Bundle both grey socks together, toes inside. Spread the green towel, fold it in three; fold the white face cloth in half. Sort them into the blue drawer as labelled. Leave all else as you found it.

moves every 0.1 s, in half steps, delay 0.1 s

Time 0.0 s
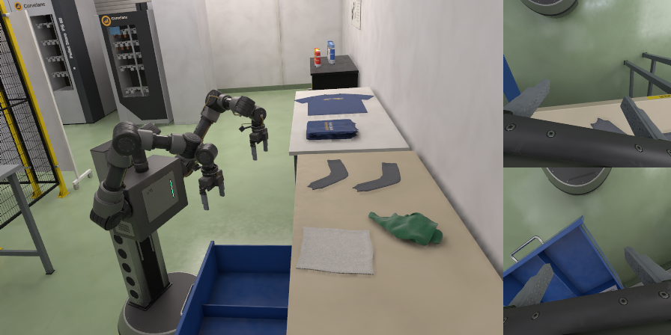C525 R446693584500600500547500588110e377610569 L498685680500600500547500588110e448620719

hold
R500498500 L500496500
R500490500e500490500 L500490500e500490500
R500480500e500480500 L500480500e500480500
R498470499e500470500 L498470499e501470503
R498462499e501462498 L498462499e502462501
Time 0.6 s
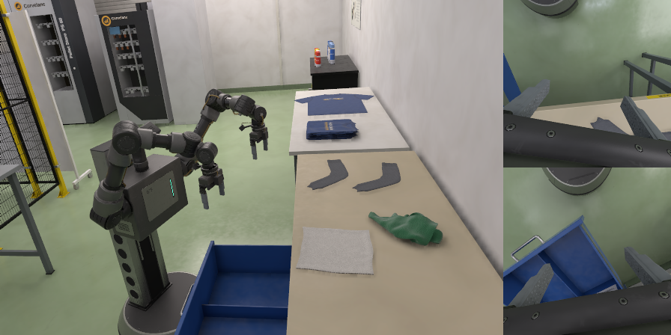C525 R447690584500600500547500588110e377607569 L498682680500600500547500588110e448616719

R500454500e500454500 L500454500e500454500
R500446500e499450502 L500446500e498448496
R500440500e496450502 L500440500e495446492
R498444499e497452501 L498444499e496450495
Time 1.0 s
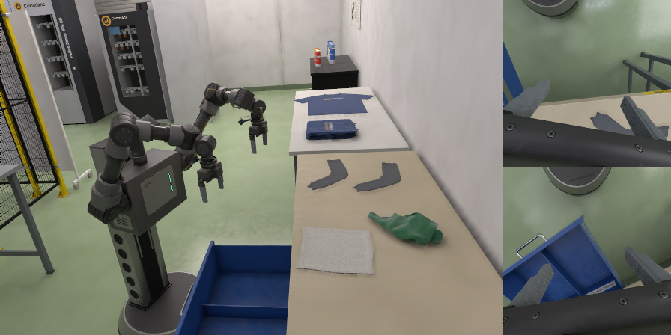C525 R447683584500600500547500588110e377600569 L498674680500600500547500588110e448609719

R498452499e499454502 L498452499e498454499
R500456500e500454500 L500454500e500454500
R502454501e500454500 L502454501e500454500
R500454500e500454500 L500454500e502454501
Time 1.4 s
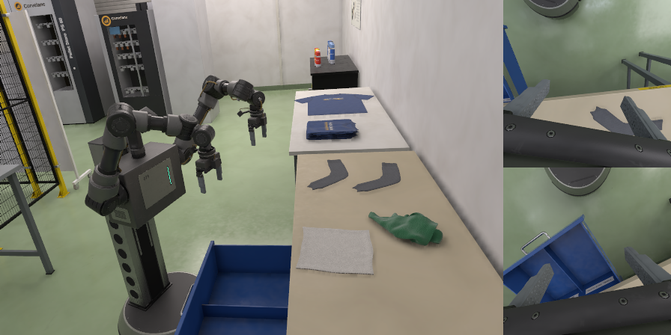C525 R446671584500600500547500588110e376588570 L498663680500600500547500588110e447598718

R498454499e500454500 L500454500e500454500
R498454499e500454500 L498454499e502454501
R500456500e501454498 L500456500e501454503
R500454500e500454500 L500456500e501454503
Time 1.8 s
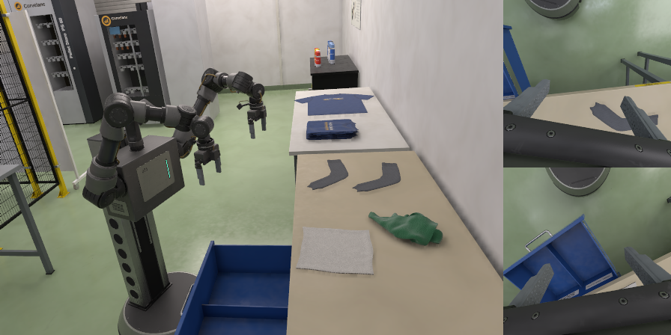C525 R446662584500600500547500588110e376579570 L498654680500600500547500588110e447589718

R500452500e500452500 L500452500e498452499
R500452500e500452500 L500452500e500452500
R500454500e500454500 L498452499e500454500
R500456500e500454500 L500454500e502454501
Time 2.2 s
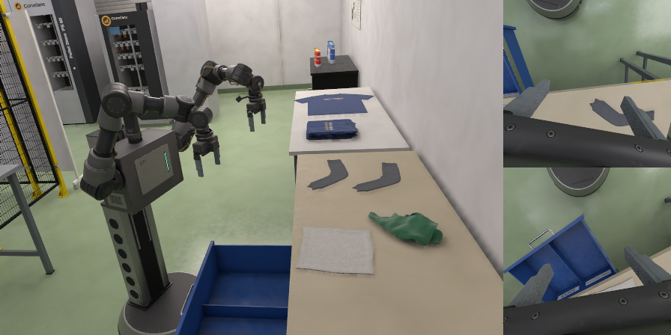C525 R446653584500600500547500588110e376570570 L498645680500600500547500588110e447580718

R500456500e500454500 L500454500e500454500
R500454500e500454500 L500454500e502454501
R500450500e500454500 L498452499e500452500
R498452499e500452500 L498454499e500454500
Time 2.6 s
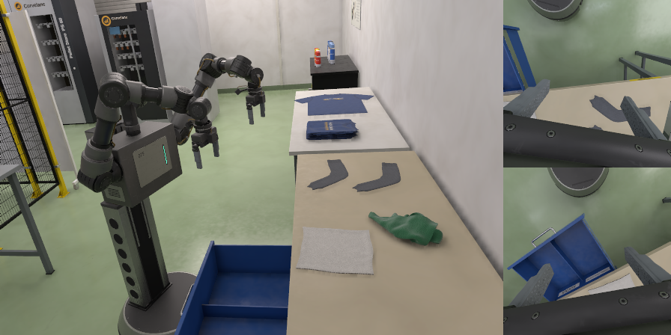C525 R447644584500600500547500588110e376561570 L498636680500600500547500588110e447571718

R498454499e500454500 L500454500e500454500
R498456499e500454500 L500456500e502456501
R500454500e500454500 L500454500e500454500
R500454500e500454500 L500452500e500454500
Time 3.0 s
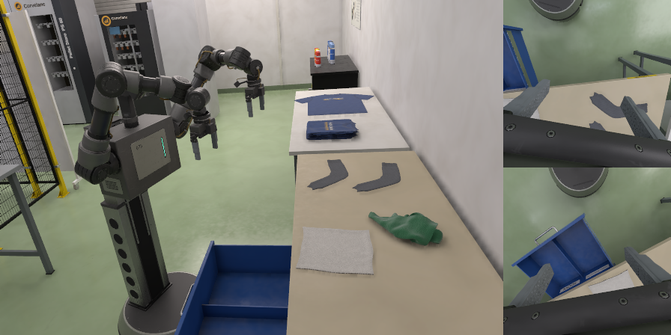C525 R446636584500600500547500588110e376555570 L498628680500600500547500588110e447564718

R500456500e501454498 L500454500e499454502
R500464500e504456498 L498464499e503458507
R500474500e505464496 L498474499e505468508
R500484500e504478498 L500484500e504480505
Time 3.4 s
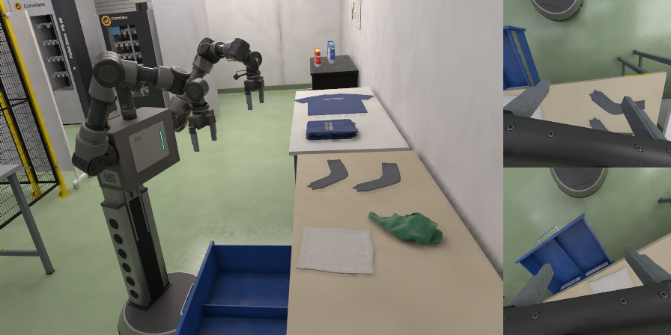C525 R446627584500600500547500588110e377544569 L497619680500600500547500588110e448554719

hold
hold
hold
hold
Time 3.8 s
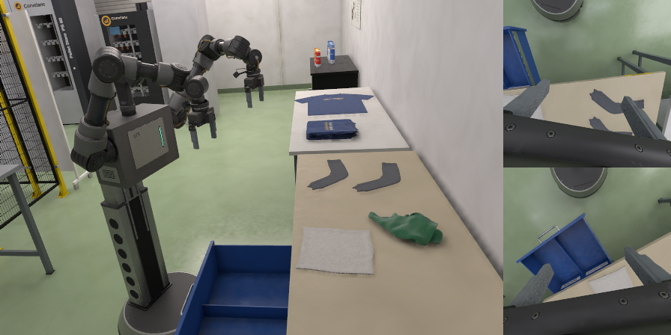C525 R447626584500600500547500588110e377543569 L498618680500600500547500588110e448553719

hold
hold
B504500505
B512500514
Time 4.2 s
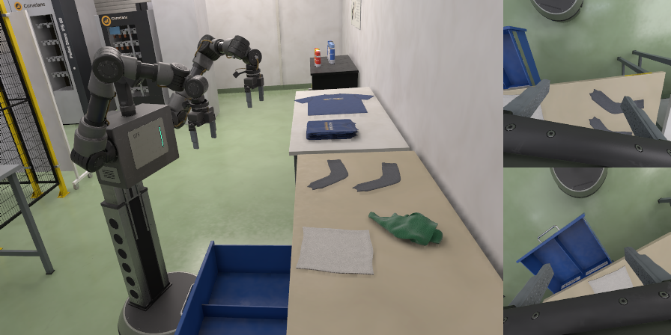C525 R447626584500600500547500588110e378543569 L498618681500600500547500588110e448553719

B523501528
R507502500 L506502501 B534501540
B544502551
B552503559
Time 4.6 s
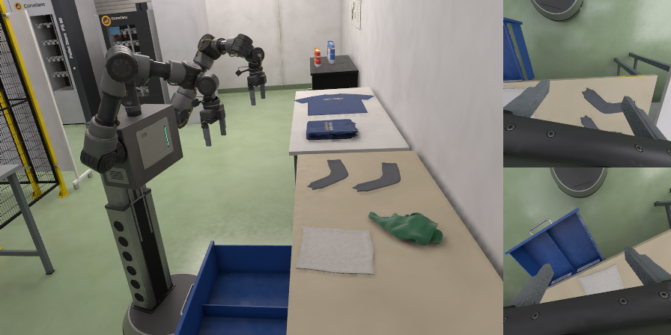C525 R464626589500600500537500593110e397543567 L504617691501600500537500593110e451553724

R505502503 B558504568
L501502503 B563504572
L498500503 B567505577
B569505580
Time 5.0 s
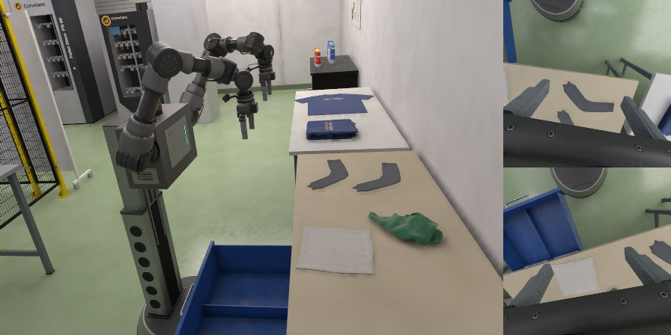C525 R493626602500600500520500598110e425543568 L514618709500600500520500598110e455553731

R503500502 B568505580
L502502504 B565505575
B562504572
B558504566
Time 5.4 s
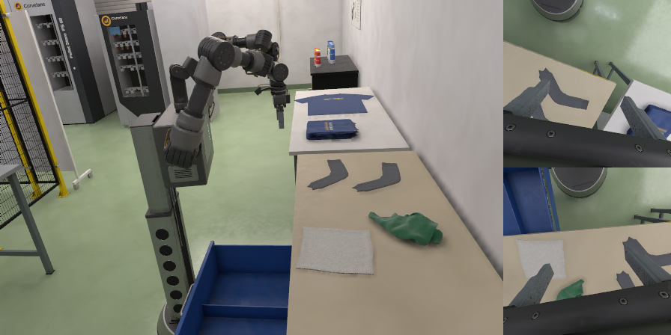C525 R529627630500600500494500600110e477543581 L521618739500600500494500600110e458553745

B551503558
B542503549
L497498498 B533502537
L496496495 B522501525
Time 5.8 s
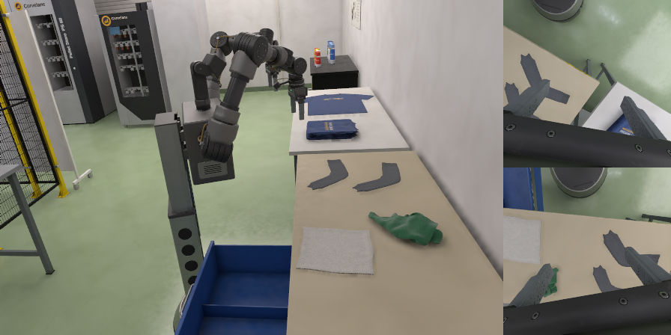C525 R544627648500600500480500598110e497543591 L522618755500600500480500598110e458553752

R494496494 L496496495 B511501511
B508501505
L495496492 B517501503
R499500497 B533501502
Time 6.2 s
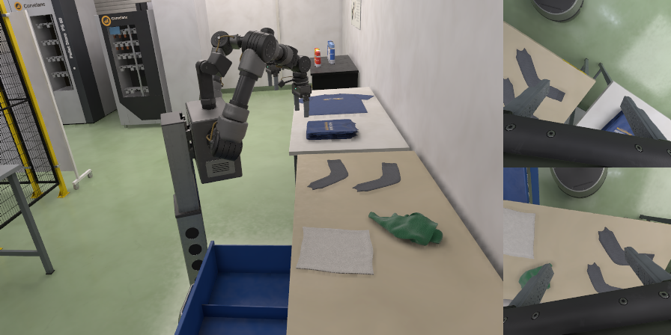C525 R549626652501600500477500597110e508543596 L523617758501600500477500597110e461553755

B546501500
B553500498
B554500498
B548500498
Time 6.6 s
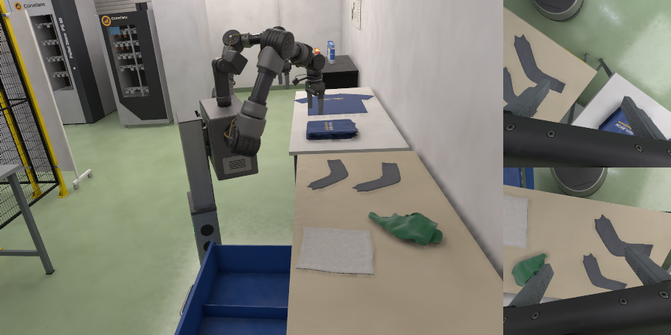C525 R571627659500600500476500597110e528543601 L545619765500600500476500597110e481553760

B535500499
B517500498
hold
hold
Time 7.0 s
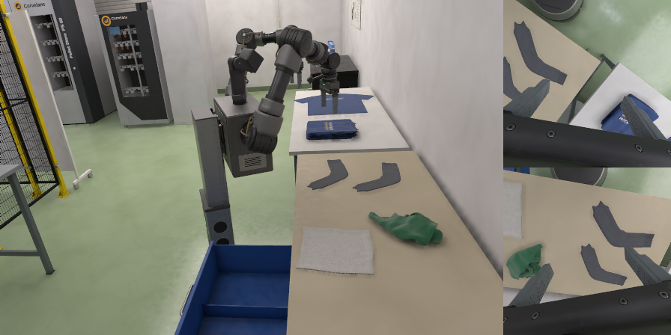C525 R581627660500600500477500597110e538543603 L555618767500600500477500597110e490553762

hold
hold
hold
hold
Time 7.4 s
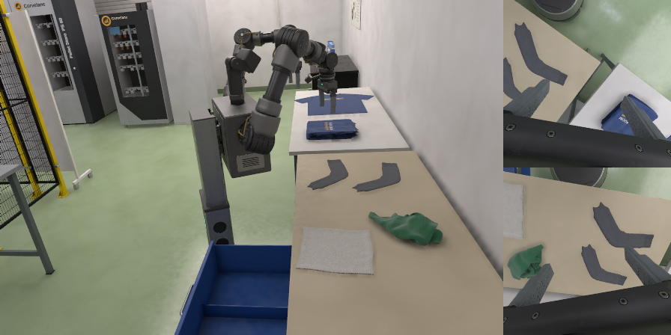C525 R579626660500600500477500597110e537543603 L553618766500600500477500597110e490553762

hold
hold
hold
hold
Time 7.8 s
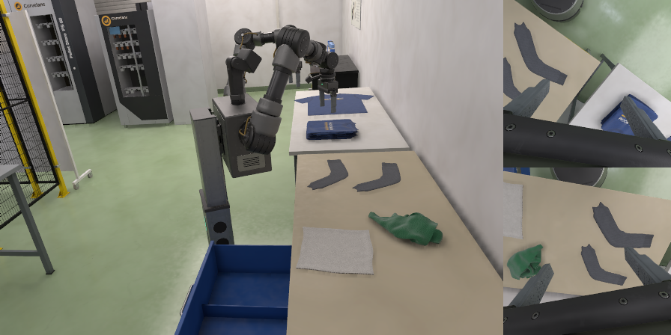C525 R579626660500600500476500597110e537543603 L552618766500600500476500597110e490553762

hold
hold
L497498505498502499500
L491496511498504496500
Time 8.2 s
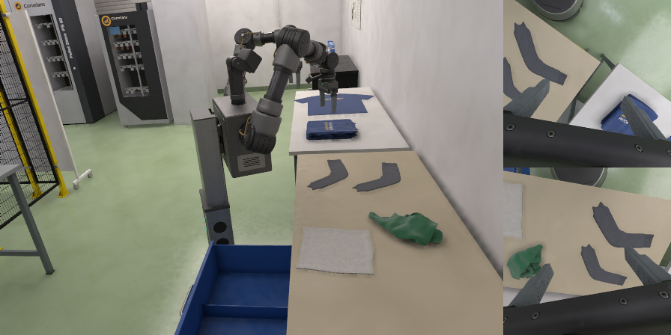C525 R579626661500600500476500597110e537543603 L553618767500600500476500597110e490553762

L486492519497508493500
L483492527498512492500
L480492537497516489500
L474492543497518486500
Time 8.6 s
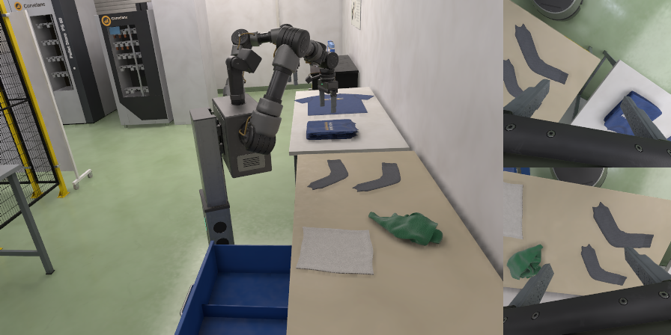C525 R579626660500600500476500597110e537543603 L550616772506600498484503599110e484554766

L469494547494522482500
L464496551495526481500
L462502554496530476500
L463506557497534475500
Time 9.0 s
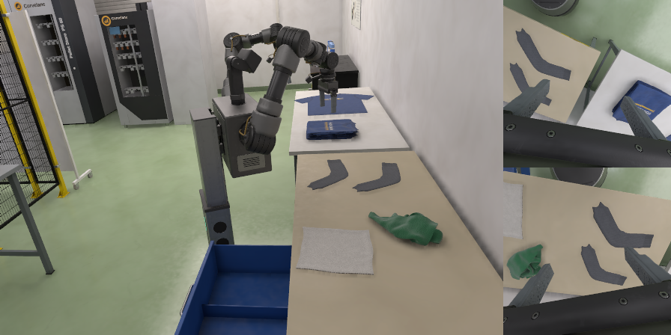C525 R579626660500600500476500597110e537543603 L544616780516599493498507600110e474557771

L461514556496538472500
L464522555499542471500
L467532550501546468500
L475538544503550464500
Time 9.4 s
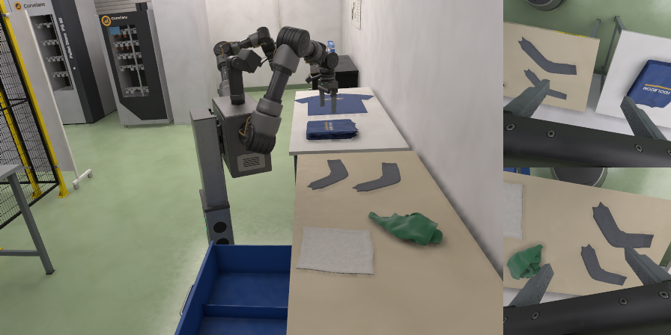C525 R579626660500600500476500597110e537543603 L536620792534593484530506595110e456572783

L485546535505554458500
L499554525507558455500e450610547
L513560513511560452500
L531566500514564450500
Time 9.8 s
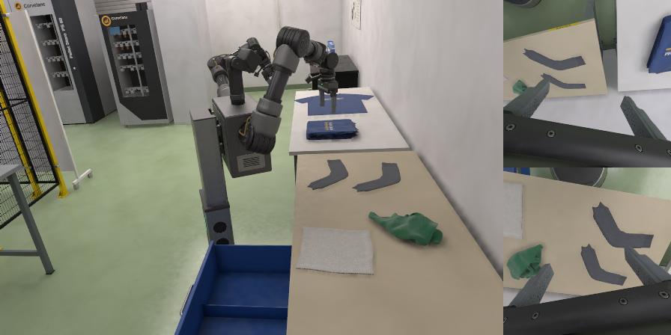C525 R579626661500600500476500597110e537543603 L535630797551581471563488577110e445593792

L548570487517564447500
L566580473517564447500
L584592460515562448500
L593606445512556458500e573626522
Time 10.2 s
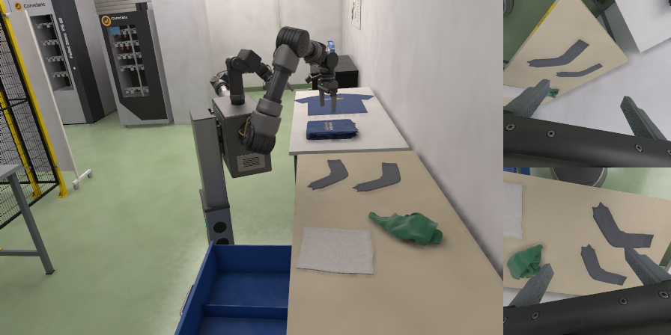C525 R579626660500600500476500597110e537543603 L545642794561567456578460547110e447613798

L595616434506548471500e593614513
L595622422504544482500e606596504
L588622415505540491500e606570495
L578620407508538495500e607556491
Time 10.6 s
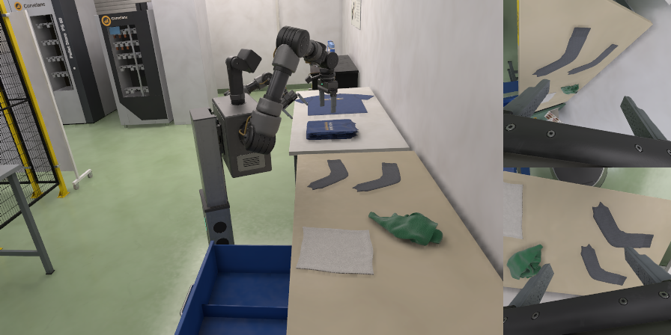C525 R579626661500600500476500597110e537543603 L565668779553558438581443516110e470638801

L571614400509538496500e608548485
L567608396514540497500e611538477
L561600394517542496500e611522472
L555592395522546495500e617510467
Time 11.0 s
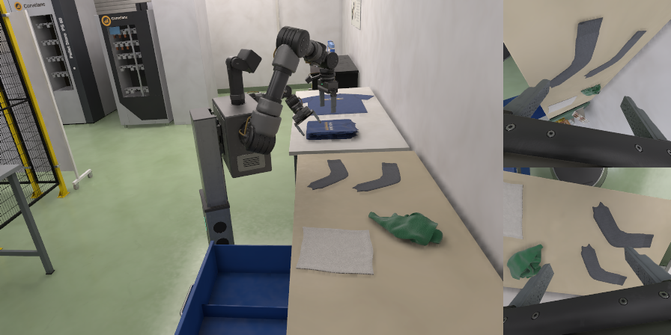C525 R579626661500600500477500597110e537543603 L577687762539561431580441493110e485645798

L547582402525546494500e615498463
L539572411528546494500e608488459
L533566424530546493500e606478455
L528558440532546494500e597472450
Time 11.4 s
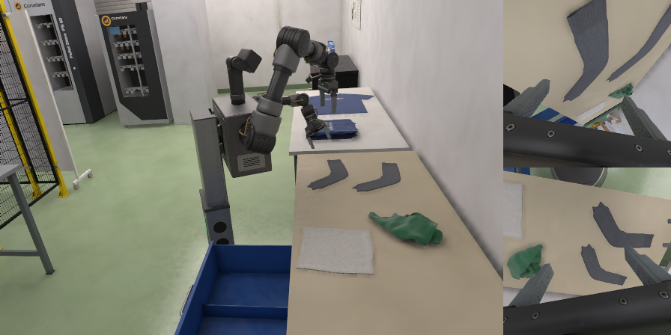C525 R579626660500600500476500597110e537543603 L587704741517573434568442454110e513644789

L526550455535544493500e593464449
L523542470537544493500e582456447
L524534484539542491500e577452449
L523524498537540493500e569456446
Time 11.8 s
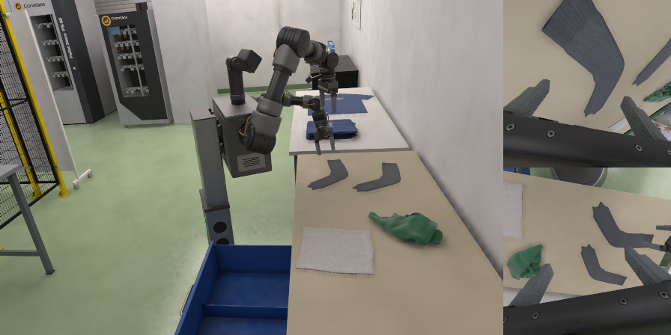C525 R579626660500600500476500597110e537543603 L591712735505585447550452428110e526639781

L525516509536538492500e560454448
L524508517535534493500e554454451
L525502525535532493500e546452453
L524496529532528494500e538456458
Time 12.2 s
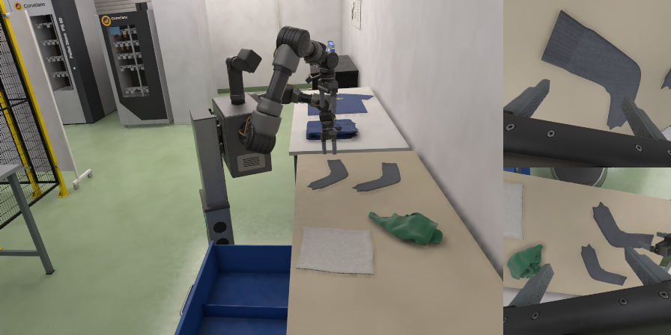C525 R579626660500600500476500597110e537543603 L596715737498596471525472407110e540628769

L525490532530526493500e531456461
Re500500500 L523486531526522495500e528462463
L522484530524520496500e523468467
L519486526521516497500e517476473
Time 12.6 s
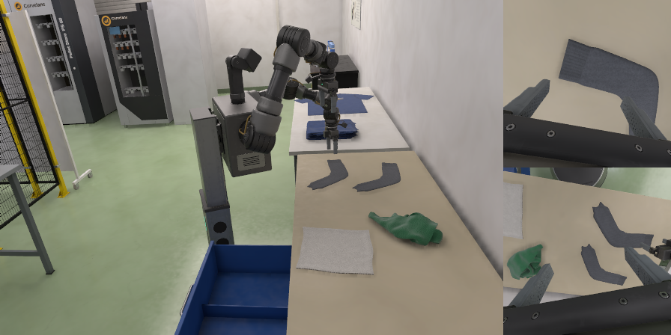C525 R579626660500600500476500597110e538542603 L601713743499599487510488401110e544622763

L517484522518514497500e514472473
L513486517515510498500e509478482
L507488511510506499500
L503494507
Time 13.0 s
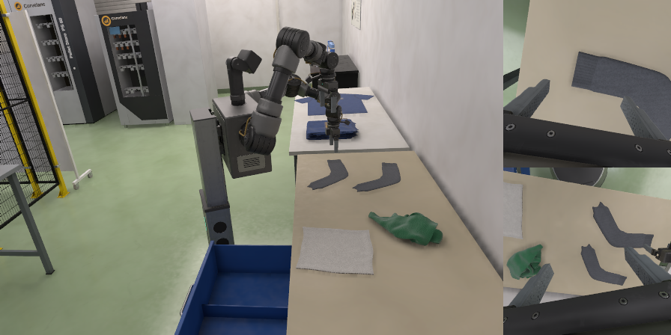C525 R579626660500600500476500597110e537543603 L604710747500600499501499400110e547617758

hold
hold
hold
hold
R498506499500508500500
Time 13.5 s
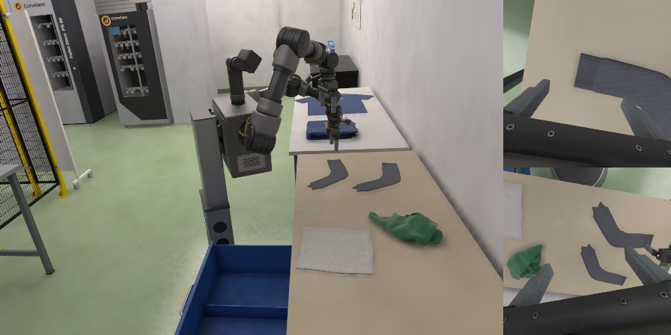C525 R579626660500600500476500597110e537543603 L604710748500600500501500400110e548616758

R496514502500520500495 L500500500500500500495
R496526507500538500500
R495538509500554500490e542518497 L500502500500502500490
R493548507500570500500e552524497
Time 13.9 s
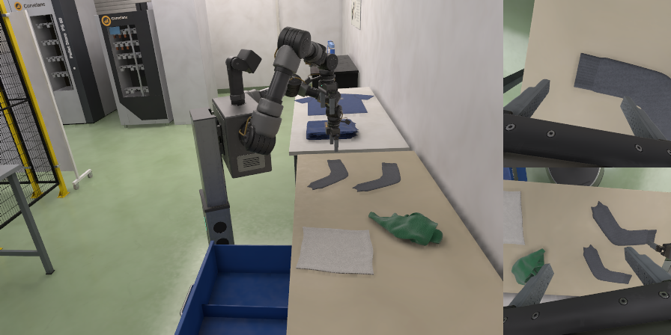C525 R578630661500600500493500600100e541545603 L604710748500600500501500400101e548616757

R492554509500576500496e552528499 L501502498500500500496
R491554511500580500500 L501502498
R489556510500580500495 L500502500500500500495
R489554510500580500500
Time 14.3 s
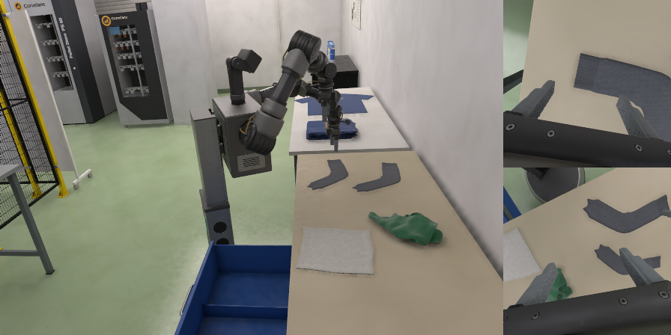C525 R577640663500600500543500590091e551551604 L604711747500600500501500400091e548617757

R491556511500582500496 L500502500500500500496
R491554511500580500500
R491556511500580500495 L500504500500500500495
R491554511501580498500
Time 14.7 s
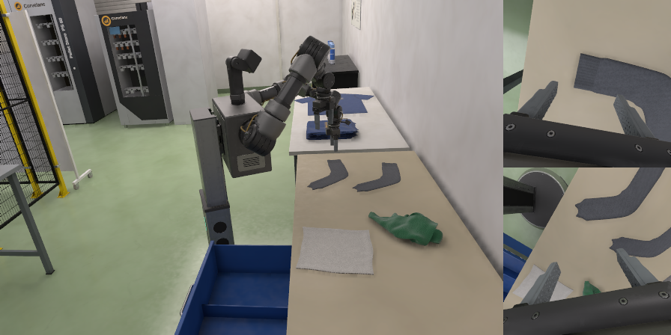C525 R575649665500600500579500561087e557556605 L604711748500600500500500400087e548617757

R491556511500582500496 L498502499500500500496
R491554511500582500500e531538519 L500500500
R491556511500580500495 L500502500500500500495
R491554511499580497500 L500502500
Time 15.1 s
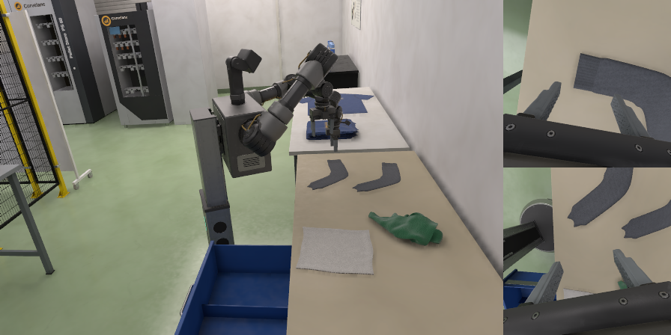C525 R573662667500600500600500504073e565565609 L604712748500600500500500400073e548617757

R488556511500580500495 L498502499500500500495
R489556510500582500500
R491554511500580500496 L500502500500500500496
R491556511500582500500
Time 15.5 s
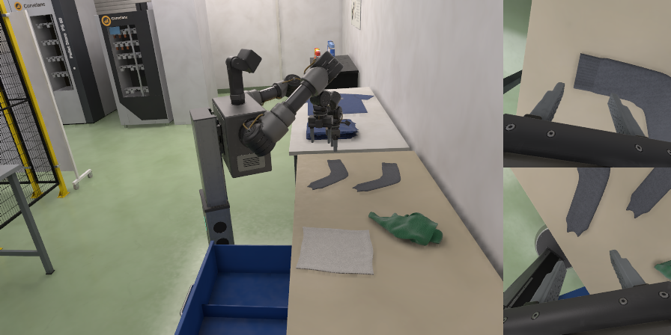C525 R572671669500600500591500459068e570572612 L604712748500600500500500400068e548617757

R491554511500580500495e521546520 L500502500500500500495
R489556510500580500500e520548522 L500502500
R489554510500580500496e518548520 L500502500500500500496
R490554513501582498500 L500502500
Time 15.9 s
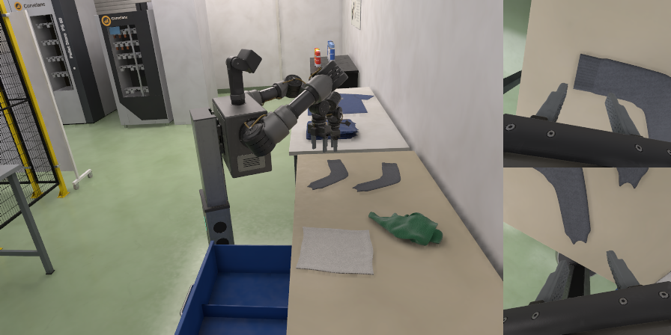C525 R570683672500600500551500414055e576585617 L604713748500600500500500400055e548618757

R491554511501580498495 L500502500500500500495
R491556511500580500500 L500502500
R491556511500582500496 L498502499500500500496
R491556511500582500500 L498502499
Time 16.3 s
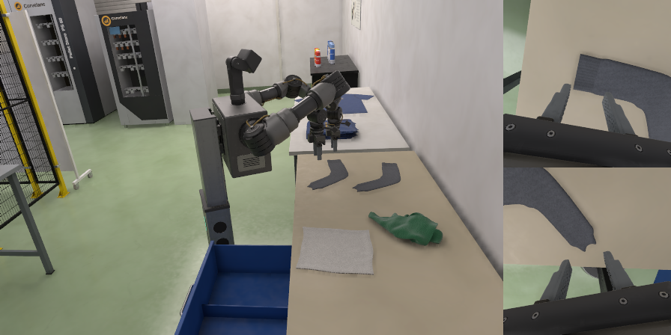C525 R568694674500600500499500400046e579596621 L604713748500600500500500400046e548618757

R491554511500580500495e509556520 L500502500500500500495
R489556510500580500500e507554519 L500502500
R489554510500580500496 L500502500500500500496
R492552509500576500500
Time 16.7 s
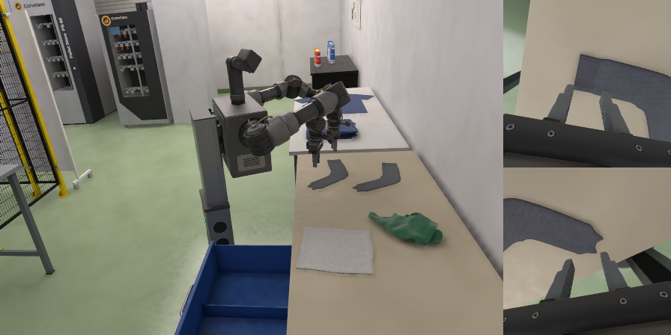C525 R566705676500600500448500414037e581607624 L604714748500600500500500400037e548618757

R493546507500568500500
R494534506500550500500
R495522504500532500500 L500502500
R498510503500516500500
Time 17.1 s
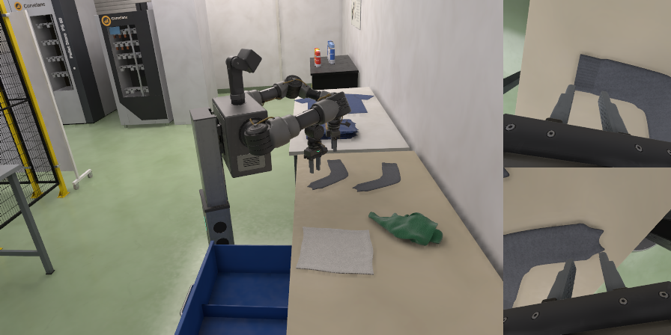C525 R565713677499600500418500442037e582615626 L604714748500600500500500400037e548619757

L498500499
hold
hold
hold
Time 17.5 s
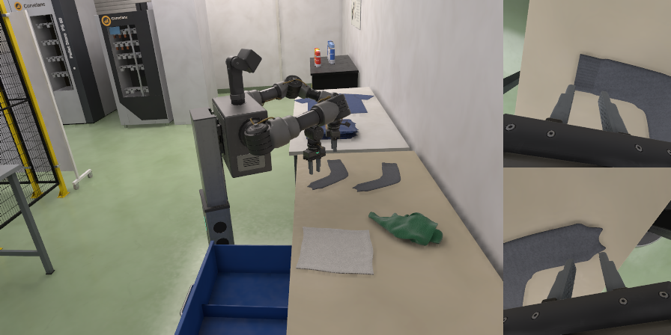C525 R565714678499600500416499446037e581616626 L604714748500600500500500400037e548619757

R498506499 L500506500
R499518497 L501518498
R499536497 L503538499501502498500
R502554497501502498500 L506556499
R500568496 L507568497
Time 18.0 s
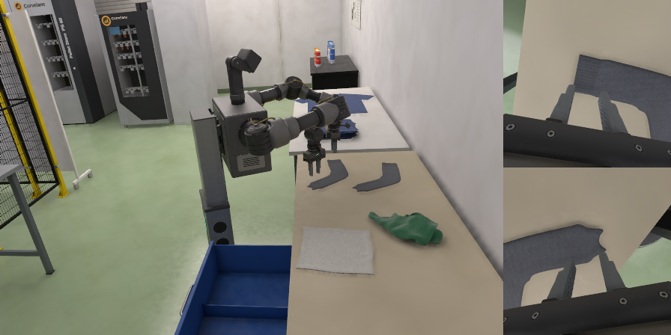C525 R565717677500600500416500446037e582618626 L604717748500600500500500400037e549621757

R500572496 L507572497
R500564496 L504560498
R500548496 L503540499
R501530498498500499500 L501520498
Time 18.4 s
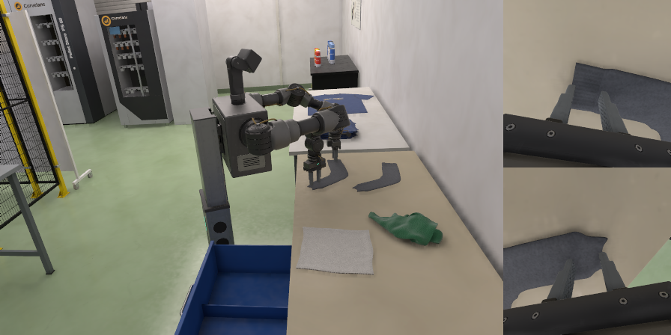C525 R565730677500600500415500447037e581629627 L605730747500600500500500400037e551630753

R500516500 L501510498
R498512499500500500497 L500508500500502500497
R500508500 L502508501500502500496
R500504500 L502508501499500502490
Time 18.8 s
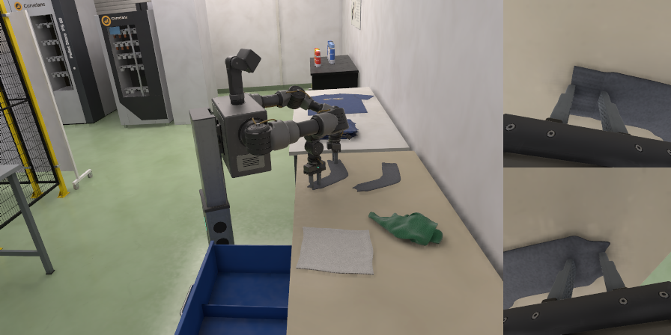C525 R565733677501600500415501447034e581631628 L605733747501600500499500400034e551633752

L502506501499500502503
R503504502500500500490 L499506497500500500490
R510504506500500500490 L500506488500500500490
R515504509499500502490 L499506483500500500490
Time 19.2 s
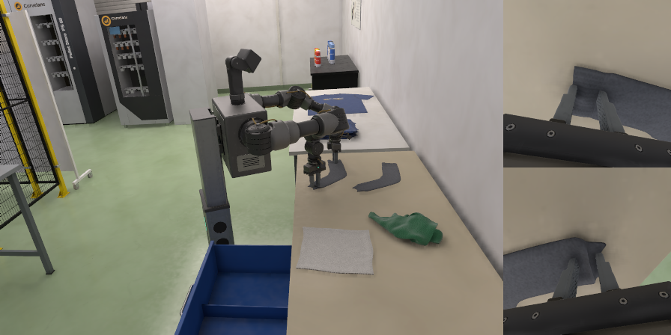C525 R565733677501600501415501447024e581631628 L605733747501600501499501400037e551632752

R520504510499500502490 L499506478499500502490
R516504508500500500490 L501504484500500500490
R510504504500500500491 L502506489499500502490
R503502502500500500493 L500506496500500500490
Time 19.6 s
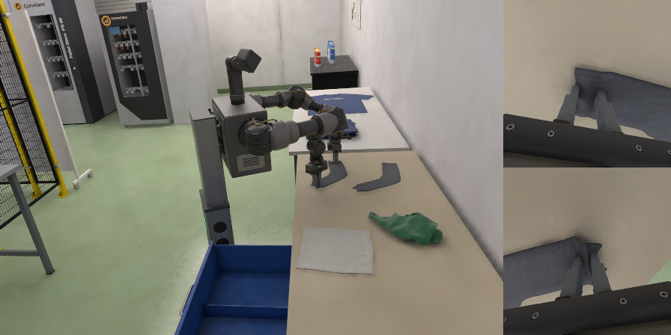C525 R568733678501600500415501447010e581631628 L605733743501600501499501400018e552632751

R500502500500500500495 L498506499500500500492
R500504500 L500506500498500499492
L500506500
L500506500499500502495
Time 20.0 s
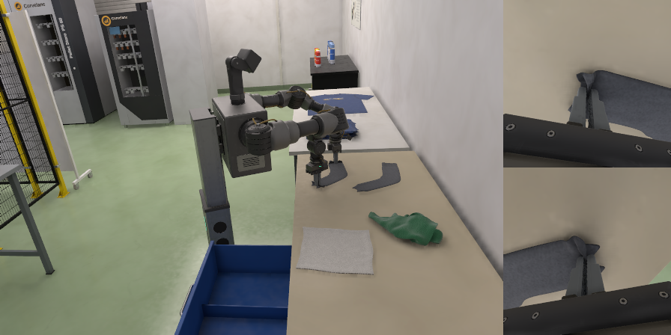C525 R568733678501600501415501447004e581631628 L606733743501600500499500400006e552632752

hold
R500504500499500502490
hold
hold
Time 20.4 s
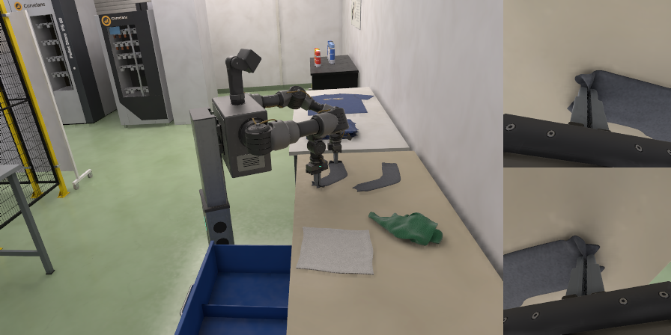C525 R568733678501600500415501447003e581631628 L606733743500600500499500400004e552632751

R503490499 L503492499
R507472497 L505476496
R512444491 L512446491
R516420482 L519420481
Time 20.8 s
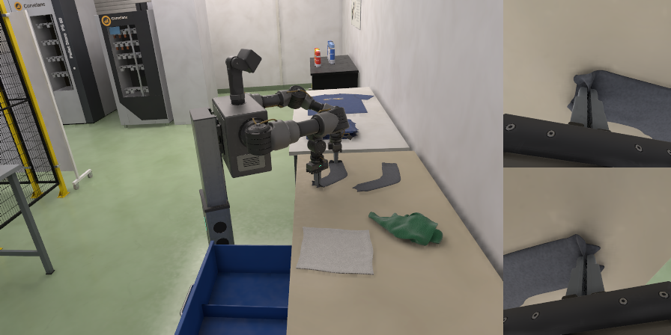C525 R569731678500600500415500447003e581630628 L606731743500600500499500400004e552631751

R523402470 L528402466
R526400457 L535400451
R530410448499502502500e517426442 L542408436
R532420437e516430432 L546420425499502497500
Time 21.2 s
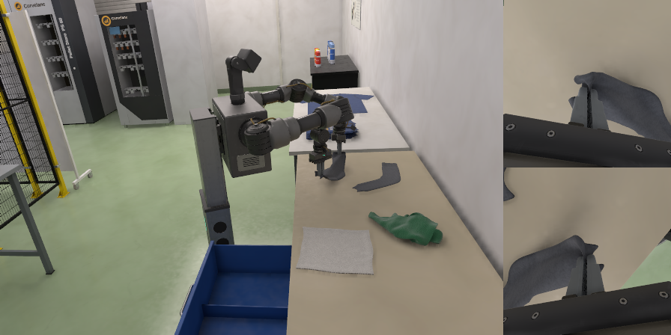C525 R573712672501600501415501447003e586614617 L612712736501600500499500400004e555619744

R530438429499506502500 L548438412500506493500
R528456421500510500500 L548456403501510487500
R525474414500514500500 L550472392502514482500
R526486408498516499500 L552484386502516478500
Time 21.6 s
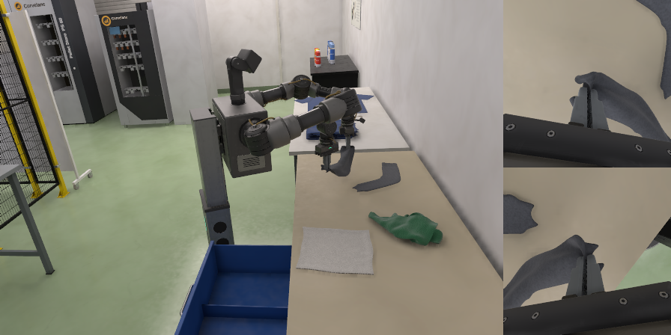C525 R579701658500600500413500451003e589606601 L621701719506600500495501400004e559614731

R525492407497518501500 L551488383502518478500
R525492407499518502500e507490413 L550490385502518478500
R521492412500516500500 L547490390504516479500
R520492423500514500500 L541490403504514482500
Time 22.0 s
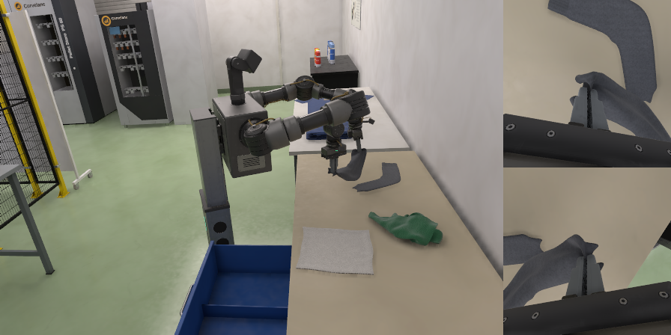C525 R584699640500600500408500462003e591604584 L631699697520598500483504401004e562614717

R512494442500510500500 L532492426502512485500
R510496461499508502500 L521496454502508489500
R504498482 L510498480
L503500495
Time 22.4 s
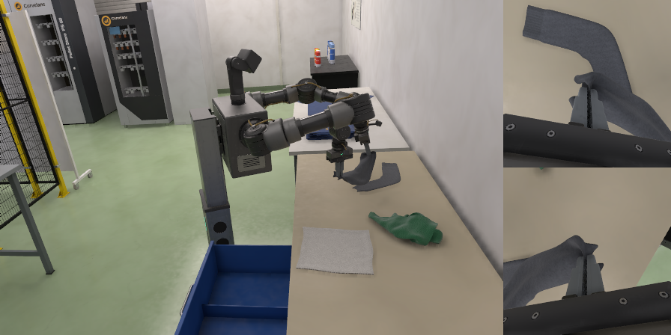C525 R587698630500600500405500468003e591603574 L636697683529596501477508403004e562615709

hold
hold
hold
hold
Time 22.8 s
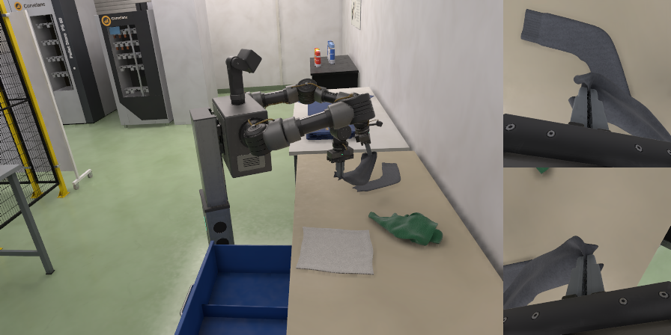C525 R587698630500600500405499468003e591603574 L637697683529596501477508403004e562615709

B507500502
B519500507
B533500513
B545501518
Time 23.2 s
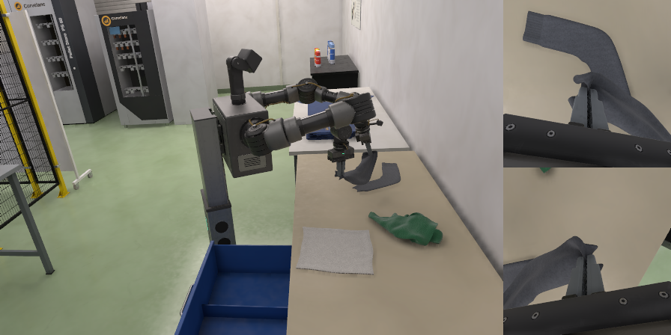C525 R590697632500600500406500467003e599603578 L640696686530595501478508403004e568615712

B553501522
R504504505 L504504505 B558501523
B559501522
R497498501 B555501521
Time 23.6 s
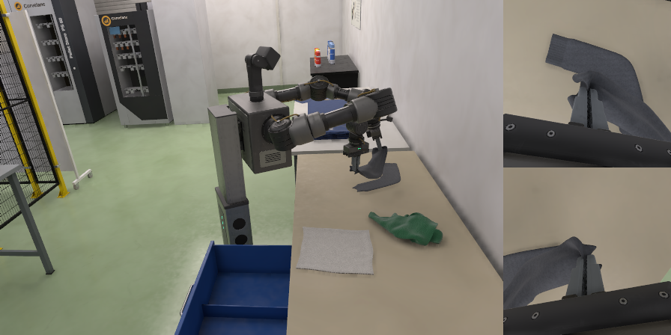C525 R614698646499600500408499461003e625604594 L659697703529596503484508402004e586615725

B545501518
R497498498 L497498498 B534501513
L493494496 B521500508
B509500498
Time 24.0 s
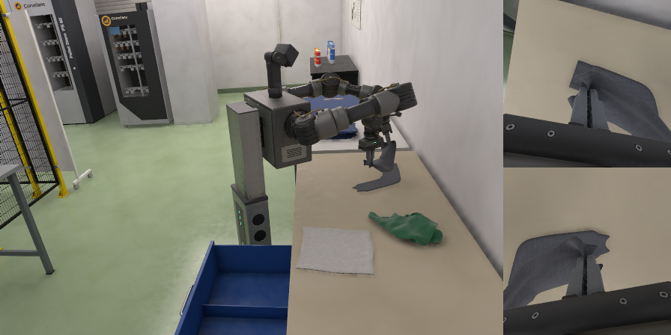C525 R631698658499600499410499457003e641604604 L674698718528596504489507401004e597615734

B510500484
R496496495501500498500 L496494495501500498500 B520500467
R505502496 L505502496 B528499456
B527499457
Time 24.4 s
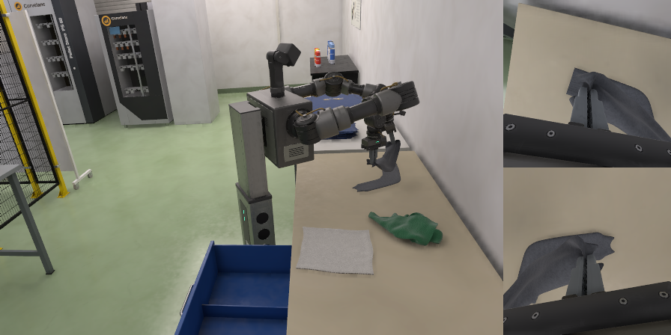C525 R633697654501600500408500460003e643603600 L678696711530595503485508401004e604615731

B518500472
hold
R482490506 L483486504
R478490505
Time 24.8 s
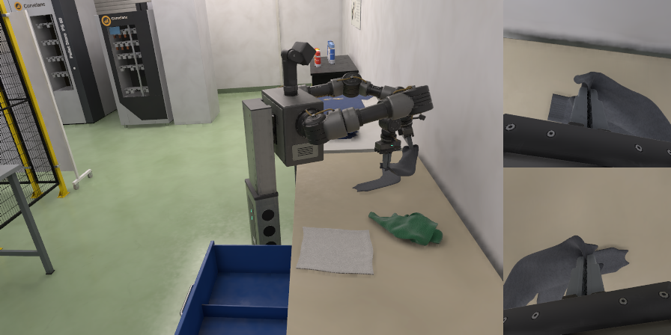C525 R645699645499600500405499469003e646603590 L695699698528596501477508403004e618615725

hold
L501502498
hold
hold
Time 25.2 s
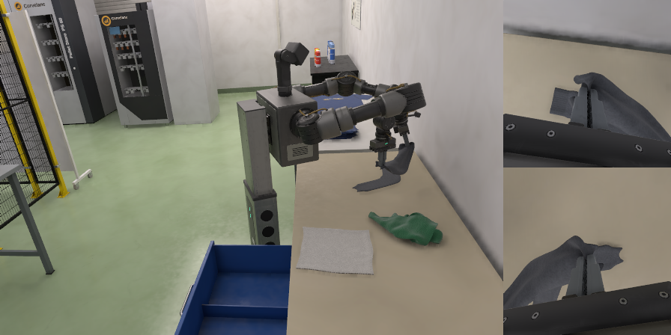C525 R641697646500600500405500468003e645603591 L691697699530595501477508403004e617615726

hold
hold
hold
hold
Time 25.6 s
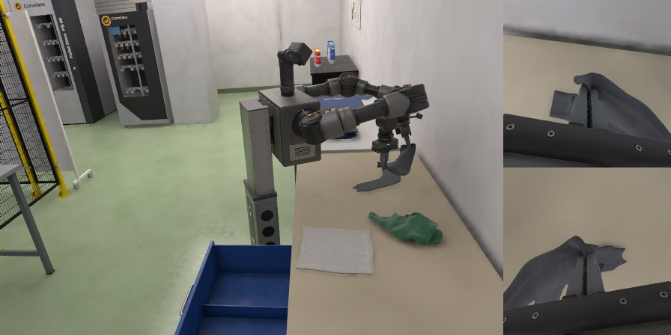C525 R641697646500600500405500468003e645603591 L691697700530595501477508403004e618615726

hold
hold
hold
hold
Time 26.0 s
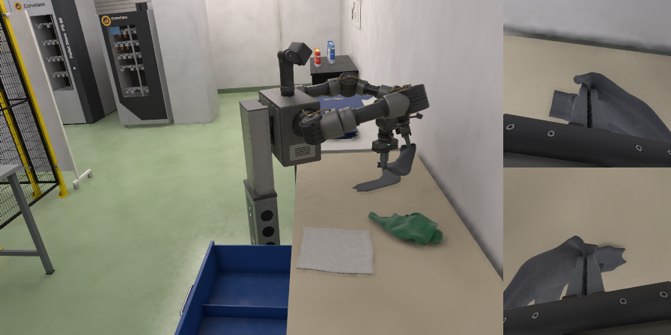C525 R642698646500600500405500468003e645603591 L692697700529596501477508403004e618615726

hold
hold
hold
hold
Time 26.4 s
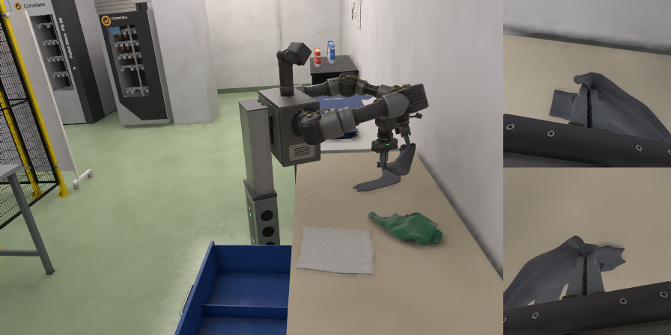C525 R642698646500600500405500468003e645603591 L692697699530596501477508403004e618615726

R497500501 L497500501
R495508504 L495508504501500503500
R490522508 L492522509501500506500
R485542517 L485542517500502512500
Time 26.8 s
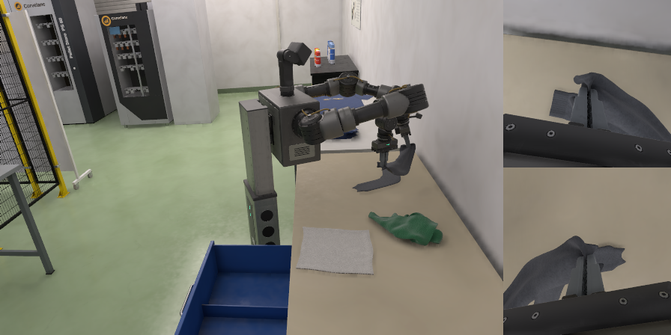C525 R641699647500600500405500468003e646605592 L691698700529596501477508403004e618616726

R477558526 L476560523499502516500
R467568534 L468570532499500521500
R460572539 L461572537501500522500
R456568541 L459568540499500521500
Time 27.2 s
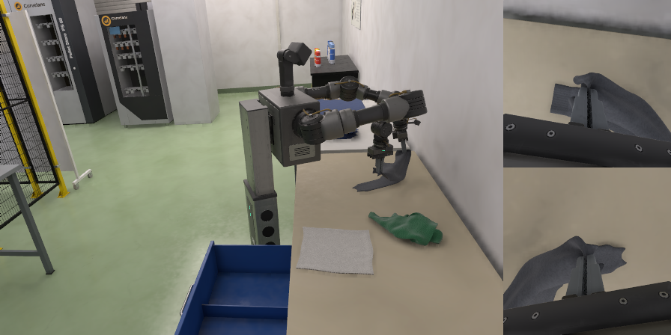C525 R636710652500600500405500468003e648615600 L686710705518598501476505403003e618624725

R456564541 L457564539499500521500
R461558537e498548553 L460562539500500519500
R467554531e498540546 L466556533500500514500
R473548525 L473550525501500510500
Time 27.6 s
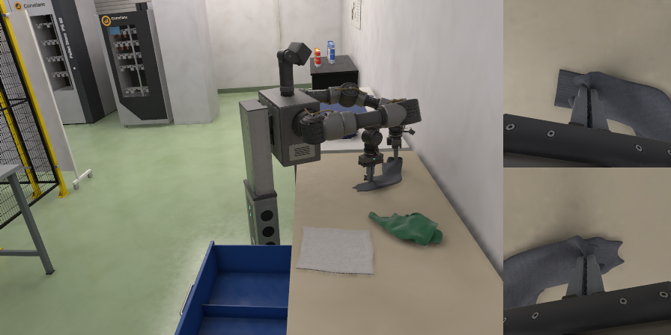C525 R628722659500600500405500468003e648625611 L679722712505600500476502403003e618632727

R478542520 L478542520500500507500
R484534514 L483534513500502504500
R490522508 L490520508
R495510504 L495510504499500502500
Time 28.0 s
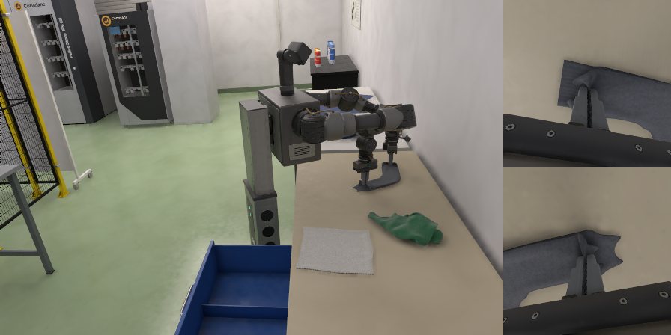C525 R625730663500600500405500468003e647630616 L675730716500600500475501403003e618636728

hold
hold
R500500500
hold
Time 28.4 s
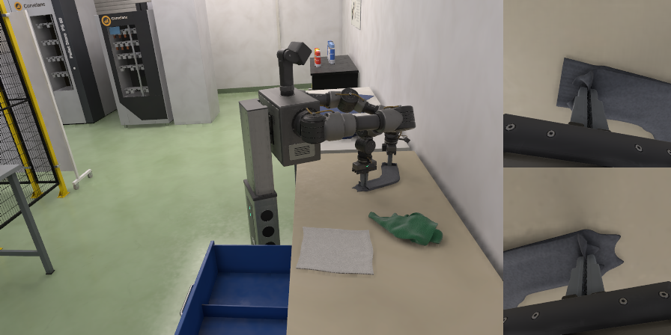C525 R624731663500600500405500468003e647631616 L674731716500600500475500403003e618637728

R497500501500500500510 L502498501501500498510
R496498500500500500505 L502498504503500499505
R492498497500500500516 L502498508506500499515
R491496495 L503498514511500497500
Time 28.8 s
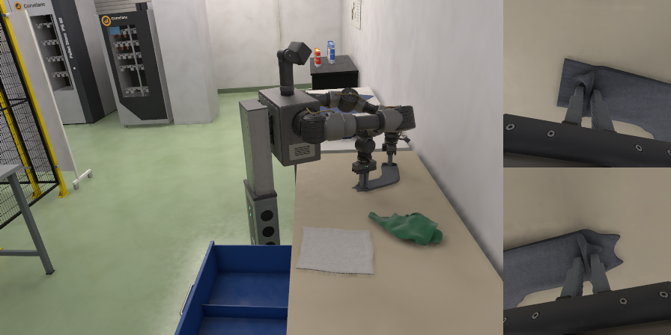C525 R624731663500600500405500468011e647631616 L675731717500600501476501403013e618637728

R488496493502500497537 L505496522515500495529
R488492493503500495500 L507492530518500494500
R488492493503500492527 L507486537517500496500e499502497
R491490492504500490500 L510474544513500498500
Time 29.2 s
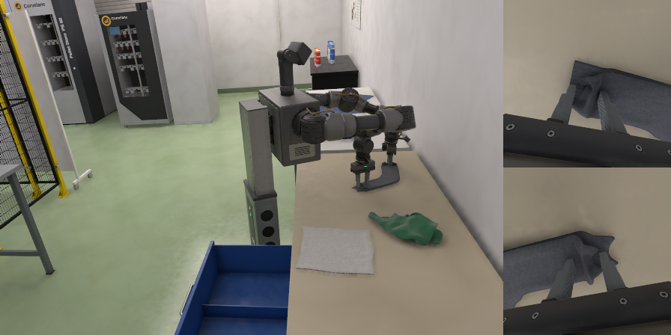C525 R622730662502600501405502468043e647631616 L676730720503600509476510403036e618636727

R493492493504500490505 L512460552504500498500
R496494495503500492500 L514442561494500499500
L515430563486500500500
L515428563481500500500
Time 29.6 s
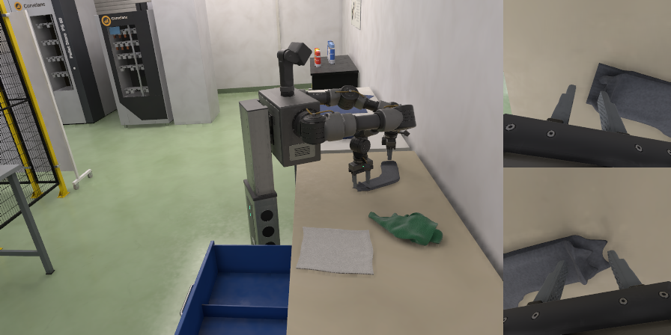C525 R620728661508600503406509468062e647630617 L678721731504599512476513404036e618630734

L513436555482500498500
L509454539485502498500
L505474522
hold
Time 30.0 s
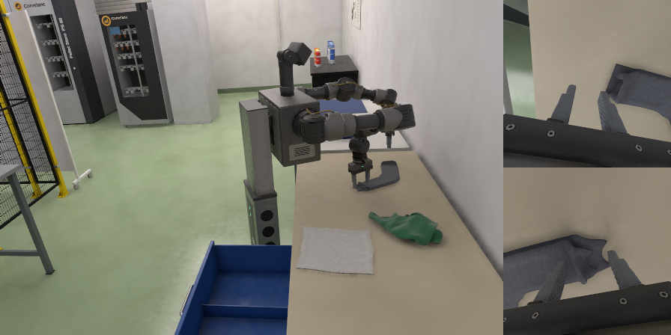C525 R620728661508600503406509468062e647630617 L681710741505600501475502403036e616624743

hold
hold
L500500500
hold
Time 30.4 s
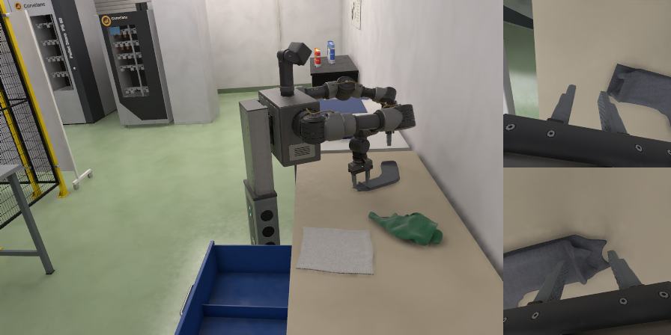C525 R620728661508600503406509468062e647630617 L681710742505600500475502403036e616624742

hold
R500502500
R500516500501500498500
R500528500
R500526500
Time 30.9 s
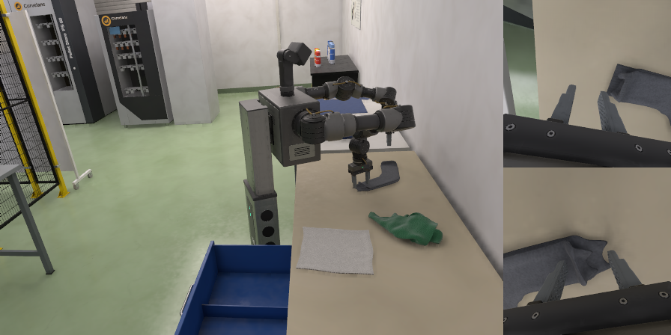C525 R620731661509600503406509468062e646632617 L681710742505600501475502403036e616624742

R500514500
R500506500
R501506498498500499460
R508504503500502496460
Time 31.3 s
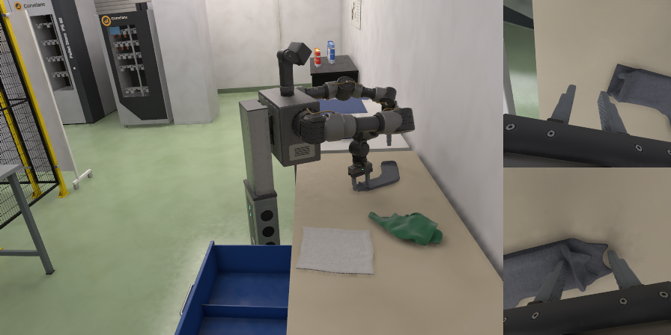C525 R620733661509600503406509468061e646633617 L681709742505600501475502403036e616624742

R516504505504502490460
R524502508506500487460
R524500508503500488468
R522500506503500488500
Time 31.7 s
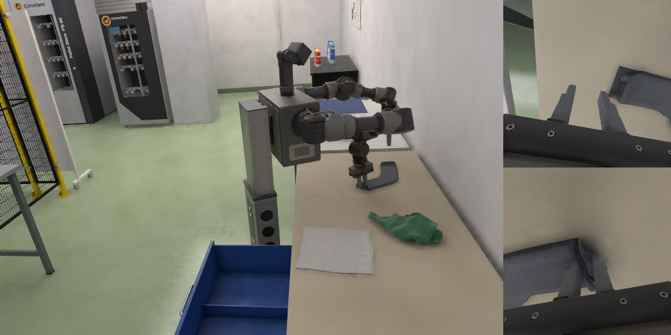C525 R624733662515599505406516469006e646633618 L681710742505600501475502403036e616624742

R517500506505500489500
R512500503
hold
hold
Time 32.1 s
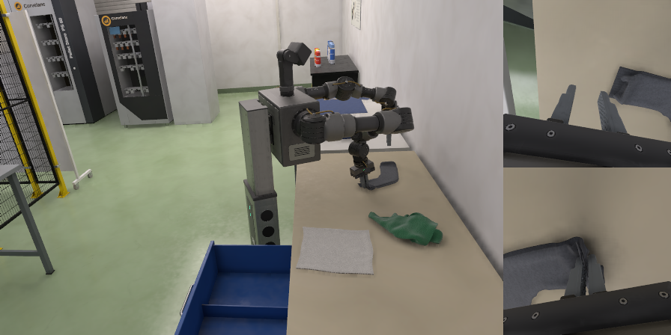C525 R626733663520598507407521470006e646633618 L681709742505600501475502403036e616624742

hold
hold
hold
R505490503498496499500
R513478510497494501500
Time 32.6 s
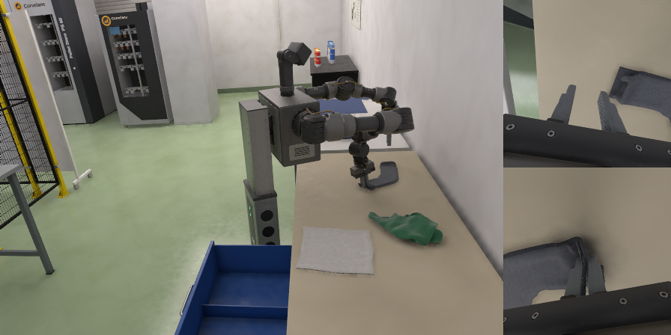C525 R627732663520598507407521470006e646633618 L681710742505600501475502403036e616624742

R525458520496488502500
R536442529495482504500
R549430539494474506500
R556426546494468506500
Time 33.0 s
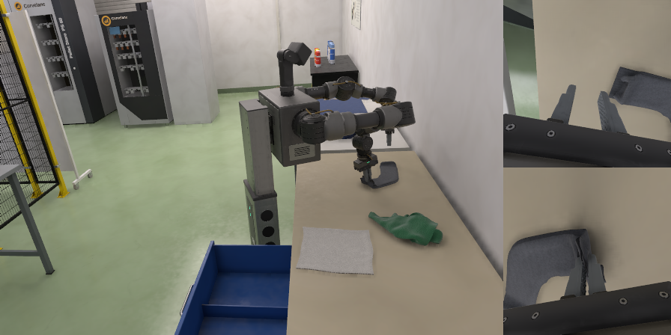C525 R633722668517598506411518458006e646624618 L681710742505600501475502403036e616624742

R565434554494464506500
R571448560494460506500e490454524
R576472563494458506500e486472541
R579492566494456506500
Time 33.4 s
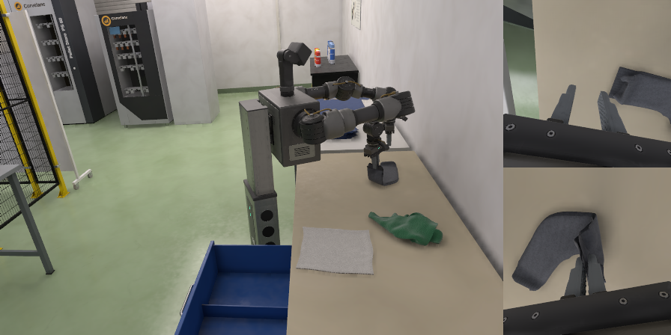C525 R646712679511599505424512437006e645615622 L681710742505600501475502403036e616624742

R579520563496458507500
R574540560497458505500
R566556553498464503500
R558562547502468501500
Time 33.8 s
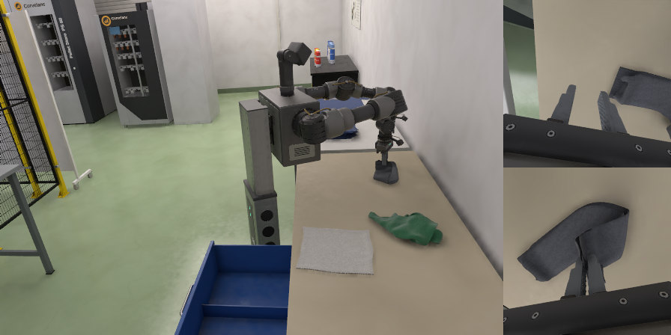C525 R661718691505600505443507418006e641621635 L681710742505600501475502403036e616624742

R547560538503474499500
R534554528506478499500
R522540518504486498500
R512528507504492498500
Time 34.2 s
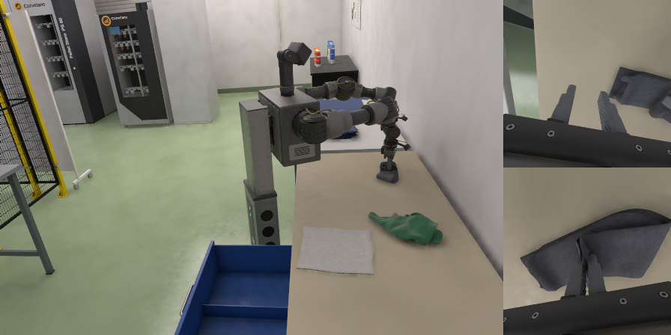C525 R668728697504600508455509411006e637630643 L681710742505600501475502403036e616624742

R505512503e500518500
hold
hold
hold
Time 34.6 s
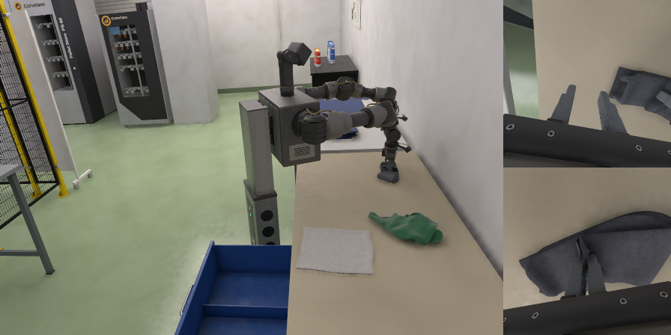C525 R669729697505599509456510411006e637633643 L681710742505600501475502403036e616624742

hold
R501500503500500500510
R503500507500500500524
R505500510
R506500513500498500524
R505500515
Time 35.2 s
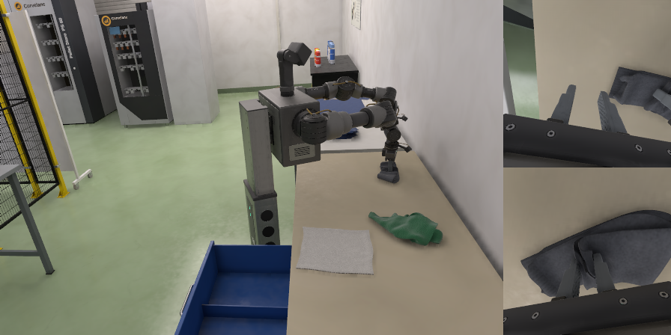C525 R670729699505599509456510411035e635634646 L681710742505600501475502403036e616624742

R504500512502500501500
R505496510506500499500
R508492514509500496500
R511478523515500491500
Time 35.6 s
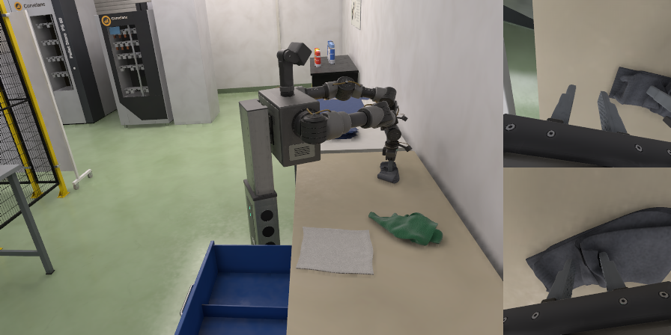C525 R671729701505599510457511411038e634634647 L681710742505600500475502403036e616624742

R514464530521500489500
R508448521518500490500
R494438501513500494500
R470438469503500499500
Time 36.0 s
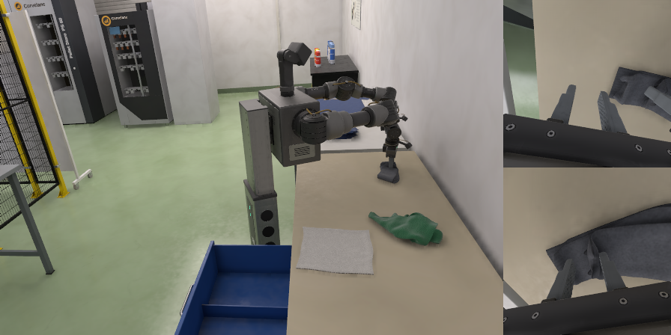C525 R673722705511597522458524413038e639628638 L681710742505600500475502403036e616624742

R451446439492500505500
R436458418486500508500
R429464406482500510500
R423468400479500511500e512450442
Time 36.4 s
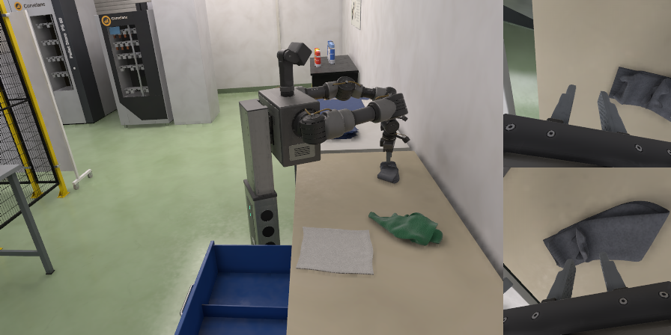C525 R665713696510598519457521412038e643620629 L681710742505600500475502403036e616624742

R425468402479500511500e507452450
R428470396479500511500e506456449 L499500497
R437474393482500510500 L498502492498500499504
R455480387486500508500 L495504481497500501500
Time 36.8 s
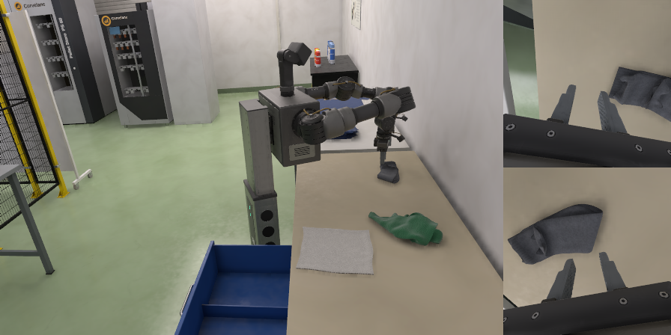C525 R651706678504600507456508410038e645611617 L681710742505600500475502403036e616624742

R471488383491500506500 L494508472498500503507
R484496377 L494510464498500503500
R494500374 L494512461498500503503
R498502374e492492387 L492512460496500502500
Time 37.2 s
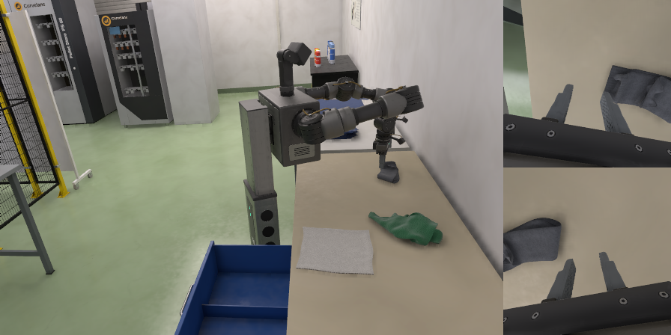C525 R644703656501600501456501410038e647608600 L680711737503600499475500403044e617625741

R499500377 L490512459496500502504
R499500377 L490512459496500502500
R498500379 L490512459498500503503
R499500384 L491510461498500503500
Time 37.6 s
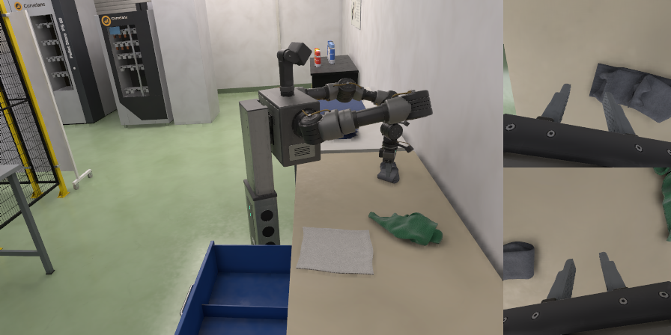C525 R644703632500600501456501410038e644607577 L678713729502600497475497403051e617626738

R499500398 L493508465498500503500
R498500423 L494508475
R498500450e478496456 L497506486
R500500477e489492484 L499504494499500502500
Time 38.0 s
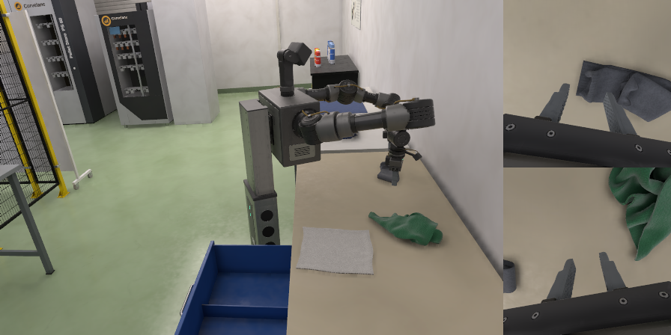C525 R644704612500600501456501410038e638608557 L677715722500600496475496403054e618628735

Re498496496
R500500500
L500498500
hold
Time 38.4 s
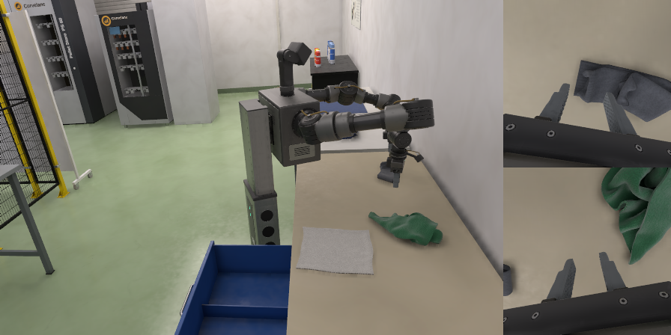C525 R644703609500600501456500410038e636607554 L677716722499600495475495403054e618628733

L498508499498500499500
L497524501
L497548501497500501500
L498566499494500501500
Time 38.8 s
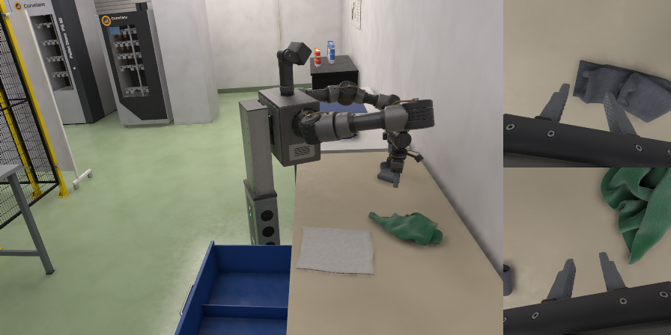C525 R643704609500600500456500410038e636607555 L676719721499600494475494403054e618631733

L495570497494500501500
L497558498
L497538498497500501500
L498520499
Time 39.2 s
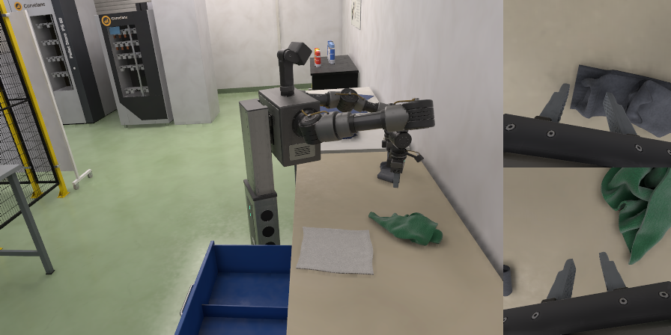C525 R644704609500600500456500410038e636607555 L676731721498600492475491404054e617640730

L500510500
L501506498
L500506496498500499460
L497504489493500500460
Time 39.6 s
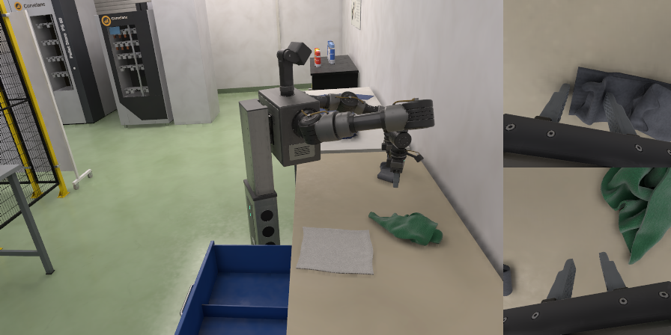C525 R643703609500600500456500410038e636607555 L676732721498600491475491404054e617641729

L496504483489500503460
L494502480488500504461
L495502478488500504500
L494502480486500503500
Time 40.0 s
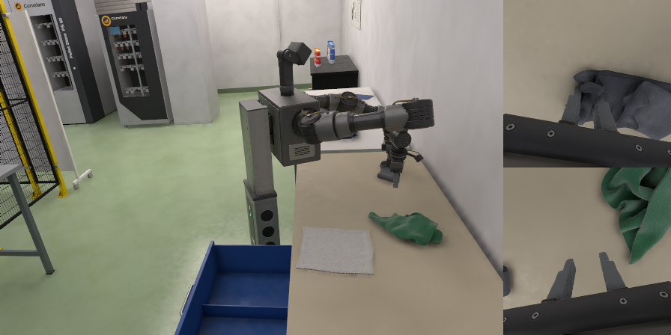C525 R644704609500600500456500410038e636607555 L675733719497599486475486404011e617642730

L495502485
L497502493494500501500
hold
hold
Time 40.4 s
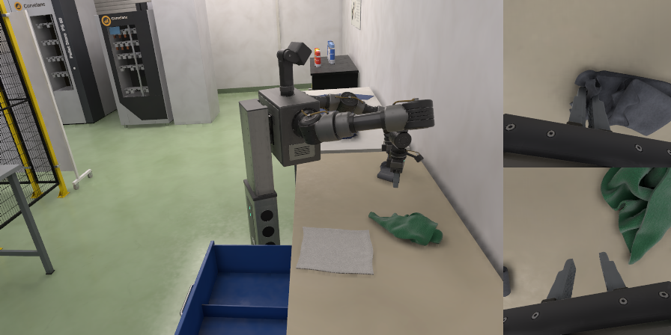C525 R643704609500600500456500410038e636607555 L674732716495598480475479405006e617642730

hold
hold
hold
L498492496
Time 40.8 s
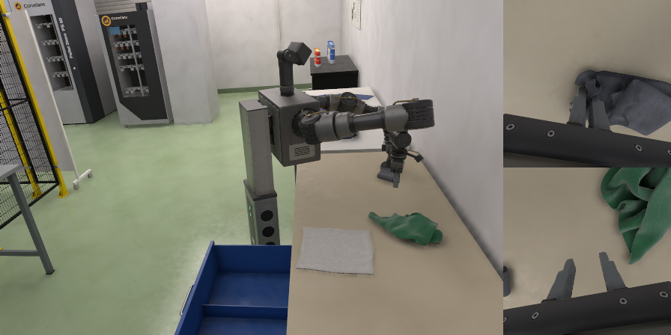C525 R644704609500600500456500410038e636607555 L674732715495598480475479405006e617642730

L496480488503502499500
L493458477504504498500
L487440464507506497500
L484432450507508497500
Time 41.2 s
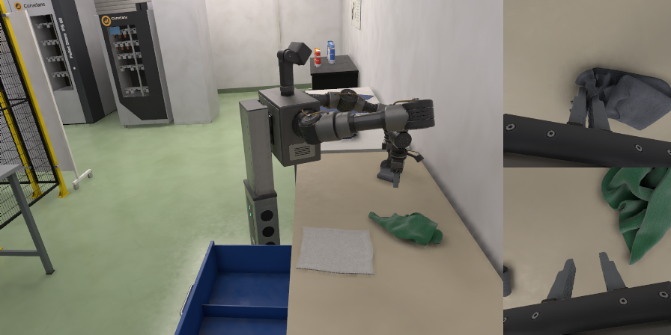C525 R644704609500600500456500410038e636607555 L673726712496598482473482405006e617636734

L479436435508512498500
L475454426508514498500
L474476420511514497500
L474508420511514497500
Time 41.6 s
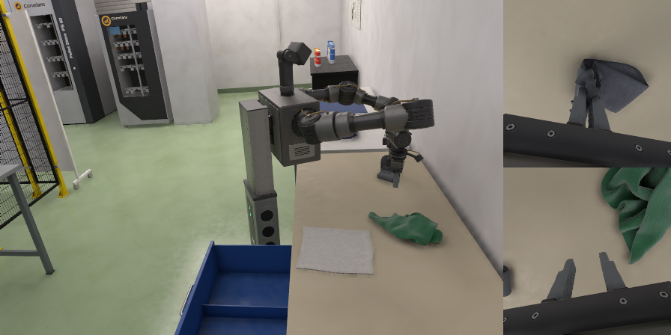C525 R644704609500600500456500410038e636607555 L669717698497599489465488407006e618628731

L475532426509514496500
L478548437507512497500
L485548453506508499500
L490538470
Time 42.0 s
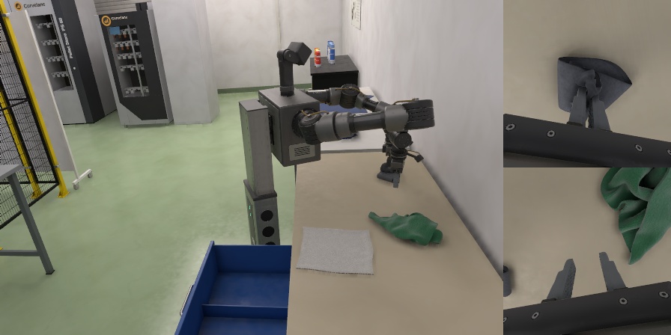C525 R644704609500600500456500410038e636607555 L665724686498600494458494409006e618632721

L496524483503502499500
L499512494501502498500
hold
hold
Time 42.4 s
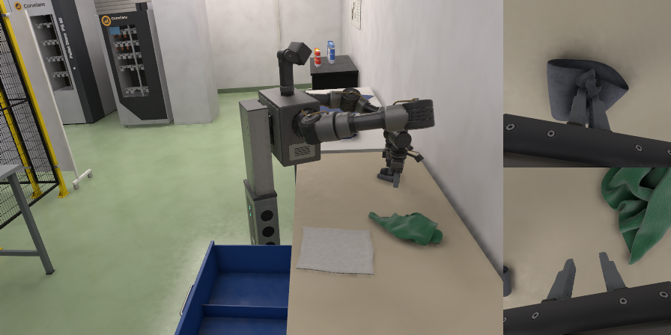C525 R644704609500600500456500410038e636607555 L664727683498600496457495410006e618634718

hold
hold
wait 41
L498500499500500500510
L497500498499500502504
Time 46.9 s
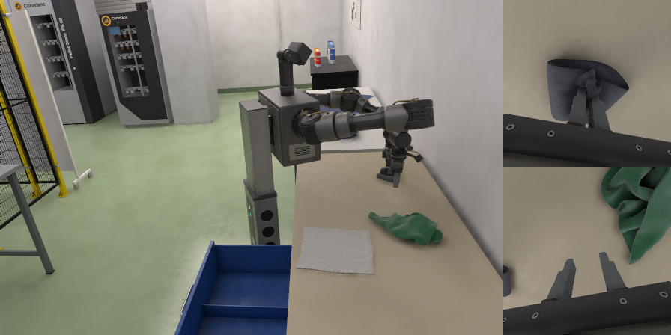C525 R644704609500600500456500410038e636607555 L664727683498600495457495410009e618634718

L496500495497500501521
L495498490494500501500
L494498487493500503524
L494498487495500504500
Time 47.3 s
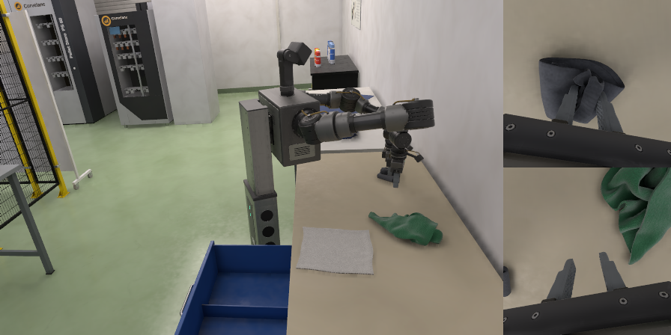C525 R644704609500600500456500410038e636607555 L663727682497600493457492410038e618634719

L495500490496500502500
L493498489494500501500
L491496485493500503500
L489486477490500505500
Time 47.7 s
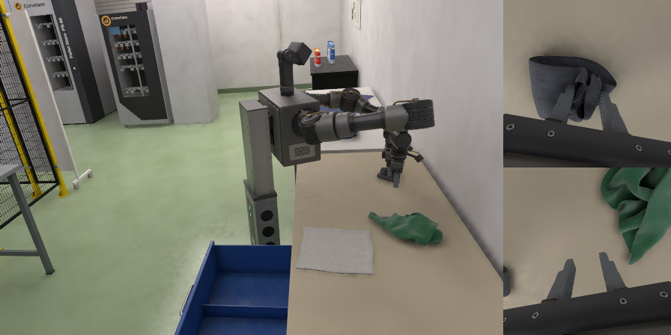C525 R644704609500600500456500410038e636607555 L662726679495599489458488410038e618634719

L486474470489500507500
L485452467491500504500
L486434473497500501500
L492414483508500495500
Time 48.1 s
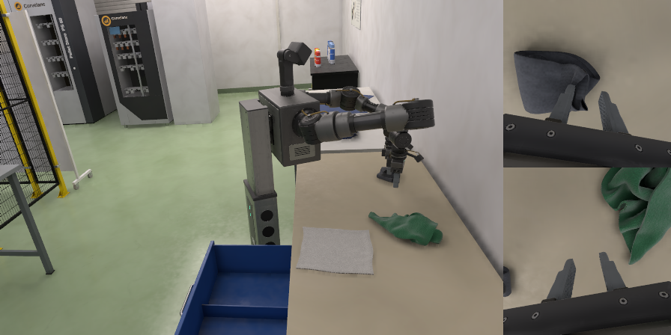C525 R644704609500600500456500410038e636607555 L660720674492598484458482411038e618632720

L495404492516500493500
L498408499520500491500e494416475
L501418503519500493500e491422469
L502440504516500493500e490436475
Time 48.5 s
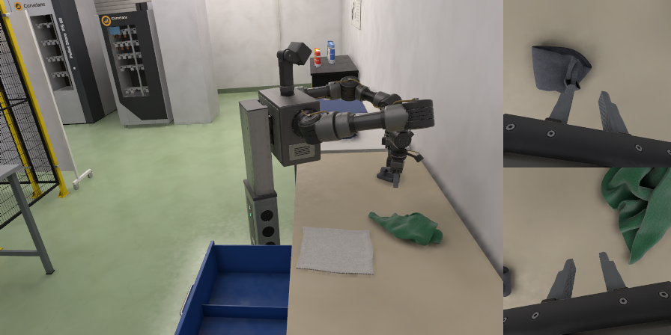C525 R644704609500600500456500410038e636607555 L659701673498600495457495410038e617615717

L501460503509500496500e492458479
L501482503506500499500
hold
hold
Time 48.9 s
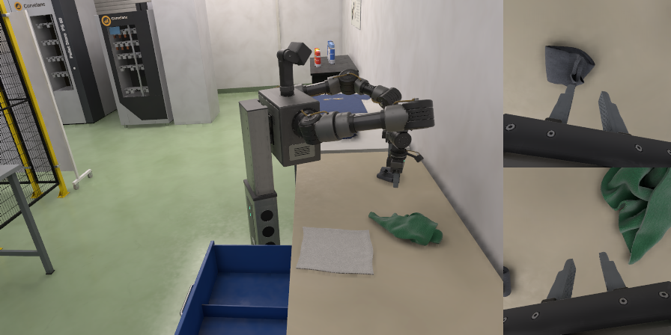C525 R644704609500600500456500410038e636607555 L659696673500600500457500410038e616609714

L500500500
hold
B499500497
B497500487
B494500474
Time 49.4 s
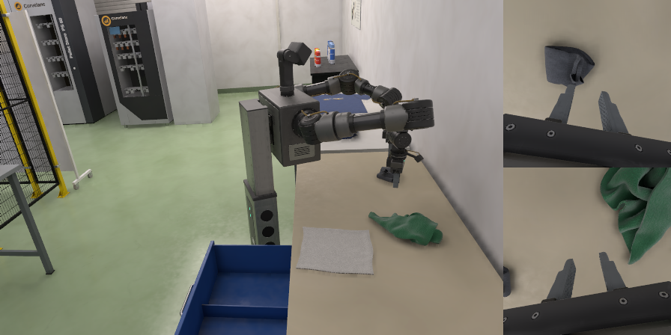C525 R643704607500600500455500411038e634607553 L659696671499600500456500410038e617609712

R498500496 L498498496 B491500460
R497498493 B488501450
R496498495 L496498495 B486501440
L498498496500502500500 B485501435
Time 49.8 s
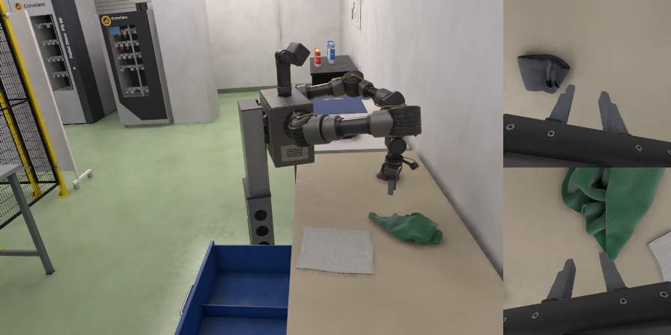C525 R629704588500600500442500419038e612607536 L655696649499600500443500418038e619609697

R497500501 B484501430
B483501427
B483501427
B484501428
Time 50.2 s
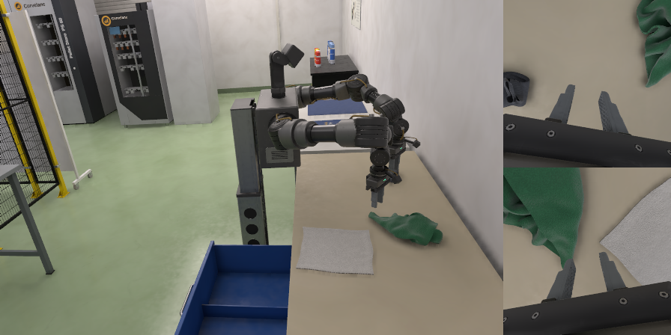C525 R604704566500600500426500433038e577608518 L643696620499600500426499433038e618609674

B486501435
B488501443
B490501453
B493501465
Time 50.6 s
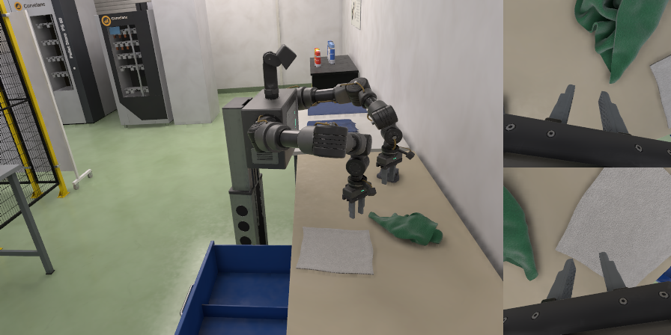C525 R584704553500600501416501445038e553608511 L630696600499600500417500445038e615609659

R503498502 L502500504 B496500479
hold
R505500503 L504502505
hold
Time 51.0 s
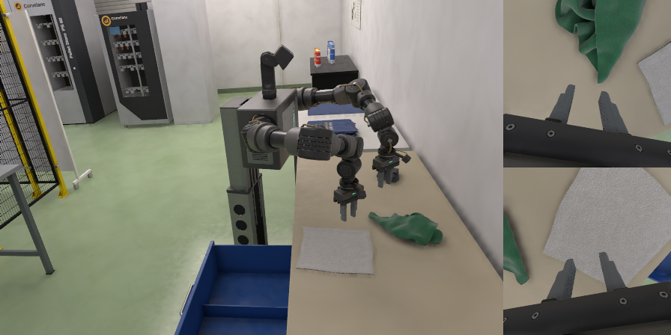C525 R578703550500600500414500449038e542607509 L627696596499600500414500449038e613609653

hold
hold
hold
hold
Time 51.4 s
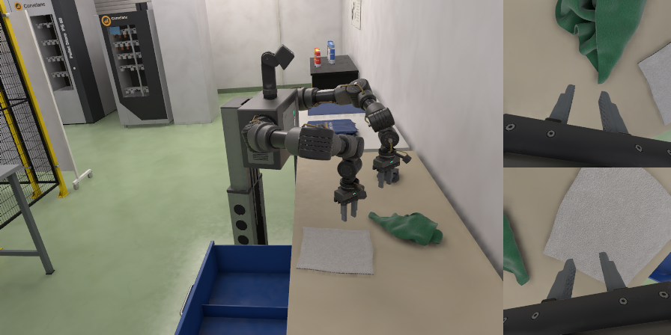C525 R577704550500600500414500449038e542607509 L626696595499600500414500449038e613609653

hold
R515500502501494498500 L499502502
R534498502499484497504 L494504499500500500504
R566498503500472493500 L489508498500502500500
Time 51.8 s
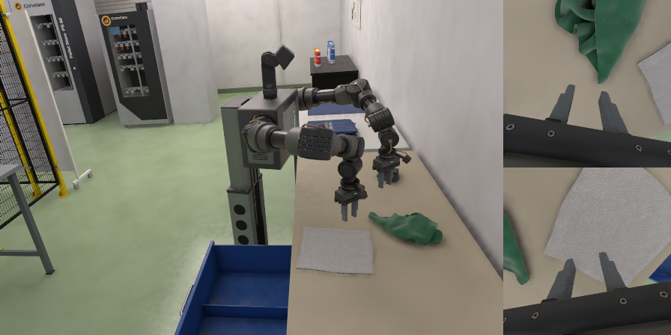C525 R580704550501600501416501446038e543608510 L626696595499600500414500449038e613610653

R597498506499460490507 L485510498500502500507
R621498509498448487500 L482514498500502500500
R636496512495442485503e565496547 L479516499500502500503
R640496509493440484500e568492557 L479516499500502500500
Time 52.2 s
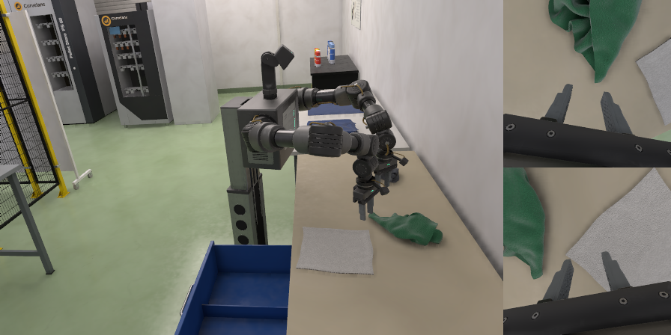C525 R598703551507600501433505426048e550608514 L623698595499600500413500450048e613611653

R643494509492438483504 L478516498500504500503
R643494509492438483500 L478516498
R640496509491440485503 L478516498498502499504
R643496509489440484500 L478516498500502500500
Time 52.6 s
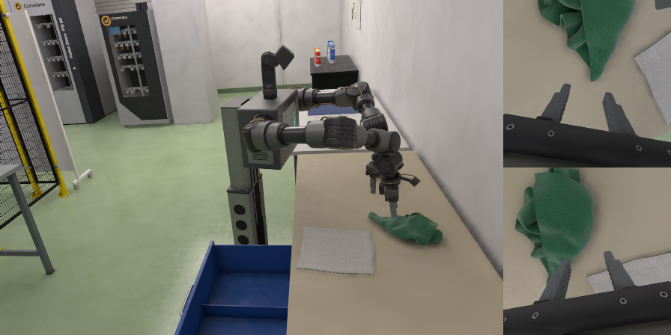C525 R629702553517599501474506404055e566608529 L618702594500600500412500452055e613613652

R642496510487440483500 L480516497500504500500
R633496509486444484500 L480516497
R618494507486452484503 L482514498500502500503
R588496505489464488500 L485510498
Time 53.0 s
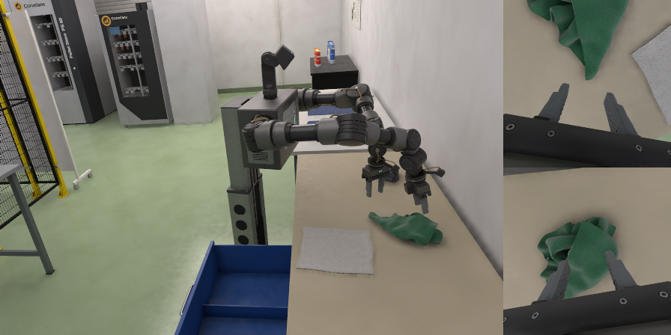C525 R651702555525597501507499400058e576611540 L615705594500600500412500453058e613614652

R559496504494476491500 L491506499
R528498501496488495500 L494502499
hold
hold
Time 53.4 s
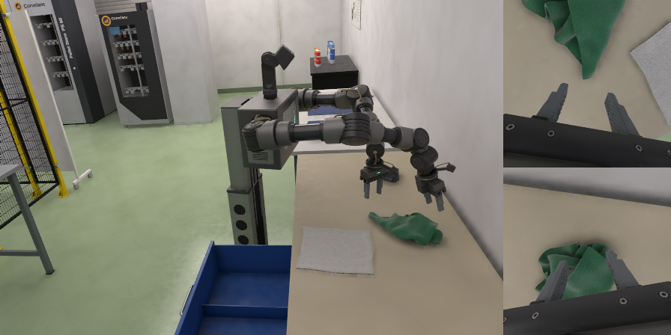C525 R662701555529596501522494403058e582614550 L614706593500600500411500454058e613615651

R500500500500500500500
hold
hold
hold
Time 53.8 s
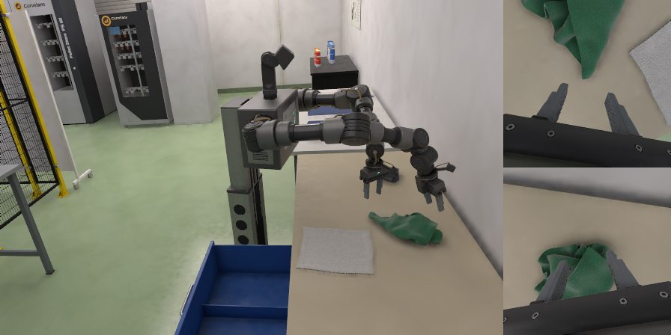C525 R662701555530596501522494403058e582614551 L614706593500600500411500454058e613615651

R499508497 L501512498498500499500
R498518496499500497500 L502528497496502500500
R499534494500500496500 L503554495496502500500
R500548493501500494500 L507572493494500499500
R501560491501500494500 L505584491494500499500
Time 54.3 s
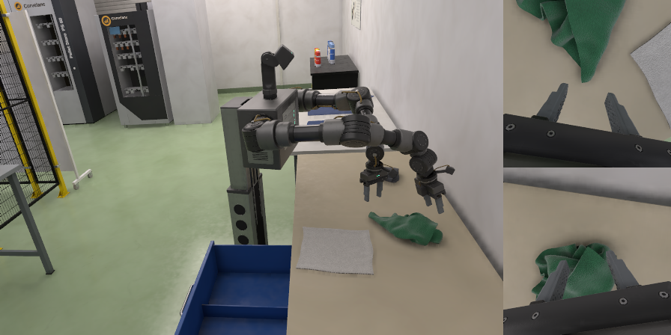C525 R662704555531595501522494403058e581616549 L614711593500600498411499454058e613619651

R500564493 L506582494494500499500
R499560497500500496500e497552493 L502572497
R500552500499500497500e499552497 L500558500
R498538499e497540498 L500538500
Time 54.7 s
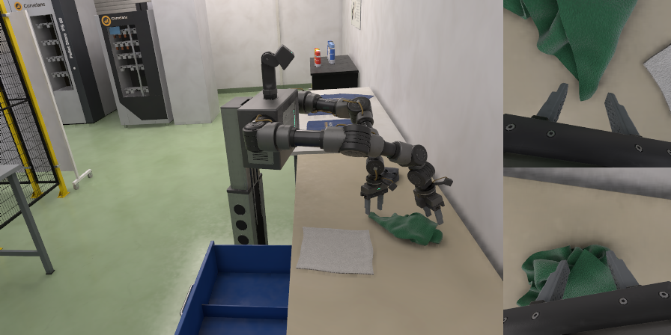C525 R662718553534594501522494403058e581627547 L615728592500600495411498454058e613632650

R500524500 L500524500
R500512500 L500512500
hold
hold
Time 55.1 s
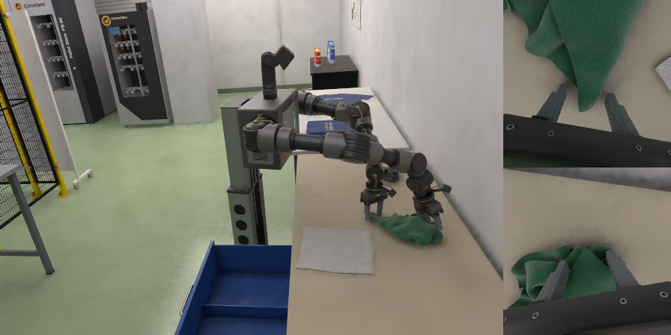C525 R662722553534594501521493403058e581630548 L615732592501600495411498454058e612634650

R499500502500500500490 L499500502500500500460
R500500500500500500490 L500500500500500500460
R500500500500500500490 L500500500500500500460
R500500500500500500490 L500498500500500500460
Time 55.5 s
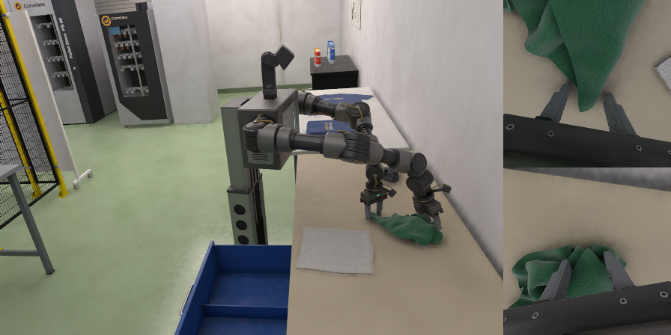C525 R662722553534594501521493403048e581630548 L615732592501600495411498454046e612634650

R499500502500500500490 L499498502500500500490
R500500500500500500490 L500498500500500500490
R500500500500500500490 L500500500500500500492
R500500500500500500490 L500500500500500500490
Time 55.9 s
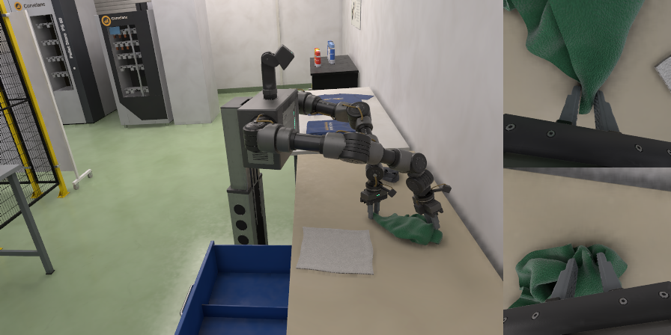C525 R662722553534594501521494403028e581631548 L615732592501600495411498454024e612634650

R500500500500500500490 L500500500500500500490
R500500500500500500490 L500500500500500500494
R500500500500500500491 L500500500500500500493
R499500502500500500494
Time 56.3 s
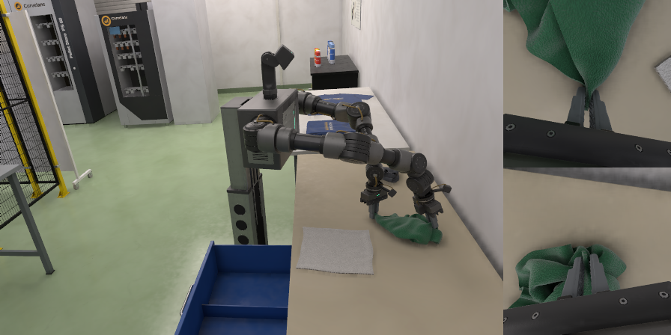C525 R662722553534594501521494403008e581631548 L615732592501600495411498454006e612634650

hold
hold
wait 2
R500500500500500500490
hold
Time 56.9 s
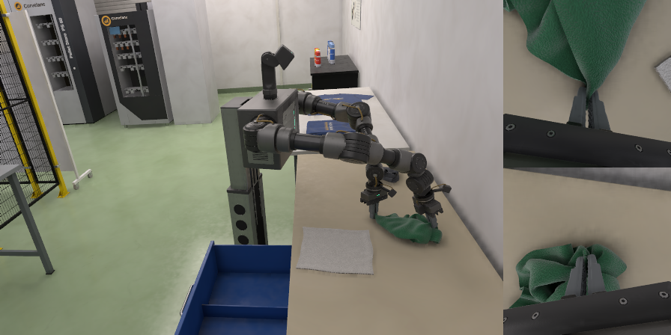C525 R662722553534594501521494403004e581631548 L615732592501600495411498454006e612634650

hold
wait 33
R498488499499502502500 L499484502
R496476500499506506500 L500466507499502497500
R491454499499512513500 L503434511500502493500
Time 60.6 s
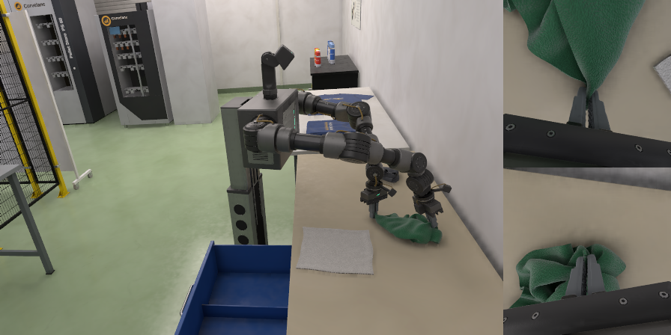C525 R662721553534594501520493402004e581630548 L615731592501600495411498454006e612634650

R487438502498518518500 L503408518500504488500
R481418500499524521500 L503382521500504486500
R475410503501528522500 L504376528501506487500
R466400505502536520500 L504374535502506489500
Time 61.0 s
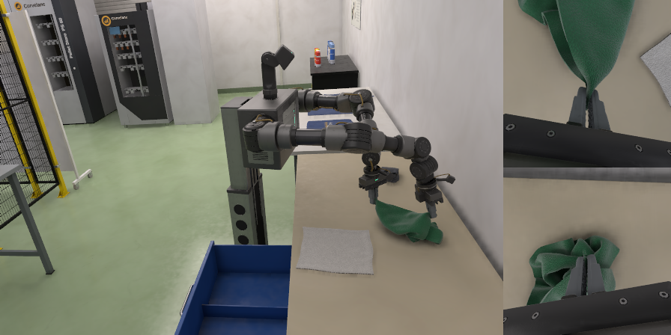C525 R659709553523597497509495401004e583623552 L616713595508599494410505457006e616621654

R457396513504542517500 L503380544503508495500e508400540
R446390518507550511500 L504388554504510500500e503388552
R437386522507554507500e468412468 L503392560505512503500e502394558
R434386523509558505500e460402470 L502396565506512506500e504410566
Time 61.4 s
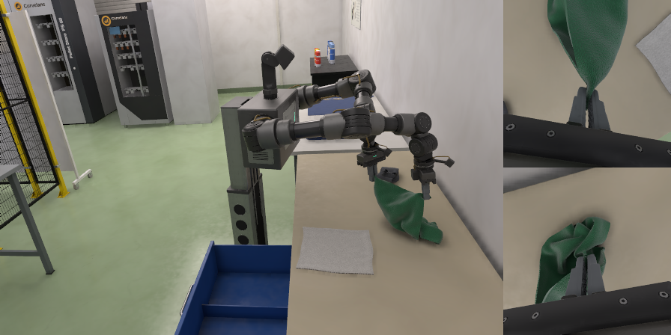C525 R649686556512599495477498403004e581606552 L617687605511599495407509463006e618596665

R433384524509558505500e454390483 L502394565505514508500e502418572
R433384524509560505500e450390493 L504394566505514508500e491408572
R431386528507560507500e448394501 L504396566503514507500e482410571
R429388531507560507500e446400507 L502398565503512507500
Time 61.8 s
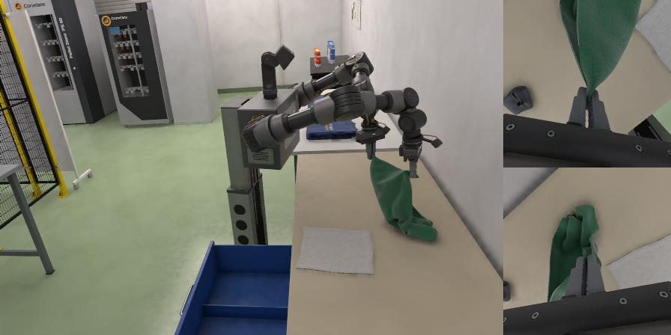C525 R637664561507600497442502419004e571585549 L617667618507600497404506472006e617579679

R427392535506558506500e442402514 L502402562505512508500
R425394545506558506500e439406519 L503406560505512508500e472432565
R421400552505558508500e440414521 L501410559503512507500e462428561
R419400558505558508500e437418527 L500410561503512507500e459434562
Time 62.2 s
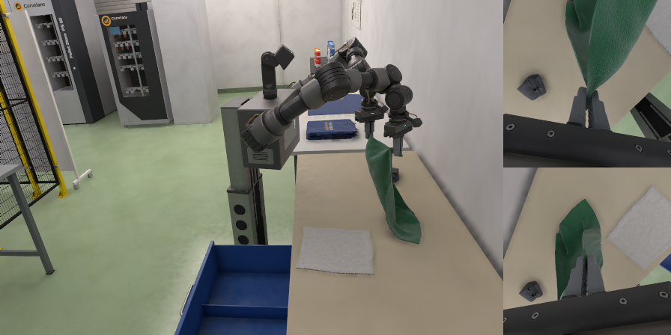C525 R623644569503600498416502446004e560567552 L618649630502600499402502479006e612566692

R418402560505558508500e432420533 L498412560503512507500
R418402560503558507500e430424537 L498412560503512507500e453446553
R417404559502556508500e428430540 L498414560503512507500e443442550
R415408558502554508500e430438537 L492416559503512507500e444446545
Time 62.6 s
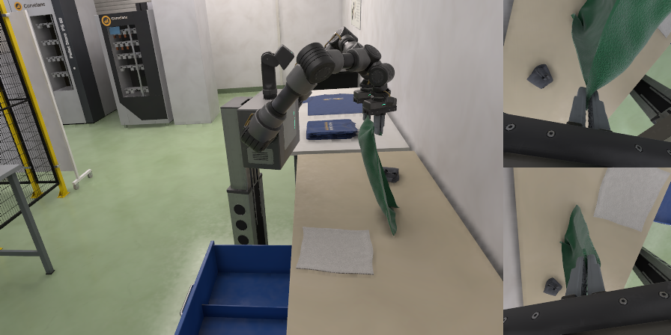C525 R607625580499600500402499481004e546553558 L618632641498600500401498488006e603555704

R410416557504550509500e428444536 L480424556503510507500e450458542
R400432556504540512500e431454521 L455438554505508510500e459468543
R390450552504526517500 L429454555506506513500e467476546
R378466549506514518500 L400470551507504516500e479486553
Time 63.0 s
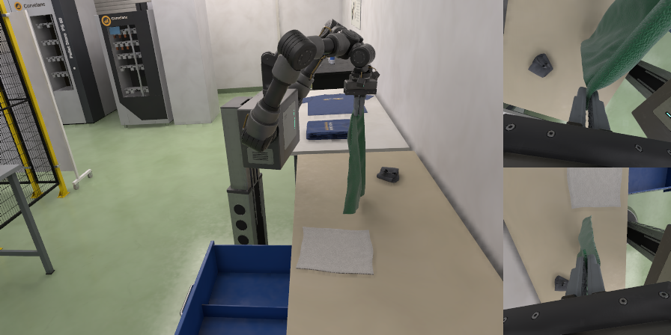C525 R591613590494600502400493506004e536545563 L612620651493600502401493493006e596549710

R371478549506506520500 L381480548507500519500e488494558
R363484550508502521500 L369486548509500520500
R365486548508500521500 L366486549509500520500
R366488546508500521500 L368490550507500519500
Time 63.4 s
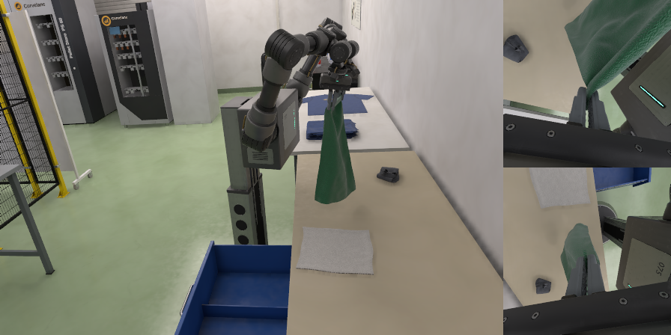C525 R563608601481598507402480510004e524544554 L586615661480598507402481493006e593548724

R369492548506500520500 L371494549507498519500
R378498545506500518500 L380498546506498518500
R389502539505500515500 L392502541505500515500
R415504527506500513500 L417504531504500512500
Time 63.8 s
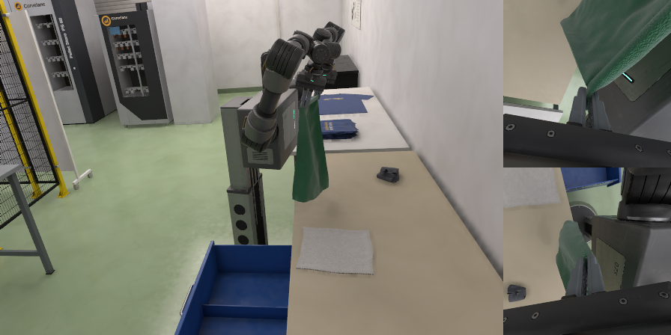C525 R542607609472596510405471509004e524549544 L565615669472595510404472492006e598553731

R446504516 L446506518
R482512503 L482512506
R510522495500500500500 L510524495500500500500
R539544486498500496500 L539544486498500496500
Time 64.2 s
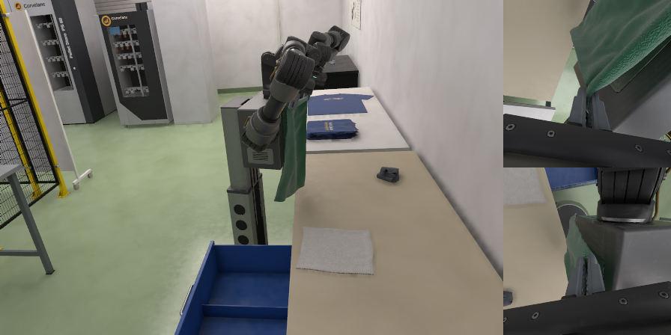C525 R534609611469594512406468509004e531557537 L557617672469594512405469492006e605559732

R560564479497498493500 L560564479497500493500
R580582470497498489500e525508506 L579580471495498490500
R590592464495500485500 L589590466495498485500
R593596464493500484500 L590594464493500484500
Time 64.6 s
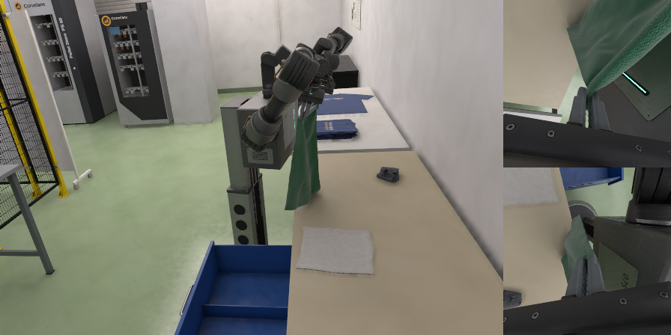C525 R546621607473596510404472509004e534558537 L568628668473596509404474492006e607560728

R589598466493500484500e546522510 L587594467496500483500e531528458
R591598467493498484500e546526510 L586594468494500482500e534532457
R591600467494500482500e551534506 L587594469494500482500e532536459
R592598465494500482500e559544504 L586592468493500484500e533536462
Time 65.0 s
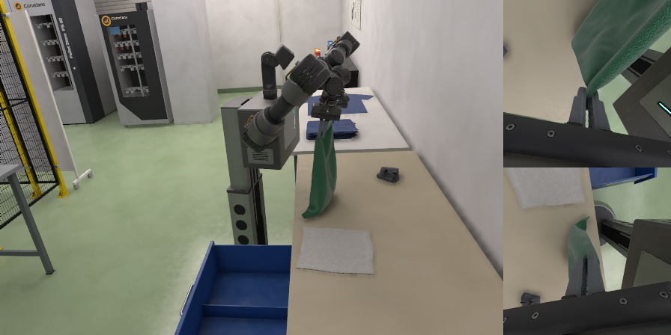C525 R563639601482598506402482510004e543562539 L584646662483598507402483493006e613565720

R592600465493500484500e560550502 L587594467495498485500e534542460
R592600465495498485500e560554502 L586594468495500485500e536550461
R592600465495500485500 L586594468493500484500
R589598466494500482500 L586592468493500484500
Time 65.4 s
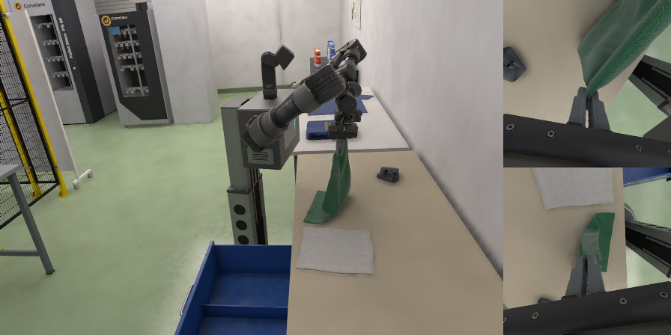C525 R580658594491600503401491510004e554571540 L600664656491600503401491494006e620574713

R589598466494500482500 L586592468493498484500
R591600467493500484500 L586594468493498484500
R592600465495500485500 L586592468495500485500
R591598467495500485500e542566507 L586590468495500485500e523562470
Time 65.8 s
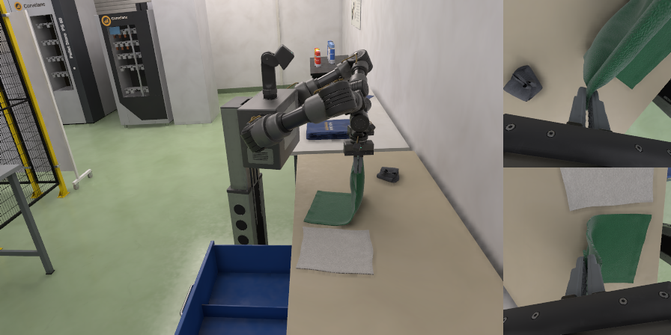C525 R600679587501600499401501511004e567587541 L618683650501600499400501494006e628589705

R594598466495500485500e540570508 L586590468495500485500e525572471
R592594465495500485500e538578507 L586588468495500485500
R592596465495500485500 L586590468495500485500
R592596465495500485500 L587590469495500485500
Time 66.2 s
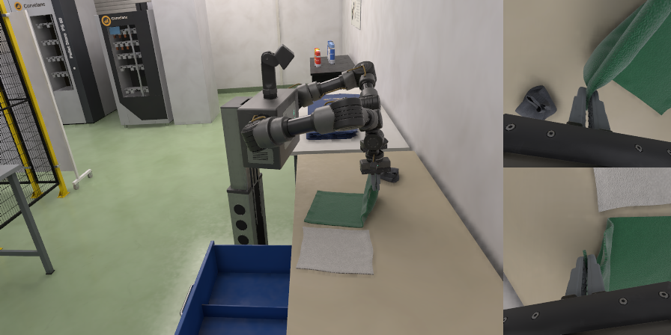C525 R615695581508600497401508511004e573597542 L633698644508600497401508494006e632599701

R594598466495500485500 L587590467495498485500
R591592467495498485500 L584586470494498487500
R587586467495498485500 L580582470494500487500
R580576470495500485500 L573572473494500487500
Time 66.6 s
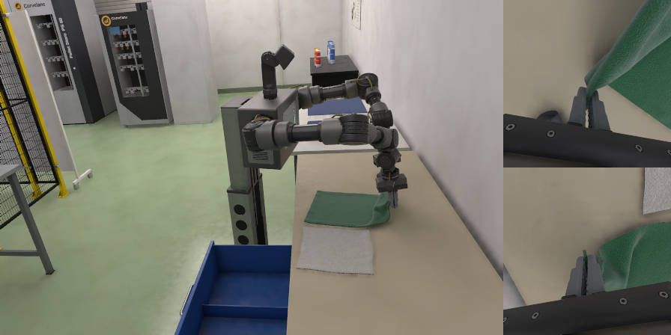C525 R635714574517598494402517510004e580616547 L651716638517598494402516493006e634616694

R572564472496500488500e521554534 L567560476496500488500
R564552476496500488500 L560548479497500489500
R559542477496500491500 L557540481496500491500
R552538480496500491500 L551536482496498491500
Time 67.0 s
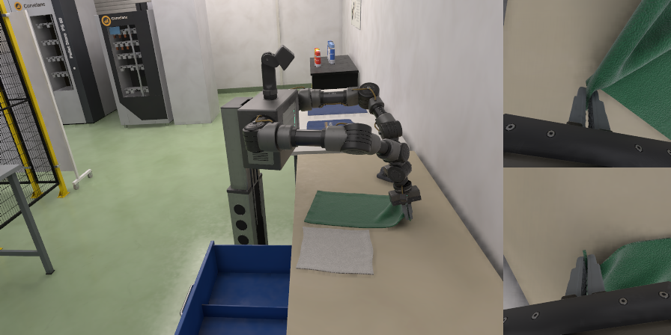C525 R647725570523597491403524509004e584626553 L663726633523597491403522493006e633625689

R547532482496500491500 L544532482496498491500
R534526486 L533524488
R522518490 L521516492499500494500
R510508495499500497500 L511508497
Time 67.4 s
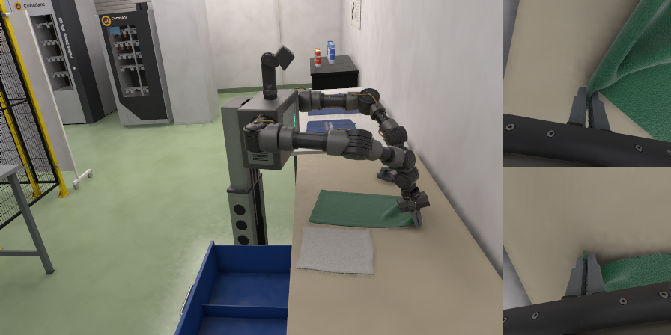C525 R654730567526596490404527509004e585632557 L670730631526596490404526493006e633630686

hold
hold
hold
R501500498
R503500499498500499510 L502500501500500500504
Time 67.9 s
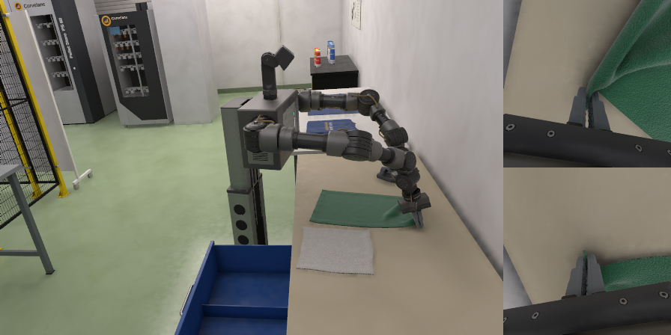C525 R655731567527596490404528509004e585632557 L670731630527596490404527493006e632630686

R506500499498500499505 L504500500
R510500499499500497525 L511500502500500500523
R514500500 L514500500
R516500501501500498529 L514500500501500498515
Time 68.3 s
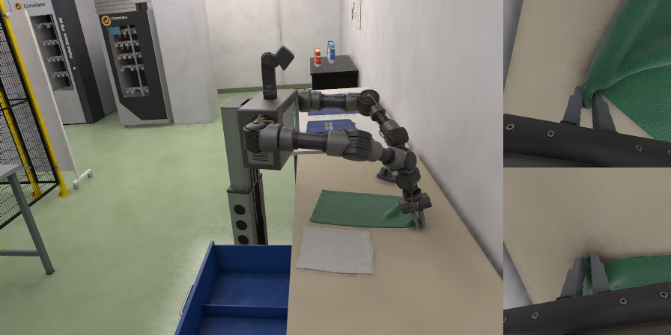C525 R656731567528595489405529509009e586633559 L671731631527596490404527493029e632631685

R514500500 L512500500
R510500499 L512500500499500497500
R507498497498500496500 L517500496498500496500
R509494496497500493500e496508491 L527494491497500493500
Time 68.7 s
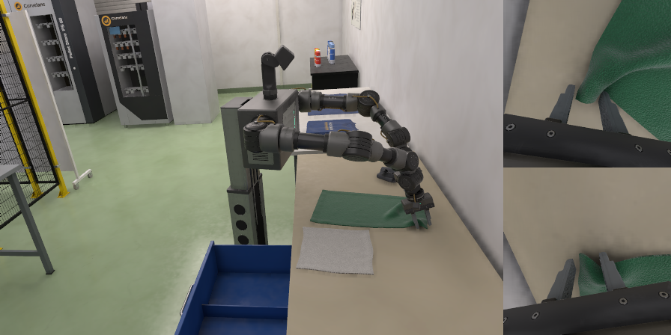C525 R658731566528595490405529509037e586634560 L674731631528595490404527493038e632631685

R516488493497500489500e497502486 L537488485496500491500
R516476493495498490500 L543474484497500489500e498508496
R509460494494492491500 L533460488498500492500
R492448502493482500500 L510450499499502497500
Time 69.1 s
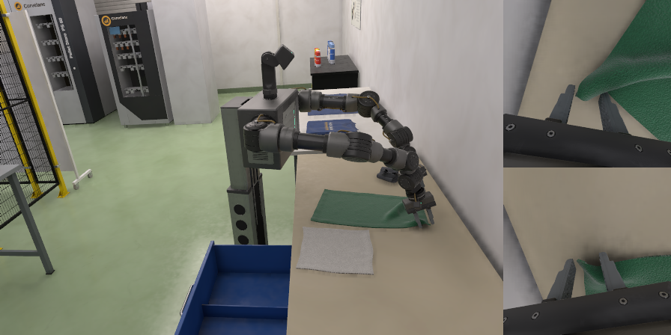C525 R661729565533593488406534508037e586634559 L680728628533594488406532492038e632632683

R470446507493466512500 L482448510503504507500
R445456513491450523500 L452456520508508514500
R428470517489438529500 L435468525511510521500
R419480520490430531500 L426478532511510523500
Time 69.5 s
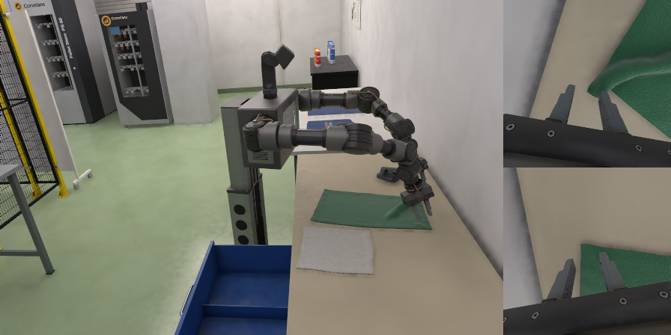C525 R655718567529595490405527482037e584621554 L676719630529595489404528496038e633624688

R415484523493426531500e486462477 L423482533511510523500
R414482522495424530500 L423482533510510525500
R414482522498424529500e487472480 L422482531512510526500
R413484523500424526500e487476480 L417484531511510523500
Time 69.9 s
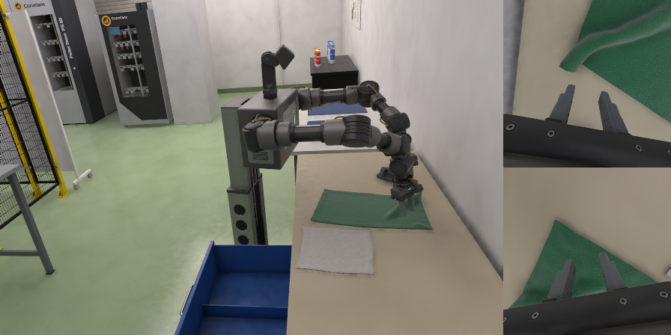C525 R641715571515599495419510442037e582615550 L664715636515599494401515503038e634620691

R408488530504424524500e484478476 L411488534511512521500
R401494535503422521500e486474482 L402494536508512517500e502480523
R391498543502420515500e487472487 L391500536509512512500e503484521
R386502547502420513500e491474492 L382504538509510508500e501490517
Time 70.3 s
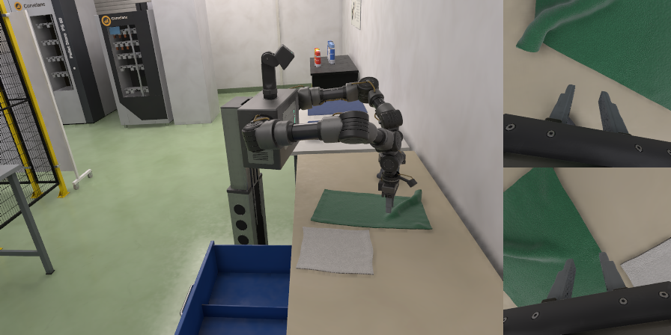C525 R623713576501600500457500410037e579610546 L647713642501600500401501512038e634616695

R385504549504422512500e493478496 L380504538509512508500e501498510
R384506551505422510500e498484503 L378506537507512507500e499502502
R384508551507420511500e502490508 L379506536507512507500
R384508551508420510503e507494516 L376508536507510507500
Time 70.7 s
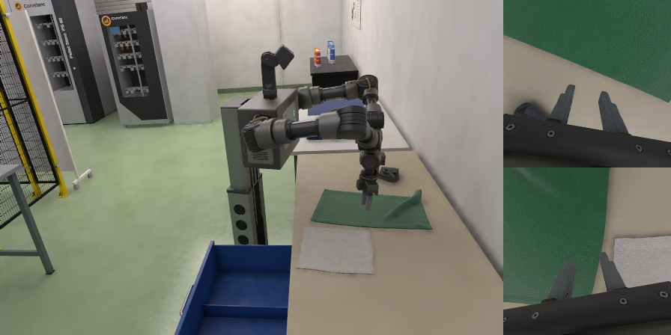C525 R601714585493600500509501400037e578606546 L625714649497600506402496519038e634615698

R384506551508422510500 L379508536507510507500
R384506551510422511500 L378508537507512507500
R384506551511420512500 L379506536507512507500
R391506548513424510500 L385506534507510507503
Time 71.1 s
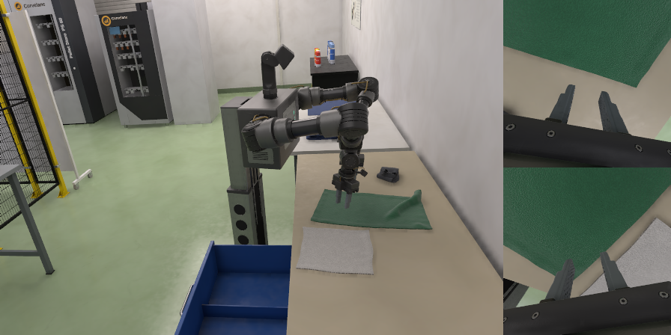C525 R576715596486599500564509423040e580606551 L598715657494599511404491527038e634619691

R397506545511430509500e524520548 L391506531507510507500
R417506536509444508500e523514547 L413504526506508506500
R439504526507460507500e517512534 L439502519504506505500
R464500516505478503500 L465502511
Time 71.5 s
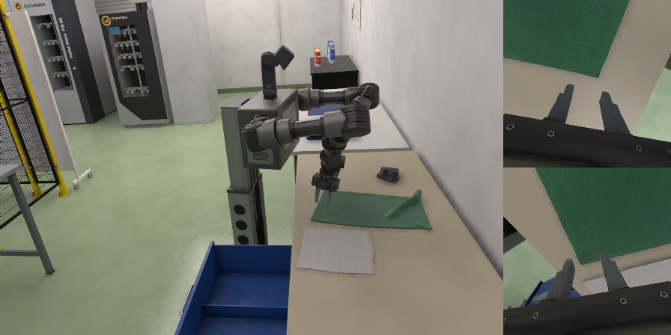C525 R557716604481598499589517459040e585609560 L579716663491598516406486532041e631622681

R486500508503490502500 L483502504
hold
hold
L500500500
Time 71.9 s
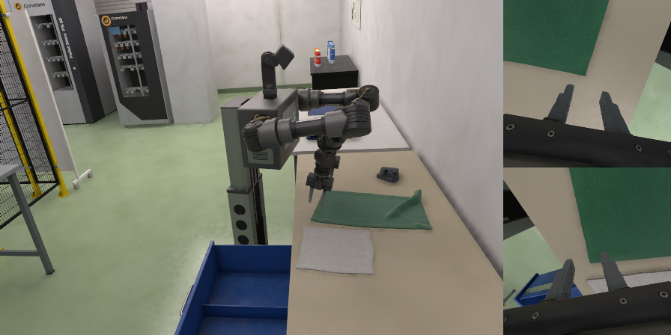C525 R554716605480598500592519466040e585610560 L576717664490598517407485533041e630623679

hold
R513502498
R528502496499500497497
R557504491500500493500
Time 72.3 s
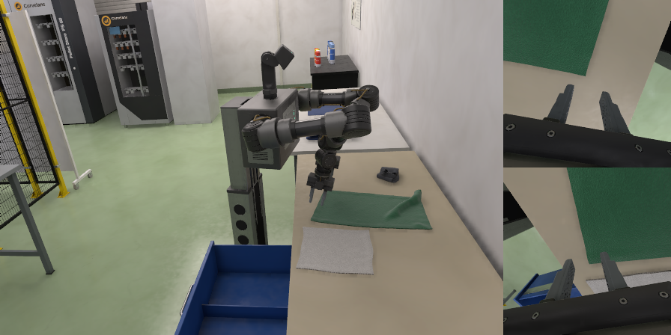C525 R556717605480598500592519466040e585610560 L576717664490598517407485533041e630623679

R583504488499500490500
R603506486499500490495
R615506484500500488494e493490489
R621506483501500487500e495490492
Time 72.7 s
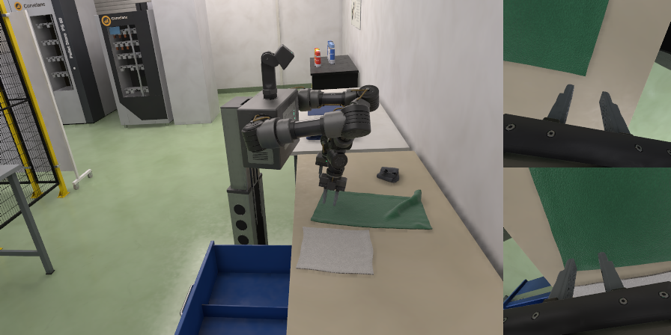C525 R572718603485599500593514466031e584609557 L576717664490598517407485533041e630623679

R622506481501500487497
R623506484500500488500
R621506483500500488500
R623506484500500486500
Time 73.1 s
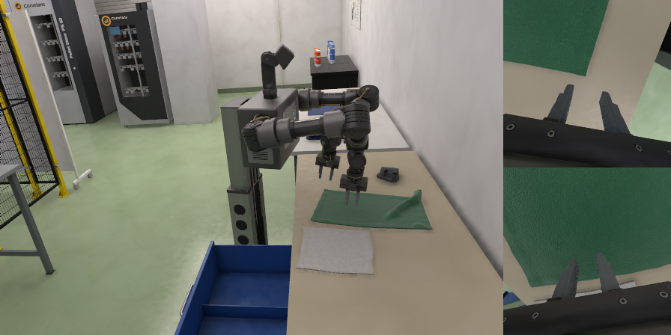C525 R599719599494600500594506466028e584609557 L576717664490598517407485533041e630623679

R623506484500500486495
R621506483500500486500
R621506483501500487497
R623506484501500487500e515544526
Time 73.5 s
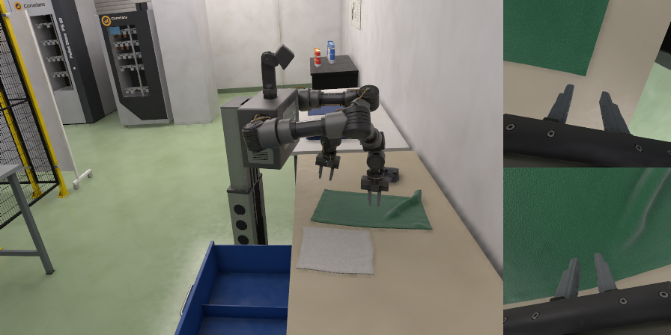C525 R622720596502600500594498466020e586612561 L576717664490598517407485533041e630623679

R622506486501500487500e516552531
R622508486498500487500e517558537
R617510486498500487496
R602518488498500487500
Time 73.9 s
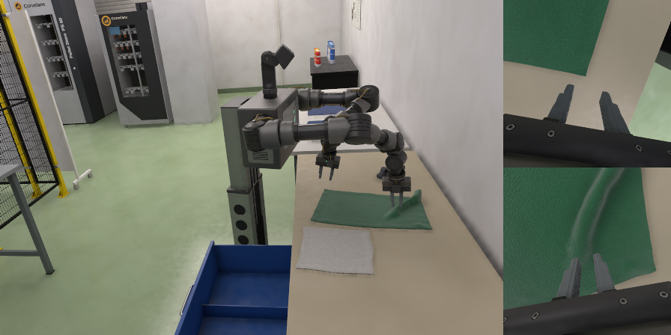C525 R643721593509600500594492466016e588620566 L576717664490598517407485533041e630623679

R583524491500500486500e510558549
R554538493501500487500
R528544496502502489500
R510540499500500493500
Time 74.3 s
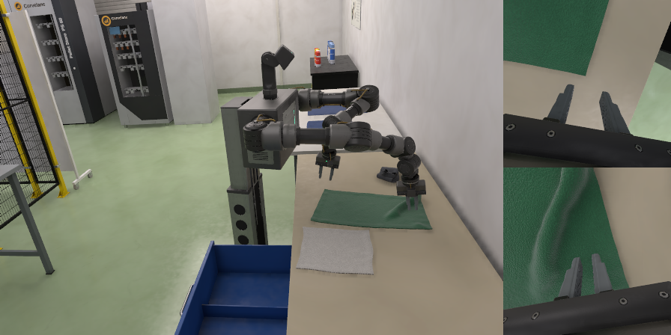C525 R658728591517598501592484465016e590633576 L576717664490598517407485533041e630623679

R503528502499500494500
R499516502
R499506502
R500500500
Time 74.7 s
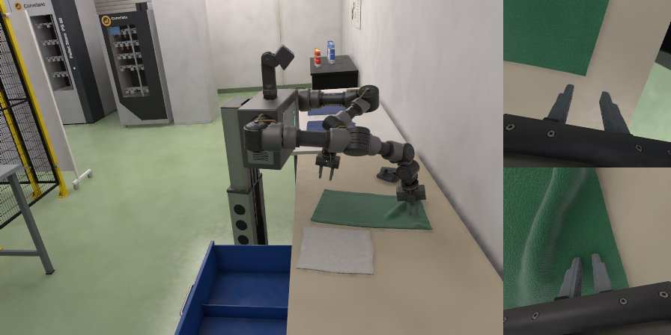C525 R658732591520598500592482465016e590636576 L576717664490598517407485533041e630623679

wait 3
R500502500
hold
hold
R501502491
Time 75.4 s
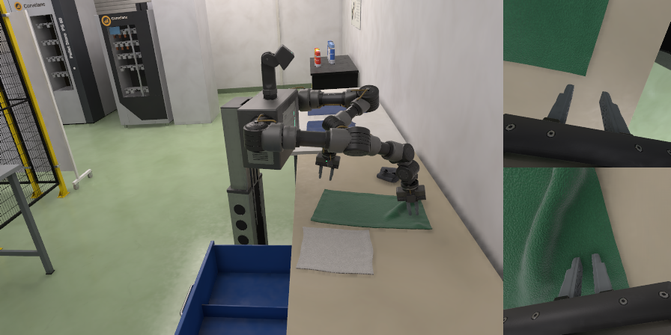C525 R658732591520598500592482465016e590636576 L576717664490598517407485533041e630623679

R503502476
R504502463
R505502458
R505502458
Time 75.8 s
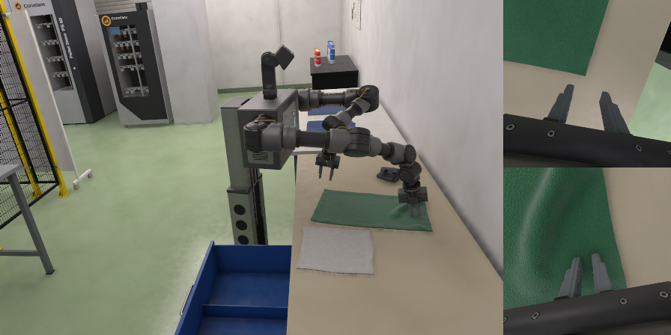C525 R659732586520598500592482465016e590636575 L576717664490598517407485533041e630623679

R505502458
R502502466
R502502482
hold
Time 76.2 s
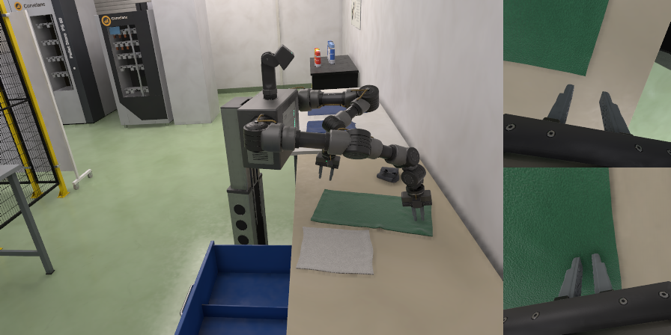C525 R659732579520598500592482465016e589636571 L576717664490598517407485533041e630623679

hold
R500502500
R500500500500500500506
R500490500
R497476501500500500518e497486486
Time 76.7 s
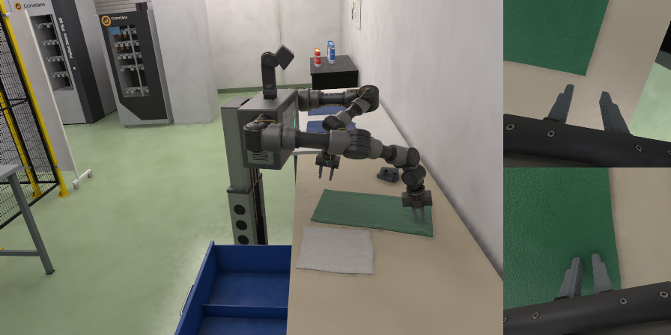C525 R659731579520598500592482465017e589636571 L576717664490598517407485533041e630623679

R486458503
R468448506501500503508 L499500497
R436452512500500507500 L498500496498502499500
R408462519500502512500 L499500494497502498500
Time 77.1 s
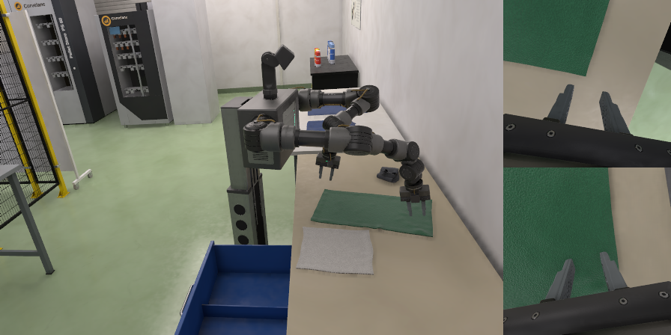C525 R656724580519598500592482465040e588631566 L576717663490598517407485533041e630623679

R385478523500502514500 L500500493
R371488526501502517500 L501500491497500498500
R361496527500500519500 L501500491495500497500
R361496527500500519500 L500500493494502499500
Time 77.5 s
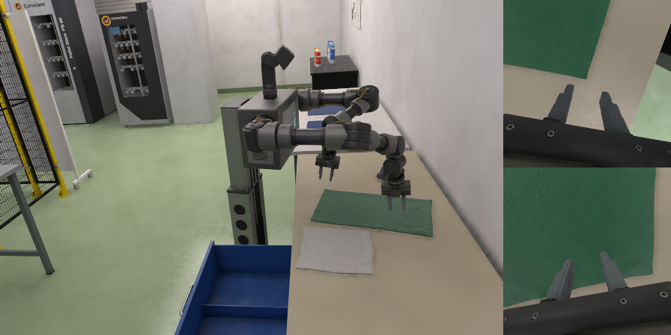C525 R630720585509600500593492464040e582621550 L576717662492599514407487534041e630623678

R358496528500500519500 L500500493494502499500
R359496526500502519500 L500500493495502497500
R361496527498502518500 L501500491495502497500
R361496527500502519500 L501500491495502497500
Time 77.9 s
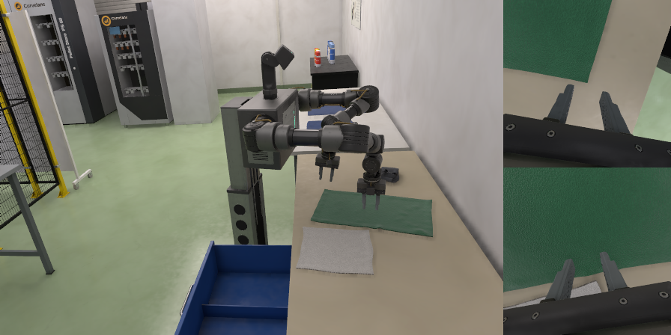C525 R604718590498600500593502464040e579620543 L576717660494599510407490536041e630623678

R361496527500502519500 L500500493
R361496527500500519500e498504496 L500500493495500497500
R358496528499500521500e504504505 L500500493495500497500
R361496527499502521500e507512511 L500500493495502497500
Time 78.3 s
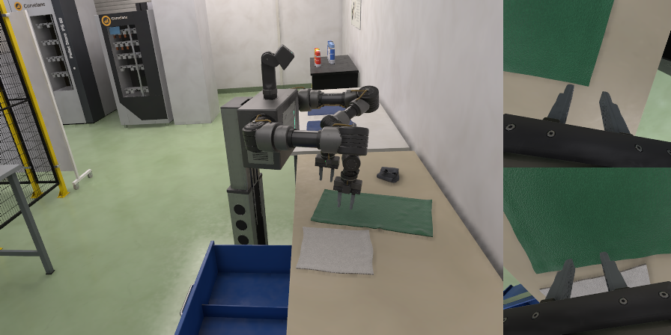C525 R577717595487599500592512464040e578621542 L576717659495600507407493536041e629624677

R371496526498502518500e512516515 L500500493497502498500
R388496522499502516500e511518521 L501498491497502498500
R415498516500500512500e511514516
R442500511499500509500 L502500497498500499500
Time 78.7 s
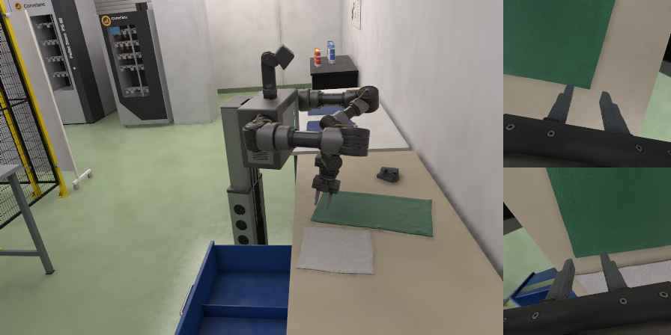C525 R558716599478598499591520463040e579623544 L576717657497600505407495538041e629623676

R470500507
L500500500
hold
hold
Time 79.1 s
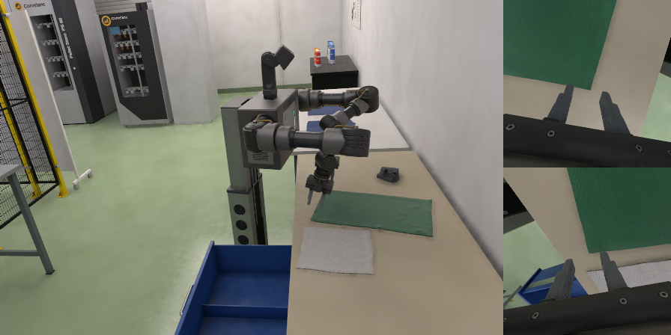C525 R552716600476597499590522463040e581625547 L576717657497600505407495537041e629623676

hold
R500508500500500496500 L500508500498500499500
R500524500500500488500 L500524500497500498500
R498546499499500478500 L500546500494500494500
R499566497498500468500 L500560500494500491500
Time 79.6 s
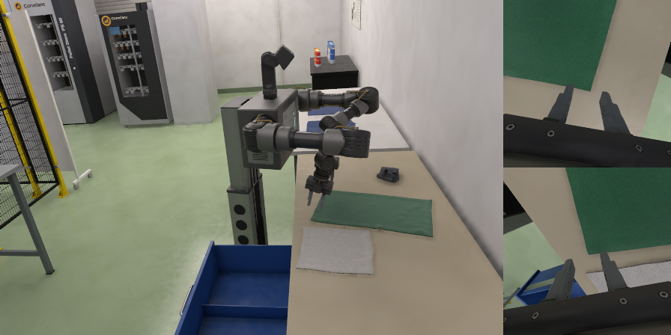C525 R552719600480598499591518463040e581629548 L576720657498600503407497538041e629628675

R501570498500500465500 L500552500492500490500
R500558500500500469500 L500540500493500493500
R500540500501500479500 L500528500496500495500
R500520500 L500518500
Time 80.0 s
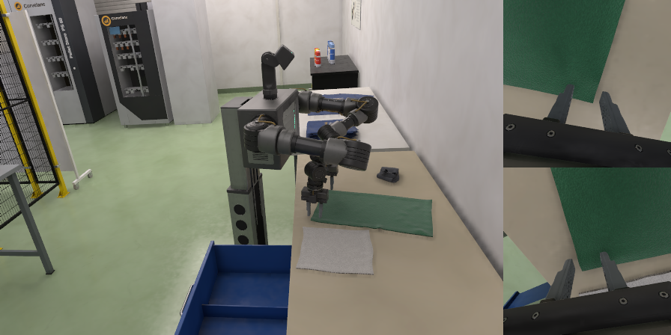C525 R552731599499600499593501463040e582640552 L576728657503600499407503538041e628636674

R502508501 L500508500
R500504500 L500504500
R506504499500500500460 L504504498500500500460
R512504496 L512502496
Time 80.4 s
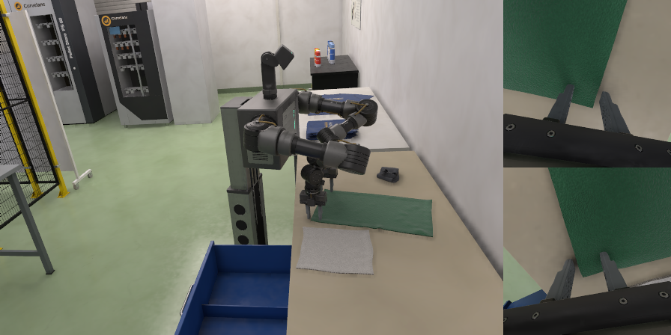C525 R552733599504600499593496463040e582644553 L576731657504600499407504538041e627639674

R519502493 L519500493
R520502491 L522500490
R514504492 L517500492
R509502496 L509500496
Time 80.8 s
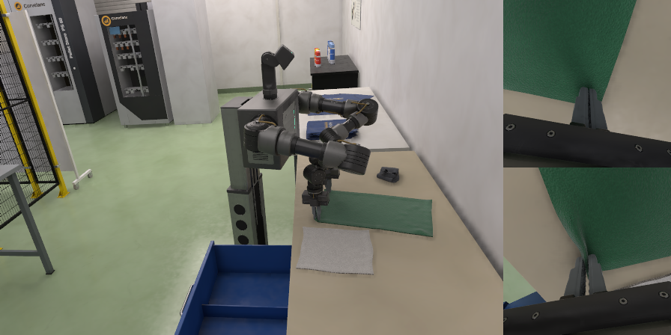C525 R556733598504600499593496463004e581642549 L580731656504600499407504537000e629638677

hold
hold
hold
L497500501500500500510e499494494
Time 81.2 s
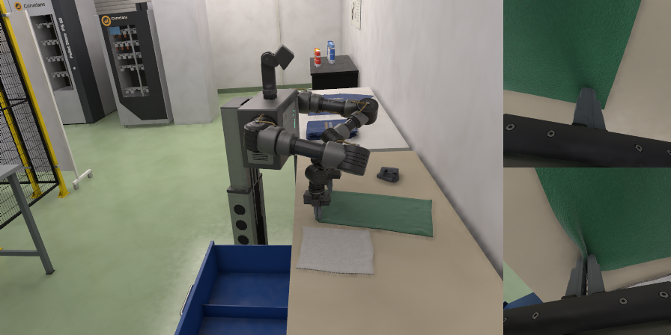C525 R556733598504600499593496463004e581642549 L580731655504600499407504538000e629638677

L493500503500500500526e497490489
L488500504e496490483
L484500507497500501536
L484502507
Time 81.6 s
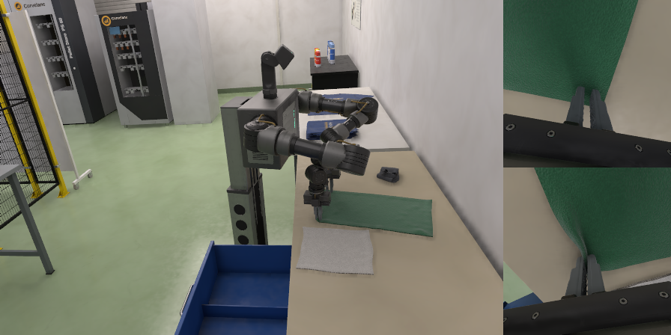C525 R556733598504600499593496463004e581642549 L579731656504600499407504538018e628637676

L487506506500500500508
L491508504
L494510501
hold
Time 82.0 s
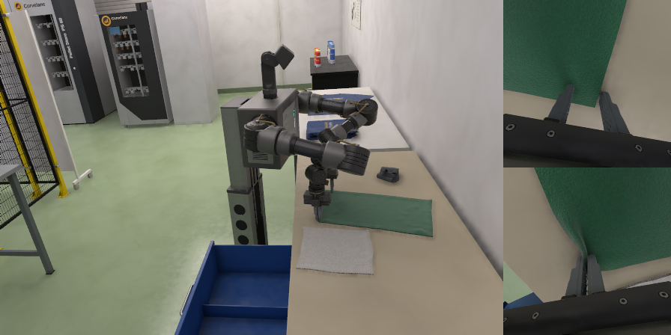C525 R556733598504600499593496463004e581642549 L576732657504600498407504538040e627639674

L500504500
hold
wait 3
L504504498499500502490
L512504496499500502490
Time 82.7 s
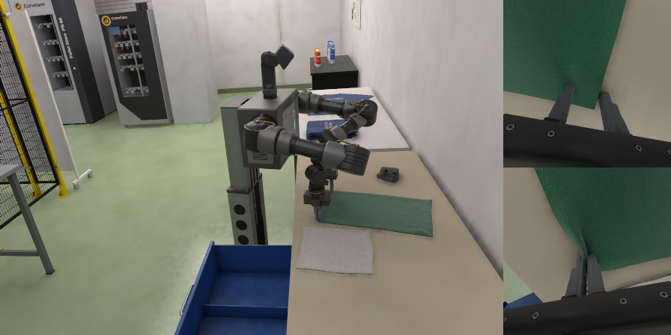C525 R556733598504600499593496463004e580642549 L576733657504600498407504538040e627639673

L519504493500500500490
L521504492502500501490
L519502493500498500490
L511504497499500502490
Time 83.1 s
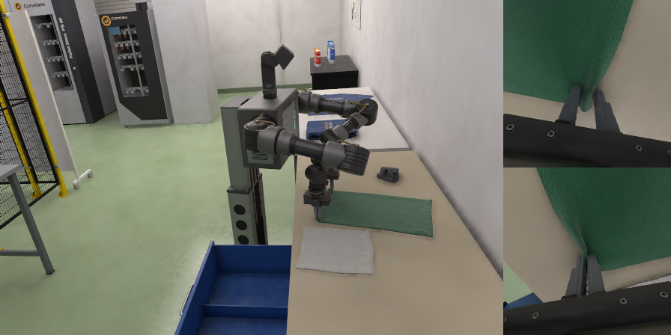C525 R556733598504600499593496463004e580642549 L579733656504600498407504538020e629638677

L506504499500500500490
L500504500502500501495
L500504500502500501495
hold
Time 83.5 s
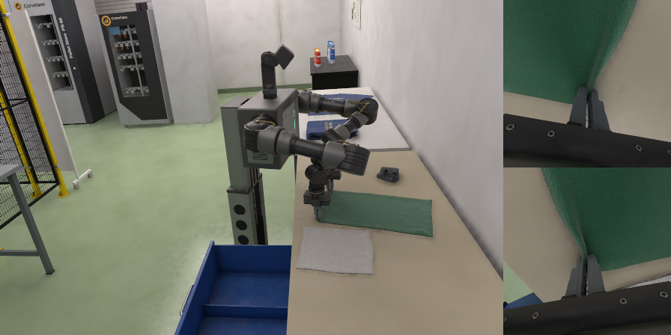C525 R556733598504600499593496463004e580642549 L580733655504600498407505537005e629638677

hold
R505492496e500484500 L506494499
R513480494e506458499 L512482496502500501490
R528460489499500502500e506426490 L528462489
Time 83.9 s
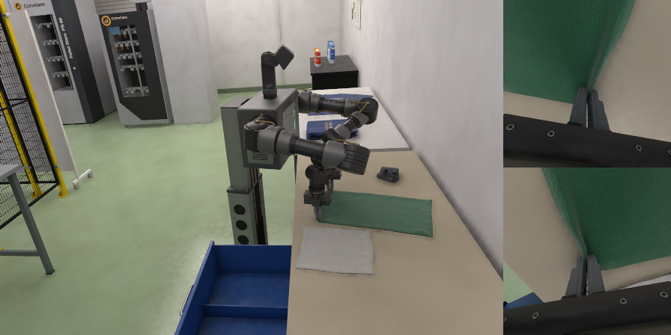C525 R557731597504600499593496463004e581639549 L581731655504600498407504538005e629637678

R540442485e498412477 L540442485
R553428479e483404463 L554426477
R564424476 L563424473501500503500
R576428469501500503500 L576428469
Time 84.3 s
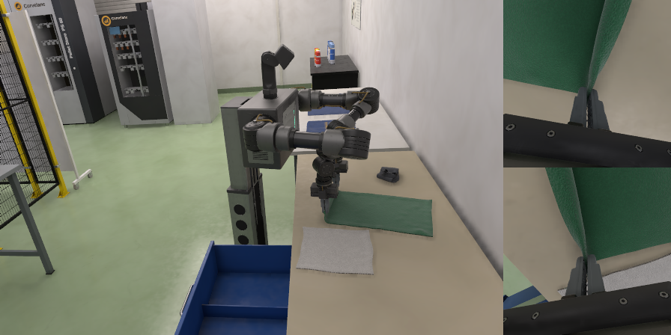C525 R567719594503600498593496463004e579622543 L591719651503600499407503537005e632623684

R584436467 L584438467
R589458466 L589458463
R593478464502500501500 L592478461501500503500
R594504462e491500485 L594504462e500498512
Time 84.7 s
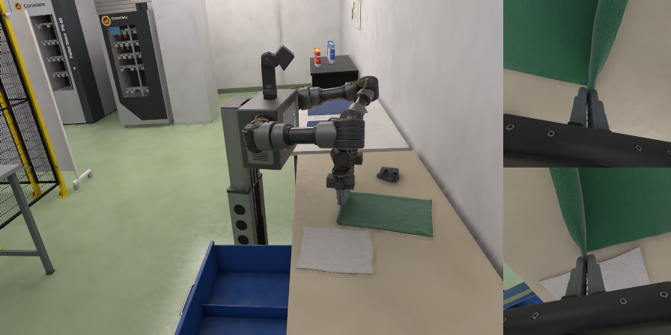C525 R583710587501600499593498463004e572612535 L607710644502600499407502538005e633615692

R594526462502500501500e499520494 L594526462
R589548466e507544500 L588548465500500500500
R580562470499500502500 L579562467
R569568472 L569568472500500500500
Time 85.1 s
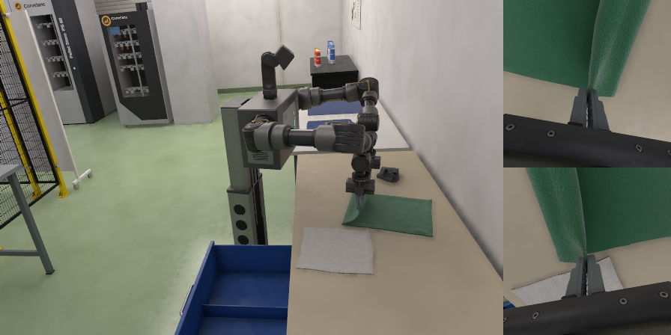C525 R599715581500600500593500462004e572616534 L623715638500600500407500537005e634617692

R557568476500500500500 L557568476
R544560482 L543560484500500500500
R531548488 L529548487
R519534493 L517534492500500500500
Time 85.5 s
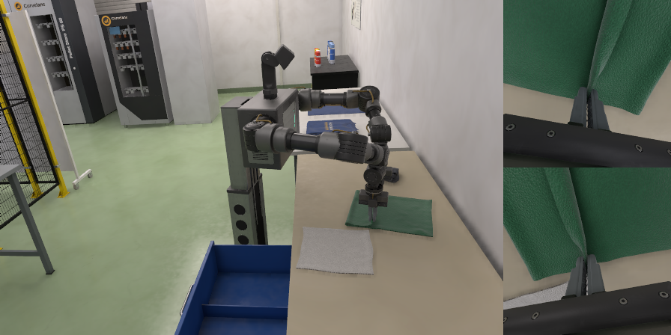C525 R610728576500600500593500462004e576627538 L634728634500600500407500537005e633628686

R511522497500500500500 L510522495
L506510499
hold
hold
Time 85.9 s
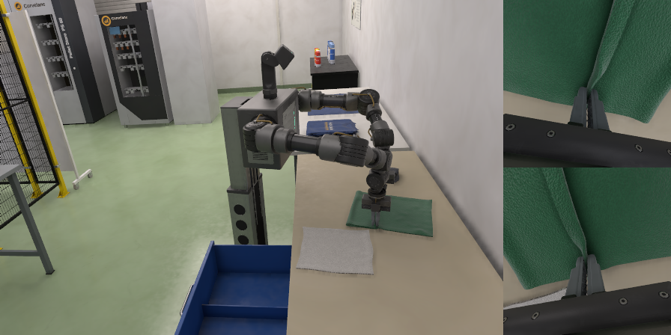C525 R612731576500600500593500462004e576629539 L635731633500600500407500538005e632630685

R503500499499500497510 L501500498499500497510
R506500499498500496525 L507500497499500494525
R511500497496500491500 L510500495496500491500
R515498495496500488519 L514498492496500488531
R513498494496500488500 L513498494496500488500
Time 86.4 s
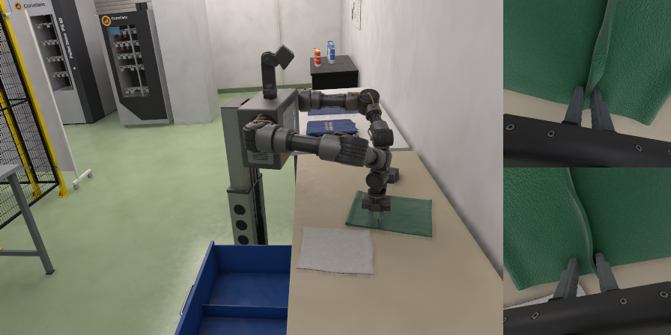C525 R613731576504600498593496462036e576629538 L637731632504600498407504537028e632629685

R510498495496500491500 L510498495496500491500
R513496494496500491500 L513496494496500491500
R520490494496500491500 L520490494496500491500
R532474489496500488500 L532474489496500488500
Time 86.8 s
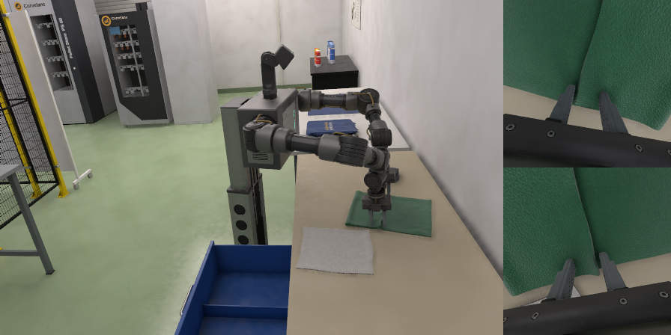C525 R615731575510599496592489463038e576629538 L639731631510599496408511537038e632629686

R543456487495500490500 L542456489495498490500
R558438489498498496500 L556438490498498496500
R571432495502496508500 L565432498503496507503
R587440500506494518500 L578440506508496517500
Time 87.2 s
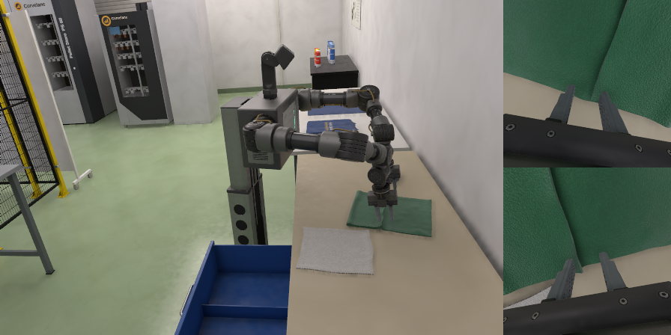C525 R625721572515599494592484464038e577622541 L648721629515599494408516536038e632622686

R592458503509494524500 L583458511509494524500
R577476505509496520500 L571476511508496521500
R555486506506498513500 L550486507505496515500
R527492502 L522492502
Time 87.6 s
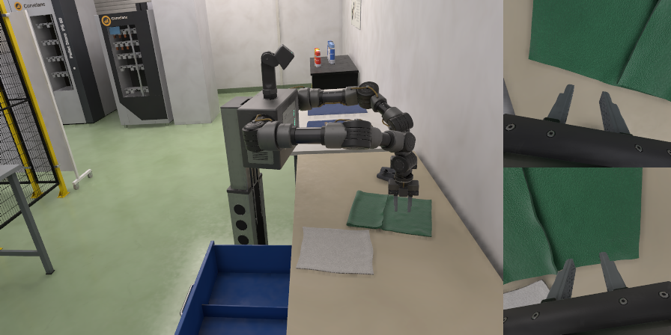C525 R640714573502600499594497466038e584620555 L662714631503600499406503534041e631620681

hold
R499498497500500500500
hold
L502502501
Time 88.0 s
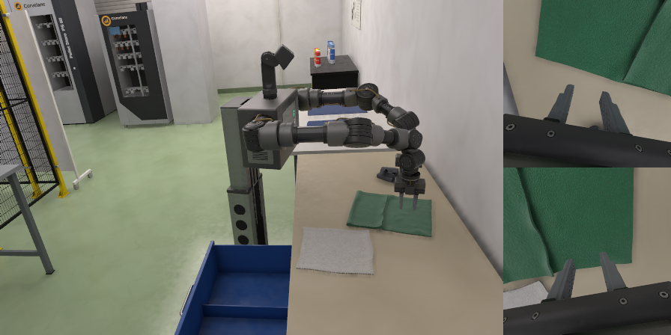C525 R643713573500600500594500467038e587621561 L664713631500600500406500533041e629621677

hold
hold
B500500499
B500500489
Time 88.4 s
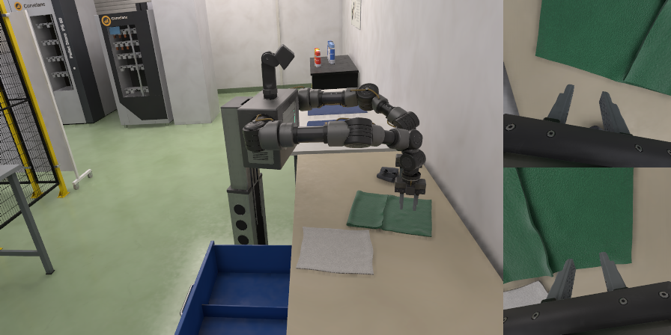C525 R643713573500600500594500467038e587621561 L665713631500600500406500533041e629621677

B499500472
L499500494 B499500453
R495500492 B499500443
L495498492 B499500441
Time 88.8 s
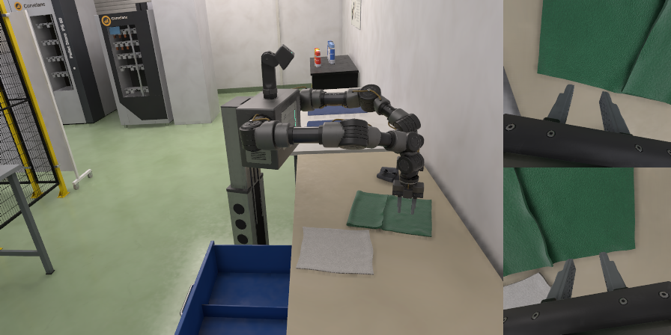C525 R635713561499600500591500458038e574621552 L661713616500600500409500542041e630621662

B498500450
B499500465
R503498507 L503500507 B501500488
R505500508 L505500508 B510500511
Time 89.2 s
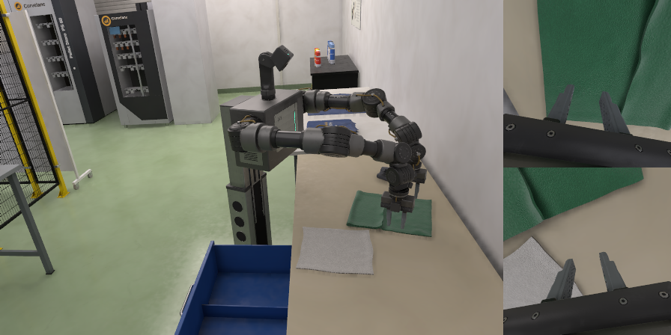C525 R619713544500600500585500447038e562621544 L653713595500600500415500553041e630621648

B524501530
R508504503 L508504503 B538501545
R512506500 L512508500 B544502551
B541502549
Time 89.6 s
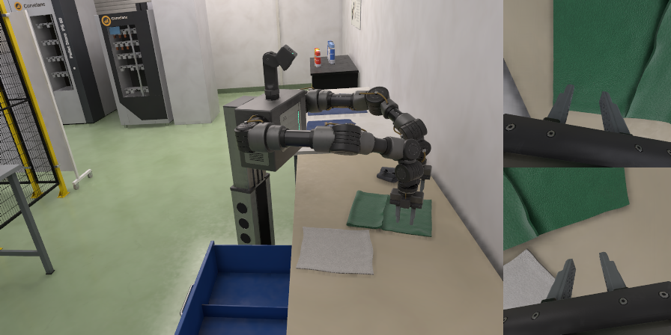C525 R639713550500600500589500454038e586621545 L668713605501600500411501545041e642621656

B532501538
L491492504 B517501519
R486492500
L479488499
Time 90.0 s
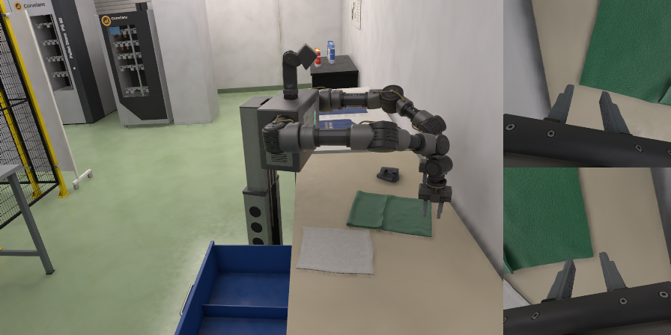C525 R662714558498600500593501463038e602621547 L685715615499600500407499537041e650620664

R478492501 L480490502
hold
hold
hold
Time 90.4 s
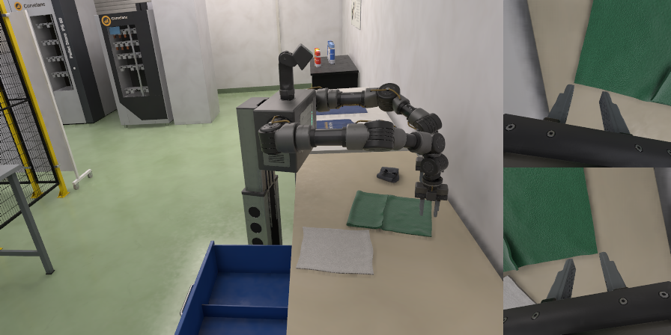C525 R656712558501600500593499463038e601621546 L680711615501600500407501537041e649620663

hold
hold
hold
hold
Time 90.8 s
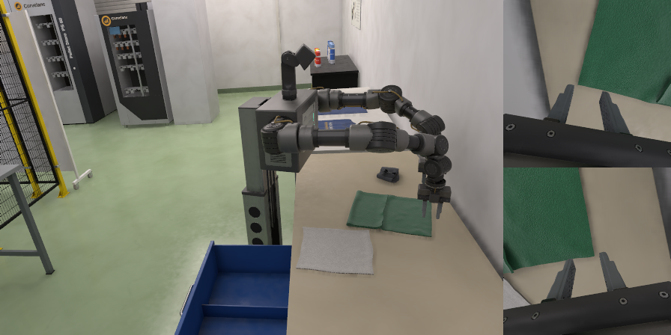C525 R659714557499600500593501463038e602622547 L683714614500600500407500537041e649621662

R500514500 L500514500 B500500500
R502536497501500503500 L506536499501500503500
R497560493502502504500 L502560497502502504500
R494570494502502504500 L500570496501502506500
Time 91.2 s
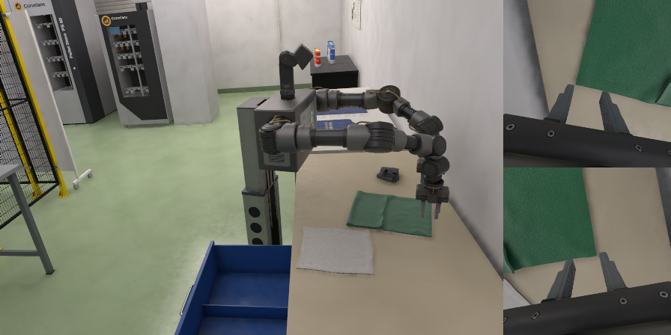C525 R658717557499600500593501463038e602625548 L683717614499600501407499537041e648625660

R490574494501502503500 L498574496
R493566496501502503500 L499568497501502503500
R497548498 L501548498
R500528500 L502528501
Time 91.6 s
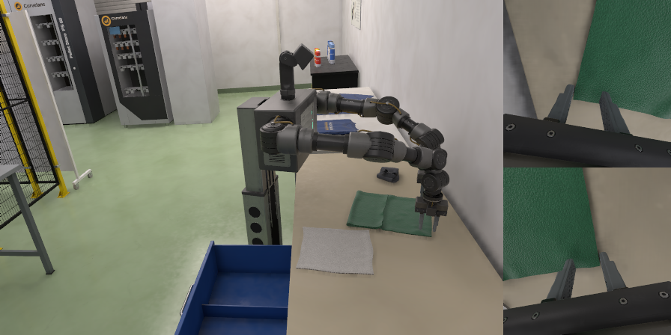C525 R657729556497600501592504461038e603634551 L682729614497600501408497538041e646634655

R500510500
L499504502500500500497
L500504500500500500496
L500504500500500500509
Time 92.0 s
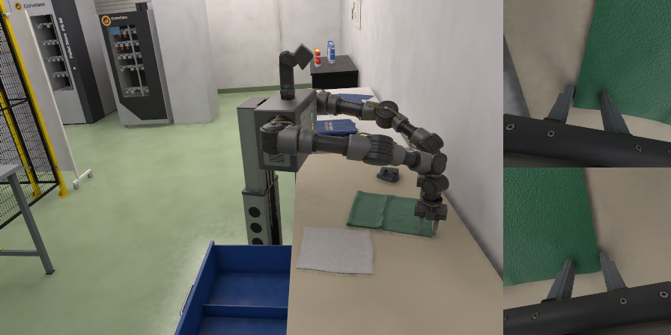C525 R657732556497600501592503461038e603636552 L682733614497600501408496539040e644637653

hold
hold
hold
hold
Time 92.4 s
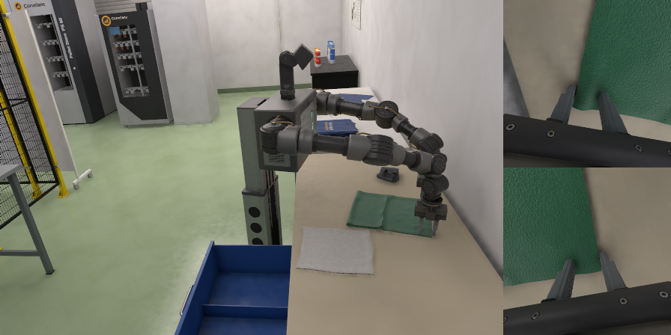C525 R657732556497600501592503461038e603636552 L682733614497600501408496539037e644637654

hold
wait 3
R500504500
R494506501500500500490 L497504501500500500490
R488506504500500500490 L490504505500500500490
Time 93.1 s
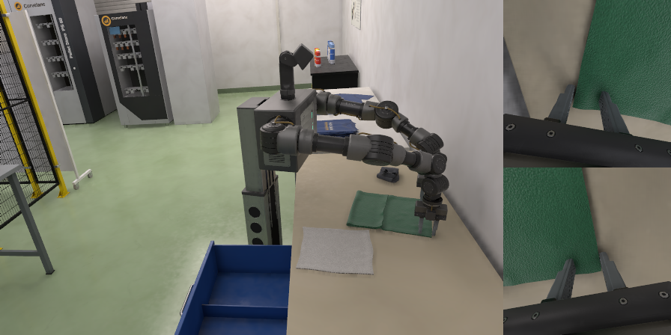C525 R657733556497600501592503461038e603636552 L682733614497600501408496539040e644637654

R481504507502500501490 L481504507500500500490
R478504510501500503490 L479504508500500500490
R480504509501500503490 L484504507500500500490
R488504504500500500490 L491504504500500500490
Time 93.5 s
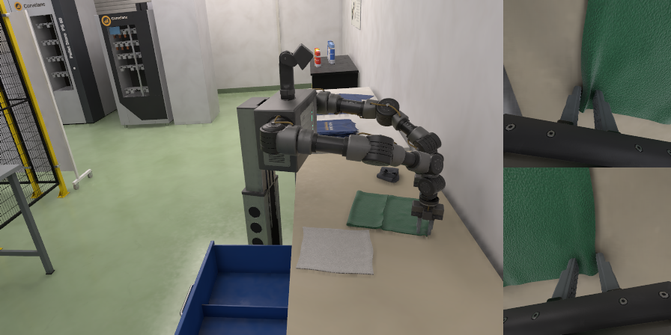C525 R654733557497600501592504461028e602635549 L679733615497600502408496539019e647635657

R496506500500500500490 L496504502500500500490
R498506499500500500491 L500506500500500500495
R498504499499500502493 L503506499500500500495
R500504500499500502495
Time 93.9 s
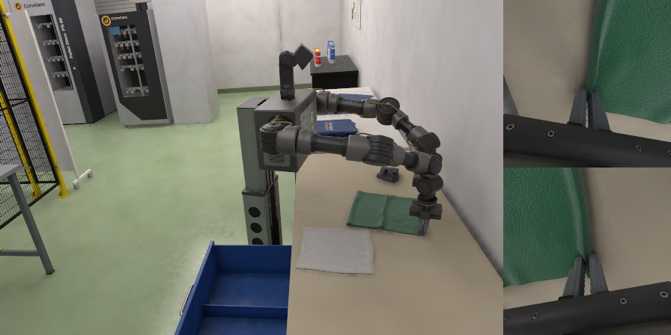C525 R653733558497600501592503461006e601635547 L678733615497600502408496539005e647635659

hold
R500506500
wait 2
R493494503 L493492503
R484478507 L486478508
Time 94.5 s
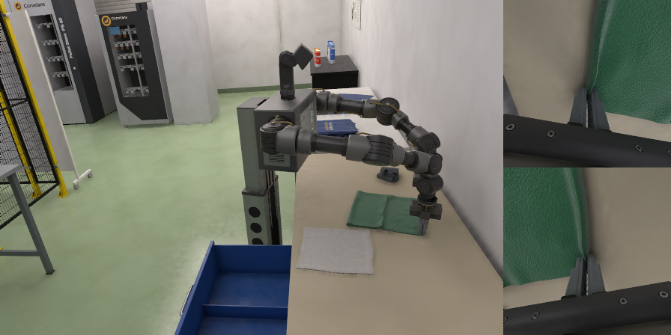C525 R653733558497600501592504461004e601634547 L678733615496600502408496539005e647634659

R469454512 L470452514
R453430518503500499500 L452430520498500499500
R438414528 L436412524
R426412532501500498500 L425408529
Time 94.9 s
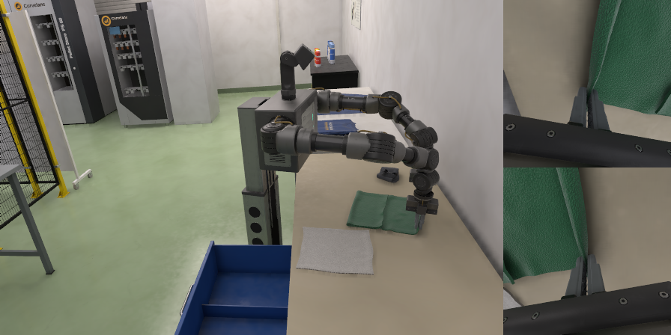C525 R648725560497600501592504461004e599628540 L674725617497600501408497539005e651627666

R420418535 L418414534500500500500
R414430536 L411428537500500500500
R406450541500500500500e472450469 L402450540
R400472544e479456480 L397470542500500500500
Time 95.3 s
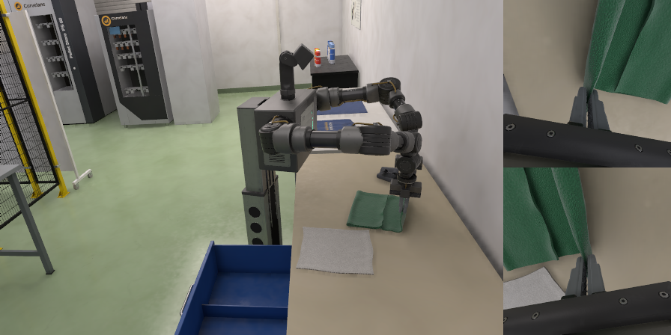C525 R631708567498600501592502461004e590614528 L656708624498600500408498539005e655614681

R397498545498500499500e489482488 L394498545500500500500
R397522545e496510491 L395522543
R404548542e506534499 L399550541500500500500
R411562537500500500500 L409564537
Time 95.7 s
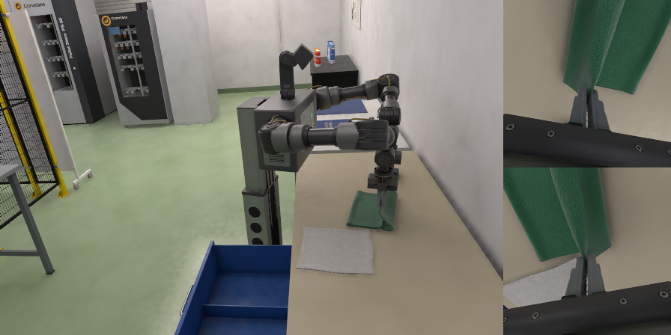C525 R614708575499600500592501461004e589612526 L638707632499600500408499539005e655614685

R422570534 L419572532501500498500
R433570529 L432570526
R448564524 L445566520
R463552515 L462554516498500499500
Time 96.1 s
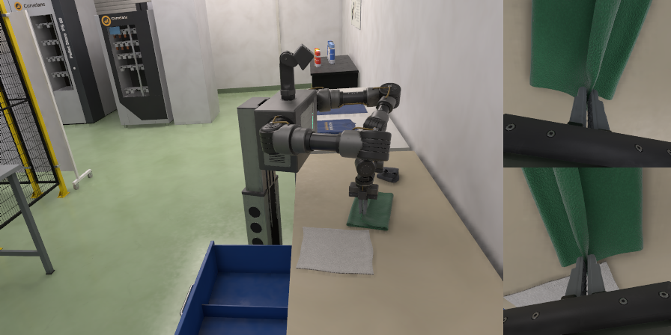C525 R597722582499600500592501461004e592626529 L621722639500600501408500539005e655628680

R475538510 L475540510e496532488
R487524506 L484524507
R493512503 L493512503
R497504501501500498500
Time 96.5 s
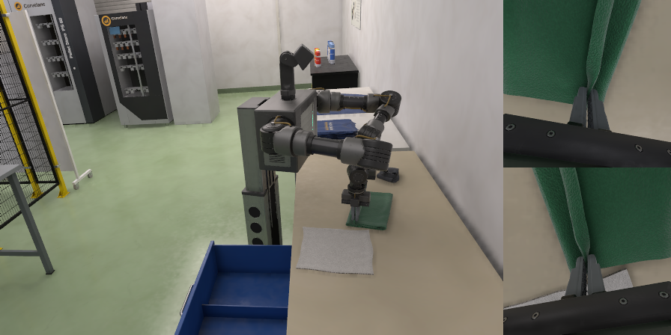C525 R593728584499600500592501461004e593631530 L616729641500600500408500539005e655632679

R500502500
hold
hold
R497500501501500503510 L497498501501500503510
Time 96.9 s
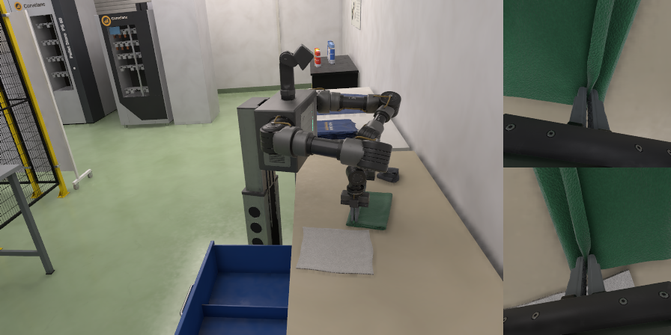C525 R592729584500600501592500461005e593632530 L616729641500600500408500539005e655633679

R493500503501500506525 L493498503501500506525
R490498505504500509500 L488496504504500509500
R487496506504500512519 L485496505504500512530
R487496506503500511500 L485494505505500510500
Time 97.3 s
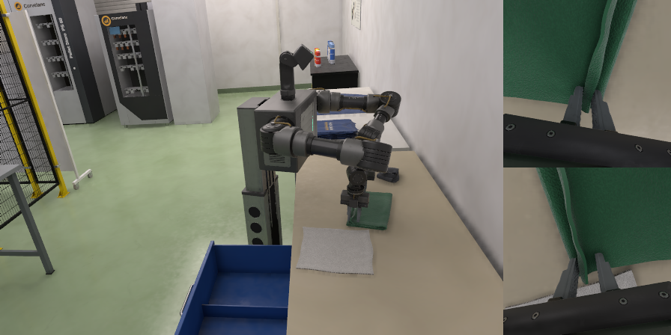C525 R591729585496600502592505461036e592632529 L614729641496600501408496539030e655633680

R488498504502500508500 L488496504504500509500
R487496506504500509500 L487494506505500508500
R481490507505500510500 L483490508505500510500
R475476510504500512500 L475476510505500510500
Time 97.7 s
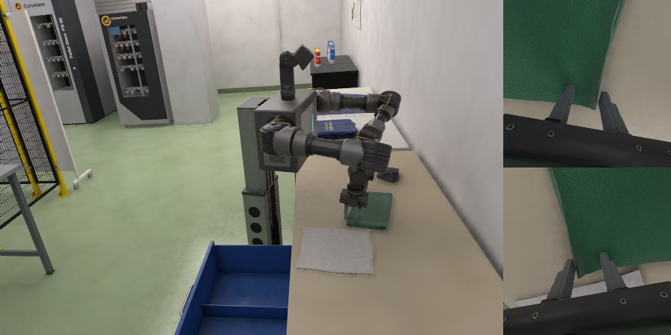C525 R589728585490599504592511461038e592632529 L612728642490599504408489538039e655633681

R473460509504498512500 L470462510504500512500
R491450499504494509500 L479452499504496509500
R518450483503492502500e487448483 L500450481502492504500
R560460460502486497500 L530460455502486497500
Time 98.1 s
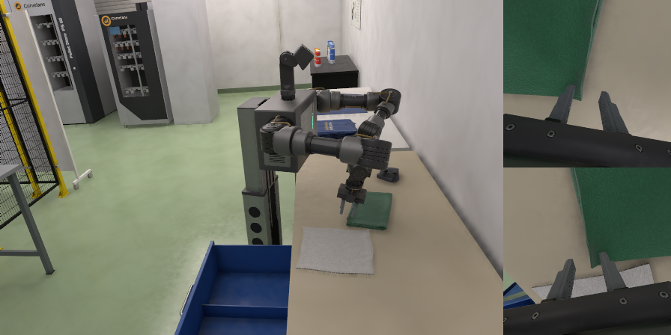C525 R585722587483598507591518463038e592628528 L608722644483598507409482537039e656629681

R592474439500482493500 L552474436503480492500
R612488426501478491500 L565486425501478491500
R619492421499476490500 L571490419499476490500
R622494420499476490500 L574494419499476490500
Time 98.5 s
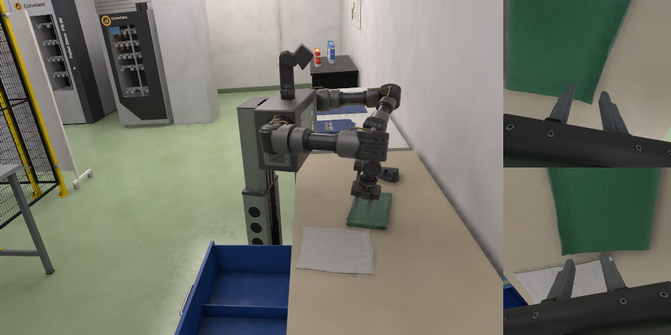C525 R603716575486599506596515475038e588619523 L617715631487599506404486525039e654622675

R623492423497474489500e505478510 L572494418499476490500
R621494422499474490500e512480519 L572494418499476490500
R621494422497474489500 L572494418497476489500
R625496420497476489500 L572494418497474489500
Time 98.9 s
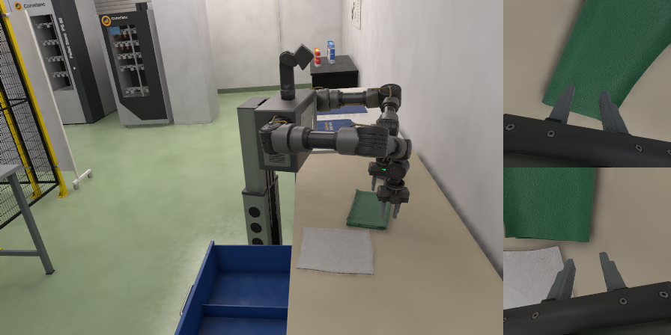C525 R626714560491600503599509492038e589615526 L631714615492600504401491509039e651621665

R621496422497476489500 L571496419496476491500
R614496427496478491500 L568496424496478491500
R600496437495480492500 L560496434496480491500
R576498453497484493500 L545496450497484493500
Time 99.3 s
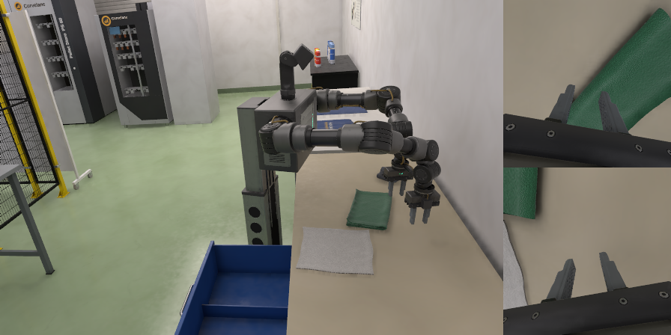C525 R649713545497600501600503507038e596617536 L645713600497600501400497493039e645621654

R551498471497488493500 L529498469499490494500
R526500485 L514498485
hold
hold
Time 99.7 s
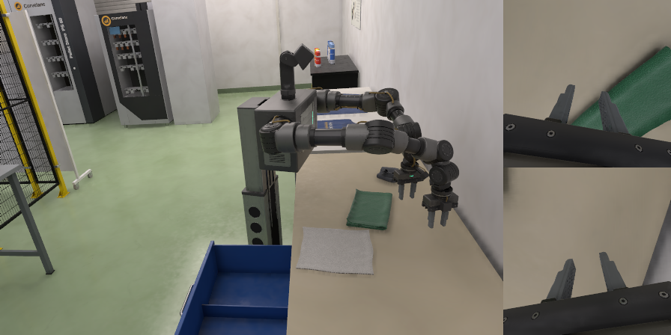C525 R658713539500600500599500514038e599620541 L650713594500600500401500487039e643622650

hold
hold
B496500496
L500500500 B485500485
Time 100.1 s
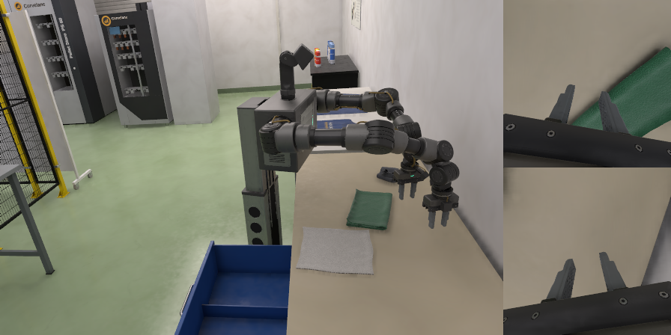C525 R658713539500600500599500514038e598620541 L650713594500600500401500487039e643622650

B470501469
R488494500 L491496499 B456502454
R481490500 B447503445
L483492501 B441503441
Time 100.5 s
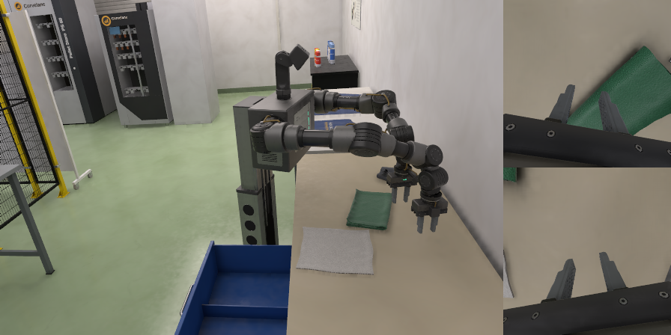C525 R641714533499600500600501506038e580619539 L638714588499600500400499495039e633621646

L487492506498500499500 B444503444
L496496507 B452502452
B464501464
L519514495 B480500481
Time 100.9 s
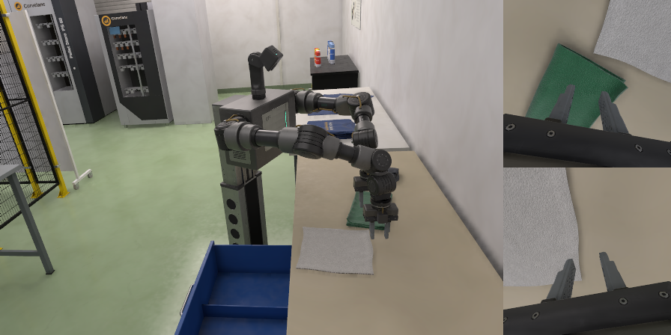C525 R595711527501600499599498489038e540619541 L601711581501600499401501512039e611621638

R514512492 B498500489
R508504498 L507504500 B515500482
R503500499 L500500500 B527499469
R499502494 B529499464
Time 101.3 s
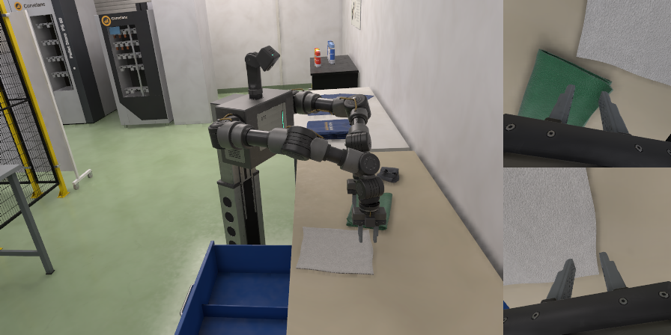C525 R588712521500600499599499483038e532619538 L597712576500600499402500517039e609622628

B521500475
hold
R500492512 L498494511
hold
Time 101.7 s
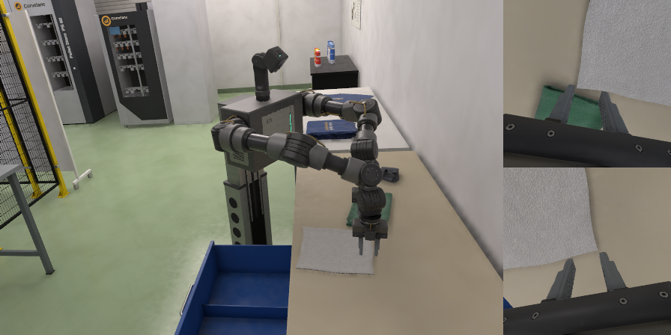C525 R585715508500600500597500477038e529619533 L598714562499600501403499523039e611622619

hold
hold
hold
hold
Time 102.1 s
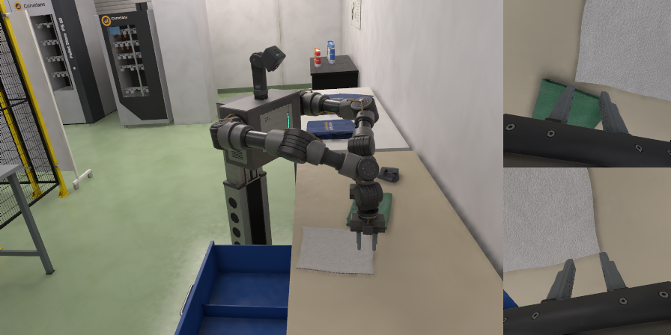C525 R584712511500600499597499477038e530619533 L596712565500600500403500523039e611622620

hold
hold
hold
hold
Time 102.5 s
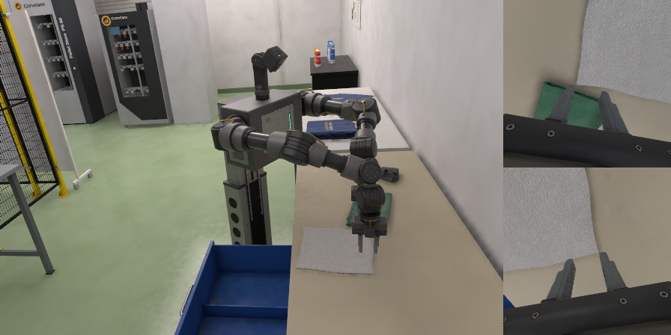C525 R585713511500600499597500477038e530619533 L597712565500600500403500523039e611622620

R502518497 L502518497
R503534499501500503500 L503534499501500503500
R502556501502500504500 L502558501
R503570502501500506500 L503572499501500506500
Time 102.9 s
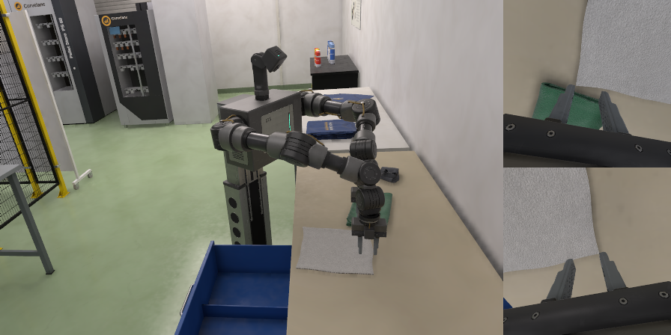C525 R585716510500600500597500477038e531622534 L597716564499600500403499523039e611624620

R503578499 L503580499
R503572499501500503500 L504572498501500503500
R501550498501500503500 L503550499
R500526500 L500526500499500502500
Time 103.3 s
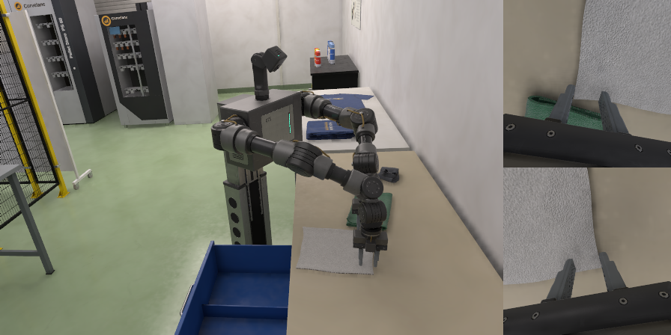C525 R585730510497600501597503477038e536634540 L598730564497600501403496523039e608634618

R500508500
R499506502 L499504502
hold
hold
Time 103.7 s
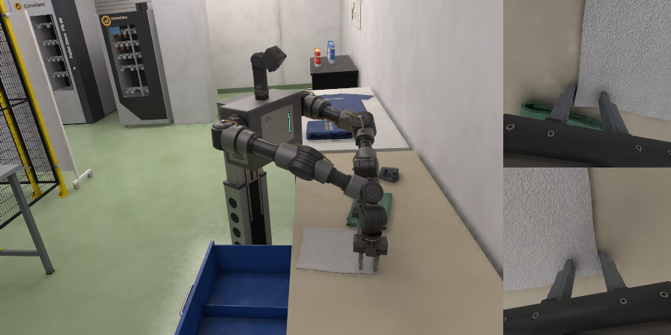C525 R585733510496600501597504477038e538638542 L598733564496600501403496523039e608636618

hold
R494504501500502500490 L496502500501500498490
R486506503500500500490 L487504502501500498490
R480506506502500501490 L479504503500500500490
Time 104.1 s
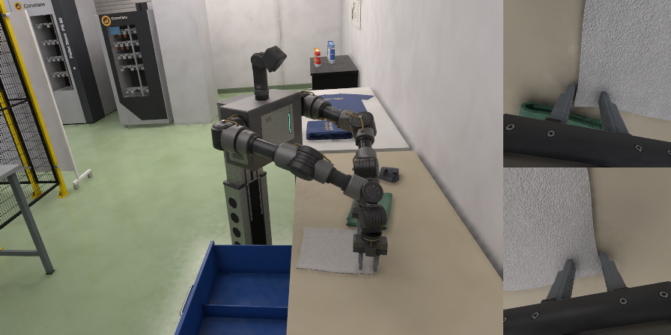C525 R585733510496600500597504477038e537638542 L598733564496600501403496523038e608636618

R475504506502500501490 L478504505500500500490
R480504506502500501490 L481504505500500500490
R487504502502500501490 L491504504500500500490
R494504501502500501490 L496504502500500500491
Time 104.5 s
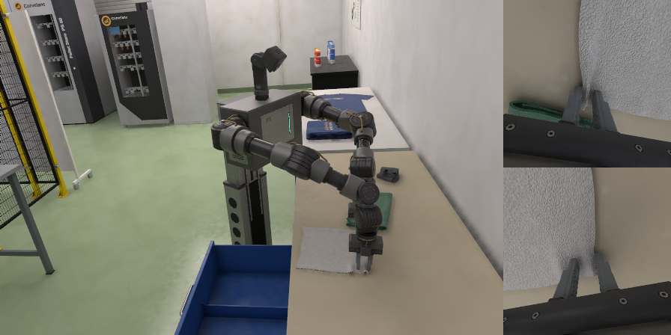C525 R581733511496600501597504477019e533635537 L594733565496600501403496523013e608636618

R497504501500500500491 L500504500500500500494
R498504499500500500492 L502504501503500499495
R498504499500500500495
hold
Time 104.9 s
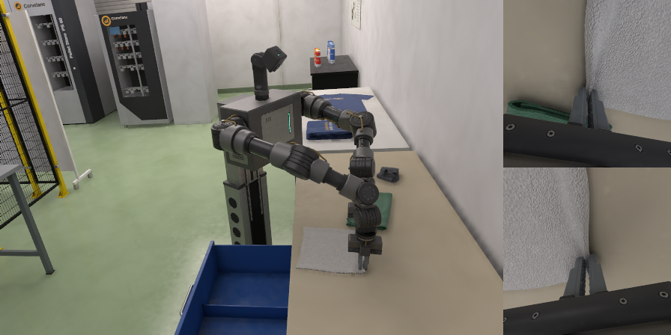C525 R581733511497600501597504477005e533634536 L594733565496600501403496523005e608636618

L500504500500500500500
hold
hold
R493496500499500502490 L494496501
R485482502 L486482503
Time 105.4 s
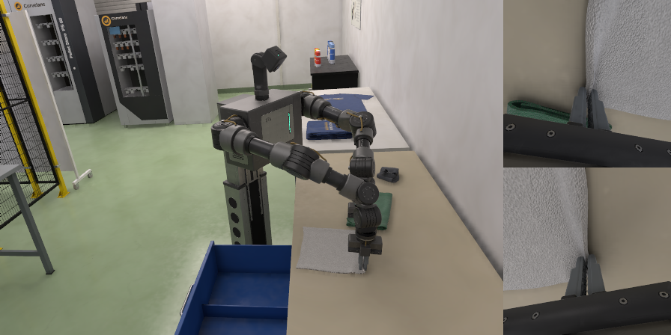C525 R581733511497600501597504477005e533634536 L594733565496600501403496523005e608636618

R471460505 L471462508
R456440510 L458442511499500497500
R439428514501500498500 L441428515499500497490
R428424517 L428424517e495440492
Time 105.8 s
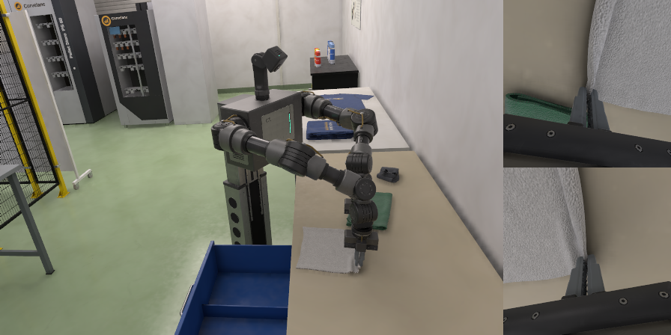C525 R576727512496600500597504477004e527626530 L589727566496600501403496523005e609632618

R417434519501500498500 L417434519e481442488
R412450521 L412452521501500498500e471454482
R404474523501500498500 L405476524
R401496523 L403498524499500497500
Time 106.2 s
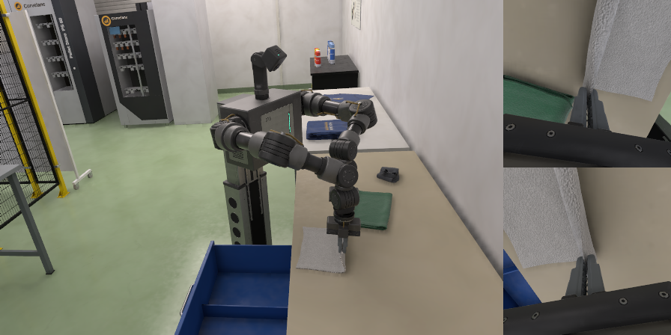C525 R559713516498600500597502477004e506612517 L572713570498600500403498523004e605621616

R404524523 L405524524
R409546521498500499500 L411546522
R420560519 L422560520
R434564516499500497500e445548478 L434562516499500497500
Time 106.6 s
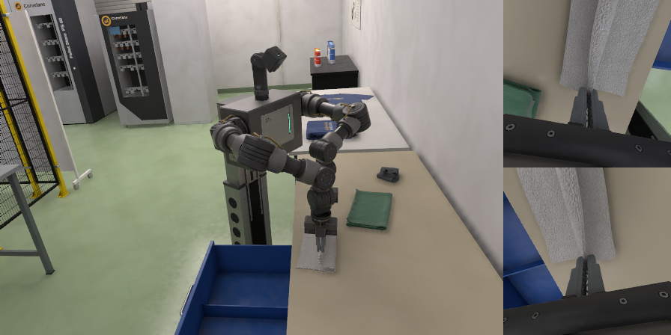C525 R541719521498600500597502477004e492615511 L554719575499600500403499523004e596627610

R450558512e458554484 L450558512
R463548507e465548488 L461550509
R476532504 L478534505
R486522503 L487522506
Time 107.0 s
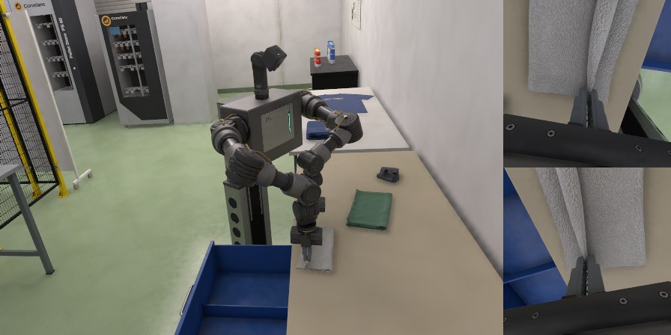C525 R532729523499600500597501477004e485624508 L544729577500600500403500523004e589635608

R496508502
L499504502
hold
hold
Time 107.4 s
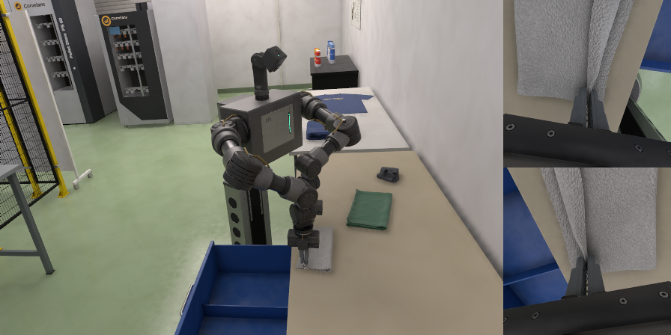C525 R531730523500600500597500477004e484625508 L543731577500600499403500523004e589636608

hold
R499504502501500503510 L499500502501500503510
R494502501501500506525 L494498501501500506525
R489502503503500511500 L489498503504500509500
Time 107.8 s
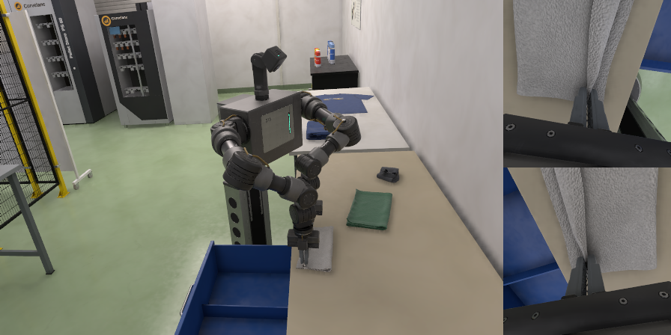C525 R530730523499600500597501477006e485625508 L543731577499600500403499523008e589636608

R488498504504500512524 L486496503504500512523
R491494504503500511500 L488496504504500512500
R491494504502500508500 L489496503503500511500
R486494503502500508500 L486496503501500510500
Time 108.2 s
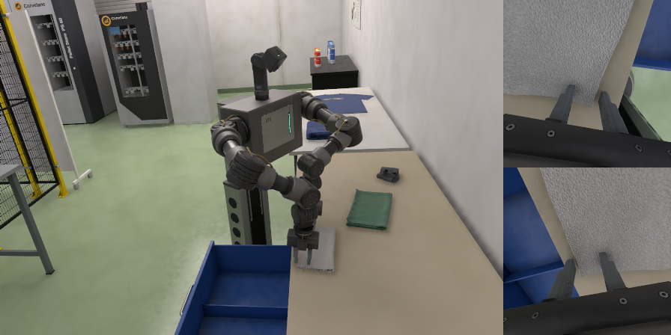C525 R528730524492600502597508477037e487624509 L541730578492600502403492523038e592637609

R481492505503500511500 L481490505501500510500
R472478506503500514500 L473476509503500511500
R471462513503500514503 L471462513504500512500
R484450526 L488452523502502508500
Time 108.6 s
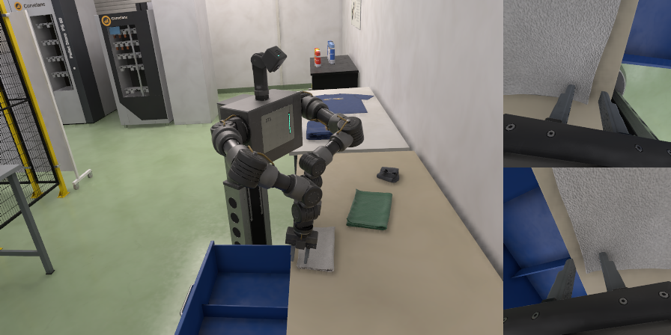C525 R524728525484599504596516477037e488621509 L537727579485599504404484523038e593637610

R509448539501502503504 L513450536500502504504
R543462555498504499500 L552460553498504499500
R574474570497506493503 L583474568497504493507
R593488581496506491500 L605488577496506491500
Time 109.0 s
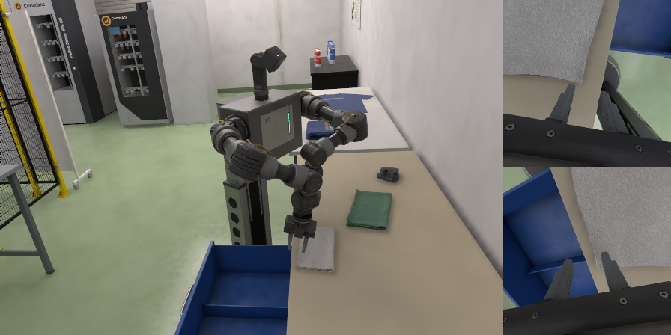C525 R527719533483599504595517475045e494617512 L541719586483599504405483525045e604631615

R598492584496506491503e592498538 L612492581497506489503
R597496586496506491500e596500546 L611494583499506490500
R599494587497506489500e595502552 L611494583499506490503
R599496587497506489500 L613496584497508489500e584474585
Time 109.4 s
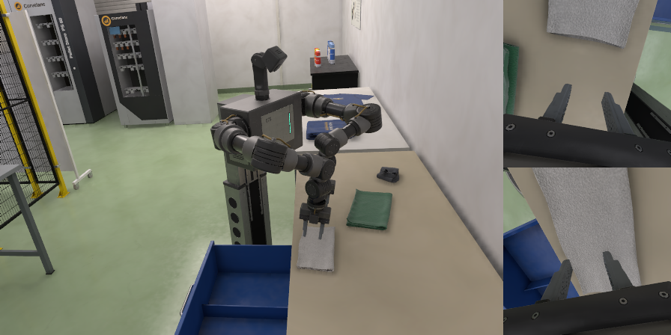C525 R546717549490599502595510471048e512617520 L562717602490599502405490528051e622628629

R602494586497506489506 L613496584497508489503e571456586
R599496587497506489500 L611494583497506489500e565452589
R597494586497506489500 L609492582497506489503e563464600
R598492584497506489500 L611492583497506489500e563476614
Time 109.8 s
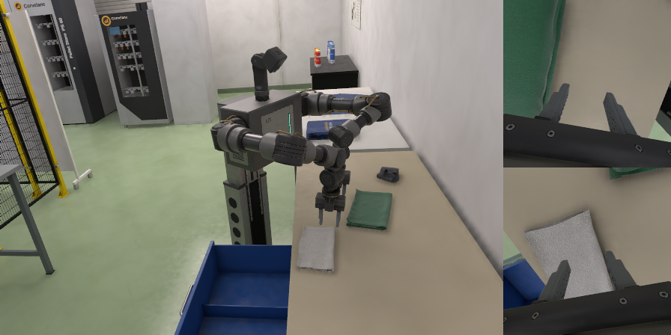C525 R563717563496600501594504468054e525618529 L581717616496600500406496533054e632622642

R597496586497506489505 L610496585499506490500e556488622
R593494581497506489500 L604494576498506492500e548488624
R582496572496506491500 L592496569498506492503e537490615
R560496551498504492500 L567496551500504493500
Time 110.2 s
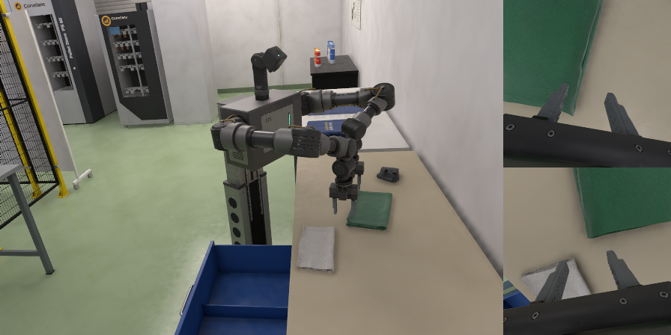C525 R584716581503600499593497463059e542620548 L605715633503600498407503537060e645618671

R538498533 L544496532
R518498513 L522498514
L507500504499500497500
L500500500
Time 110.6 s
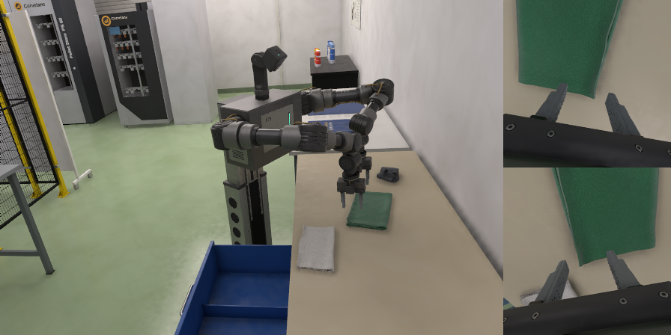C525 R591715588506600498592494462059e546620553 L613715639505600498408506538060e647617678

hold
hold
R500512500498500499500 L500512500
R500528500498500496500 L501528498499500497500
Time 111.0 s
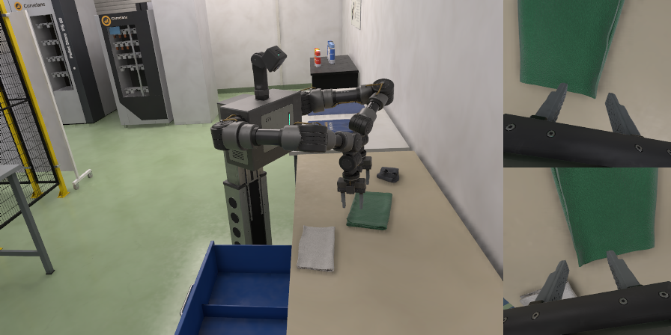C525 R591715587506600498592494462059e545620553 L613715639506600497408507538060e647617678

R500552500497500493500 L500552500499500494500
R502564501498500492500 L501566498497500493500
R500568500497500493500 L500568500497500493500
R500560500497500493500 L500560500497500493500
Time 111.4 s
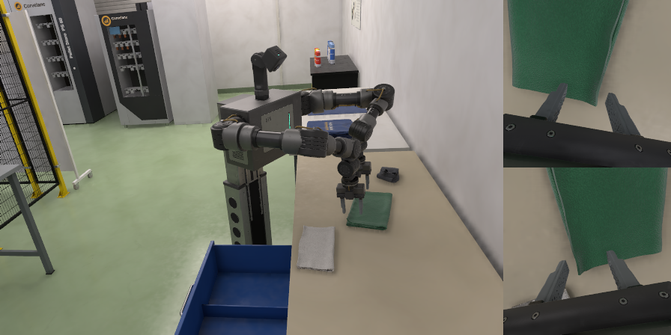C525 R591725588510599496592490462059e546628553 L613725639510599496408510538060e646628675

R500540500 L500542500
R500522500 L500524500
R500508500
hold
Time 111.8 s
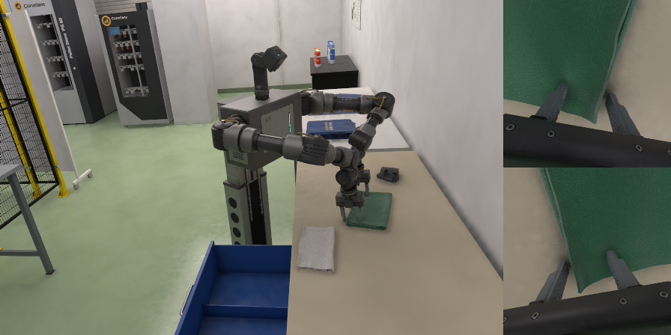C525 R591732587512599495592487462059e546632554 L613732639512599496408513538060e646632675

R500504500500500500500
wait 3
L500504500
R504504498499500497460 L504504498498500499460
R512502496497500493460 L510502495497500493460
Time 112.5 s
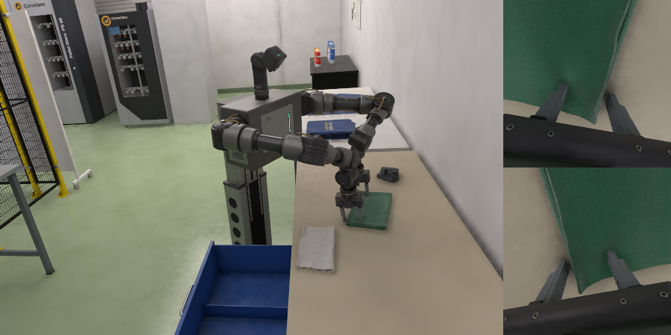C525 R591732587513599495592486462060e546632554 L613732639512599495408513538060e646633675

R519502493495500490460 L517502492496500488460
R521502492496500488490 L522502490494500487460
R517502492496500488490 L521500492494500487490
R517502492494500487490 L518500494496500488490
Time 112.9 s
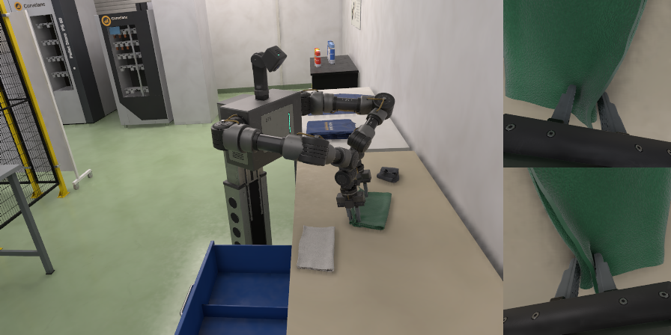C525 R595732586520598492590478463027e546632553 L616732638520598492410521537021e646633673

R516500493495500490490 L515500495497500489491
R512502496497500493490 L511502497499500494490
R504502498499500497491 L507500497499500497490
R498502499500500500490 L500500500500500500492
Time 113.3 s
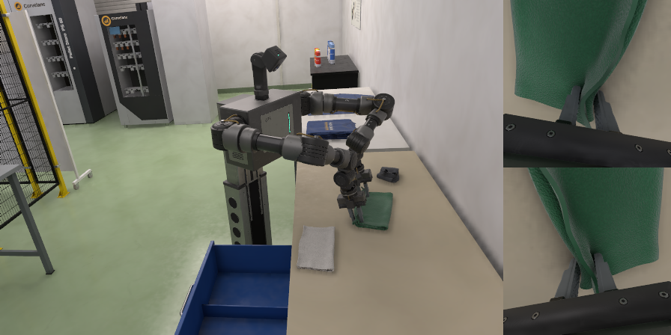C525 R597732585526596489589472464021e546632553 L619732637525596490411527537015e645633671

R497500501502500501492 L498500499500500500492
R500502500502500501493 L500502500500500500491
R500504500502500501492 L500502500500500500494
R500504500500500500492 L500502500500500500493
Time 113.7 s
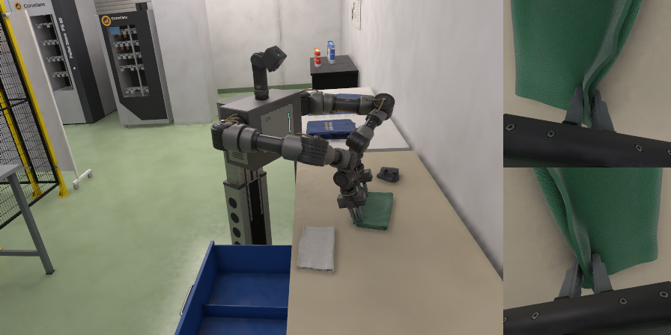C525 R597732585526596489589472463013e546632553 L619732637526596490411528537014e645633671

R498504499499500502493 L500500500500500500493
R498504499499500502493 L500500500502500501494
R498504499501500503494 L500502500502500501494
R497504501502500501494 L500502500500500500495
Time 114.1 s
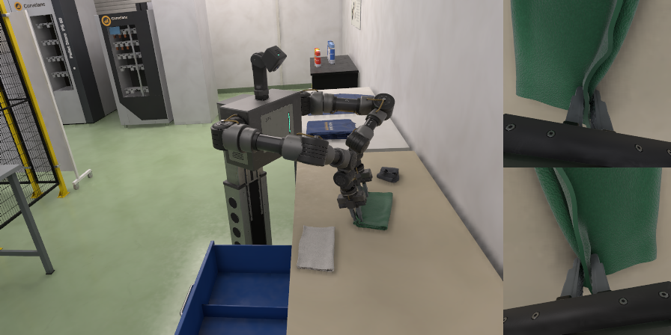C525 R597731585526596489589471463012e546632553 L618731637526596490411528537011e645633671

R498504499502500501494
L500502500
hold
hold
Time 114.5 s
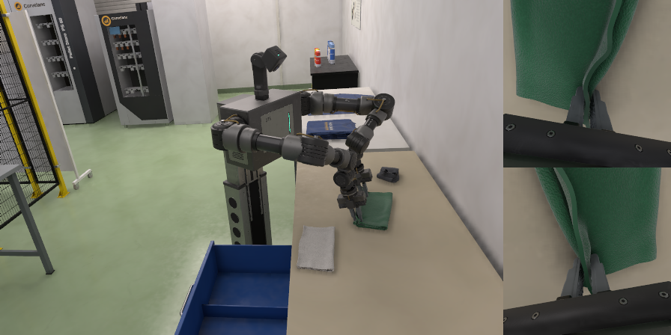C525 R597731585527596489589471463012e545632553 L618731637526596490411528537011e645633671

hold
R500492500501500506500 L503488499501500506500
R504476498503500511500 L507472497504500509500
R513450494506502518500 L516448493507500516500
R521428492508504521500 L528426489509502520500
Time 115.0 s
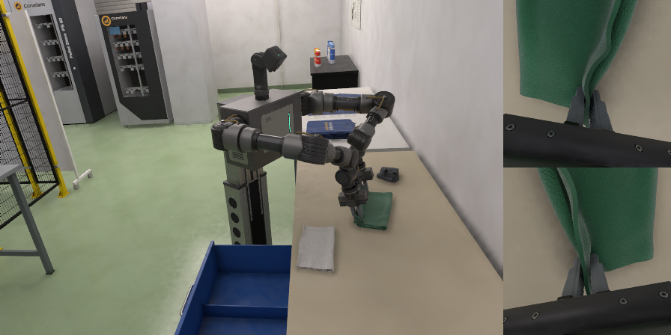C525 R598729585522597491590476463011e546631553 L619728636522597491411524538010e646631673

R532408487510504522500 L541408483510504522500
R537404483510506522500 L550404477510508522500
R534406479509510520500 L549408469510510522500
R523416474508512517500 L540416461507512519500e492438505
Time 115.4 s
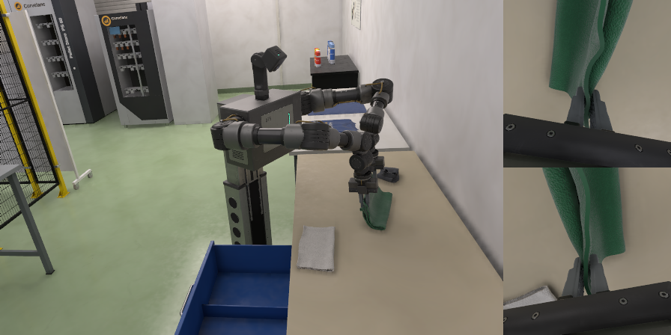C525 R605709582506600497590493458010e549618559 L628709632506600497410507543010e647615684

R493430463506514513500 L515430448506514513500
R458446453504518509500e473448464 L488446436505518508500
R424462444502522504500e449452423 L457462422504520505500e474462416
R402472437501524503500e431460403 L439470413502524501500e464456402
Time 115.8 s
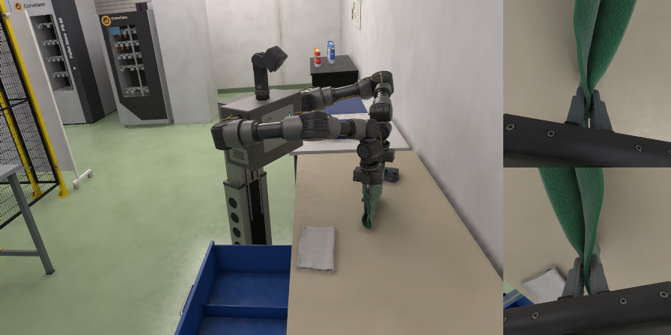C525 R601699575500600499586500450010e547611558 L630699623499600500414500551010e645608679

R394476436502524501500e420460401 L431476410500524500500e459464399
R394478436502524501500e417462411 L431478410500524500500
R394480439500524500500e412466417 L433480411500524500500
R393482441499526502500 L433480411500526500500
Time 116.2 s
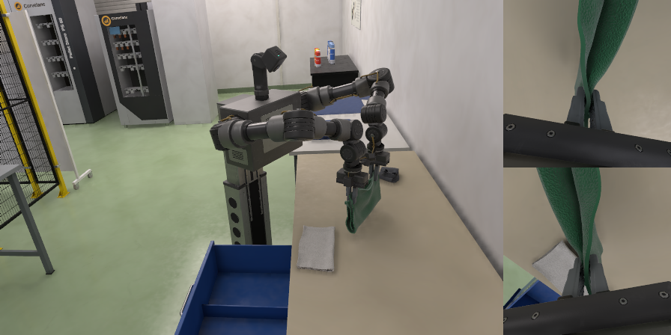C525 R581694563500600500577500437010e533603540 L617694605499600501423499563010e638601660

R396486440499526502500 L429484409500526500500
R396490440502526501500 L427490405498526499500
R394494439502524501500 L423496403498526499500
R394498439500524500500 L423498403499526502500
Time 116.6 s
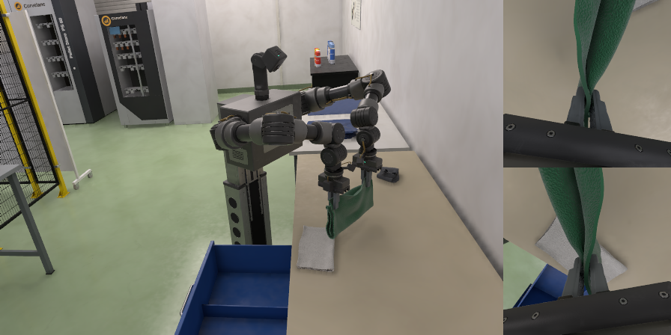C525 R561692551500600500566500424010e515600525 L603691588500600501435499576010e627599642

R396500440499526502500 L423498403499524502500
R398500444499526502500 L425500404500524500500
R403498447500524500500e396500466 L431500410498524499500
R415498452500520500500 L438500422498522499500
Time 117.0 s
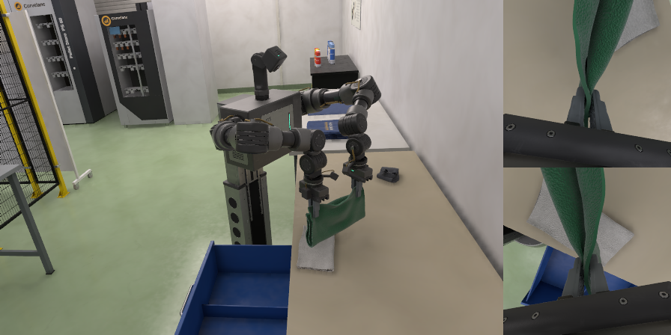C525 R539692539499600500551500414010e489600513 L587691567499600501449498586010e606601621

R435500464500516500500 L452500440497516501500
R457500478499510502500 L469500459500510500500
R480500490499506502500 L488500481500506500500
hold
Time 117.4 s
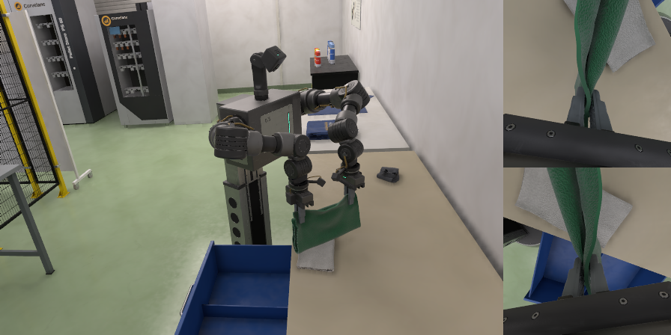C525 R529692533500600500544500410010e478601511 L579691558499600501456499590010e597602615

hold
hold
hold
B499500498
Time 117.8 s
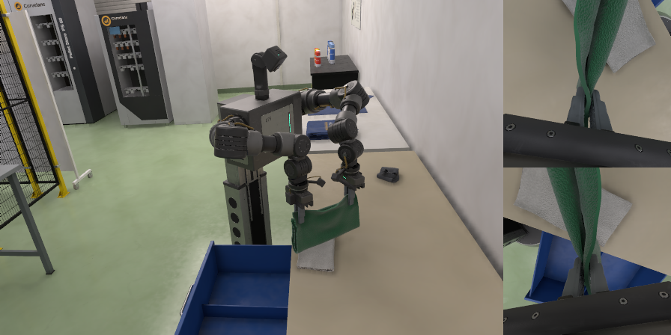C525 R529692533499600500544501410010e478601511 L580691557499600501457499590010e596602614

B491500489
B476501474
L492496502 B461501462
R483494508 B450501455
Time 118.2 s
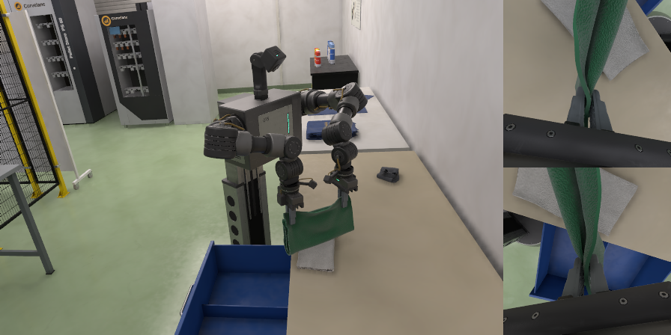C525 R518692535498600501537502407010e467601515 L570692555498600502463498593010e590602612

R484492514 B443502447
R493492512498502499500 B442502442
L499496506498502499500 B447501446
B456501455
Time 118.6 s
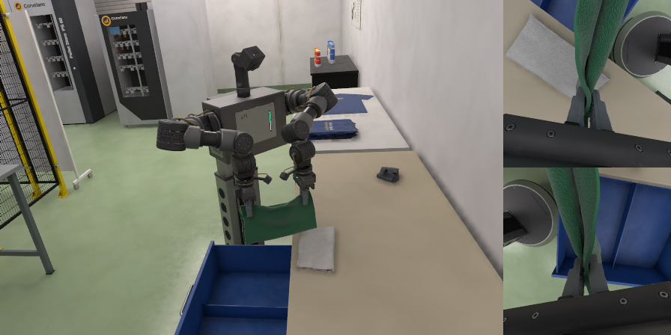C525 R474691556500600500519500402010e420601545 L529690566501600500481500598010e560602616

B469500468
L509506494 B486499485
R507502497 L508502498 B503499493
L510502499 B519499485
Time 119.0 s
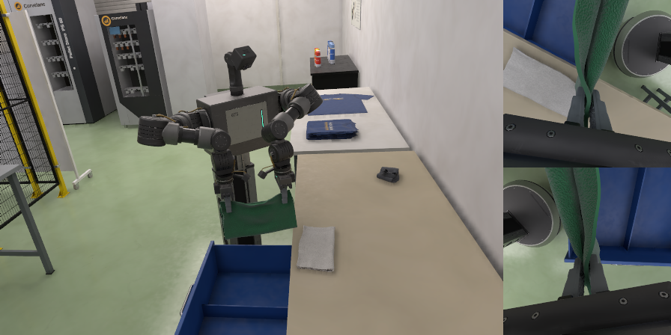C525 R463691562500600500513500401010e407601556 L518691570501600501487500599010e552602618

B533498469
R500504493 B546497456
L492504490 B555496451
R492502497 B561496449
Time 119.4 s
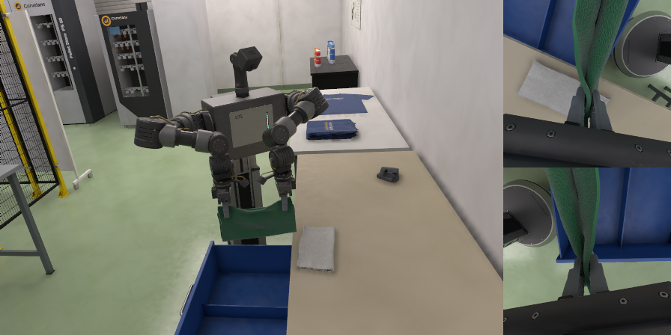C525 R458692547499600501503501400010e402601547 L514691549500600501497499600010e552602594

B561496451
B558496455
B550497462
B539498471
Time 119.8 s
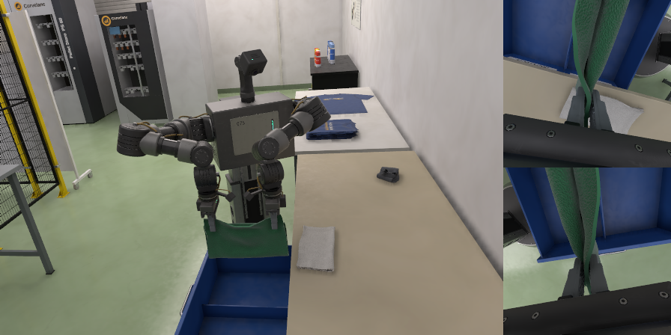C525 R449692530499600501490501401010e394601539 L505692524500600501510499600010e548602569

L499496506 B524498483
R501496506 L502496508 B510499493
hold
hold
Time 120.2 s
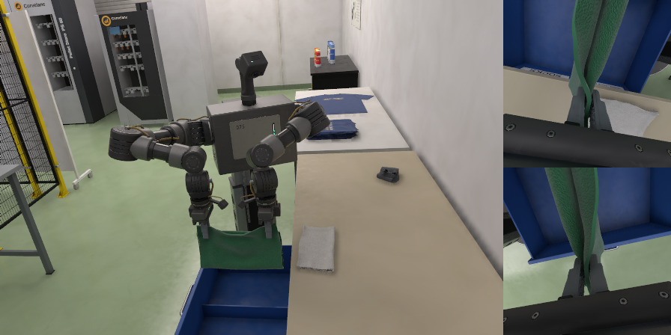C525 R446692523500600501486501401010e391601533 L501691515500600501514499599010e546602554

R502496504
R499500497500500500500
R498502496 L498502496
hold
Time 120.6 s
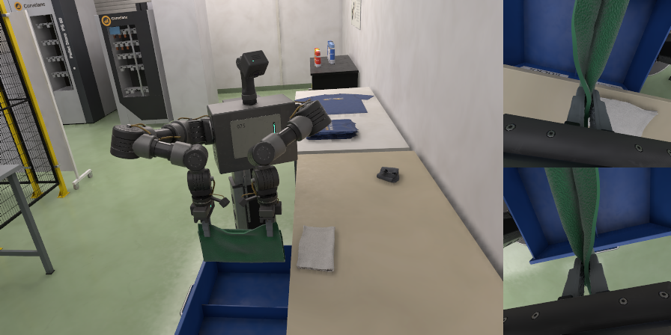C525 R446692523499600501486501401010e391601533 L501691516500600501514499599010e546602554

hold
hold
hold
hold
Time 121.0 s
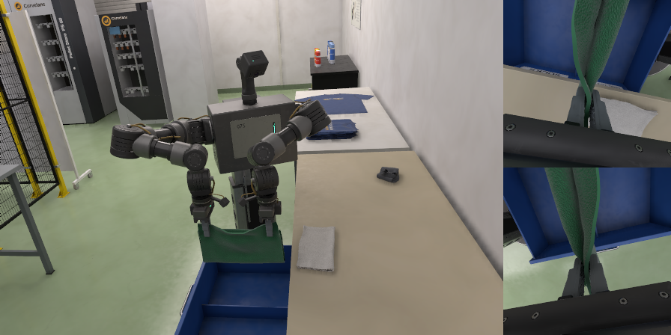C525 R446691524499600501486500401010e390601533 L501691516500600501514499599010e546602554

B500500500
hold
hold
hold
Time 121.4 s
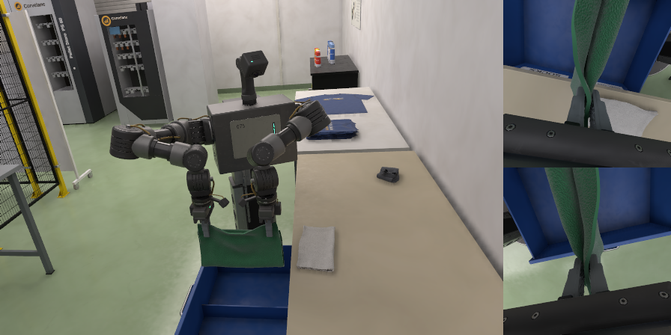C525 R446692524499600501486501401010e390601533 L501691516500600501514499599010e546602554

hold
hold
hold
hold
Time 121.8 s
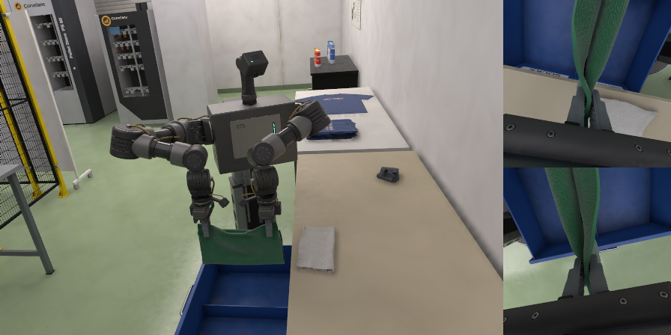C525 R446692524499600501486501401010e390601533 L501691516500600501514499599010e546602554

hold
hold
hold
hold
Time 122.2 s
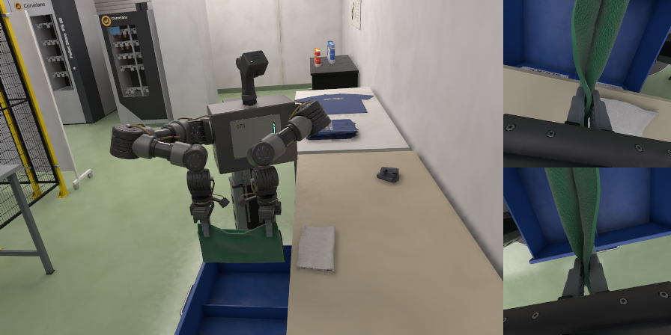C525 R446692524499600501486501401010e390601533 L501691516500600501514499599010e546602554

hold
hold
hold
hold
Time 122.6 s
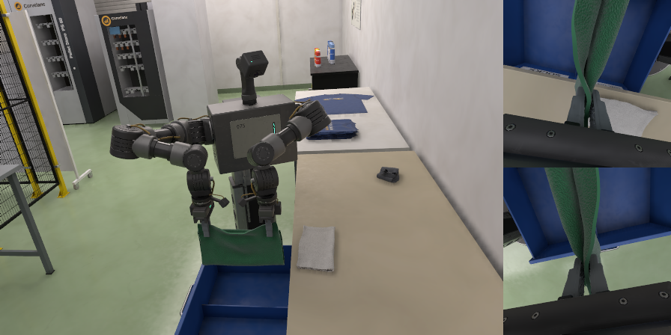C525 R446692524499600501486501401010e390601533 L501691516500600501514499599010e546602554

hold
hold
hold
hold
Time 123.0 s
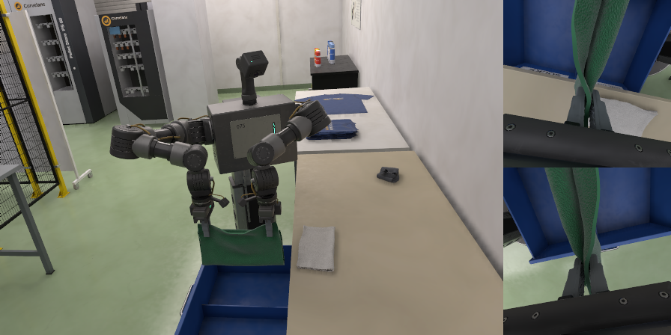C525 R446692524499600501486501401010e390601533 L501691516500600501514499599010e546602554

hold
hold
hold
hold
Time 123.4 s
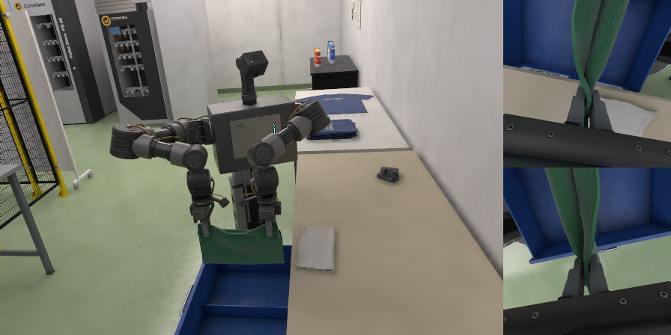C525 R446692524499600501486501401010e390601533 L501691516500600501514499599010e546602554

hold
hold
hold
hold
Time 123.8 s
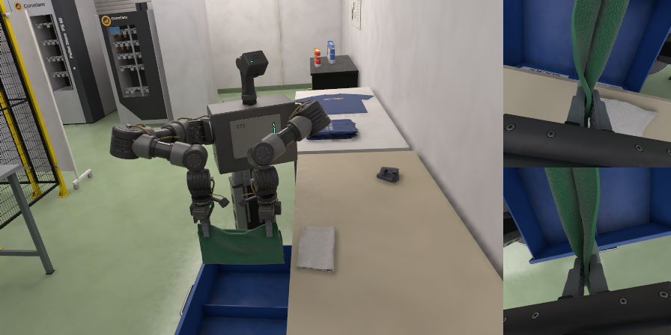C525 R446692524499600501486501401010e390601533 L501691516500600501514499599010e546602554

hold
hold
hold
R498510499 L500512500
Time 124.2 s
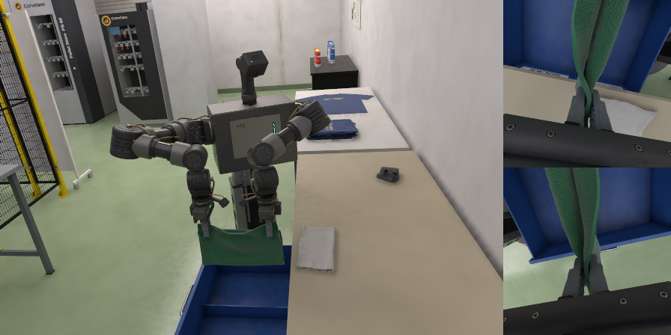C525 R446692524499600501486501401010e390601533 L501691516500600501514499599010e546602554

R499526497 L499528497
R499552494498500499500 L498554496
R499576494 L498576496498500499500
R498598496 L499598497
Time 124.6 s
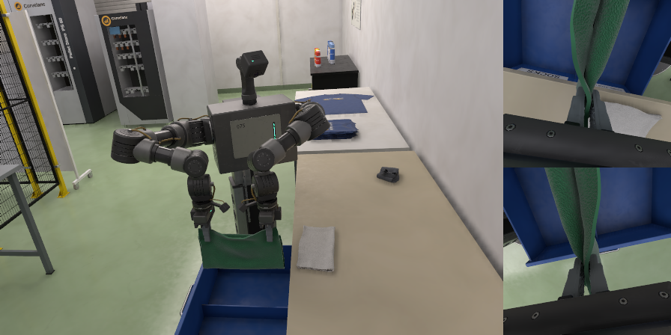C525 R446701523500600500486500401010e391607531 L501700515500600501514499599010e545608552

R499608497 L499610497
R500614500e517574484 L500616500
R500616500 L500616500
R500616500 L502616501e487602502
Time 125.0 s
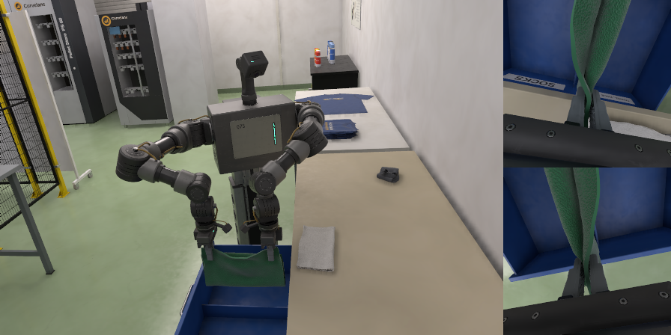C525 R445722523499600500487500401010e394622528 L501722515501600501514499599010e542624551

R501612503 L501612503e490610508
R501610506 L500610507
R503604511 L503606511
R503594521501500498500 L503594521500500500500
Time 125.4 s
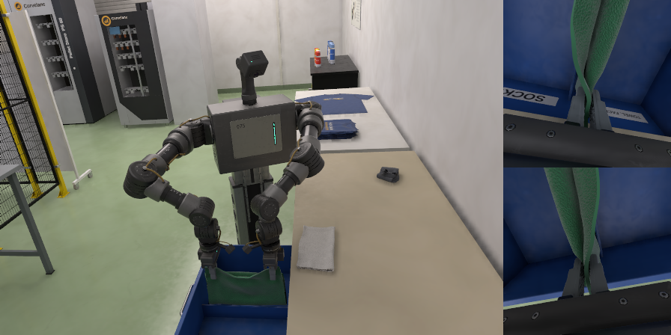C525 R445741523499600500486500401010e397633527 L501741516501600501514499599010e540640552

R505580534 L505580534502500501500e505568515
R507566546503500499500 L507564546503500499500
R509556557506502499500 L510558556506502499500
R509550562506502499500 L510552563507502500500
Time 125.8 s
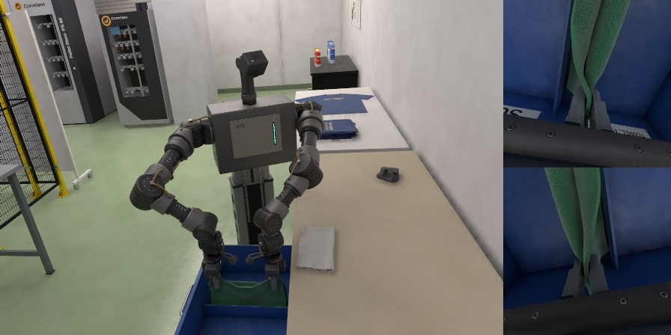C525 R447758531500600503487503401010e400648529 L502758524501600502513498599010e540655556

R508550564506500499500 L509550565507502500500
R509552562507500500500 L509550562507500500500
R509552557508500498500 L507552556507500500500e512546515
R507548549 L507550549506500499500e510550518
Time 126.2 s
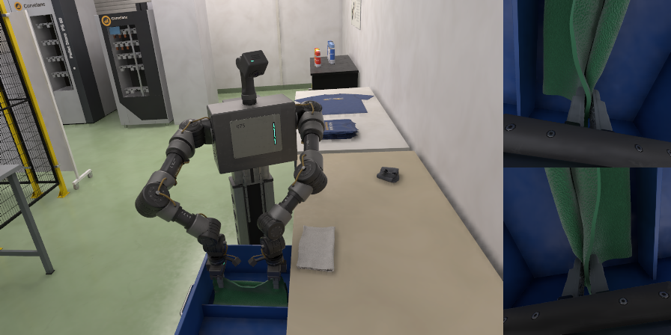C525 R448768543501600507486507401010e402658531 L504768535501600507514493599010e544662558

R505546545504500498500 L506548544506502499500e508548521
R505542538503500499500 L505542538e506542520
R504536531504500500500 L503536533503500499500e505538519
R503526521 L504526524503500499500
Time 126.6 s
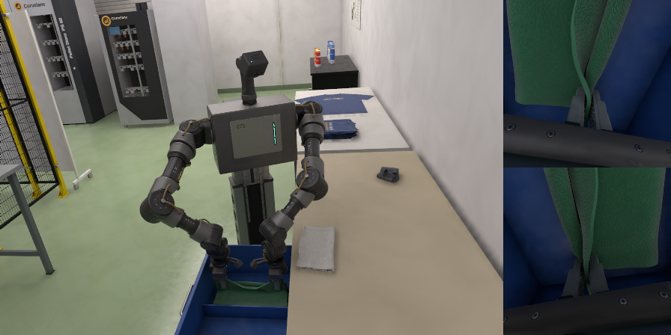C525 R449776550501600509487509401010e403664533 L504776542501600509514491599010e545669561

R502516515 L503518514
R500508507 L501508506
hold
L501504503
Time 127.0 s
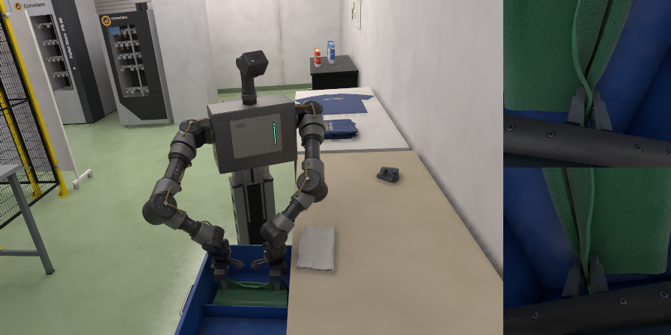C525 R449778552501600509487509401010e404667534 L505778545502600510514490599010e546672563

hold
hold
R501504506503500499500 L502504504502498501510
R502504508504500498522 L502504508503498499523
R502504515506500499500 L503504514506500499500
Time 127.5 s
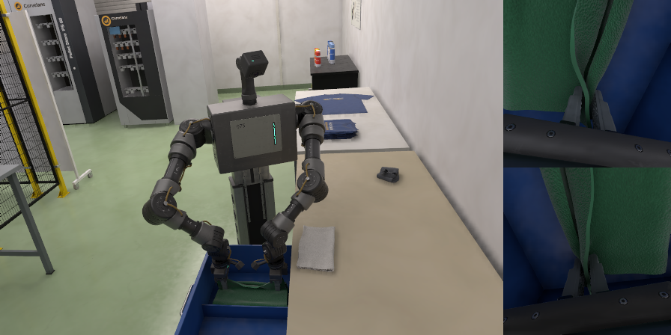C525 R450779553501599510487510401010e404667534 L505779546501599511513489599031e546673563

R503502518507500500532 L502502515506500499512
R503504518507500500500 L504502517504500500500
R500502514507500500500 L503502514504500500500
R502500515508500498500 L505498515507500500500
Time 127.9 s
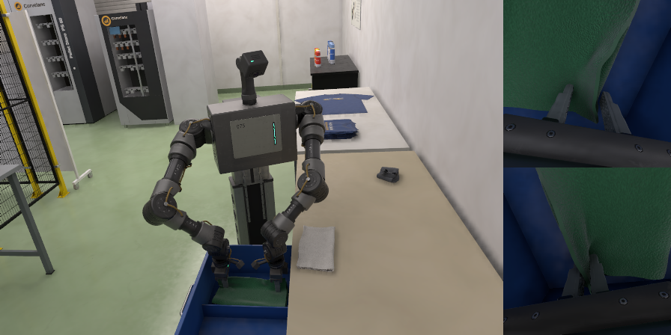C525 R450779556502599513487513402012e405667534 L505779548502599513514487598043e546673563

R503492518508500498500 L503492521510500499500
R504478528511500497500 L504478531513500498500
R504460535513500498500 L504460535514500497500
R504434531510500499500 L505434529511500497500
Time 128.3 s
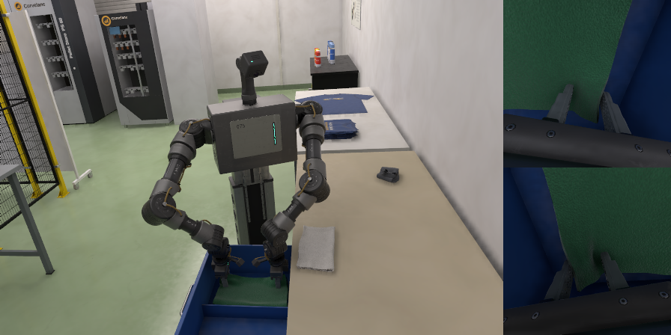C525 R451775561503598520487521403042e403666534 L506775554503598520513480597043e548672562

R504414517 L504414517504500500500
R499396497497500501500 L499396497494500501500
R499388483489500503500 L497386482487500502500e535418466
R497382475485500502500 L495380474485500502500e526394462
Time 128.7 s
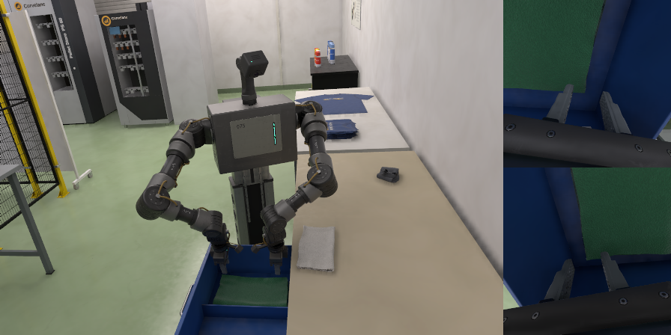C525 R451756562503598519487519403042e400655530 L506756554502598518513482597043e556660556

R496382472482500503500 L498382473485500502500e517386466
R497382470482500503500 L497384475483500501500e516384474
R502386471482496503503 L501386479483496501503e518388483
R517398466485486502500 L516398493485486502500e528406489
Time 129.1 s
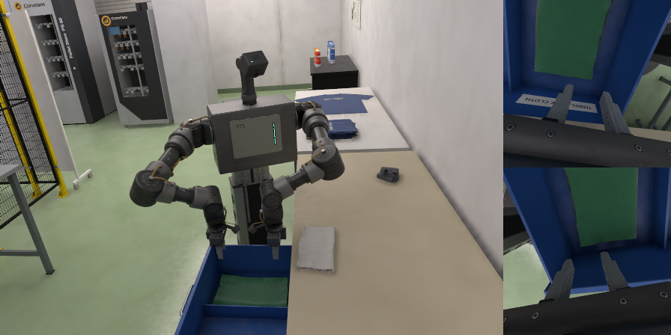C525 R450736557502600508487509401042e400642527 L506736550501600508513492599043e559644552

R536412457487472502508 L531412510488472500508e540422496
R563436447492456502500 L554438534493456500500
R586454440496442500504 L573454550497442498503e559440508
R604470438498432499500 L581472562498432499500e564452511
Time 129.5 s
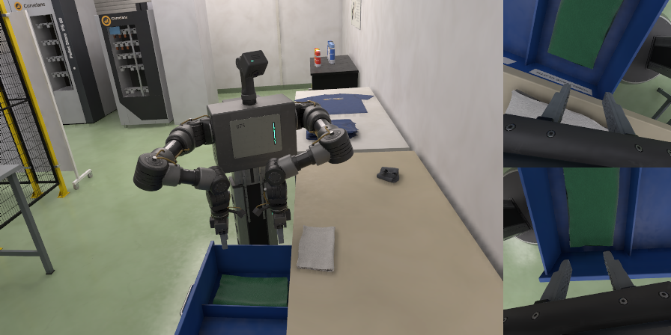C525 R461720547501600501514501401054e412624523 L515720554500600500486500599054e570626551

R614478437498430499500 L576480563499430497500
R621488441498430499500 L569490564501428498500
R626492444498432496500 L561494557499430497500e539484510
R629498451498432496500 L554498553499430497500e528476508
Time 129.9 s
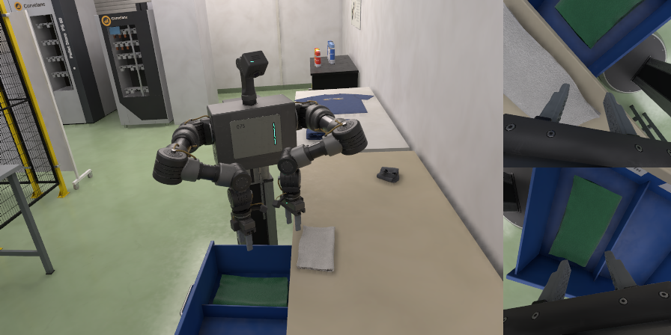C525 R484717535501600501557500418054e430621521 L529717566501600499443501582054e580621553

R632498455497432498500 L546498547499432497500e517478506
R632496462497434498500 L539496540498434499500e519488507
R633494467497438498500 L534494535498438499500
R626494475497442498500 L530494531498442499500
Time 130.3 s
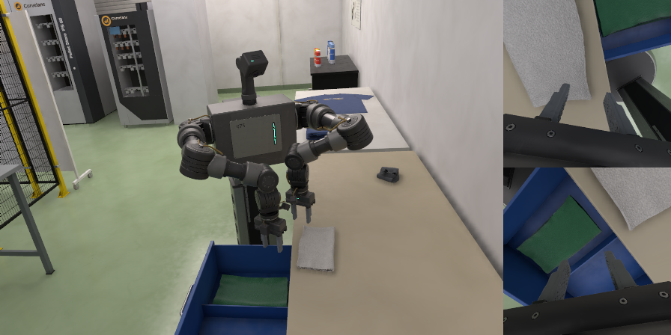C525 R509716527502600500586498450054e453619525 L537716574502600499413503550054e584618555

R612494478497448498500 L525494525498448499500
R583494483498462499500 L516494517498462499500
R554496489498474499500 L510496511500474500500
R525498494 L504498505501486498500
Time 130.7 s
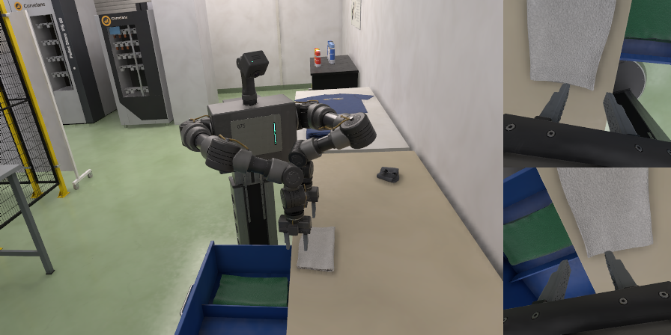C525 R526715524503600500596498474054e468619530 L541715578503600498403503526054e586617555

R509500496
hold
hold
hold
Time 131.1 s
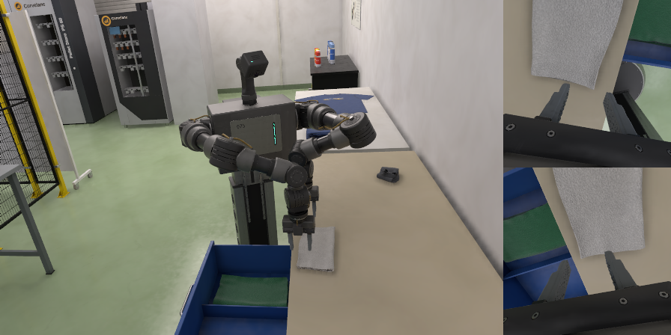C525 R528715524503600499597497477054e471619531 L541715578504600499402504522054e586617555

R500512500 L501512498
R501528498499500497500 L501528498
R500552496499500494500 L502550497499502497500
R501566494497500493500 L503564492499502494500
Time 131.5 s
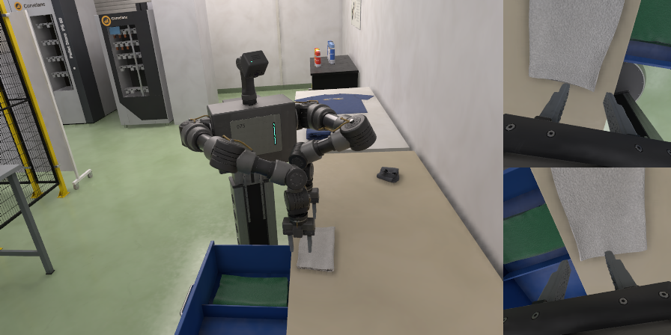C525 R528720523505600499597495477054e471622531 L541720578504600499403504522054e586622555

R501570494499500494500 L501568494499502494500
R502562497499500494500 L500560496
R502540497 L501540498
R500522500 L501522498498500499500e494514499
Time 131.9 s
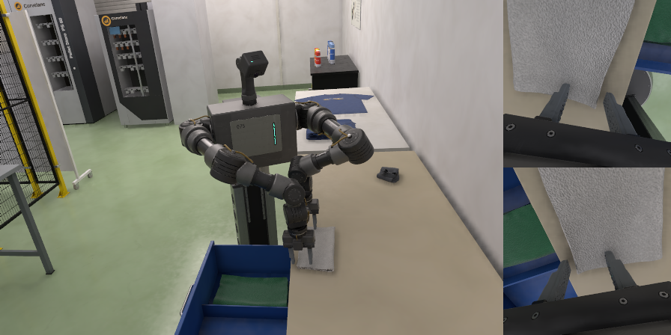C525 R529732522508600498597492477054e471631531 L541732577507600499403507523054e584633555

R500508500 L500508500
hold
L500502500
hold
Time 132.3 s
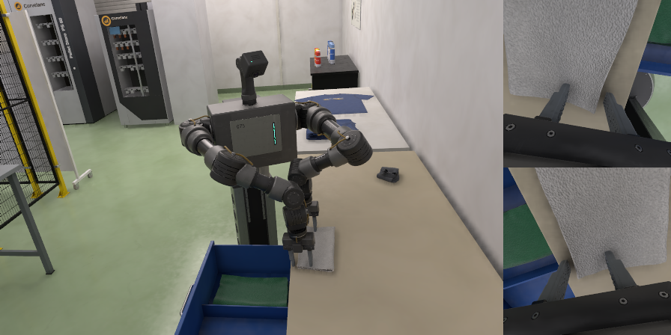C525 R529732522508600498597491477054e471632531 L541732577508600498403508523054e583633554

hold
hold
L500502500
R503504499500500500460 L503504499501500498460
R511504497499500494460 L511502497499500494460
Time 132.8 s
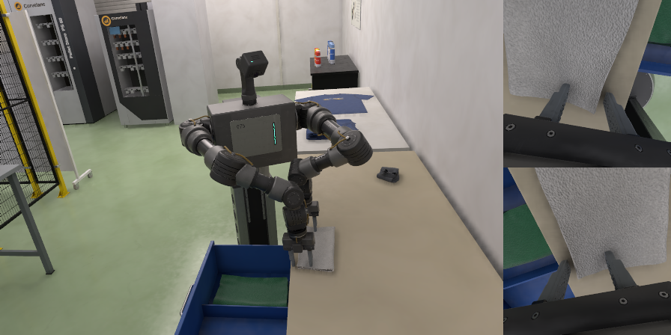C525 R529733522509600498597491477054e470632531 L541732577508600498403508523054e583633554

R517502496498500492460 L517502496498500492460
R519502495499500490460 L517502496498500492490
R517502496499500490490 L517502496499500490490
R515504495497500489490 L519502495497500489494
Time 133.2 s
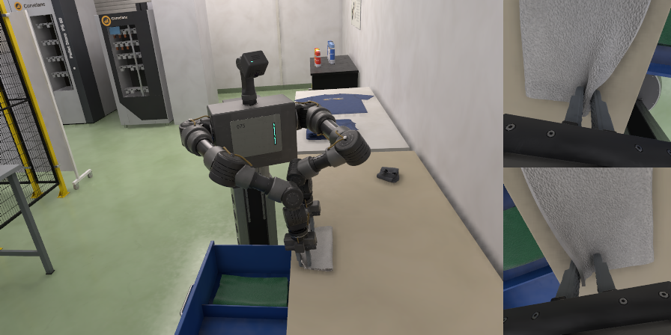C525 R532732521515599497596484477015e469632530 L545732576514599497404514523024e580632553

R512504496498500492492 L515500495498500492490
R508502498499500497490 L509500496498500496490
R503502499500500500492 L503502499500500500494
R502502501500498500494 L503502499500500500492
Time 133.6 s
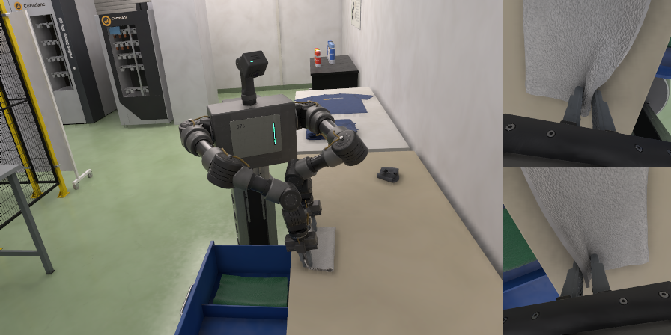C525 R534732521519598496595481477016e468633530 L546732575518598495404518523016e578632553

R500502500500500500492 L502502501500500500492
hold
hold
hold
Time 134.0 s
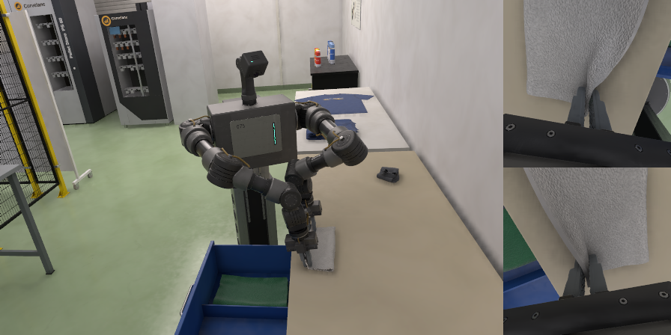C525 R534732521519598496595480477008e468633530 L547732575518598495404518523009e578632553

hold
R501490498500500504500 L503488499502500501500
R504474498500500507500 L506472499501500506500
R511448497502502513500 L518446494503502511500
R518426497500506514500 L532428494502506513500
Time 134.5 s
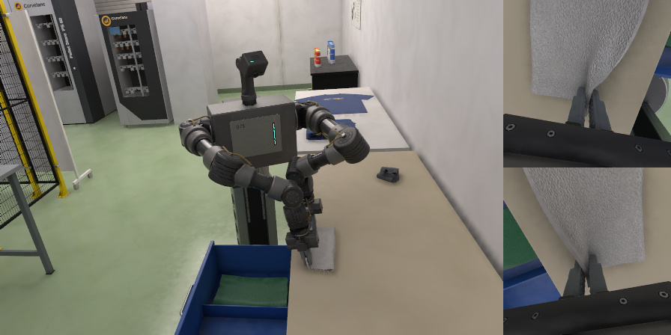C525 R534728521515599496596485477008e471629531 L548727575515599496404515524008e583627554

R527412498498512515500 L548412487499512513500
R528408496495518516500 L556410485496518514500
R512418496496524514500 L551418478495522511500
R490430496497528508500 L536432473497528508500e578436560
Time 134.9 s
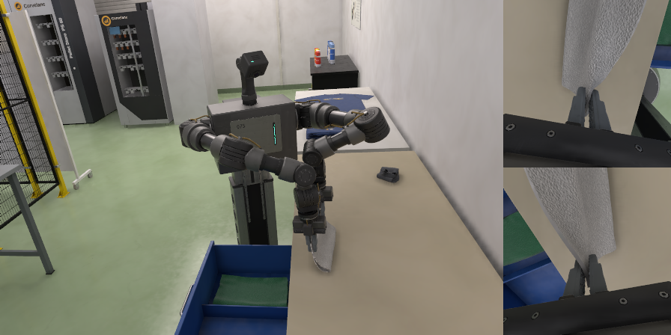C525 R539711520505600493594493467008e480618537 L558711572505600493406507534008e605612565

R450448497500534504500 L504448463501534503500
R415462497503538502500 L474462455504538500500
R388474499506542499500e401466455 L451472451507542500500
R380478501508542498500e388468457 L442478450507544500500
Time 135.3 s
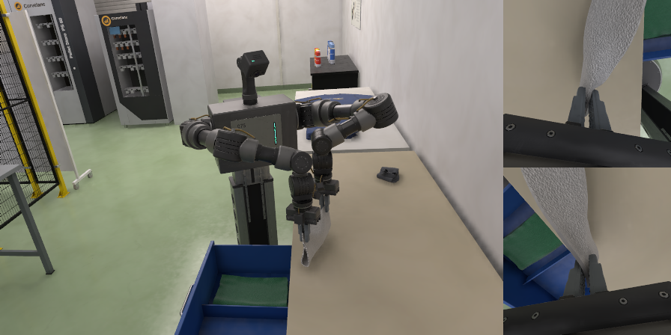C525 R526702520501600493583495445008e468611531 L555702564502600494417505556008e607604568

R377482504507544500500e380476461 L441480451506544499500
R378482507509544501500e382480470 L442482453506544499500
R378482507507544500500e385470481 L440482449506544501500
R376482506506544501500e385470488 L437482447506544501500
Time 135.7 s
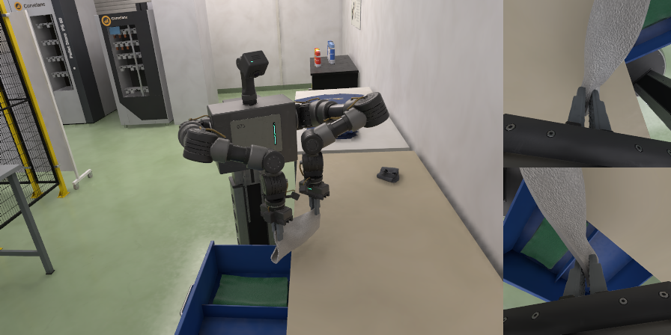C525 R505699520501600497567497425008e451607526 L545699556502600498434503575008e599602564

R377486509506546501500e385482492 L428486441504546500500
R381492513506548501500e384494497 L421490437502548501500
R382496516504550500500 L414496430502550501500
R382498519502552501500 L409498427500550500500
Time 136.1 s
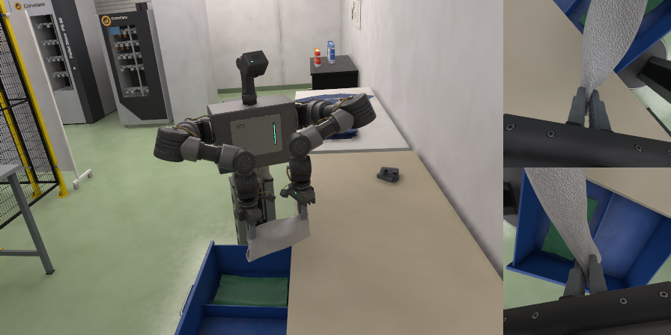C525 R479697523500600500537500407008e423603524 L529697542501600501464500593008e582601557

R384500520500552500500 L405498425500552500500
R386500521500550500500 L404500427497552501500
R391500520502548501500 L409500430499548502500
R404500518501542503500 L419500438499544502500
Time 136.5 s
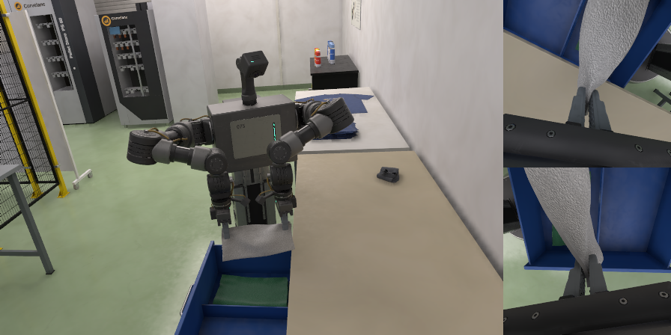C525 R457697526501600500504500400008e401605528 L511697528501600501497499600008e560601554

R428500514501532503500e430496525 L441500451499534502500
R454498509500522500500 L463500468497522501500
R479498503 L484500483
L496500495498504499500
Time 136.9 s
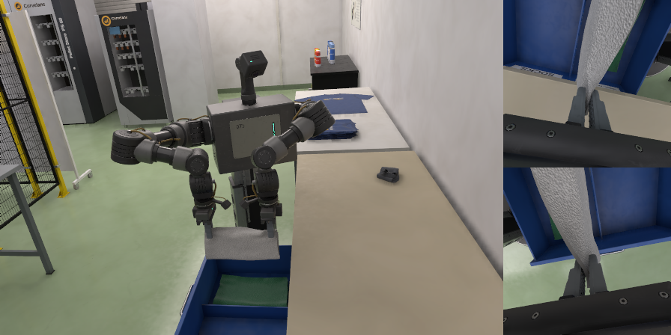C525 R446697528501600500487500401008e390605532 L502696521501600500514500599008e549602553

hold
hold
hold
hold
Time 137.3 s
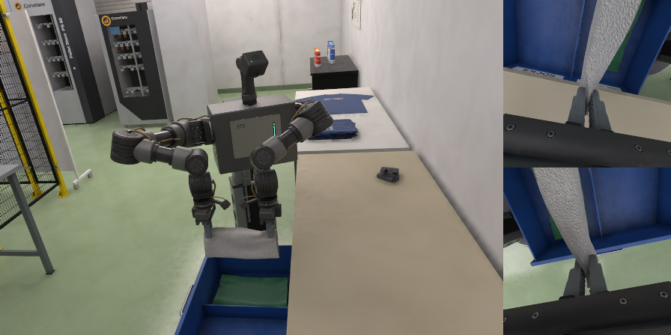C525 R446697528500600500487501401008e390605532 L502697521501600500514500599008e548602554

hold
hold
hold
hold
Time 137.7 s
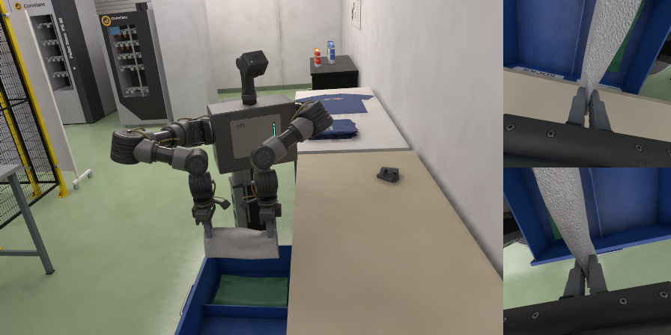C525 R446697528500600500487500401008e390605532 L502696521501600500514500599008e548602553

hold
hold
hold
hold
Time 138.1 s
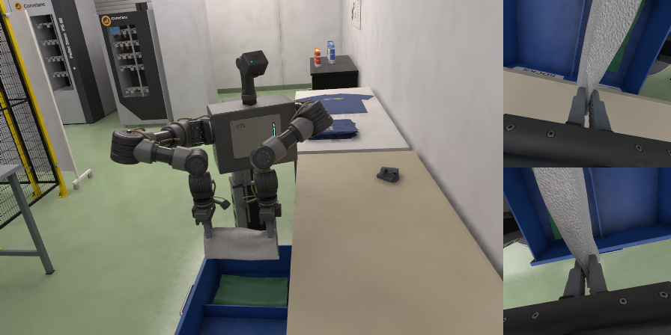C525 R446697528500600500487500401008e390605532 L502696521501600500514500599008e548602553

hold
hold
hold
R499502502 L502502501
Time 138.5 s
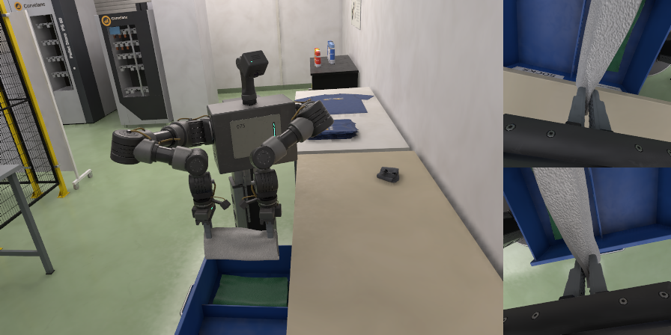C525 R446697528500600500487501401008e390605532 L502697521501600500514500599008e548602553

R499512502 L502512501
R500530500499502502500 L500530500
R500558500 L501558498501500503500
R498584499 L501586498
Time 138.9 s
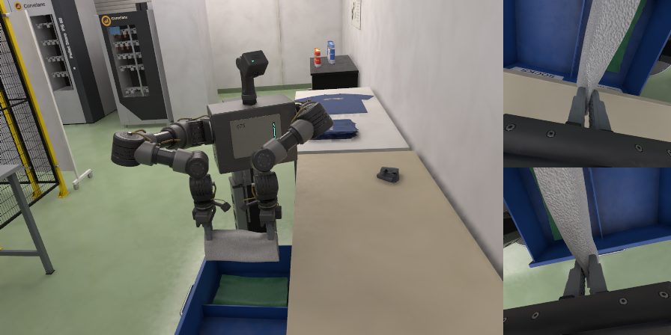C525 R446702528500600500486500401008e391609531 L502702521500600500514500599008e548606553

R498606499 L501608498
R500618500 L498618499
R499624502e516582486 L500622500e488602493
R499622502 L499620502e493614500
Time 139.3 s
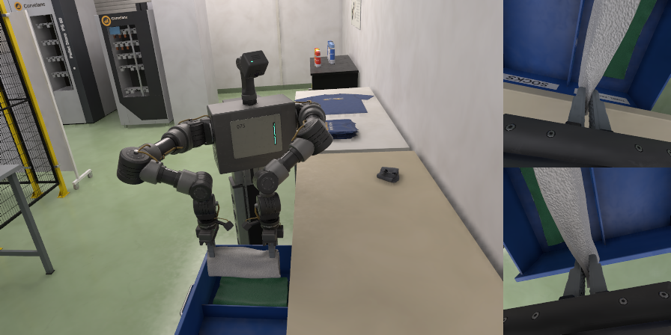C525 R446721528499600500486500401008e393620529 L502721520500600500514500599008e547618551

R501618503 L502618504e490610505
R503614507 L503614507e486604510
R504604517 L504604517e490592513
R504592528501500498500 L504592528503500499500e497578517
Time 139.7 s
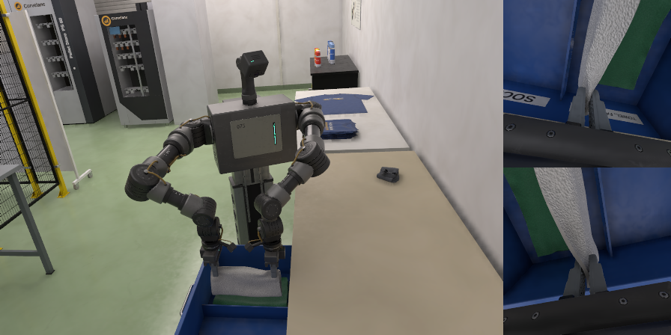C525 R446744529499600500486500401008e397636527 L502744521500600500514500599008e544639552

R506578544504500498500 L506576544
R507566554506500499500 L507566554506500499500
R509558562507500500500 L509558562508502498500e514554516
R509554562508500498500 L510556563508500498500e519562519
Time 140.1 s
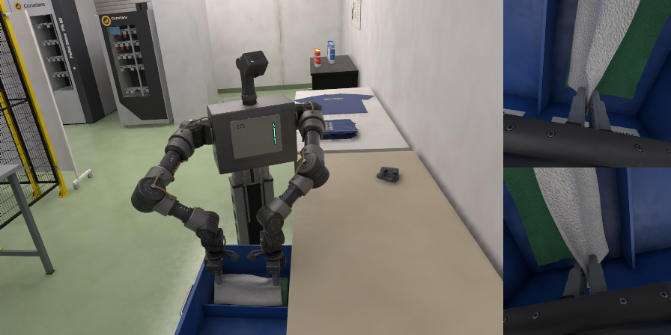C525 R447759537500600503486503401008e400649529 L503759530500600503514497599008e544652554

R509554557508500498500 L511552558507500500500e525562520
R507552554507500500500 L507552554507500500500
R505546545506500499500 L506546544
R504540535 L504540535504500498500
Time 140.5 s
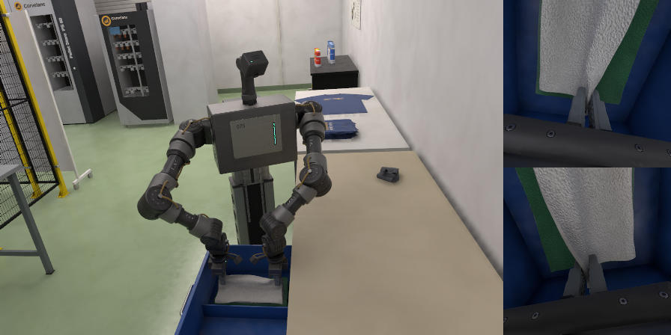C525 R449770549500600509487509401008e403660532 L505770542501600508514491599008e548665559

R501530524 L503530525503500499500
R502520515502500501500 L502520515
R500508507
hold
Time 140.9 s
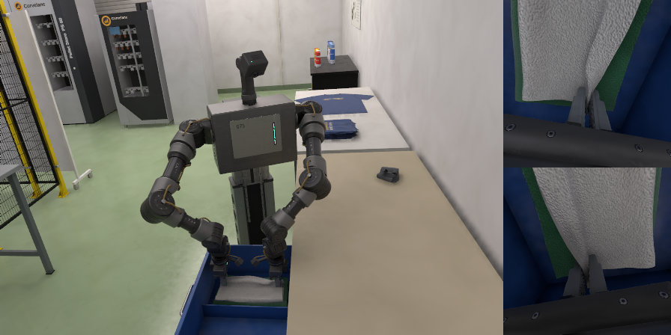C525 R449775553501600510487510401008e404665533 L505775545501600510514490599008e548668560

hold
R500500500
hold
R501500503501500498505 L501500503501500498505
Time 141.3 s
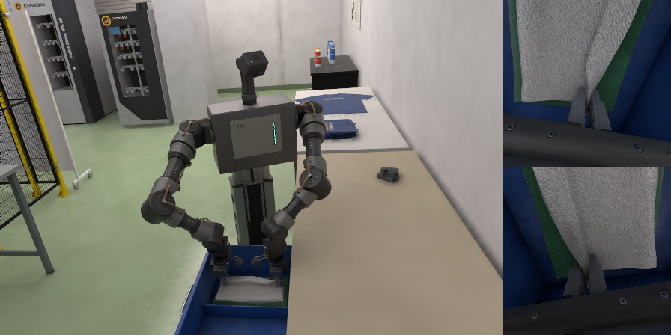C525 R449775553501600510487510401008e404665533 L505775545501600510514490599008e548668560

R501500506 L501500506503500499500
R503500511504500498524 L500500512504500500525
R503500514506500499500 L502500515506500499500
R505498515506500499520 L501500517506500499517
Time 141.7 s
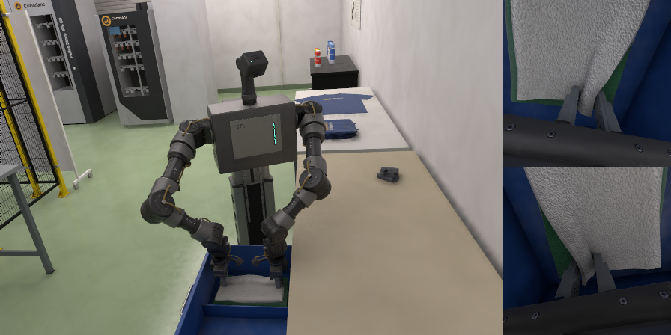C525 R450775555502599512487512402032e403665533 L505775547501599512514488598033e548669560

R503498514506500499500 L500500514506500499500
R502498513506500499500 L500498514506500499500
R502496515507502500500 L501494517506500499500
R503484525510500499500 L504482524508500498500
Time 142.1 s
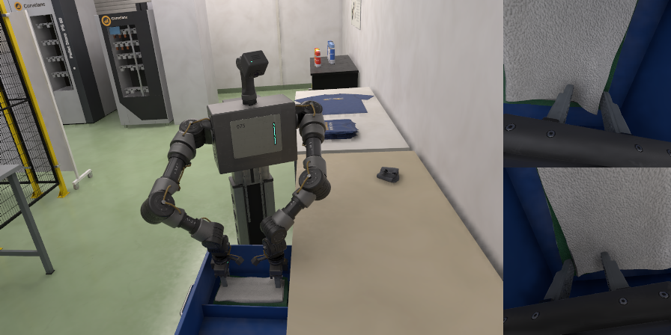C525 R450774557502599515487515402042e403665533 L506774550502599515514485598042e547669560

R504468535513500498500 L506468532513500498500
R503444533511500497500 L505446534513500498500
R504422524 L503422525
R503400507500500500500 L500400507500500500500
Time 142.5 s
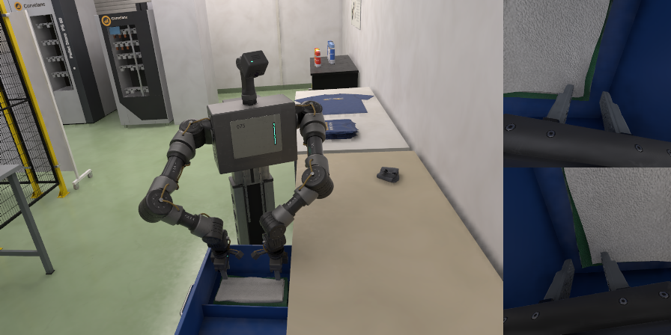C525 R451767563504598522487522403042e402663533 L506767555503598522514478597042e550666559

R499390490492500502500e494422475 L499388490492500502500
R498384477486500503500e500410474 L498384477487500502500e528408470
R496380472482500503500e506402475 L497378470482500503500e525392471
R495384471481500505500 L500382469480498502500e519382477
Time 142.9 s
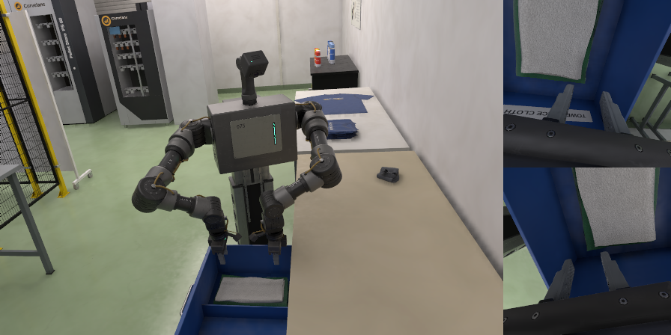C525 R451743560503599514486514402042e400644528 L506743552502599514514486598042e558647552

R495388471479500503500 L508386472480496502500e524390484
R497404475482500503500 L530398478483486501503e542406493
R499424478486500503500 L560412487487472502500
R500446486492500502500 L592428496493458500504e589422513
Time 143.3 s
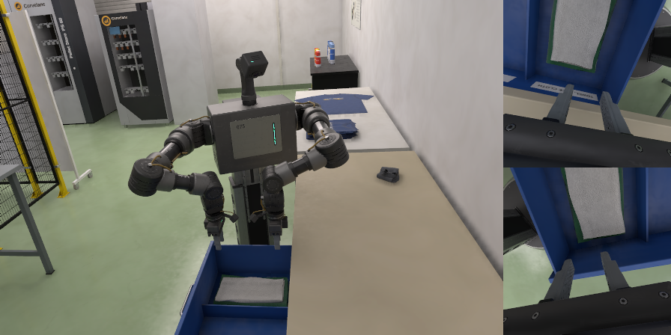C525 R450724555501600502486502401042e403627525 L511722548500600502505498600045e566628551

R501464494 L617442504497446501500e613430523
R501476498 L631448508500440500500e629446535
R499480502 L636452512500436500500
R500482500 L638456513501436498504
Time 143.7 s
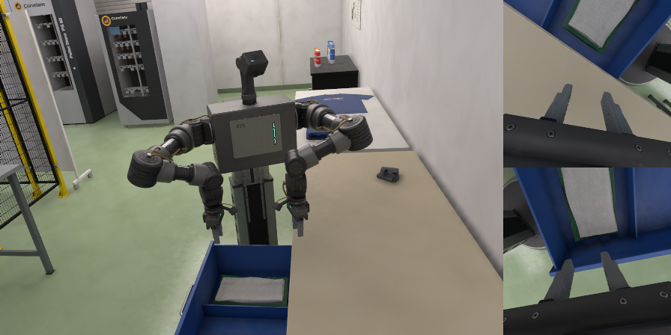C525 R450718554501600500486500401042e403623525 L532713549499600500472500596046e583619554

R500484500 L641464512501436498500e623454567
R502488501 L641474515501436498500e614454575
R500490500 L643482513500434500500e616472586
L641492515500434500505e608492591
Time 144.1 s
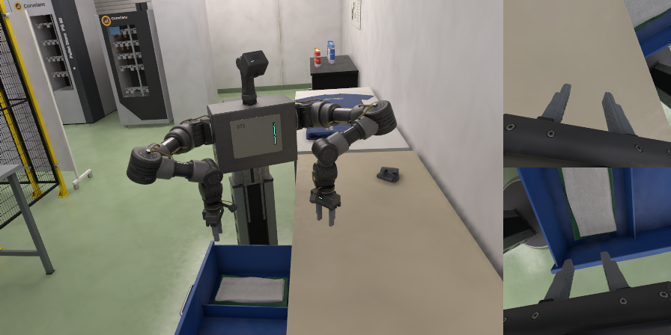C525 R450715554501600500486500401042e403620525 L559706551500600500434500575050e608611567

R500496500 L645496512500434500500
L648498512501432498500
R500496500 L646496511501432498500
R500496500 L645496512501432498504
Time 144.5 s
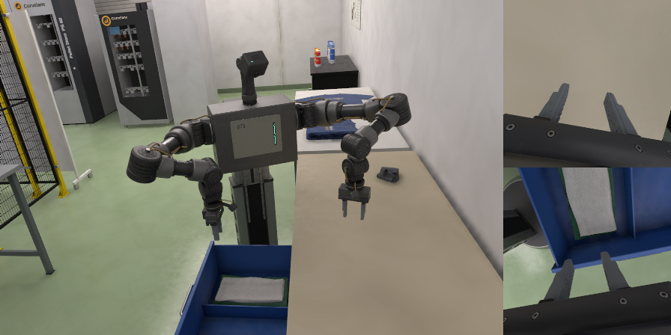C525 R450715554501600500486501401042e403619525 L587705554499600500408499539055e628611586

R500496500 L644496514500434500500
R500496500 L647496513500432500500e548506589
L645496512500434500500e537504577
R500496500 L644496511501434498505e528506562
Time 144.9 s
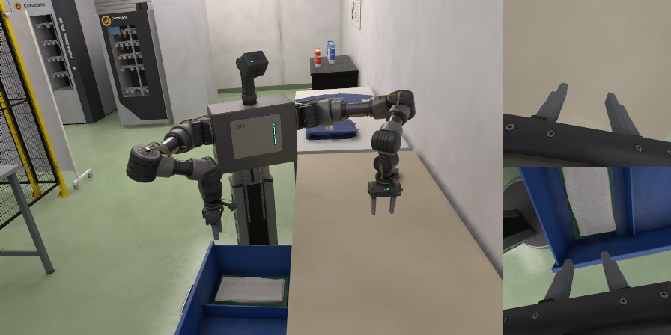C525 R450714554501600500486500401042e403618525 L619704556499600500401499489059e642613608

L644496511501434498500e523510554
R498496499 L638498513499436497500e515510537
L629498512499440497500
R500496500 L605496509499452497500
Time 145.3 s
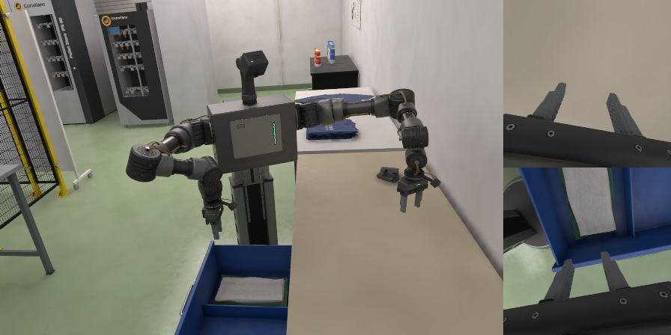C525 R450713554501600500486500401042e403617525 L645704559499600500414499448064e646615616

L577498505501466498500
L544498501501480498503
hold
hold
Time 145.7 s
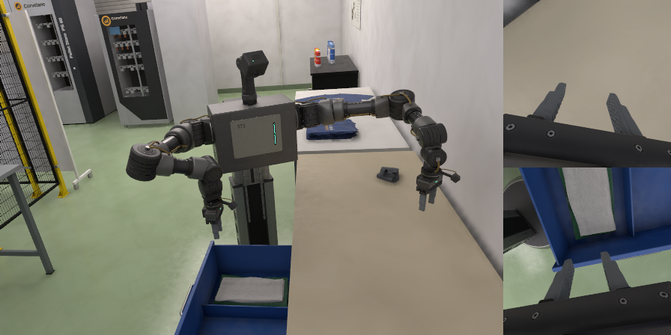C525 R450713554501600500486501401042e403617525 L656704560499600500424499435067e646616617

hold
L500500500
hold
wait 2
B499500501
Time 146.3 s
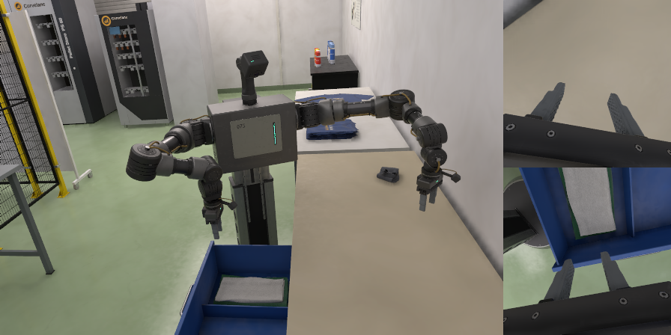C525 R450713554501600500486501401042e403617525 L656704560500600500424500435067e646616617

B493500509
B480500523
L501498506 B465499540
R503494511 L500496514497498501500 B453498555
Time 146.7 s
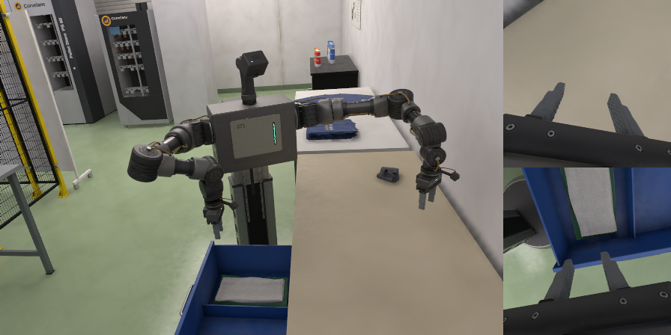C525 R451714555501600501489501401042e405617526 L657704566500600501426500433067e646616624

R503494511497498501500 L501494517 B444497566
B440496570
L500498500 B437496571
B440496567
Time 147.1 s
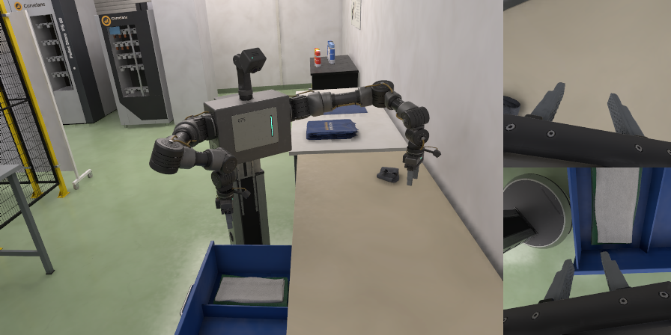C525 R464713575501600500510500401042e427617537 L663704629499600499442499419067e638616689

B446497560
B457498549
L499500494 B469499535
L502502489 B484499518
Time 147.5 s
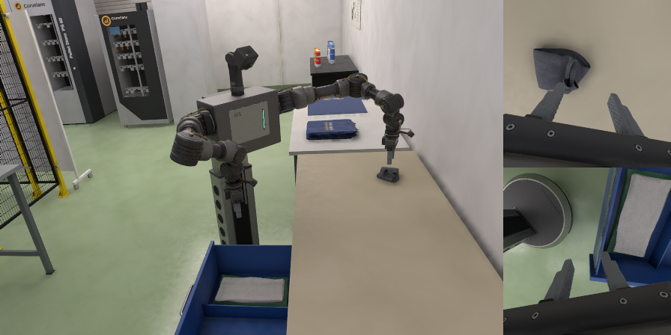C525 R469712593501600500526500404042e439617548 L657703679500600499456499410067e624616729

R501504491
R498504492502502501500 L503502488
L500502493
hold
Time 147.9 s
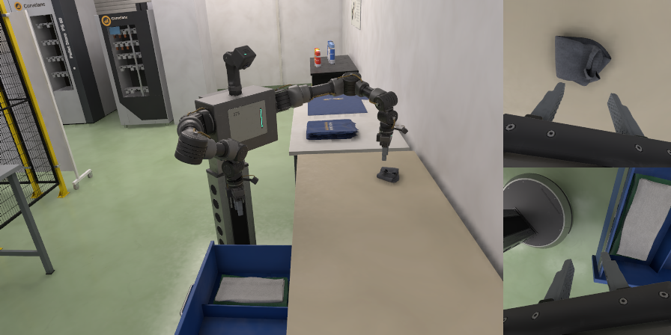C525 R470713593500600501528501404042e439617548 L656704682500600500458499409067e623616730

hold
hold
hold
hold
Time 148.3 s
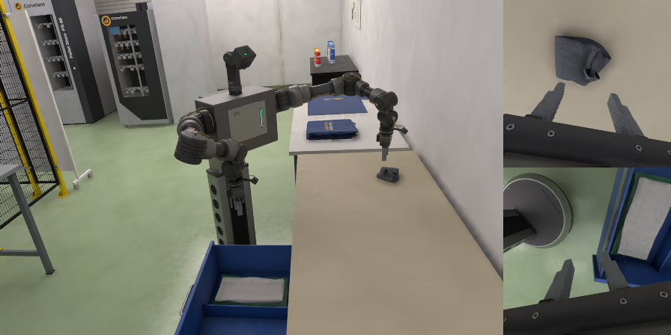C525 R469713594500600500527500404042e439617548 L656703683500600499458499409067e623616731

R500500500
hold
hold
L501510498
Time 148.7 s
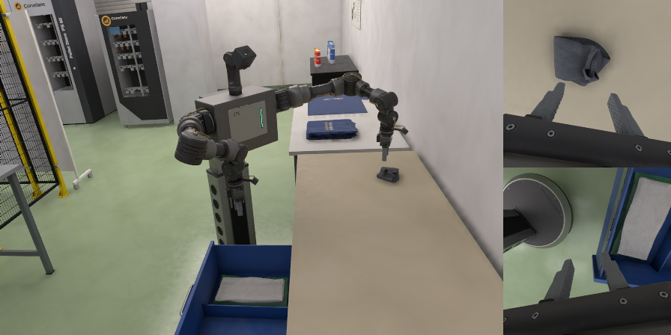C525 R469713594500600500527500404042e439617548 L656704682500600499458499409067e623616731

L503524495503500499500
L506546490507500497500
L511566486510500495500
L512582484510500495500
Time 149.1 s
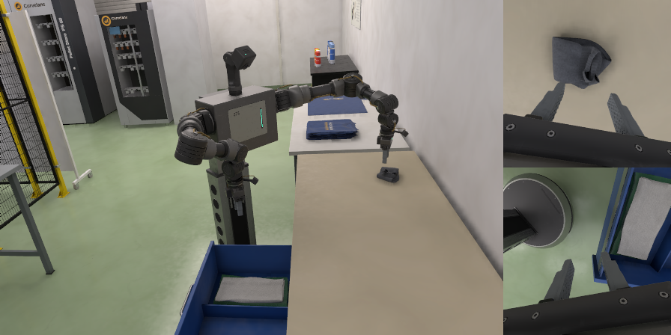C525 R469713594500600500527500404042e439617548 L656709681501600502458502409067e624619725

L512586484510500495500
L511582486510500495500
L511574486509500494500
L506558490506500494500
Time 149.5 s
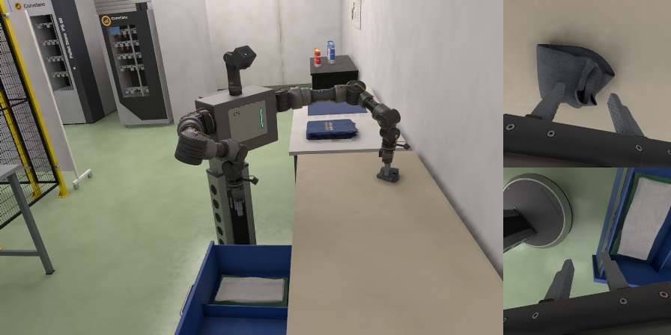C525 R470713594500600500527500404042e439617548 L659724678503600509458509410067e624626716

L504536493
L501516498
L500510500
hold
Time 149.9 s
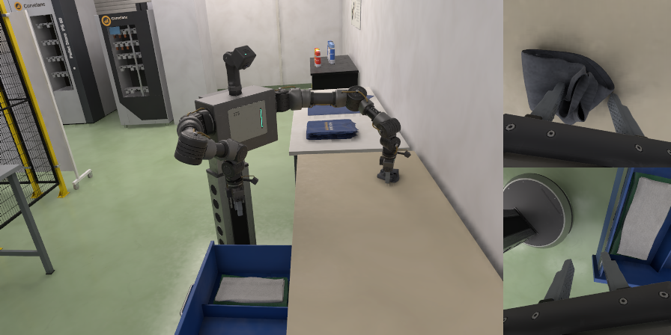C525 R469713594500600500528500404042e439617548 L660731677506599512459514410067e624631710

hold
hold
hold
L502506504500500500460
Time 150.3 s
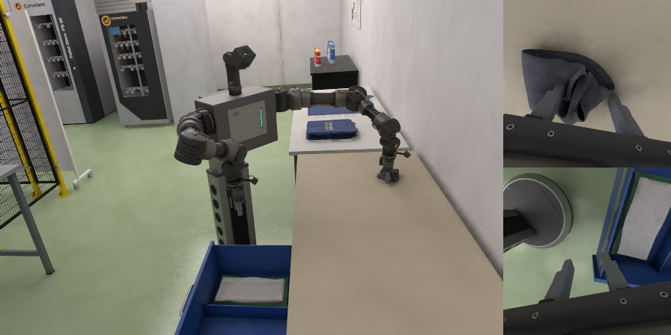C525 R469713594500600500527500404042e439617548 L660731677507599513459514410067e624631710

L507504511506500499460
L510504518509500496460
L511502523512500496460
L510502522512502496490
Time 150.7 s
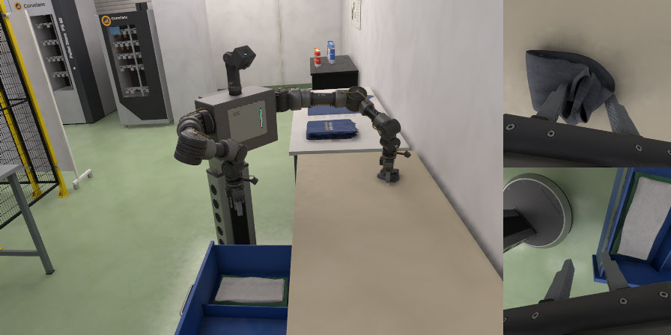C525 R469713594500600501527500404042e439617548 L661731679509598518459520411045e624631708

L511500521512502496490
L508502517509500496490
L504502512504500498490
L501500506501500498490
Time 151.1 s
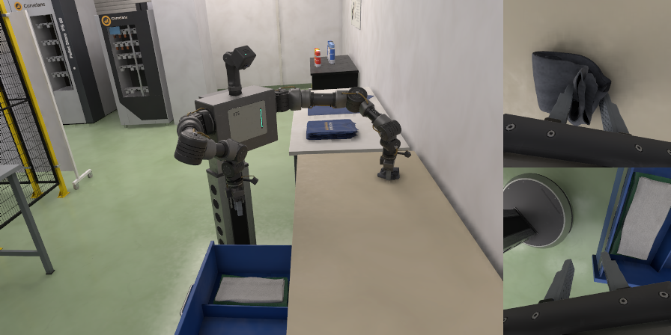C525 R469713593500600501527500404042e439617548 L663731683512596525459528413035e623631706

L499498502500500500490
L500500500500500500490
L500502500499500502490
L500502500499500502490
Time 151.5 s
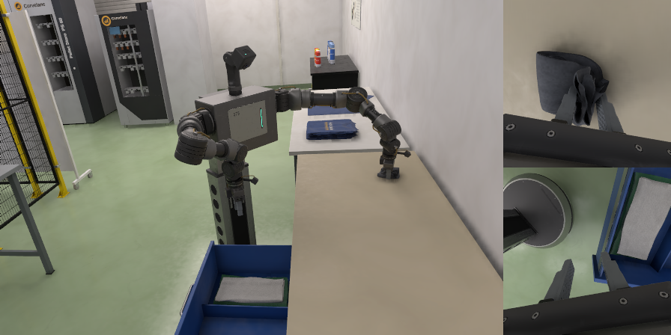C525 R469713594500600500527500404042e439617548 L663731683512596525459528413023e623631706

L500502500500500500490
R500500500 L500502500500500500491
L498502499500500500493
L498502499499500502494
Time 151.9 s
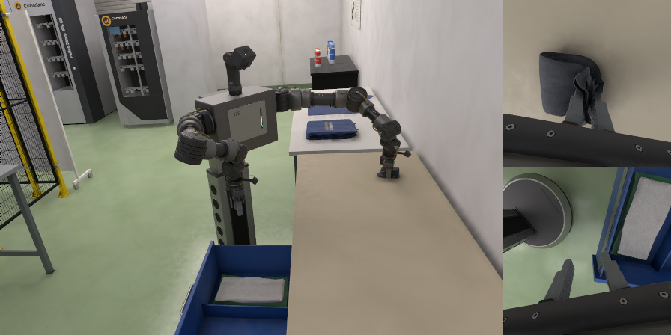C525 R469713594500600500528500404042e439617548 L663731683512596525459528413011e623631706

L500504500500500500494
L500504500500500500495
L500504500500500500495
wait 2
L502494501496500502500
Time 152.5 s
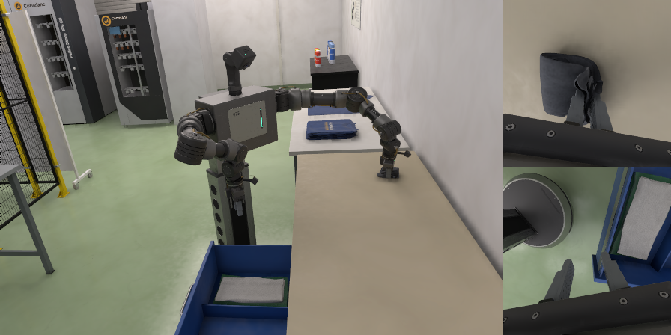C525 R469713594500600500527500404042e439617548 L663731683512596525459528413011e623631706

L501484503491500504500
L500466504483500508500
L494450506477500511500
L483430501474500512500
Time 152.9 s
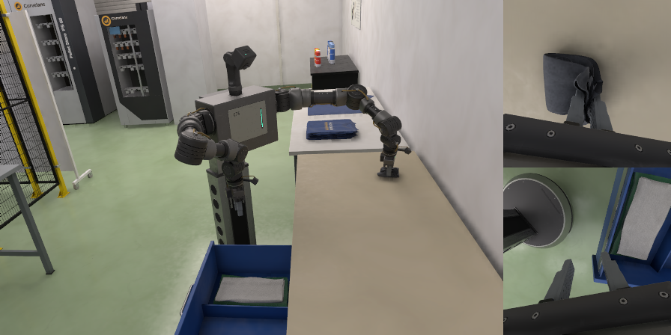C525 R469713593500600501527500404042e439617548 L663727684509598518458520411011e624629711

L468418494477500511500
L451416481480500509500
L435424469486502508500
L423442457491504506500
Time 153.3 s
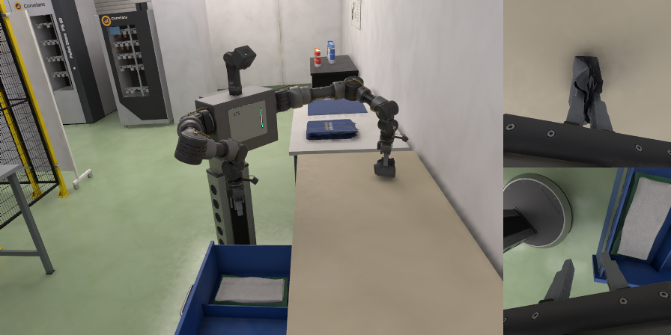C525 R469713594500600500527500404042e439617548 L654710681502600502457503410011e624620728

L415460447494506506500
L410478440498508503500e500484477
L407490433499510502500e501478461
L405496429499512502500e500474443
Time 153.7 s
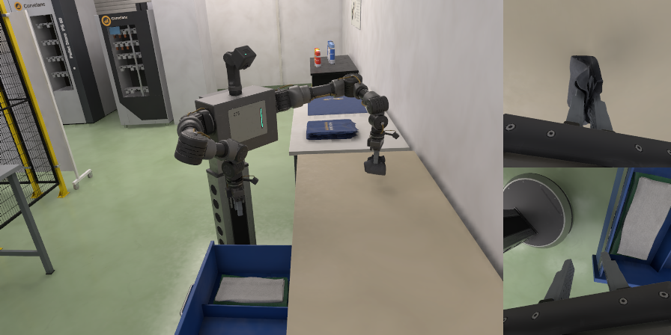C525 R469713594500600500527500404042e439617548 L637704670500600500453500412010e624616726

L402498430499512502500e498480438
L404498431499512502500e498488435
L401498432499512502500e494490426
L404498431500510500500
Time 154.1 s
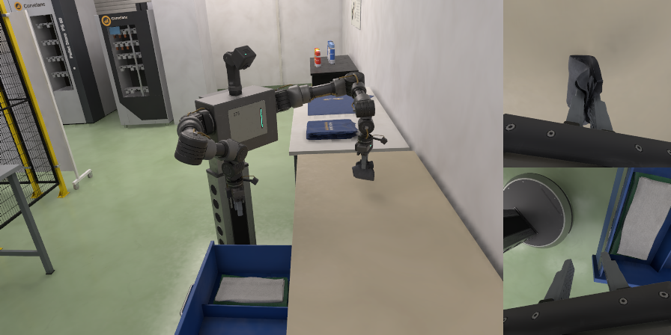C525 R469713594500600500527500404042e439617548 L621704658500600500447500415010e624613717

L404496431500510500500
L405496429499512502500
L404496431499512502500
L406496432499512502500
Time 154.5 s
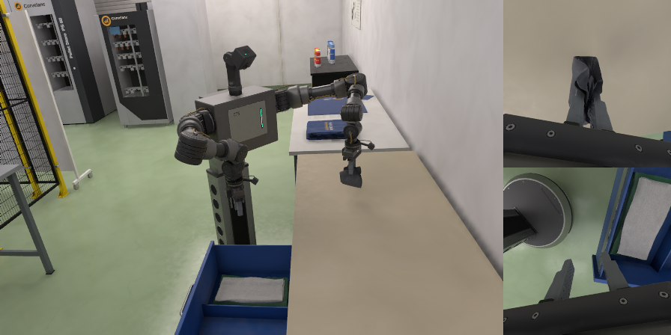C525 R469713593500600500527500404042e439617548 L600703643500600500440500420010e620612696

L406496432500512500500
L406498432500512500500e461494403
L406498432500512500500e454492403
L412496436499510502500e448488409
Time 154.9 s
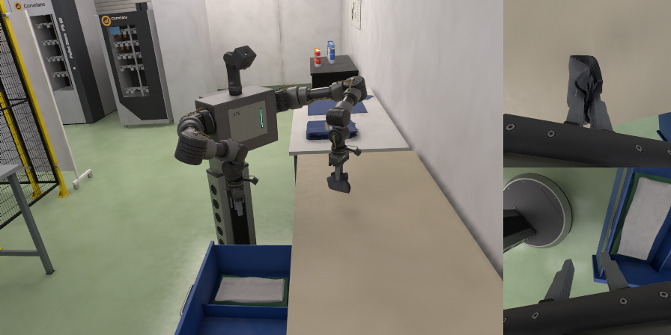C525 R469713594500600500528500404042e439617548 L584703631500600500435500424010e615611681

L422496444499510502500e446478420
L443498460e458476443
L462500474500506500500
L484498488
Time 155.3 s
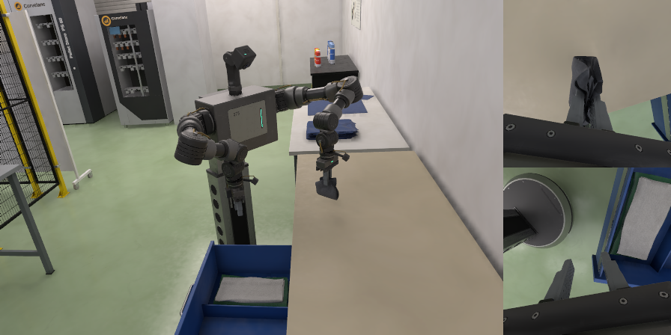C525 R469713593500600501527500404042e439617548 L570703621500600500432500427010e605608666

L496498495
hold
hold
hold
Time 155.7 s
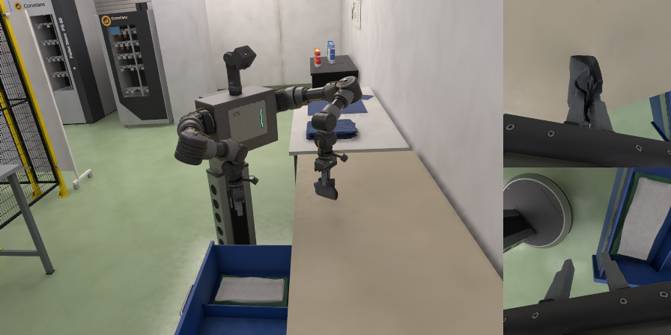C525 R469713594500600500528500404042e439617548 L569703620500600500431500428010e604607663

hold
hold
hold
hold
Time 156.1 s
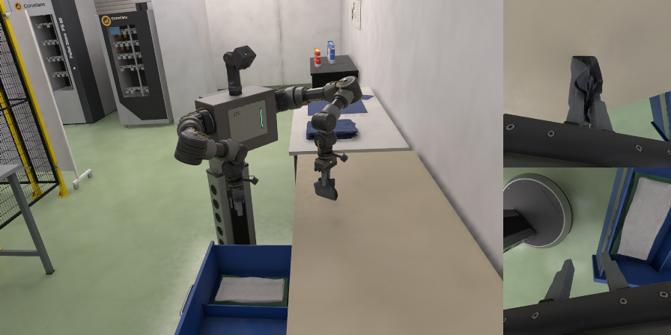C525 R469713593500600500527500404042e439617548 L569703620500600500431500428010e604607663

hold
hold
hold
hold
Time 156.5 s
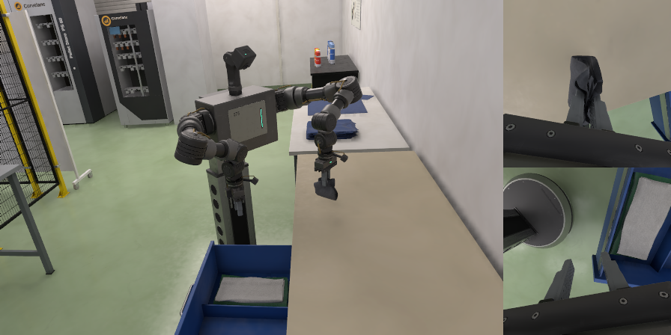C525 R469713593500600501527500404042e439617548 L569703620500600500431500428010e604607663

hold
hold
hold
hold
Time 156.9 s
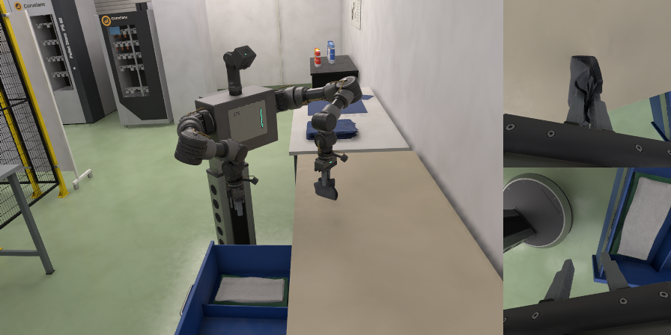C525 R469713594500600501527500404042e439617548 L569703620500600500431500428010e604607663

hold
hold
hold
hold
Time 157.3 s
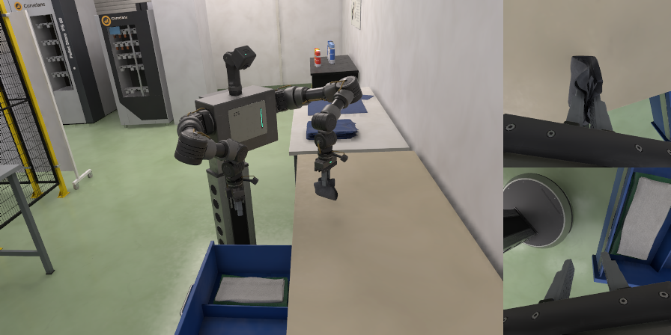C525 R469713594500600500527500404042e439617548 L569703620500600500431500428010e604607663

hold
hold
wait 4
B501500499
B505500493
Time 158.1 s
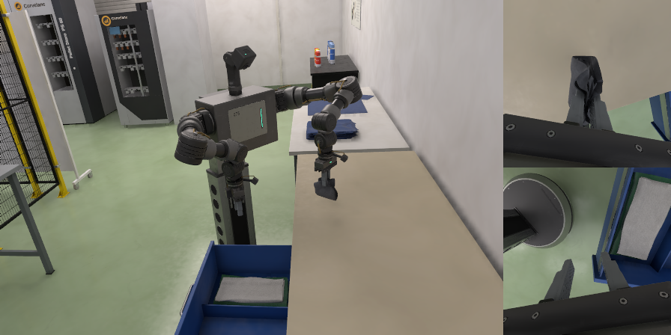C525 R469713594500600500527500404042e439617548 L569703620500600500431500428010e604607663

B512500483
B519500475
L497502493 B526500469
L499502494 B532499463
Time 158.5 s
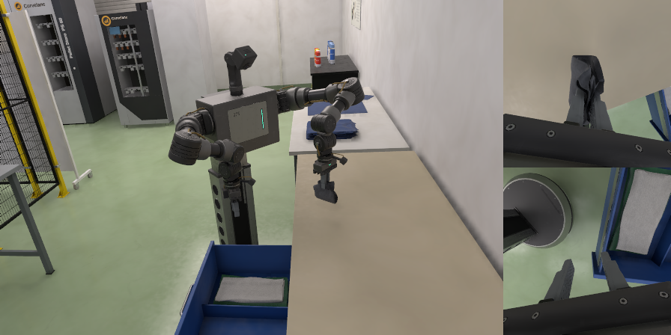C525 R465713591500600500521500402042e432617547 L566702611500600499426499432010e604607651

B538499455
R498500499 B543499448
L499500497500502500500 B547499441
R497502498 L498500496 B550498433
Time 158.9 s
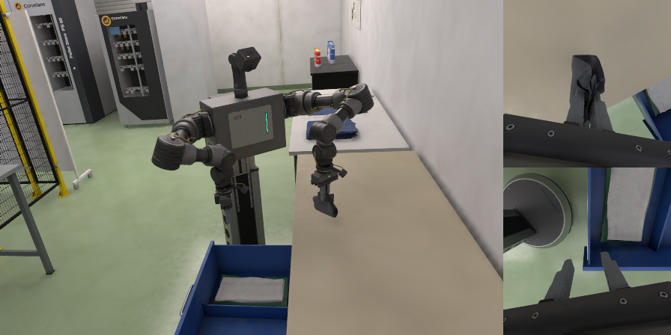C525 R458713578500600500506500400042e418617540 L561702583500600500417500444010e604607617

Re504492500 B553498426
B555498423
B556497421
B556497418
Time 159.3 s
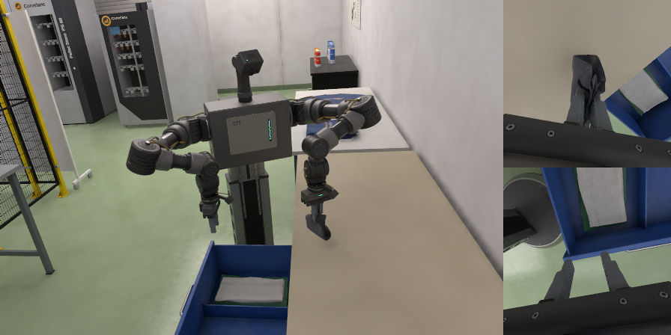C525 R442713562500600500482500402042e391616535 L542702541500600500406500466010e590607558

B555497420
B554497421
B551497424
B547498430
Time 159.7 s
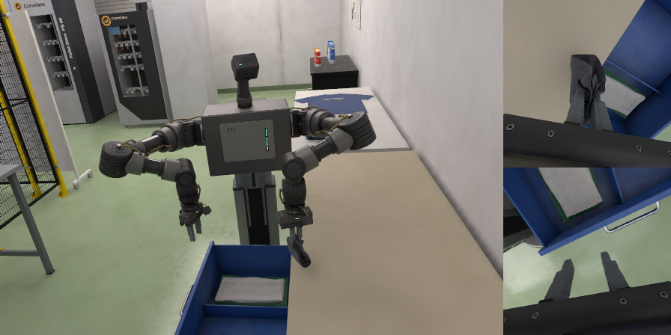C525 R425713552500600500462500408042e374616535 L520703511500600500401500486010e574607524

B543498436
B537498443
B531499452
B525499463
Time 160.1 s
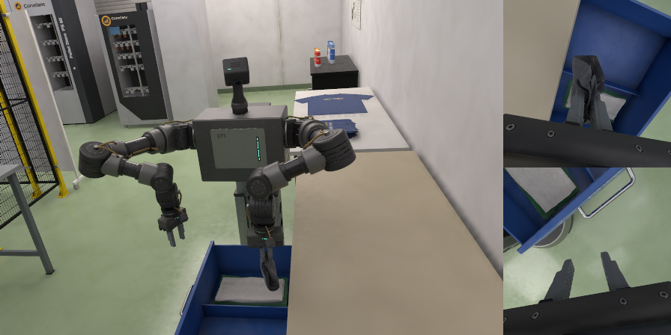C525 R407713546501600500444501417042e352616541 L491703487500600500400500507010e545607486

R503498502 L503498502 B519499472
B512500480
hold
R502498501e499510502 L505498503
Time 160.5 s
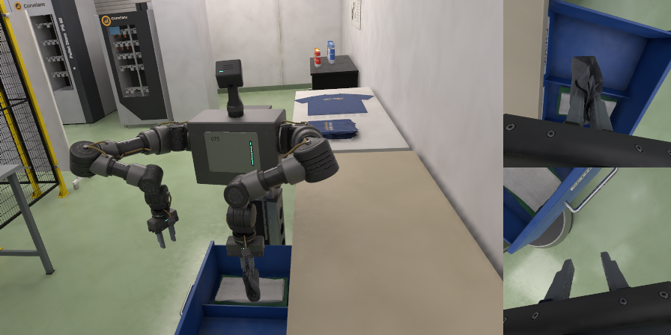C525 R401713545501600500438501421042e347616543 L481703480500600500401500514010e537607477

hold
hold
hold
hold
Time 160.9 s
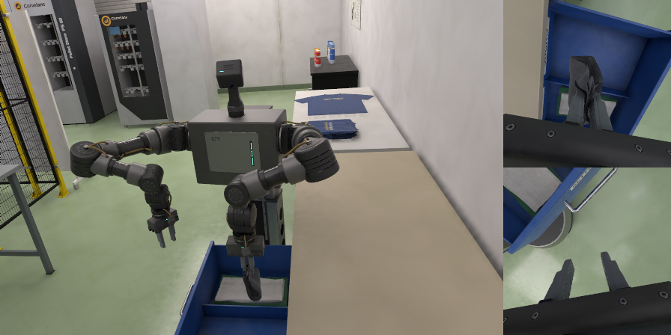C525 R401713545500600500438500422042e347617544 L481702480499600500401499514010e537607477

hold
hold
hold
hold
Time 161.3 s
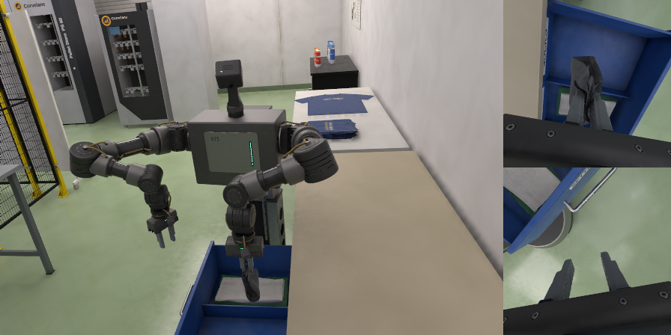C525 R401713545500600500438500422042e347617544 L481702480500600500401500514010e536607477

L500512500
L503528499
L506556499
L507578500
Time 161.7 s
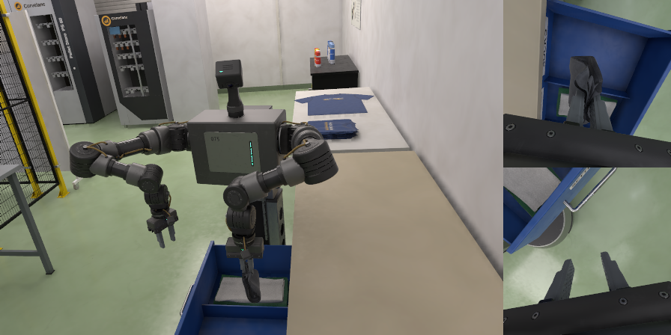C525 R401713545501600500438500422042e347617544 L481705480500600500401500514010e536609477

L507602500
L506612499
Re500498500 L503618499e482584498
L502618501e480580502
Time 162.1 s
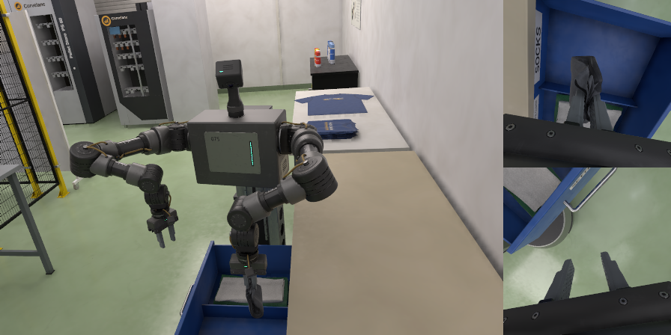C525 R401713545501600500438500422042e347617544 L482725480500600500401500514010e534626475

L500616500
L500614500
L497610501
L493602503
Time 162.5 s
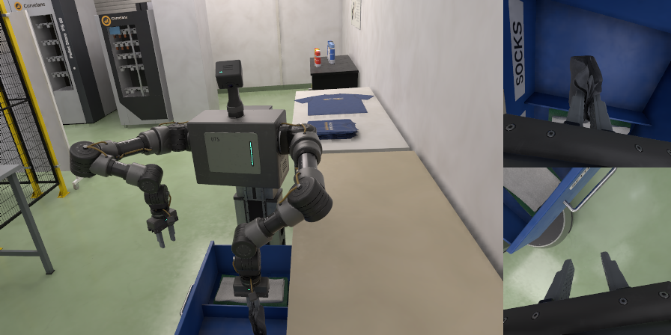C525 R401713545501600500438500422042e347617544 L482748480500600500401500514010e530643477

L483586504
L474572505500500504500
L459556505500500507500
L454550507501502510500
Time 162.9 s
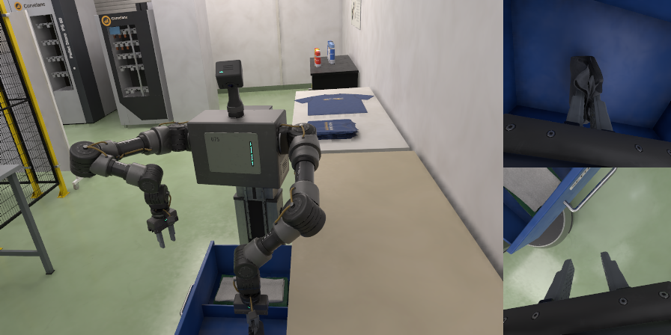C525 R401713545501600500438500422042e347617544 L479764481498600500401498514010e525655480

L448542508501502510500
L454540507500502507500
L458536507500500507500
L466532505
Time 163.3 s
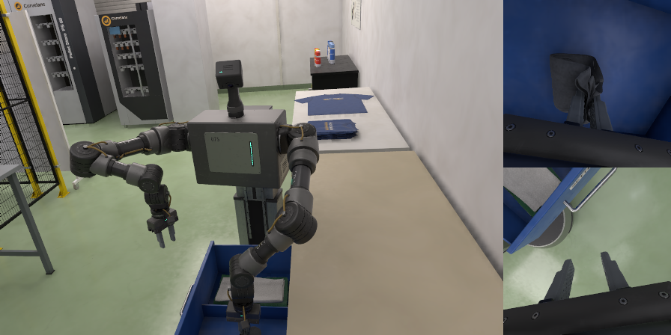C525 R401713545501600500438500422042e347617544 L469773482493600501401493515010e519662484

L476524504500500504500
L483516501500500504500
L492508502
hold
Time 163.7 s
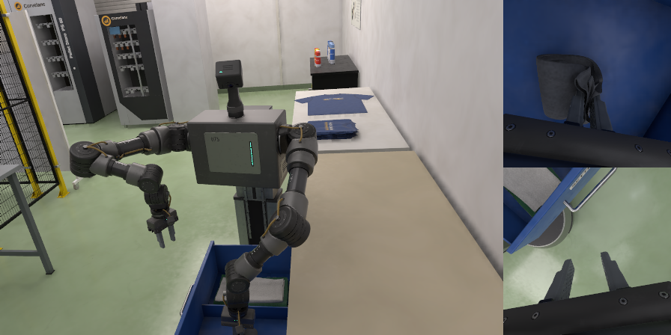C525 R401713545501600500438500422042e347617544 L465777482491600501401491514010e516665486

hold
hold
hold
L497502501502502501510
L493502500501502503526e494496501
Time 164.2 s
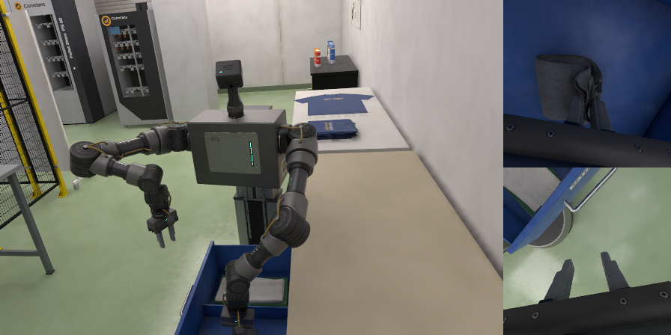C525 R401713545501600500438500422042e347617544 L465777483490600501401490514010e516665486

L487502502501502506500
L484500499501500506531
L486502500501500506500
L488502500
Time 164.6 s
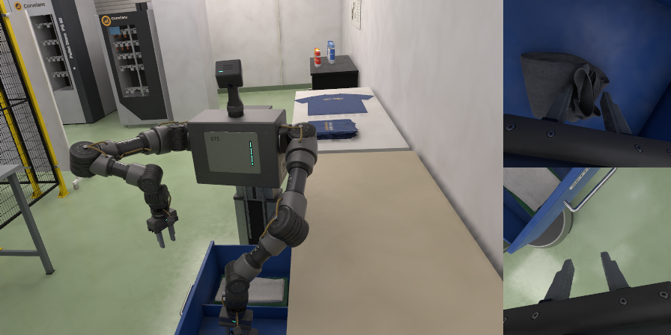C525 R401713545501600500438500422042e347617544 L462777483487599502402487514046e515665487

L487498502501500506500
L482490503500500507500
L474478505501500510500
L467462503501500510500
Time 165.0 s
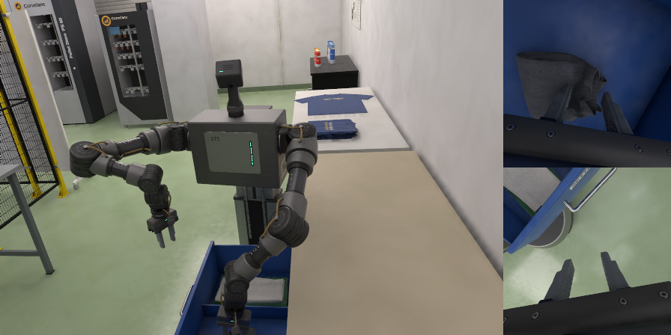C525 R401713545501600500438500422042e347617544 L459776483483599502402483514046e516665486

L475440503
L490424501501500498500
L515410498497500489500
R500500500500500500504 L538406495498500480504
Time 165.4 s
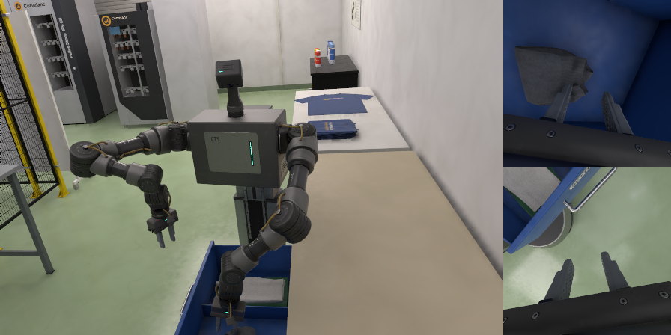C525 R401713545501600500438500422042e347617544 L456765483482598503403482514046e517659484

L553402495498500477500e501412475
R500500500500500500516 L557400495498500477515
L548398502498500480500
R502498501500500500517 L534396507500500486516
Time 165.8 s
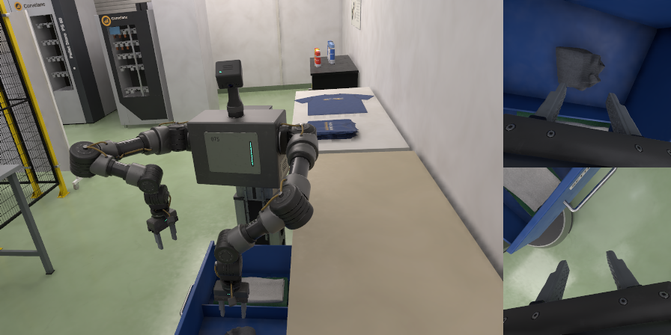C525 R401713545501600500438501422058e346617544 L466743483497600500401497514061e519639478

L518390513
R500500500500500500520 L508386517499500497518
L505386519
R500500500500500500516 L502388520501500498514e512416500
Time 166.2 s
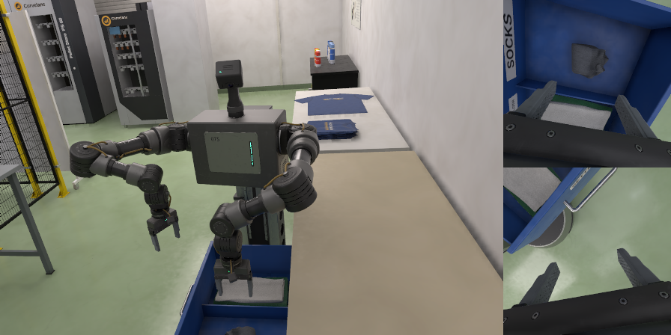C525 R401713545501600500438501422092e346617544 L469722486499600499401499514093e522624477

L503396518e506420506
R500500500500500500505 L502410515501500498505e505430508
L502434513
L500454507
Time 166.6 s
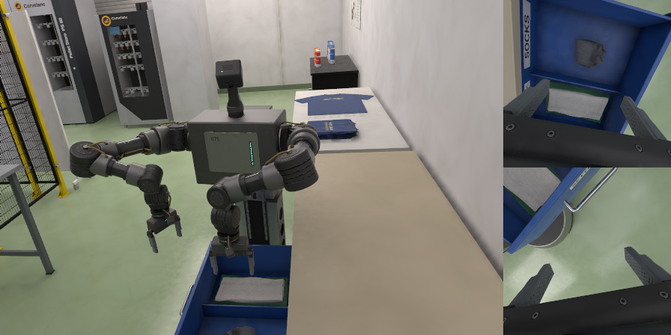C525 R401713545501600500438501422110e347617544 L469705489500600500401500514110e523613477

L501478503
hold
hold
hold
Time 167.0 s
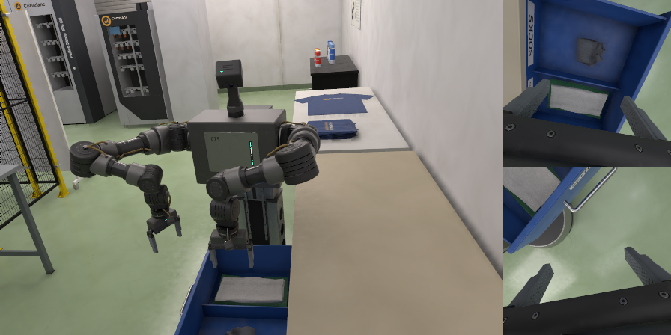C525 R401713545501600500438501422110e346617544 L469701489500600500401500514110e524608478

hold
hold
hold
hold
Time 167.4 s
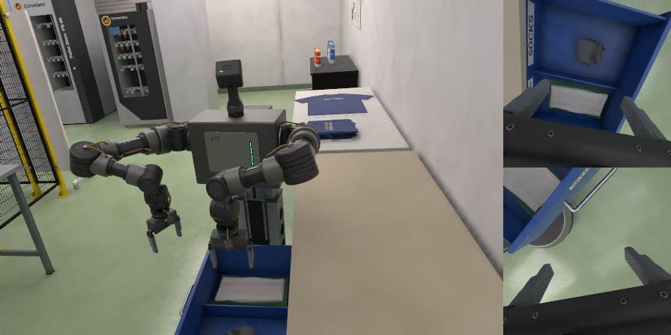C525 R401713545501600500438501422110e346617544 L469701489500600500401500514110e524609478

hold
hold
hold
hold
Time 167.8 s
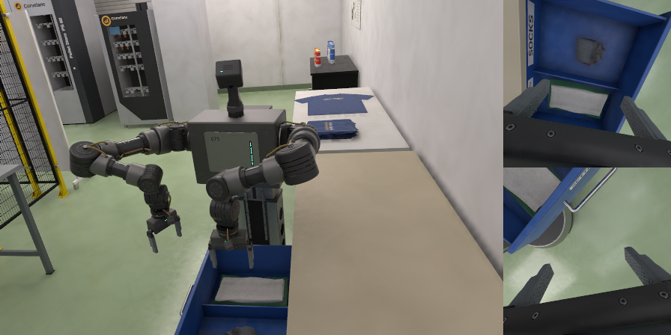C525 R401713545501600500438501422110e346617544 L469701489500600500401500514110e524609478

done
